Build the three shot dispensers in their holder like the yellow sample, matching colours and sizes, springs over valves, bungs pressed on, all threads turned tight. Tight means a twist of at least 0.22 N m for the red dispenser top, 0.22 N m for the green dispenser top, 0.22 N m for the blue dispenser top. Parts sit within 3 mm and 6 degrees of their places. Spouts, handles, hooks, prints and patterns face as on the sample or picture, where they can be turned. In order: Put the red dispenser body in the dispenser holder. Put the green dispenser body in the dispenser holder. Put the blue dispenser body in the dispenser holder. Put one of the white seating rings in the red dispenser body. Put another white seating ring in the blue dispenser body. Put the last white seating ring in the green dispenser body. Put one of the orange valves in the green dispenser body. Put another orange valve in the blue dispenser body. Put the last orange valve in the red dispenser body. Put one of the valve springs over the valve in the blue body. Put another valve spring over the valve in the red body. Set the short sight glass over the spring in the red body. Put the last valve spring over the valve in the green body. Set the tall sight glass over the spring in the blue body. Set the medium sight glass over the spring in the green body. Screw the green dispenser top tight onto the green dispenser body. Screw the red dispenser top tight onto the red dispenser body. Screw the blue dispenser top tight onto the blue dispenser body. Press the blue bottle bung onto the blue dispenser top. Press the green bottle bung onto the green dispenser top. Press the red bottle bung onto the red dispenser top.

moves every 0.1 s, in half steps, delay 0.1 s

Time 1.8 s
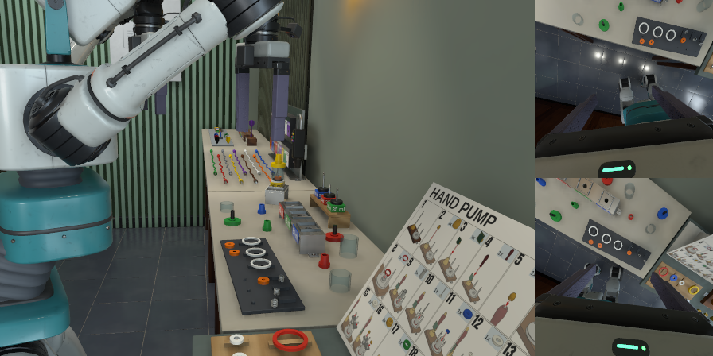C513 R497531477500600500552500415128e492477404 L432525525500600500552500415128e381472579

hold
B500500503
B500500512
B500500525
B500500537
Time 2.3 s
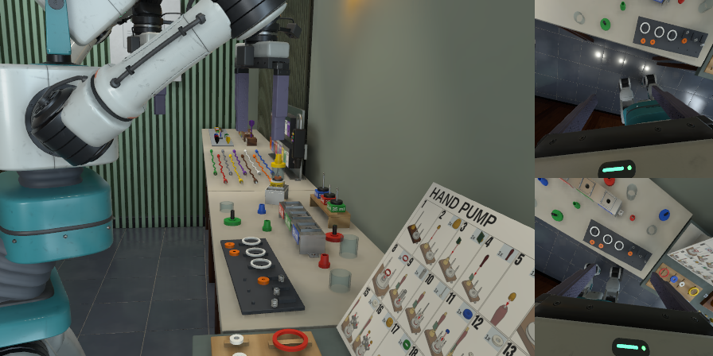C513 R497531480500600500554500416128e493477405 L430525526500600500554500416128e380472579

R498500502 L498500502 B500500547
B500500556
R500500502 B500500564
R500500502 B500500570
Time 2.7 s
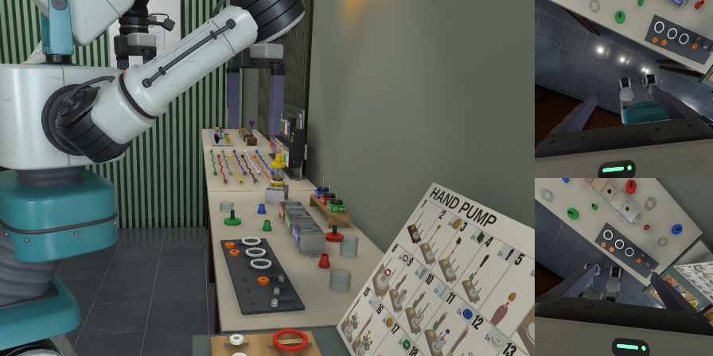C513 R493531497500600500567500425128e500477421 L420525532500600500567500425128e363472576

B500500573
B500500575
B500500575
B500500572
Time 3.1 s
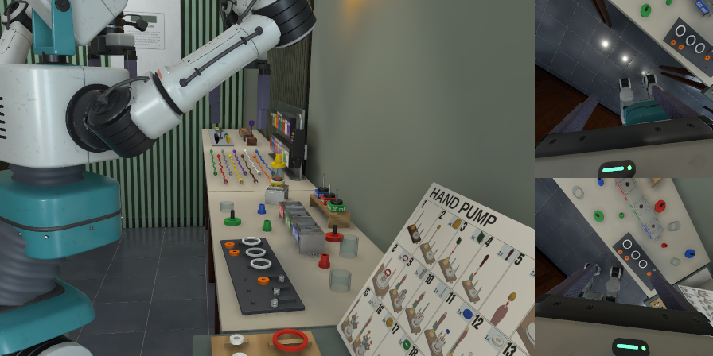C513 R482531520500600500582500442128e507477447 L403525537500600500582500442128e339472568

B500500568
B500500562
B500500554
B500500544
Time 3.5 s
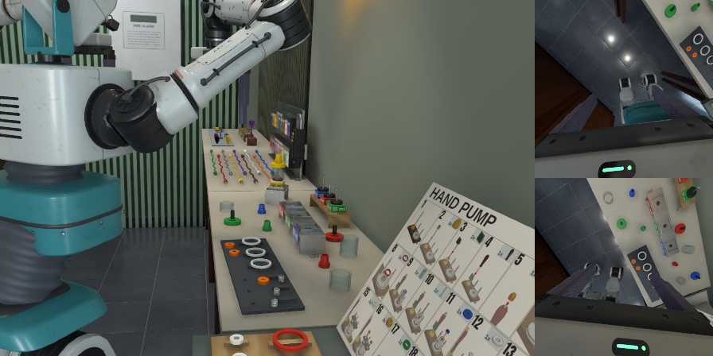C513 R469531538500600500592500460128e507477472 L388525539500600500592500460128e318472555

B500500533
B500500522
R502500498 L502500500 B500500510
B505500502
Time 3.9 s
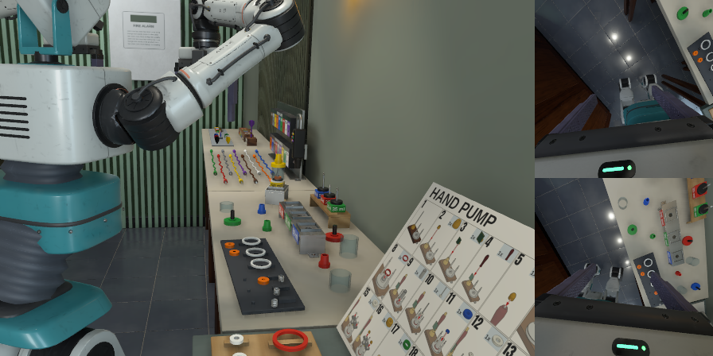C513 R461531545500600500595500469128e505477485 L381525539500600500595500469128e308472547

B516500499
B530500500
B542500500
B551500500
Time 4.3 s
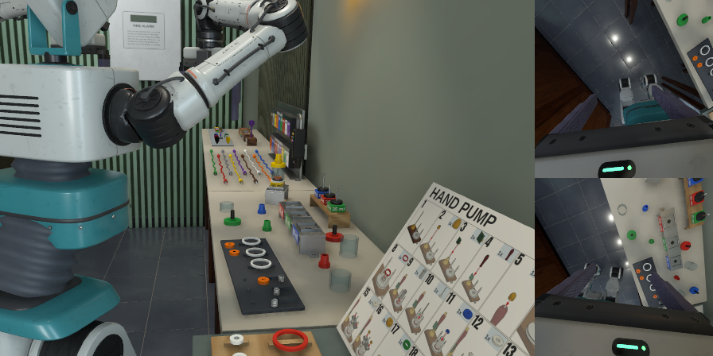C513 R464531553500600500595500469128e508477491 L384525547500600500595500469128e310472553

B558500500
B561500500
B561500500
B558500500
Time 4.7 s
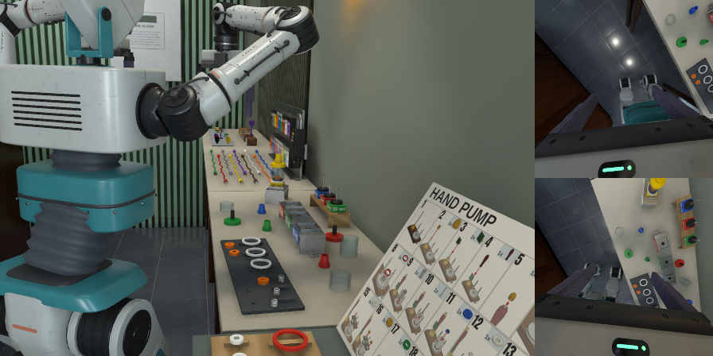C513 R473531577500600500595500469128e515477515 L392525572500600500595500469128e318472577

B552500500
B543500500
B532500500
B519500500
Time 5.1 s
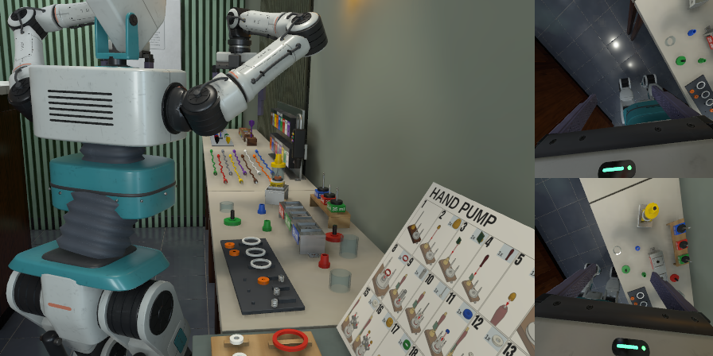C513 R479531597500600500595500469128e523477537 L398525591500600500595500469128e325472599

R500498496 B507500500
hold
hold
hold
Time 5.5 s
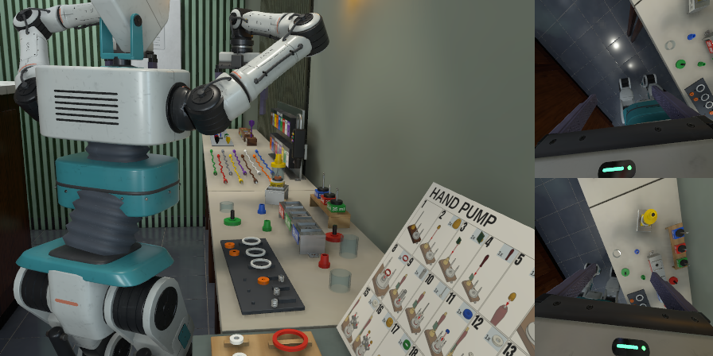C513 R480531601500600500595500469128e524477542 L400525595500600500595500469128e327472604

hold
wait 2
B500500499
B500500494
B501500486
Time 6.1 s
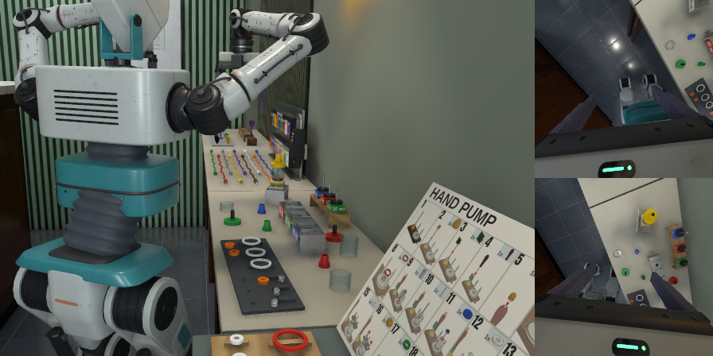C513 R481531601500600500595500469128e524477541 L400525595500600500595500468128e327472604

B501500476
B501500467
R502500498 L502500500 B502500458
B502500450
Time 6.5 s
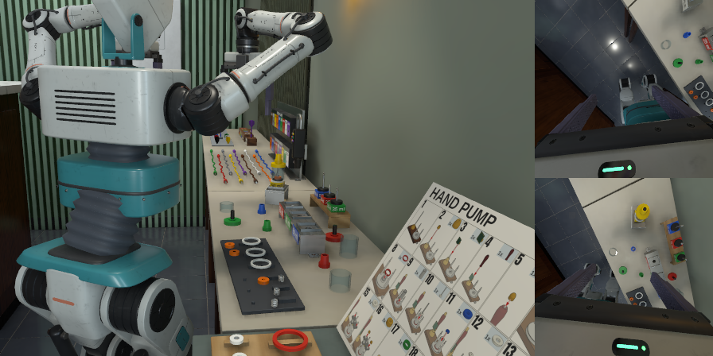C513 R486531596500600500593500462128e526477534 L405525596500600500593500462128e333472609

B503500442
B503500436
B503500431
B503499427
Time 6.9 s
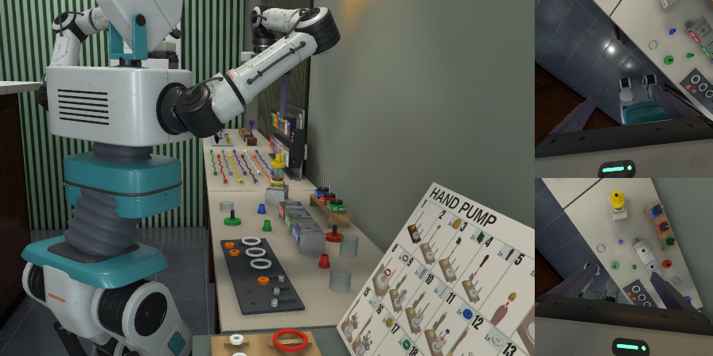C513 R499531582500600500585500447128e527477514 L419525596500600500585500447128e350472622

R500500498 B503499424
B503500422
B503500421
L500500500 B504500421
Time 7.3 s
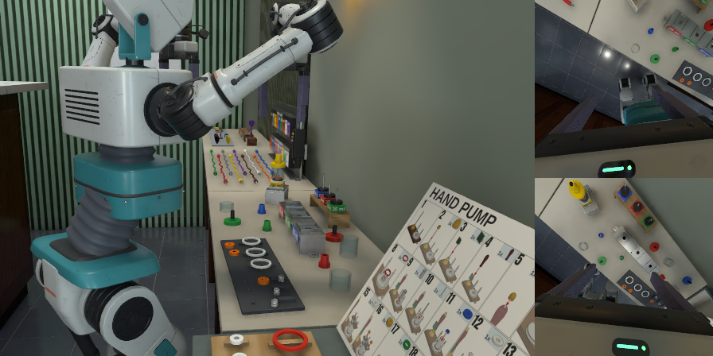C513 R511531560500600500570500429128e523477487 L437525592500600500570500428128e376472633

B504500422
B503500425
B503500429
B503500434
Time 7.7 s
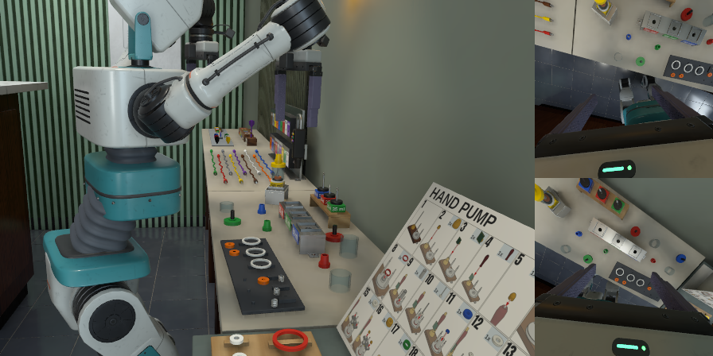C513 R519531535500600500551500414128e513477462 L455525584500600500551500414128e405472639

B503500440
B502499447
L498500500 B502499454
R500500500 B501500463
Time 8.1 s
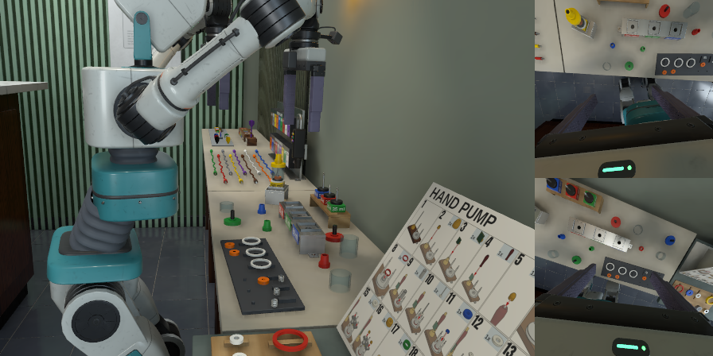C513 R520531515500600500534500406128e501477444 L466525575500600500534500406128e428472638

B501501472
R500500504 B501500481
B501500490
L500500500
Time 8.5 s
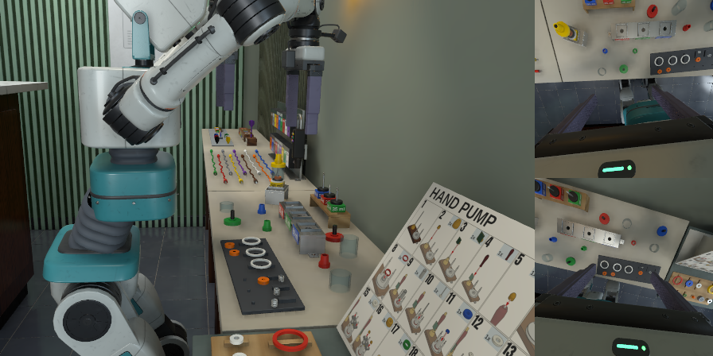C513 R519531505500600500525500403128e493477436 L471525570500600500525500403128e439472636

hold
hold
L500500500
hold
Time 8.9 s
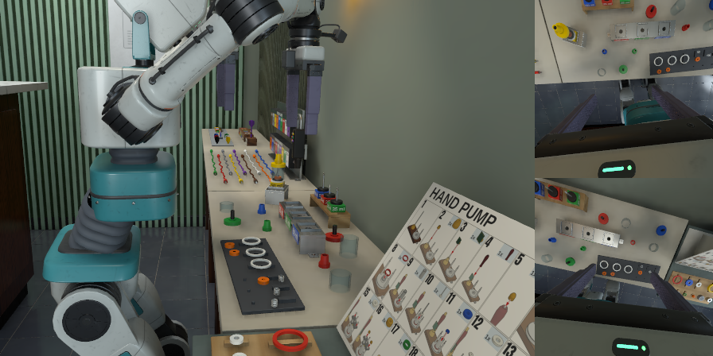C513 R519531505500600500525500403128e493477436 L471525570500600500524500403128e439472636

hold
L504502502
L522514507
L543530514500502500500
L561544521
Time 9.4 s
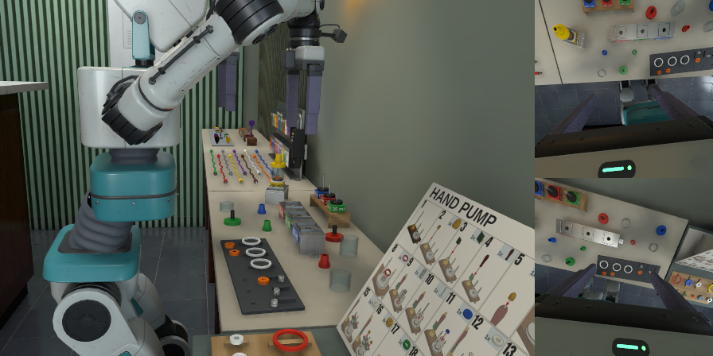C513 R519531505500600500525500403128e493477436 L473526570500600500524500403128e440473637

L573552524500502500500e530528504
L580554526500504500500e530526500
L580554526
L580556528500502498500
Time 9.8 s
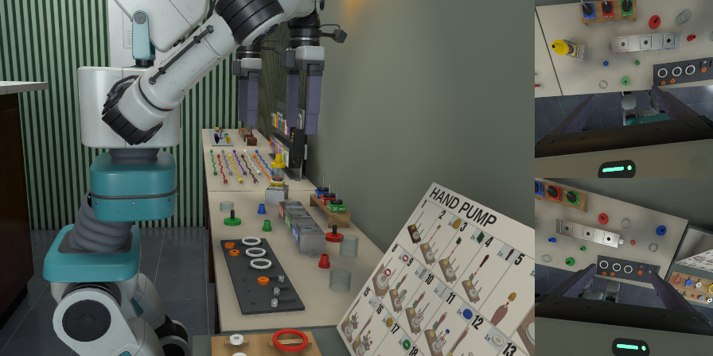C513 R520531505500600500525500403128e493477436 L489537575499600500522500402128e447479637

L582556527500502498460
L582554525502504498460
L582554525502504498460e535526486
L582554525e533526484
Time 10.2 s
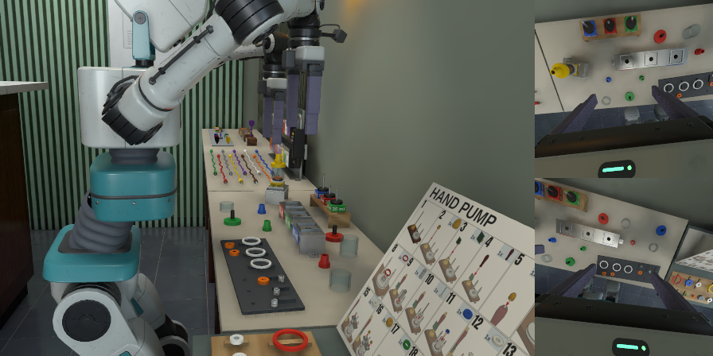C513 R520531505500600500525500403128e493477436 L506549581499600500520500402128e456487636

L582554527500502498460e535530482
L582556525500504496461e537534480
L582554525e537534476
L582554525500502498500
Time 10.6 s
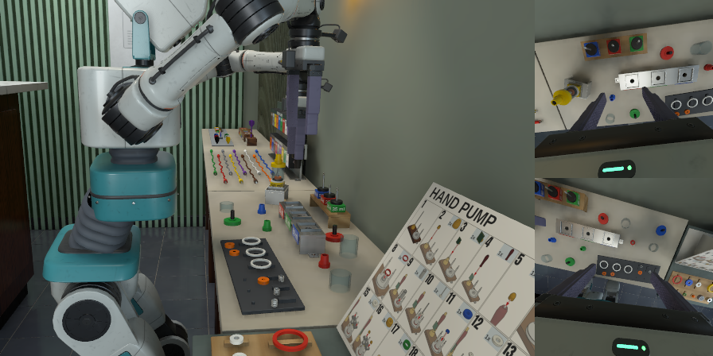C513 R520531505500600500525500403128e493477436 L524562587499600500518500402073e464494632

L582554525
L577552524500504498500
L573548524
L559536519
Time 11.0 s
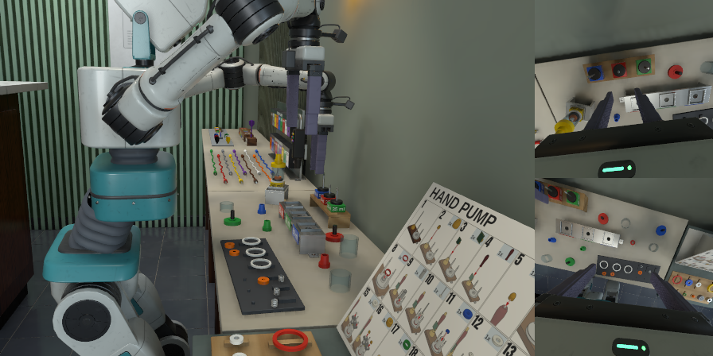C513 R520531505500600500525500403128e493477436 L541574593499600500516500401050e473503623

L541524512502502498500
L520512505
hold
L502498500
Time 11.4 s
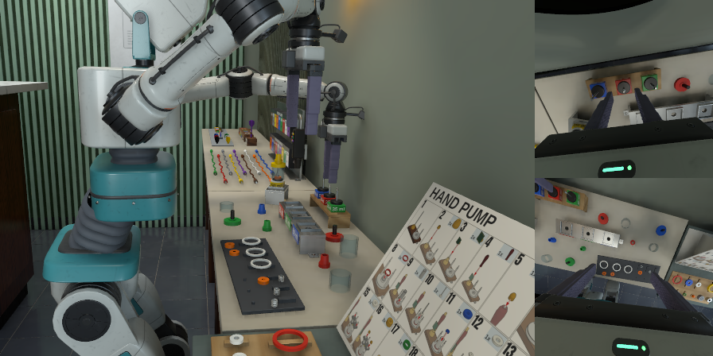C513 R520531505500600500525500403128e493477436 L550580596499600500514500401050e479509616

hold
L502502500
L502524500500498498500
L502550498
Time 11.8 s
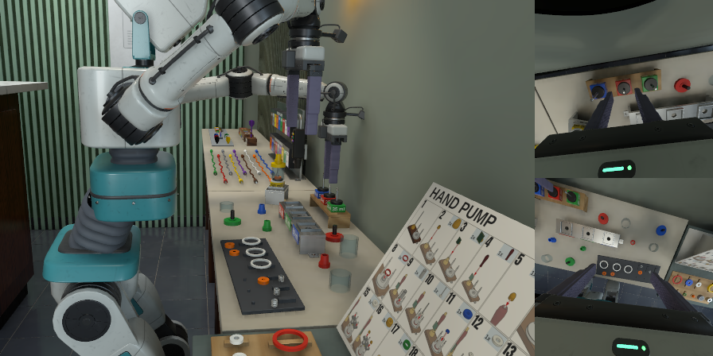C513 R520531505500600500525500403128e493477436 L551580596500600500514500401050e479509616

L502558500498498500500
L502554500498498500500
L500540500500498500500
L500526500500498500488
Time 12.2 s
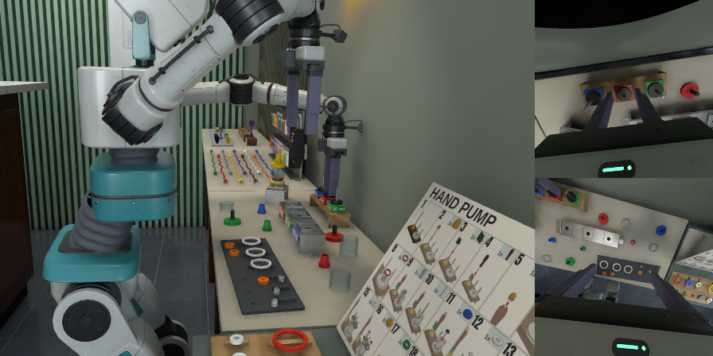C513 R520531505500600500525500403128e493477436 L551592596500600499516499401050e479515616

L500514500
hold
hold
hold
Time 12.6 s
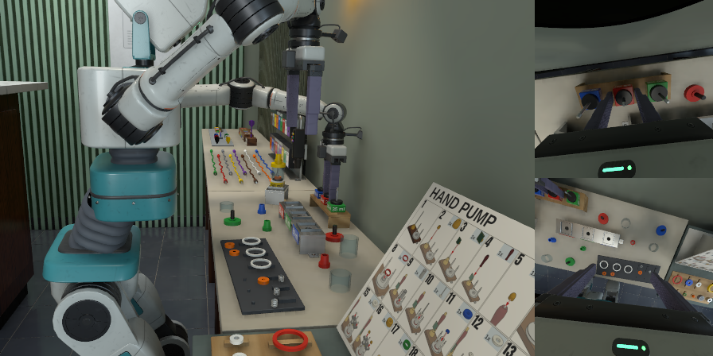C513 R520531505500600500525500403128e493477436 L551595596500600499517499401047e479517616

hold
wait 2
L500470500
L500440500
L498422498
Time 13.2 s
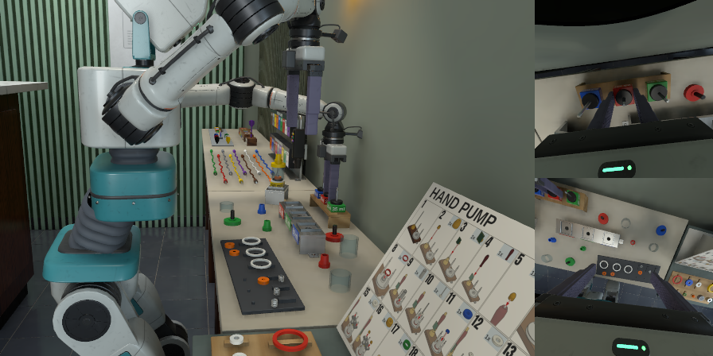C513 R520531505500600500525500403128e493477436 L551593596500600499517499401043e479516616

L494422496500502500500
L477436487e485456515
L458460474e478458527
L434484462
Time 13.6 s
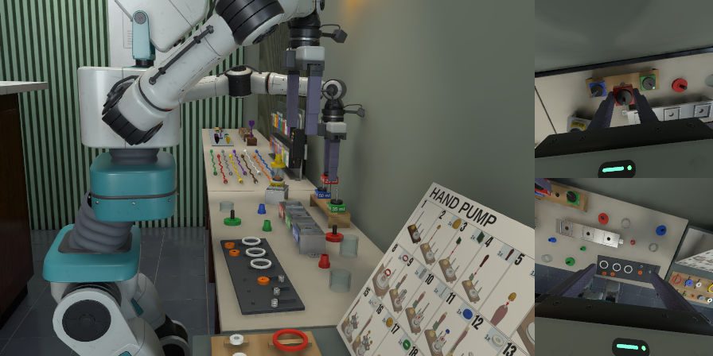C513 R520531505500600500525500403128e493477436 L549577594501600499516499401043e477507618

L417502451
L413516449
L419522450
L436520462
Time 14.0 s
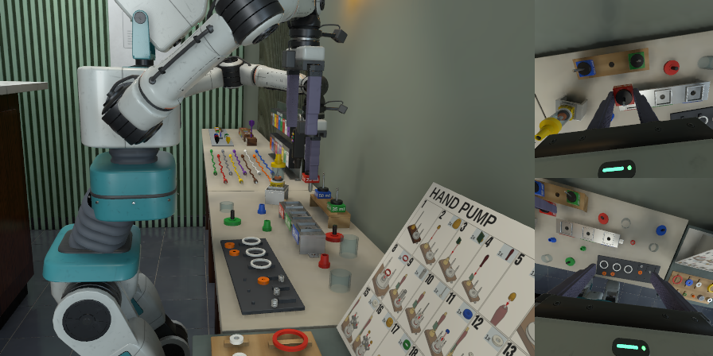C513 R519531505500600500525500403128e493477436 L532576585501600500516500401043e470501627

L454514473
L477508485
hold
hold
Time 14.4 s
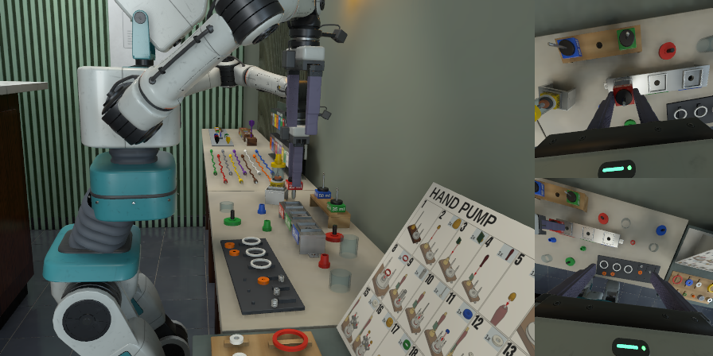C513 R519531505500600500525500403128e493477436 L522580578501600500516500401043e468501630

L500500500
L500502500
L500518500500502500500
L500534500498502502500
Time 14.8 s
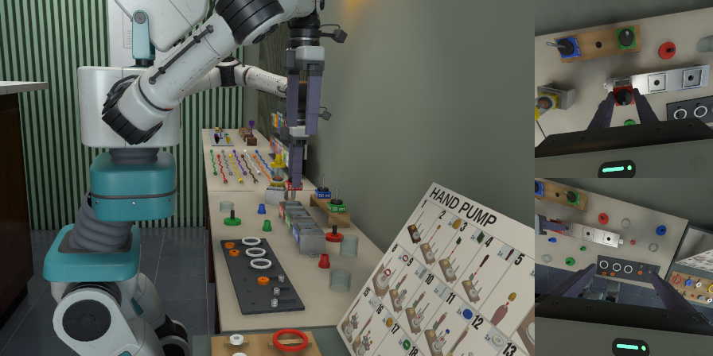C513 R520531505500600500525500403128e493477436 L522580578500600499516499401043e468501630

L498540500494500504500
L498538500490500507500
L500530498490500507500e502516502
L500522500494500504500e502510500
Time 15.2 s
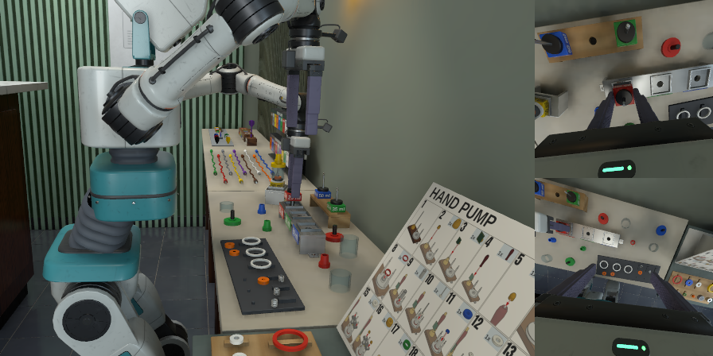C513 R520531505500600500525500403128e493477436 L522589578496600494515495401043e469506631

L500512500
L502504502
L504500506
L506500508502500498500
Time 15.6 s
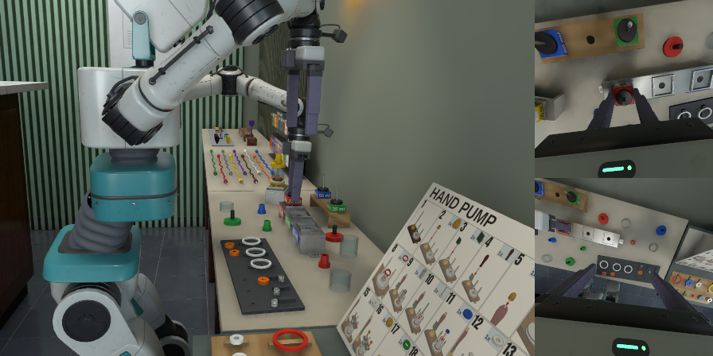C513 R520531505500600500525500403128e493477436 L522591578495600493515494401043e469508631

L504502504508500494500
L504506502512500491500
L504506502510500493500
hold
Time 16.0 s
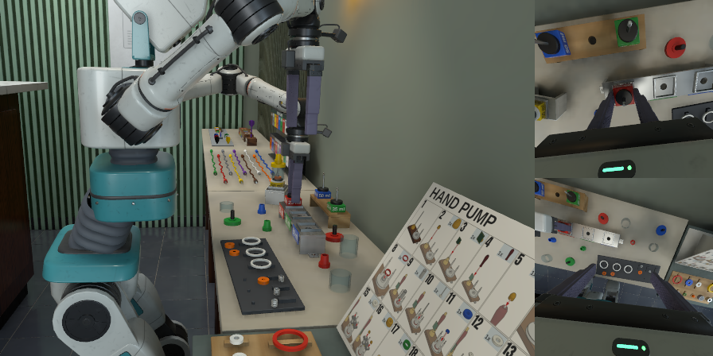C513 R519531505500600500525500403128e493477436 L522592579498600498516498401043e470507630

hold
L504500504500502498500
hold
hold
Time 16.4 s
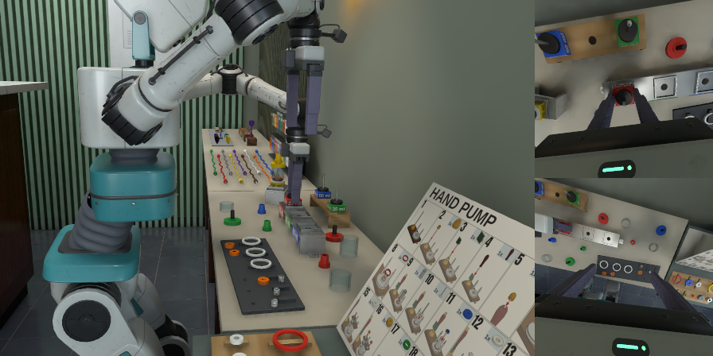C513 R519531505500600500525500403128e493477436 L522592579498600498516498401043e470507630

L504502502504502496500
L502506502504502496512
L502506502
L502504502
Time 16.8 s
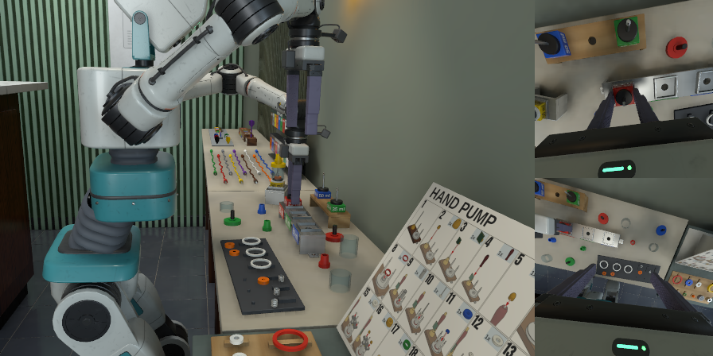C513 R519531505500600500525500403128e493477436 L522593578500600499515500401043e470507630

hold
hold
hold
hold
hold
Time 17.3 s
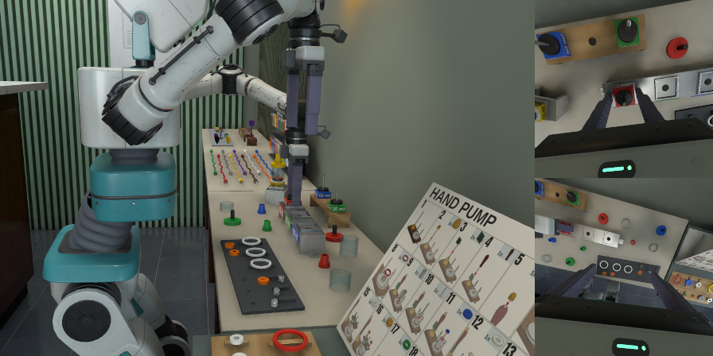C513 R520531505500600500525500403128e493477436 L522593579500600500515500401055e470507630

hold
L502474500500500500503
L504448500
L518438499
L538446498
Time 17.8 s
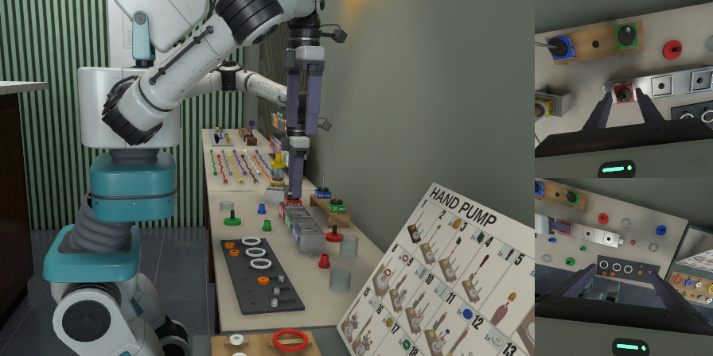C513 R519531505500600500525500403128e493477436 L523586579500600500515499401057e469504630

L568458494
L590472495
L598486494
L594494497
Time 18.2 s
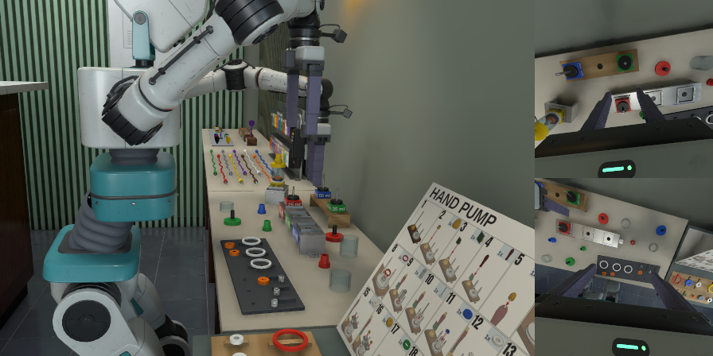C513 R520531505500600500525500403128e493477436 L539577578500600499515499401058e475503621

L576500496
L552502497
L528502498
hold
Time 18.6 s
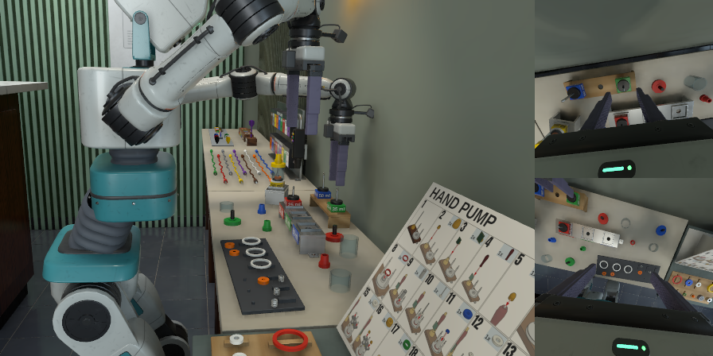C513 R520531505500600500525500403128e493477436 L553577577499600499515499401058e483509604

hold
hold
L500518502
L500536502
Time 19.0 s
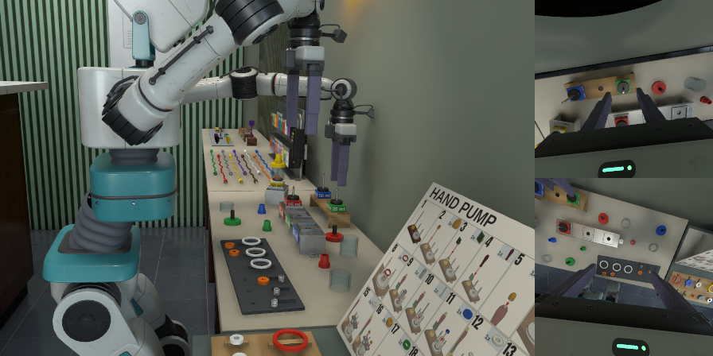C513 R520531505500600500525500403128e493477436 L554578577500600500515500401058e483509603

L500552502
L500556500
L500550500
L500542500
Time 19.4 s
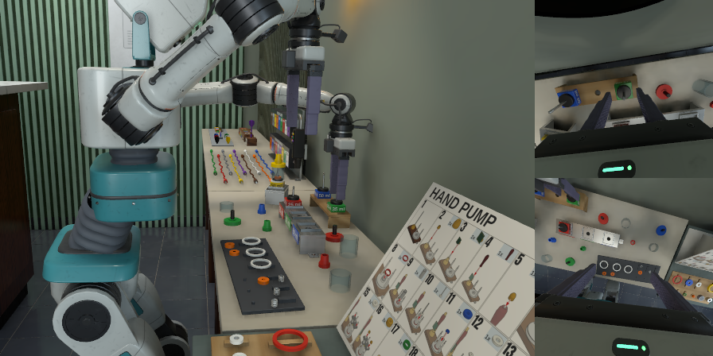C513 R520531505500600500525500403128e493477436 L554589577500600500515500401058e483514603

L500532500
L500522500502500500480
L500512500
hold
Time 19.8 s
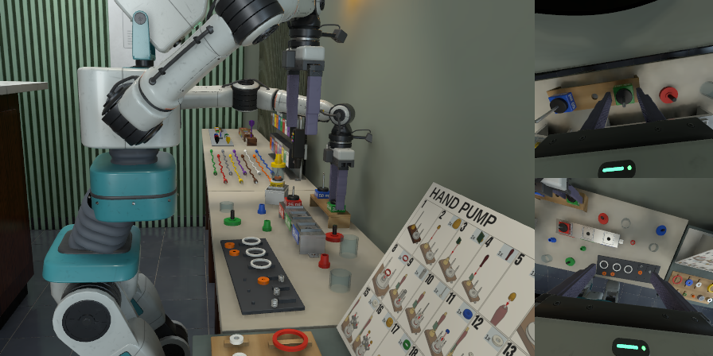C513 R520531505500600500525500403128e493477436 L554595577500600500515500401058e484518603

hold
hold
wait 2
L500476500
L500448500e498468500
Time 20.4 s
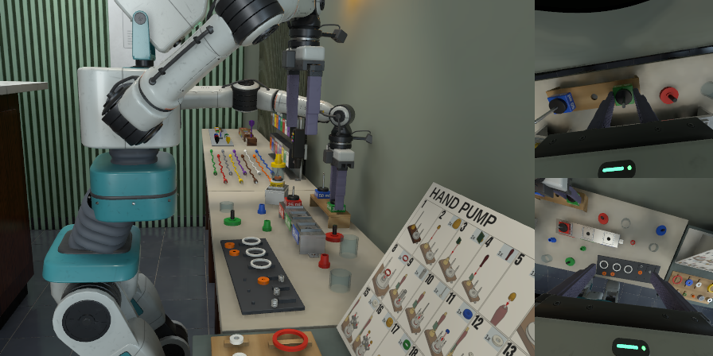C513 R520531505500600500525500403128e493477436 L554595577500600500515500401043e484518603

L500430500e496458498
L498426498
L489436491
L477454479
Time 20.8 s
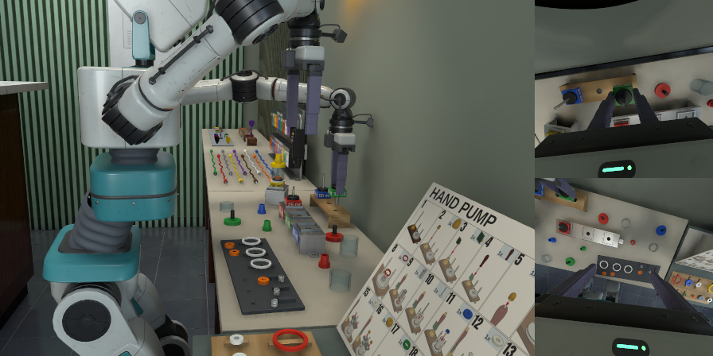C513 R520531505500600500525500403128e493477436 L554582577500600500515500401043e483510603

L458474466
L441488451
L431502444
L429512440
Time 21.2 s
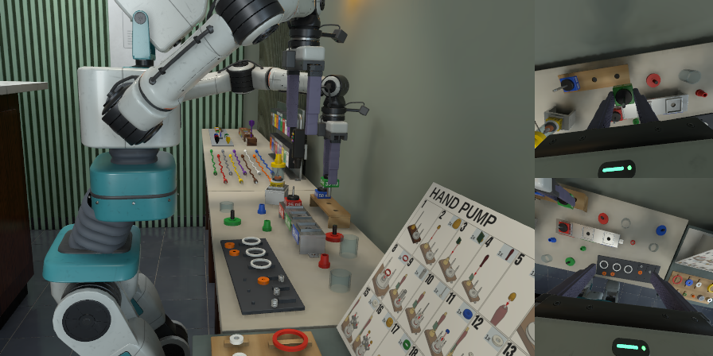C513 R520531505500600500525500403128e493477436 L545575570501600501515501401043e480504608

L431518442
L439518447e494488504
L452516461
L466512472
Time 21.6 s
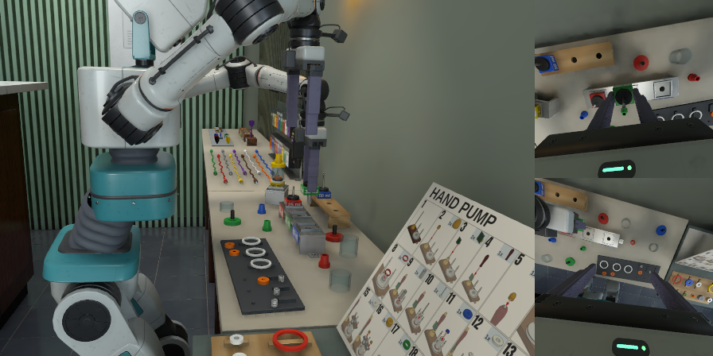C513 R520531505500600500525500403128e493477436 L530578557501600501515501401043e478501611

L483506485
L496502494498498500500
L500500500
L500500502500500500500
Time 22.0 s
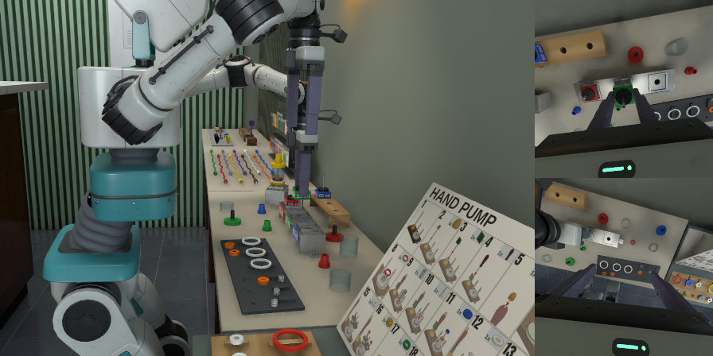C513 R520531505500600500525500403128e493477436 L525580553500600500516500401043e478500611

L500502500
L500518500500500502500
L500534500498500502500
L500540500492500504500
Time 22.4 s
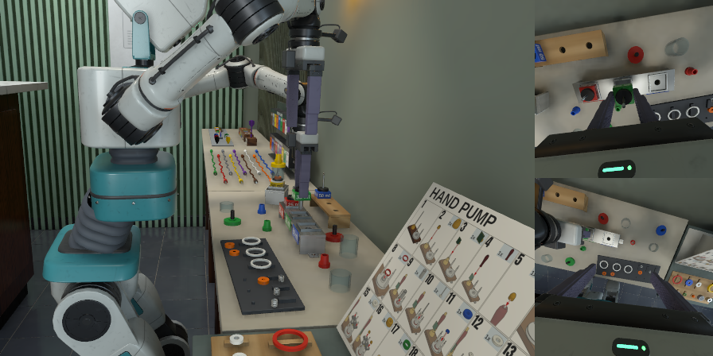C513 R519531505500600500525500403128e493477436 L525582554500600500516500401043e479501611

L500536498488500507500
L500528500490500507500
L500520500494500504500
L500512500
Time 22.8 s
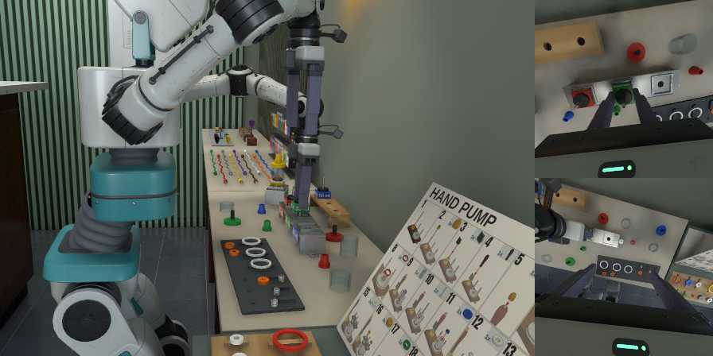C513 R520531505500600500525500403128e493477436 L525590554495600494516494401043e479508613

L502504502
L504500506
L504500508502500498500
L504504504508500494500
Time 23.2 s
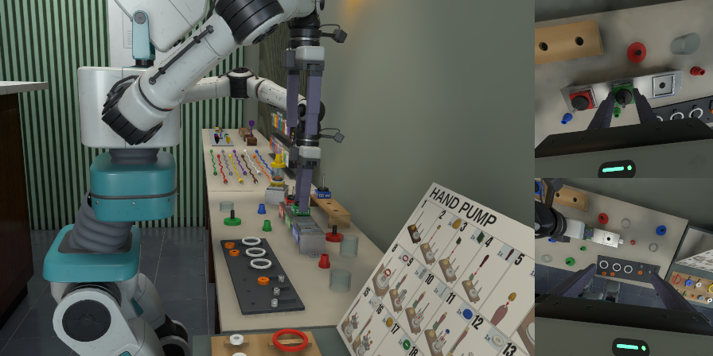C513 R520531505500600500525500403128e493477436 L526591554494600493516494401043e480509613

L502506502511500489500
L502506502510500491500
hold
hold
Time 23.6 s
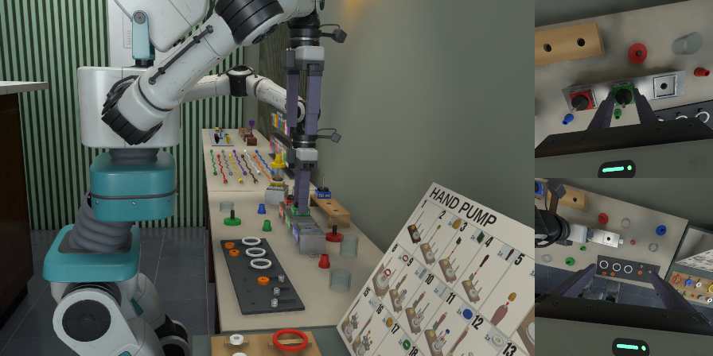C513 R519531505500600500525500403128e493477436 L525592554499600498515498401043e480507612

L504500504
hold
L502504504502500498500
L502506502504500498512
L502506502
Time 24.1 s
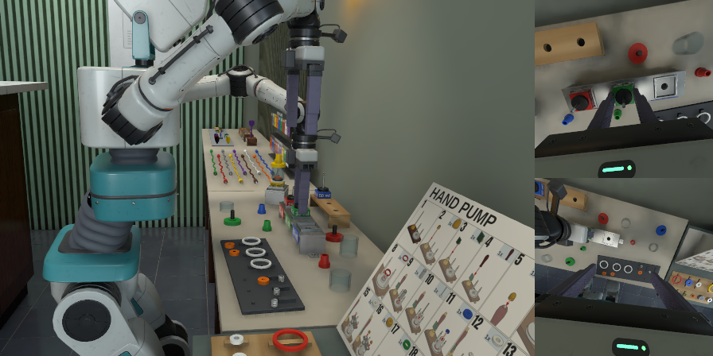C513 R519531505500600500525500403128e493477436 L525593554500600499515499401043e480508612

L502504502
hold
hold
hold
hold
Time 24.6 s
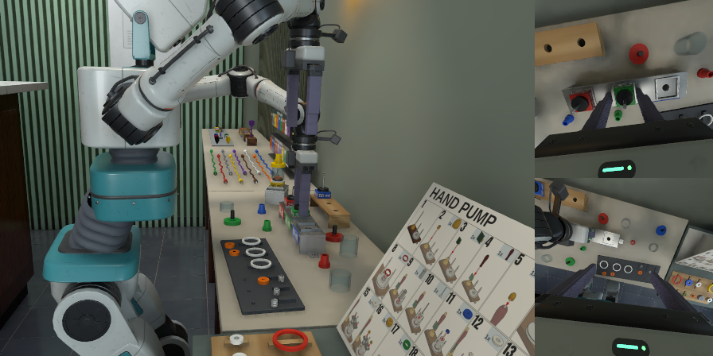C513 R520531505500600500525500403128e493477436 L526593554500600500515500401055e480508611

hold
R497520484500502500500 L500470500
R494544464500504500460 L500438502e492464500
R493562448500504500460 L502416508e486450503
R493570442500504500460 L507410520502500500503e484456507
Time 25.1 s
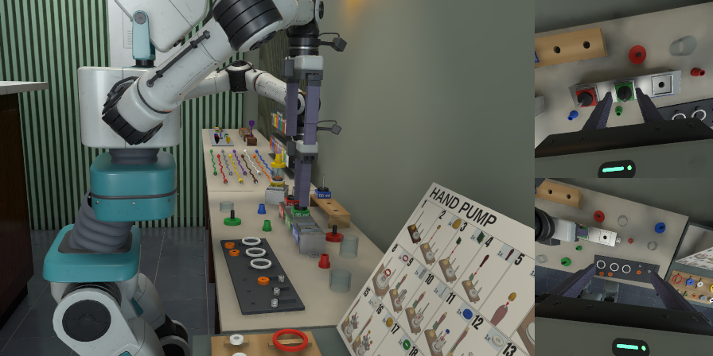C513 R519537500500600500523500403128e493480432 L526585554500600500515500401055e479504612

R491576440500506500500 L517420545
R491576438500506500500 L524440571
R493574440500506500463 L533464588
R493566444500506500500e473542453 L538484598
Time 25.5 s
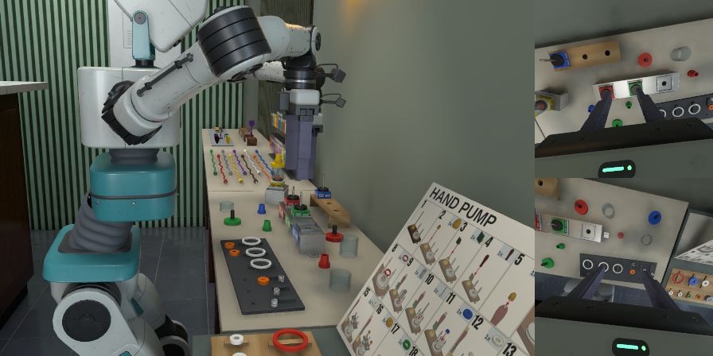C513 R517552488500600500519500402088e489490418 L529570564500600500515500401058e475497616

R494552456 L538500602
R494536472498504500500 L536506604
R497520486 L538512602
L538518602
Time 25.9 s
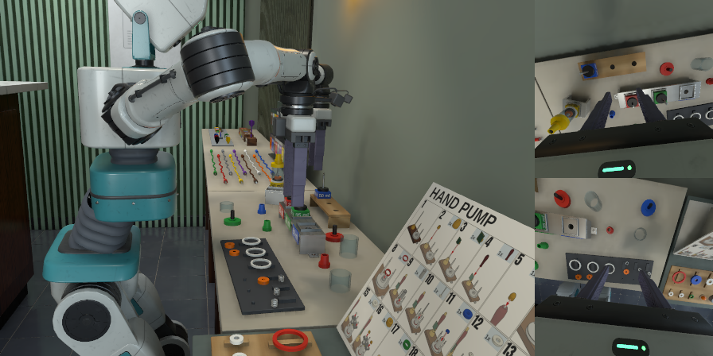C513 R515565478500600500515500401070e484498410 L538568589500600500515500401058e472499623

L538522598
L533522590
L528518573
L519512551
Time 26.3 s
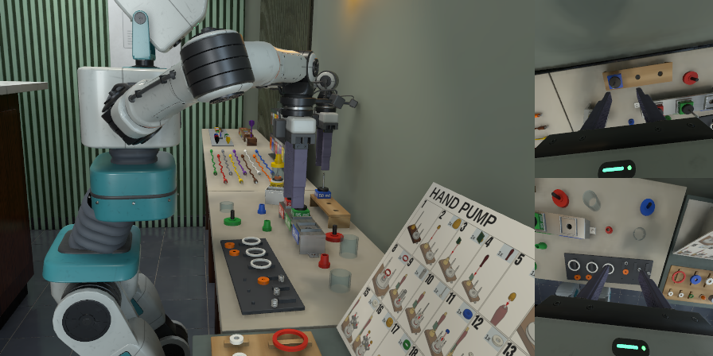C513 R516565478500600500515500401070e484499410 L546573609500600500515500401058e472505626

L509506526
hold
hold
hold
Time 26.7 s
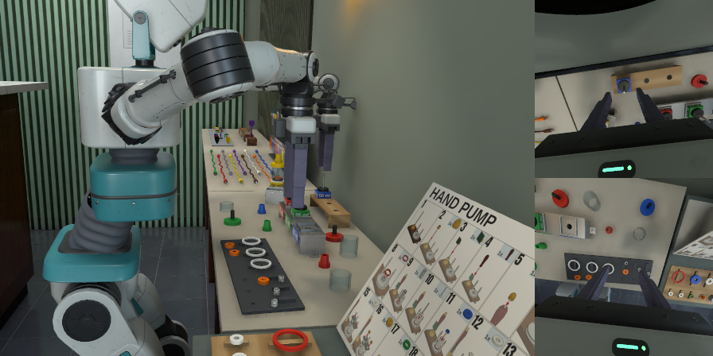C513 R516565478500600500515500401070e484499410 L548574614500600500515500401058e473507625

L502520500
L502544500
R500500500 L500562500e504520502
L500568500
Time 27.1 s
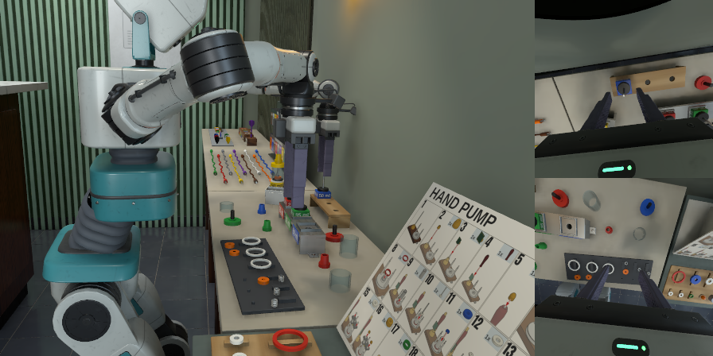C513 R516565478500600500515500401070e484499410 L548581614500600500515500401058e474509625

L500560498
L500550498
L500534500
L500522500500500500480
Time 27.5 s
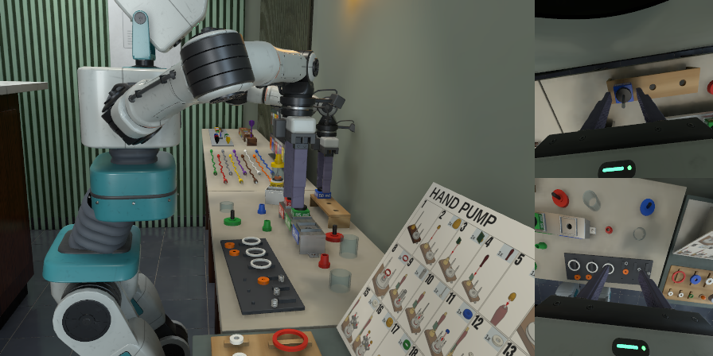C513 R515565478500600500515500401070e484499410 L548593614500600500515500401058e474514625

L500512500
L500506500
hold
hold
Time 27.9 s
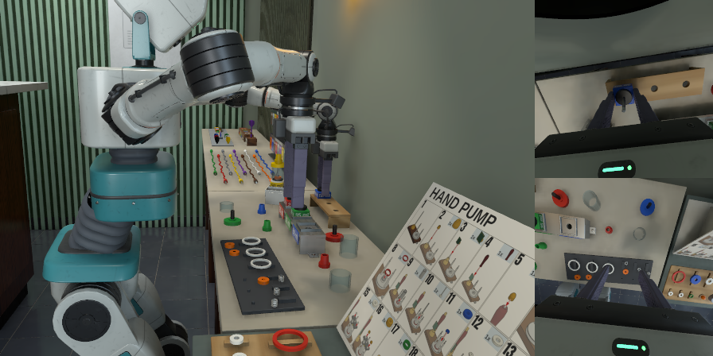C513 R515565478500600500515500401070e484499410 L548595614500600500515500401043e475516625

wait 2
L500474500
L500444500
L500424498
L500422494
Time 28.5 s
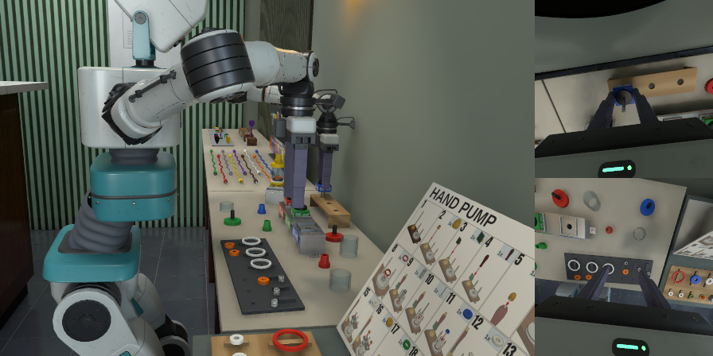C513 R515565478500600500515500401070e484499410 L548587614500600501515500401043e474513625

L495430474
L489444451
L484458425
L481468409
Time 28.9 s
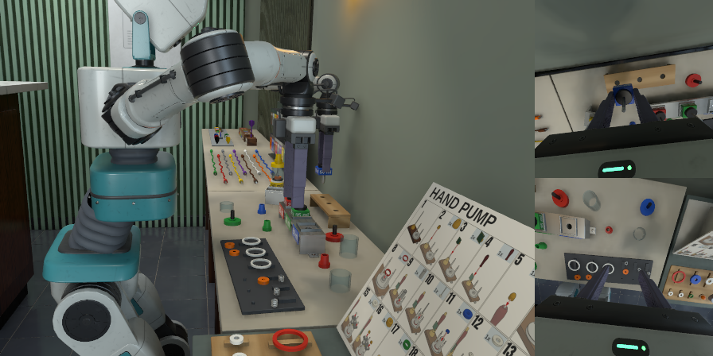C513 R515565478500600500515500401070e484499410 L546573606500600501515501401043e473506625

L478476401
L476484399e509478473
L478490399498500500500e510482469
L478494399e514486463
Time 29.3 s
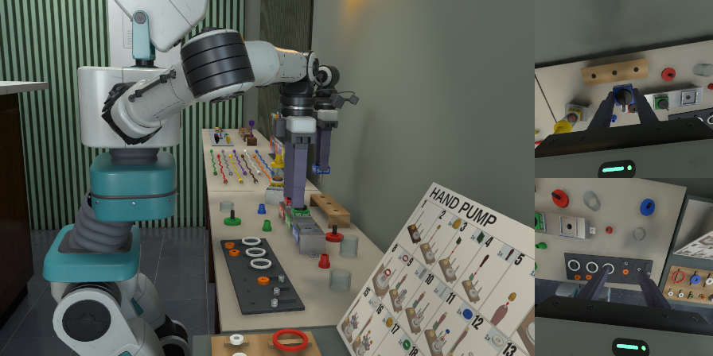C513 R515564478500600500515500401070e484499410 L542569585500600501515501401043e474501620

L478498397
L478500397
L478506399
L478510399
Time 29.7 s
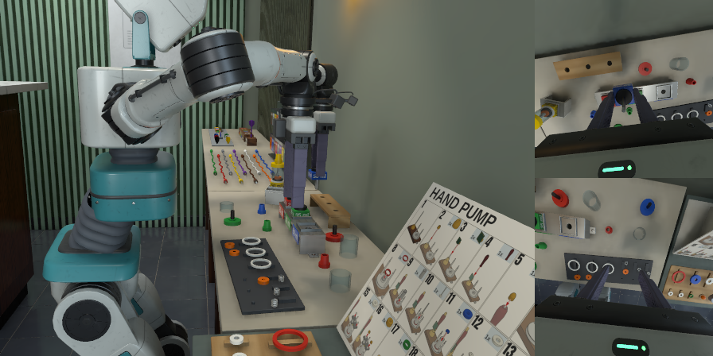C513 R515565478500600500515500401070e484499410 L537568565500600501515501401043e478498611

L478514399
L478518401
L481526407
L483534419e511510441
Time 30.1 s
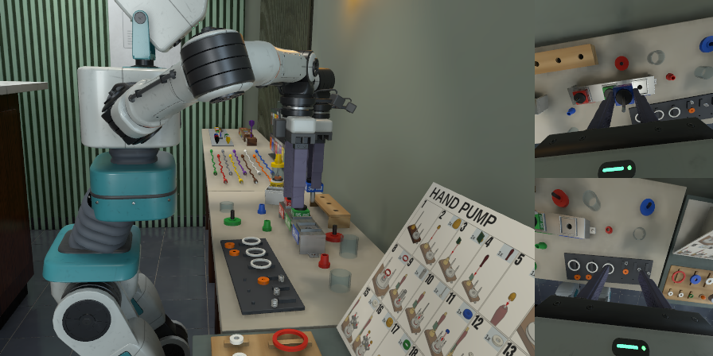C513 R515565478500600500515500401070e484499410 L532572540500600501515501401043e482499598

L487538443
L492534468
L497520488
L500506498
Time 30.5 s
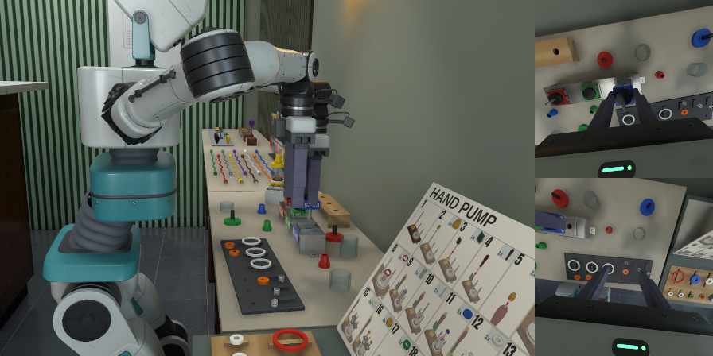C513 R515565478500600500515500401070e484499410 L529580529500600500515500401043e484502588

hold
hold
L500516500
L500534500498500502500
L500542500492500504500
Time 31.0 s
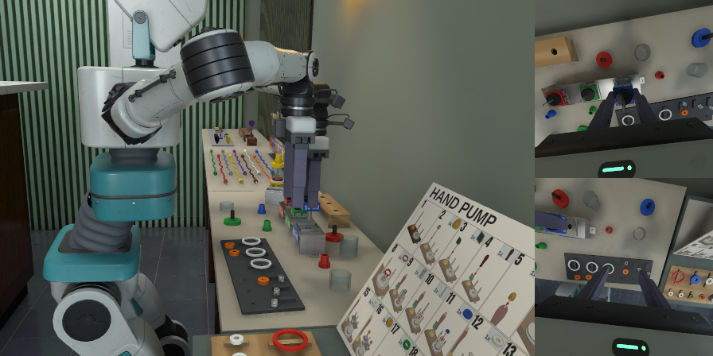C513 R515564478500600500515500401070e484499410 L529581529500600500515500401043e484503588

L500538500488500507500
L500530500490500507500
L500520498494500504500
L500510500
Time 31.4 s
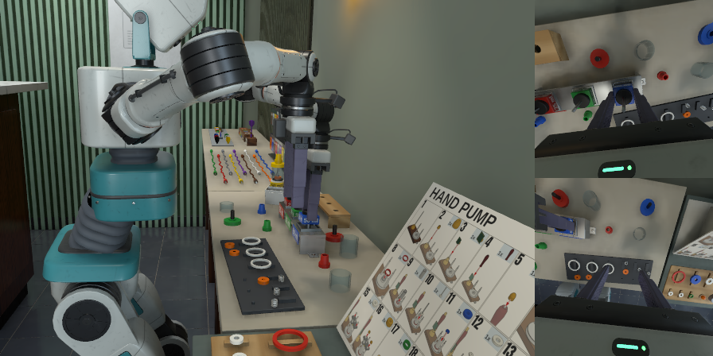C513 R515565478500600500515500401070e484499410 L529590529496600494515494401043e485510590

L502504502
L504500506
L504500508502500498500
L502504504508500496500
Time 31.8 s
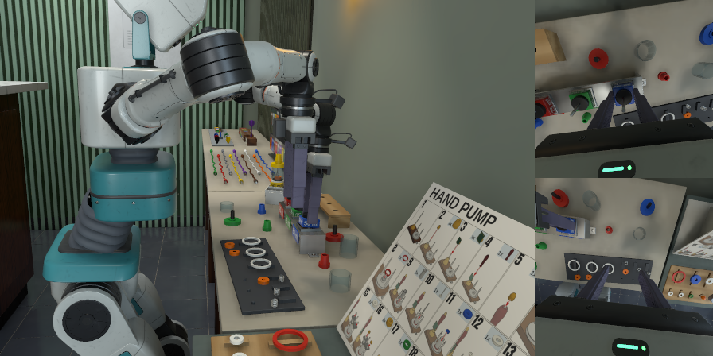C513 R515565478500600500515500401070e484499410 L530591529495600493515494401043e485511591

L502506502512500491500
L502506502510500493500
hold
hold
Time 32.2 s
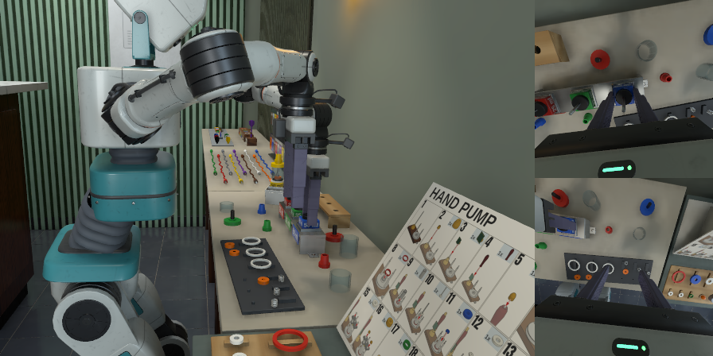C513 R515564478500600500515500401070e484499410 L529592529499600498515498401043e485510589

L502504502502500498500
L502506502504500496512
L502506502
L502504502
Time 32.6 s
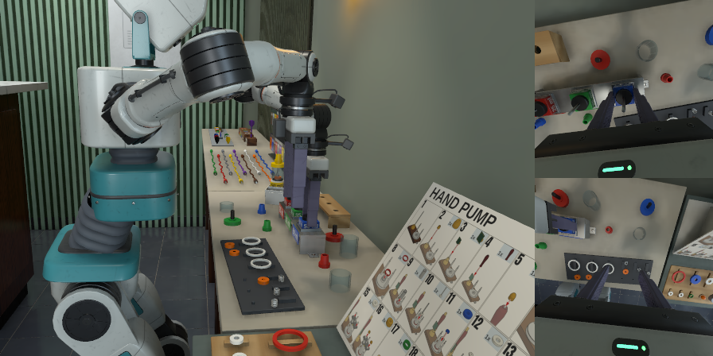C513 R515565478500600500515500401070e484499410 L529593529500600499515499401043e485510588

hold
hold
hold
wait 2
L498474500
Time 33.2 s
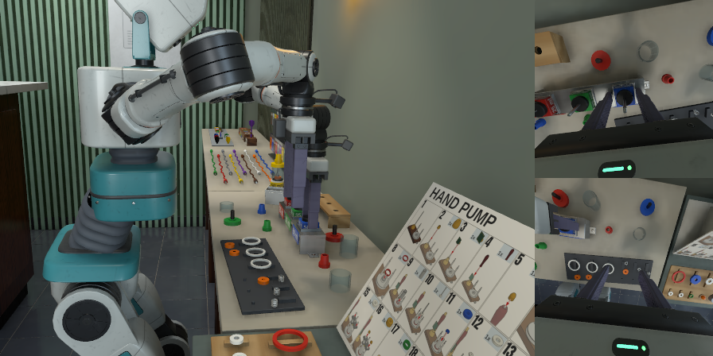C513 R515565478500600500515500401070e484499410 L530593529501600500515500401055e485510588

L494450498
L482450497
L464466496
L442490493
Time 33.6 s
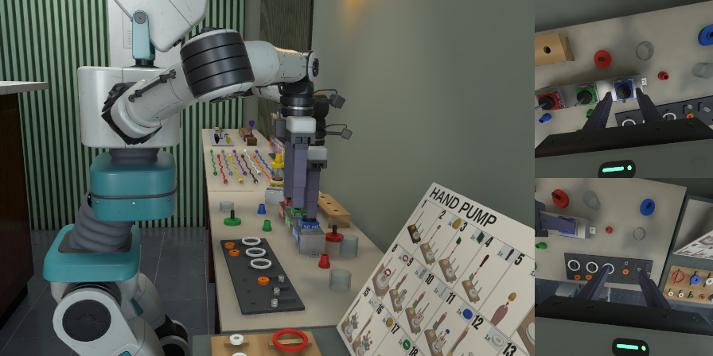C513 R515564478500600500515500401070e484499410 L528585529501600500515500401055e484505589

L423512490e493480520
L413532487e495488514
L413544489e499498510
L417550491e500502504
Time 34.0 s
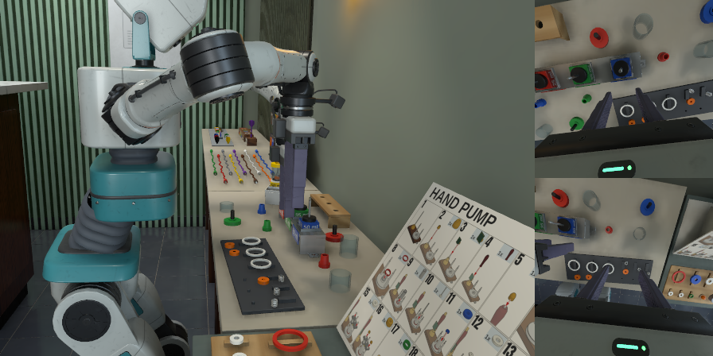C513 R515565478500600500515500401070e484499410 L512587527501600500515500401055e483501594

L423548490
L439538491500500502500
L458524492
L478512497
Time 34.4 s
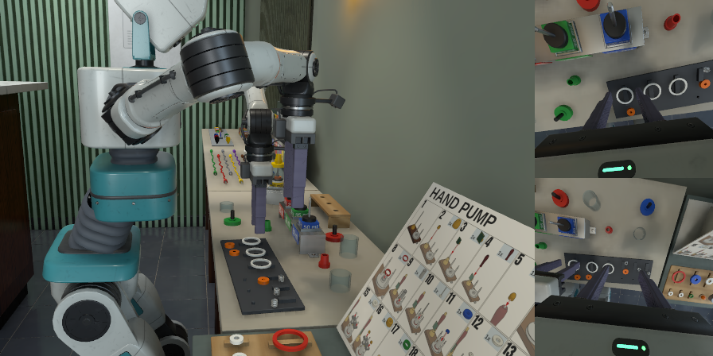C513 R515565478500600500515500401070e484499410 L496597525501600500515500401055e483502594

L494504500
hold
hold
L500512500
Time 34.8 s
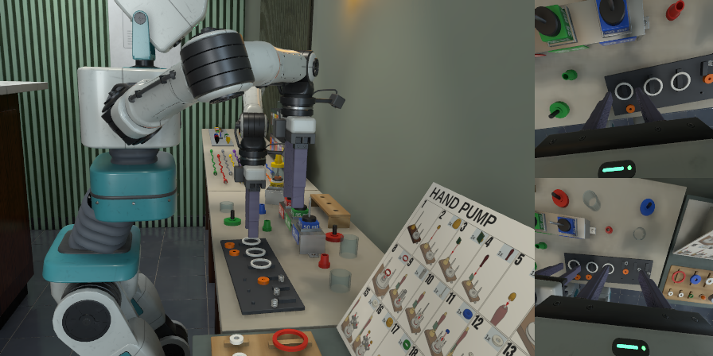C513 R515565478500600500515500401070e484499410 L493599525500600500515500401055e483502593

L500524498
L500526498
L500520500500500500488
L500512500
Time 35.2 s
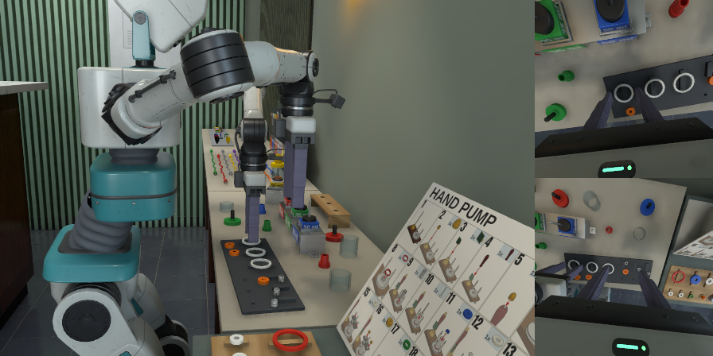C513 R515565478500600500515500401070e484499410 L493602524500600500515500401055e484504592

L502506500
hold
hold
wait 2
L502476506
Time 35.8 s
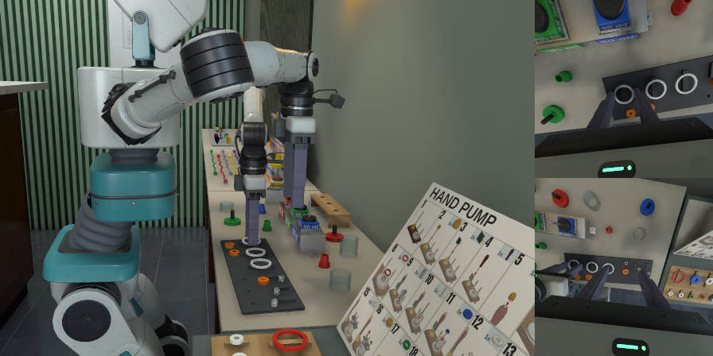C513 R515564478500600500515500401070e484499410 L493604524500600500515500401046e484505592

L507450512
L516434529
L525430549
R500500500 L531432560
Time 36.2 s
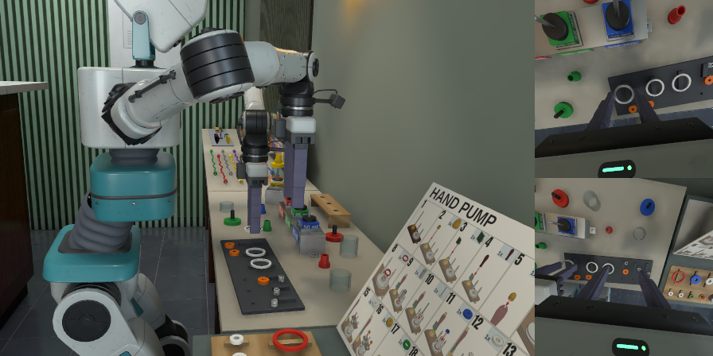C513 R515565478500600500515500401070e484499410 L495595528500600500515500401046e482501597

L536440568
L538450574
L540456576e473482554
L543462580e473488552
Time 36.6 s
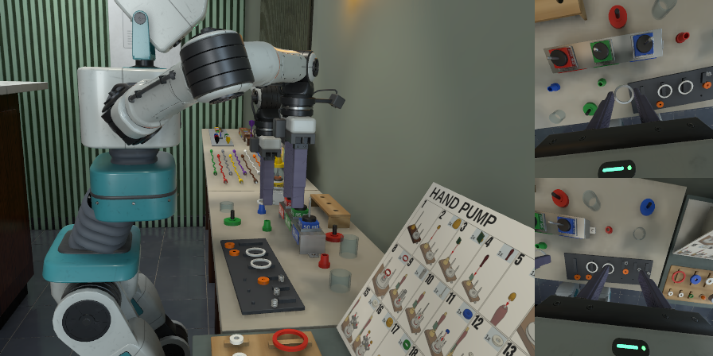C513 R515565478500600500515500401070e484499410 L502583540500600500515500401046e477496611

L543468582e473494550
L543478584
L545486584
L543498582
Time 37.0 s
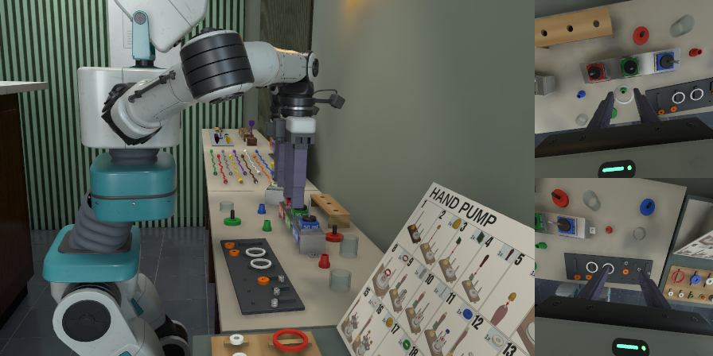C513 R515565478500600500515500401070e484499410 L512574560500600500515500401046e471494622

L538508574
L529516556
L520518537
L511512517
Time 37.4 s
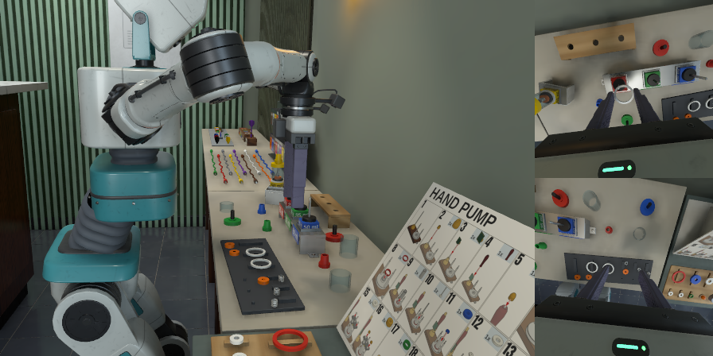C513 R515565478500600500515500401070e484499410 L520575576500600500515500401046e468498629

hold
hold
hold
L500520500
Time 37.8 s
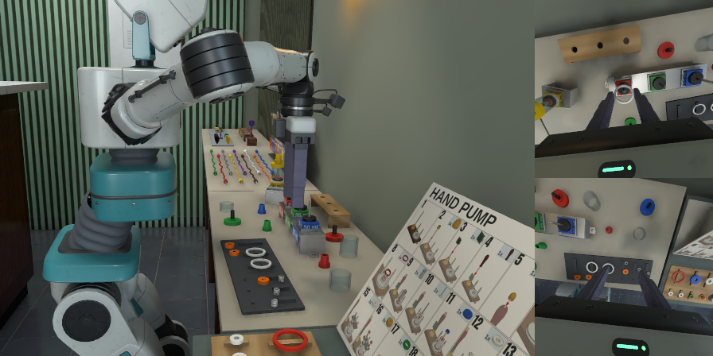C513 R515565478500600500515500401070e484499410 L522577579500600500515500401046e468499630

L500538500
L500544498e506514500
L500540498e506512498
L500530500e504512500
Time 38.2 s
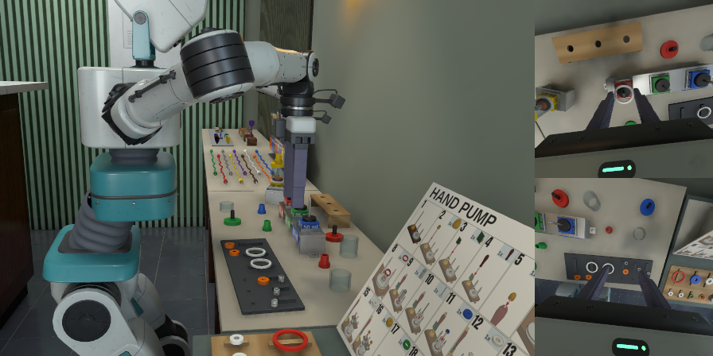C513 R515564478500600500515500401070e484499410 L522584578500600500515500401046e469501630

L500520500e502512502
L500510500e500504502
Le500500500
hold
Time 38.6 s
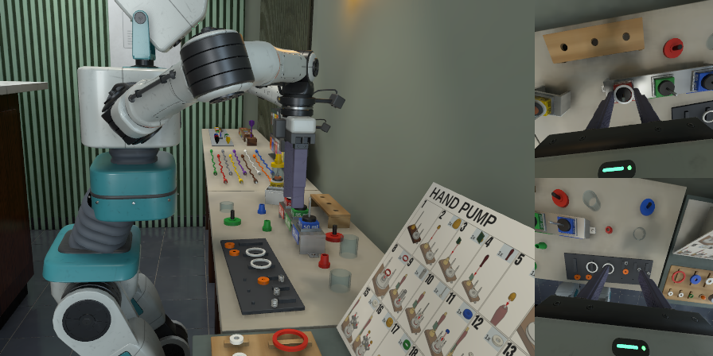C513 R515565478500600500515500401070e484499410 L522588578500600500515500401046e469504629

hold
L500506500
L500510500500500500512
L500508500
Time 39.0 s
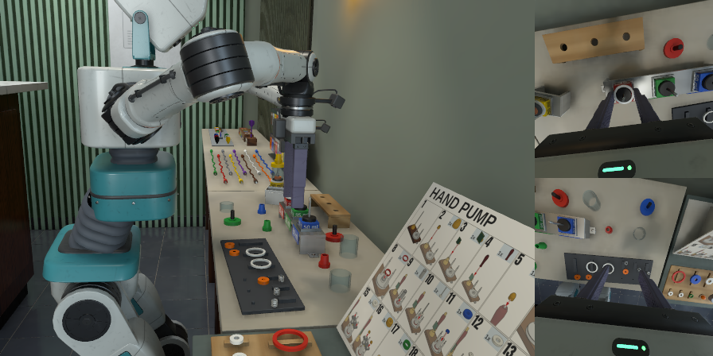C513 R515565478500600500515500401070e484499410 L522589578500600500515500401046e469504629

L500504500
hold
L500502500
hold
hold
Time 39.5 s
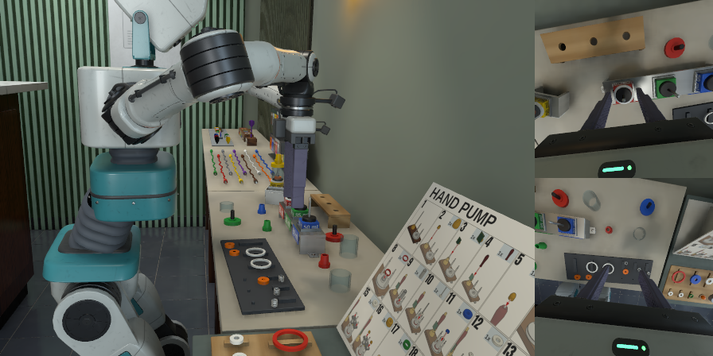C513 R515565478500600500515500401070e484499410 L522590578500600500515500401058e470504629

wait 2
R490520507 L498476500
R481544515500500500486 L490456503
R471562522 L468454506
R465572526 L442466507
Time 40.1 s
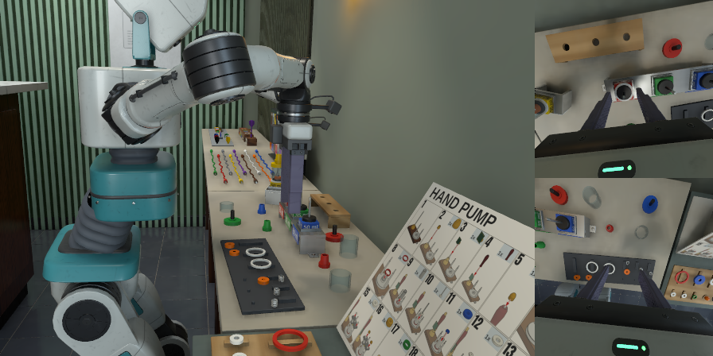C513 R513569479500600500515500401070e485500410 L521585579500600500515500401058e468502630

R464578528e521510515 L418480511e454476541
R464578530e525508521 L403494514e449482547
R466574528502500500500e529512524 L397504516e445492547
R469566526e529514524 L397510514e446498545
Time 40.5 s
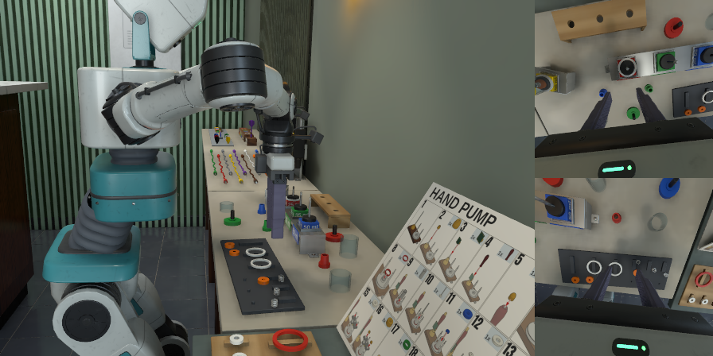C513 R506586485500600499515499401056e490502414 L504581581501600500515500401058e459497639

R475552517e523512523 L401514514e450504539
R483536513 L409516513e452506535
R492518506 L426514510
L448510507
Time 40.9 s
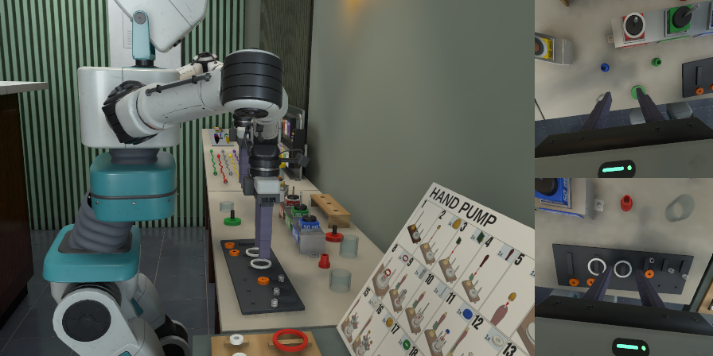C513 R500598490500600500515500401056e496505419 L483583584501600500515500401058e447498648

L474504503
R500500500
hold
hold
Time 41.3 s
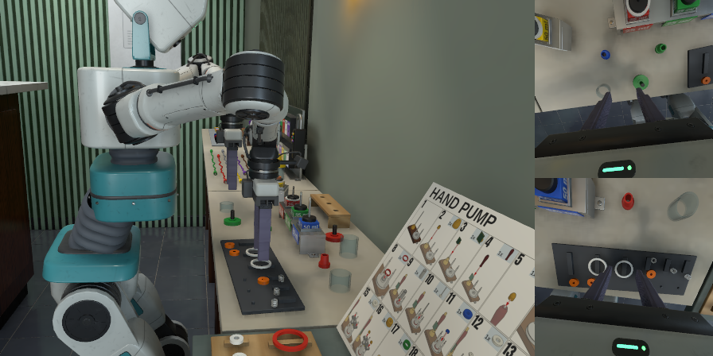C513 R500599490500600500515500401056e496505419 L476584585501600500515500401058e443499650

R500512500
R500524498e506520502
R500526498e506528500
R500522500500500500487e504524496
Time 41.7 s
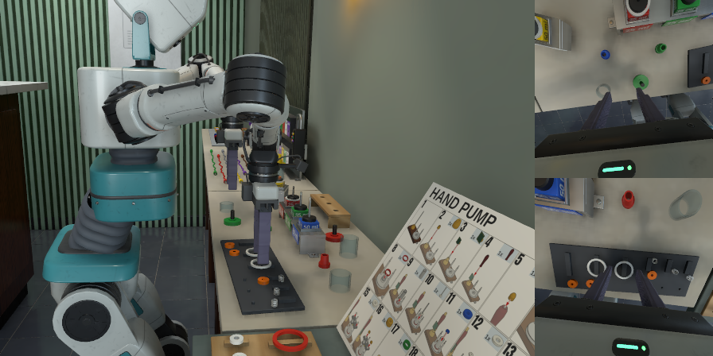C513 R500601490500600500515500401056e497507420 L476584585500600500515500401058e444499650

R500514500
L500500500
hold
hold
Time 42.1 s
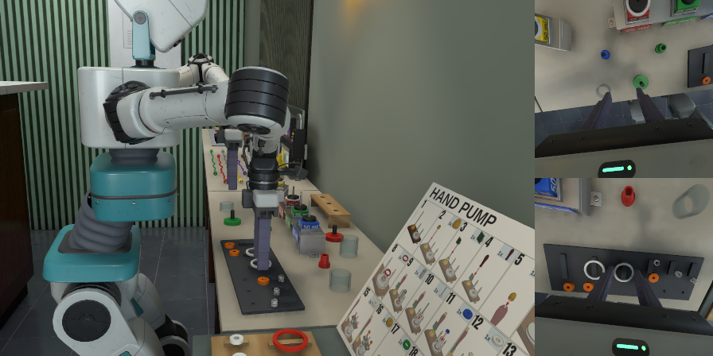C513 R500604490500600500515500401048e498510419 L476584585500600500515500401058e444499650

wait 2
R502474504
R507446510
R517428523
R528420538
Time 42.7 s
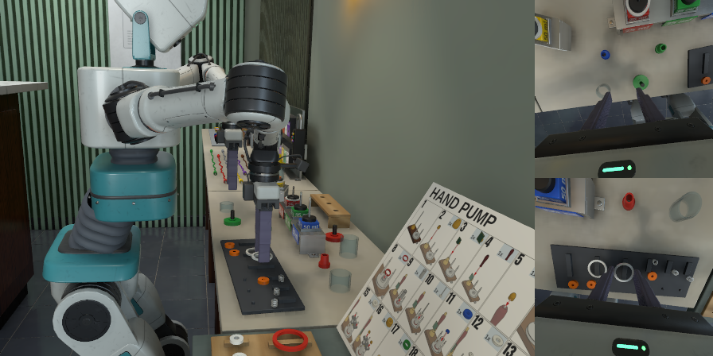C513 R500598491500600500515500401046e497508419 L476585585500600500515500401058e444499650

R537420550e518454543
R543428558e521454549
R548436563
R550442565
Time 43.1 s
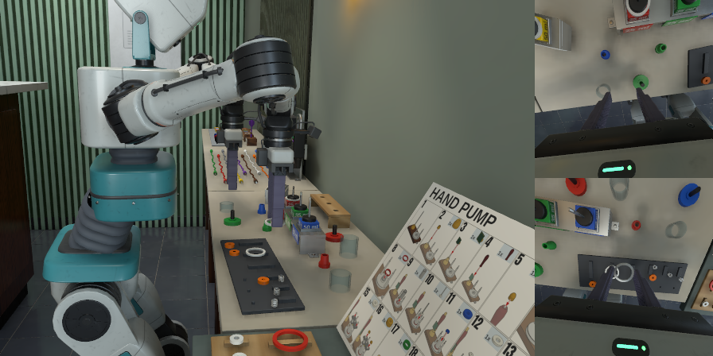C513 R508581501500600500515500401046e500498428 L476585585500600500515500401058e444499650

R552450571
R554460575
R556478573
R554494569e520498573
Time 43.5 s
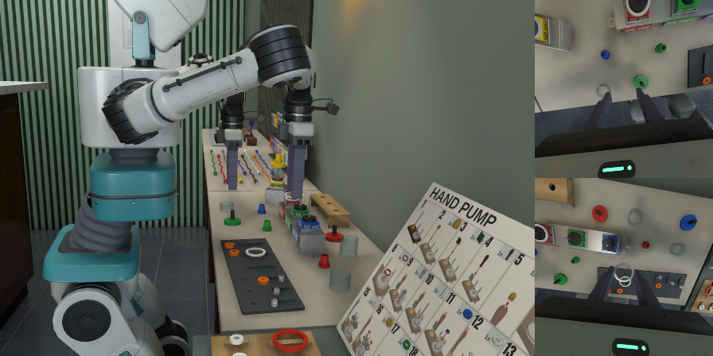C513 R520570517499600499515500401046e506493444 L476585585500600500515500401058e444499650

R541510554e515504559
R528520534e510508535
R515514515
R504506504
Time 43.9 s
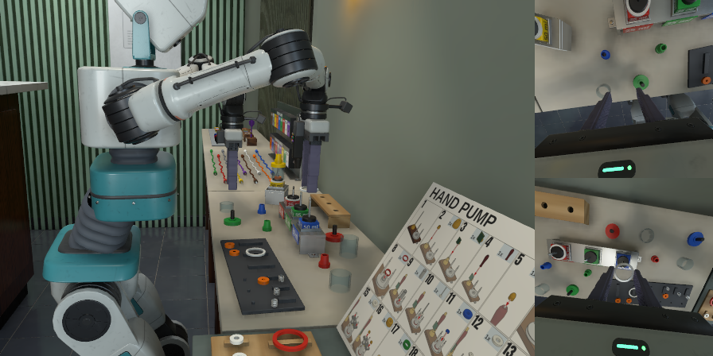C513 R529571529499600499515500401046e510494457 L476585585500600500515500401058e444499650

hold
hold
R500530498
R500560498
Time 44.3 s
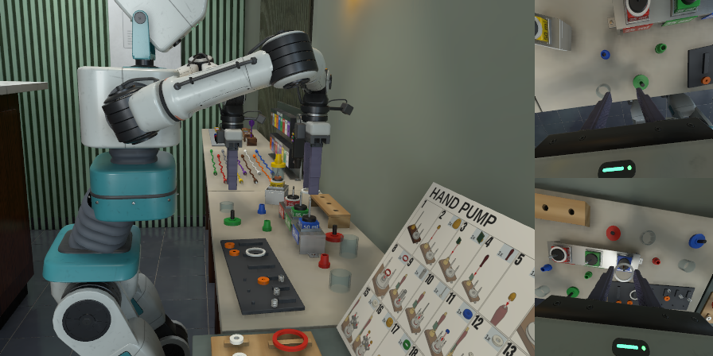C513 R529572529500600500515500401046e510495457 L476585585500600500515500401058e444499650

R500570498 L500500500
R500560500
R498542500
R498526500
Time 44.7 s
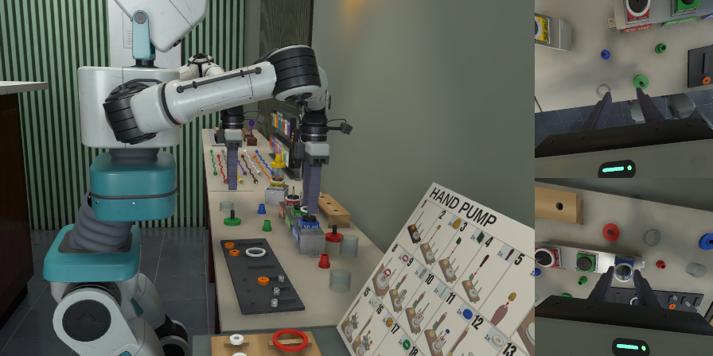C513 R529585529500600500515500401046e512501458 L476585585500600500515500401058e444499650

hold
R500502500
hold
hold
R500506500
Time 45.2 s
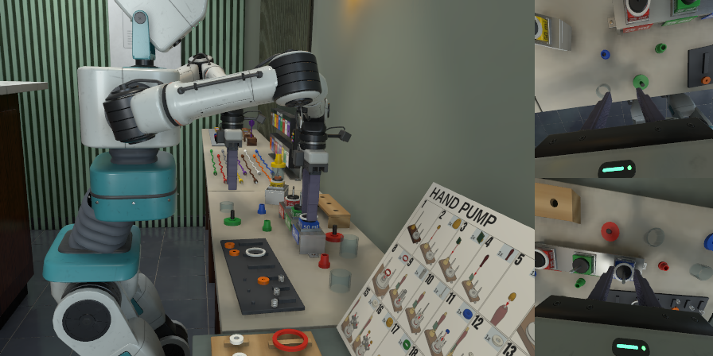C513 R529589529500600500515500401046e513503458 L476585585500600500515500401058e444499650

R500510500500500500512
R500510500
hold
hold
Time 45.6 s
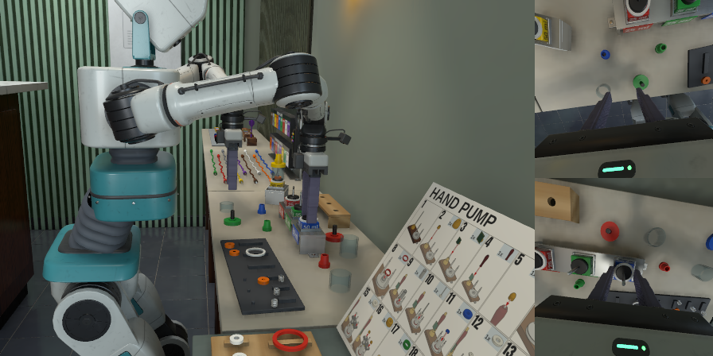C513 R529590529500600500515500401046e513503458 L476585585500600500515500401058e444499650

hold
hold
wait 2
R498478498
R492456494
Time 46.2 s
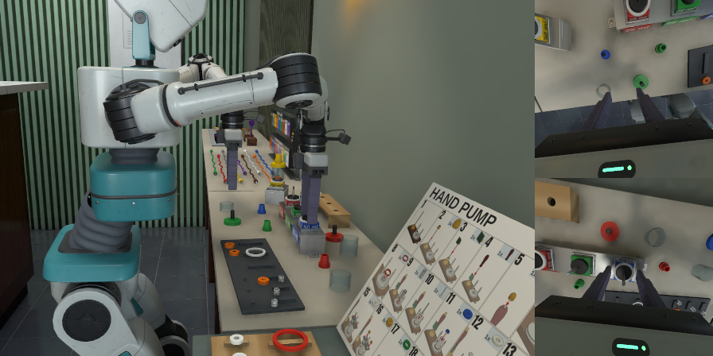C513 R529590529500600500515500401058e513503458 L476585585500600500515500401058e444499650

R477458485e489472479
R460478472e486474467
R444504459500500500500
R429524452
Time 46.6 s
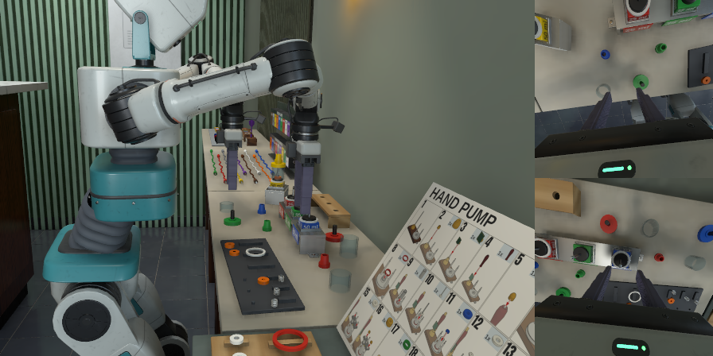C513 R523583524500600500515500401058e511498453 L476585585500600500515500401058e444499650

R425538448
R427544448
R431548452
R435546456e492514472
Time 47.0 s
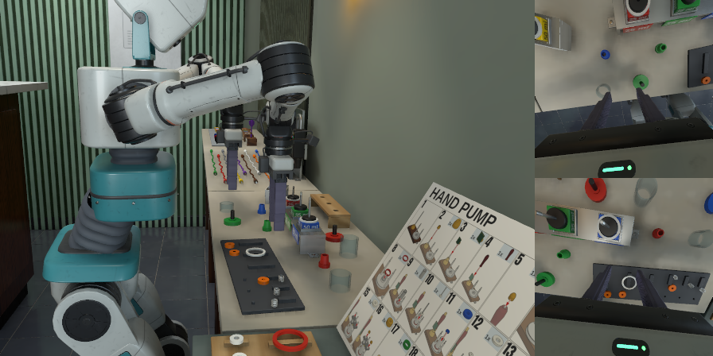C513 R506591513501600500515500401058e508500442 L476584585500600500515500401058e443499650

R450536467e495508482
R467524478
R481512487
hold
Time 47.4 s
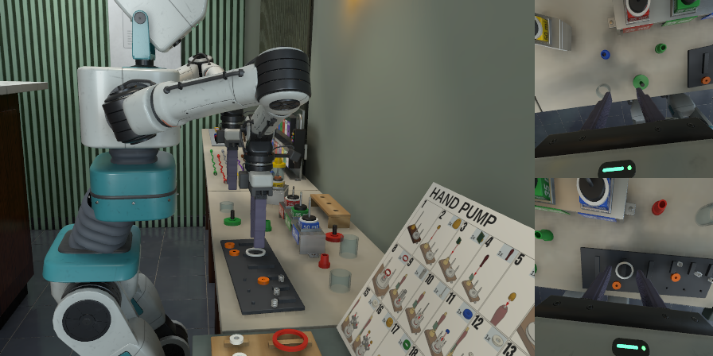C513 R497598506500600500515500401058e507502438 L476584585500600500515500401058e443499650

hold
hold
R502512500
R500526500
R500526500
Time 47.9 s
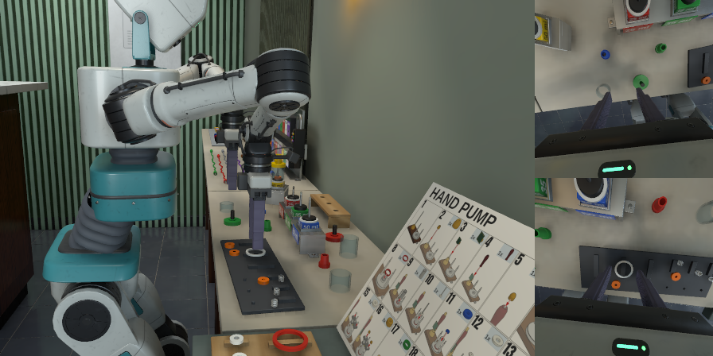C513 R496599506500600500515500401058e507503437 L476585585500600500515500401058e444499650

R500520500500500500485
R500512500
R500506500
hold
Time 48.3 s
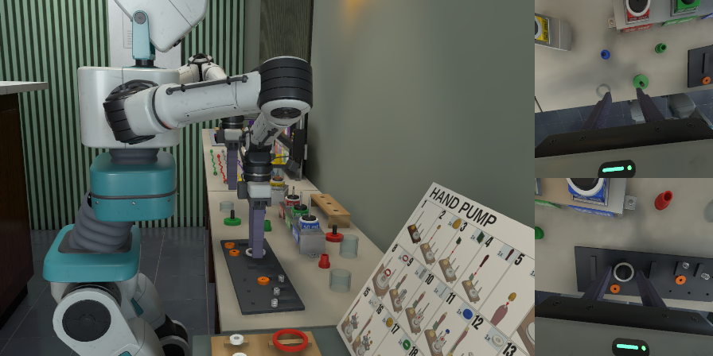C513 R496604506500600500515500401058e508506439 L476585585500600500515500401058e444499650

hold
hold
hold
R504472506
R509442514
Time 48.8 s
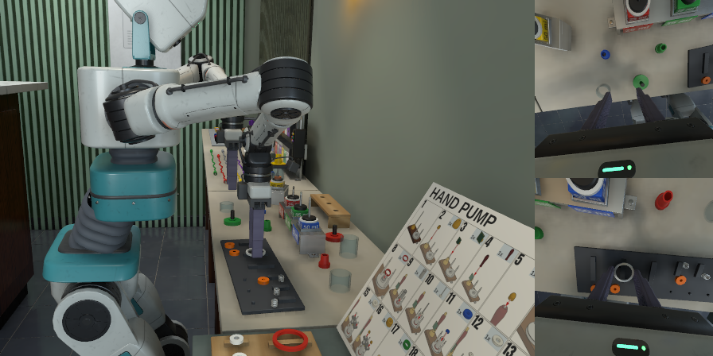C513 R496604506500600500515500401046e508506439 L476585585500600500515500401058e444499650

R518426531
R529422550e500454534
R540426564
R544432572
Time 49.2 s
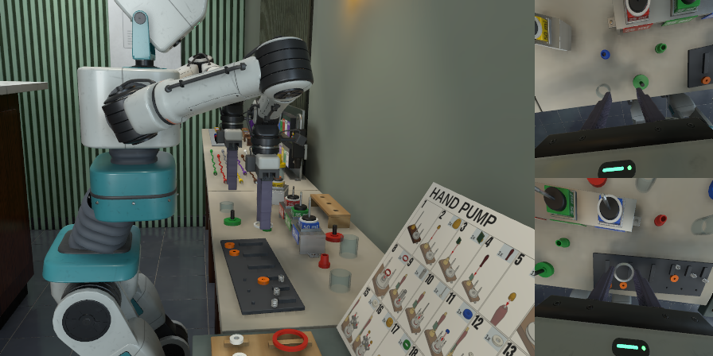C513 R502587515500600500515500401046e507498442 L476585585500600500515500401058e444499650

R546442576
R549450579
R551460585
R553470587
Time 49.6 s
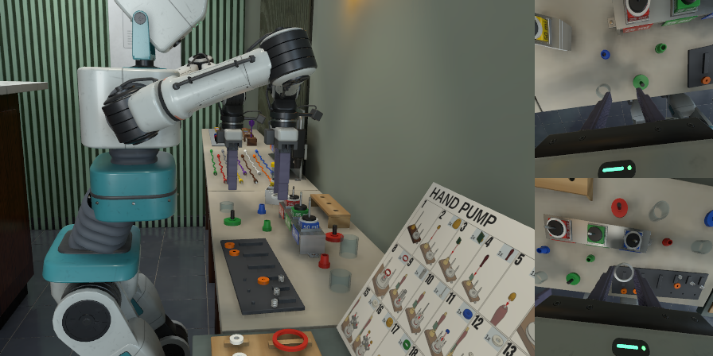C513 R512575532500600500515500401046e509493456 L476584585500600500515500401058e444499650

R553486585
R551500581
R540514562e500512564
R526520541
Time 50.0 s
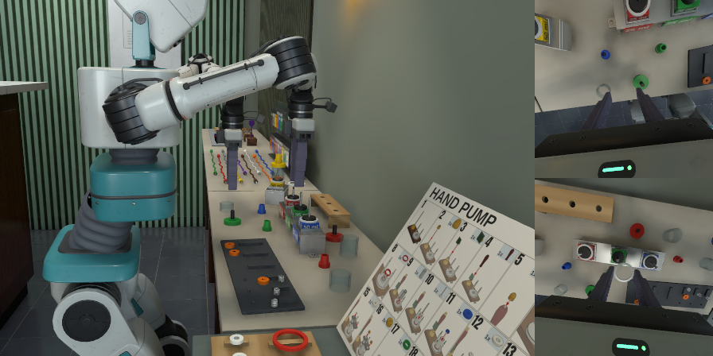C513 R523572550499600499516500401046e511495475 L476584585500600500515500401058e444499650

R515514519
hold
hold
hold
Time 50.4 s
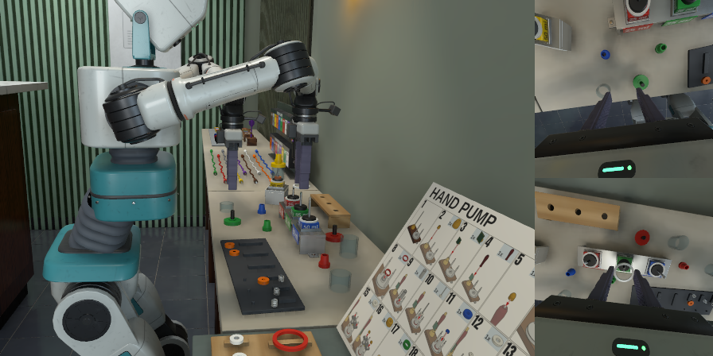C513 R525575554500600500516500401046e511497481 L476585585500600500515500401058e444499650

R500524500
R500548498
R500556498
R500550500
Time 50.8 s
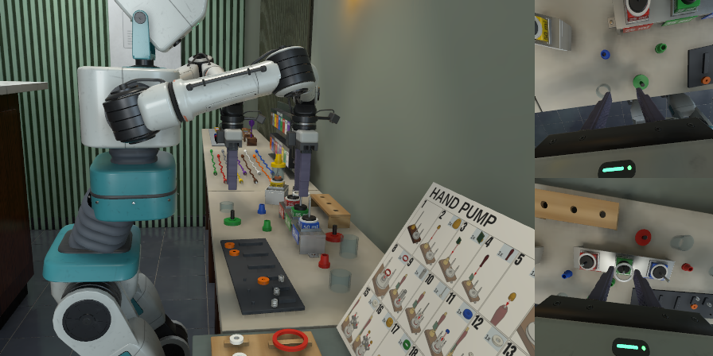C513 R525582553500600500515500401046e511500481 L476585585500600500515500401058e444499650

R500536502
R500522500
R500510500
hold
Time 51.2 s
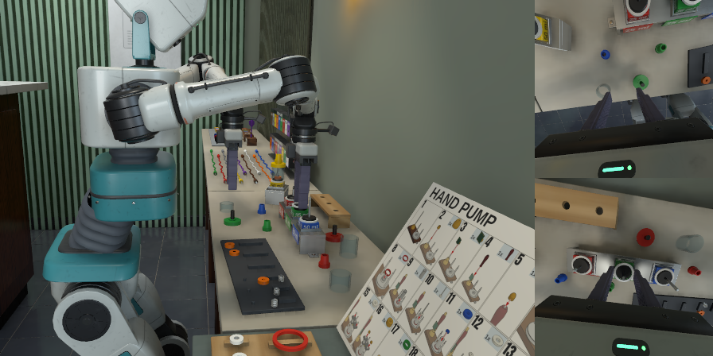C513 R525588554500600500515500401046e512504482 L476585585500600500515500401058e444499650

hold
R500506500
R500510500500500500512
R500508500
R500504500
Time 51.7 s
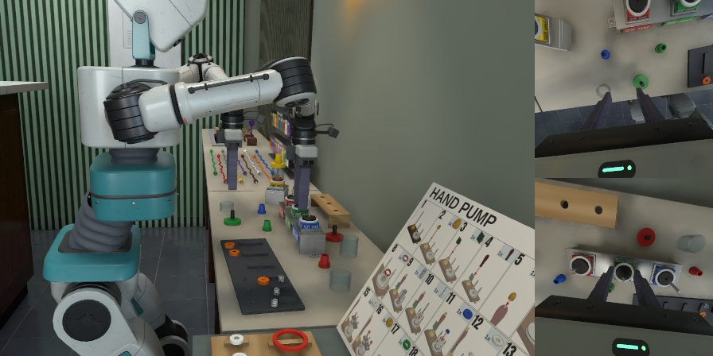C513 R525590554500600500515500401046e513505482 L476585585500600500515500401058e444499650

hold
hold
hold
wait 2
R500472500
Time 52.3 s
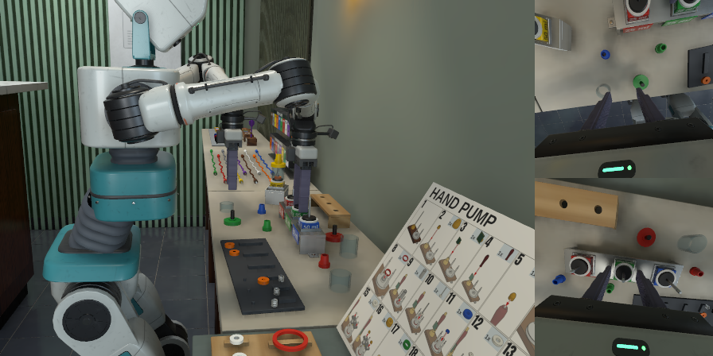C513 R525590554500600500515500401058e513505482 L476585585500600500515500401058e444499650

R500444500 L500502496
R500428494 L501506474
R497424484 L503512448
R496434464e492460462 L506520424
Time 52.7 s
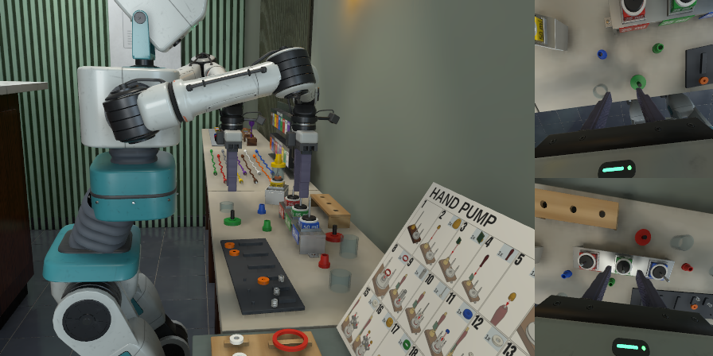C513 R525578553500600500515500401058e512500480 L476585581500600500515500401058e446498649

R493454442e493466442 L507524407500500500478
R491474420e496478422 L508524399
R489492406e495490408 L508524401
R488504402e491498404 L506524401
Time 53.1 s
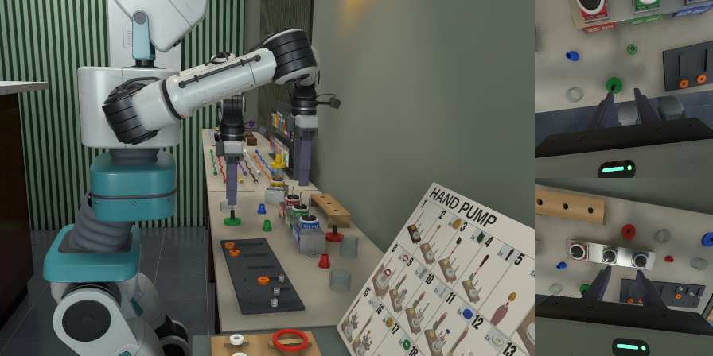C513 R523569539501600500516500401058e510493468 L477591561500600501515501401037e465497633

R486514403e487506407 L504524402
R488520402e481508409 L506524401
R488524402 L508524401
R487526405 L507522405
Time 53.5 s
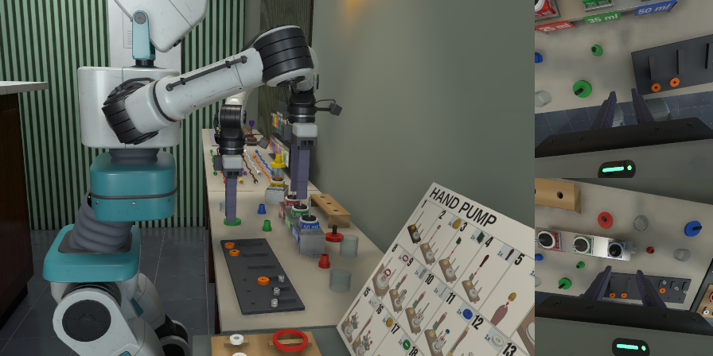C513 R521573517500600501515501401058e507494446 L479596539500600501515501401036e478500611

R489528404 L505520414e521514417
R489530404 L504516432
R489530406 L503512454
R489530410 L503506478
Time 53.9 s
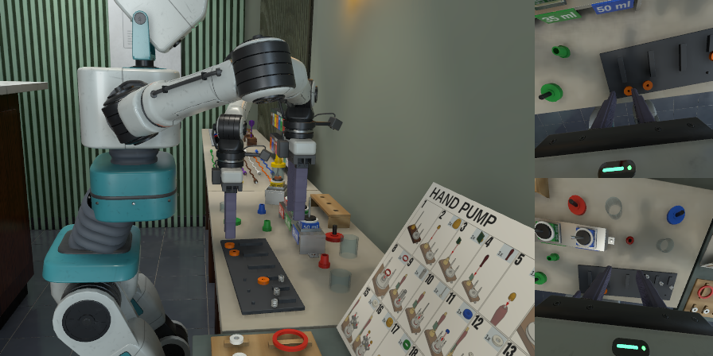C513 R518579496500600501516501401058e499500426 L480600522500600501515501401036e484504592

R489526416e450528437 L502502494
R490520434e457520452
R494514456
R497508476
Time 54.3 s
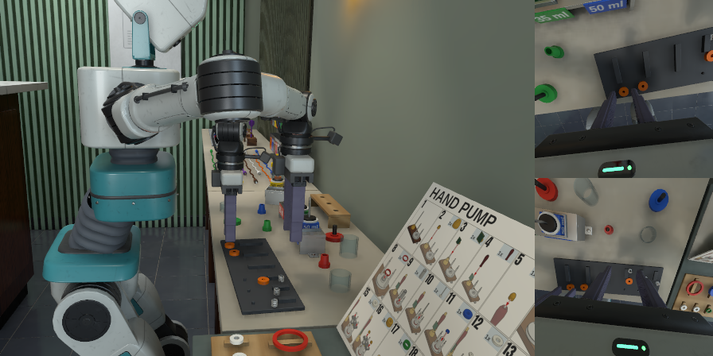C513 R516584480500600501516501401058e488506411 L480601520500600500515500401036e484505589

hold
hold
hold
L500512500
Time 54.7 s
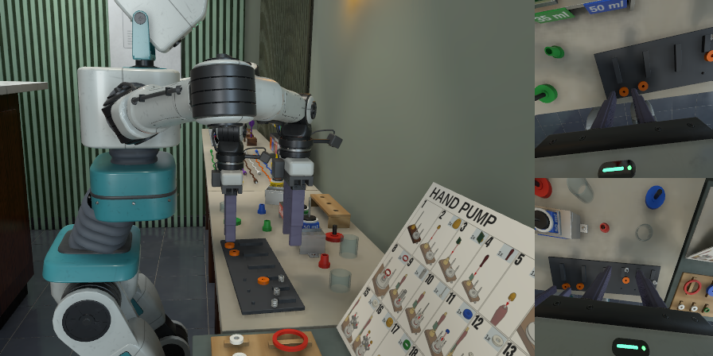C513 R516585478500600500516500401058e486508409 L480601520500600500515500401036e484505589

L500522500
L500524500
L502520500500500500484
L502514500
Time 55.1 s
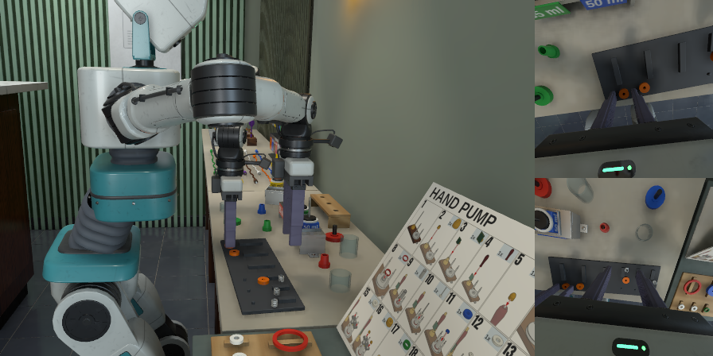C513 R516585478500600500515500401058e486507409 L480605520500600500515500401036e485507589

hold
hold
L500500500
hold
hold
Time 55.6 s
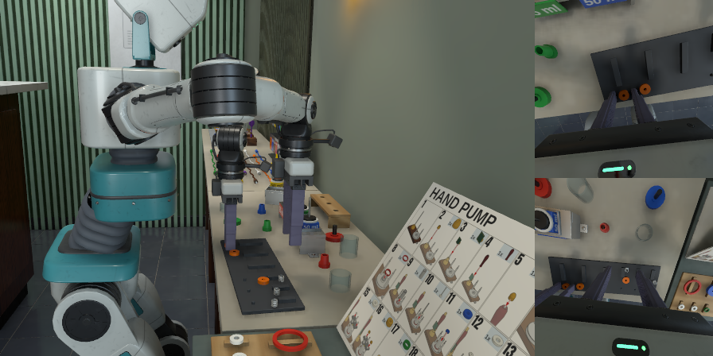C513 R516585478500600500515500401058e486507409 L480606520500600500515500401036e485509588

hold
hold
L504470504
L513440509
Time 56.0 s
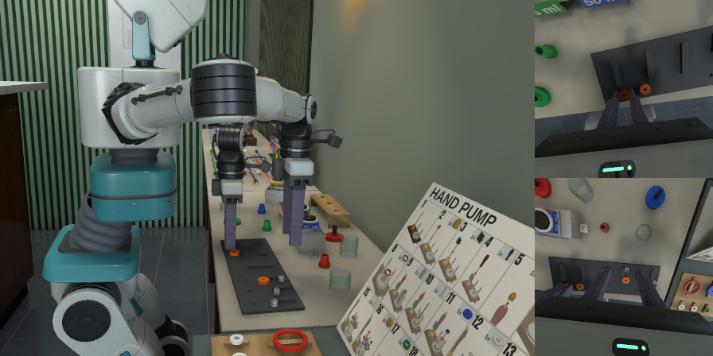C513 R516585478500600500515500401058e486507409 L480606520500600501515501401023e485509588

L531424524
L548420535
L561422545
L567430550
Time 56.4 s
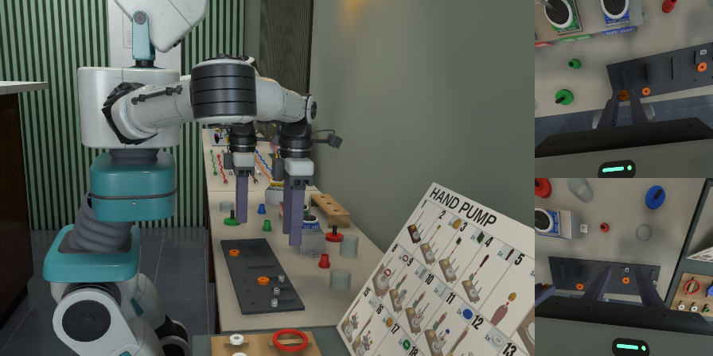C513 R516585478500600500515500401058e486507409 L488589526500600500515500401023e482501596

L571440554
L575448556500500500500
L579458560e486488533
L582466562
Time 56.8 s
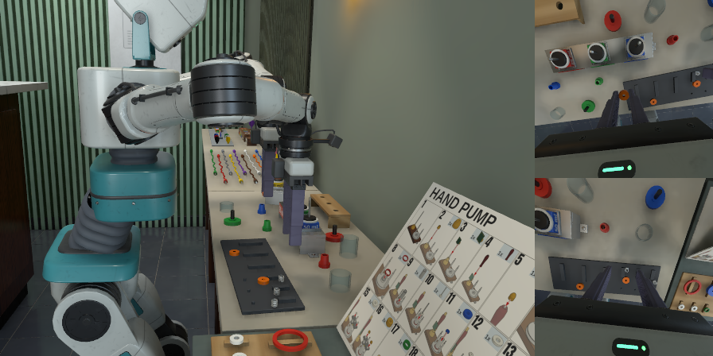C513 R516585478500600500515500401058e486507409 L502577536500600500515500401023e479498607

L582482562
L579498558
L561512547
L540518530
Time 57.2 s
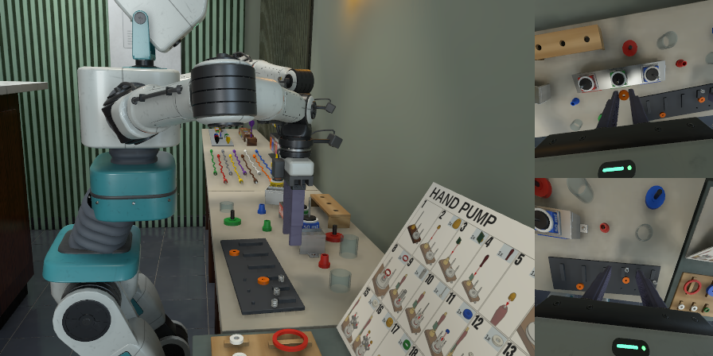C513 R516585478500600500515500401058e486507409 L520572550500600500515500401023e478499611

L519514515
L506506504
hold
hold
hold
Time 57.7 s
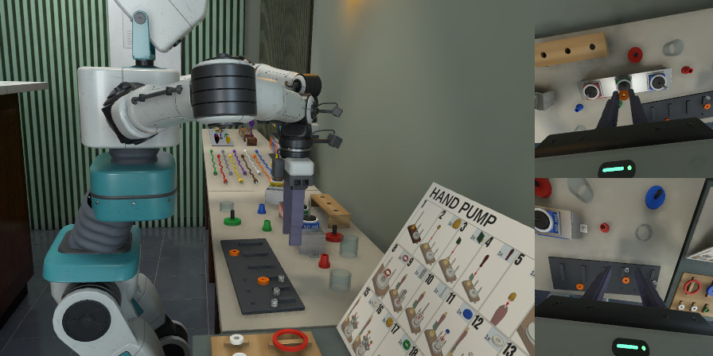C513 R516585478500600500515500401058e486507409 L526575554500600500515500401023e478501612

L500520498
L500542498
L500550500
L500546500
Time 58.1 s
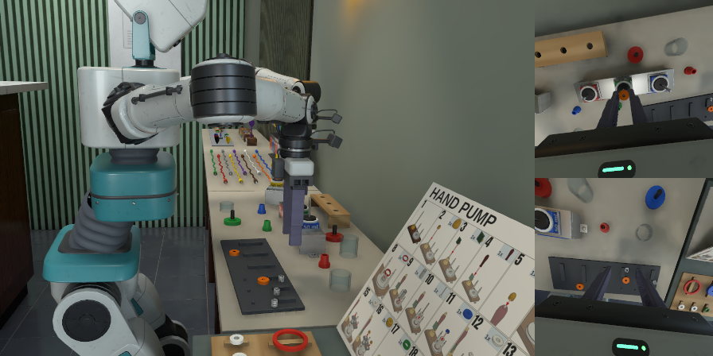C513 R516585478500600500515500401058e486507409 L525581554500600500515500401022e479503612

L500536500
L500522500500500500513
L500512500
hold
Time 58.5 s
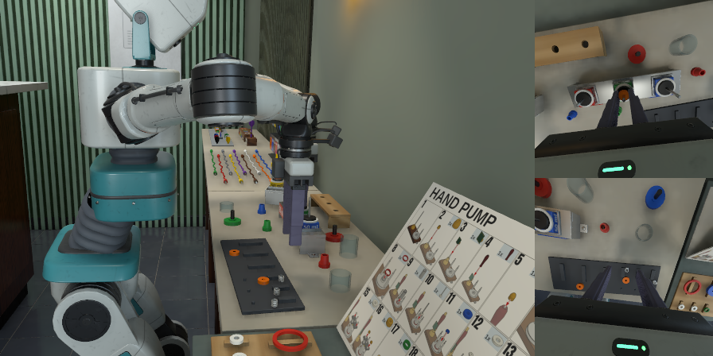C513 R516585478500600500515500401058e486507409 L526588554500600500515500401022e480507612

hold
hold
hold
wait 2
R484520493500484500473 L500474500
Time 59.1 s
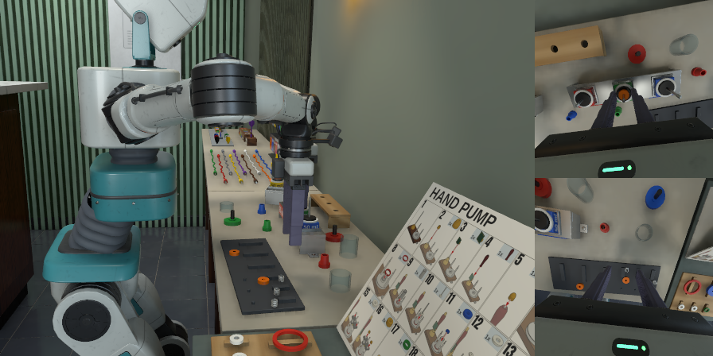C513 R516585478500600500515500401058e486507409 L525588554500600500515500401035e480508612

R465540484500466500500 L500448500
R451556477500452500500 L496438500e490464503
R447560475500444500500 L488444503
R455550481500448500500 L466462504
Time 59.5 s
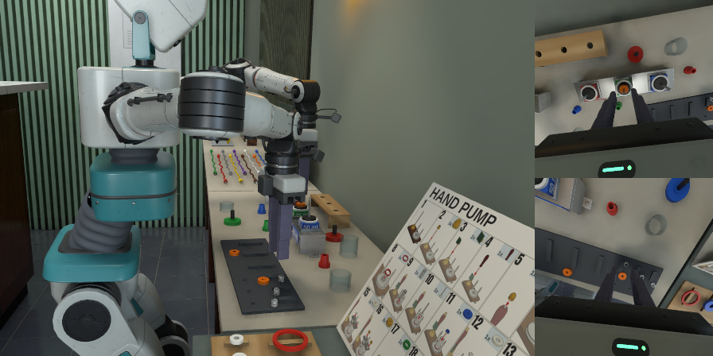C513 R507594474500600500543500410031e483512405 L525577554500600500515500401035e479503612

R467534486500462500500 L440482507
R484518495500480500500 L420500510
R496506498 L408514511
L405526513e472494544
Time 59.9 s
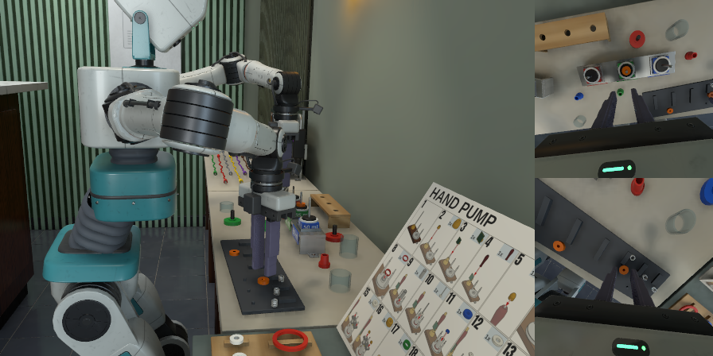C513 R502601471500600500563500422031e478516402 L511575556501600500515500401035e474498619

L405532513e474496540
L408532511e480500531
L416532511
L436526508
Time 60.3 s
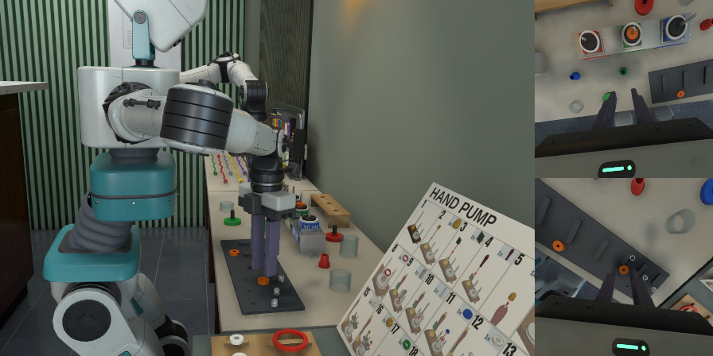C513 R502601471500600500563500422031e478516402 L490581558501600500515500401035e469498628

L454518505
L476510503
hold
hold
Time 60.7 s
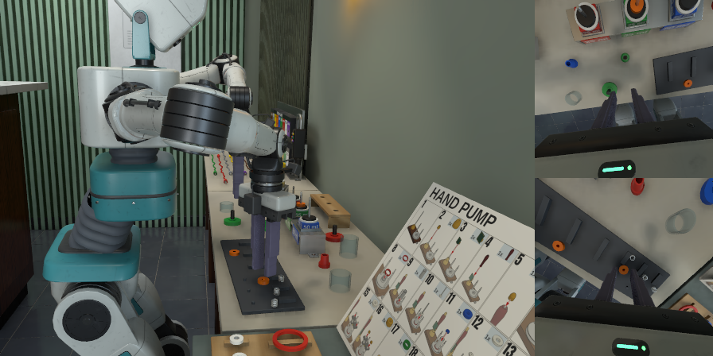C513 R502601471500600500563500422031e478516402 L482585559500600500515500401035e467499631

hold
R498512500
R498524500
R500526500
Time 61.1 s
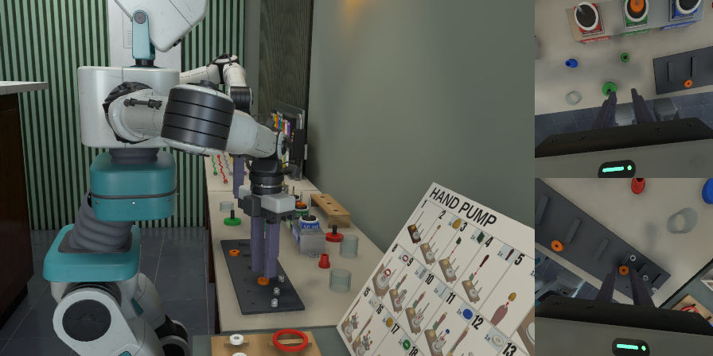C513 R501602471500600500563500422031e479516402 L482585559500600500515500401035e467499631

R502520500500500500489
R500512500
R500506500
hold
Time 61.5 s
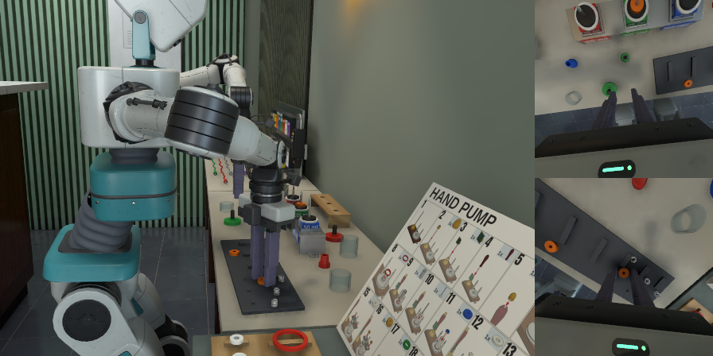C513 R501606471500600500563500422031e480517403 L482585559500600500515500401035e467499631

hold
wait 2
R502472502
R505442510500504500500
R514424529500510500500
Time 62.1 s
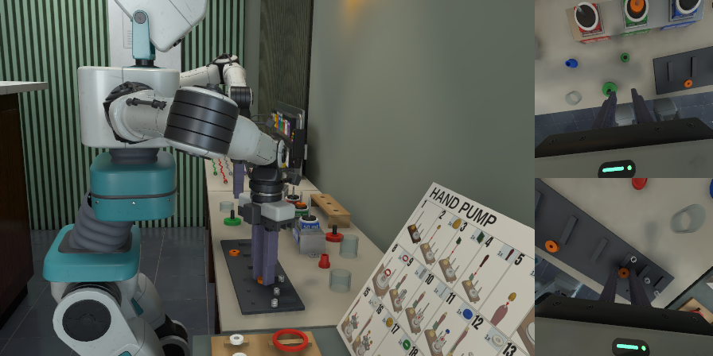C513 R502604471500600500563500422023e479517402 L482585559500600500515500401035e467499631

R523420549500516500500
R530424562500520500500
R534432570500520500500
R536438578500520500500
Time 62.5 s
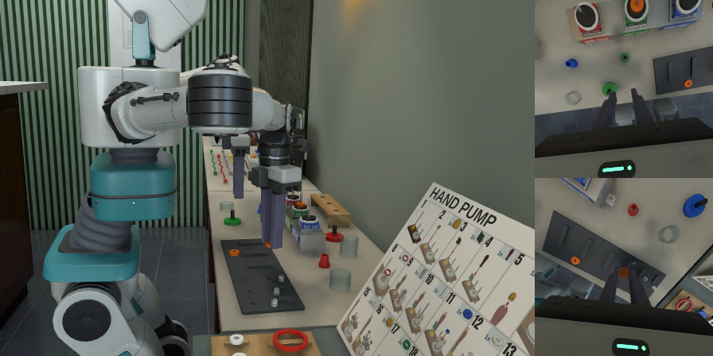C513 R506587481500600500553500415023e487509409 L482585559500600500515500401035e467499631

R539446582500520500500
R541452584502520500500
R541458588502520500500
R543466590502520500500e537466588
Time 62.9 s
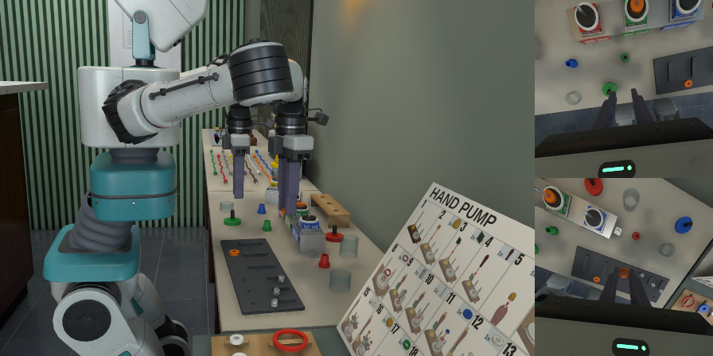C513 R513576496500600499542499409023e500500426 L482585559500600500515500401035e467499631

R543476590502520500500
R543488588502520498500
R541502584500520498500
R532512566500516498500
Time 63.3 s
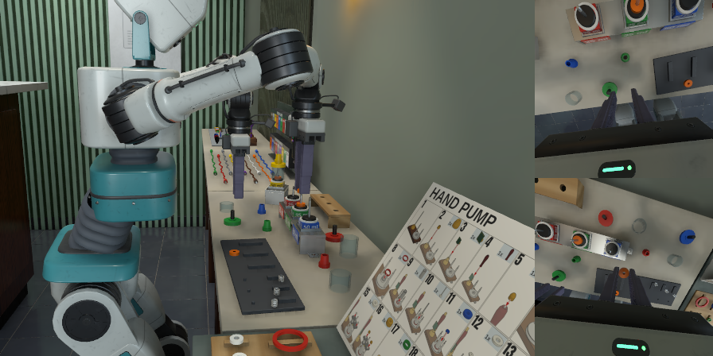C513 R524569519499600500525500403023e507495446 L482585559500600500515500401035e467499631

R520518543502512498500
R511514519
hold
hold
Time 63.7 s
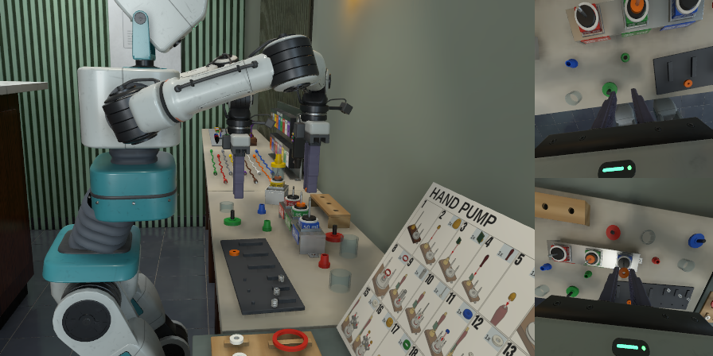C513 R529572529500600500516500401023e511496457 L482585559500600500515500401035e467499631

R500500498500500500500
R500504498
R500528498
R502554500
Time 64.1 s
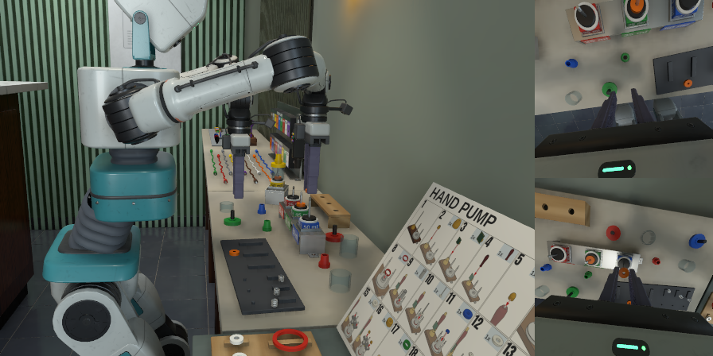C513 R529573529500600500516500401023e511496456 L482585559500600500515500401035e467499631

R502562500 L500500500
R500558500e506520504
R498542500
R500526500500500500512
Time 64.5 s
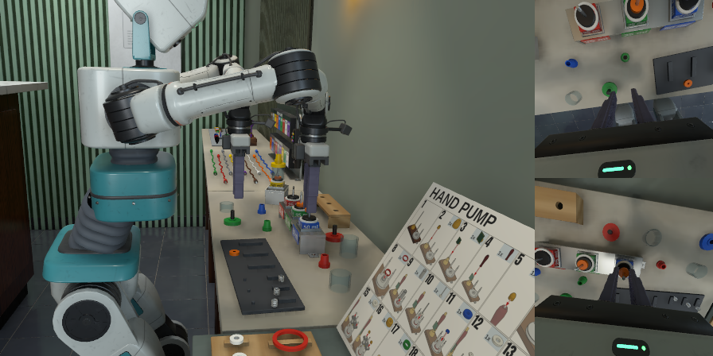C513 R529586529500600500516500401023e512502457 L482585559500600500515500401035e467499631

R500512500
R500506500
hold
hold
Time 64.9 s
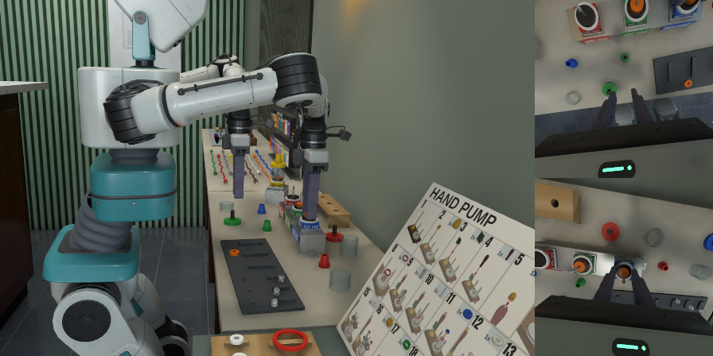C513 R529588529500600500516500401035e513503458 L482585559500600500515500401035e467499631

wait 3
R500470500
R500438500 L500502496
R500420500500498500500 L501508476
R500420496 L501516450
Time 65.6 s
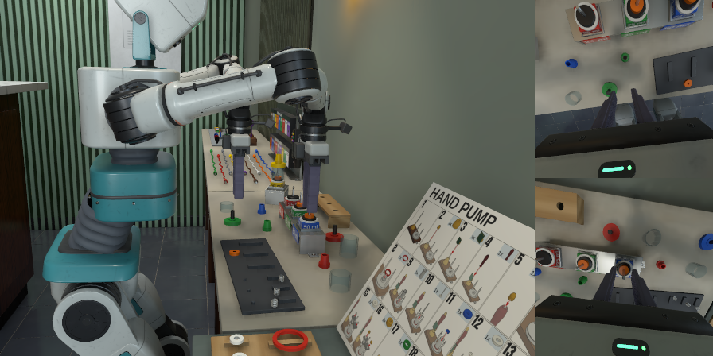C513 R529582529500600500516500401035e512500457 L482585559500600500515500401035e467499630

R495436480500496500500 L504522426e546504429
R488460461 L503526412e549506413
R480486433500496500500 L503528408
R475506411500496500491e473500413 L503530406
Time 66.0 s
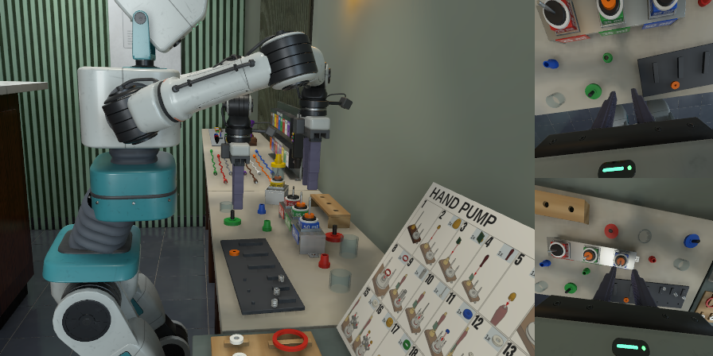C513 R528568525500600500518500402035e509495452 L482589544500600501515501401035e476500616

R472520401500496502500 L503530404
R472528399 L503528406
R472536401498498500500 L505526412
R473540403498496500500 L503526418
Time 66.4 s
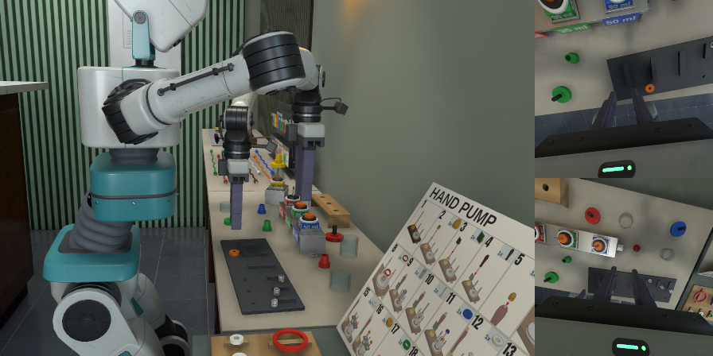C513 R522571504500600501521501402035e502498431 L483596523500600501515501401035e484505595

R473544403 L502520436
R473544403498496500500e437538421 L502514456
R473546405498496500500e430536428 L501506478
R473546407498496500500 L500502494
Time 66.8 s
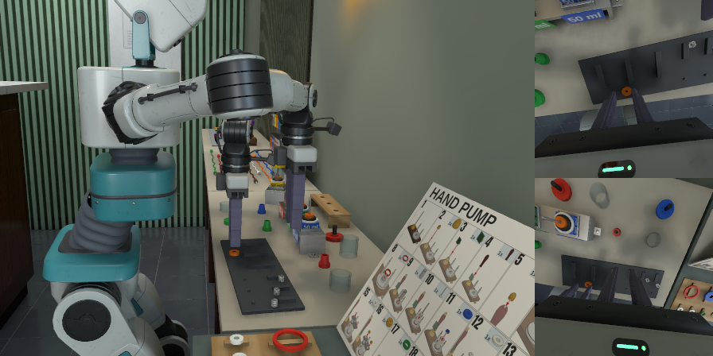C513 R516581482500600501523500403026e489506412 L484600509500600501515501401035e485510580

R475548407
R475550407498498502500
R475550411498496502500
R475548419498496500500
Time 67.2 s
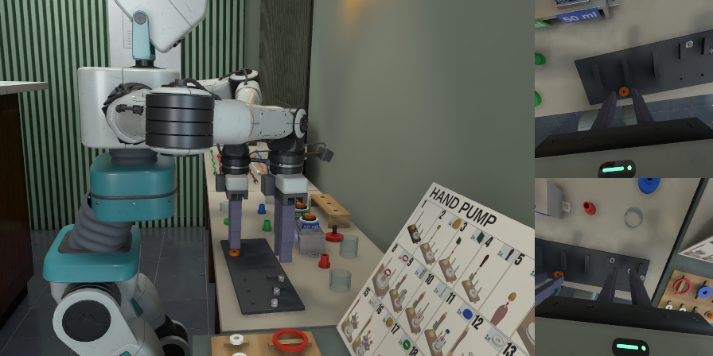C513 R511590464500600500525500403026e471518398 L484601508500600500515500401035e485510580

R480540435
R487528455500498500500
R495514476
hold
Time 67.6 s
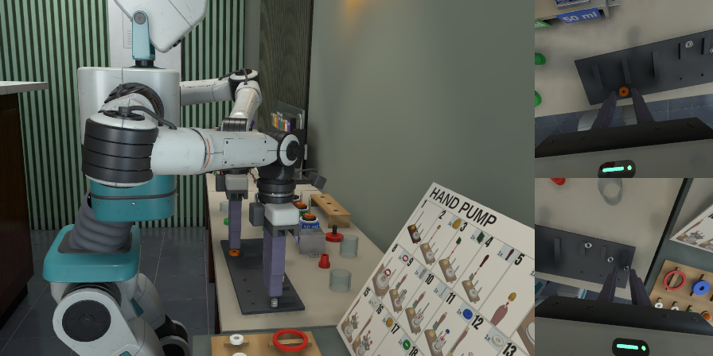C513 R506600447500600501528501404026e455525392 L484601508500600500515500401035e485510580

R500500500
hold
L500502500
L502512500
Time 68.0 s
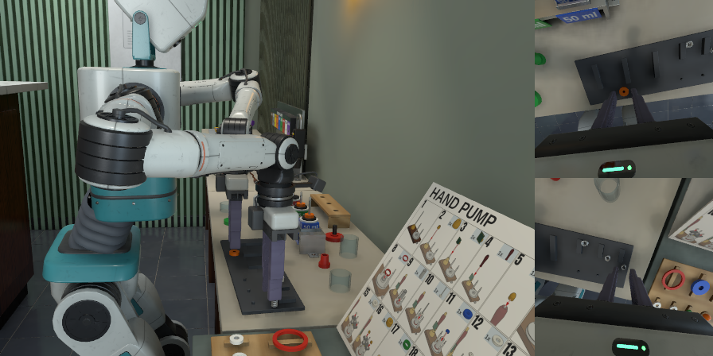C513 R505601446500600500528500404026e454526392 L484601508500600500515500401035e485510580

L502522500
L500524500
L500520500500500500485
L500514500
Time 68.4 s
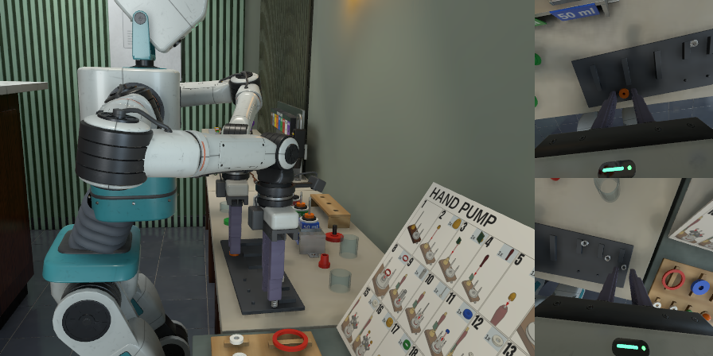C513 R505601446500600500528500404026e454525392 L484604508500600500515500401035e485513579

hold
hold
L500500500
hold
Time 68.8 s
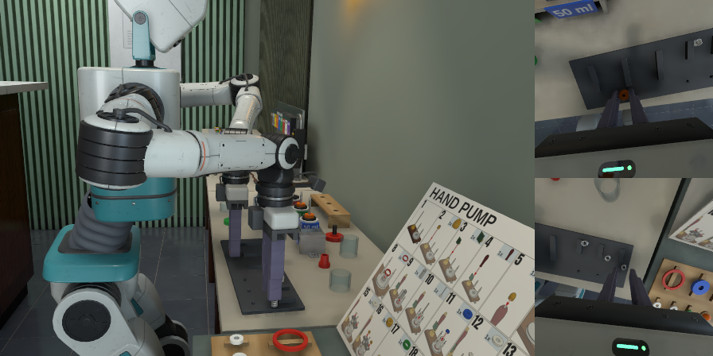C513 R505601446500600500528500404026e454525392 L484606508500600500515500401022e485514579

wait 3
L502474504
L507446510
L518430531
L527428553500500500500
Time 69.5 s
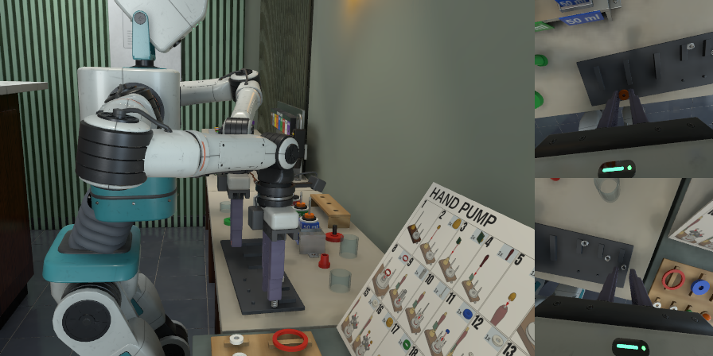C513 R505601446500600500528500404026e454525392 L485599510500600500515500401022e485510581

L536434568e488458573
L540442578
L545450584
L547458585
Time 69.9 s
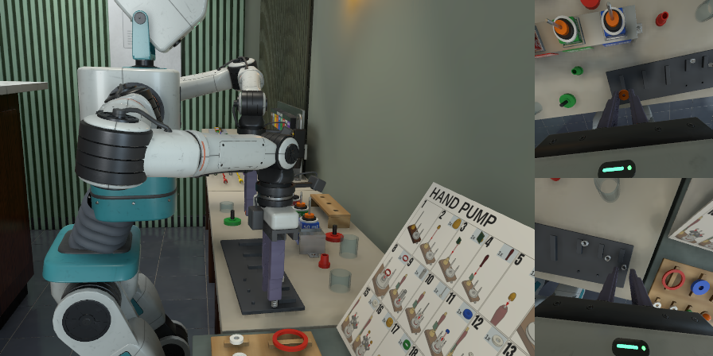C513 R505601446500600500528500404026e454525392 L492586523500600500515500401022e483502596

L547464587
L547468589
L549472591
L549478591
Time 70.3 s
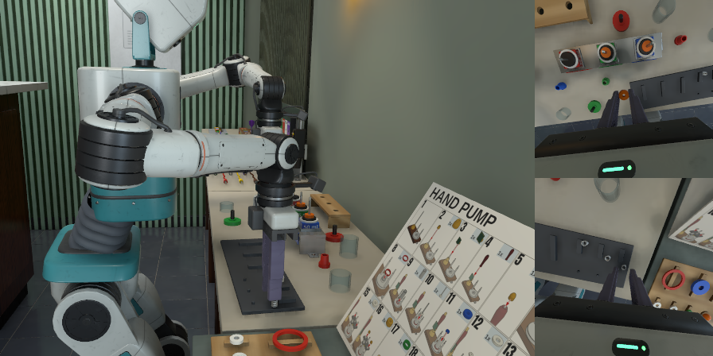C513 R505601446500600500528500404026e454525392 L504576545500600500515500401022e477500613

L549486591
L549492593e475504546
L549502591e476504539
L545510584
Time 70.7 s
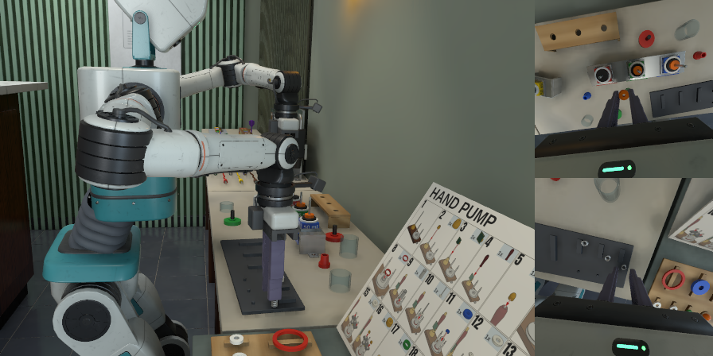C513 R505601446500600500528500404026e454525392 L513574563500600499515500401022e471501625

L536518564
L522520543
L511510521
L504502506
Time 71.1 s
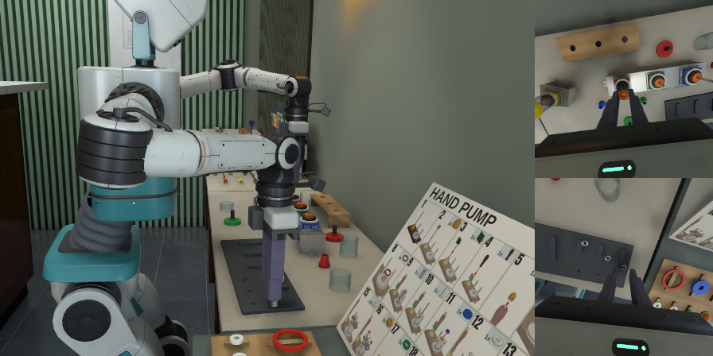C513 R505601446500600500528500404026e454525392 L521577578500600500515500401022e468504631

hold
hold
R500512500 L500516500
R500522500 L500534500
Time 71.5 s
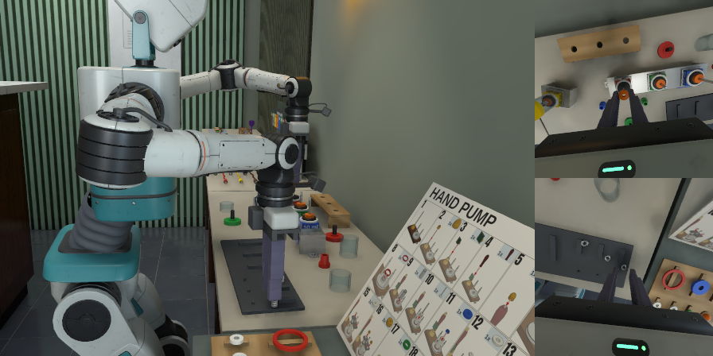C513 R505601446500600500528500404026e454525392 L522577578500600500515500401022e468504631

R502524500 L500540500
R502520500500500500483 L500536500
R500512500 L498530500
R500504500 L500520500500500500513
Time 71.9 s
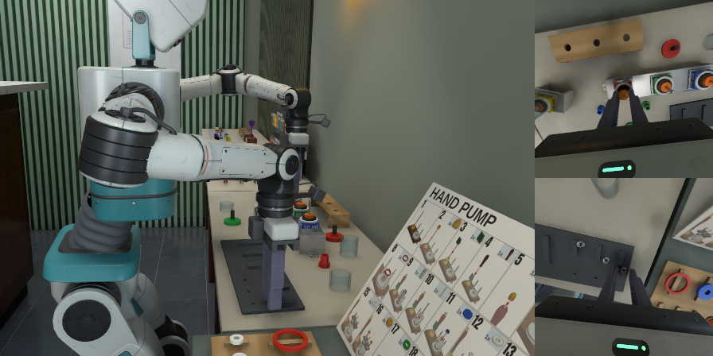C513 R506606446500600500528500404026e455525392 L521586578500600500515500401022e469508631

L500512500
hold
L500502500
hold
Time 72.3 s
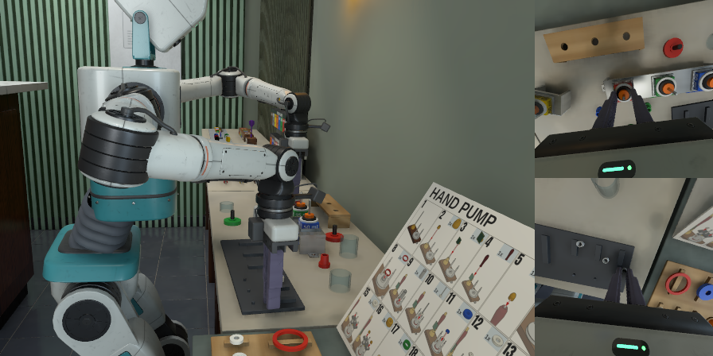C513 R506606446500600500528500404011e455525392 L521588578500600500515500401035e469509631

R500500502500500500496
R500500500500500500508
hold
hold
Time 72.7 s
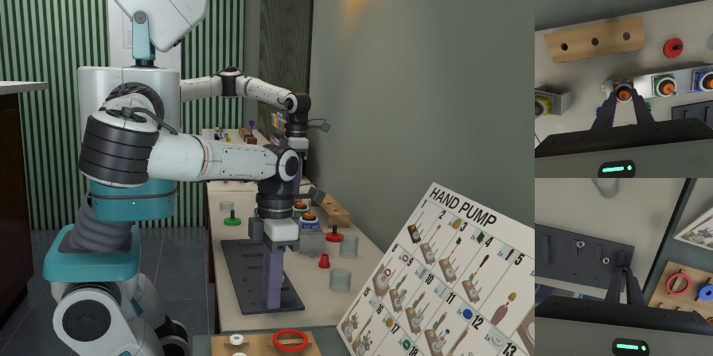C513 R506606447500600500528500404011e455525392 L521588578500600500515500401035e469509631

hold
hold
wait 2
R500476504 L500470500
R503448510 L500440500
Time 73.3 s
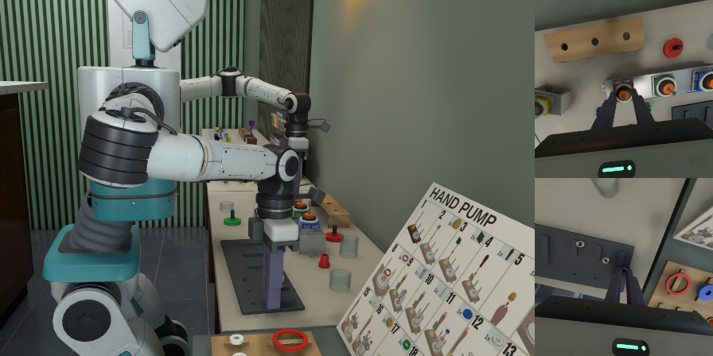C513 R506606446500600500528500404011e455525392 L521588578500600500515500401035e469509631

R506432528500502500500 L494432502
R513428549500504500500 L484442507500500500525
R518434569 L465466516e471476526
R520440579500504500500 L441496525e458488542
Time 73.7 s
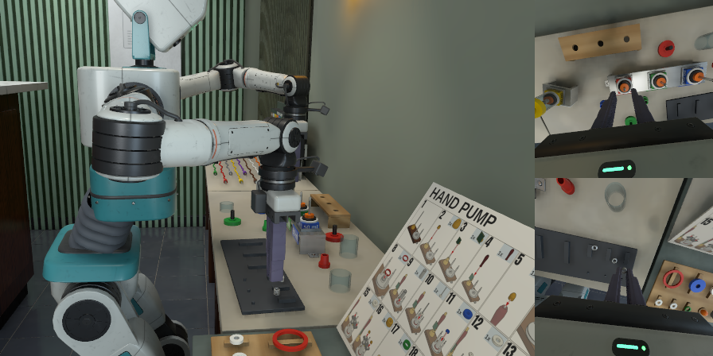C513 R507592453500600500527500404011e460522394 L520575579500600500515500401035e467504633

R523446585500504500500e587444545 L424522534e447504555
R523452587500504500500 L414540539
R525456589502504500500 L412550541
R525462593502504500500 L414554539
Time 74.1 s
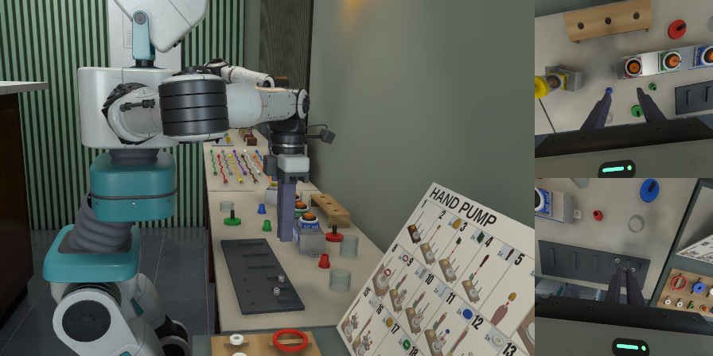C513 R512580471500600499524499403011e480511403 L504578586501600500515500401060e456504644

R525466593502504500500 L416556539
R525468595502504500500e561456579 L416556539
R525472595502504500500e555460585 L416552537
R525478597e549468587 L422548534
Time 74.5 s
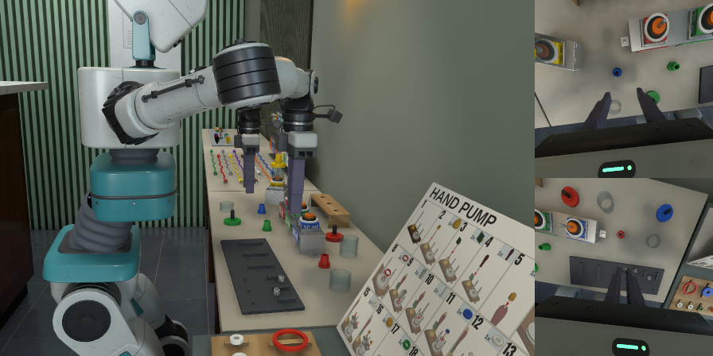C513 R518572491500600500521500402011e495500420 L485590595501600500515500401060e441510654

R525484597502504500500 L437536528
R525490597 L455524521
R527500593500504498500 L477512511
R525510587500504498500
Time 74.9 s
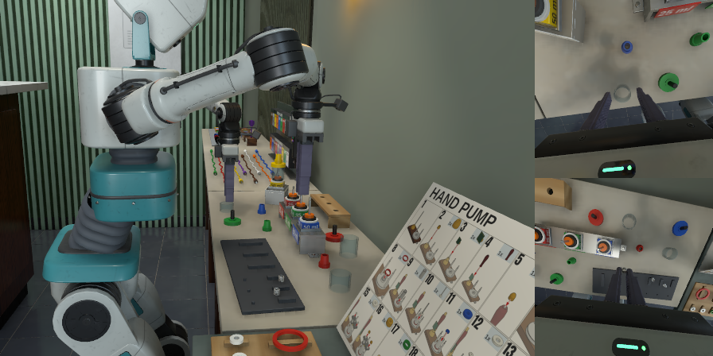C513 R523568513499600500518500402011e505495440 L471599601501600500515500401060e427516660

R518516567
R512516543502502498500
R507510520
R502504506
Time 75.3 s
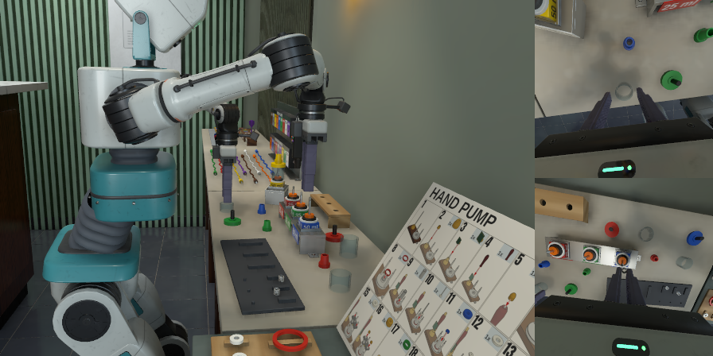C513 R527571528500600499516499401011e510496456 L470599602500600500515500401060e426516660

Re498494498
hold
hold
R500524500
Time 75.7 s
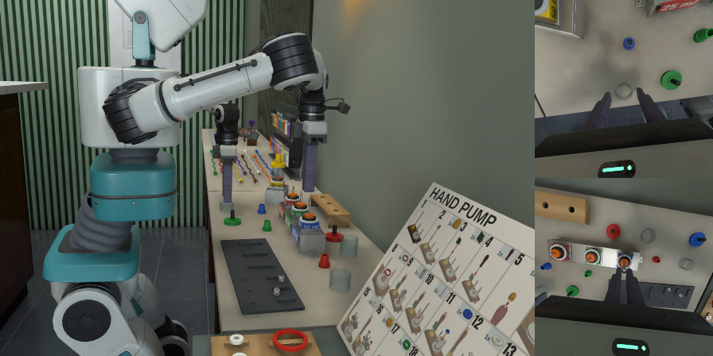C513 R528571529500600500516500401011e510495456 L471599601500600500515500401060e426516660

R502548500
R500556500
R500550500
R500538500
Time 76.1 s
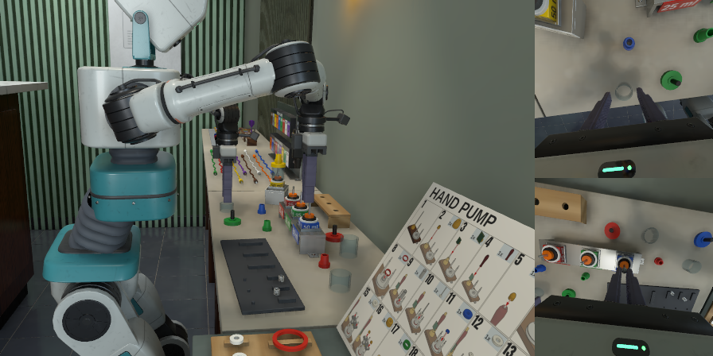C513 R528580529500600500515500401011e512499457 L471599601500600500515500401060e426516660

R500524498500500500513
R500512500
R500506500
R500502500
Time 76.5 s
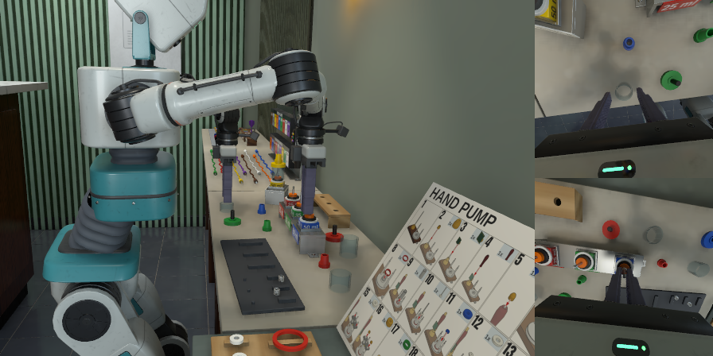C513 R528586529500600500515500401020e512502457 L471599601500600500515500401060e426516660

hold
hold
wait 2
R500470500
R500438500e490468495
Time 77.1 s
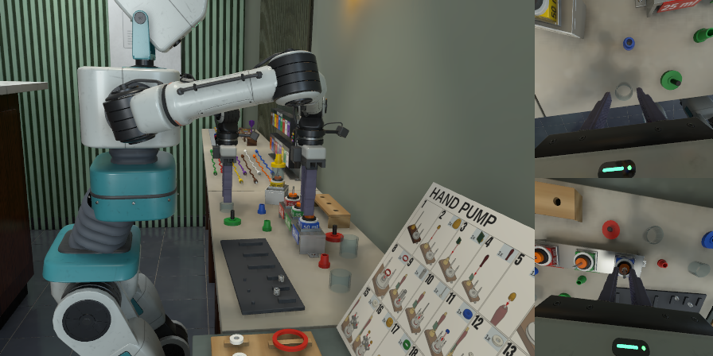C513 R528586529500600500515500401024e512502457 L471599601500600500515500401060e426516660

R500418500e486458495
R498418496e486462493
R495438484
R490468467
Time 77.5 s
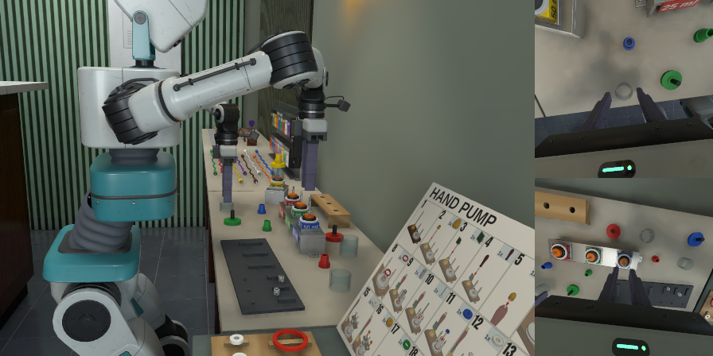C513 R527568528501600500516500401024e510495456 L471599601500600500515500401060e426516660

R483504443
R478534423
R475554415
R475562415e475528419
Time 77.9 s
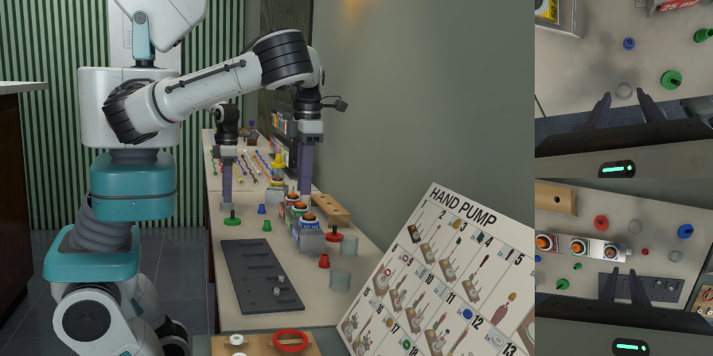C513 R523571514501600500516500401024e507495444 L471599601500600500515500401060e426516660

R473564415e472530423
R473566417e468536426
R475566417e462538426
R475566415e456540428
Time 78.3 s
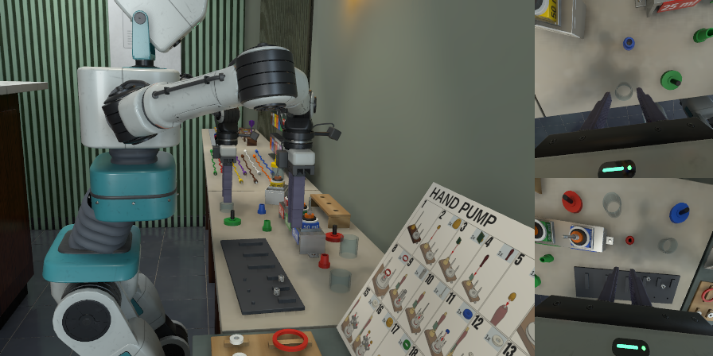C513 R517586496500600500516500401024e501502426 L471599601500600500515500401060e426516660

R475560417e450538431
R476554421
R480540435
R485526453
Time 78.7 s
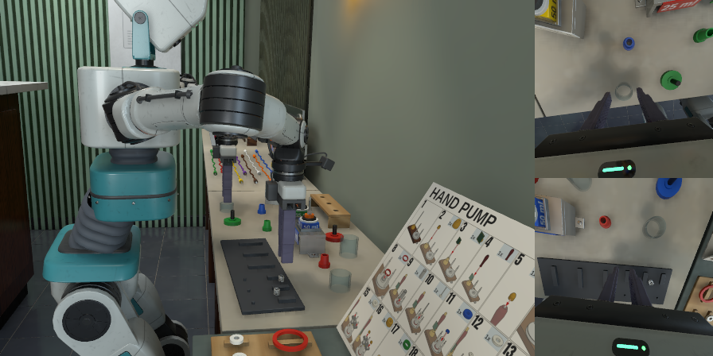C513 R512598478500600500516500401024e489511411 L471599601500600500515500401060e426516660

R493512476
R498504492
hold
hold
R500510502
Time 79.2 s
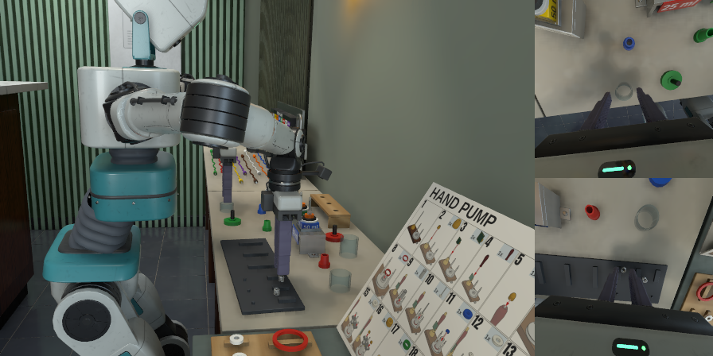C513 R511601473500600500516500401024e484514406 L471599601500600500515500401060e426516660

R500520502
R500518500
R500510500502500500485
hold
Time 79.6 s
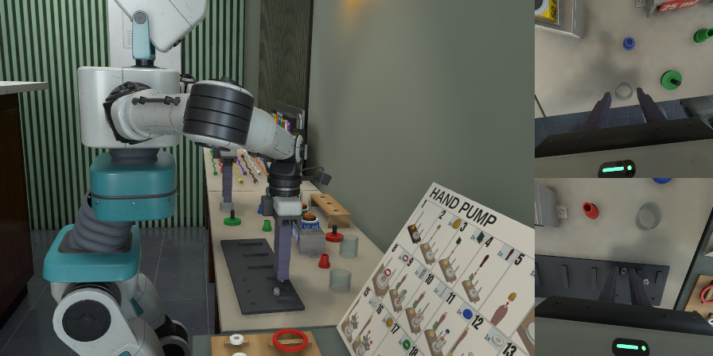C513 R511604474500600500516500401024e485515406 L471599601500600500515500401060e426516660

R500502500
R500502500
hold
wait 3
R500474500
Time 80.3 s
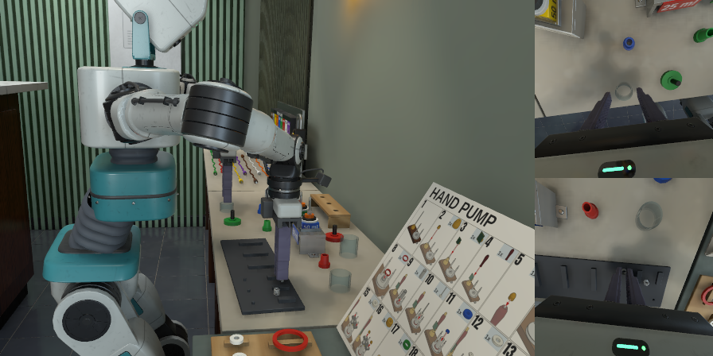C513 R511604474500600500516500401011e485515406 L471599601500600500515500401060e426516660

R500446504
R503432526
R505432552e536458536
R508438576
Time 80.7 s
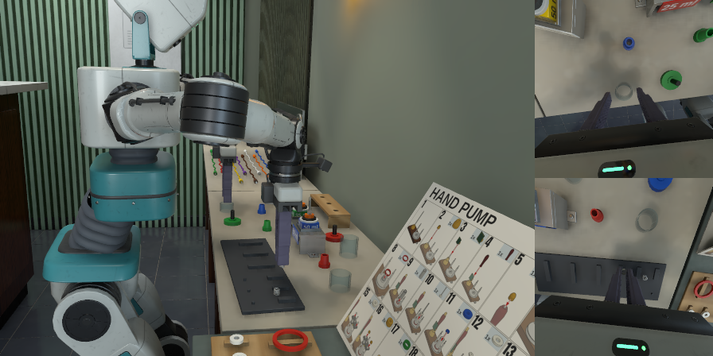C513 R511595476501600501516501401011e485513406 L470599601500600500515500401060e426516660

R509446590
R510454598
R510460604
R510466606e550464599
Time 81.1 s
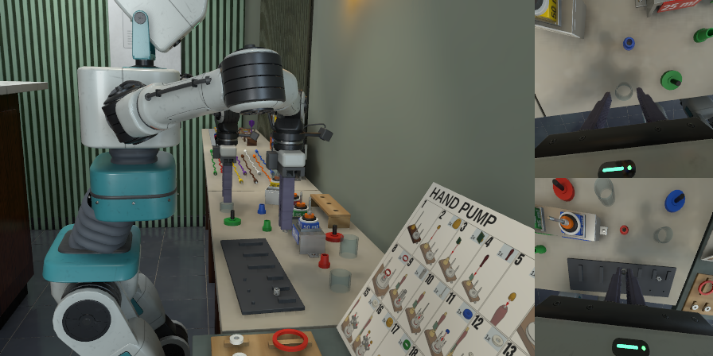C513 R513583492500600500516500401011e498502422 L471599601500600500515500401060e427516660

R512470605e540466600
R512474605e534476600
R510478608e528484603
R510482608e520488603
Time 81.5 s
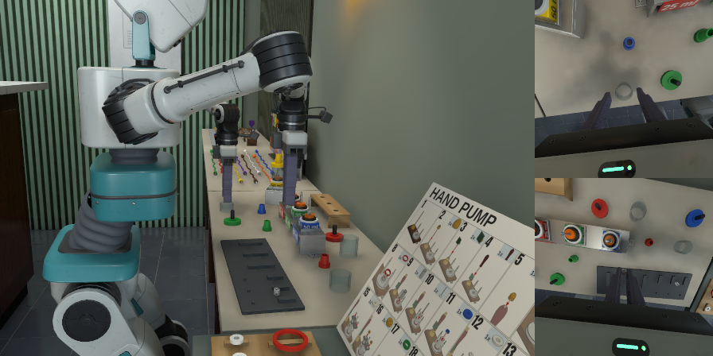C513 R515576515500600500515500401011e507495445 L471599601500600500515500401060e427516660

R512484607
R512488607
R512492609
R512496609
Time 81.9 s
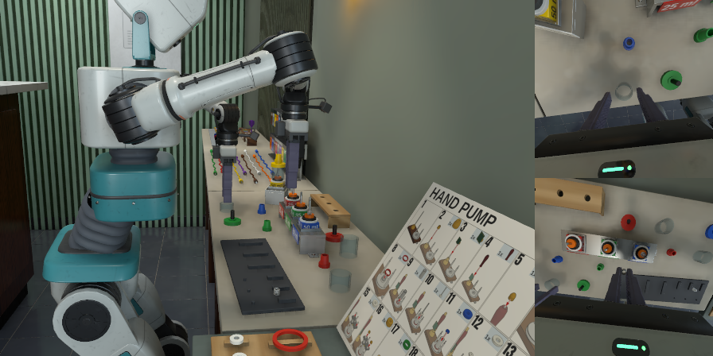C513 R517572539500600500515500401011e511494468 L471599601500600500515500401060e427516660

R512500607
R512508603
R512516598
R510518576
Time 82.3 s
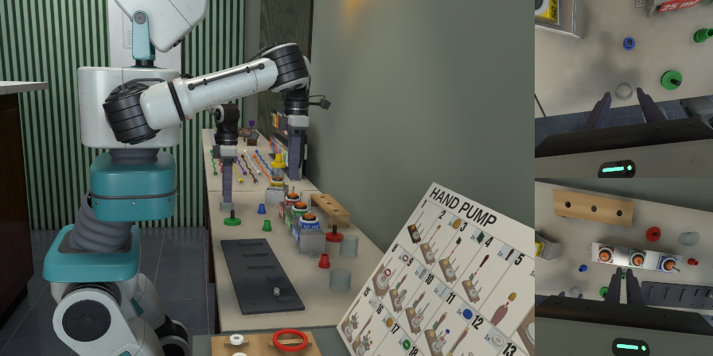C513 R520572566499600500515500401011e508498492 L471599601500600500515500401060e427516660

R509518552
R507512526
hold
hold
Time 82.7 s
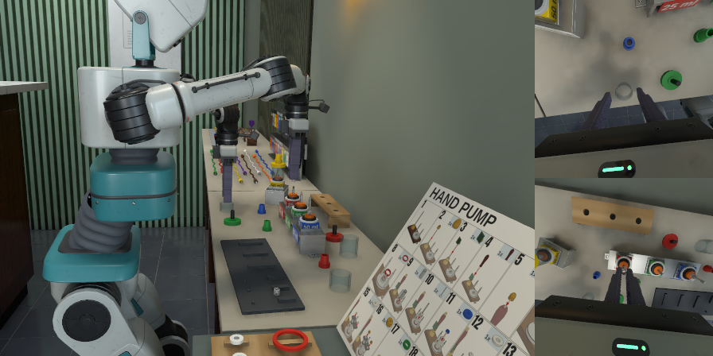C513 R521575578500600500516500401011e504503505 L471599601500600500515500401060e427516660

hold
hold
hold
R500524500e500504506 L500518500
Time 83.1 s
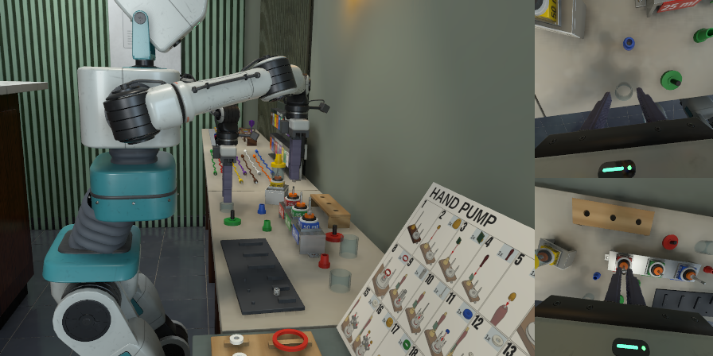C513 R521575578500600500516500401011e504503505 L471599601500600500515500401060e426516660

R500548500 L500534500
R498544500 L500532500
R500526500500500500513 L500522500500500500481
R500512500 L500512500
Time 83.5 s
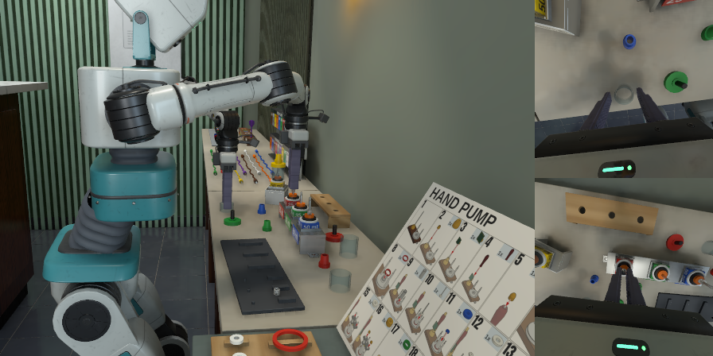C513 R521583578500600500516500401011e504506505 L471605601500600500515500401060e428518660

R500506500 L500506500
hold
hold
hold
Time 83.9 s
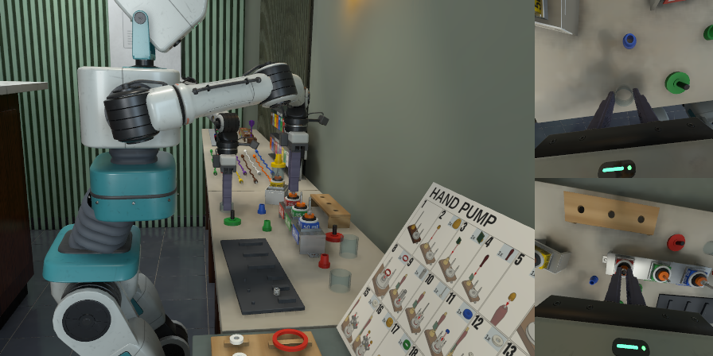C513 R521584578500600500516500401011e504507506 L471606601500600500515500401043e428519660

R500500500
hold
hold
R500474500500502500500
R500450496500506500500 L500496500
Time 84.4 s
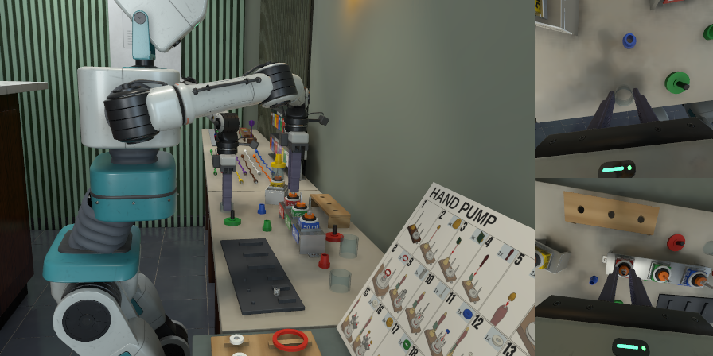C513 R521584578500600500516500401024e504507505 L471606601500600500515500401043e428519660

R499448480500518500500 L506472498
R496460460500528500500 L516444493e506472498
R492476432500530502500 L535424484e527458488
R489490410500530502500 L553418477
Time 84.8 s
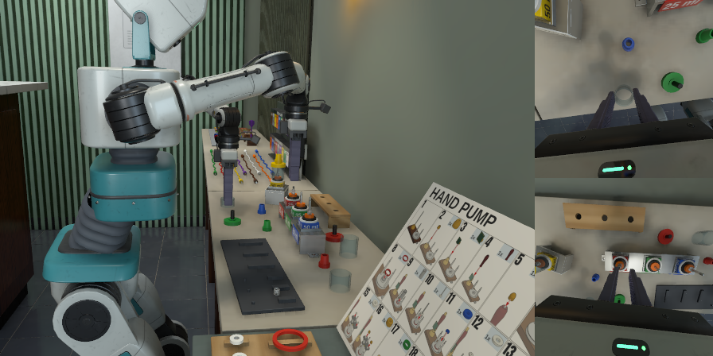C513 R521575575501600500506500400024e505500500 L471602601500600500515500401043e428516660

R490502398498532502500 L568424468
R490510394498532500500 L576432466
R490518394498532500500e506482401 L582440463
R488520397500532502500e501486404 L584446461
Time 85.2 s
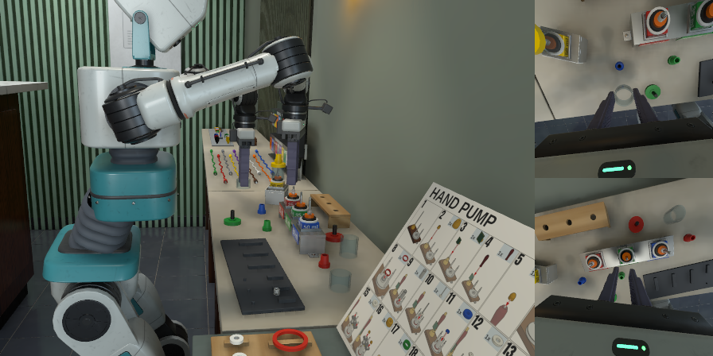C513 R519574553501600500479500402024e510495479 L486583594500600500515500401043e441507654

R488522397500532502500e497494406 L590456459
R490524398498532502500e493498408 L594466459
R490526398498532502500e487502411 L592482459
R488526398498532500500e481506409 L588498461
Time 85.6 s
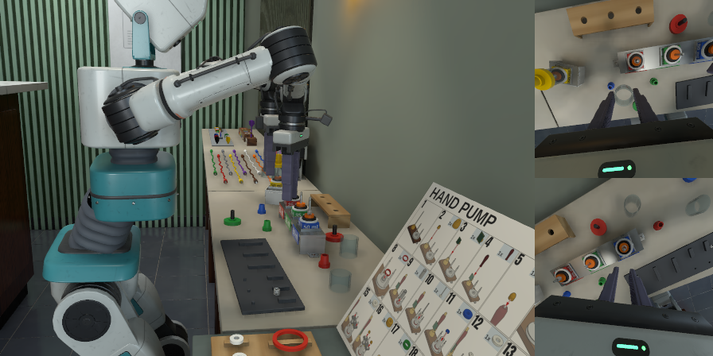C513 R516579530500600500456501410024e509493457 L506573585499600500515500401043e457501642

R488528398498532500500e475510407 L568512470
R490528400500532502500e469514410 L545520481
R490530400500530502500 L522516493
R488530400498530500500
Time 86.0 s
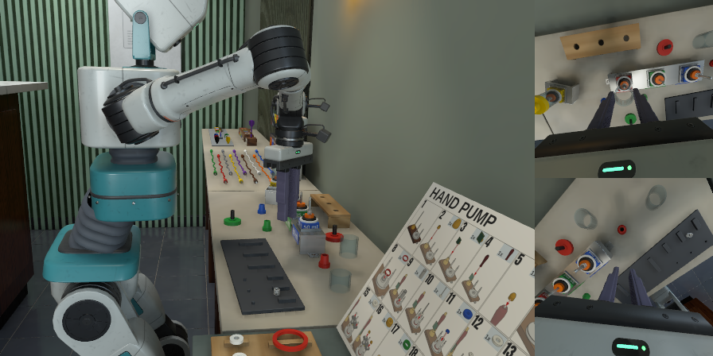C513 R514585507500600501435501424024e504495436 L521574578499600500515500401043e468502631

R488530400498532500500
R488530400498532500500e441550409 L500500502
R490532400498532500500e433568412
R490532400498532500500e423570418
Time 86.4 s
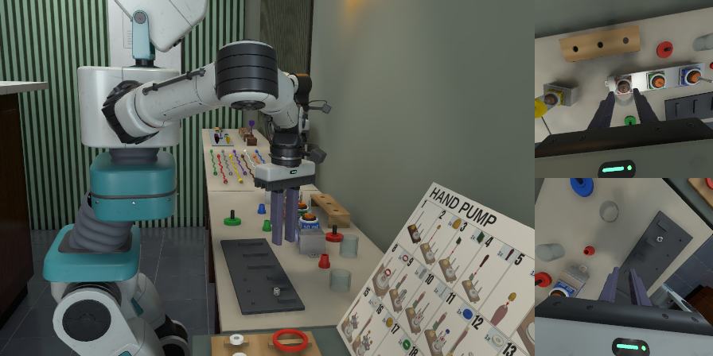C513 R511592485500600501419501442024e492503415 L521575578500600500515500401043e468503631

R490530402498532500500
R491528410498530500500
R492524430498526502500
R493516450498518500500
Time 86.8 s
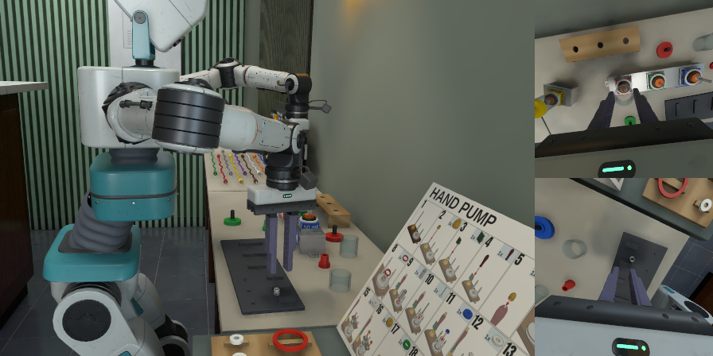C513 R509598464500600501407501463024e474517399 L521575578500600500515500401043e468503631

R499508474498510500500
R500502492
hold
R500500500
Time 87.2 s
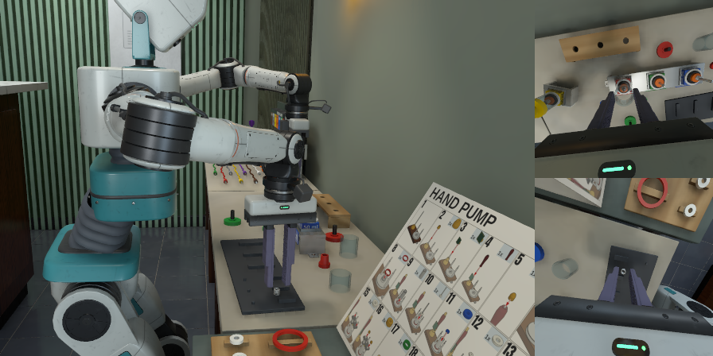C513 R508601457500600500404500472024e467520396 L521575578500600500515500401043e468503631

R500502500 L500502500
R500510500 L500518500
R502520500 L500536500
R502524502 L500544500
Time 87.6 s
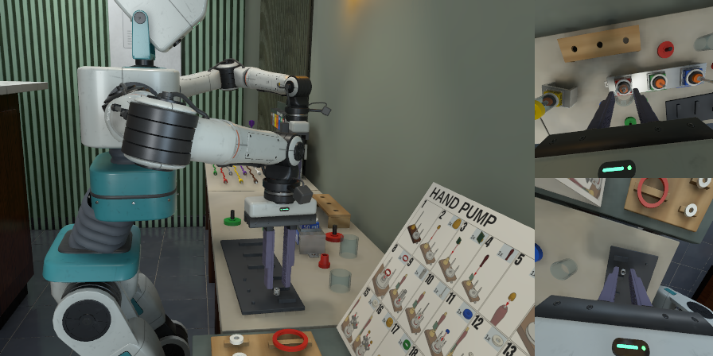C513 R508602457500600500404500472024e468520396 L521578578500600500515500401043e468503631

R500520500500500500485 L500540500
R500512500 L500530500
R500506500 L500520500
L500510500
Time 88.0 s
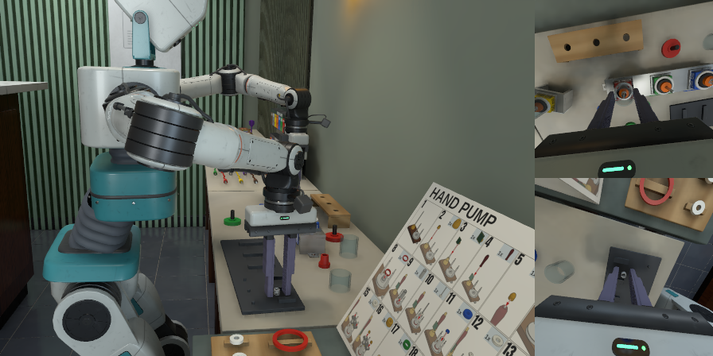C513 R509606457500600500404500472024e469520397 L521585578500600500515500401043e469508631

hold
L500500500
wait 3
L500502500
L500504500500500500512
hold
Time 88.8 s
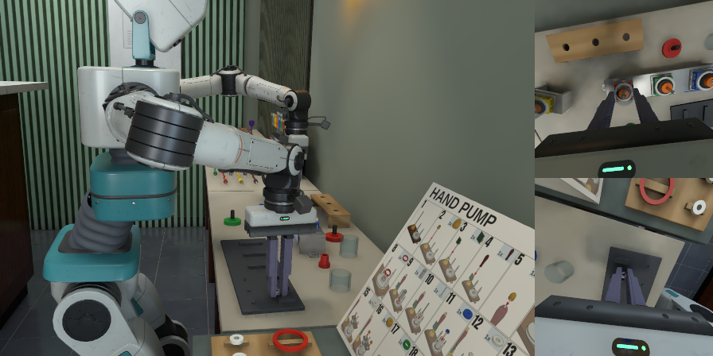C513 R509606458500600500404500472011e469520397 L521587578500600500515500401043e469508631

L500502500
hold
hold
hold
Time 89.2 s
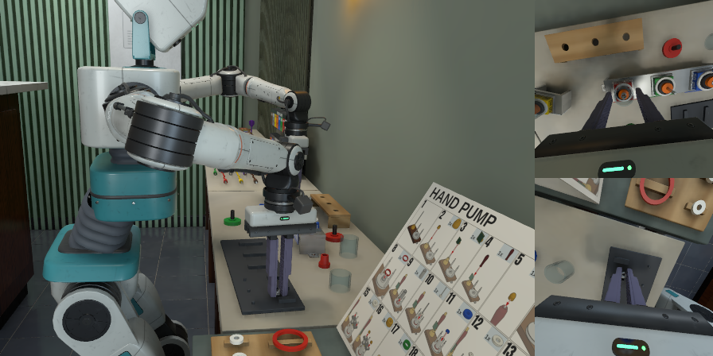C513 R509606458500600500404500472011e469520397 L521587578500600500515500401055e469509631

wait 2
R500476502500498500500 L500480500500498500500
R500450508500496500500 L498460500500492500500
R504436530500490500500 L488456499500480500500
R509434554500482500500 L476464497500470500511e486472507
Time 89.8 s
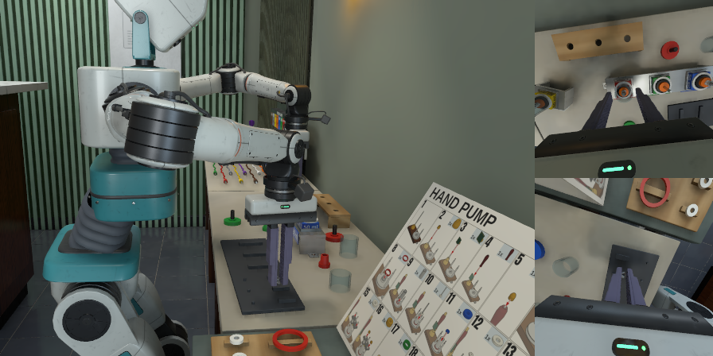C513 R509599459500600500405500470011e468520396 L521581578500600500520500402055e469507631

R514440573500478500500 L462480494500466500500
R515446583500478500500 L445496489500464500500
R517452589500480500500 L433514488500464500500
R517458591500480500500 L425526488500466500500
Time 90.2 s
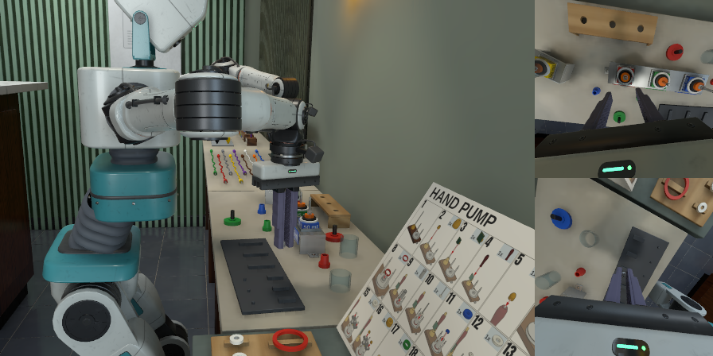C513 R512586475500600500411500455011e482512405 L511578576501600500545500411061e465502634

R517464593502480500500 L425534488498464500500
R517466595502480500500e559460579 L425538488498464502500e485502517
R517470595502478500500e553462585 L425540488498464502500
R517474595502478500500e547470587 L429540488500464500500
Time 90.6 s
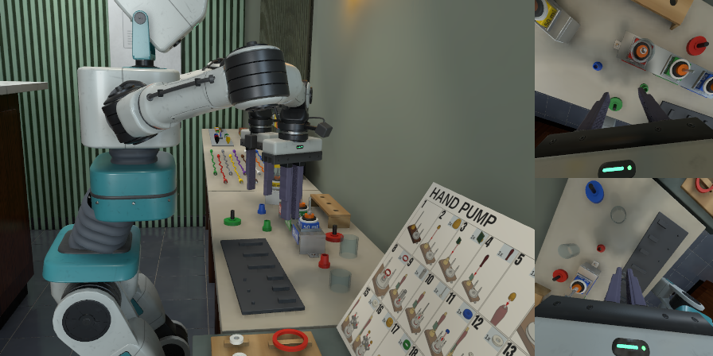C513 R516578496500600499419500441011e497502422 L494586574501600500567500426066e461502639

R518476597502480500500 L433538488500464502500
R519480597502480500500 L441534489500466502500
R518484599500478500500 L454526493500472502500
R518488599500478498500 L468516494498478500500
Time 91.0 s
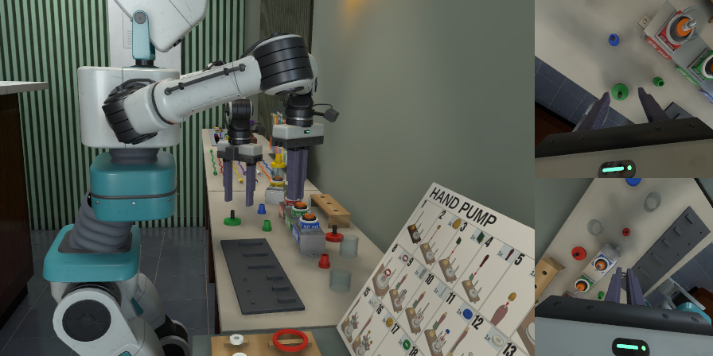C513 R519573518499600500430499429011e507497442 L480594572500600501584500446066e460504640

R520492599502480498500 L484508497498488500500
R520498599502480500500e511500594
R517506593502478500500
R517512585502480498500
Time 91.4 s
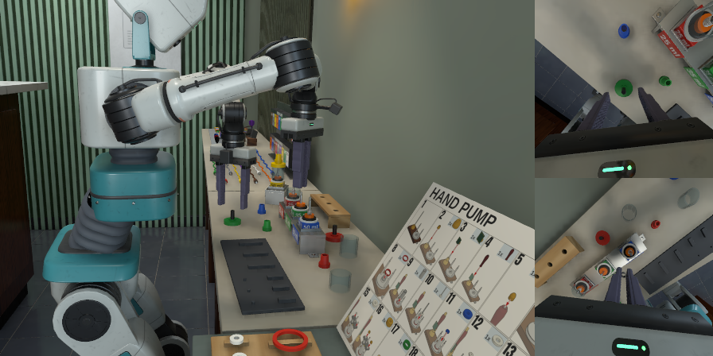C513 R523571540499600499442499418011e511497464 L477596571500600500588500452066e460505641

R514516567502484498500
R511516545502488498500
R505510522 L500500500
R502502506
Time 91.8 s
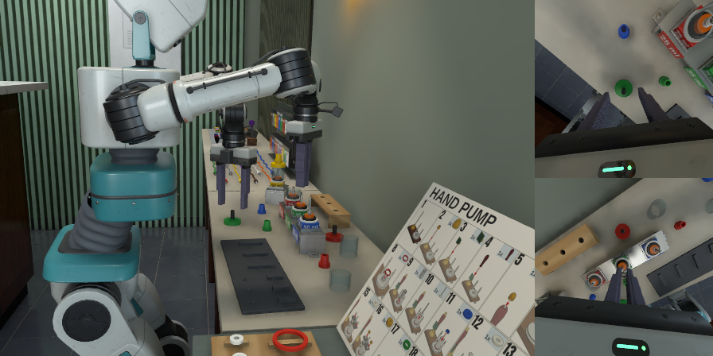C513 R526575553500600500452499412011e512500479 L478596571500600500588500452066e460505641

hold
hold
R502518500500498500500
R502536500
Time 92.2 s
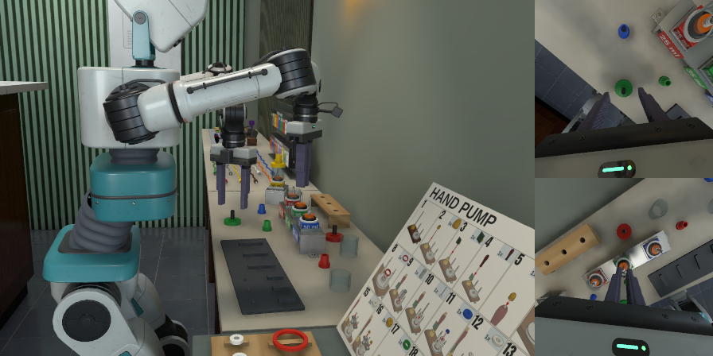C513 R526575553500600500452500412011e512500480 L478596571500600500588500452066e460506641

R500542500
R500538498
R500530500
R500522500500500500513
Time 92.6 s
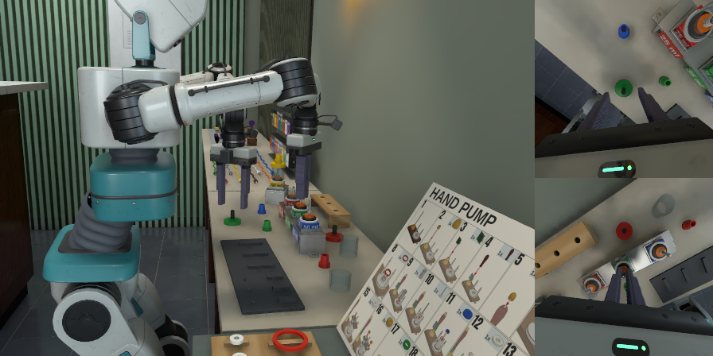C513 R526584553500600500452500412011e513505480 L477596571500600500588500452066e460506641

R500514500
hold
hold
R500500500
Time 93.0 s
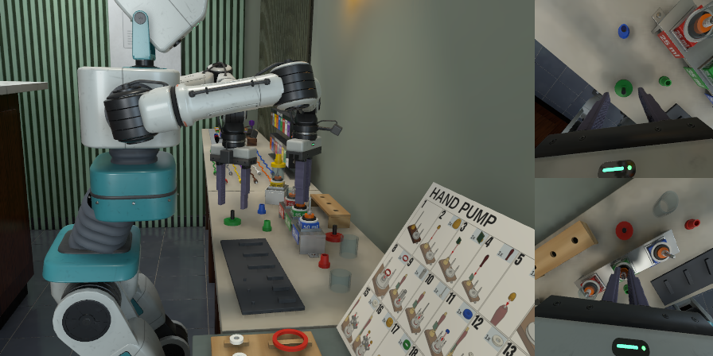C513 R526586553500600500452500412024e513506480 L478596571500600500588500452066e460506641

hold
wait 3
R500474500
R500446500500496500500
R502434496500486500500
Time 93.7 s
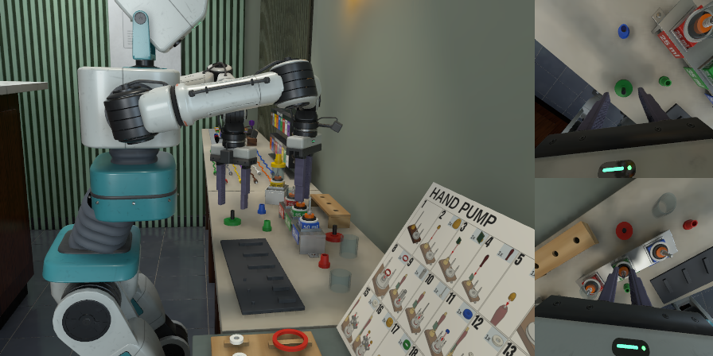C513 R526582553500600500453500412024e513505480 L478596571500600500588500452066e460506641

R507436490500478500536
R521452473500476500500
R535472454500476500500
R547494437500474500500e503498450
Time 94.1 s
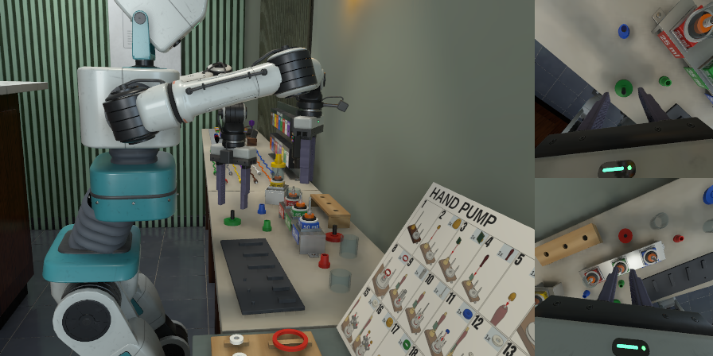C513 R529570549500600500467500405037e512500477 L477596571500600500588500452066e460506641

R554512427500474500500
R556526425500476500500
R556538425498476500500
R552548429498474500500
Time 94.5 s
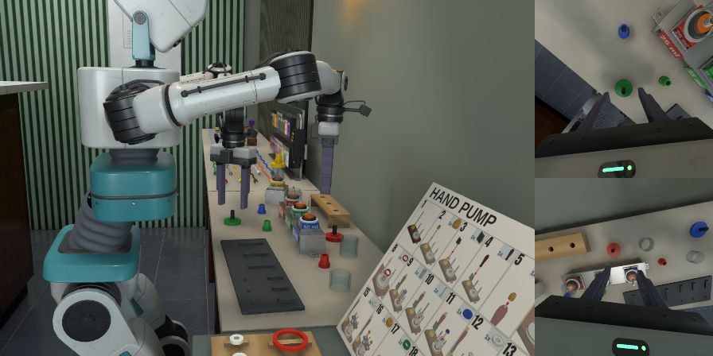C513 R541574533500600501486501401060e513502464 L477596571500600500588500452066e460506641

R548554435500474500500
R543560443500474498500
R535564452498476498500
R522556469498480500500
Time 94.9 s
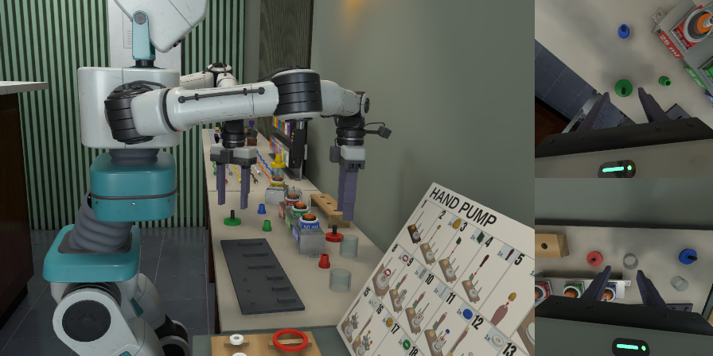C513 R551586519500600500506500400060e514510455 L478596571500600500588500452066e460506641

R511542485500486500500
R504522496500492498500
hold
hold
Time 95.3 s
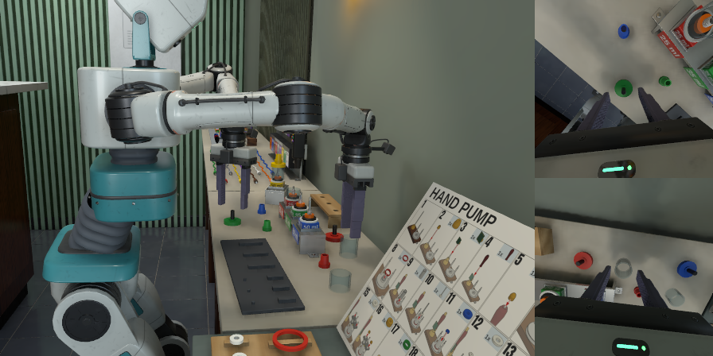C513 R553594516500600500516500401060e514514453 L478596571500600500588500452066e460506641

hold
R500520502
R500540502
R500546502e502518506
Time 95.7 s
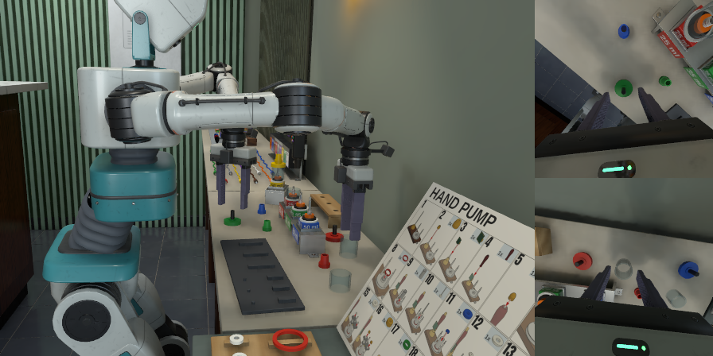C513 R553597516500600500515500401060e514515454 L477596571500600500588500452066e460506641

R500542500e502516506
R500532500e500514500
R500524500500500500480e500510502
R502512500e500504502
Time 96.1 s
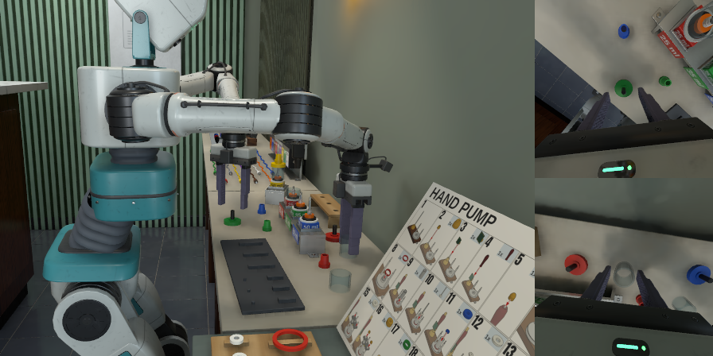C513 R553605516500600500515500401060e514519455 L478596571500600500588500452066e460505641

R500504500
R500500500
hold
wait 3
R498472502
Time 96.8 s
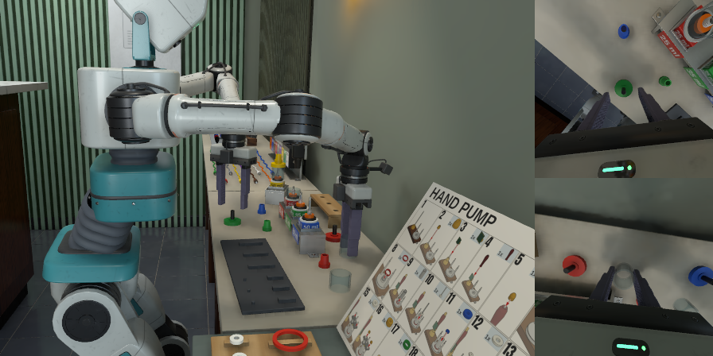C513 R553606516500600500515500401043e515520455 L478596571500600500588500452066e460506641

R492442504
R484420509
R473410512
R465406518
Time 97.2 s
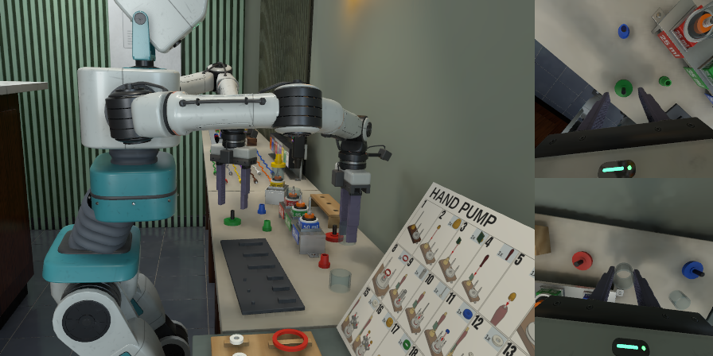C513 R552598517500600500515500401043e514515454 L478596571500600500588500452066e460506641

R457410522
R449414527e490450503
R444424529e490452507
R444446529500500502500
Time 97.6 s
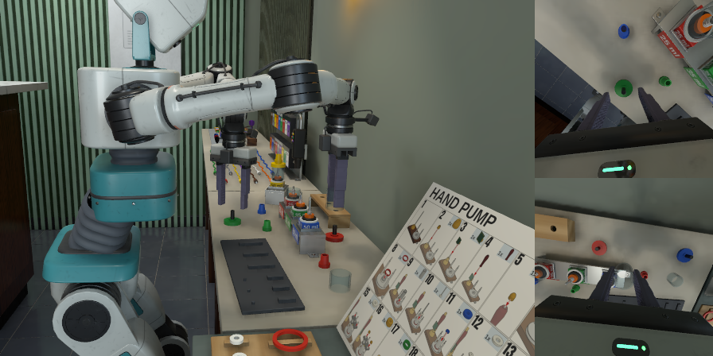C513 R544577521501600500515500401043e512504453 L478596571500600500588500452066e460506641

R445470527
R457496520
R471514516
R486516509
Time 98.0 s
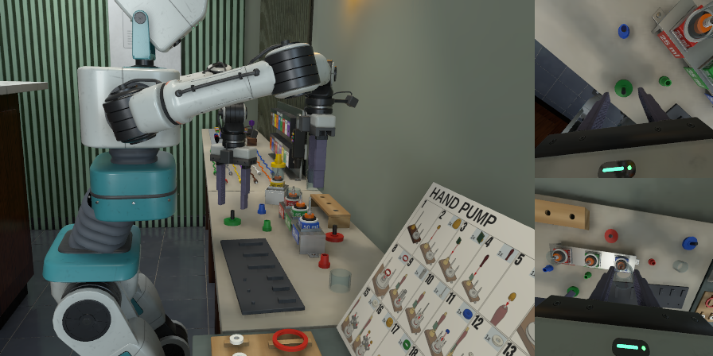C513 R532567527500600500515500401043e511499455 L478596571500600500588500452066e460505641

hold
hold
hold
R500530500
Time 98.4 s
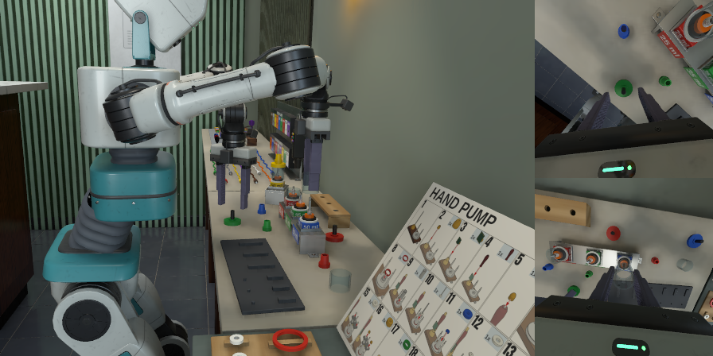C513 R529570529500600500515500401043e512500456 L477596571500600500588500452066e460505641

R500560500
R500570498
R500562500
R500544500
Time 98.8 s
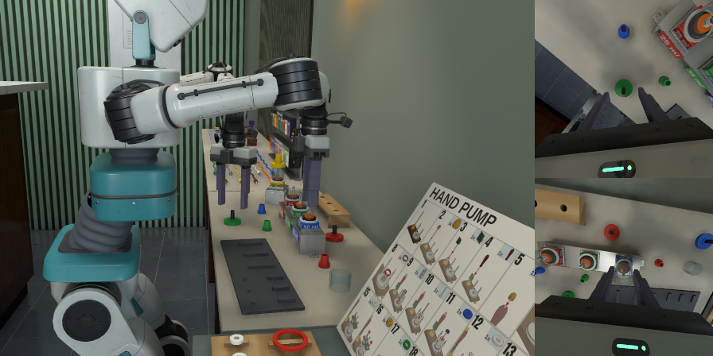C513 R529582529500600500515500401043e513505456 L478596571500600500588500452066e460505641

R500524500
R500510500
hold
hold
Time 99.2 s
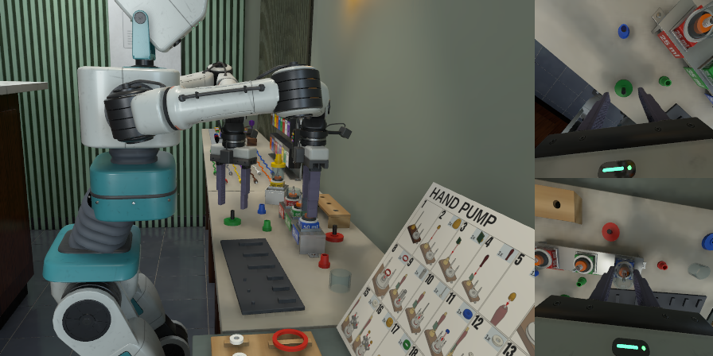C513 R529587529500600500515500401043e514508456 L478596571500600500588500452066e460505641

R500500500
R500502500500500500512
R500504500
hold
R500502500
hold
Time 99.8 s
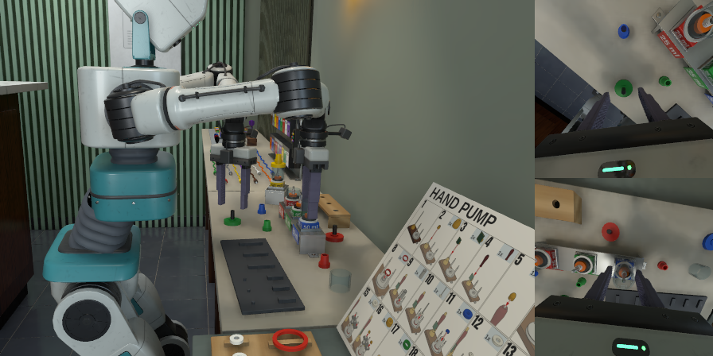C513 R529587529500600500515500401055e514508456 L478596571500600500588500452066e460505641

hold
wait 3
R500470500e496480498
R500440500e492464496
R500424500
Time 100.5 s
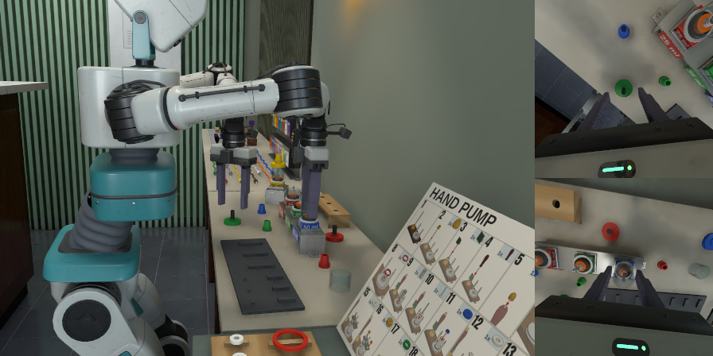C513 R529585529500600500515500401055e513507456 L478596571500600500588500452066e460505641

R500426496500500500505
R505444486
R508468467
R513498441
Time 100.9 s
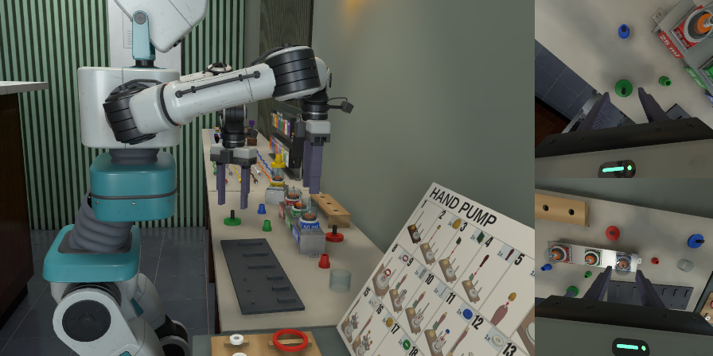C513 R530570527500600500515500401060e511500454 L477596571500600500588500452066e460506641

R517522419
R519538407
R519544405e476522425
R521550407
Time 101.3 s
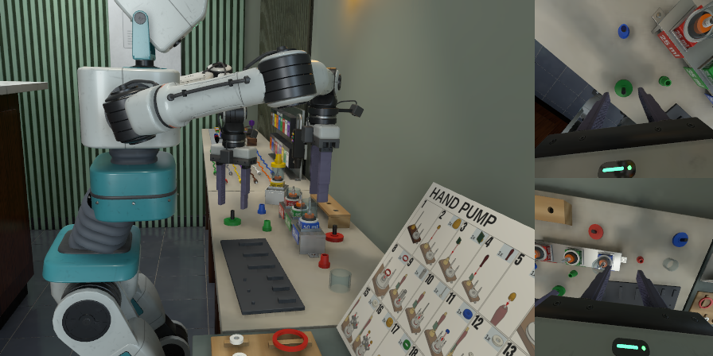C513 R532572514500600501515500401060e508503440 L478596571500600500588500452066e460506641

R521552409
R519554409
R519554411
R519554415
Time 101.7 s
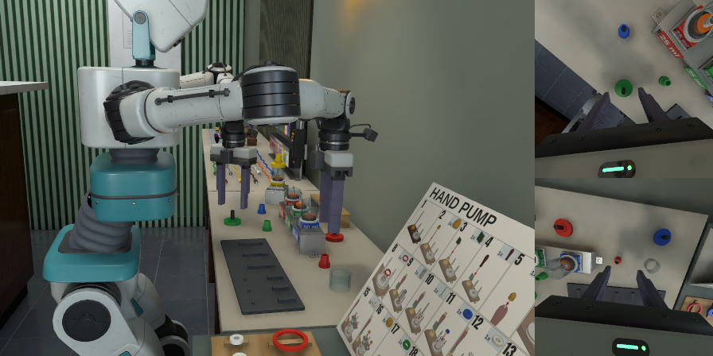C513 R537584491500600501515501401060e501510425 L478596571500600500588500452066e460506641

R517550419
R512540435
R510528455e483504481
R505514478
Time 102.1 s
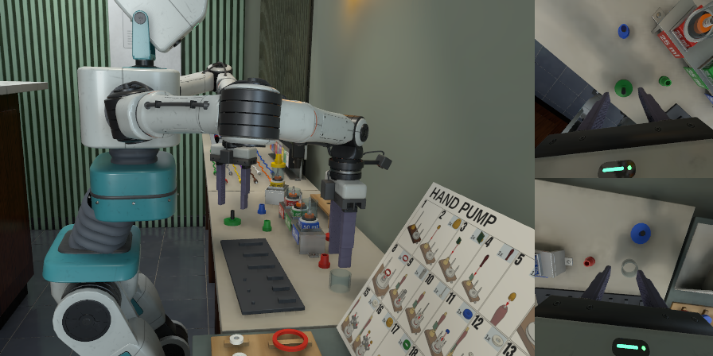C513 R541594475500600501515501401060e495516415 L478596571500600500588500452066e460506641

hold
hold
R500526502
R500548502
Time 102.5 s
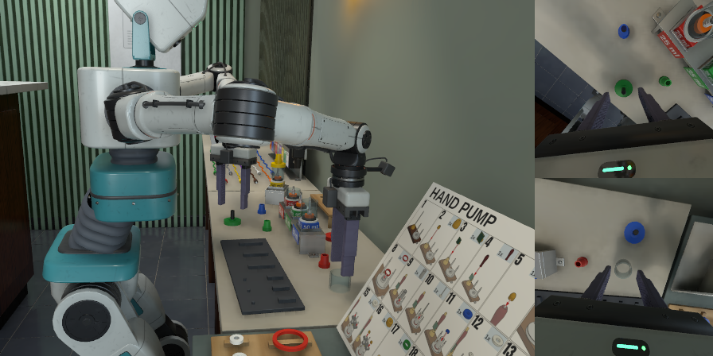C513 R541597471500600500515500401060e494515414 L477596571500600500588500452066e460506641

R500544502
R500526502500500500480
R500512500
R500506500
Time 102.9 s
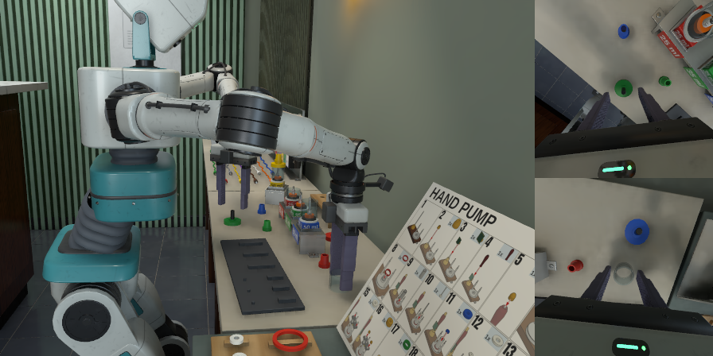C513 R541605471500600500515500401060e495518415 L478596571500600500588500452066e460506641

hold
hold
hold
hold
R498472504
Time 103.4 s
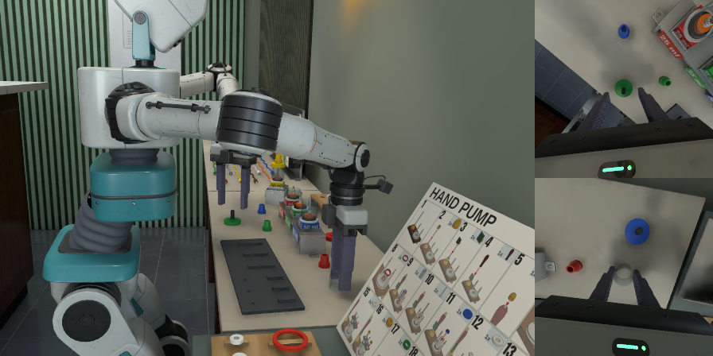C513 R541606471500600500515500401043e495518416 L478596571500600500588500452066e460506641

R497444514
R494426532
R489422551
R488424567
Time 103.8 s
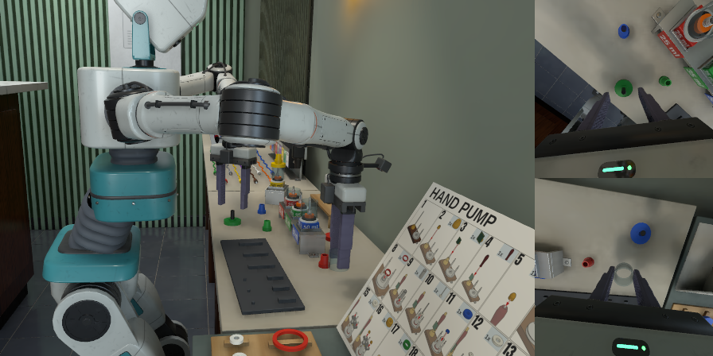C513 R540594476500600500515500401043e495515416 L477596571500600500588500452066e460506641

R486432577e528464542
R483442583e531462552
R483446587
R483452591
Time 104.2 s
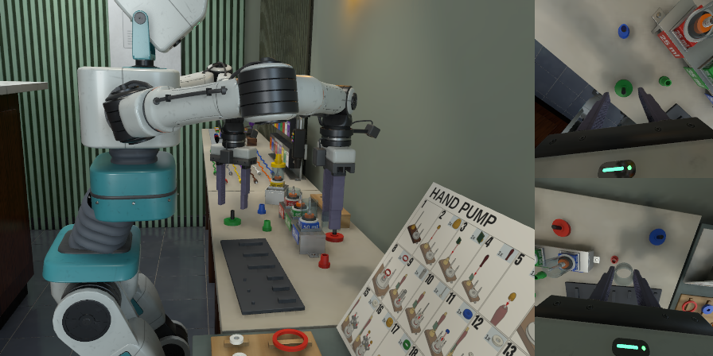C513 R537579493500600500515500401043e501508425 L477596571500600500588500452066e460506641

R481458591
R481464593
R481468595
R482474599e519476583
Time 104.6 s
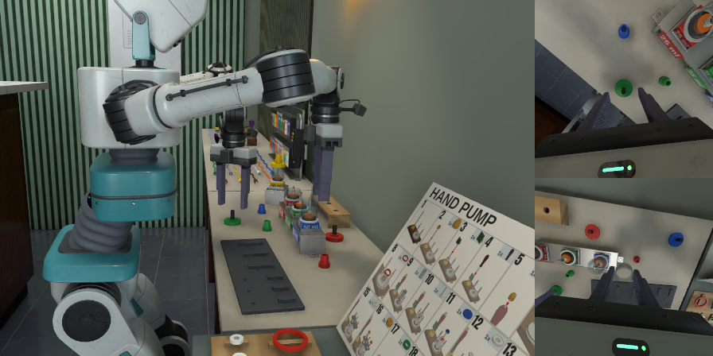C513 R533570514500600500515500401043e508502441 L478596571500600500588500452066e460506641

R482478601e513474587
R480488601
R482498599
R481512593
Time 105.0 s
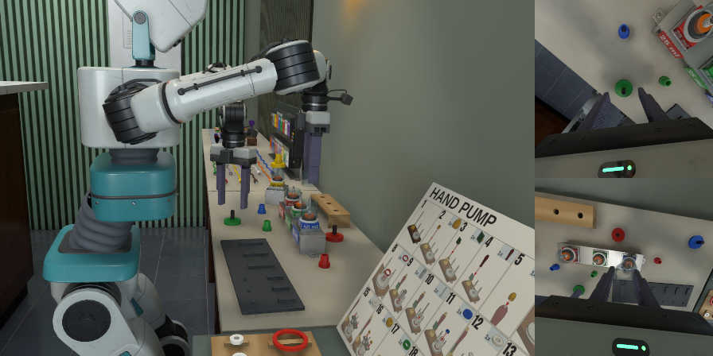C513 R529566536500600499515499401043e512498461 L477596571500600500588500452066e460505641

R483522585
R488530563
R494530538
R499518518
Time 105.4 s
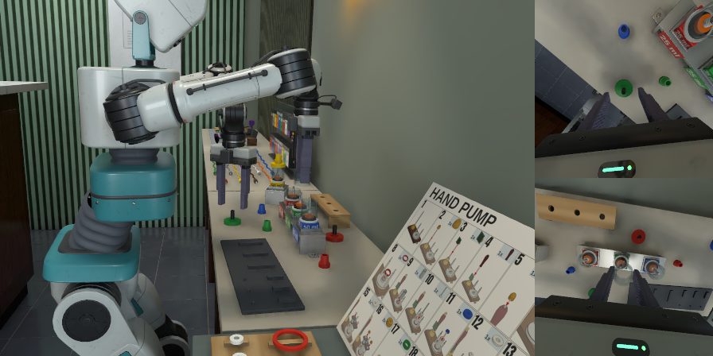C513 R525571552499600499515499401043e512500478 L477596571500600500588500452066e460505641

hold
hold
R500500498
R500504498 L500504500
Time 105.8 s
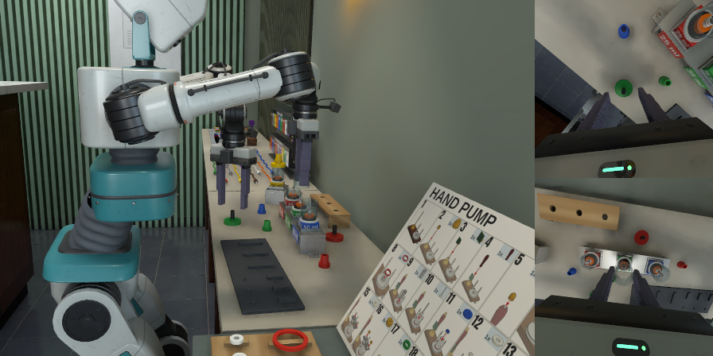C513 R525573554500600500515500401043e512502480 L477596571500600500588500452066e460506641

R500524500 L500520500
R500546500 L500538500
R500552500 L500544500
R500548500 L500542500
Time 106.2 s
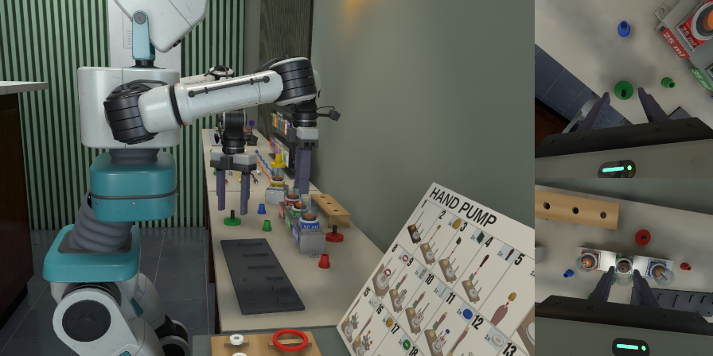C513 R525580554500600500515500401043e513504480 L478601571500600500588500452066e461508640

R500536500 L498534500
R500522500 L500524500500500500477e508504494
R500510500 L500512500e504502496
L500504500e500504500
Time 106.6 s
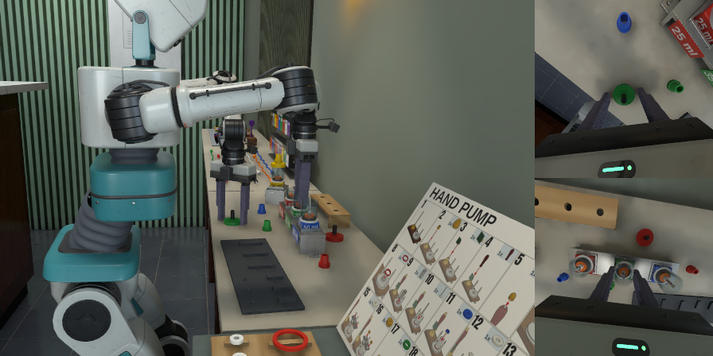C513 R525586554500600500515500401043e514508480 L478608571500600500588500452066e463512639

hold
hold
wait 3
R500502500
R500504500500500500512
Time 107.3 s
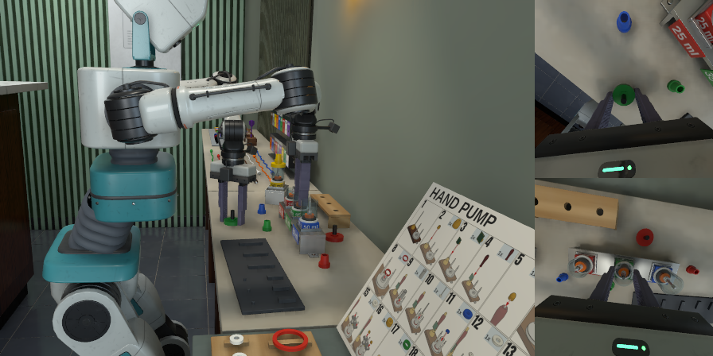C513 R525586554500600500515500401043e514508480 L477608571500600500588500452050e463512639

hold
R500502500
hold
hold
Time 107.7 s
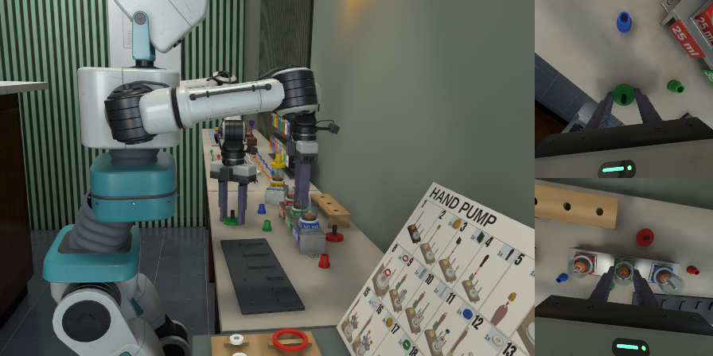C513 R525587554500600500515500401044e514509480 L477608571500600500588500452050e463512639

hold
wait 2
R500472500
R500444498e494466496 L502496500
R502436494 L506472498500494500500
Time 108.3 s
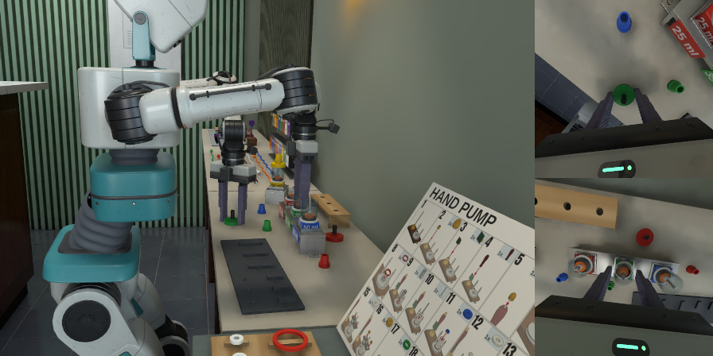C513 R525585553500600500515500401055e513508480 L477608571500600500588500452050e463512639

R507444484 L512446495500484500500
R520456459 L529426488500458500500
R532470432500500500511 L547418483500432500500e505450480
R541486414 L561420477500422500500e512452471
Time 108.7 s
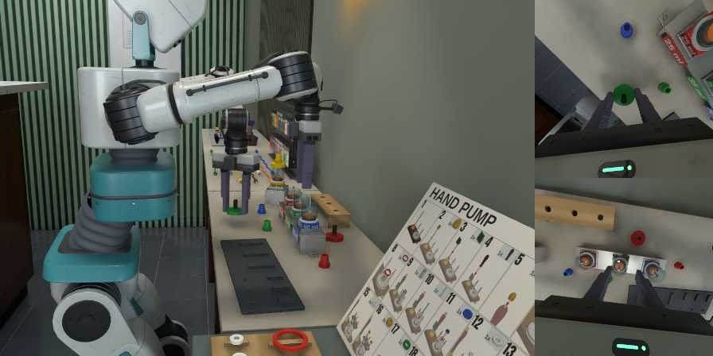C513 R527573549500600500515500401055e513501475 L481598570500600500594500467050e462507639

R545498405 L571426474500418500500e518462465
R545506403 L577436474500418500500e524468459
R545512405 L581442471500420500500e525468452
R545516405 L584450469500420498500
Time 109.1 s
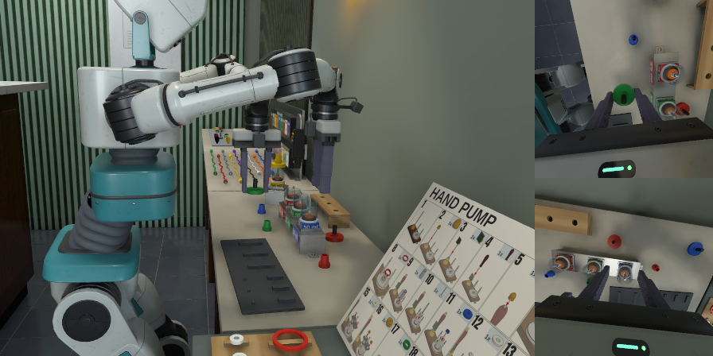C513 R537571529500600501515501401066e512501458 L496581565500600500596500528050e466498632

R547520405 L588460467500418498500
R545522407 L590476467500418498500
R545526407 L586492469500422498500
R543528407 L567508476500434498500
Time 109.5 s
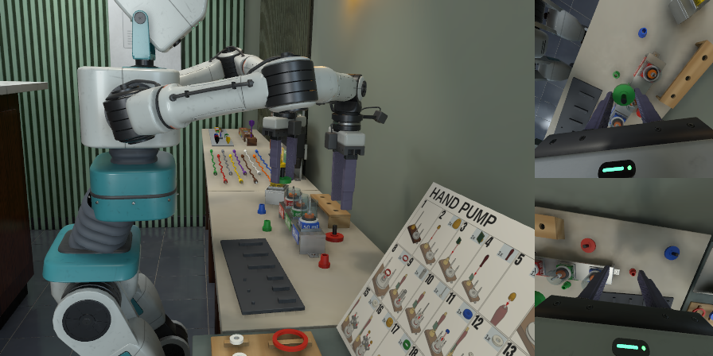C513 R547575508500600500515501401066e510505443 L515572557499600500561500579050e473494618

R543532407e484512457 L543520486500450498500
R543536411 L522516495500474498500
R543538413
R539546418
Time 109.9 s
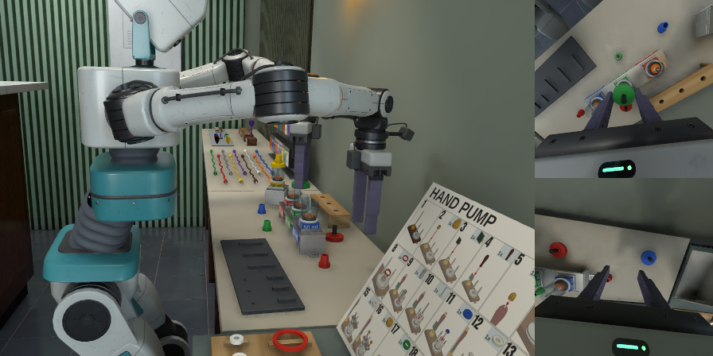C513 R556582488500600500516501401066e506509432 L525575553500600500528500596050e477496610

R534550426
R523548451
R513538473
R505522490
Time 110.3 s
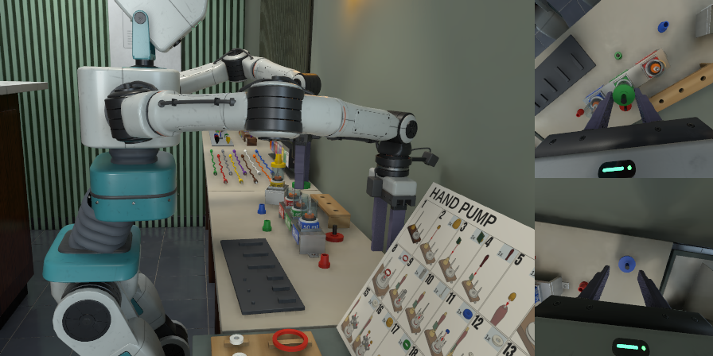C513 R564593472499600501515501401066e504515428 L525575553500600500528500596050e477496610

hold
R500500500
hold
L500502500
L500514500
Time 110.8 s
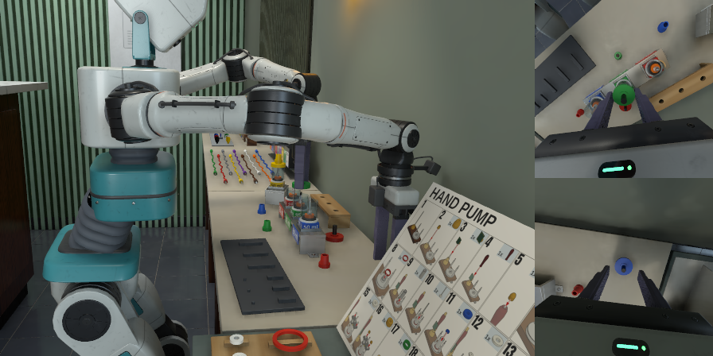C513 R564596471500600500515500401066e504516428 L525575554500600500528500596050e477496610

L500526498
L500524498
L500516500
R500500500
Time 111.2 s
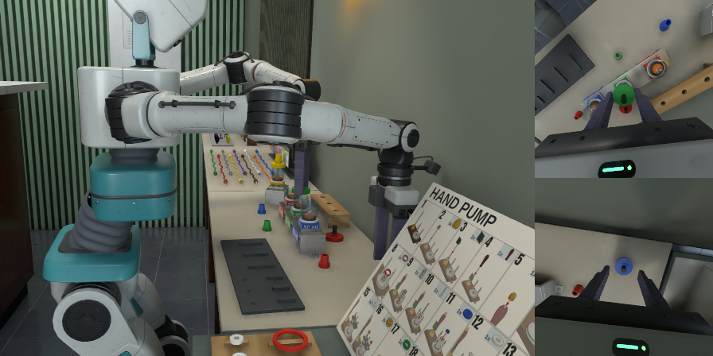C513 R564596471500600500515500401066e504516428 L525579553500600500528500596050e478498610

hold
hold
L500500500500530500500
L500500500500564500500
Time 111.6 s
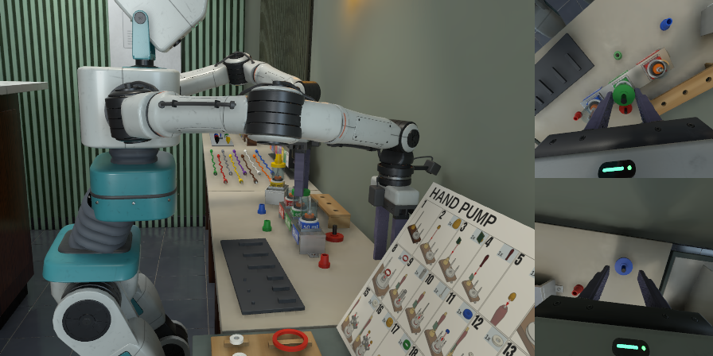C513 R564596471500600500515500401066e504516428 L525580554500600500531500595050e478498610

L500502498500588500500e502510502
L500500498500602500500
L500500498500608500500
L500502500500610500500
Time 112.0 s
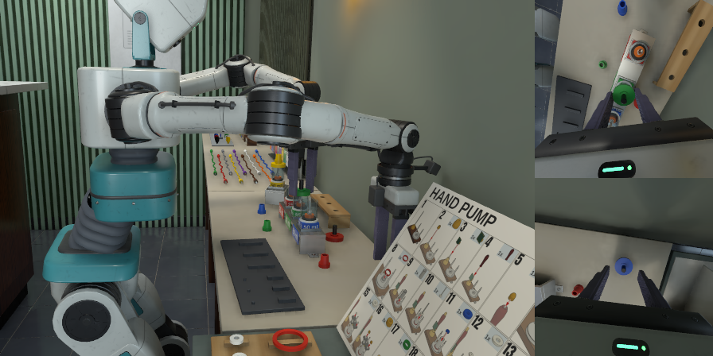C513 R564596471500600500515500401066e504516428 L525580553500600500579500562050e478500611

L500500500500610500500
L500500500500608500500
L500500500500608500500e502508502
L500500500500608500500
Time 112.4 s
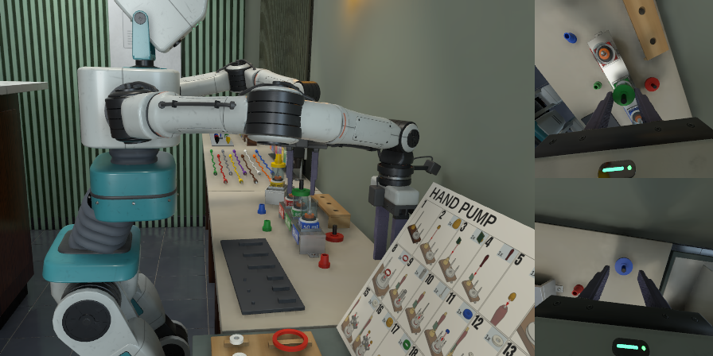C513 R564596471500600500515500401066e504516428 L525580553500600500596500473050e479504612

L500500500500610500500
L500500500500610500500
L500500500500608500500
L500500500500608500500
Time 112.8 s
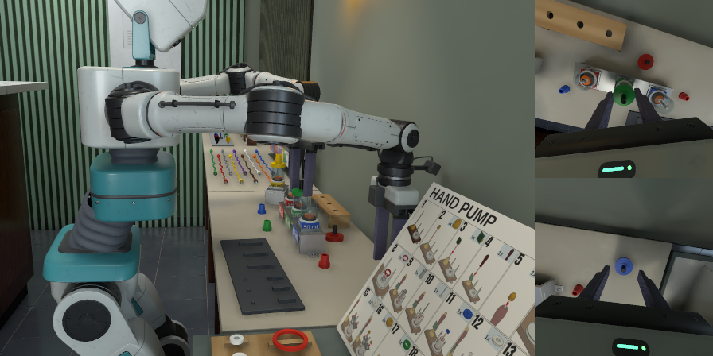C513 R564596471500600500515500401066e504516428 L525580554500600500545500411050e479507613

L500500500500610500500
L500500500500608500500e500502500
L500500500500594500500
L500500498500578500510
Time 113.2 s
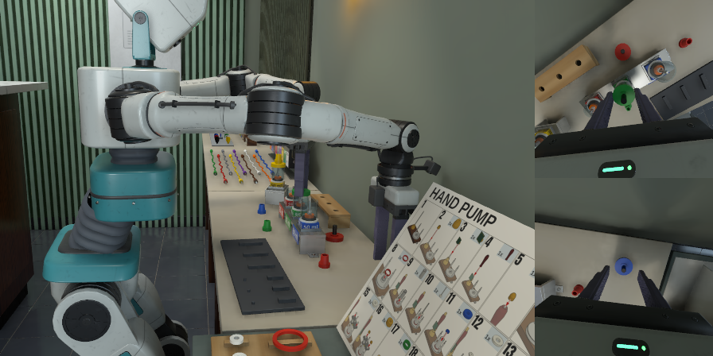C513 R564596471500600500515500401066e504516428 L525580554500600500467500406050e479509613

L500500498500550500500
L500500498500526500500
hold
hold
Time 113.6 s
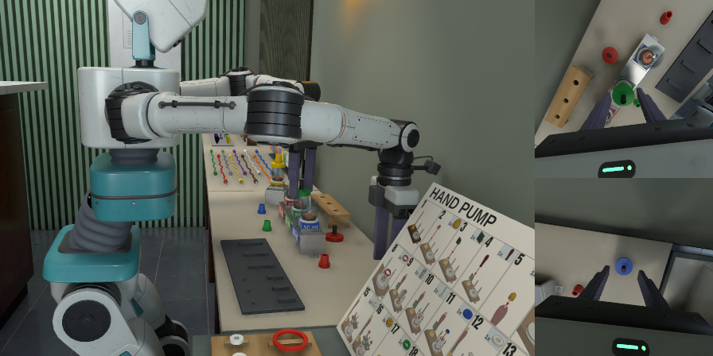C513 R564596471500600500515500401066e504516428 L525580553500600500438500422060e480509613

hold
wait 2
L500500500500474500500
L500500500500446500500
L500500500500420500500
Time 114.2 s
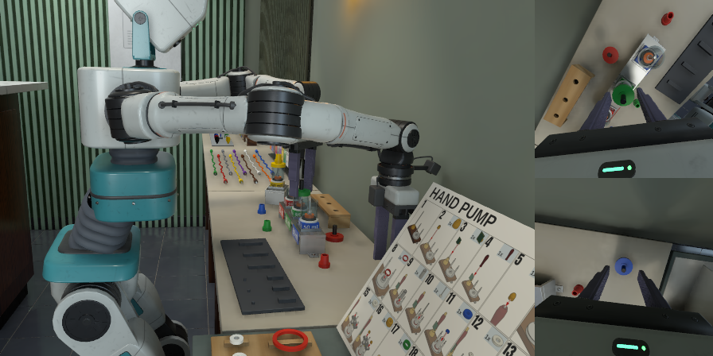C513 R564596471500600500515500401066e504516428 L525580553500600500444500417060e480509613

L500500500500402500500
L500500500500394500500
L500500500500390500500
L500500500500390500500e498480496
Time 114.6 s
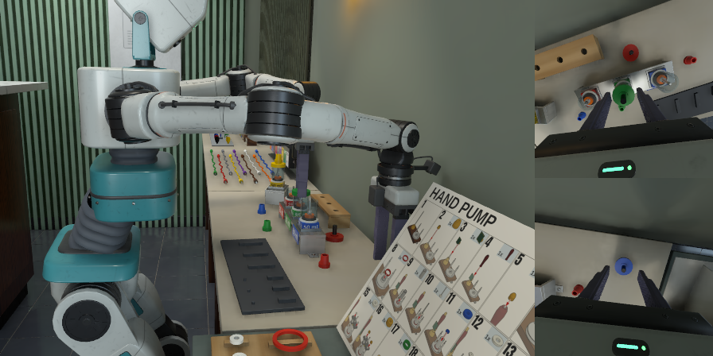C513 R564596471500600500515500401066e504516428 L525580553500600500511500401060e480508613

L500500500500392500500
L500500500500392500500
L500500500500390500500
L502500500500390500500
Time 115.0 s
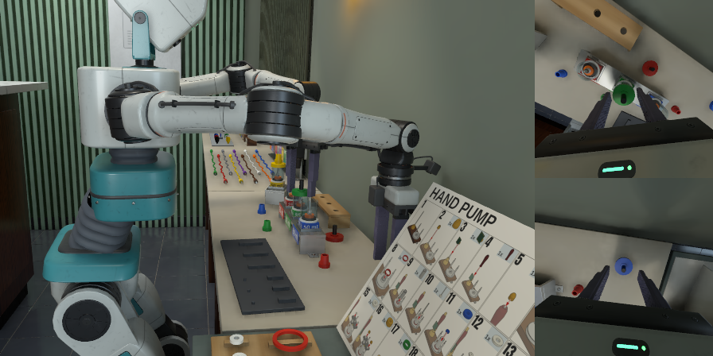C513 R564596471500600500515500401066e504516428 L525580553500600500581500441060e479505612

L500498500500392500500
L500498500500392498500
L500500500500392498500
L500500500498390500500e498482494
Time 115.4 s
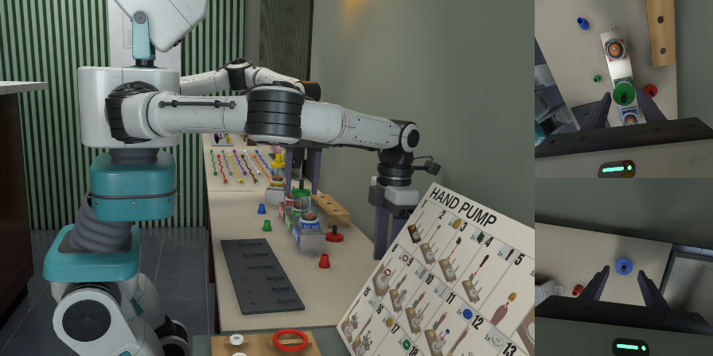C513 R564596471500600500515500401066e504516428 L525580553500600500598500520060e479503612

L500500500500390500500
L500500500500392500500
L500500500500392500500
L500500500500392500500
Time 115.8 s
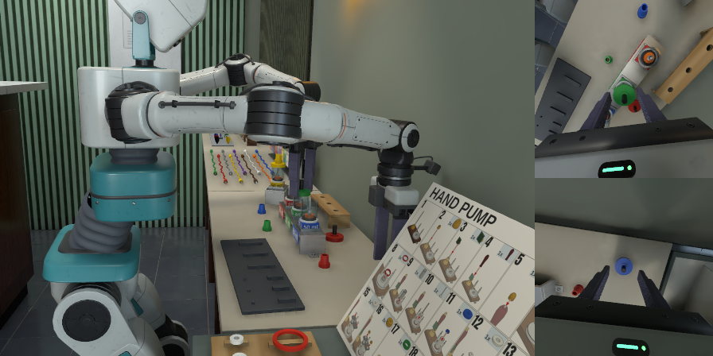C513 R564596471500600500515500401066e504516428 L525580553500600500551500586060e478499610

L500500500500392500500
L500500500500390500500e493476490
L500500500500390500500
L500500500500392500500
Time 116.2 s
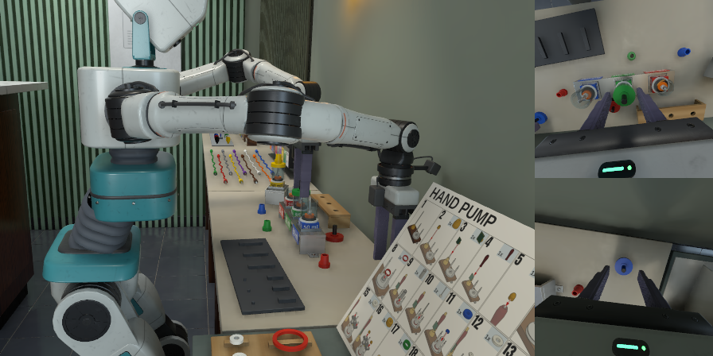C513 R564596471500600500515500401066e504516428 L525580553500600500471500596060e477495609

L500500500500392500500
L500500500500392500500
L500500500500394500500
L500500500500412500500
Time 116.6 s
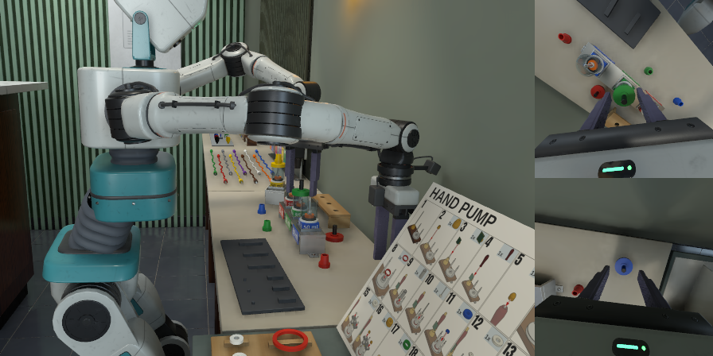C513 R564596471500600500515500401066e504516428 L525580553500600500410500544060e476491606

L500500500500434500484
L500498500500458500500
L500500500500478500500
L500500500500492500500
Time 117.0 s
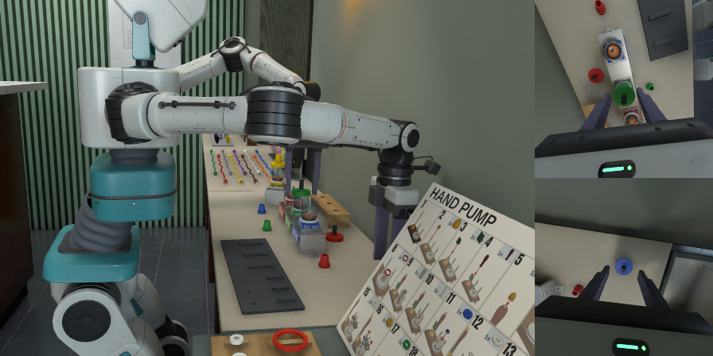C513 R564596471500600500515500401066e504516428 L525580553500600500400500492058e475488604

hold
hold
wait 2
L500500500500520500500
L500500500500546500500
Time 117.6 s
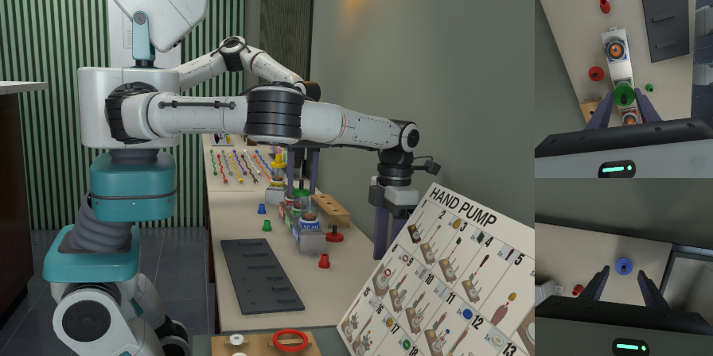C513 R564596471500600500515500401066e504516428 L525580553500600500401500489049e475487604

L500500500500574500500
L500500500500596500500
L500500500500606500500e505516510
L500500500500610500500
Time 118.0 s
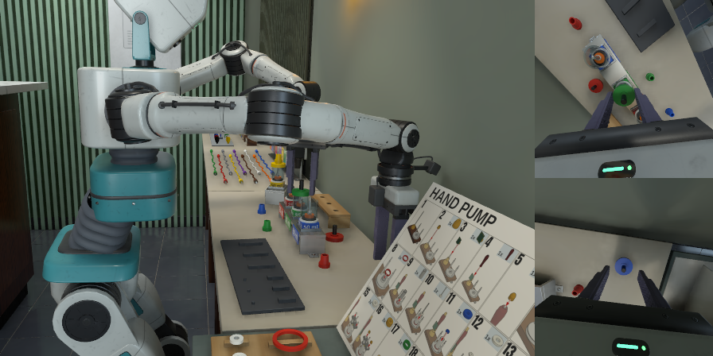C513 R564596471500600500515500401066e504516428 L525580553500600500408500540049e476491606

L500500500500610500500
L500500500500608500500
L500500500500608500500
L502500500500610500500
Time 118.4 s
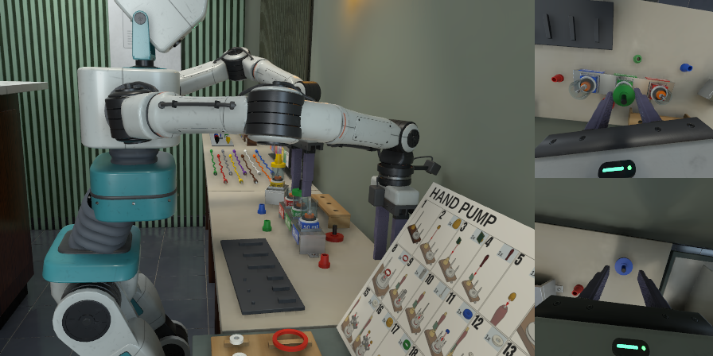C513 R564596471500600500515500401066e504516428 L525580553500600500468500595049e477495609

L502500500498610500500
L500500500498608500500
L500500498500608498500e502512506
L500500498500610498500
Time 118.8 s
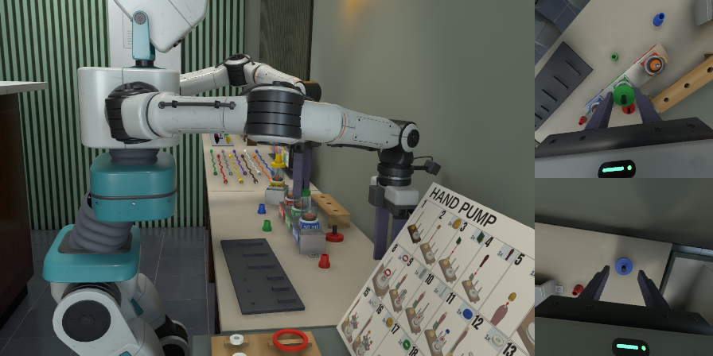C513 R564596471500600500515500401066e504516428 L525580554500600500548500588049e478500611

L500500498500610500500
L500500500498608502500
L500500500498608502500e500508504
L500500500500610500500
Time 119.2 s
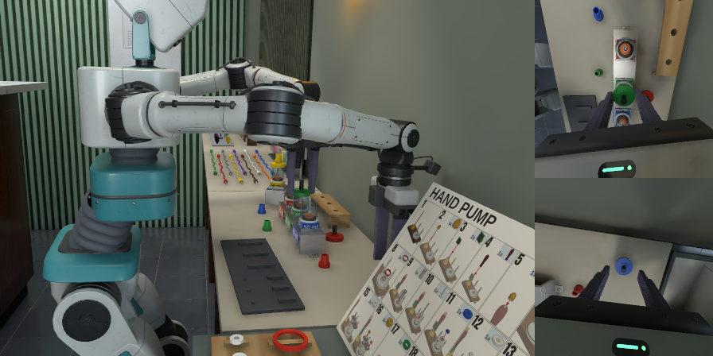C513 R564596471500600500515500401066e504516428 L525580554500600500597500523049e479503612

L500500498500610500500
L500500498500608500500
L500500500500608500500
L500500500500610500500
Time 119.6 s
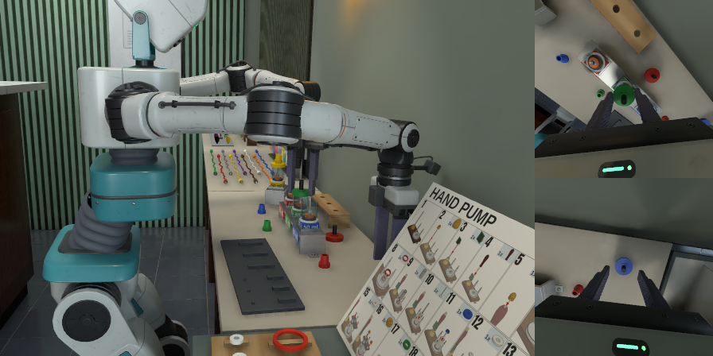C513 R564596471500600500515500401066e504516428 L525580554500600500588500453049e479505612

L500500500500610500500
L500500500500610500500
L500500500500608500500
L500500500500604500500e500504502
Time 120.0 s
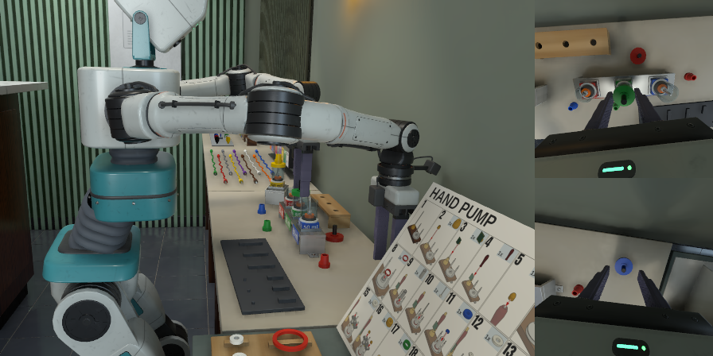C513 R564596471500600500515500401066e504516428 L525580554500600500514500401049e480508613

L500500498500584500500
L500500498500560500511
L500500498500536500500
L500500500500520500500
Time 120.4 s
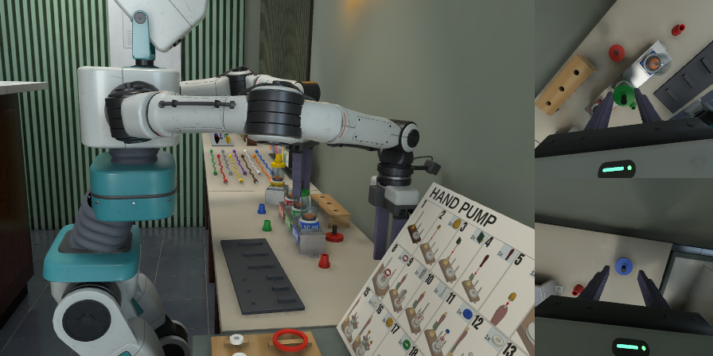C513 R564596471500600500515500401066e504516428 L525580554500600500457500410049e480509613

hold
hold
hold
hold
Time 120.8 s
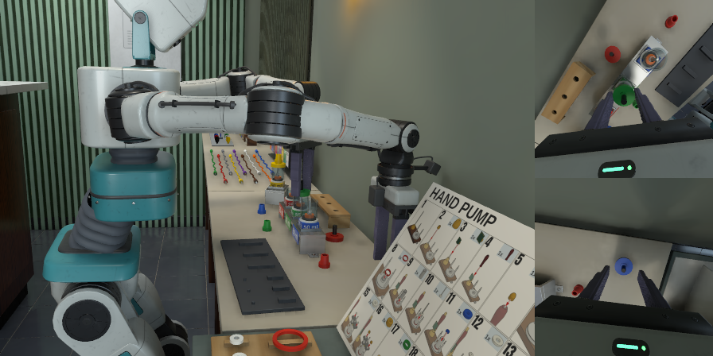C513 R564596471500600500515500401066e504516428 L525580554500600500445500417049e480510613

hold
hold
hold
L500500500500476500500
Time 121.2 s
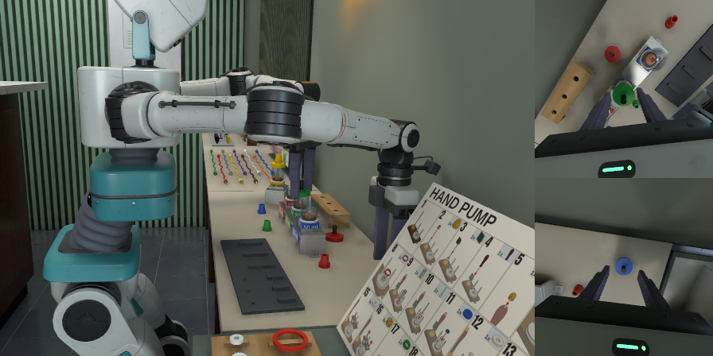C513 R564596471500600500515500401066e504516428 L525580554500600500445500417060e480510613

L500500500500446500500
L500500500500420500500
L500500498500402500500
L500500498500392500500e498488498
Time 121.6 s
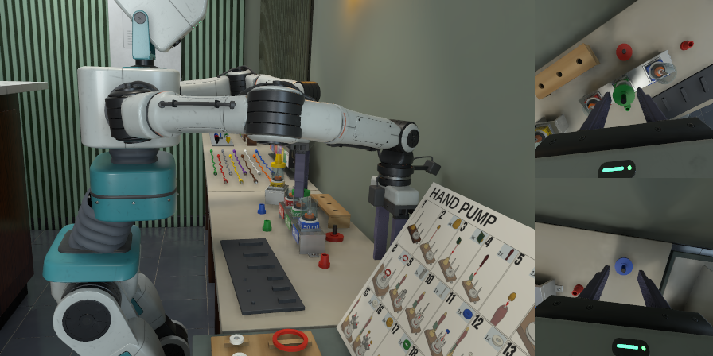C513 R564596471500600500515500401066e504516428 L525580554500600500488500401060e480509613

L500500500500390500500
L500500502500392500500
L500500500498392500500
L500500500498390500500e498484498
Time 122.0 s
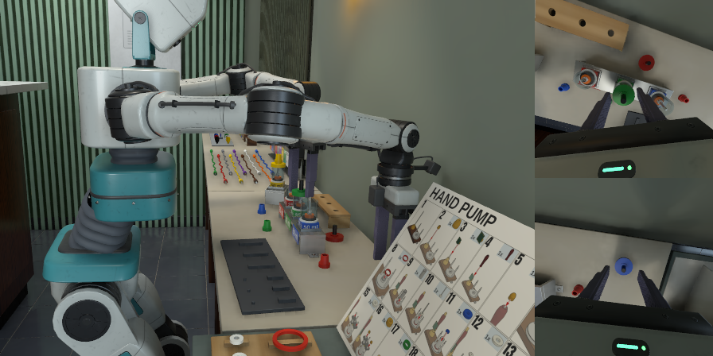C513 R564596471500600500515500401066e504516428 L525580553500600500557500418060e479507612

L500500500500390500500
L500498500500392500500
L500500500500392500500
L500500502500390500500
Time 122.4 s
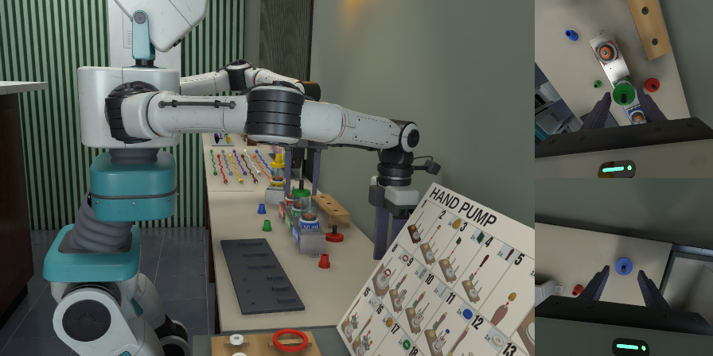C513 R564596471500600500515500401066e504516428 L525580553500600500600500497060e479504612

L500500500500390500500
L500500500500392500500e496480494
L500500500500392500500
L500498498500392500500
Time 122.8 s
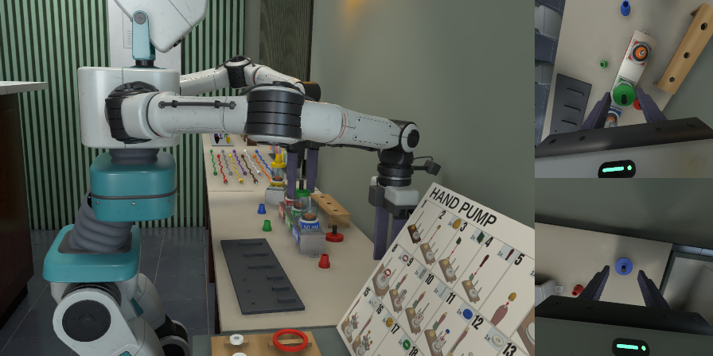C513 R564596471500600500515500401066e504516428 L525580554500600500569500572060e478501611

L500498500500392500500
L500500500500390500500
L500502500500390500500
L500500500500392500500
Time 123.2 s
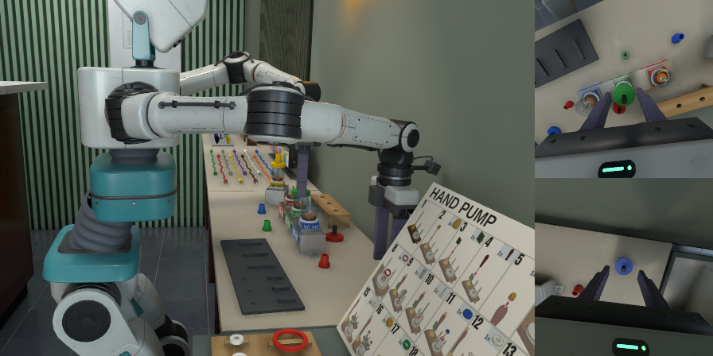C513 R564596471500600500515500401066e504516428 L525580553500600500493500600060e478497610

L500500500500392500500e495474486
L500500500500392500500
L500498500500392500500
L500500500500390500500
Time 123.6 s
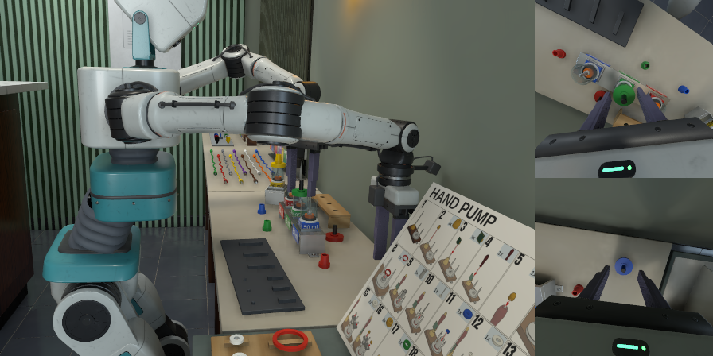C513 R564596471500600500515500401066e504516428 L525580553500600500422500563060e477492608

L500500500500394500500
L500500500500412500500
L500500500500434500483
L500500500500458500500
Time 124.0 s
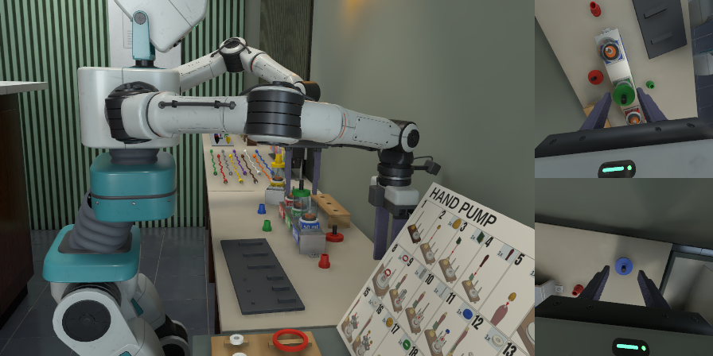C513 R564596471500600500515500401066e504516428 L525580553500600500400500495060e476488605

L500500500500478500500
hold
hold
hold
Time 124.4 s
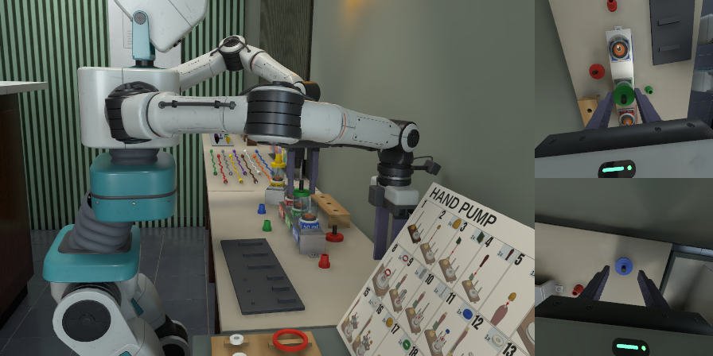C513 R564596471500600500515500401066e504516428 L525580553501600500402501480049e475487604

hold
L500500500500526502500
L500500500500554502500
L500500500500580500500
L498500500500598500500
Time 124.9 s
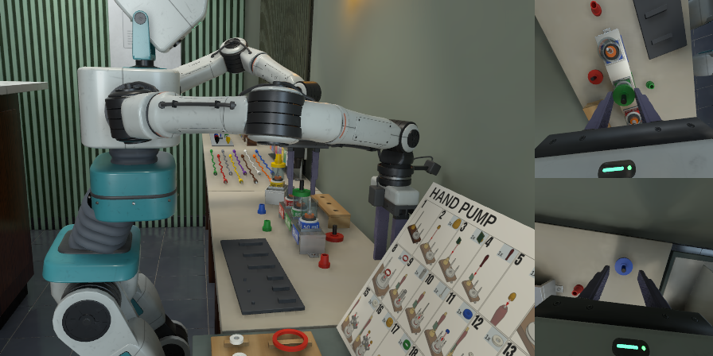C513 R564596471500600500515500401066e504516428 L525580553500600500400500508049e476488605

L500500500500606500500
L500500500500610500500
L500500500500610500500
L500500500500608500500
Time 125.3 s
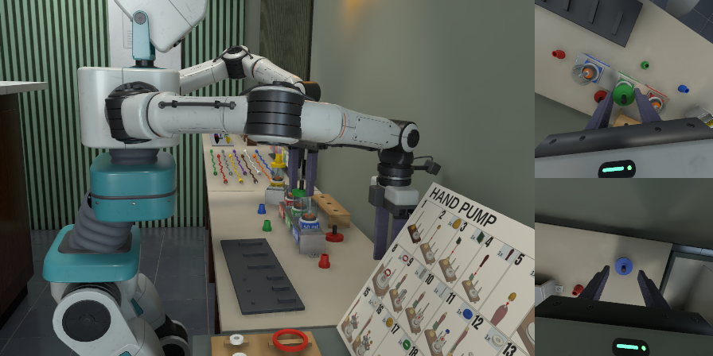C513 R564596471500600500515500401066e504516428 L525580553500600500437500578049e477493608

L500500500500608500500e502514508
L500500500500610500500
L500500500500610500500
L500500500500608500500
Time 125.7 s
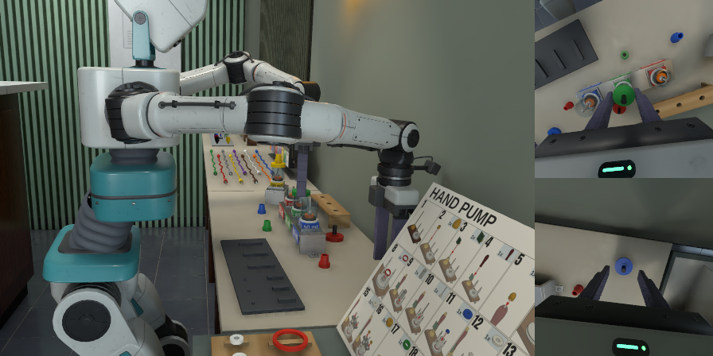C513 R564596471500600500515500401066e504516428 L525580554500600500516500599049e478497610

L500500500500608500500
L502500500500610500500
L502500500500610500500e502512504
L500500500500608500500
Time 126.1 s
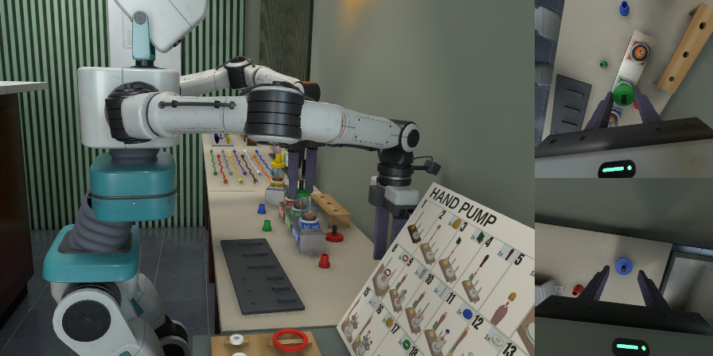C513 R564596471500600500515500401066e504516428 L525580554500600501577500564049e479501611

L500500500500608500500
L500500500500610500500
L500500498500610500500
L500500498500608500500
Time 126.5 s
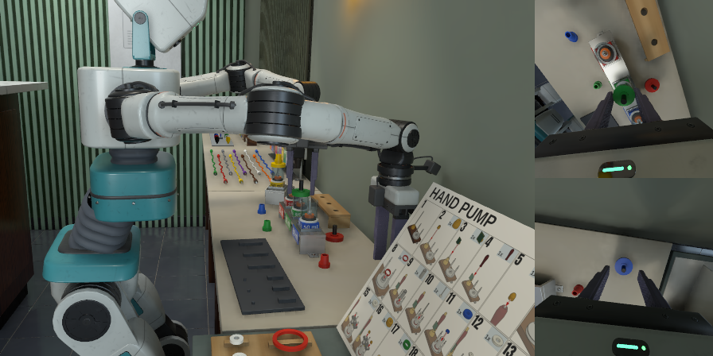C513 R564596471500600500515500401066e504516428 L525580554500600500597500476049e479504612

L500500498500608500500e502506500
L500500500500610502500
L500500498500610500500
L500500498498608500500
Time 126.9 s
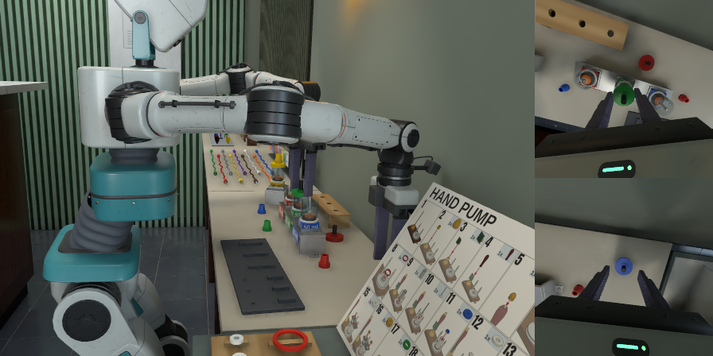C513 R564596471500600500515500401066e504516428 L525580554500600501548500412049e479507613

L500500500498608500500
L500500500500606500500
L500500498500590500500
L500500498500568500511
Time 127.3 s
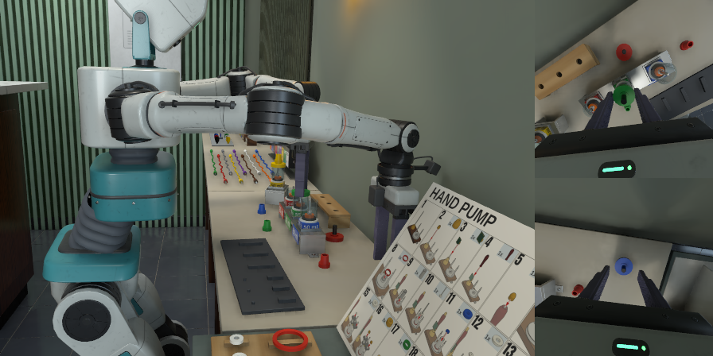C513 R564596471500600500515500401066e504516428 L525580554500600500470500405049e480510613

L500498498500542500500
L500498498500522500500
hold
hold
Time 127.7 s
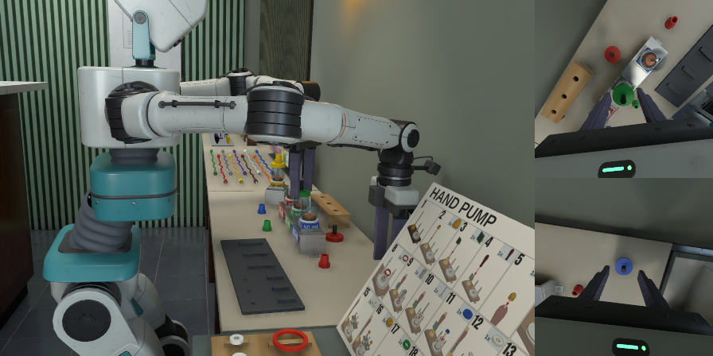C513 R564596471500600500515500401066e504516428 L525580553500600500445500417060e480510613

L500502502500500500500
hold
hold
hold
L500500500500474500500e498490500
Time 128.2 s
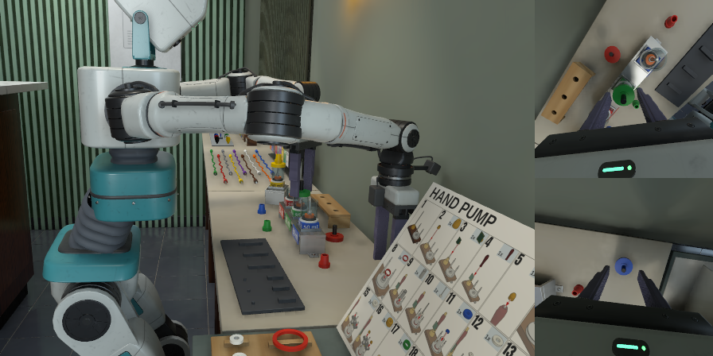C513 R564596471500600500515500401066e504516428 L525580553500600500444500417060e480511613

L500498500500446500500
L500498500500420500500
L500500500498400500500
L500500500498392500500
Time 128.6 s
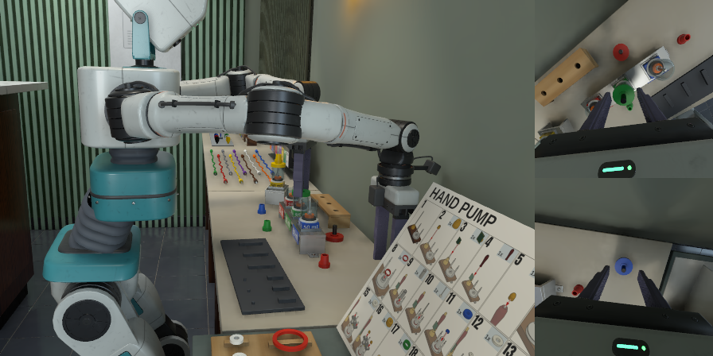C513 R564596471500600500515500401066e504516428 L525580554500600500479500402060e480509613

L500500500500392500500
L500500500500392500500
L500500500500390500500e498484496
L500500500500390500500
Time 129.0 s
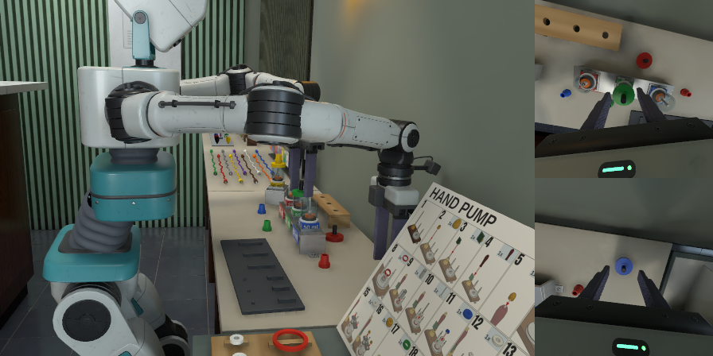C513 R564596471500600500515500401066e504516428 L525580553500600500548500412060e479507613

L500500500500392500500
L500500500500392500500
L500500500500392500500
L500500500498392500500e498482496
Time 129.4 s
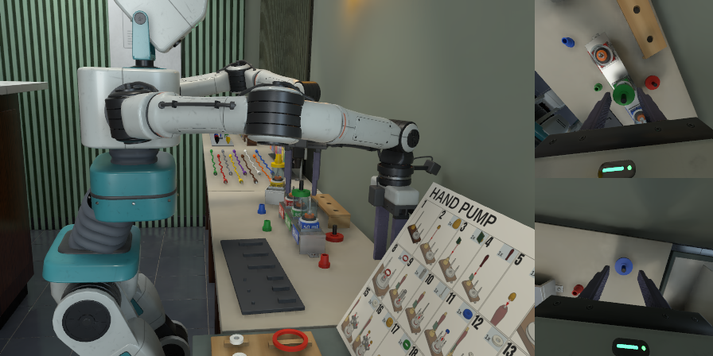C513 R564596471500600500515500401066e504516428 L525580554500600500599500487060e479504612

L500500500500390500500
L500500500500390500500
L500500500500392498500
L500500500500392498500
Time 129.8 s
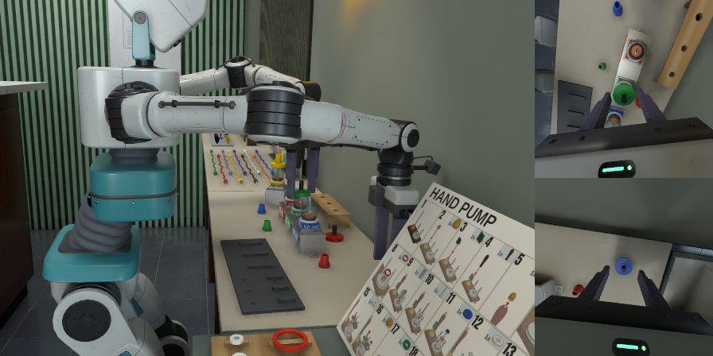C513 R564596471500600500515500401066e504516428 L525580554500600500576500565060e479501611

L500500500500390500500
L500500500500390500500
L500500500500392500500
L500500500500392500500e495476488
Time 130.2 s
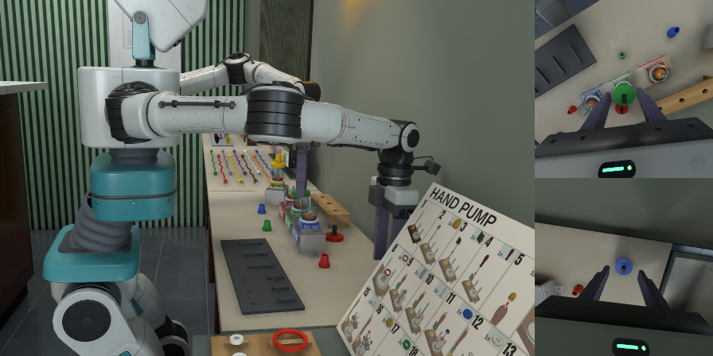C513 R564596471500600500515500401066e504516428 L525580554500600500504500600060e478498610

L500500500500392500500
L500498500500392500500
L500500500500390500500
L500500500500390500500
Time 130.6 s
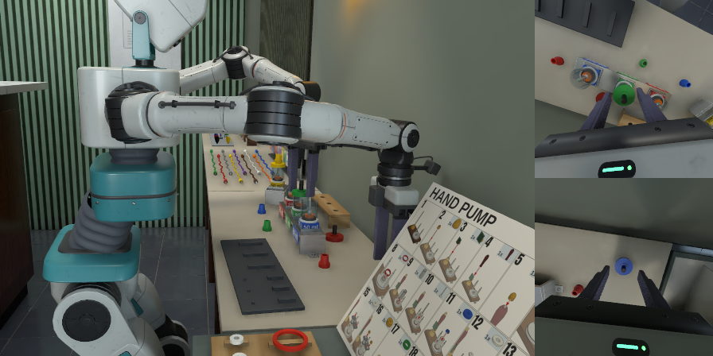C513 R564596471500600500515500401066e504516428 L525580553500600500437500578060e477493608

L500500500500396500500
L500500500500412500500
L500500498500432500484
L500500500500458500500
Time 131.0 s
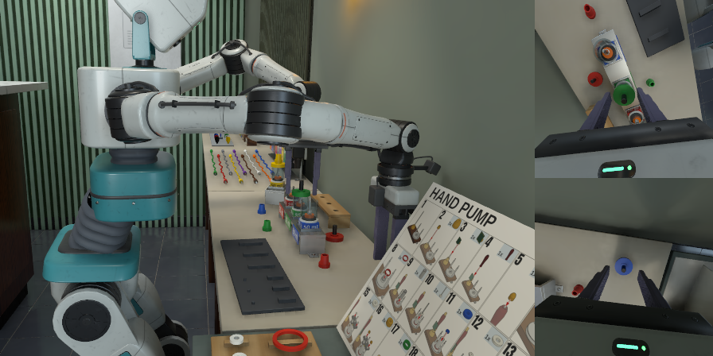C513 R564596471500600500515500401066e504516428 L525580553500600500400500501060e476489605

L500500500500480500500
L500500500500492500500
hold
hold
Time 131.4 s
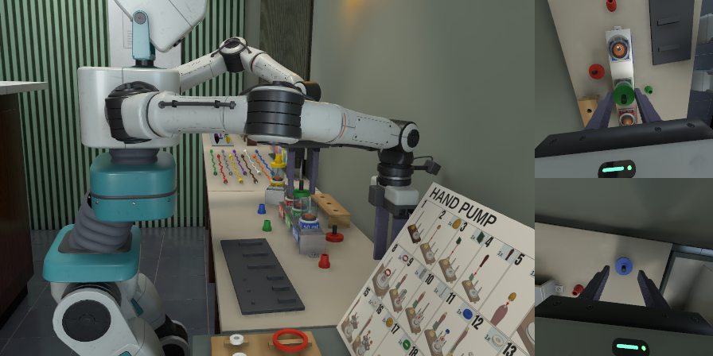C513 R564596471500600500515500401066e504516428 L525580553500600500402500480049e476488604

hold
hold
L500500500500522500500
L500500500500546500500
L500500500500574500500
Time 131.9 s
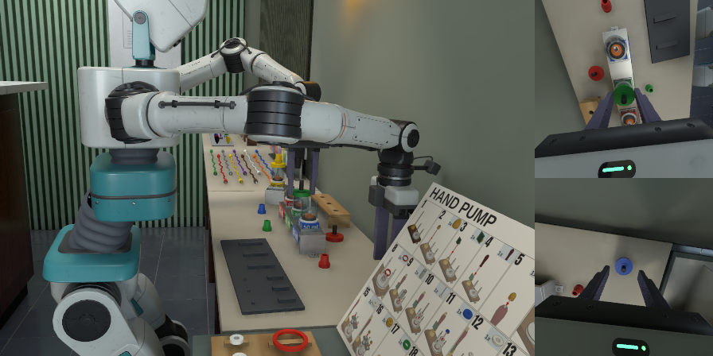C513 R564596471500600500515500401066e504516428 L525580553500600500400500492049e476488604

L500500500500596500500
L500500500500606500500
L500500500500608500500e503516512
L500500500498608500500
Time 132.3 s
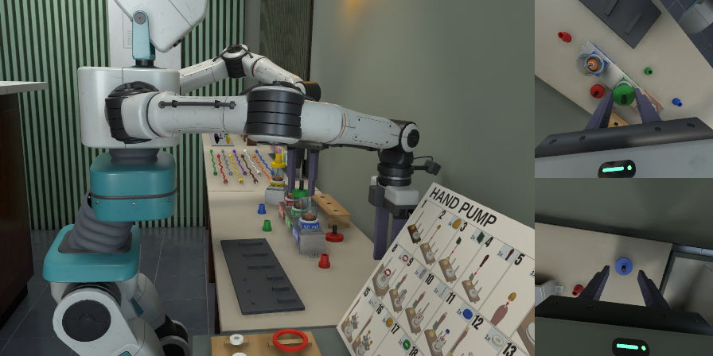C513 R564596471500600500515500401066e504516428 L525580553500600501420500560049e477493607

L500500500498610500500
L500500500500610500500
L500500500500608500500
L500500500500608500500
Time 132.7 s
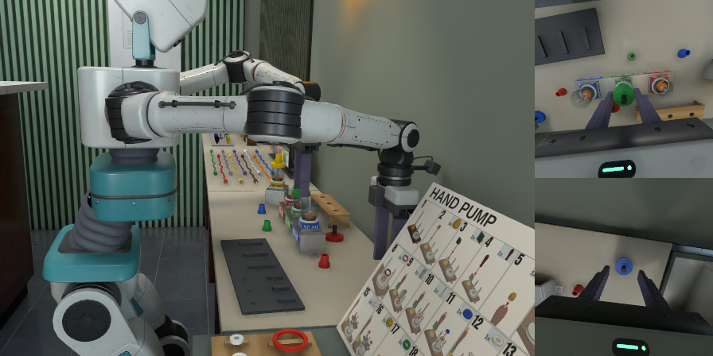C513 R564596471500600500515500401066e504516428 L525580554500600500480500598049e478497609

L500500500498610500500e502512506
L500500498498610500500
L500500498500608500500
L500500498500608500500
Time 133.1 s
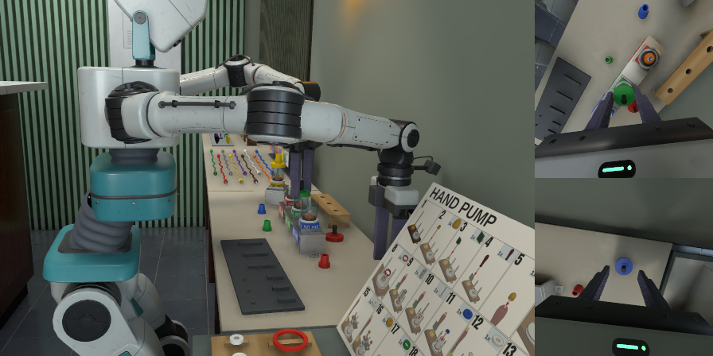C513 R564596471500600500515500401066e504516428 L525580554500600500567500574049e478500611

L500500498500610500500
L500500500498610500500
L500500500498608502500
L500500500500608502500
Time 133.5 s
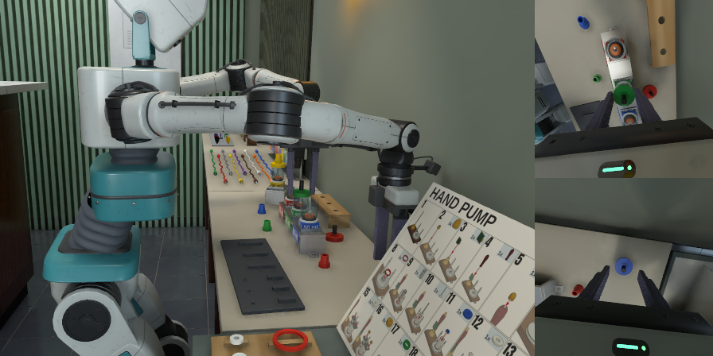C513 R564596471500600500515500401066e504516428 L525580554500600500600500501049e479504612

L500500500502610500500e502504498
L500500500500610500500
L500500500500606500500
L500500500500584500500
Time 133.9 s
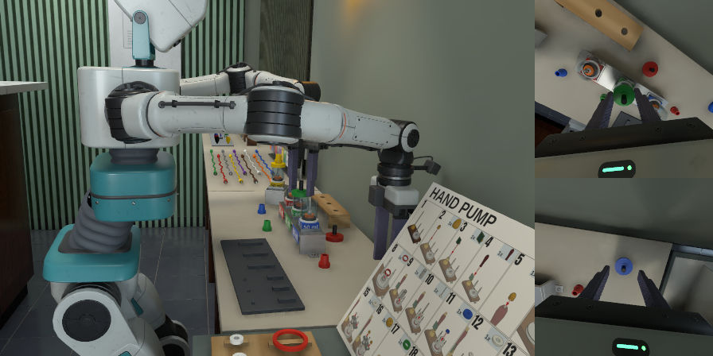C513 R564596471500600500515500401066e504516428 L525580554500600500568500427049e479506613

L500500500500562500500
L500500500500556500500
L500500500500556500500
L500498500500546500500
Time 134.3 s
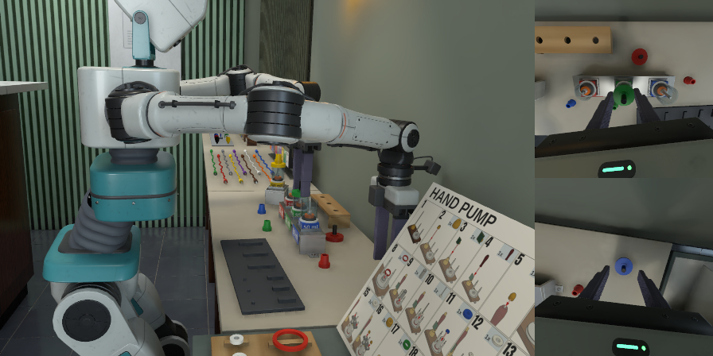C513 R564596471500600500515500401066e504516428 L525580554500600500530500405047e480508613

L500498498500536500500
L500498498500526500500
L500500500500516500500
L500500500500510500500
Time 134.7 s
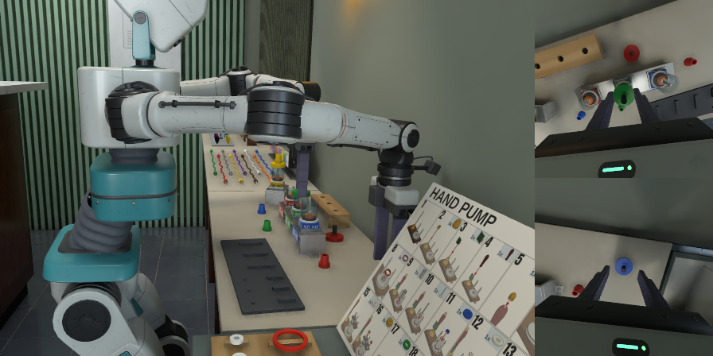C513 R564596471500600500515500401066e504516428 L525580554500600500501500400047e480509613

hold
hold
L500500498500518500500
L500500498500534500500
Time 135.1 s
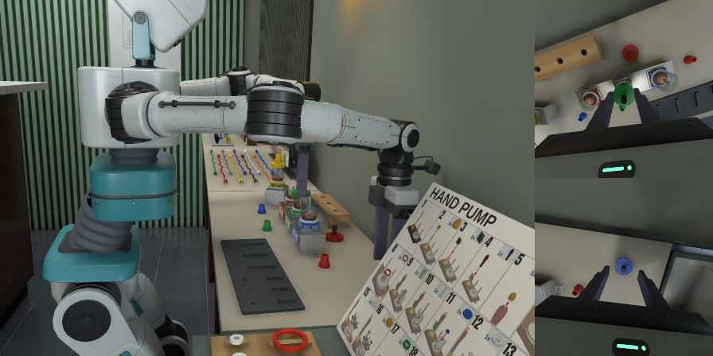C513 R564596471500600500515500401066e504516428 L525580554500600500497500400047e480509613

L500500500500532500500
L500500500500522500500
hold
L498500500500506500500
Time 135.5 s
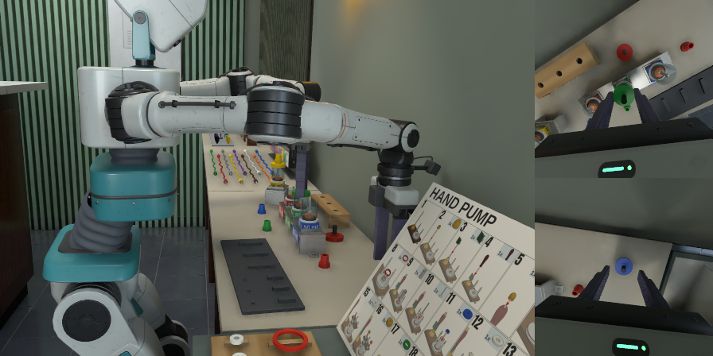C513 R564596471500600500515500401066e504516428 L525580554500600500480500402047e480510613

hold
hold
L498498500500504500513
hold
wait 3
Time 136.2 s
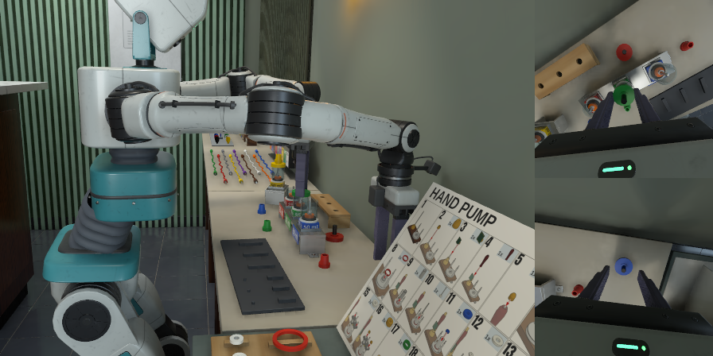C513 R564596471500600500515500401066e504516428 L525580554500600500479500402048e480510613

L502498500
hold
L500500500
hold
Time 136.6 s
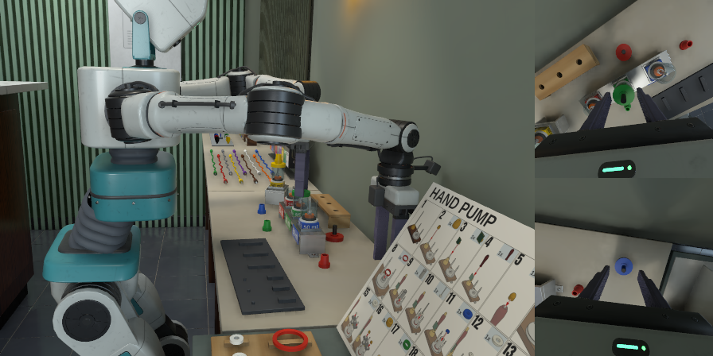C513 R564596471500600500515500401066e504516428 L525580553500600500478500403060e480510613

hold
L502482500500498500500
L508466498500494500506
L520464491500482500500
L531470486500470500500
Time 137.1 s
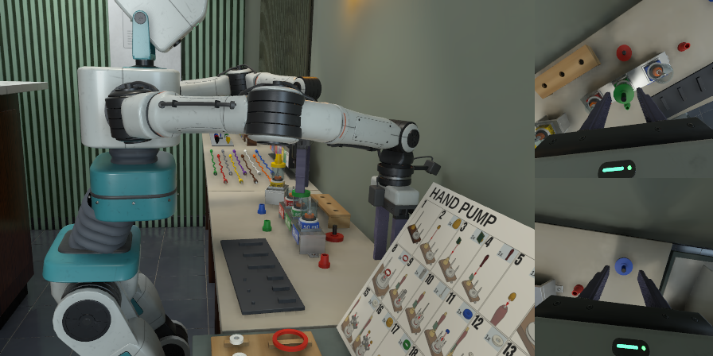C513 R564596471500600500515500401066e504516428 L526576553500600500480500402060e480508612

L545484483500466500500
L555502481500464500500
L557524479500464500500
L555542479500464498500
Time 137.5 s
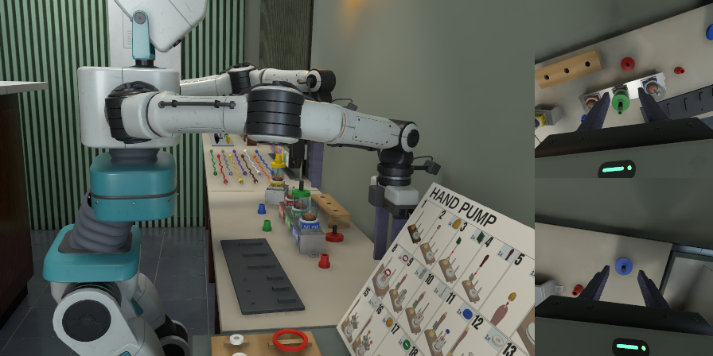C513 R564596471500600500515500401066e504516428 L535572550499600500504500400066e483507603

L549558483500466498500
L539568486500466498500
L528568490500464498500
L518562495500466498500
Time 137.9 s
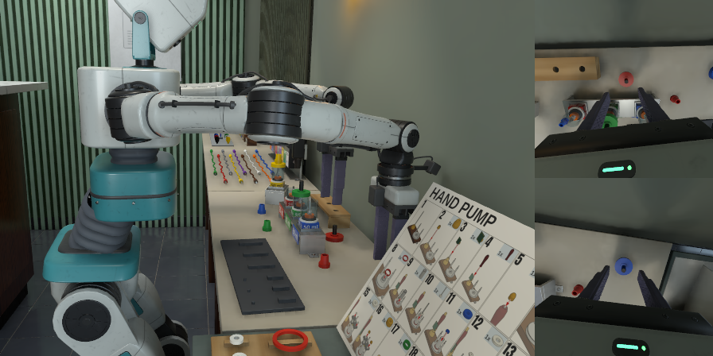C513 R564596471500600500515500401066e504516428 L546584546499600500531500405066e486514590

L512548495500472498500
L506534498500480498500
L502518500500488498500
hold
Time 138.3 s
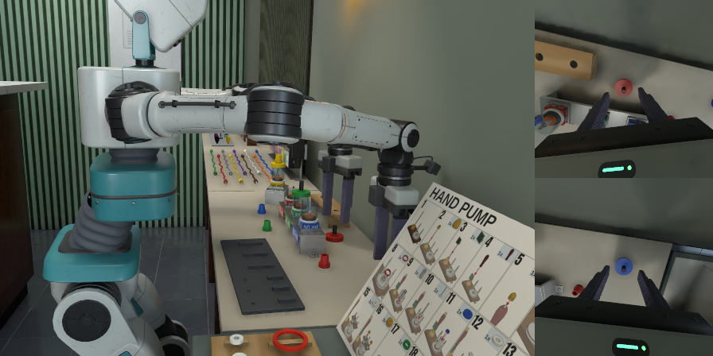C513 R564596471500600500515500401066e504516428 L548595545500600500551500414066e486521586

hold
hold
L502520500
L502540500
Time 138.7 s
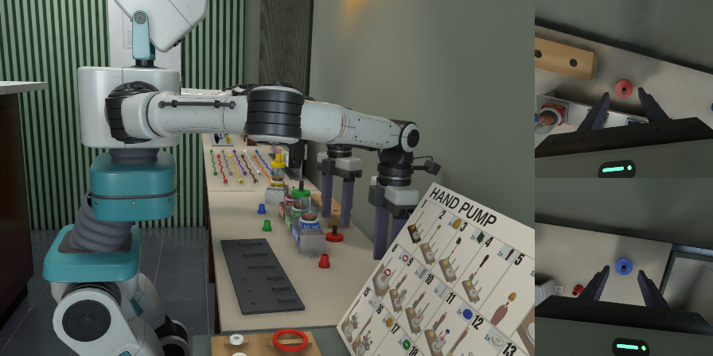C513 R564596471500600500515500401066e504516428 L548596545500600500552500415066e486521587

L500546498
L500540498
L500534500
L500524500500500500478
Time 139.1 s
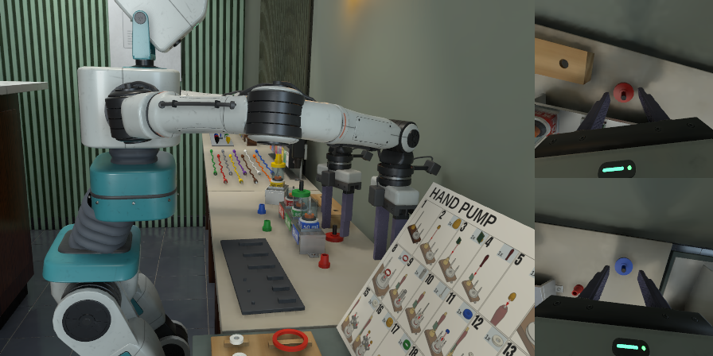C513 R564596471500600500515500401066e504516428 L549605545500600500552500415066e486526585

L500512500
L500504500
hold
hold
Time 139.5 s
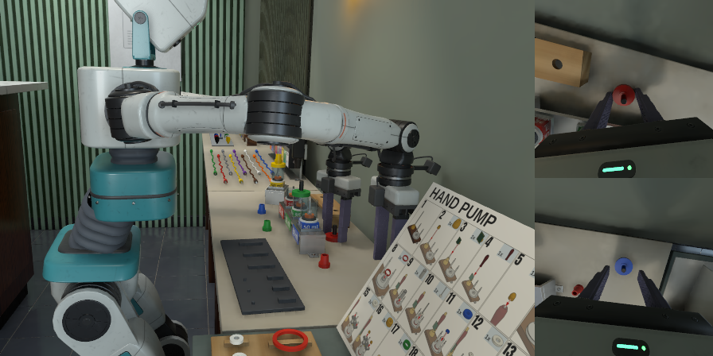C513 R564596471500600500515500401066e504516428 L549608545500600500552500415047e486528584

hold
hold
L500472500500494500500
L500440502500482500500
L498414508500450500500
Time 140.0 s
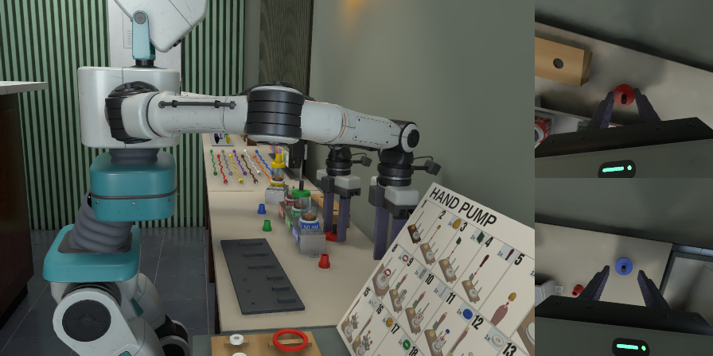C513 R564596471500600500515500401066e504516428 L548607545500600500553500415047e486527585

L495402518500416502500
L490402535500402502500e492434539
L483412553500400502500
L474430570500400500500
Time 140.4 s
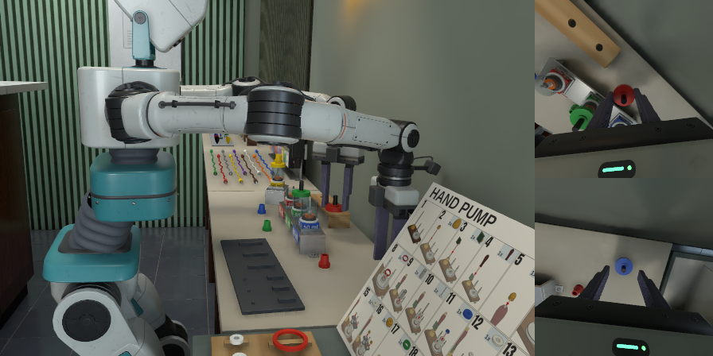C513 R564596471500600500515500401066e504516428 L548585549501600500590500456047e485514591

L465448582500400500500
L451470587498400502500
L441490583498400502500
L430506570500400502500
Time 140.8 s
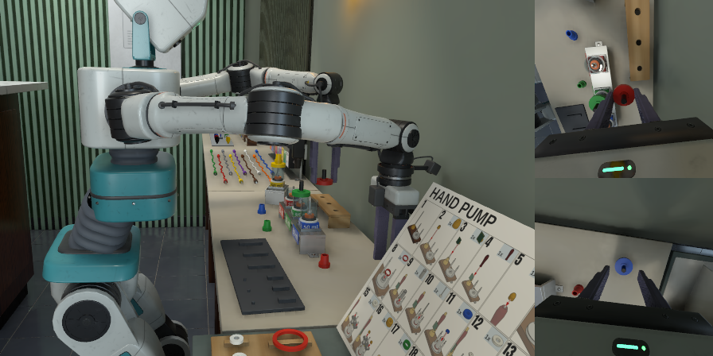C513 R564596471500600500515500401066e504516428 L540573566501600500595499530047e479504611

L425516552500402502500
L434518530500418502500e463486552
L451514513500440502500e476486529
L474508503500466502500
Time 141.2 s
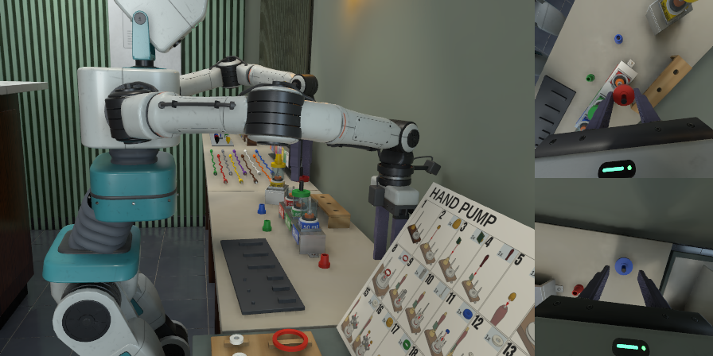C513 R564595471500600500515500401066e504516428 L525576578501600500553500585047e469501629

hold
hold
hold
L500514500
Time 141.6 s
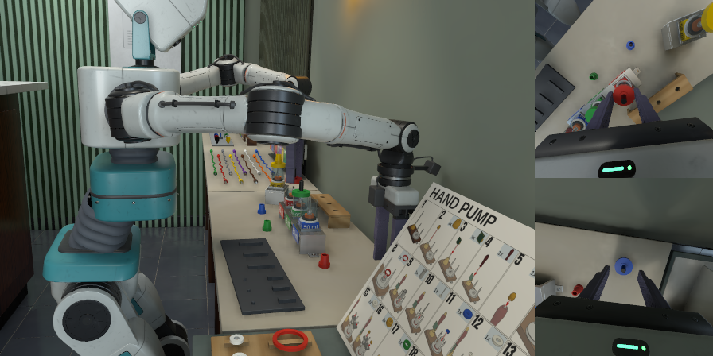C513 R564596471500600500515500401066e504516428 L521577578500600500540500592047e468500630

L498526500
L498526500
L502516500
hold
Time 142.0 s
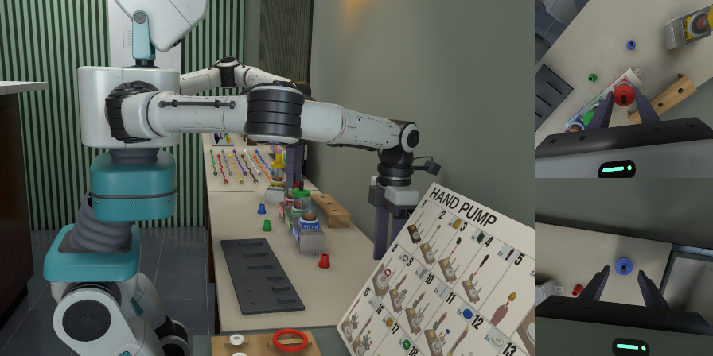C513 R564596471500600500515500401066e504516428 L521581578500600500540500592047e468502630

hold
L500502500
hold
L500502500500504498500
L500502500500520500500
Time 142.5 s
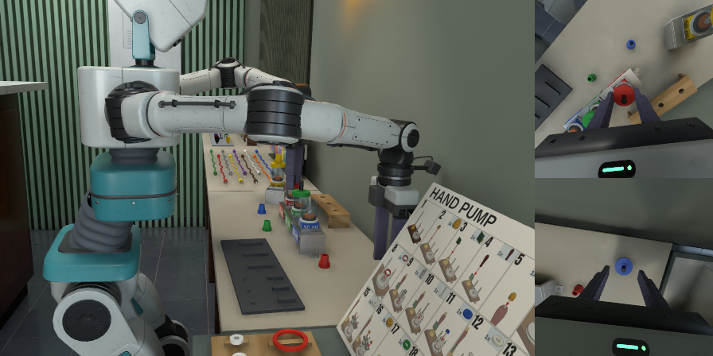C513 R564596471500600500515500401066e504516428 L521582578500600500540500592047e468502630

L500502500500540500500
L500502500500570500500
L500502500498598500500
L500502500498608500500
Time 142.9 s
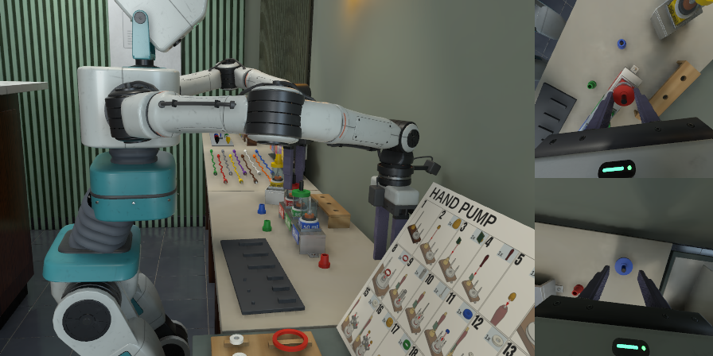C513 R564596471500600500515500401066e504516428 L521582578500600501566500575047e469503631

L500502500500610500500e500508502
L500502500500610500500
L502502500500610500500
L500502500500610502500
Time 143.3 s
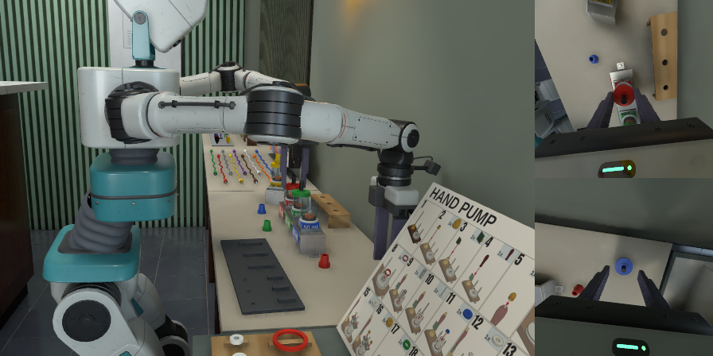C513 R564596471500600500515500401066e504516428 L521582579500600501599499513047e469506631

L500502500500610502500
L500502500500610500500e500506502
L500502500500610500500
L500500498500608502500
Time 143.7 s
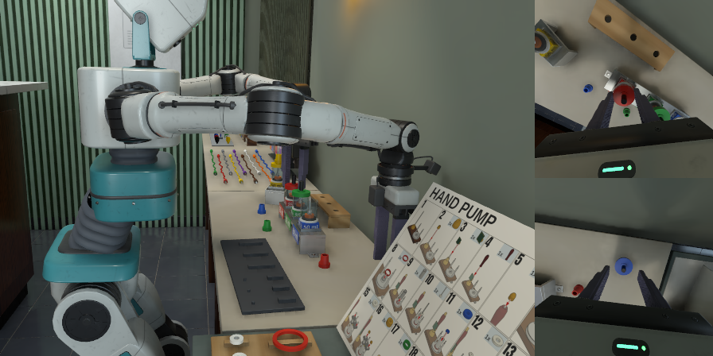C513 R564596471500600500515500401066e504516428 L522582578501600500569500428047e469508632

L500500498500608502500
L500502498500610500500
L500502500500606500500e500500500
L500500500500582500500
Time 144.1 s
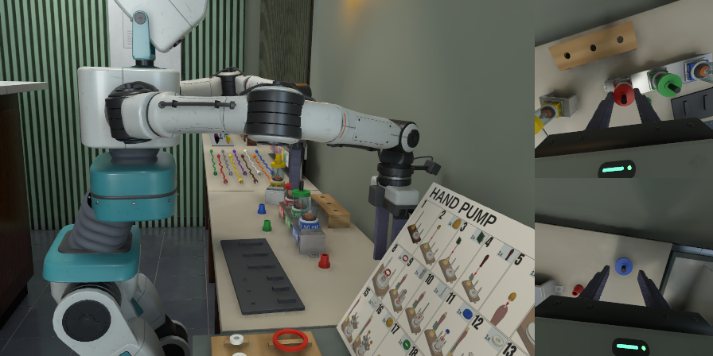C513 R564596471500600500515500401066e504516428 L522582578500600500493500400047e469510632

L500500500502556500513
L500500500502534500500
L500500500500518500500
L500502500500508500500
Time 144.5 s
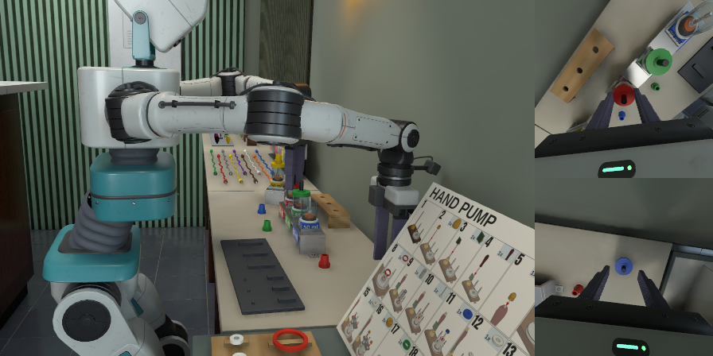C513 R564596471500600500515500401066e504516428 L522582578500600500448500414047e469510632

hold
L500500500
hold
hold
hold
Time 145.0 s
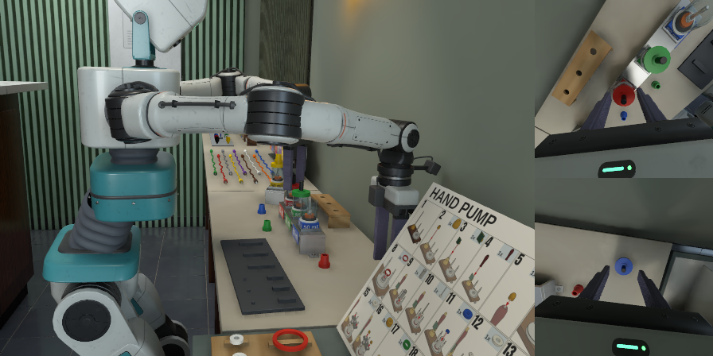C513 R564596471500600500515500401066e504516428 L522582578500600500445500416060e469511632

L500500500500474500500
L500500500500446500500
L500500500500420500500
L500500500500400500500
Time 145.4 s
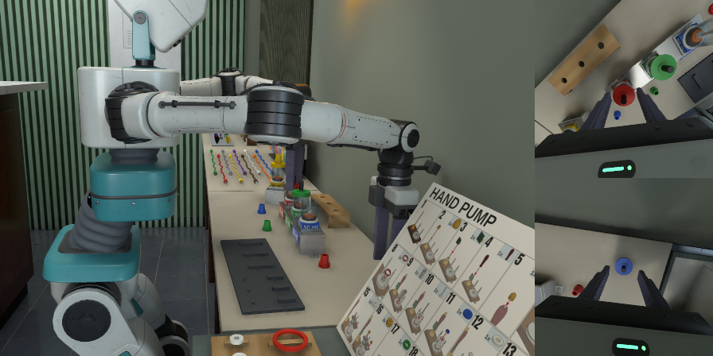C513 R564596471500600500515500401066e504516428 L522582578500600500471500404060e469510632

L500500502500392500500
L500500502500392500500e498490500
L500500500500392500500
L500500500498392500500
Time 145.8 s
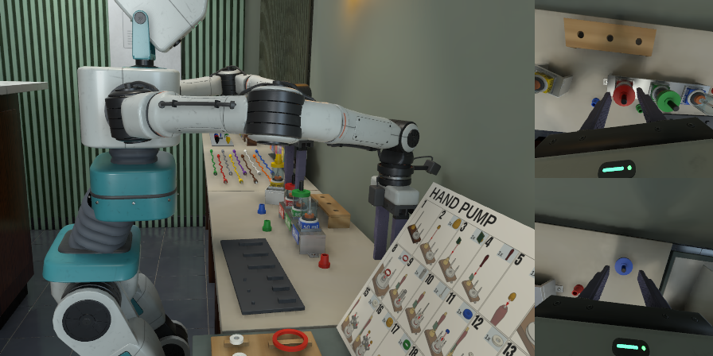C513 R564596471500600500515500401066e504516428 L522582579500600501549500413060e469509632

L500500500498390500500
L498500500500390500500e498486498
L498500500500392500500
L500498500500392500500
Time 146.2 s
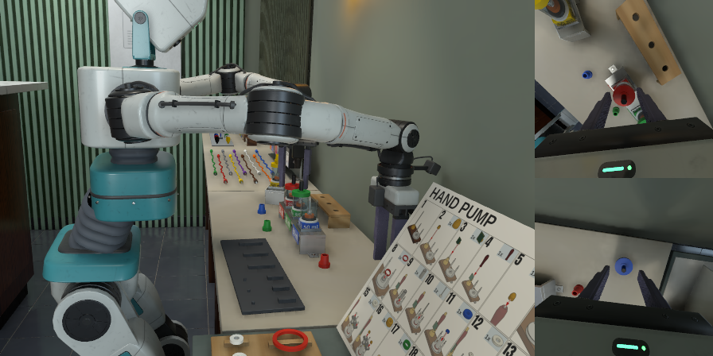C513 R564596471500600500515500401066e504516428 L521582578500600500597500478060e469507631

L500500500500390500500
L500500500500390500500e500486496
L500500500500392500500
L500500500500392500500
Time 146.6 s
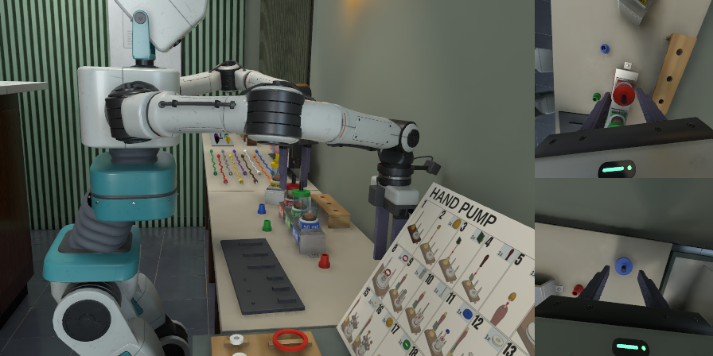C513 R564596471500600500515500401066e504516428 L521582578500600500588500548060e469505631

L500500500500392500500
L500500500500392500500e500486494
L500500498500390500500
L500500498500390500500
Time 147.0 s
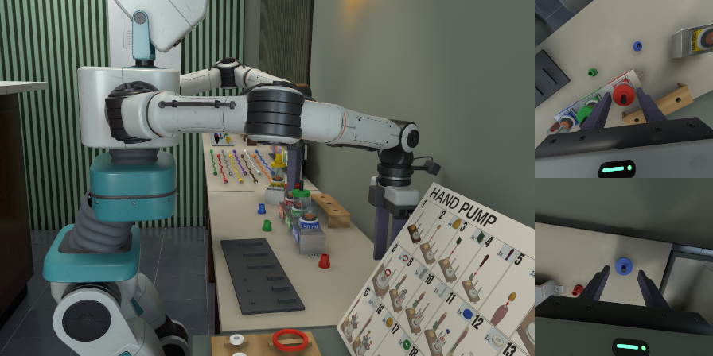C513 R564596471500600500515500401066e504516428 L521582578500600500514500599060e468502630

L500500500500392500500
L500500500500392500500e498478492
L500500500500392500500
L500498500500390500500
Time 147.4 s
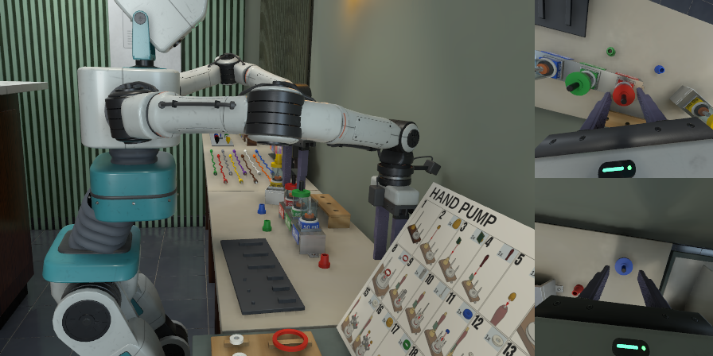C513 R564596471500600500515500401066e504516428 L521582578500600500436500577060e468499629

L500500500500390500500
L500500500500396500500
L500500500500412500500
L500500500500432500484
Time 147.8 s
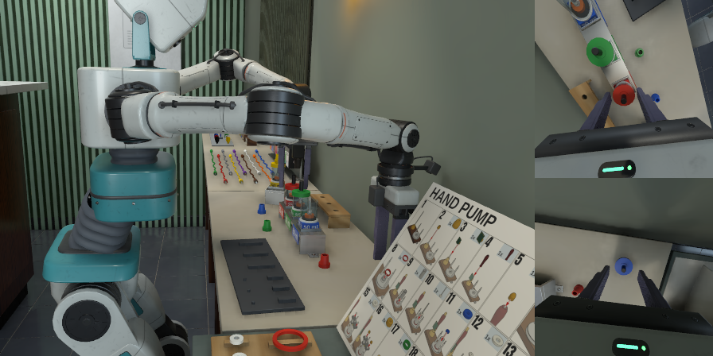C513 R564596471500600500515500401066e504516428 L521582578500600500400500508060e468495627

L500500500500458500500
L500500500500480500500
L500500500500492500500
hold
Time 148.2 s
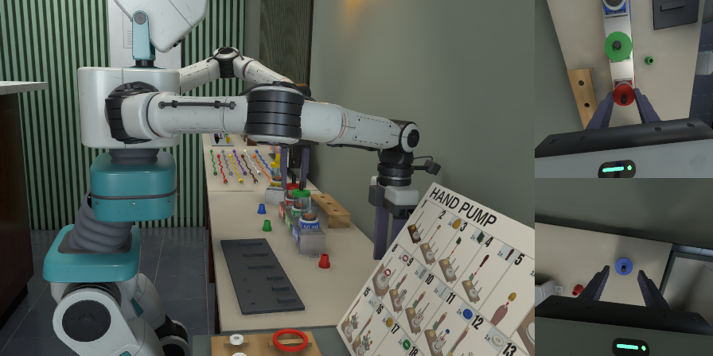C513 R564596471500600500515500401066e504516428 L522582578501600500402500480047e467493627

hold
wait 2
L500500500500524500500
L500500500500550500500
L500500500500576500500
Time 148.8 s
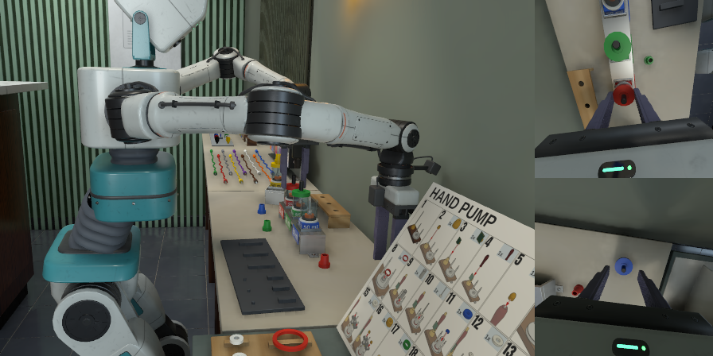C513 R564596471500600500515500401066e504516428 L521582578500600500401500486047e467494627

L500500500502598500500
L500500500502608500500e502512504
L500500500500608500500
L500500500500608500500
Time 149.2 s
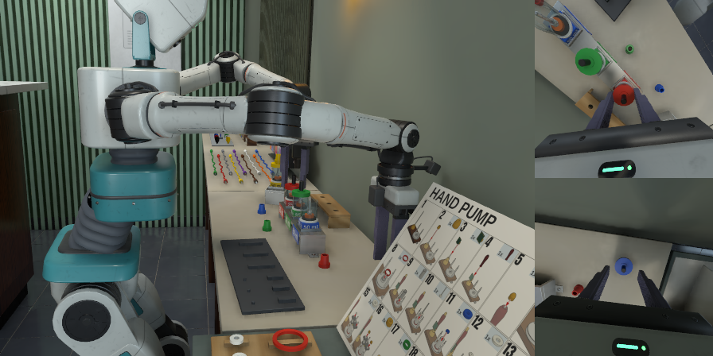C513 R564596471500600500515500401066e504516428 L521582578500600500415500553047e468497628

L500500500500610500500
L500500500500610500500
L500500500500608500500e500510504
L500500500500608500500
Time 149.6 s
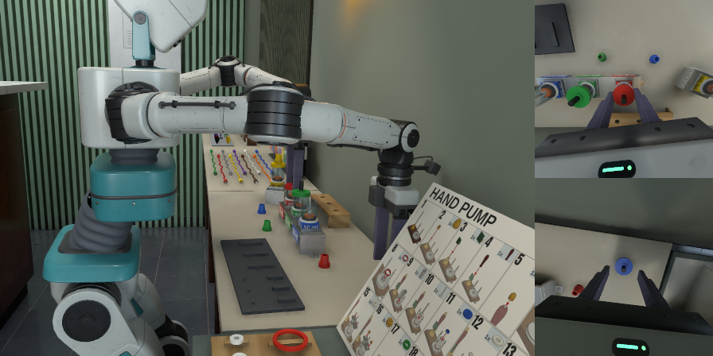C513 R564596471500600500515500401066e504516428 L521582578500600500481500598047e468501630

L500500500500610500500
L500500500500610500500
L500500500500608500500
L502500500500608500500e500506502
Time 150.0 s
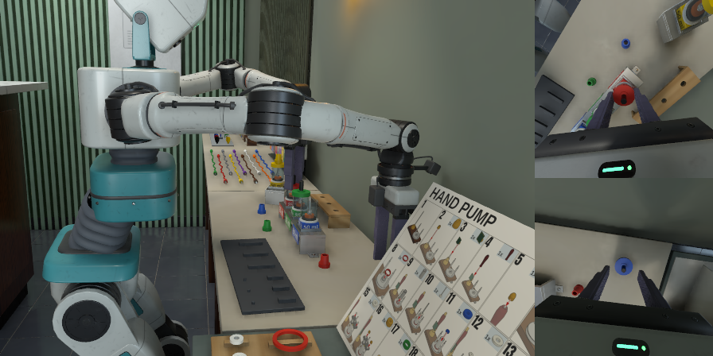C513 R564596471500600500515500401066e504516428 L521582578500600500560500580047e468504631

L502500500500610500500
L500500500500610500500
L500500500500608500500
L500500500500608500500
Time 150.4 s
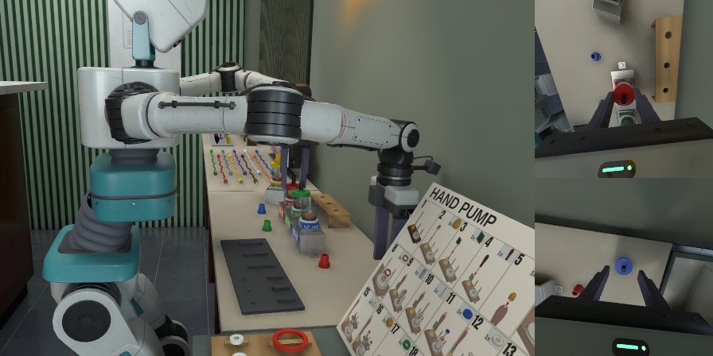C513 R564596471500600500515500401066e504516428 L521582578500600500600500510047e469506631

L500500500500610500500
L500500500500610500500e500504502
L500498498500610500500
L500498498500608500500
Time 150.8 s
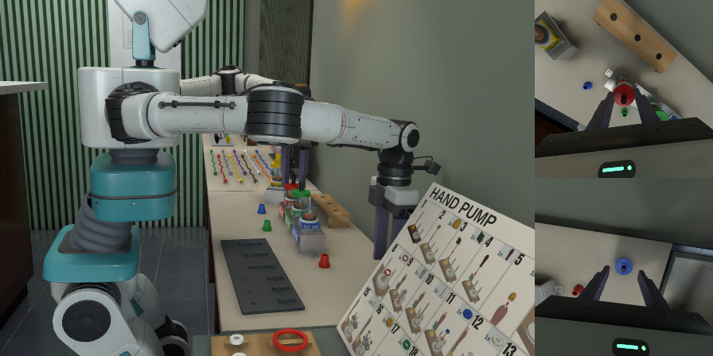C513 R564596471500600500515500401066e504516428 L521582578500600500574500433047e469508632

L500500500500608500500
L500500500500610500500
L500500500500606502500
L500500500500586502500e502502498
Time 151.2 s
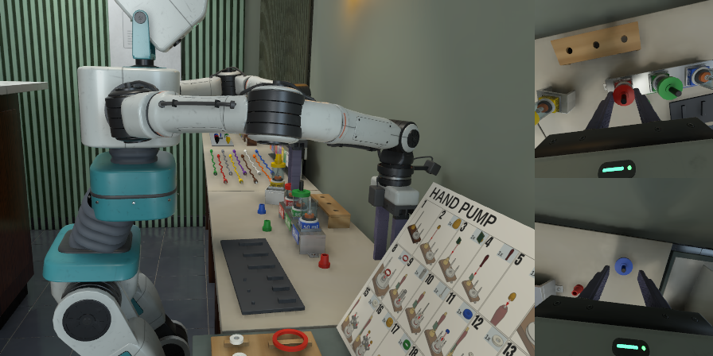C513 R564596471500600500515500401066e504516428 L521582578501600500501500400047e469510632

L500500500500564500513
L500498500500540500500
L500498500500520500500
L500500500500508500500
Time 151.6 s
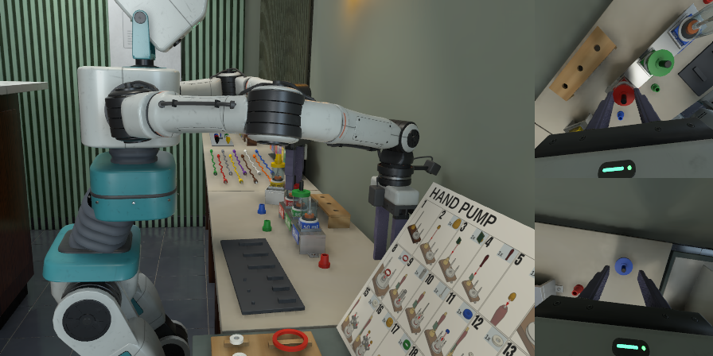C513 R564596471500600500515500401066e504516428 L522582578500600500452500412047e469511632

hold
L500500500
hold
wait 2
L500500500500474500500
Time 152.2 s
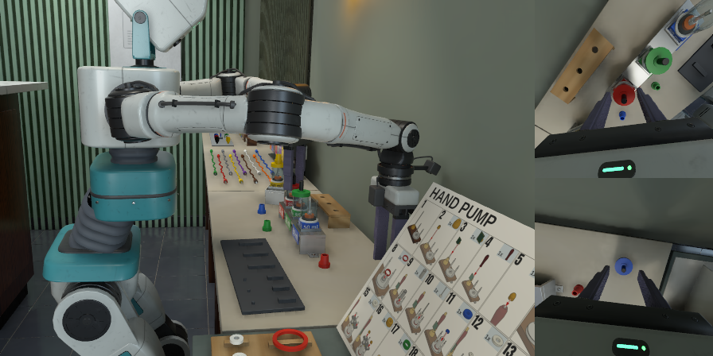C513 R564596471500600500515500401066e504516428 L522582578500600500449500414060e469511632

L500500500500446500500
L500500500500420500500
L500500500500400500500e500490498
L500500500500392500500
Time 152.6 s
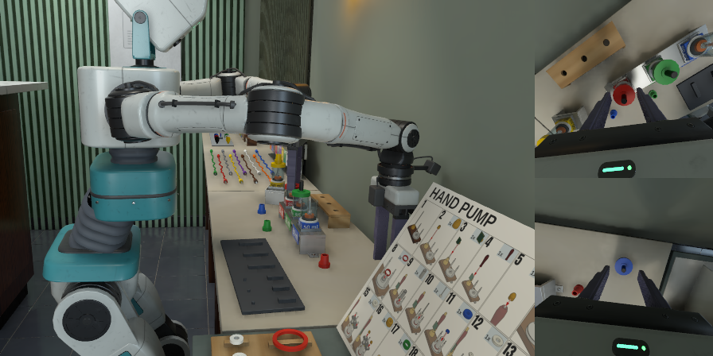C513 R564596471500600500515500401066e504516428 L522582578500600500484500401060e469511632

L500500500500392500500
L500500500500392500500
L500500500500392500500e498486498
L500500498500390500500
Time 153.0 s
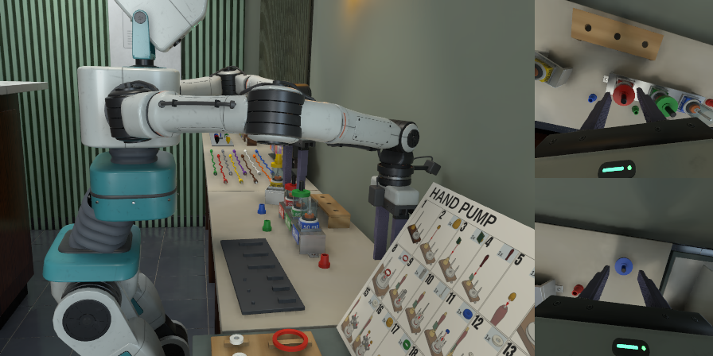C513 R564596471500600500515500401066e504516428 L522582578500600500561500421060e469509632

L500500500500390500500
L500500500500392500500
L500500500500392498500
L500500500500390498500e496486500
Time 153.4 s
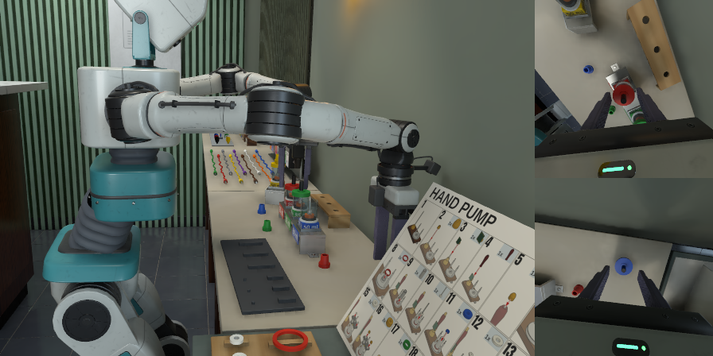C513 R564596471500600500515500401066e504516428 L522582578500600500600500492060e469507631

L500500502498390500500
L500498500498392500500
L500500500500392500500
L500500500500392500500e500482494
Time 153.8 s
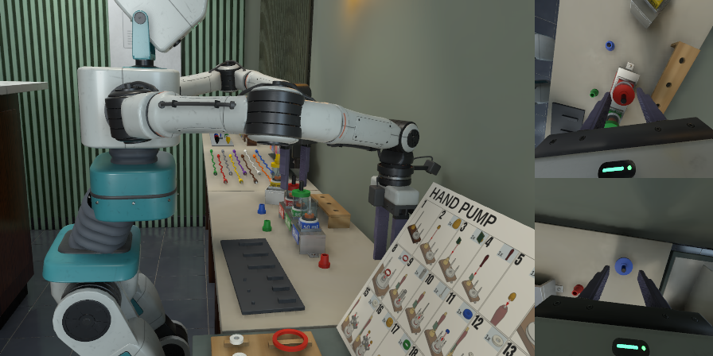C513 R564596471500600500515500401066e504516428 L522582578500600500573500568060e468504631

L500500500500392500500
L500500500500390500500
L500500500500390500500
L500500500500392500500
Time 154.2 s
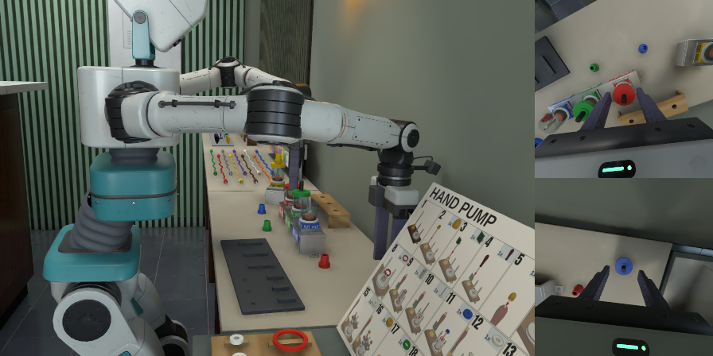C513 R564596471500600500515500401066e504516428 L521582578500600500499500600060e468501630

L500500498500392500500e498480492
L500500500500392500500
L500498500500392500500
L498500500500390500500
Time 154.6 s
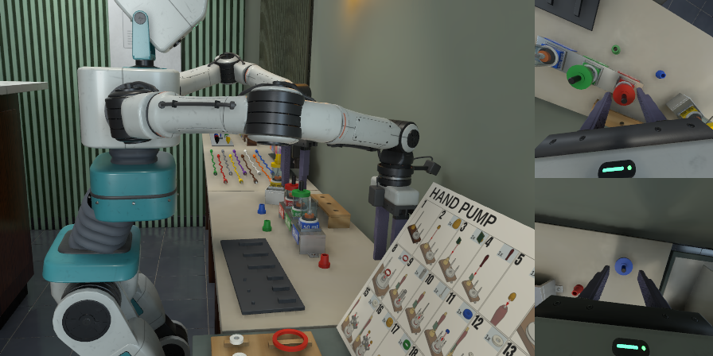C513 R564596471500600500515500401066e504516428 L522582578500600500426500567060e468498629

L500500500500394500500
L500500500500412500500
L500500500500434500484
L500500500500458500500
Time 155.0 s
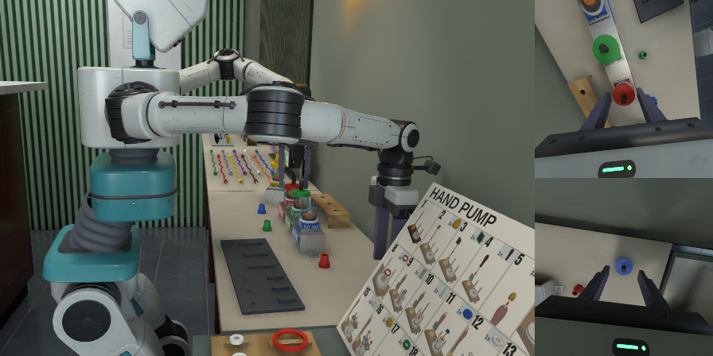C513 R564596471500600500515500401066e504516428 L522582578500600500400500496060e468495627

L500500500500478500500
L500500500500492500500
L500500500500498500500
hold
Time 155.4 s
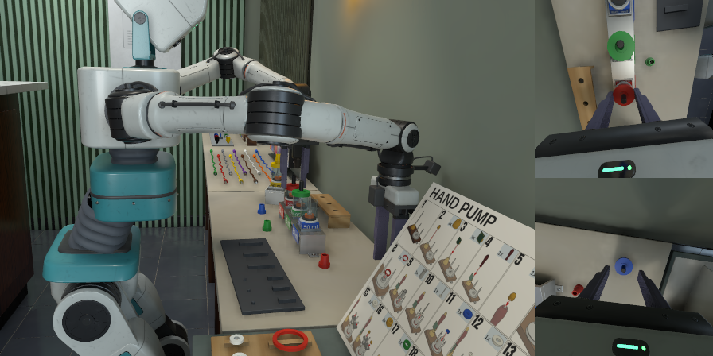C513 R564596471500600500515500401066e504516428 L521582578500600500403500475047e468494627

hold
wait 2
L500500500500526500500
L500500500500556500500
L500500500500580500500e502510504
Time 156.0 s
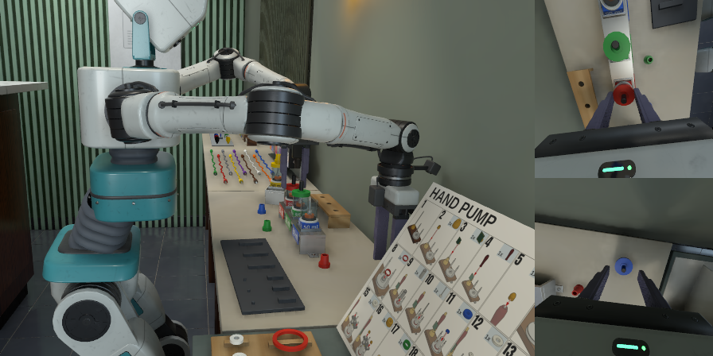C513 R564596471500600500515500401066e504516428 L521582578500600500401500489047e468494627

L500500500500598500500
L500500500500608500500
L500500500500610500500
L500500500500608500500
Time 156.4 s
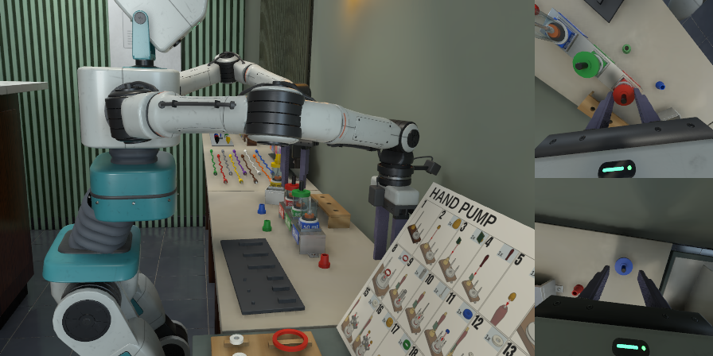C513 R564596471500600500515500401066e504516428 L521582578500600500420500560047e468497629

L500500500500608500500e500508504
L500500500500610500500
L500500500500610500500
L500500500500608500500
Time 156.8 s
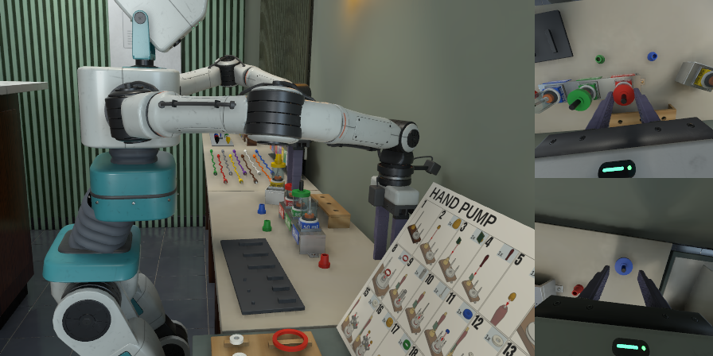C513 R564596471500600500515500401066e504516428 L521582578500600500490500599047e468500630

L500500500500608500500
L500500500500610500500
L500500500500610500500
L500500500500608500500e500506502
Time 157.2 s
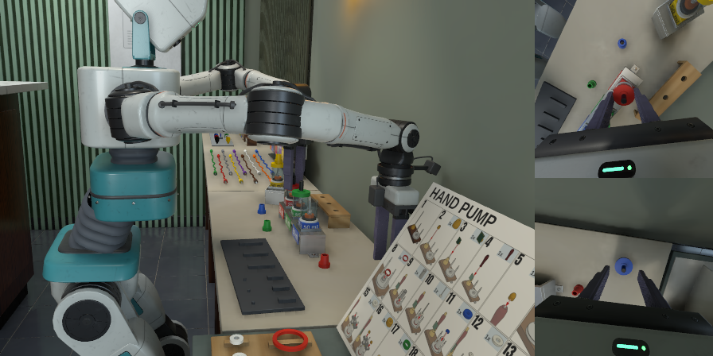C513 R564596471500600500515500401066e504516428 L521582578500600500567500575047e469504631

L500500500500608500500
L500500500500610500500
L500500500500610500500
L500500500500610500500
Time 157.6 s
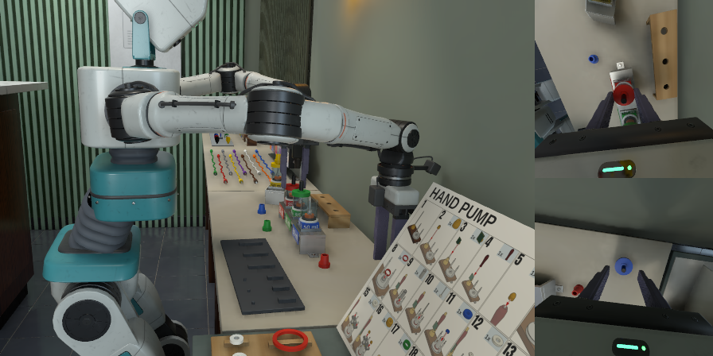C513 R564596471500600500515500401066e504516428 L521582578500600500599500512047e469506631

L500500500500608500500
L500500500500608500500e500502500
L500500500500610500500
L500500498500610500500
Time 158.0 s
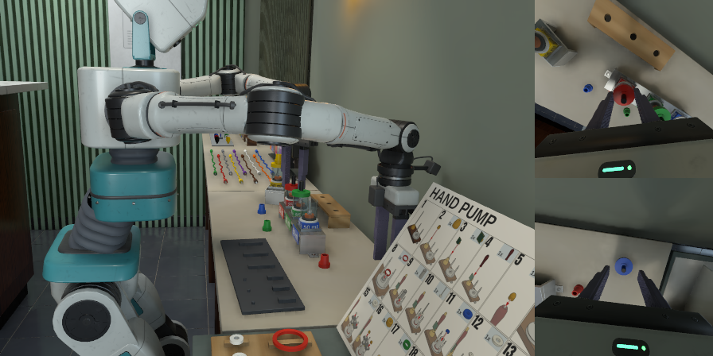C513 R564596471500600500515500401066e504516428 L521582578500600500569500427047e469508632

L500500500500608500500
L500500500500608500500
L500500500500606500500
L500498500500590500500e502500498
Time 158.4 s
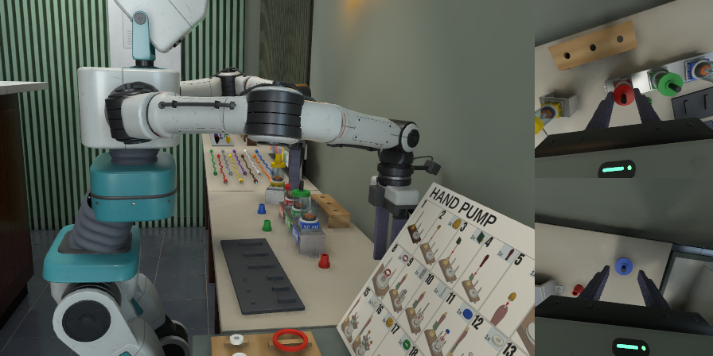C513 R564596471500600500515500401066e504516428 L521582578500600500503500400047e469510632

L500498500500568500513
L500500498500542500500
L500500500500522500500
L500500500500510500500
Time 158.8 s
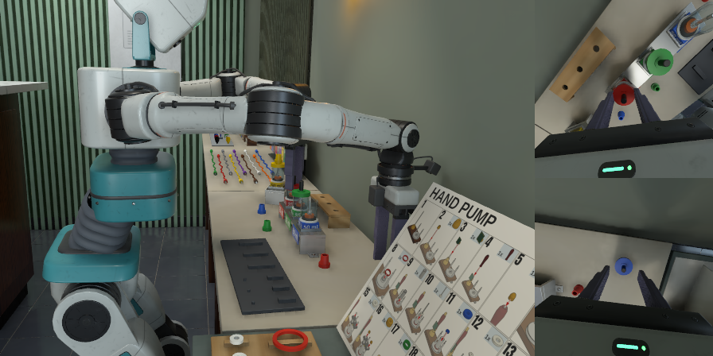C513 R564596471500600500515500401066e504516428 L522582578500600500451500413047e469511632

hold
hold
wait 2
L500500500500474500500
L500500500500444500500
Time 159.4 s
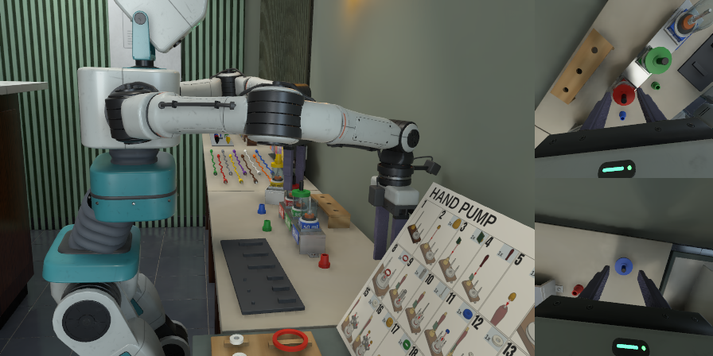C513 R564596471500600500515500401066e504516428 L522582578500600500448500414060e469511632

L500500500500420500500
L500500500500402500500
L500500500500392500500e500488498
L500500500500390500500
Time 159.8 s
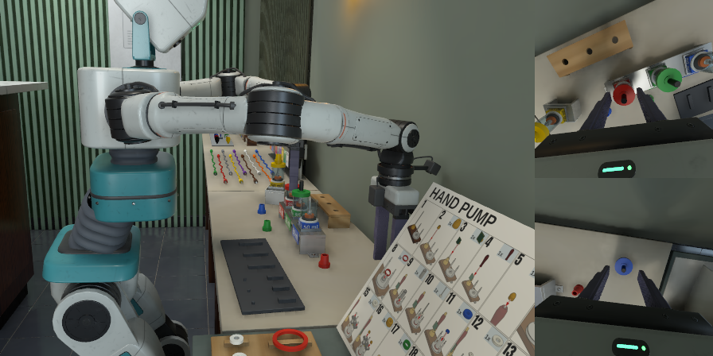C513 R564596471500600500515500401066e504516428 L522582578500600500503500400060e469511632

L500498498500392500500
L500500498500392500500
L500500500500390500500e498488498
L500500500498390500500
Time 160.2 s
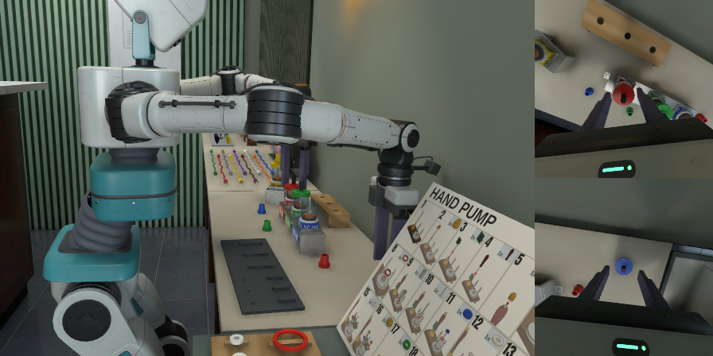C513 R564596471500600500515500401066e504516428 L522582578500600501576500435060e469508632

L500500502500392500500
L500500500500392500500
L500500500500392500500
L500500500500390500500e498484498
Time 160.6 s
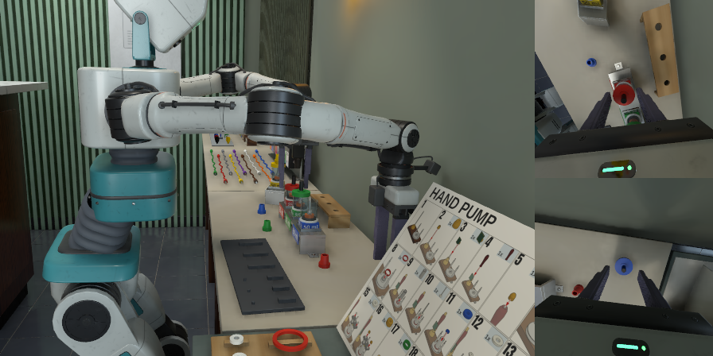C513 R564596471500600500515500401066e504516428 L521582578500600500599500512060e469506631

L500500500500390498500
L500498500500392498500
L500500500500392500500
L500500500500392500500
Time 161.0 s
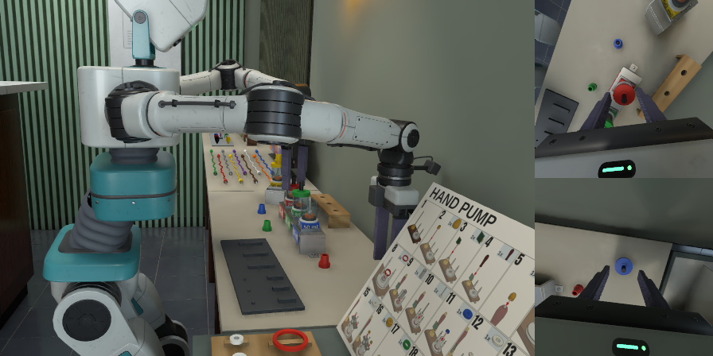C513 R564596471500600500515500401066e504516428 L521582578500600500558500581060e469504631

L500500500500392500500e498482494
L500500500500390500500
L500500500500390500500
L500500500500392500500
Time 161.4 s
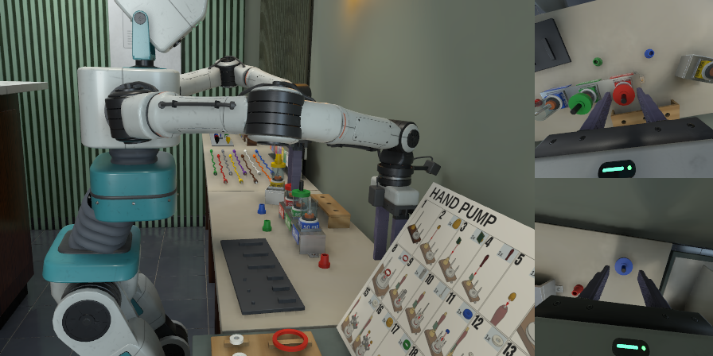C513 R564596471500600500515500401066e504516428 L521582578500600500479500598060e468501629

L500500500500392500500
L500500500500390500500
L500500500500390500500e498478492
L500500500500396500500
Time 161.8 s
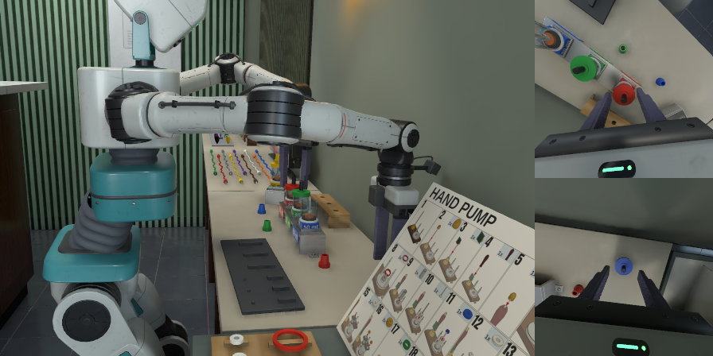C513 R564596471500600500515500401066e504516428 L521582578500600500413500550060e468498629

L500498500500412500500
L500500500500434500484
L500500500500458500500
L500500500500478500500
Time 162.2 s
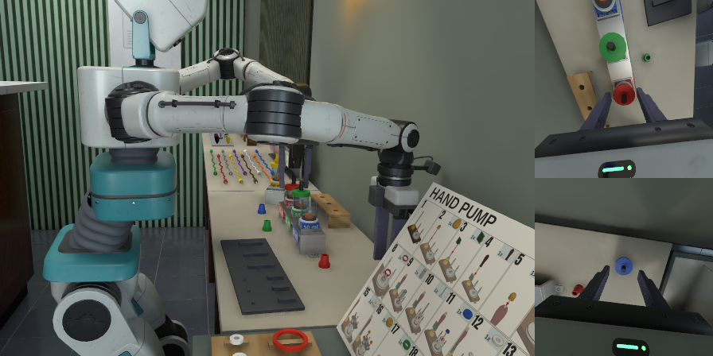C513 R564596471500600500515500401066e504516428 L522582578500600500401500486060e468494627

L500500500500492500500
L500500500500498500500
hold
hold
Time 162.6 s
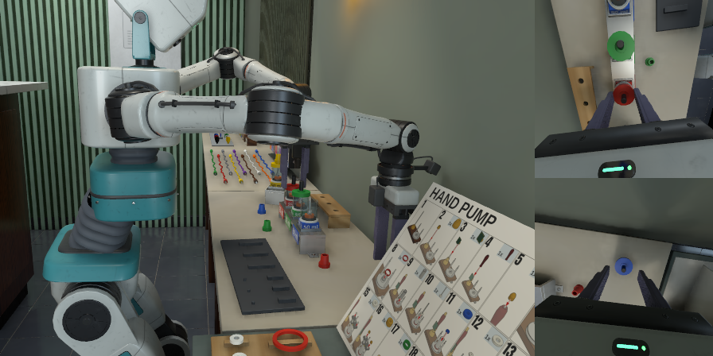C513 R564596471500600500515500401066e504516428 L521582578500600500403500476047e468494627

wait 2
R500520500 L500500500500530500500
R500540500 L500500500500564500500
R500546500 L500500500500588500500
R500542500 L500500500500602500500
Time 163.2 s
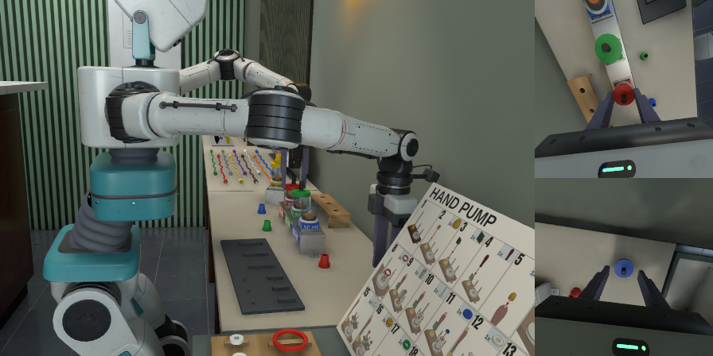C513 R564601471500600500515500401066e504518428 L521582578500600500400500507047e468495627

R500532500 L500500500500608500500
R500524500500500500478 L500500500500608500500e500510504
R502512500 L500500500500608500500
R500506500 L500500500500610500500
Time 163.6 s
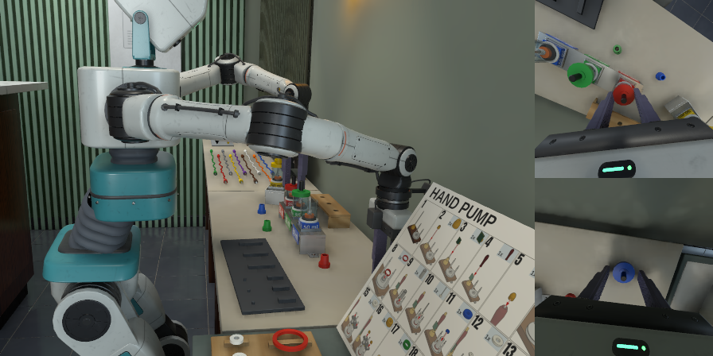C513 R564608471500600500515500401066e505521429 L521582578500600500437500578047e468499629

L500500500500610500500
L500500500500608500500
L500500500500608500500
L500500500500610500500e500508504
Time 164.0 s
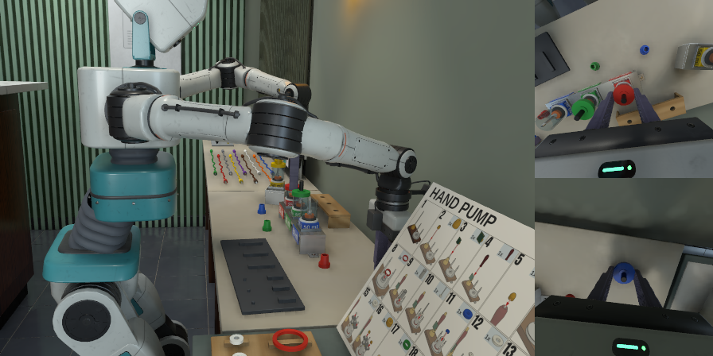C513 R564608471500600500515500401046e505521429 L521582578500600500515500599047e468502630

L500500500500610500500
L500500500500610500500
L500500500500608500500
L500500500500608500500
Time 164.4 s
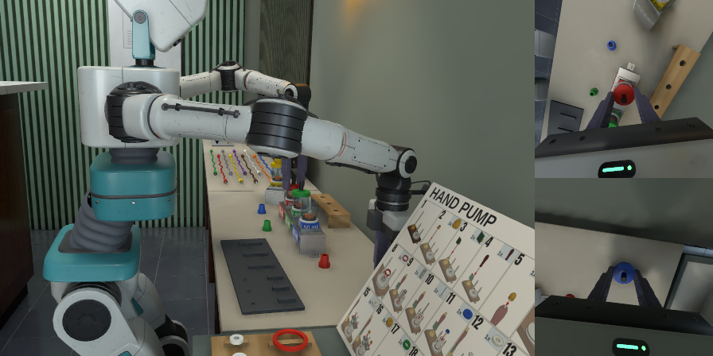C513 R564608471500600500515500401046e505521429 L521582578500600500583500555047e469505631

L500500500500610500500
L500500500500610500500e500502500
L500500500500608500500
L500500500500608500500
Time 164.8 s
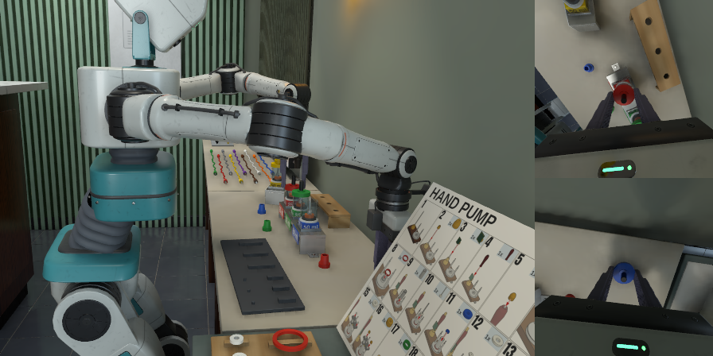C513 R564608471500600500515500401046e505521429 L521582578500600500597500476047e469507632

L500500500500610500500
L500500500500608500500
L500500500500594500500
L500500500500578500500
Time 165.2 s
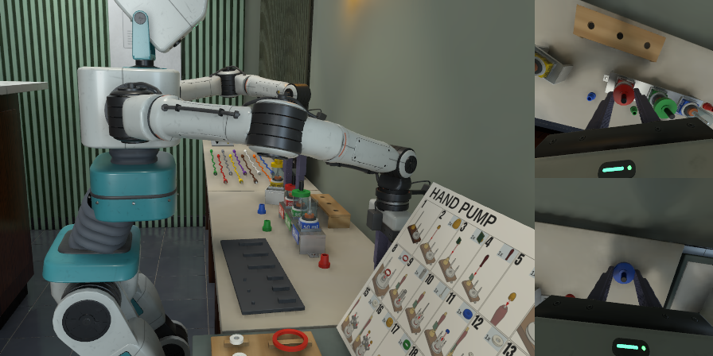C513 R564608471500600500515500401046e505521429 L521582578500600500550500413047e469509632

L500500500500568500500
L500500500502562500500
L500500500502550500500e500494498
L500500500500538500500
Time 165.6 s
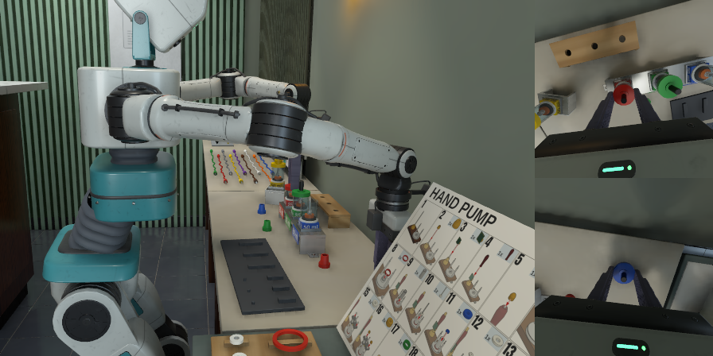C513 R564608471500600500515500401046e505521429 L521582578500600500503500400047e469511632

L500500500500528500500
L500500500500520500500
L500500500500514500500
hold
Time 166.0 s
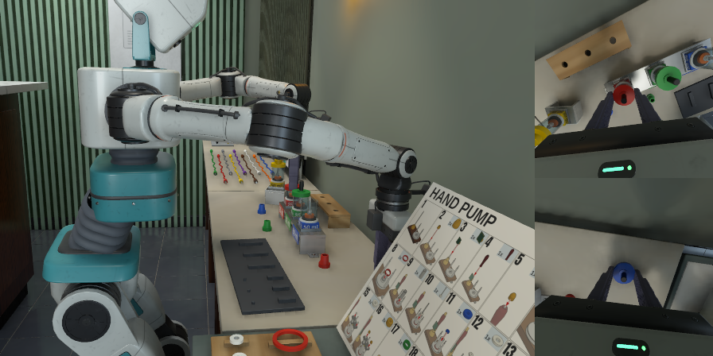C513 R564608471500600500515500401046e505522429 L522582578500600500488500401048e469510632

hold
L498498500500504500512
hold
hold
L500498500
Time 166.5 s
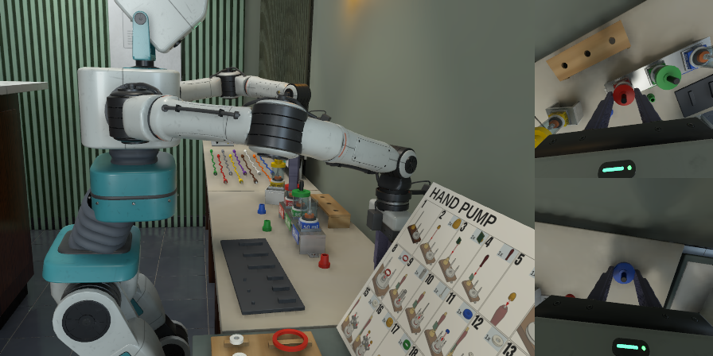C513 R564608471500600500515500401046e505522429 L521582578500600500487500401059e469510632

hold
hold
hold
hold
R498470504500498500500e498480498 L498478500
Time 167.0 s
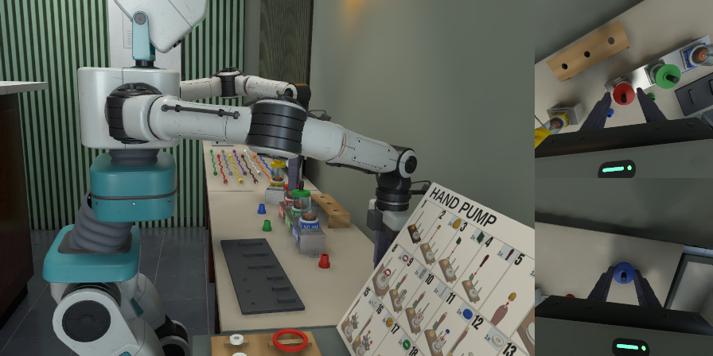C513 R564608471500600500515500401046e505522429 L521582578500600500485500401060e469510632

R495438510500494500500 L492458500500498500500
R482420529500484498500 L472460506500490500500
R469418550500472500500 L451482513500486502482
R462420564500468500500 L431506526500484500500
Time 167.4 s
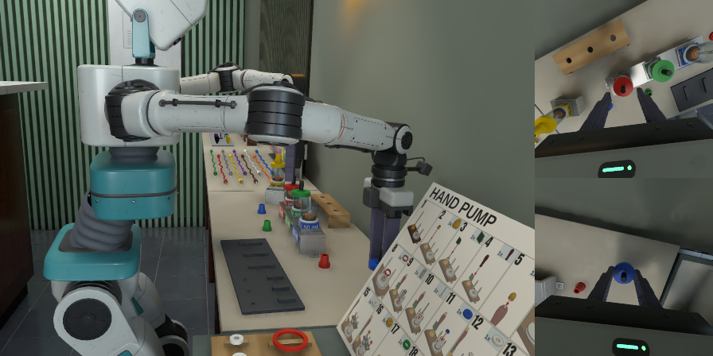C513 R561595476501600500524500403046e504516428 L517575579500600500490500401060e467506634

R456428573500468500500 L420530535500482500500
R452438577498468502500 L424552542500482502500
R450444581500466502500e512468535 L441566547500484502500
R449450583500466502500e512468539 L463574552500484502500
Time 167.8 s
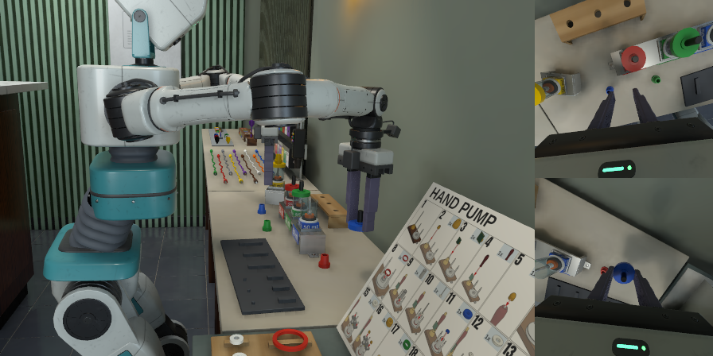C513 R553581490501600500545500411046e506510431 L503581586501600500502500400042e456509645

R447454585500468500500e514476543 L481572553500484502500
R447462589500468500500e515476549 L496558544500486500500
R445474589500468502500e515480555 L506542532500490500500
R447486589500468502500e515486559 L507522516
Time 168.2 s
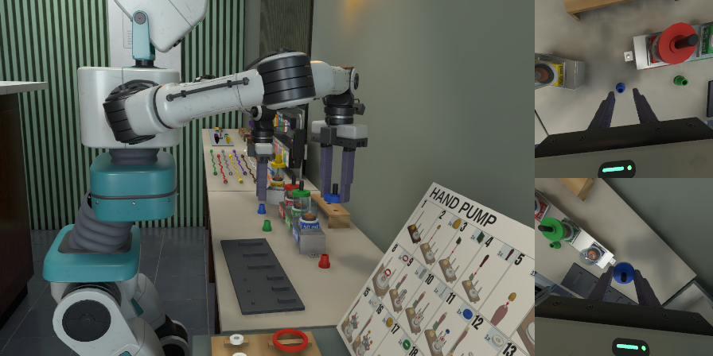C513 R540570511501600500568499427046e508503441 L498597598500600500514500401042e448516652

R449498585502470500500 L502506504
R460510566502474500500
R472518544500480502500 L500498500
R487512521500490502500
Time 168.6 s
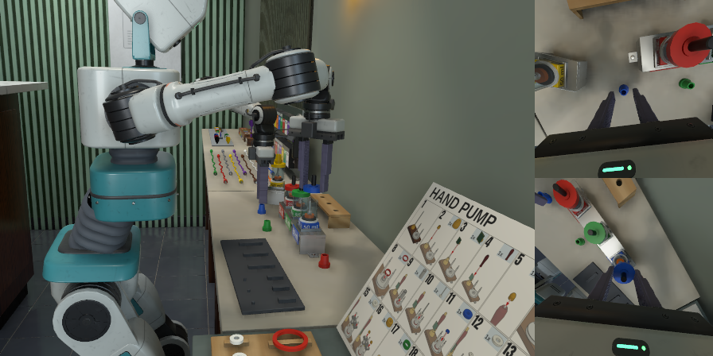C513 R530570527501600500582499443046e512502453 L498599599500600500515500401042e447518652

R496504506
R500500500502500500500
hold
R500502500
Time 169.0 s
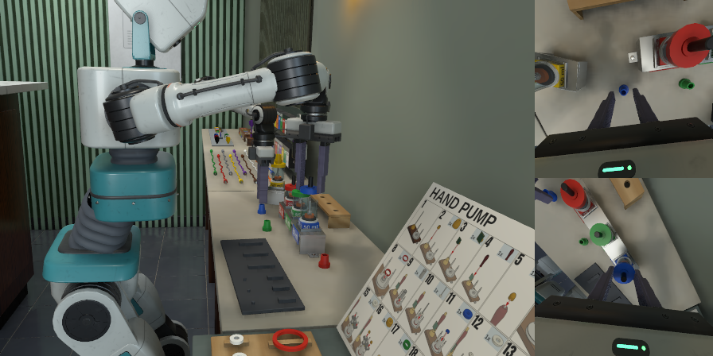C513 R529572529500600500584500445046e512502456 L498599599500600500515500401042e447518652

R500514500
R500526498
R500524498
R500516500
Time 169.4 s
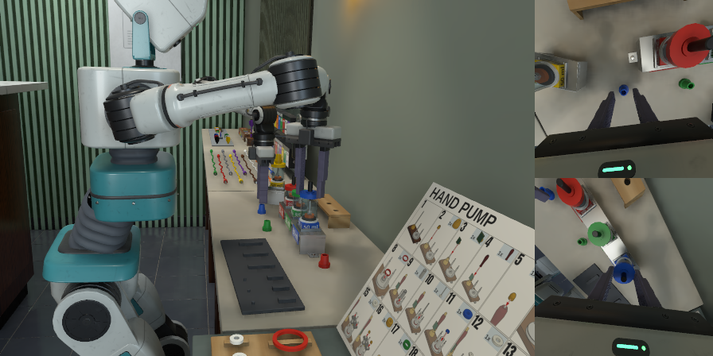C513 R529575529500600500584500445046e513504455 L498599599500600500515500401042e447518652

hold
R500502500
hold
hold
R500502500500530500500
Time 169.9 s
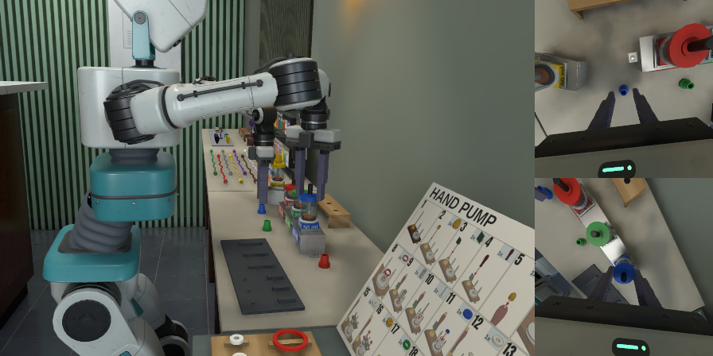C513 R529576529500600500584500445046e513505456 L498599599500600500515500401042e447518652

R500502500500564500500
R500502500500588500500e496484498
R500502498500604500500
R500502498500610500500
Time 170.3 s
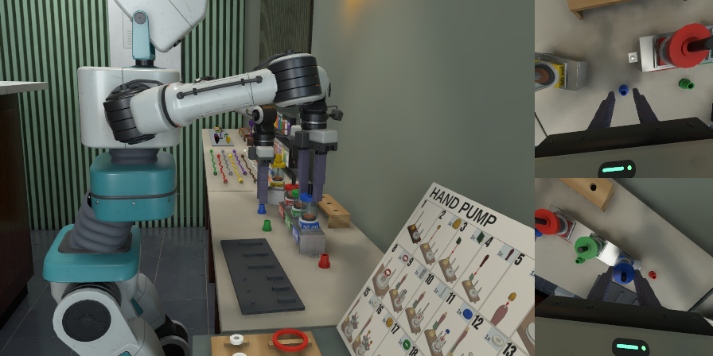C513 R529576529500600500546500411046e512503456 L498599599500600500515500401042e447518652

R500502500500608500500
R500502500500608500500e496484502
R500502498500610500500
R500502498500610500500
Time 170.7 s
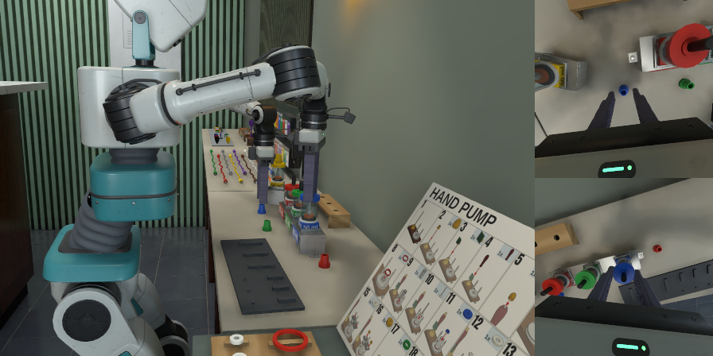C513 R529576529500600500465500406046e512500456 L498599599500600500515500401042e447518652

R500502498500608500500
R500502498500608500500e494480504
R500502498500610500500
R498502498500610500500
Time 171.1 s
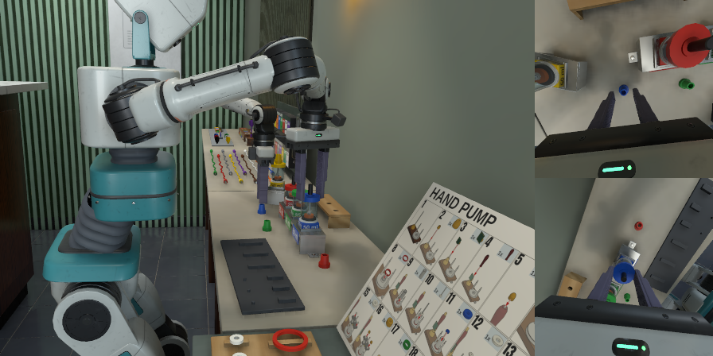C513 R529576529500600500412500453046e511497457 L498599599500600500515500401042e447518652

R498500500500608500500
R498500500500608502500e492478508
R500500500500610502500
R498500500500610500500
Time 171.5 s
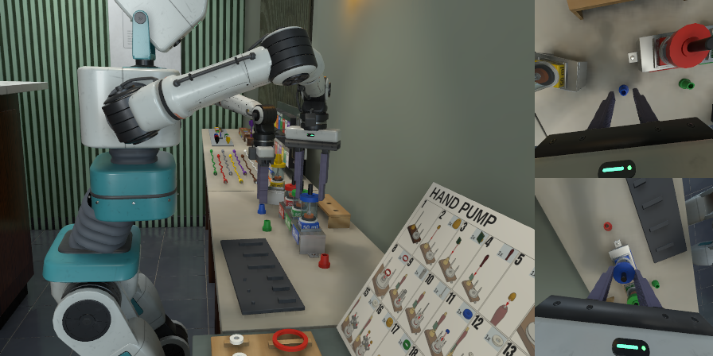C513 R529576529500600500410500543046e510493458 L498599599500600500515500401042e447518652

R498500500500608500500
R498500500500608502500e491476511
R500500500500610502500
R500500500500610500500
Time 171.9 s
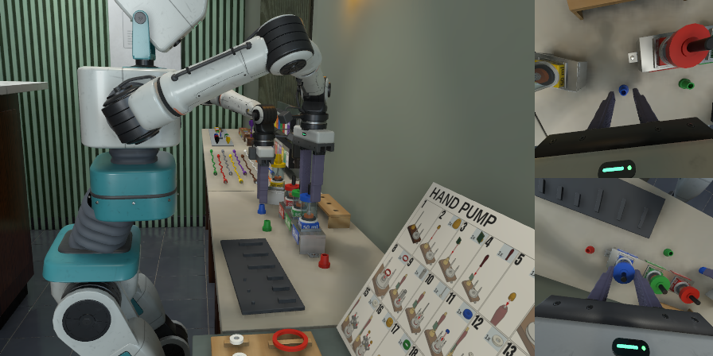C513 R529576529500600500471500596046e508488459 L499599599500600500515500401042e447518652

R498500500500608500500
R498500500500608500500
R500500500500610502500e485474517
R500500500500610502500e491482513
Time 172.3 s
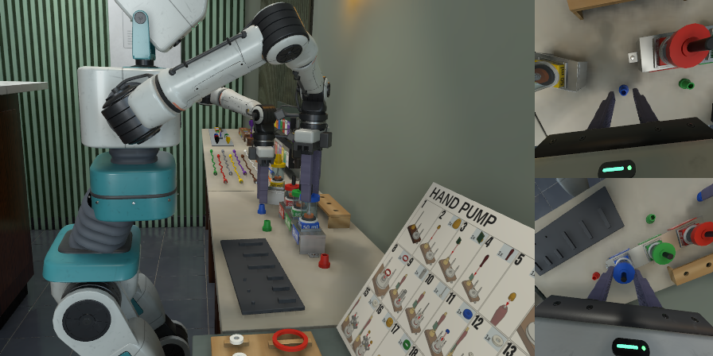C513 R529577529501600500542500591046e505483462 L498599599500600500515500401042e447518652

R500500500500606500500e496492506
R500500500500594500500
R500500500500576500513
R500500500500548500500
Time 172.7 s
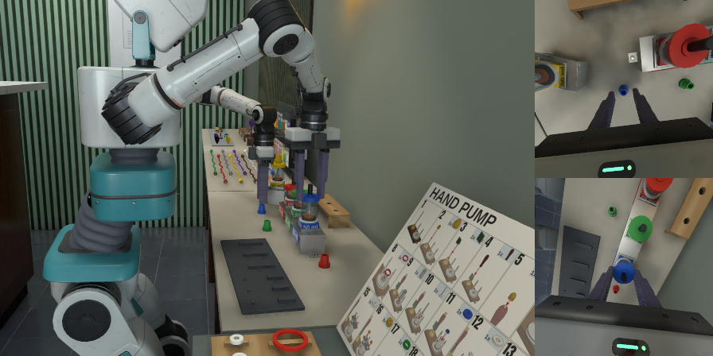C513 R529577529500600500596500528046e504480464 L498599599500600500515500401042e447518652

R500500500500524500500
R500500500500510500500
hold
hold
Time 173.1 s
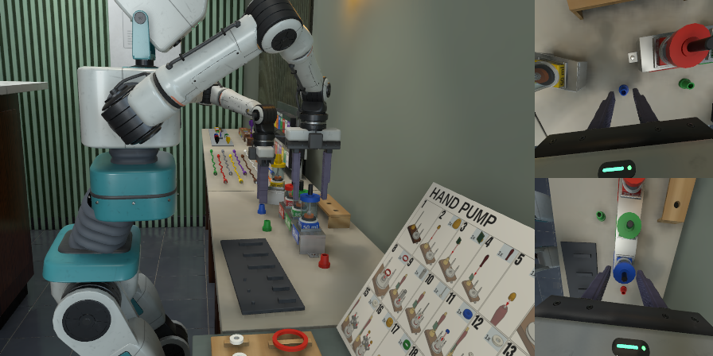C513 R529577529500600500599500510059e503478465 L498599599500600500515500401042e447518652

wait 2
R500500500500472500500
R500500500500440500500
R500500500500416500500
R500500500500400500500
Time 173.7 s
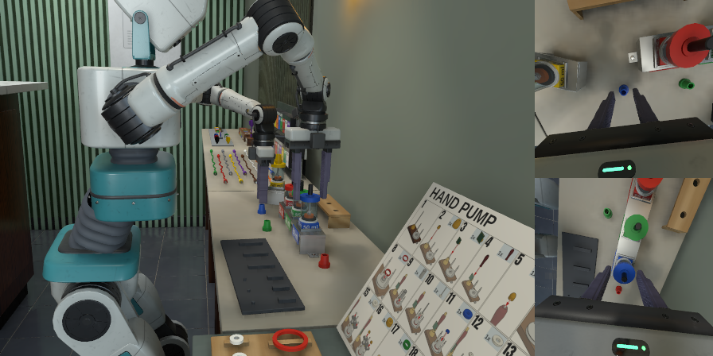C513 R529576529500600500597499526059e504480464 L498599599500600500515500401042e447518652

R500500500500392500500
R500502500500392500500
R500502498500392500500
R500500498500392500500e508518492
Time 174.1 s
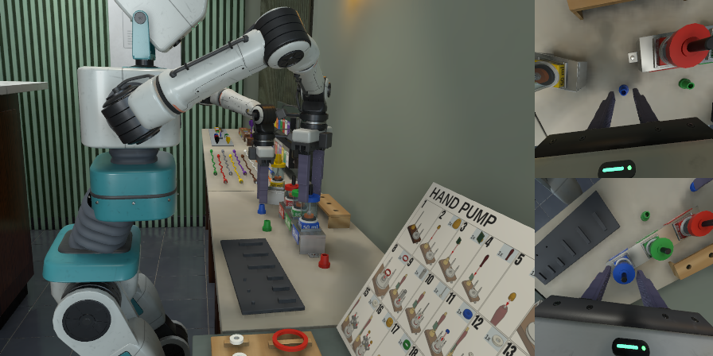C513 R529577529500600500543500590059e507486461 L498599599500600500515500401042e447518652

R500500500500392500500
R500500500500390498500
R500500500500390498500
R500500500500392500500
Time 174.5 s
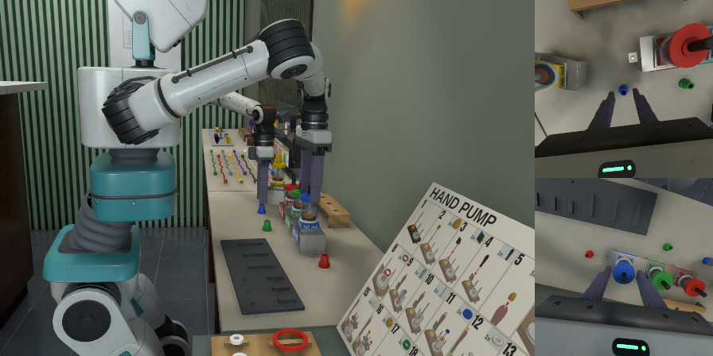C513 R529577529500600500463500593059e509491458 L498599599500600500515500401042e447518652

R500500500500392500500
R500500500500392500500e506514498
R500500500498392500500
R500500502500390500500
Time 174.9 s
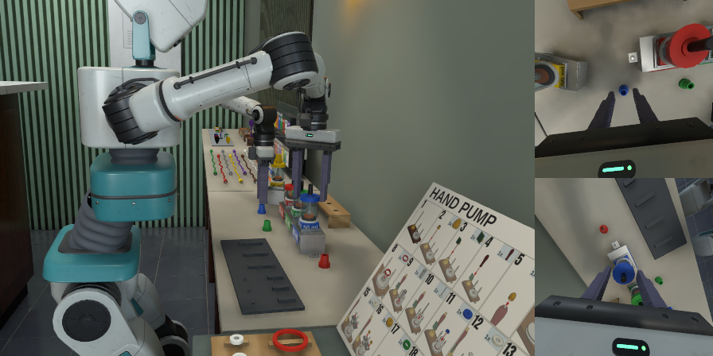C513 R529577528500600500406500535059e510495457 L498598599500600500515500401042e447518652

R500502500500390500500
R500500500500392500500e502510496
R500500500500392500500
R500500500500392500500
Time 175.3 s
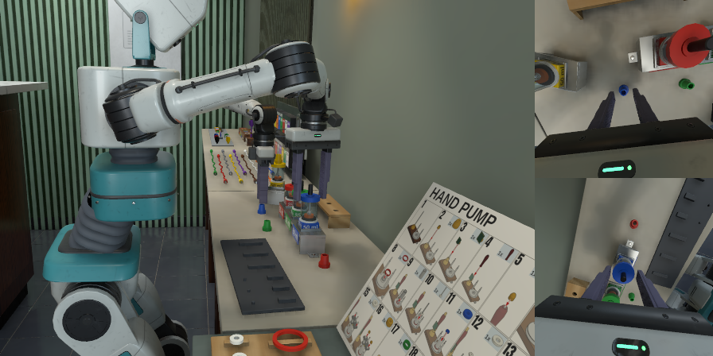C513 R529577529500600500411500455059e511499456 L498599599500600500515500401042e447518652

R500500500500392500500
R500500500500394500500
R500500500500408500500e502506500
R500500500500428500484
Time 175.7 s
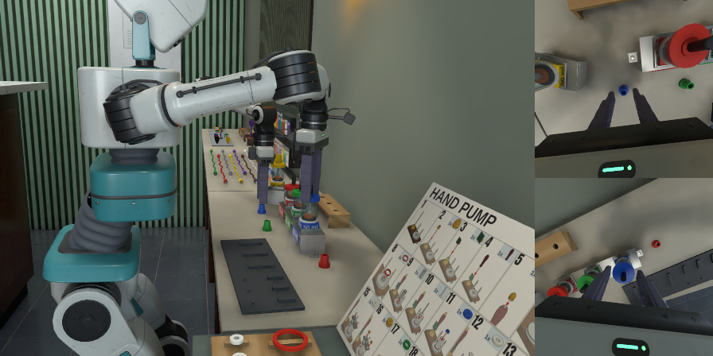C513 R529576529500600500472500404059e512502456 L498599599500600500515500401042e447518652

R500500500500454498500
R500502500500478500500
R500500500500492500500
hold
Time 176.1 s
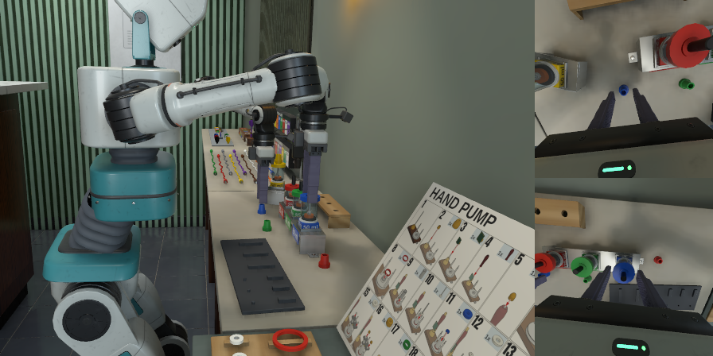C513 R529577529500600500510500400059e512503455 L498599599500600500515500401042e447518652

hold
hold
hold
hold
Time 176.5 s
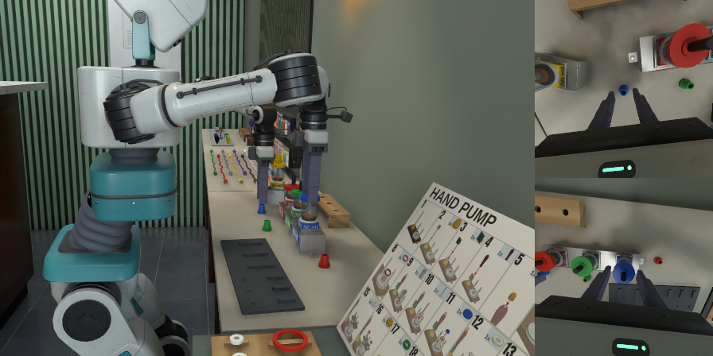C513 R529577529500600500511500401059e512503455 L498599599500600500515500401042e447518652

hold
hold
R500500500500528500500
R500500500500560500500
R500500500500584500500
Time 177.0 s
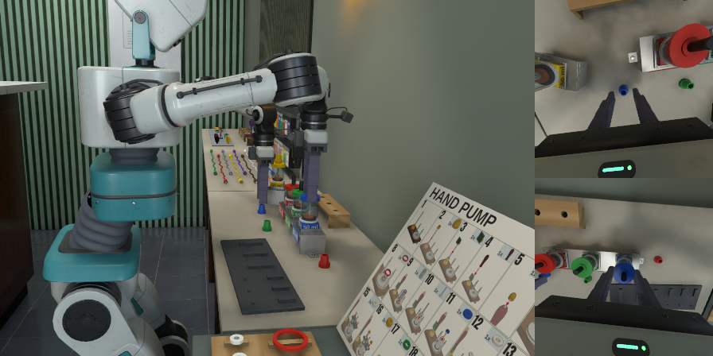C513 R529577529500600500502500400047e512503455 L498599599500600500515500401042e447518652

R500500500500600500500e496484504
R500500500500606502500
R500500498500608502500
R500500498500610500500
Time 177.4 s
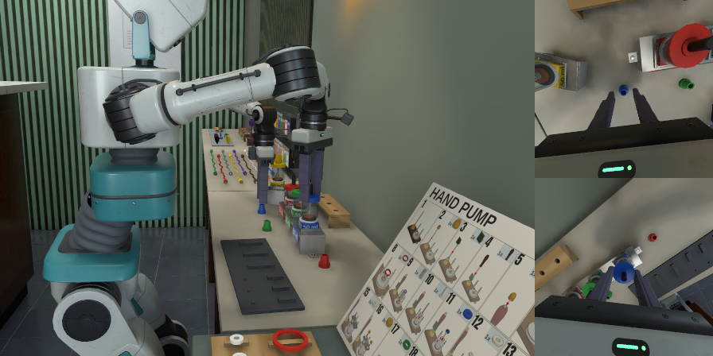C513 R529577529500600500436500423046e512500456 L498599599500600500515500401042e447518652

R498500500500610500500e494480504
R500500500500608500500
R500500500500608500500
R500500500500610500500
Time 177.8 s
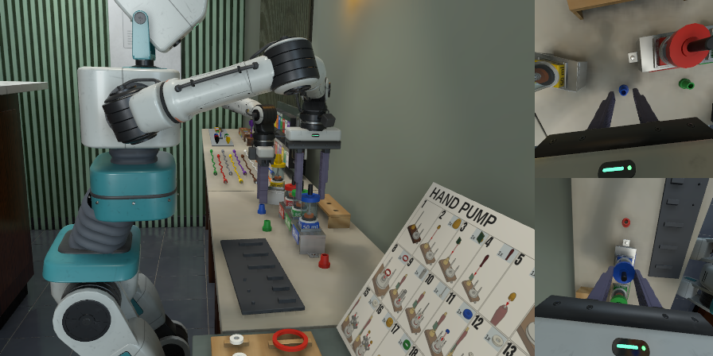C513 R529577529500600500401500485046e511497457 L498599599500600500515500401042e447518652

R500500500500610500500e492478506
R500500498500608500500
R500500498500608500500
R500500498500610500500
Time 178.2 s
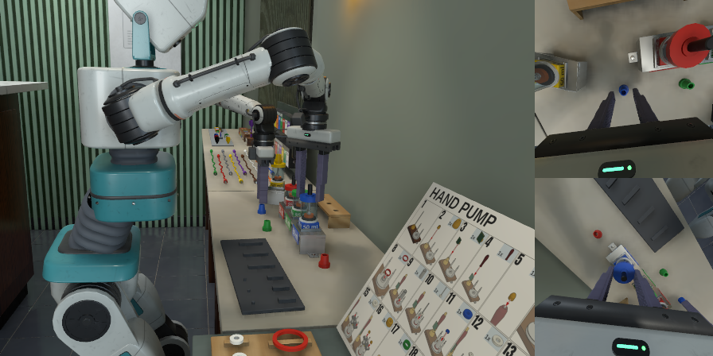C513 R529577529500600500429500571046e509493458 L498599599500600500515500401042e447518652

R500500500498610500500e493478512
R500500500498608500500
R500500498498608500500e489474513
R500500498500610500500
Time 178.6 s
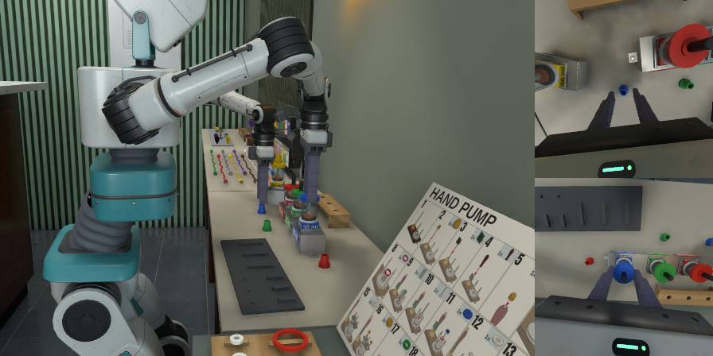C513 R529577529500600500504500600046e508489459 L498599599500600500515500401042e447518652

R498500498500610502500
R498500500500608502500
R498500500498606502500e485470521
R498498500498592502500
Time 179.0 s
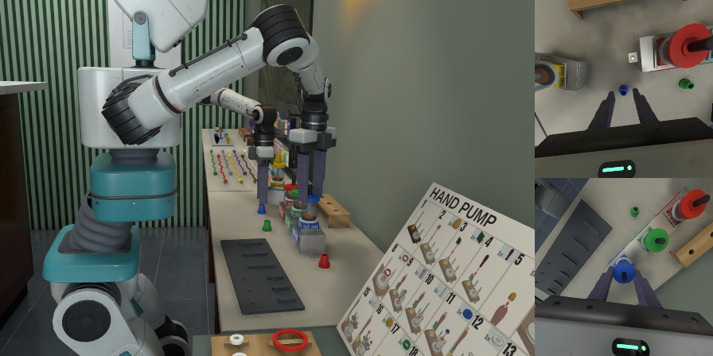C513 R529577529500600501577499564046e505484461 L498599599500600500515500401042e447518652

R498498500498572500513
R500498500500544500500
R500498500500522502500
R500500500500510502500
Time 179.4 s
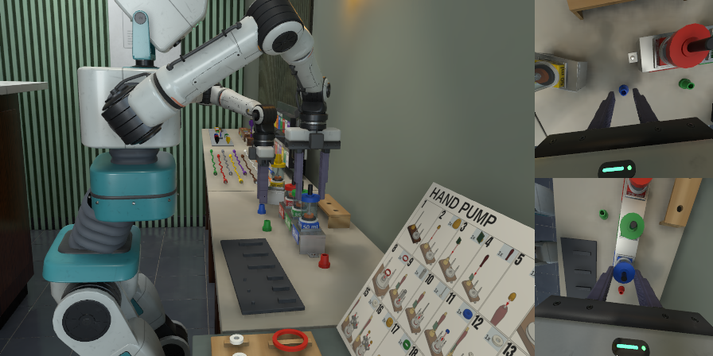C513 R529577529501600500599499515057e503479465 L498599599500600500515500401042e447518652

hold
hold
hold
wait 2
R500500500500472500500
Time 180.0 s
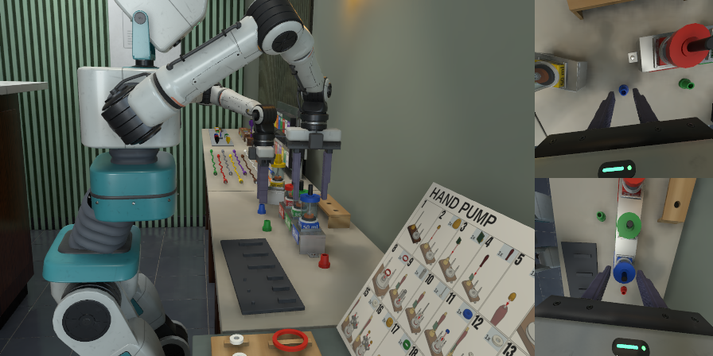C513 R529577529500600500599500510059e503479465 L498599599500600500515500401042e447518652

R500500500500440500500
R500500498500416500500
R500500500500400498500
R500500500500394498500
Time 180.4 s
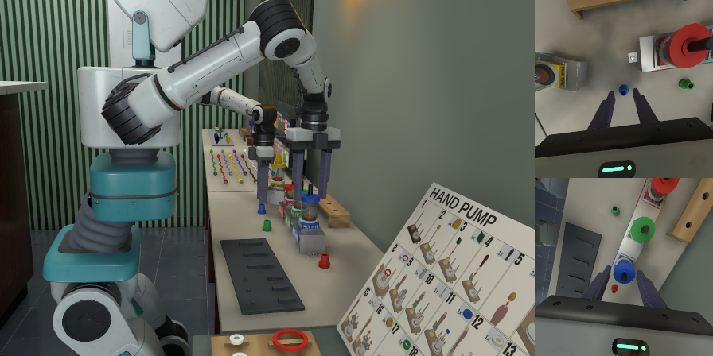C513 R529577529500600500588500548059e505482463 L498599599500600500515500401042e447518652

R500500500500392500500
R500500500500390500500
R500500500500390500500
R500500500500392500500e508518494
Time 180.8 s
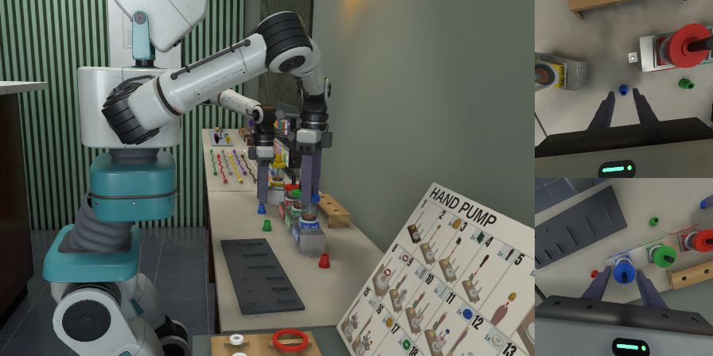C513 R529577529500600500524500597059e507488460 L498599599500600500515500401042e447518652

R500500500500392500500
R500500500500392500500
R500502500500392500500
R500500500500390500500
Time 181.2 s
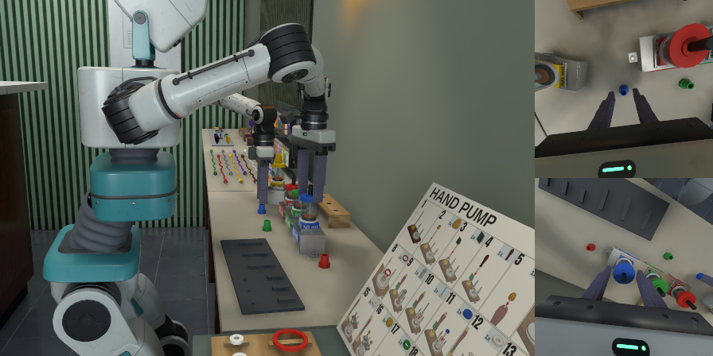C513 R529576529500600500445500583059e509492458 L498599599500600500515500401042e447518652

R500500500500390500500e504512496
R500500500500392500500
R500500502500392500500
R500500500500392500500
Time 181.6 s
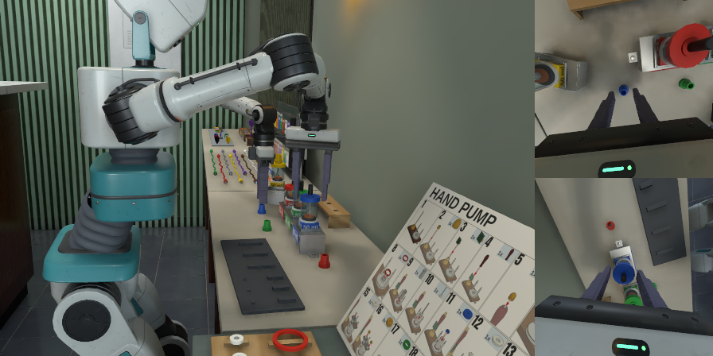C513 R529577529500600500401500515059e511496457 L498599599500600500515500401042e447518652

R500500500500392500500
R500500500500390500500e504512500
R500500500500390500500
R500500500500392500500
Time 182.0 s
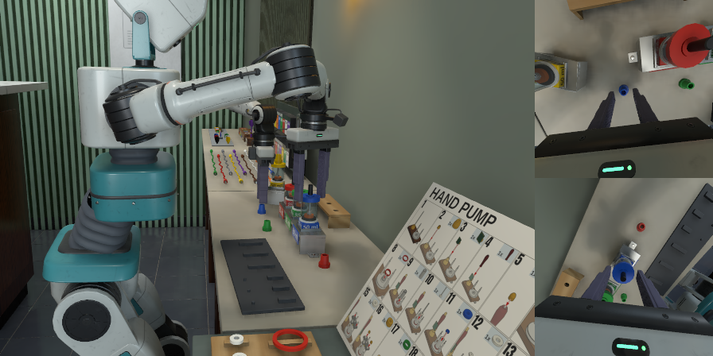C513 R529577529500600500422500437059e512500456 L498599599500600500515500401042e447518652

R500502500500394500500
R500500500500410500500e502508500
R500500500500430500484
R500500500500454500500
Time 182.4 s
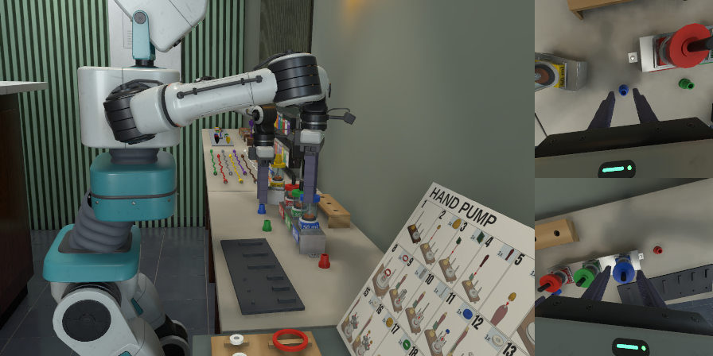C513 R529577529500600500488500401059e512503456 L498599599500600500515500401042e447518652

R500500500500476500500
hold
R500500500
hold
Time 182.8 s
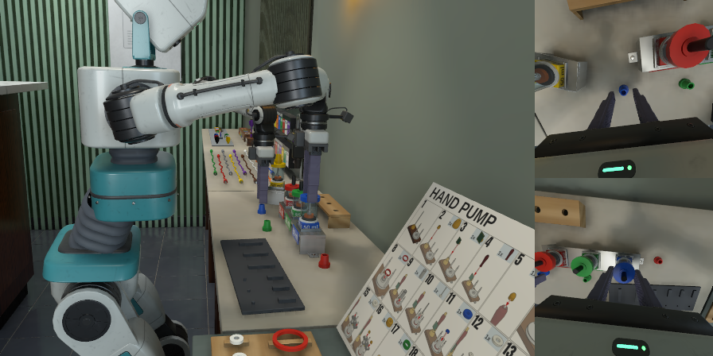C513 R529577529500600500511500401048e513504455 L498599599500600500515500401042e447518652

hold
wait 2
R500500500500528500500
R500500500500558500500
R500500500500582500500e496484502
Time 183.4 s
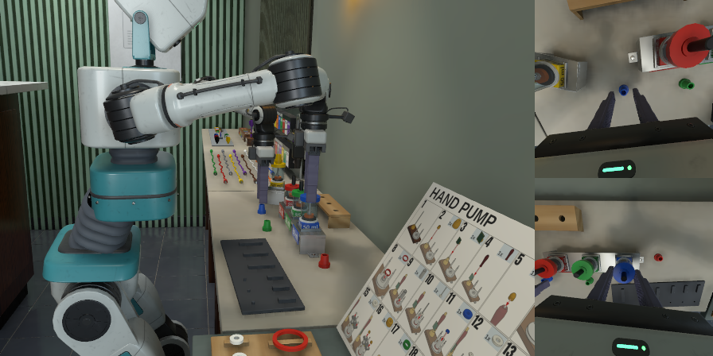C513 R529577529500600500495500400048e513504455 L498599599500600500515500401042e447518652

R500500500500600500500
R500500498500608500500
R500500498500610500500
R500500498500610500500
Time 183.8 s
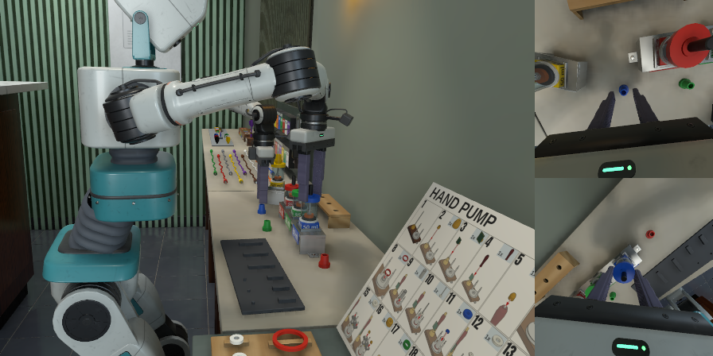C513 R529577529500600500428500430048e512501456 L498599599500600500515500401042e447518652

R500500500500608500500e494480506
R500500500500608500500
R500500500500610500500
R500500500500610500500
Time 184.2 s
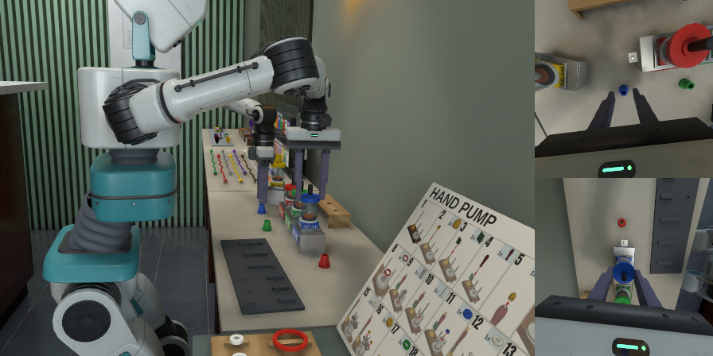C513 R529577529500600500400500506048e511497457 L498599599500600500515500401042e447518652

R500500500500608500500e494480506
R500500500500608500500
R500500500500610500500
R500500498500610500500
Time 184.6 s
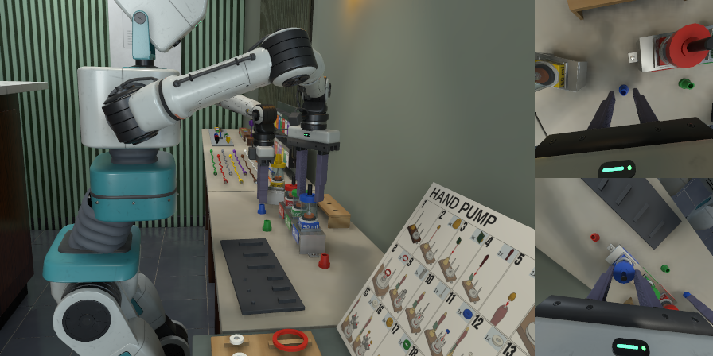C513 R529577529500600500437500578048e510493458 L498599599500600500515500401042e447518652

R500500498500608500500e491474511
R500500498498608500500
R500500500498608500500
R500500500498610500500
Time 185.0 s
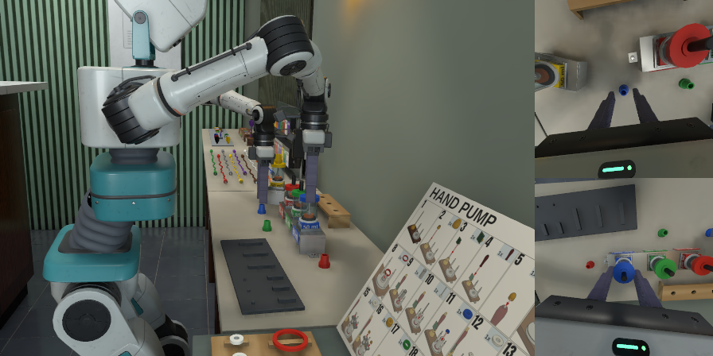C513 R529577529500600500515499599048e508489459 L498599599500600500515500401042e447518652

R500500500500610502500
R498498500500608502500e487474515
R498498500500606500500
R498498500500592500500
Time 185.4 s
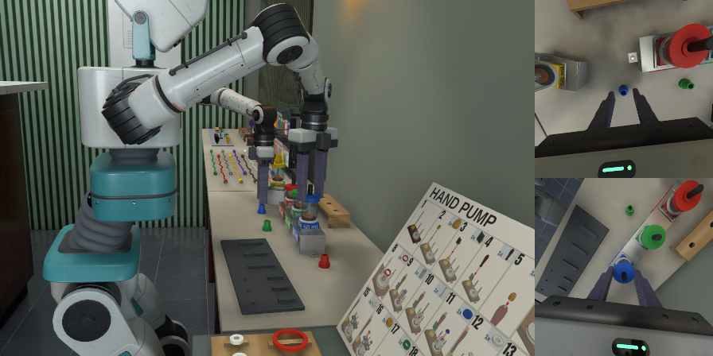C513 R529577529500600500583500556047e506484462 L499599599500600500515500401042e447518652

R500498500500572502512
R500500500500544502500
R498500500500522500500
R498498500498508500500
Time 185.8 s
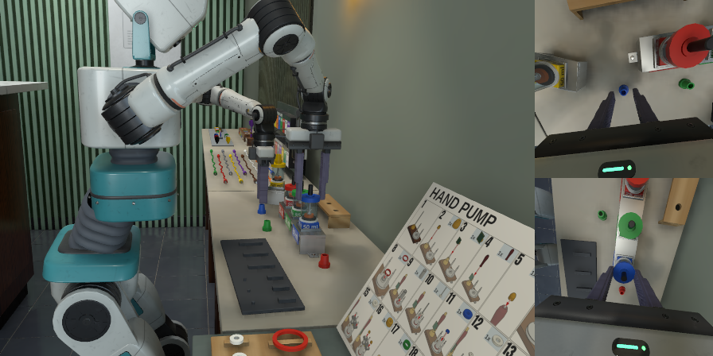C513 R529577529500600500599500513047e504480464 L498599599500600500515500401042e447518652

hold
R500500500
hold
hold
hold
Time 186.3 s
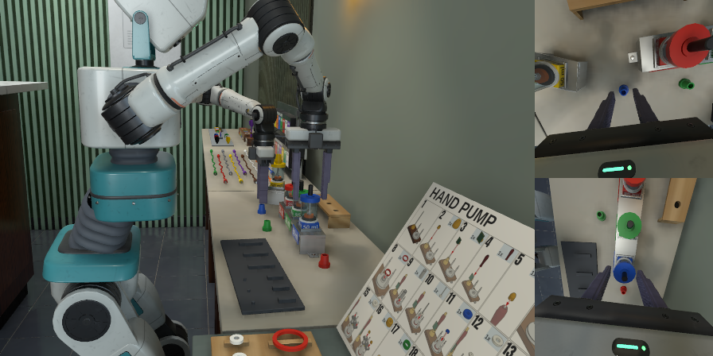C513 R529577529500600500599500511059e503480465 L498599599500600500515500401042e447518652

R500500500500472500500
R500500500500442500500
R500500500500418500500
R500500500500400500500
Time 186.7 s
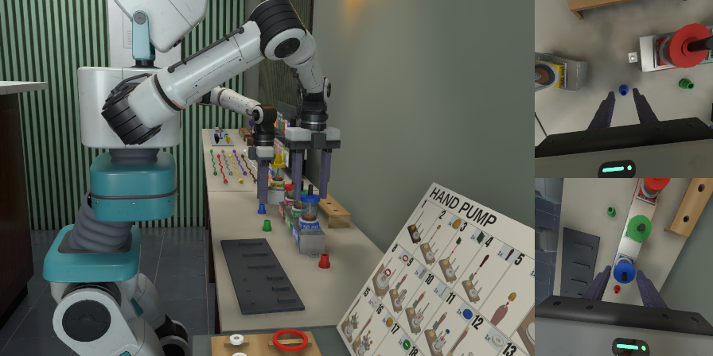C513 R529577529500600500595500532059e504481464 L498599599500600500515500401042e447518652

R500502500500392500500
R500500500500392500500
R500500500500392500500e509520489
R500500500500390500500
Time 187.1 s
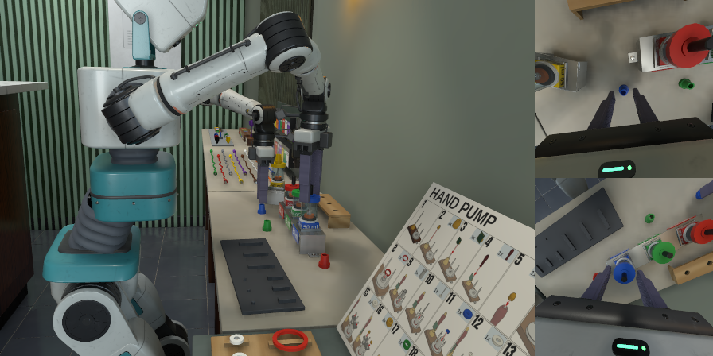C513 R529577529500600500535500594059e507487460 L498599599500600500515500401042e447518652

R500500498500390500500
R500500500500392500500
R500500500500392500500e506516496
R500500500500392500500
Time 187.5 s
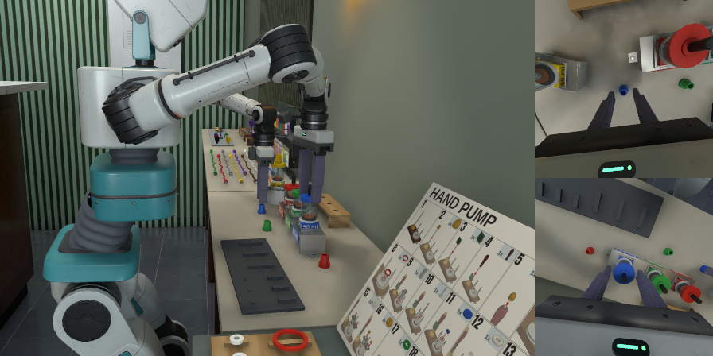C513 R529577529500600500454500589059e509492458 L498599599500600500515500401042e447518652

R500500500500392500500
R500500500500390500500
R500502500500390500500e504512496
R500500500500392500500
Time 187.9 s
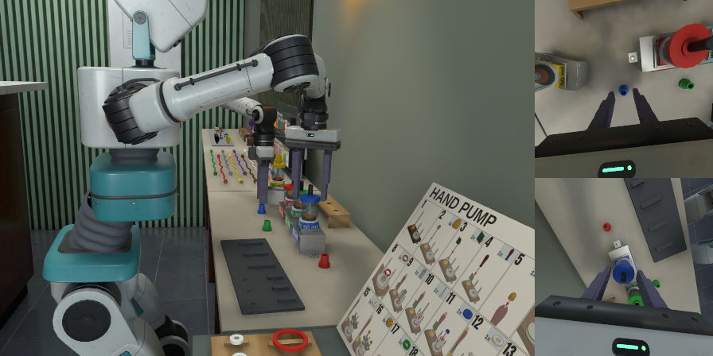C513 R529576529500600500406500535059e511496457 L498599599500600500515500401042e447518652

R500500500500392500500
R500500500500392500500
R500500500500392500500
R500500500500390500500
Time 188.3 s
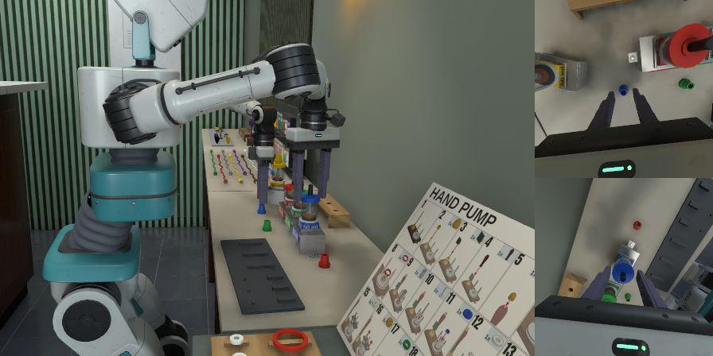C513 R529577529500600500416500446059e511499456 L498599599500600500515500401042e447518652

R500502500500390500500e502508498
R500500500500394500500
R500500500500410500500
R500500500500430500484
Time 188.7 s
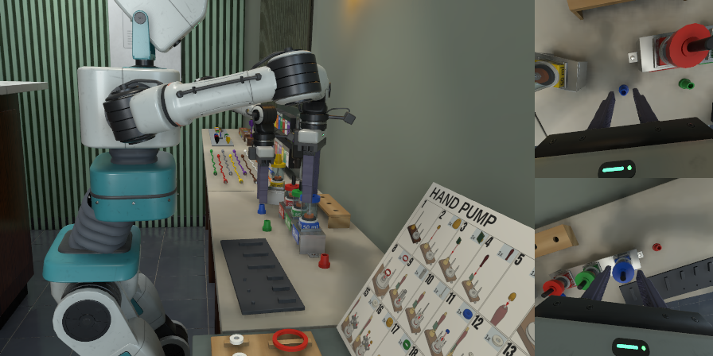C513 R529577529500600500481500402059e512502456 L498599599500600500515500401042e447518652

R500500500500454500500
R500500500500476498500
hold
R500500500500498500500
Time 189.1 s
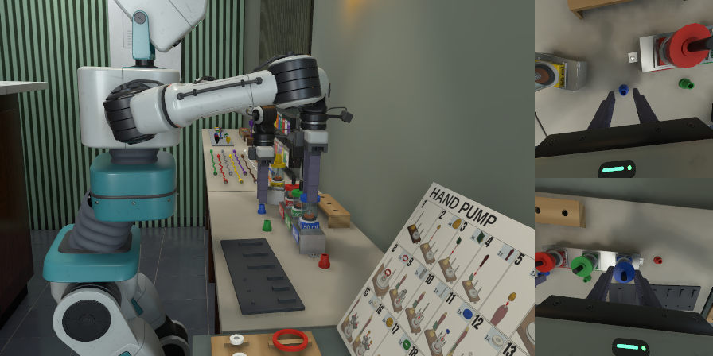C513 R529577529500600500511500401048e513504455 L498599599500600500515500401042e447518652

hold
hold
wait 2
R500500500500536500500 L500520500
R500500500500572500500 L500536500
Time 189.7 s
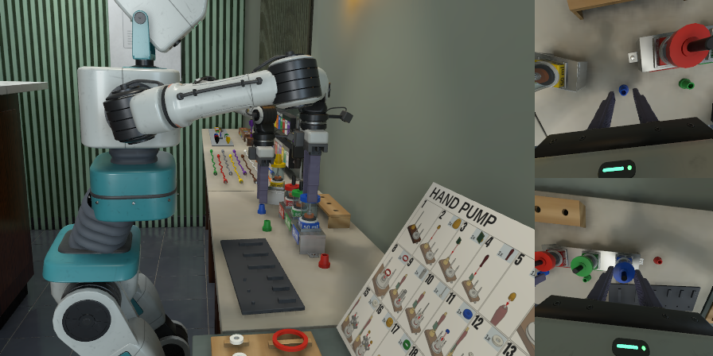C513 R529577529500600500511500401048e513504455 L498599599500600500515500401042e447518652

R500500500500592500500e496484504 L500536500
R500500500500602500500 L500524500500498500473
R500500500500608500500 L500512500
R500500500500610502500 L500506500
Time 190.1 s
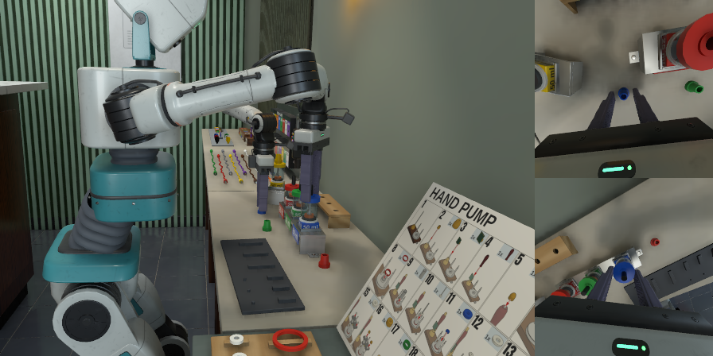C513 R529577529500600500448500414048e512501456 L498605599500600500516500401042e448521652

R500500500500610502500e496484502
R500500498500608500500
R500500498500608500500
R500500500500610500500
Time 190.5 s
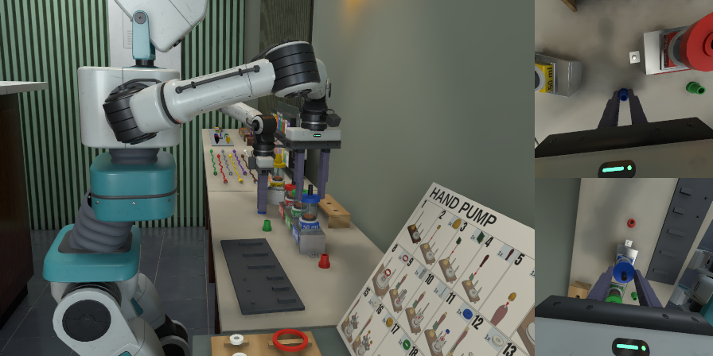C513 R529577529500600500402500481048e511498456 L498606599500600500516500401020e448521652

R500500500500610500500e492476506
R500500500500608500500
R500500500500608500500
R500500498498610500500
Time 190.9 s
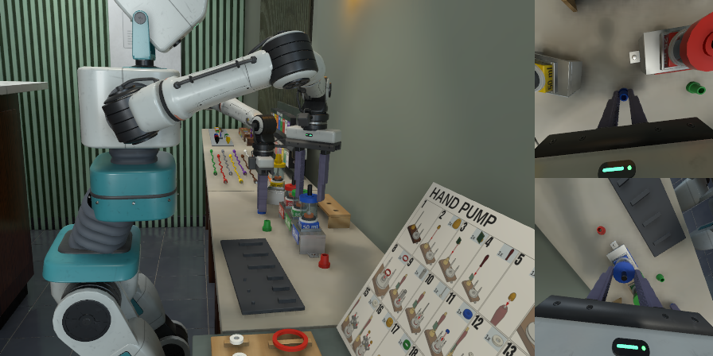C513 R529577529500600501414499551048e510494457 L498606599500600500516500401020e448521652

R500500498498610500500
R500500498498608500500
R500500498498608500500e491474513
R500500498498608500500
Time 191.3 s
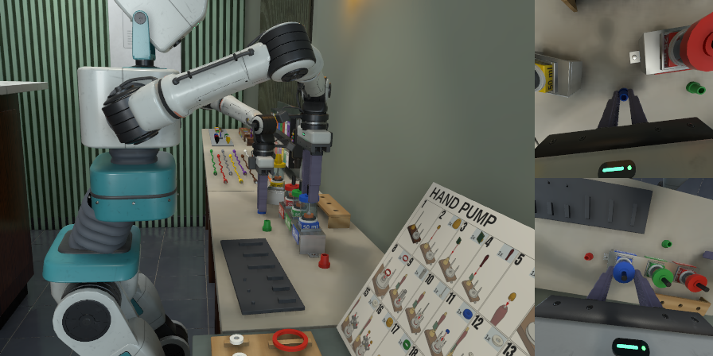C513 R529577529500600501490499599048e509491458 L498606599500600500516500401020e448521652

R500500500498598500500 L500500500
R500500498498586500500
R498500498500574502500
R498500498500562502500
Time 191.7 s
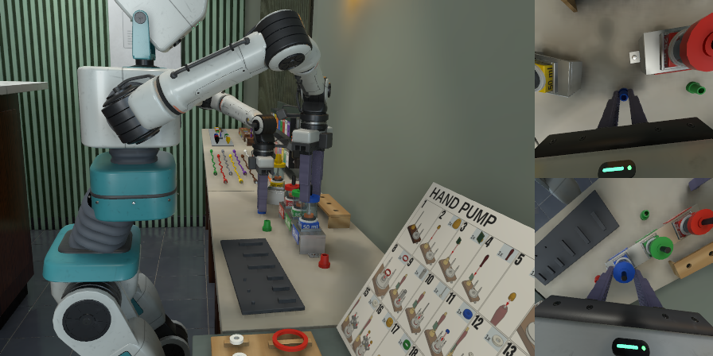C513 R529577529501600500560499580048e507486461 L498606599500600500516500401020e448521652

R498500500498550502500
R498500500498538502500e493486512
R498498500500526502500
R498498500500520502500
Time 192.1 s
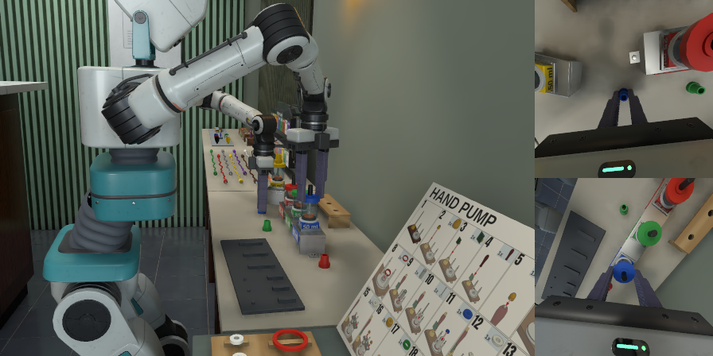C513 R529577529501600500585499553048e505483462 L499606599500600500516500401020e448521652

hold
hold
R498498500500504500512
hold
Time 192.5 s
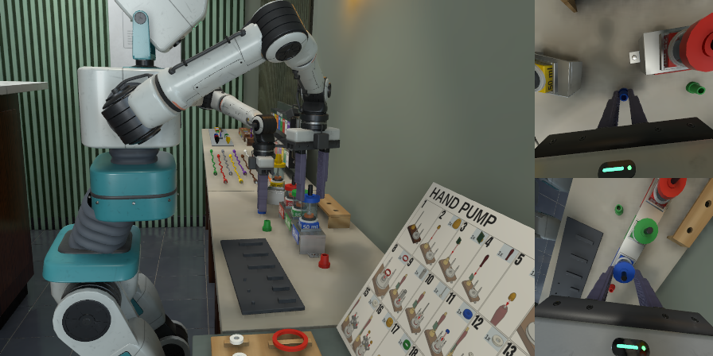C513 R529577529500600500588500547048e505482462 L499606599500600500516500401020e448521652

R498496500
hold
R500498500
hold
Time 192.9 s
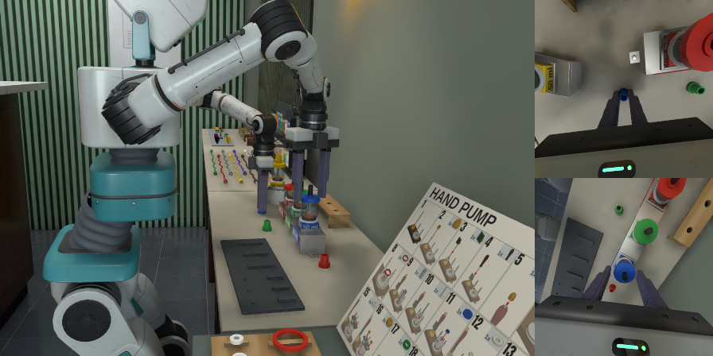C513 R529576529501600500589499546060e505482462 L498606599500600500516500401020e448521652

hold
hold
R500486500500494500500
R500472500500482500500
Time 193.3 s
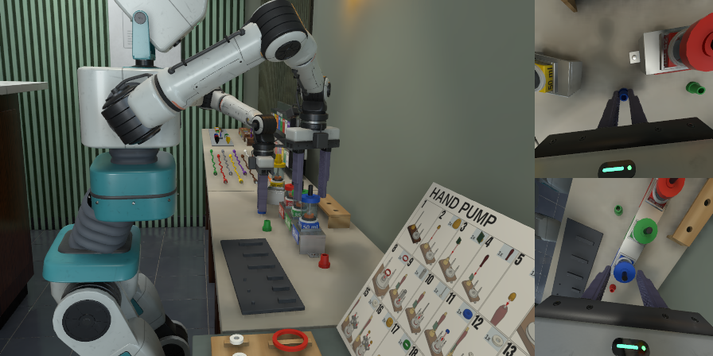C513 R529576529500600500589500545060e505482462 L498606599500600500516500401020e448521652

R502460498500450500500
R504456494500418500500
R507458486500404500500
R511466479498402500500 L500496500
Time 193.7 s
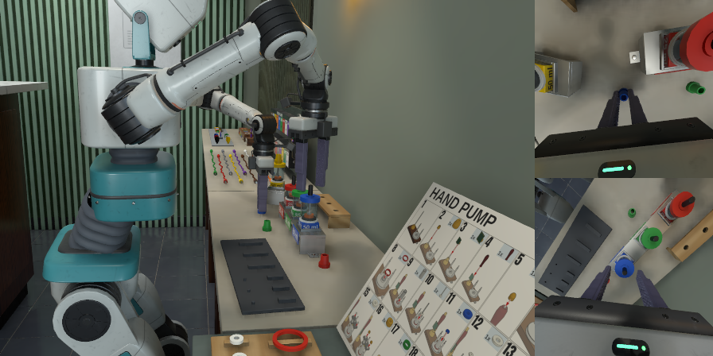C513 R529568528500600500567500574060e504482459 L498606599500600500516500401020e448521652

R514476471498402500500 L502470496
R518484465500402500500 L505442490
R522494457500402500500e502520460 L512424469e521462485
R525504450500402500500e500522458 L521418449e538456470
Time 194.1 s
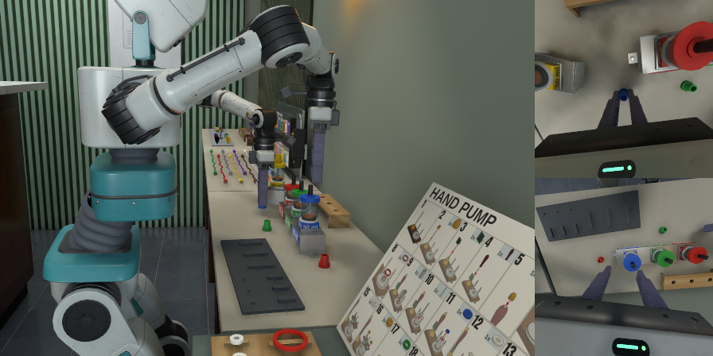C513 R532562522500600500498500600060e505486452 L499600598500600500516500401020e448518652

R527512446500402500500e500528458 L528420436
R527518446500400500500e500530458 L532426428
R525522449500400498500 L534432422
R525524449500402498500 L537438418
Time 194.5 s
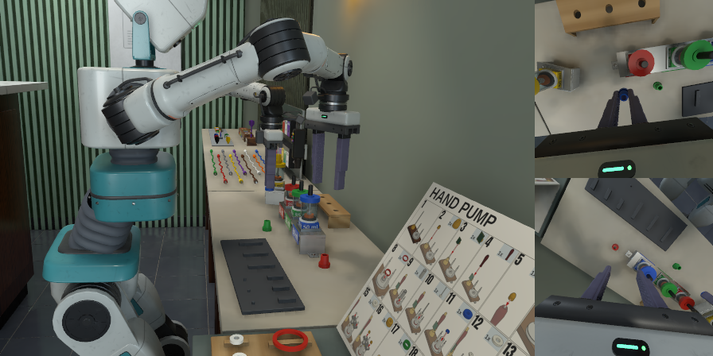C513 R538564511500600500431499572060e505492443 L505582585500600500516500401020e458509643

R525526450498402500500 L537442416
R525528452498402500500 L537446414
R523528453500400500500e494524472 L539452412
R523530451500400500500e492522472 L541456410
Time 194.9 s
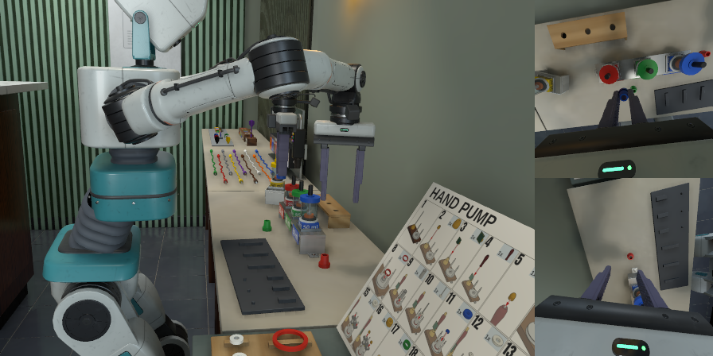C513 R543569501500600500401500515060e505499435 L512570568500600500516500401020e470503628

R523532451500402500500e493524474 L541462408
R525532452500402498500 L543470405
R524530457500402498500 L543484405
R522530459500402500500 L541496412
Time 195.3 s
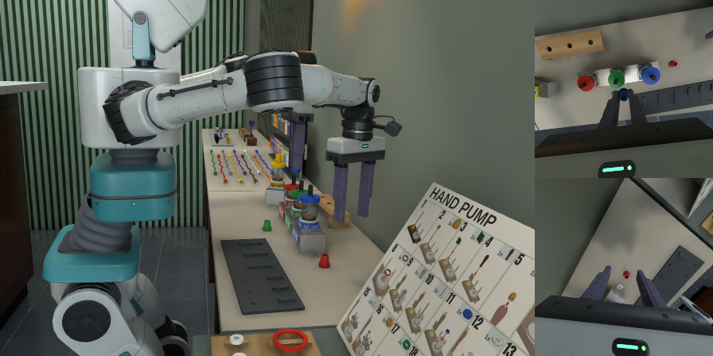C513 R549577489500600500423500436060e503505429 L522560545499600500516500401020e479499606

R518526463498400500500 L532508430
R516522469498404498500e493510486 L521516455
R513516477500420498500 L511512479
R507512484500440500500
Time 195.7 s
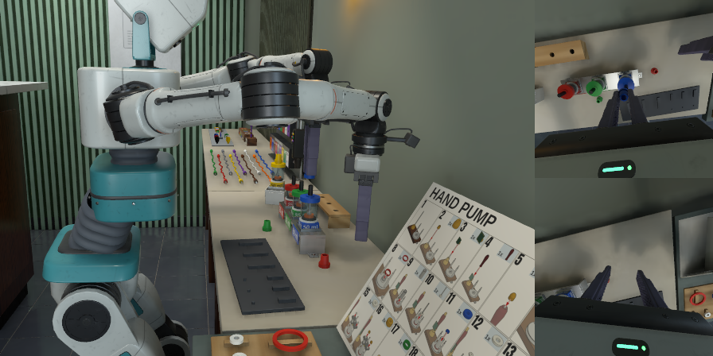C513 R553583481500600500487500401060e502509426 L529561530499600500516501401020e483500589

R504506492500468500500
R502502498500490500500
hold
hold
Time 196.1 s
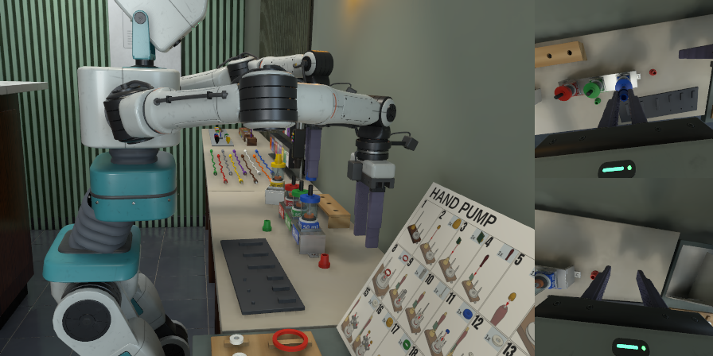C513 R554585478500600501515501401060e502510425 L529562529500600500516500401020e483501588

L500510500
L500518500
L500520500
L500516500
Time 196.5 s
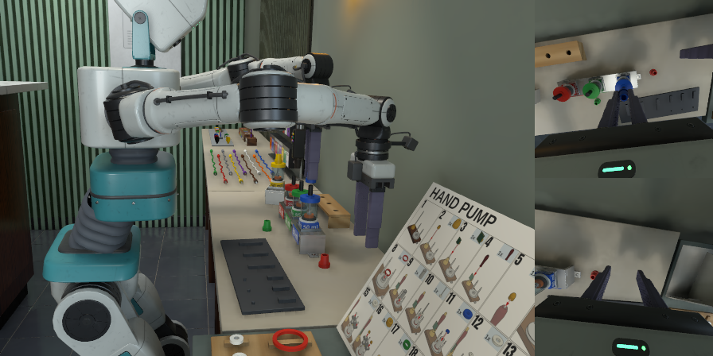C513 R554585478500600500515500401060e502510425 L529564529500600500516500401020e483502588

L500510500
hold
hold
hold
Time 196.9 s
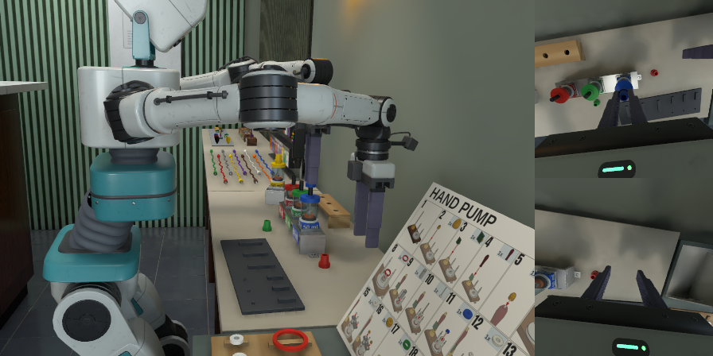C513 R554585478500600500515500401060e502510425 L529566529500600500516500401020e484503589

L500512500
L500526500
L500530500
R500500500 L500534500
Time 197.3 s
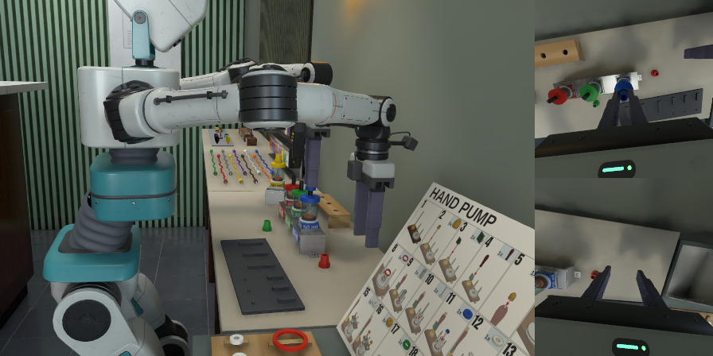C513 R554585478500600500515500401060e502510425 L529568529500600500516500401020e484504589

L500534500
L500538500
L500542500
L500544500
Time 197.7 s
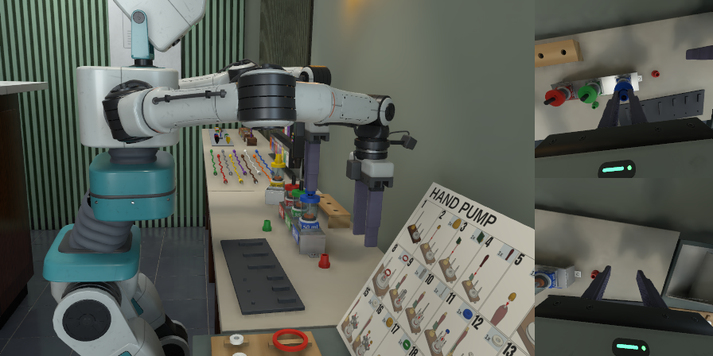C513 R554584478500600500515500401060e502510425 L529571529501600500516499401020e484505589

hold
L500530500
L500522500
L500514500
L500508500
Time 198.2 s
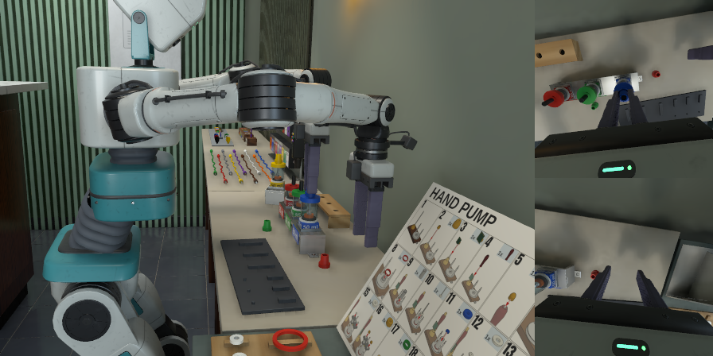C513 R554585478500600500515500401060e502510425 L529572529501600500516500401020e484506589

L500502500
L500500500
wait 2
L500498500
L500494500
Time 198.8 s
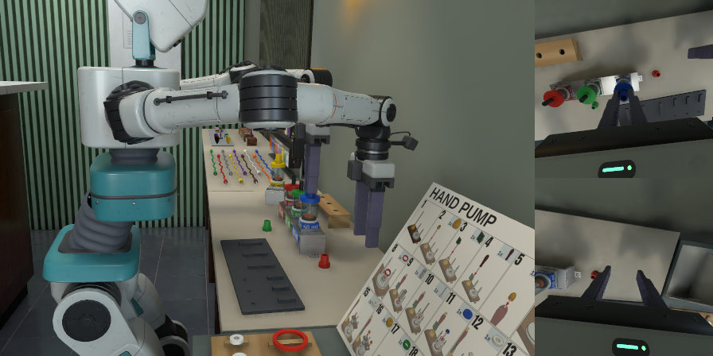C513 R554585478500600500515500401060e502510425 L529572529500600500516500401020e484506589

L500492500
L500494500
hold
hold
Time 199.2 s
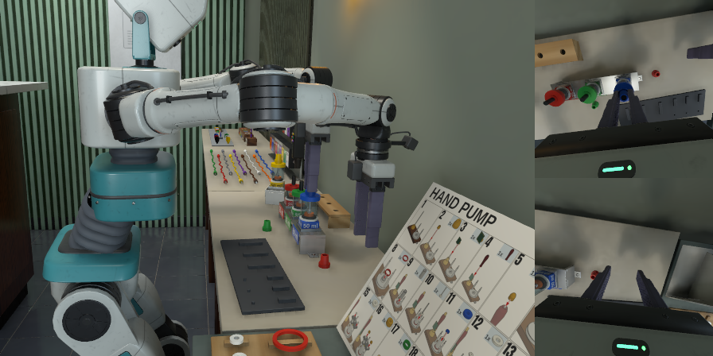C513 R554585478500600500515500401060e502510425 L529571529500600500516500401020e484505589

L500502500
L500504500500500500513
L500504500
L500504500
hold
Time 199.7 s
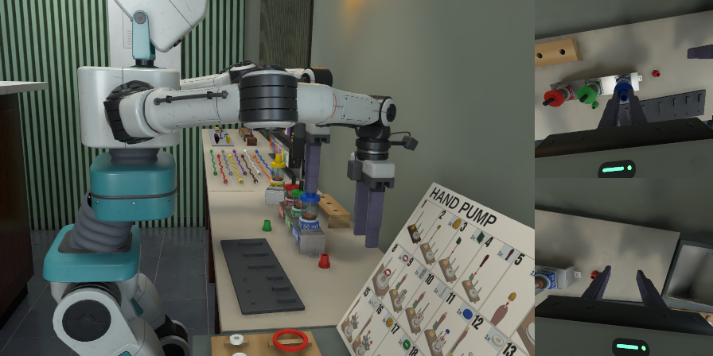C513 R554585478500600500515500401060e502510425 L529572529500600500516500401020e484506589

hold
hold
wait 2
R485512517 L500474502
R470524536500500500482 L498450504e492466498
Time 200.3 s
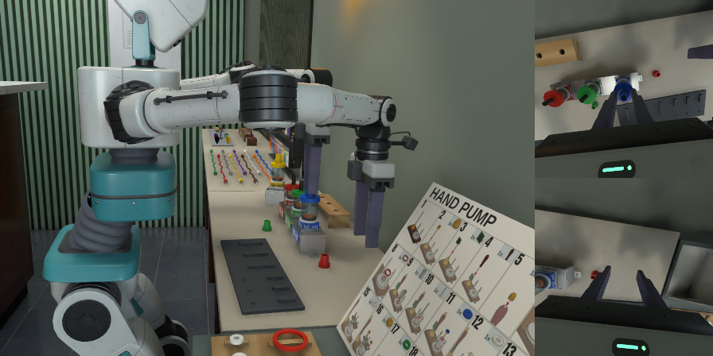C513 R554585478500600500515500401060e502510425 L529572529500600500516500401033e484506589

R457534551 L491444511e490464509
R449540559 L481456521500502500509
R447542561 L470480534
R451538557 L459508546
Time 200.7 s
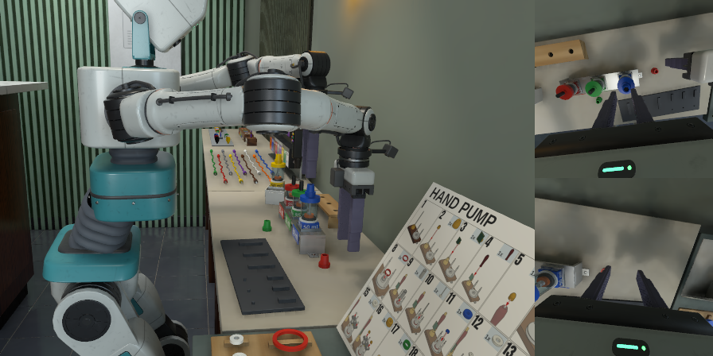C513 R545592489500600500515500401060e503512427 L527561531500600500515500401033e482499592

R462528544 L453534553
R476520529e509498518 L451554557
R487512515e505496510 L451568555
R496502504500500500500 L455572551
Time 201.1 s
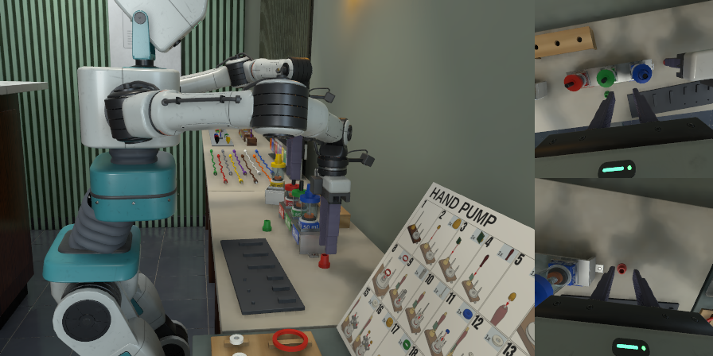C513 R537598498500600500515500401042e506513432 L517567542501600500515500401042e480501608

L458576544
R500500500 L460580542
L466580538
L472574532e489528527
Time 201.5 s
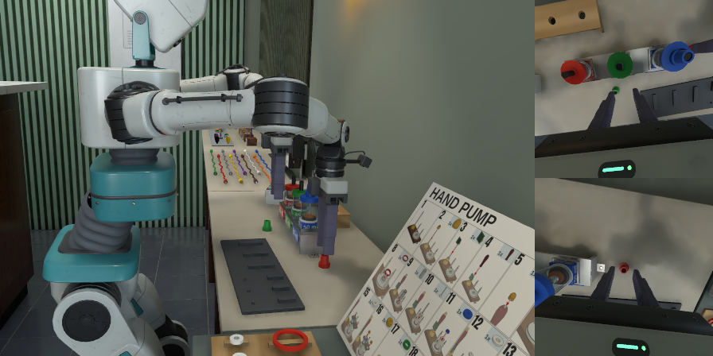C513 R536599499500600500515500401042e506513432 L508584553500600500515500401042e476509621

L479560523
L487542515
L494524506
hold
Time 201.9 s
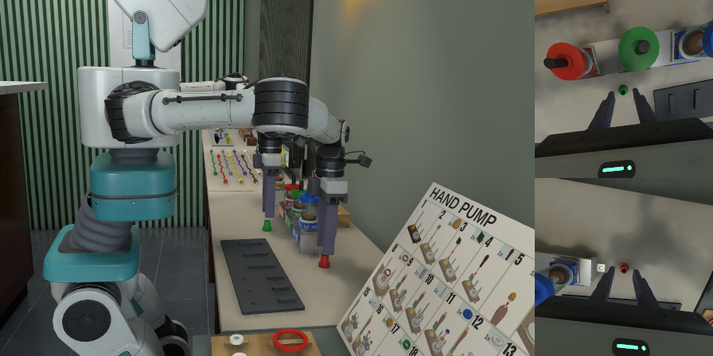C513 R536599499500600500515500401042e506513432 L503598558500600500515500401042e474514626

hold
hold
L500518500
L500536500
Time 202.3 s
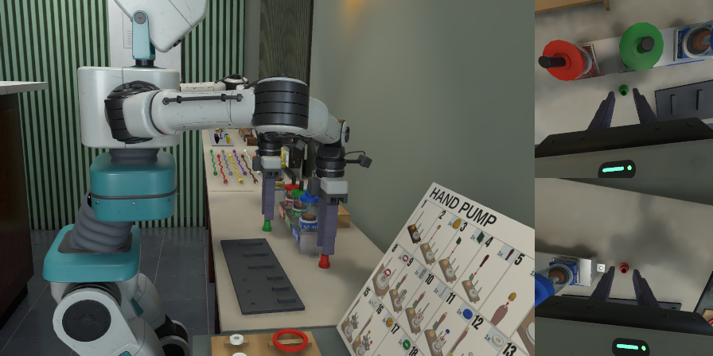C513 R536599499500600500515500401042e506513432 L503599558500600500515500401042e474515626

L500536500
L500524500500500500473
L500512500
hold
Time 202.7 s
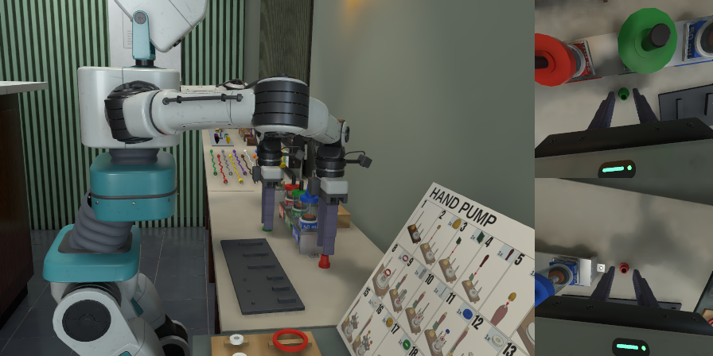C513 R536599499500600500515500401042e506513432 L503606558500600500515500401042e475518625

L502502500
hold
hold
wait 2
L500472502
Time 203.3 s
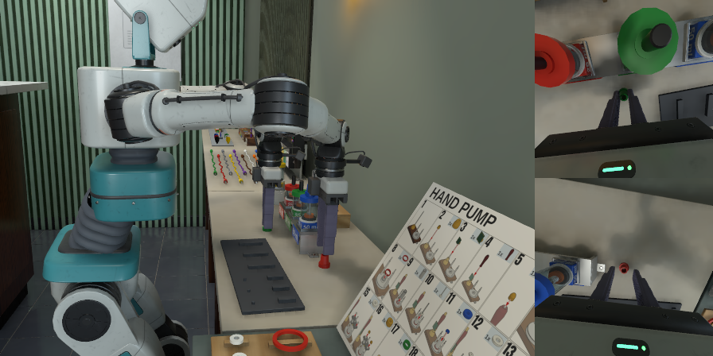C513 R536599499500600500515500401042e506513432 L503606558500600500515500401019e475519625

L502440500
L510414497
L518400495
L530396494
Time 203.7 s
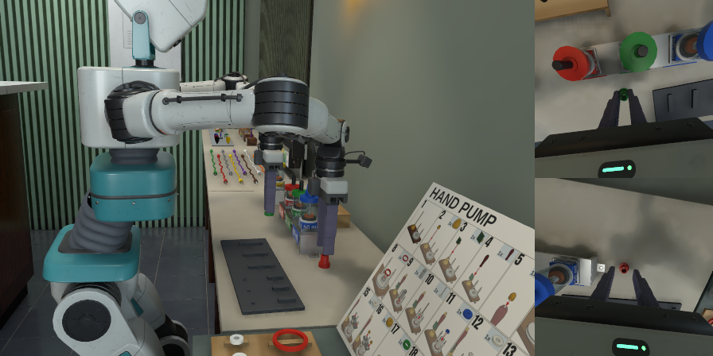C513 R536599499500600500515500401042e506513432 L505592558500600500515500401019e474513626

L540400492
L547406489e506454470
L553414487
L557436487
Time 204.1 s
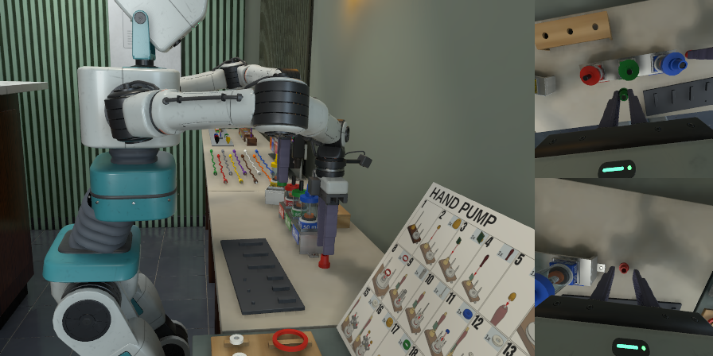C513 R536599499500600500515500401042e506513432 L514570556500600500515500401019e474503621

L555462489
L544492492
L530514494
L516516497
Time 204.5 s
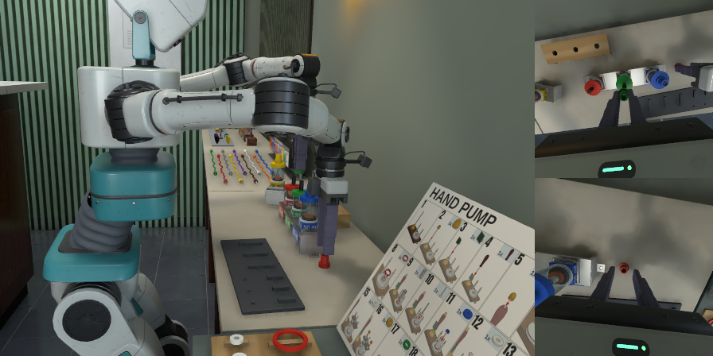C513 R536599499500600500515500401042e506513432 L524563554499600500515500401019e477500613

hold
hold
hold
L500508500
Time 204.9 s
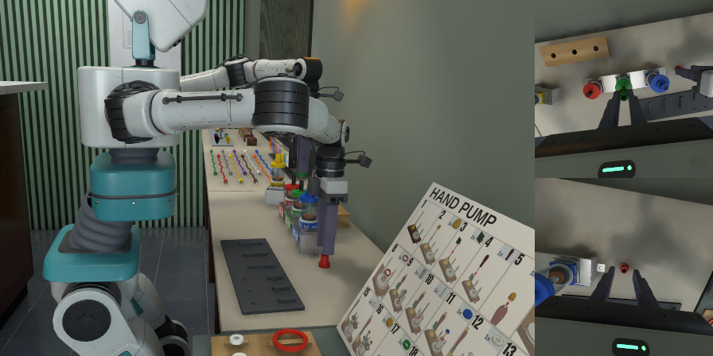C513 R536599499500600500515500401042e507513432 L525565554500600500515500401019e478501612

L498518500
L498522500
L498518500
L500510500
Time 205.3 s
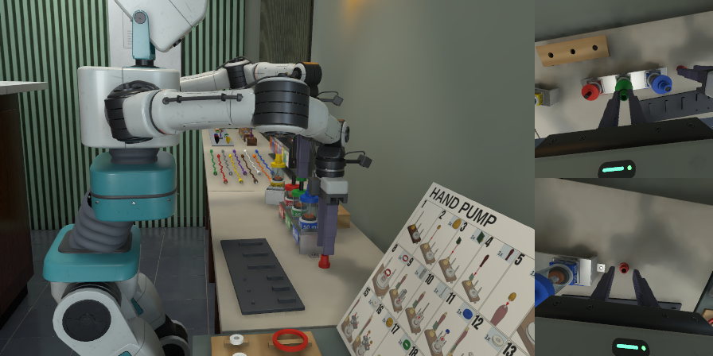C513 R536599499500600500515500401042e506513432 L525568554500600500515500401019e478502612

hold
hold
hold
L500512500
L500524500
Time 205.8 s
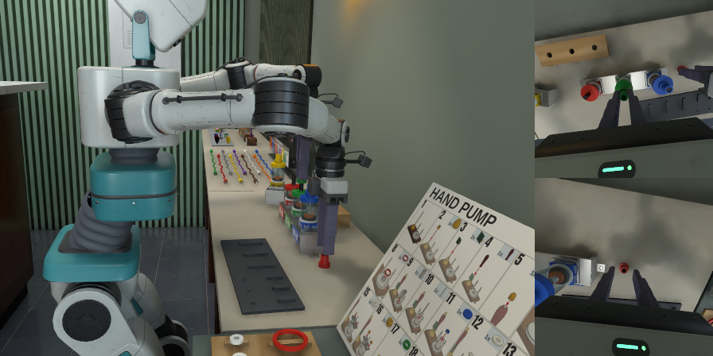C513 R536599499500600500515500401042e506513432 L525569554500600500515500401019e479503613

L500530500
L500534500
L500534500
L500538500
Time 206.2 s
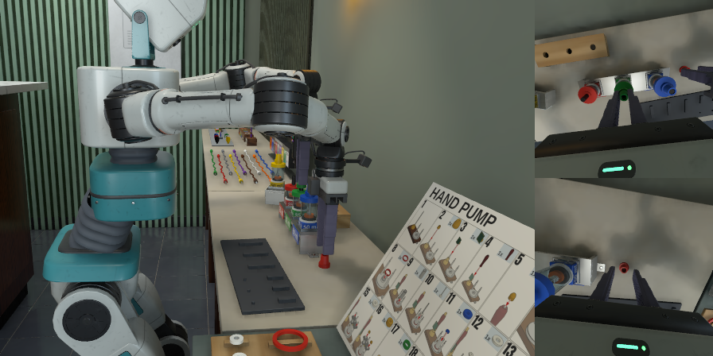C513 R536598499500600500515500401042e506513432 L525573554500600500515500401019e479505613

L500540500
L500542500
hold
L500528500
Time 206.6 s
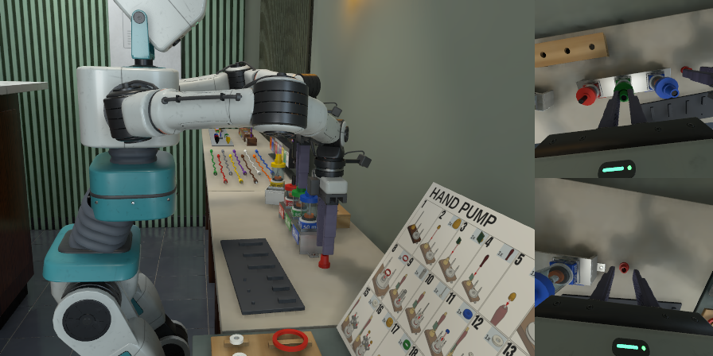C513 R536598499500600500515500401042e506513432 L525575554501600500515500401019e479506613

L500520500
L500512500
L500506500
L500500500
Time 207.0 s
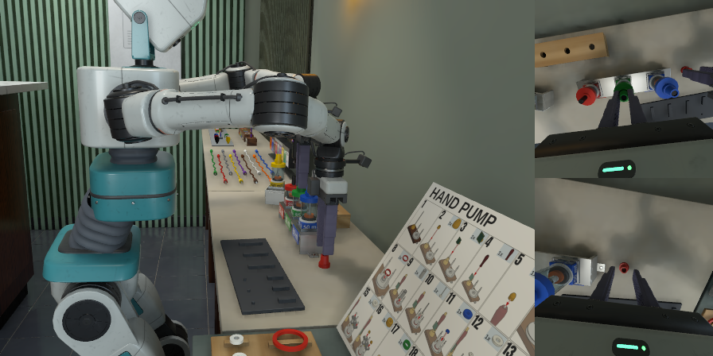C513 R536599499500600500515500401042e507513432 L525575554500600500515500401019e479506613

L500498500
hold
hold
hold
R500500500 L500496500
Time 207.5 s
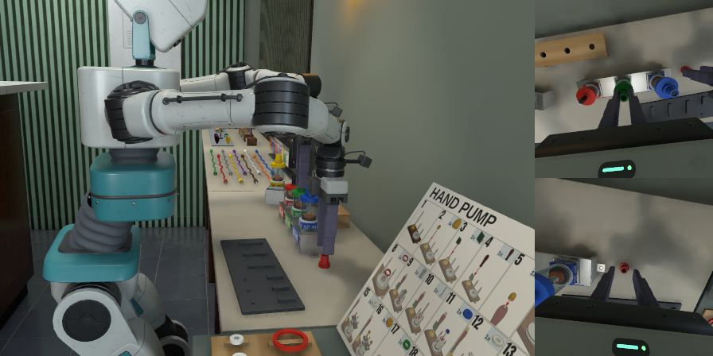C513 R536599499500600500515500401042e506513432 L525575554500600500515500401019e479506613

L500494500
L500494500
L500494500
hold
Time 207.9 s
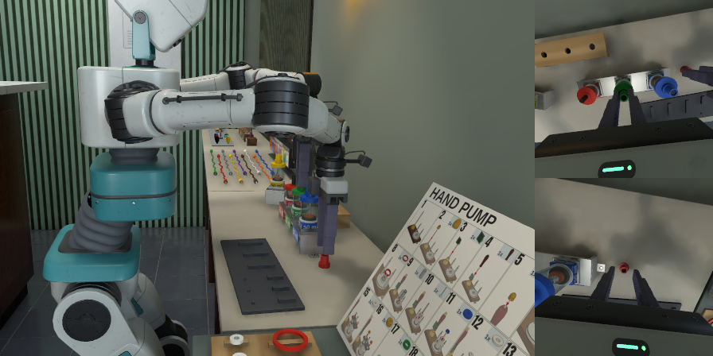C513 R536598499500600500515500401042e506513432 L525574554500600500515500401019e479506613

hold
hold
R500520500 L500502500
R500538500 L500506500500500500514
R500536500 L500506500
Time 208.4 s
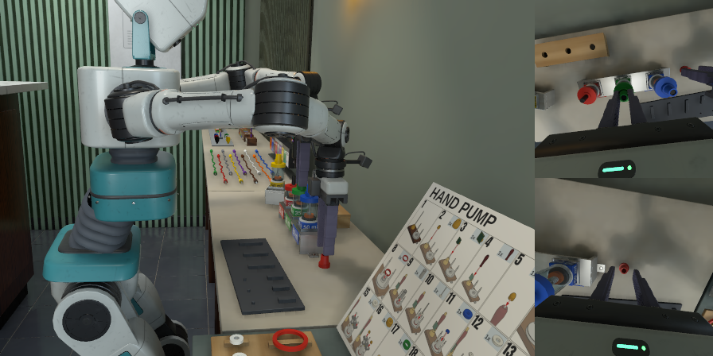C513 R536600499500600500515500401042e507514432 L525574554500600500515500401019e479506613

R500524500500500500473
R498512500
R500504500 L500502500
hold
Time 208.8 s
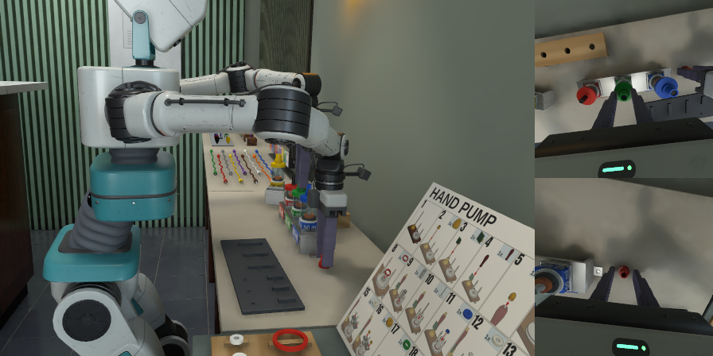C513 R536606499500600500515500401042e507516433 L525575554500600500515500401033e479506613

hold
hold
R500500500
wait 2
R500472500 L500474500
R500440500 L498448504
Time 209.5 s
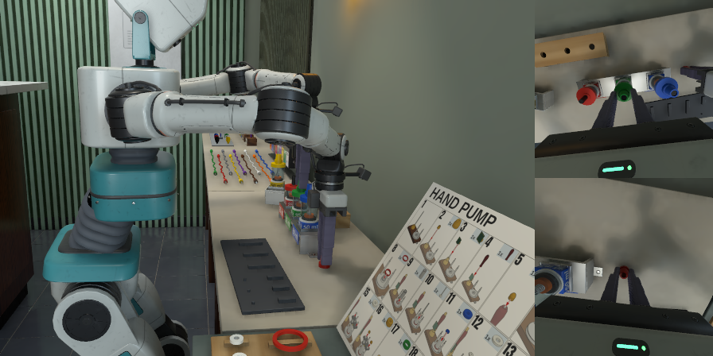C513 R536606499500600500515500401019e507517433 L525575554500600500515500401033e479506613

R498414500 L489442513e485462511
R498402502 L478452529500498500537e479468527
R499396510 L463466550
R497398520 L448482569500500500500
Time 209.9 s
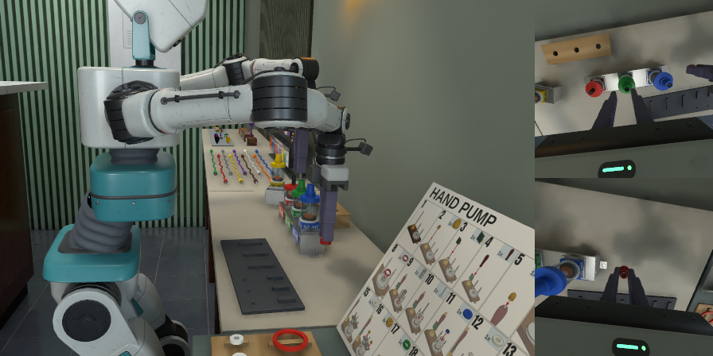C513 R536589499500600500515500401019e505510431 L523564557500600500516500401033e476500616

R492406537 L440498581
R489414553e509454546 L439508584
R486430571 L438514582
R485446587 L440518581
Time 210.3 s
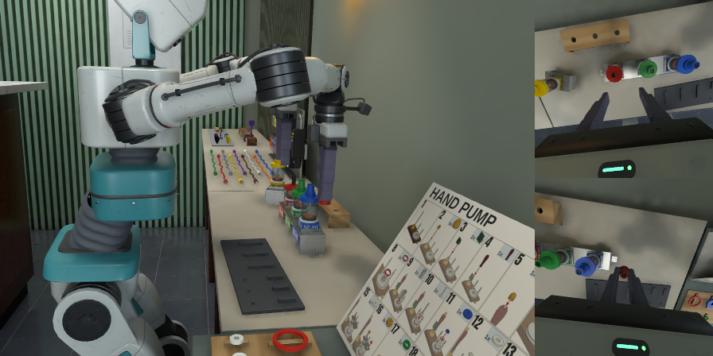C513 R535568507500600500515500401019e506500437 L511562573501600500516500401070e465500634

R483466595 L440524581e428516566
R482480601 L440526581
R480492603 L440526579
R480502603e505490592 L440526579
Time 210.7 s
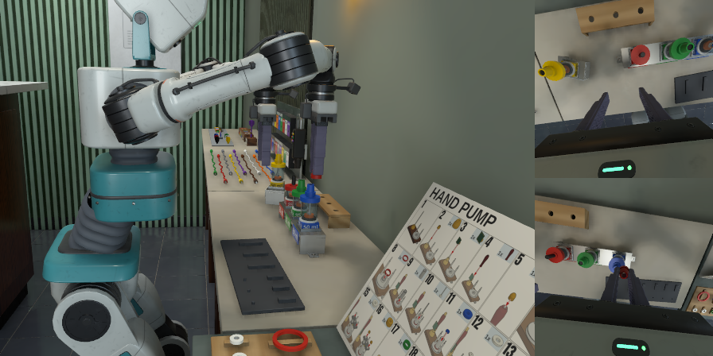C513 R531559527500600499515499401019e510495456 L498567591501600500516499401070e448504649

R482510603 L442526575
R482514603 L448526569
R480520603 L459520554
R482522601 L472514540
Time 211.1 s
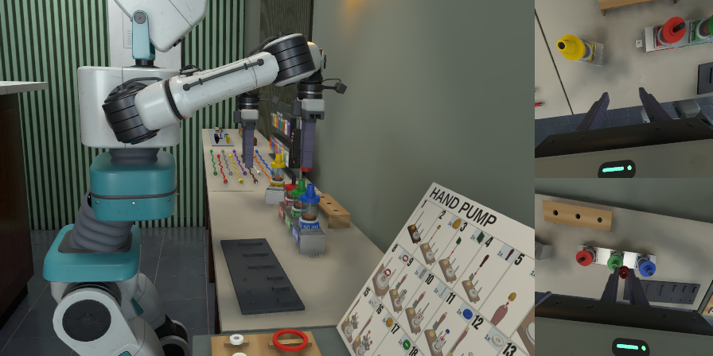C513 R527560550499600499515499401019e510495478 L485573608501600500516500401070e429510659

R483524595 L485508521
R485524589
R488518571
R491512549
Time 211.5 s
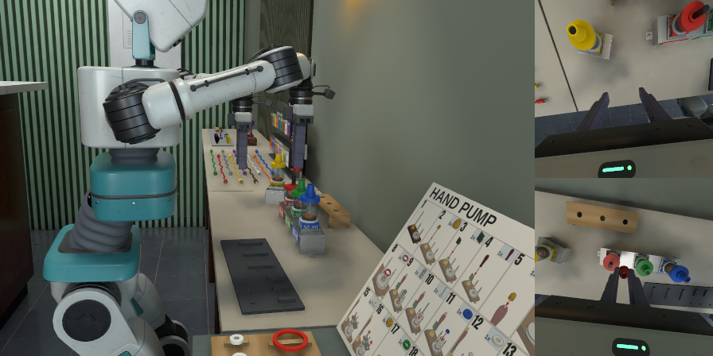C513 R523565571499600499515499401019e506499499 L481575613500600500515500401070e422513661

R495506524
R500504508
hold
hold
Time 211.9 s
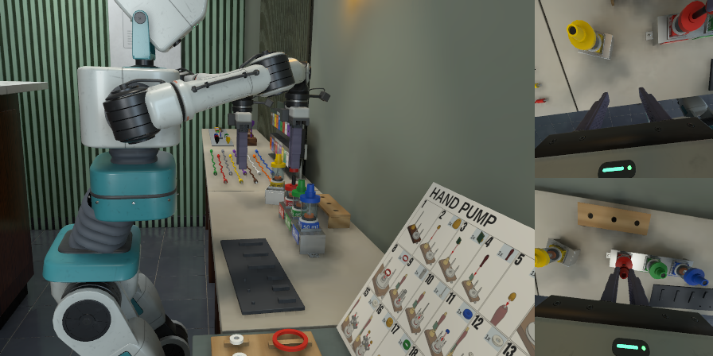C513 R521567578500600500515500401019e503501506 L481575613500600500516500401070e423513661

R500508498
R500516498
R500520500
R500516500
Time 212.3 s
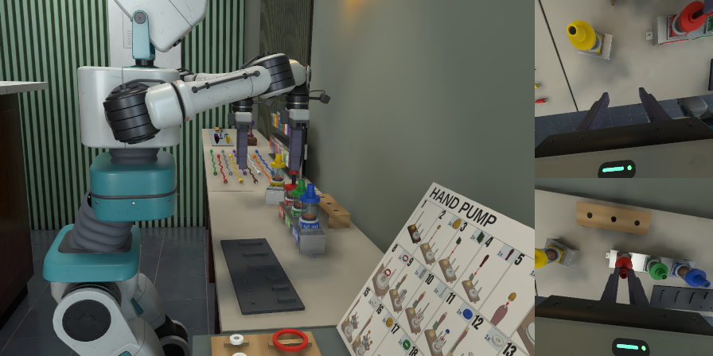C513 R521569578500600500515500401019e503502505 L481575613500600500516500401070e423513661

R500510500
hold
hold
hold
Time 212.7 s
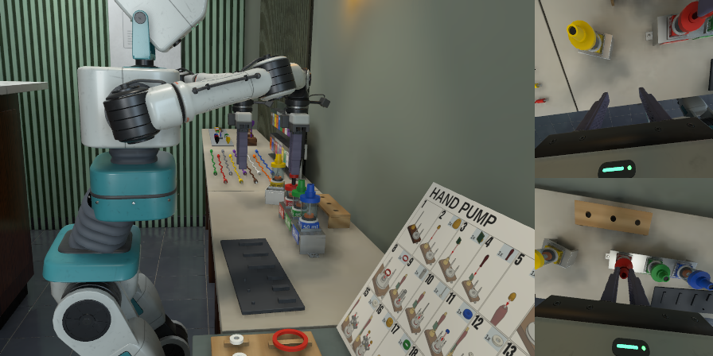C513 R521571578500600500515500401019e504503505 L481575613500600500516500401070e423513661

R500512500
R500524500
R500530500
R500532500
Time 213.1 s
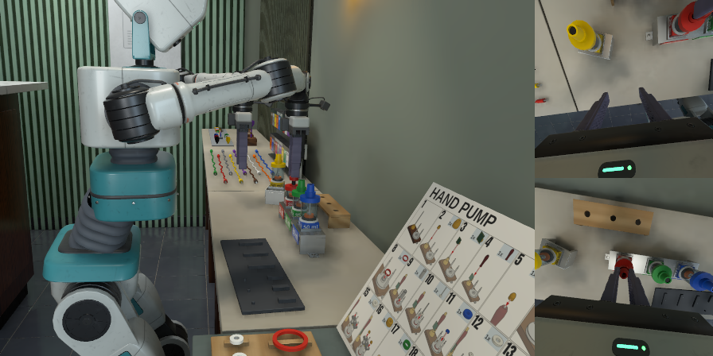C513 R521574578500600500515500401019e504504505 L481575613500600500516500401070e423513661

R500532500
R500538500
R500540500
R500536498
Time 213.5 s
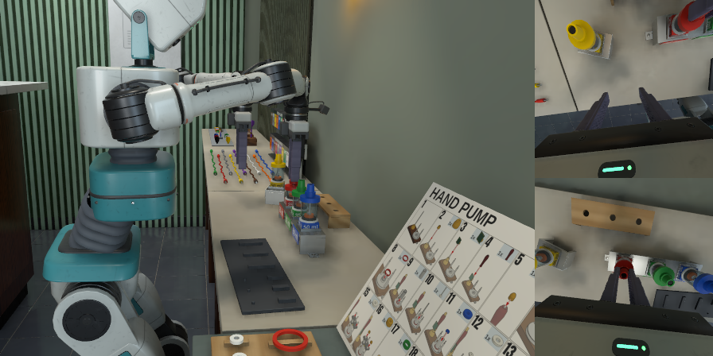C513 R521577578501600500515500401020e504506505 L481575613500600500516500401070e423513661

R500530498
R500526500
R500520500
R500512500
R500504500
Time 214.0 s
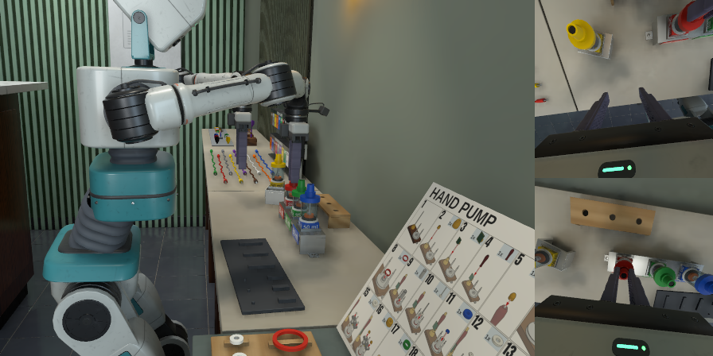C513 R521578578500600500515500401020e505506505 L481575613500600500516500401070e423513661

R500498500
hold
hold
hold
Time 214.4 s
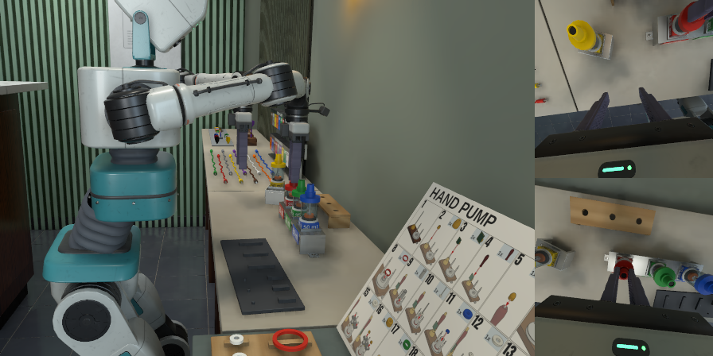C513 R521577578500600500515500401020e504506505 L481575613500600500516500401070e423513661

L500500500
R500496498
R500494498
R500492500
R500494500
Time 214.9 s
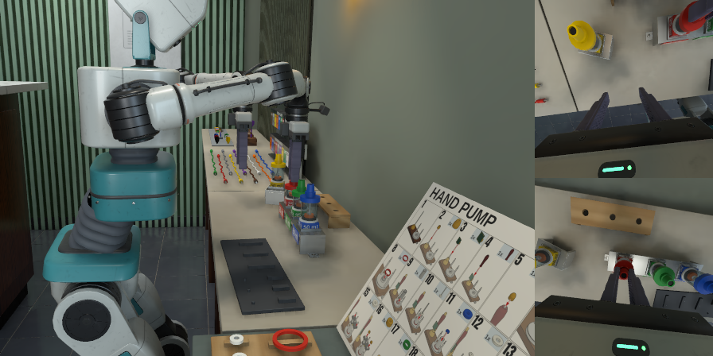C513 R521577578500600500515500401020e505506505 L481575613500600500516500401070e423513661

R500496500
hold
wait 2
R500502500
R500504500500500500513
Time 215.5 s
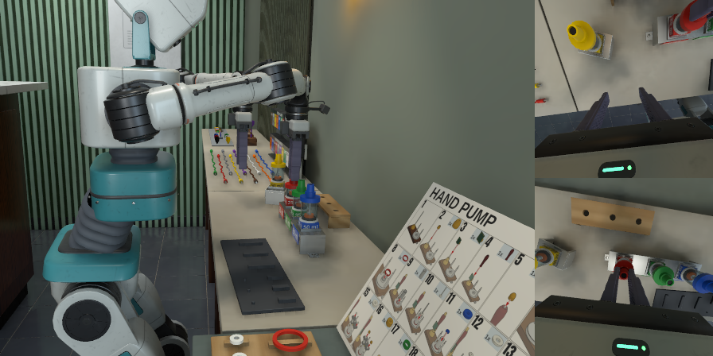C513 R521576578500600500515500401020e504506505 L481575613500600500516500401070e423513661

R500506500
hold
hold
hold
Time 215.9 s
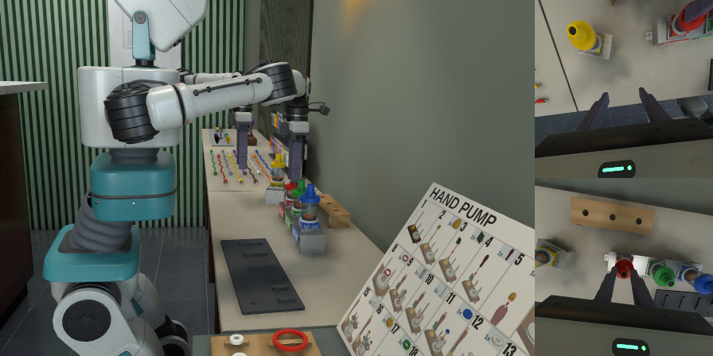C513 R521577578500600500515500401033e504506505 L481575613500600500516500401070e423513661

hold
hold
R498476498e496480498
R496448494500500500537
R487434481
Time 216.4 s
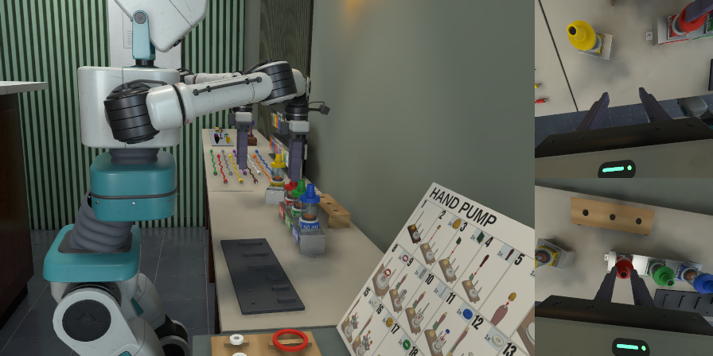C513 R521576578500600500515500401033e504504505 L481575613500600500516500401070e423513661

R476432467
R465440448
R452454433
R448468425
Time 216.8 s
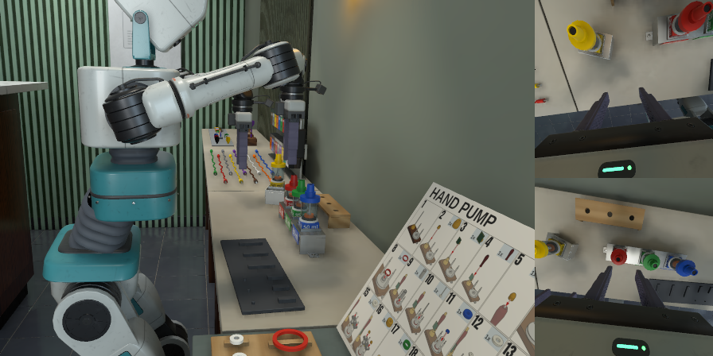C513 R516561571500600500515500401065e505495496 L481575613500600500516500401070e423513661

R446478423
R446486423
R450492429e500480434
R461496444
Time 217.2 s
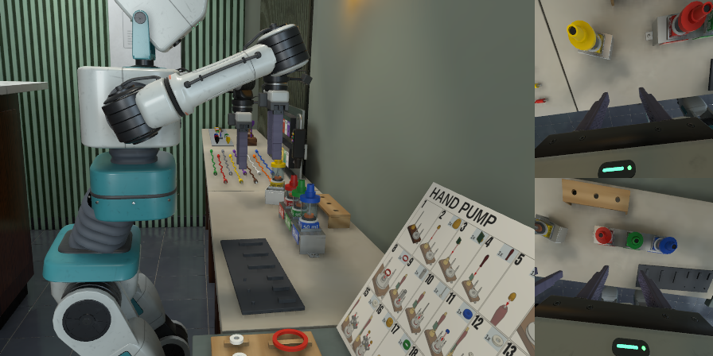C513 R505555554501600501515501401070e508489479 L481575613500600500516500401070e423513661

R472500462
R485502481
hold
R500500500
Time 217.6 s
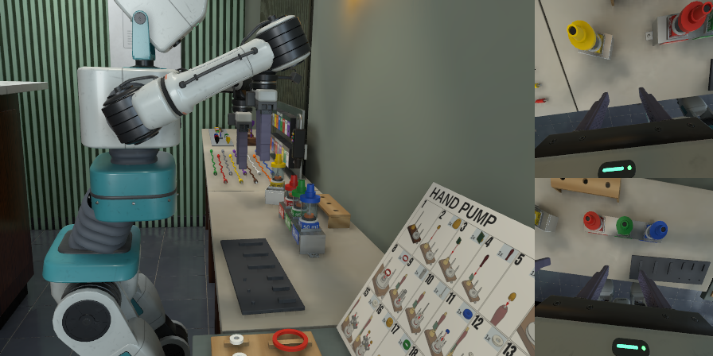C513 R498555546501600500515500401070e507487471 L481575613500600500516500401070e423513661

hold
hold
hold
hold
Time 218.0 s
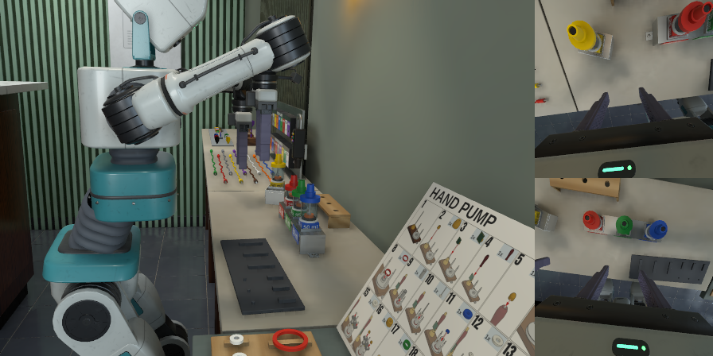C513 R498555545500600500515500401070e507487471 L481575613500600500516500401070e423513661

hold
hold
hold
hold
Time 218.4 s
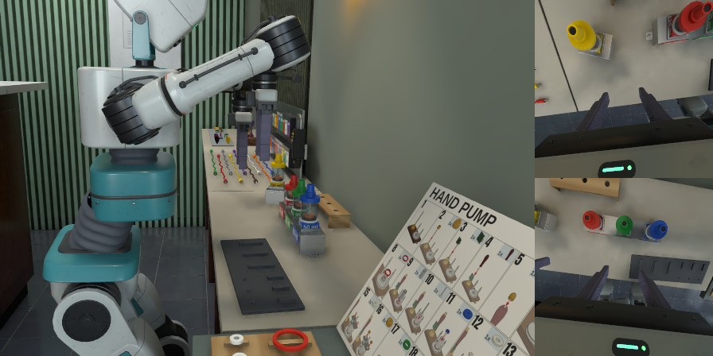C513 R498555545500600500515500401070e507487471 L481575613500600500516500401070e423513661

hold
hold
hold
hold
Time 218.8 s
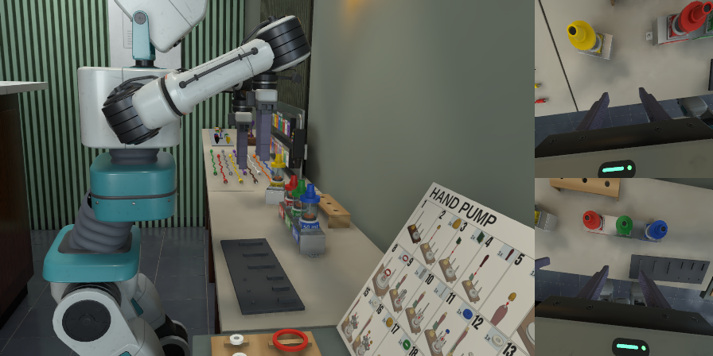C513 R498555545500600500515500401070e507487471 L481575613500600500516500401070e423513661

done
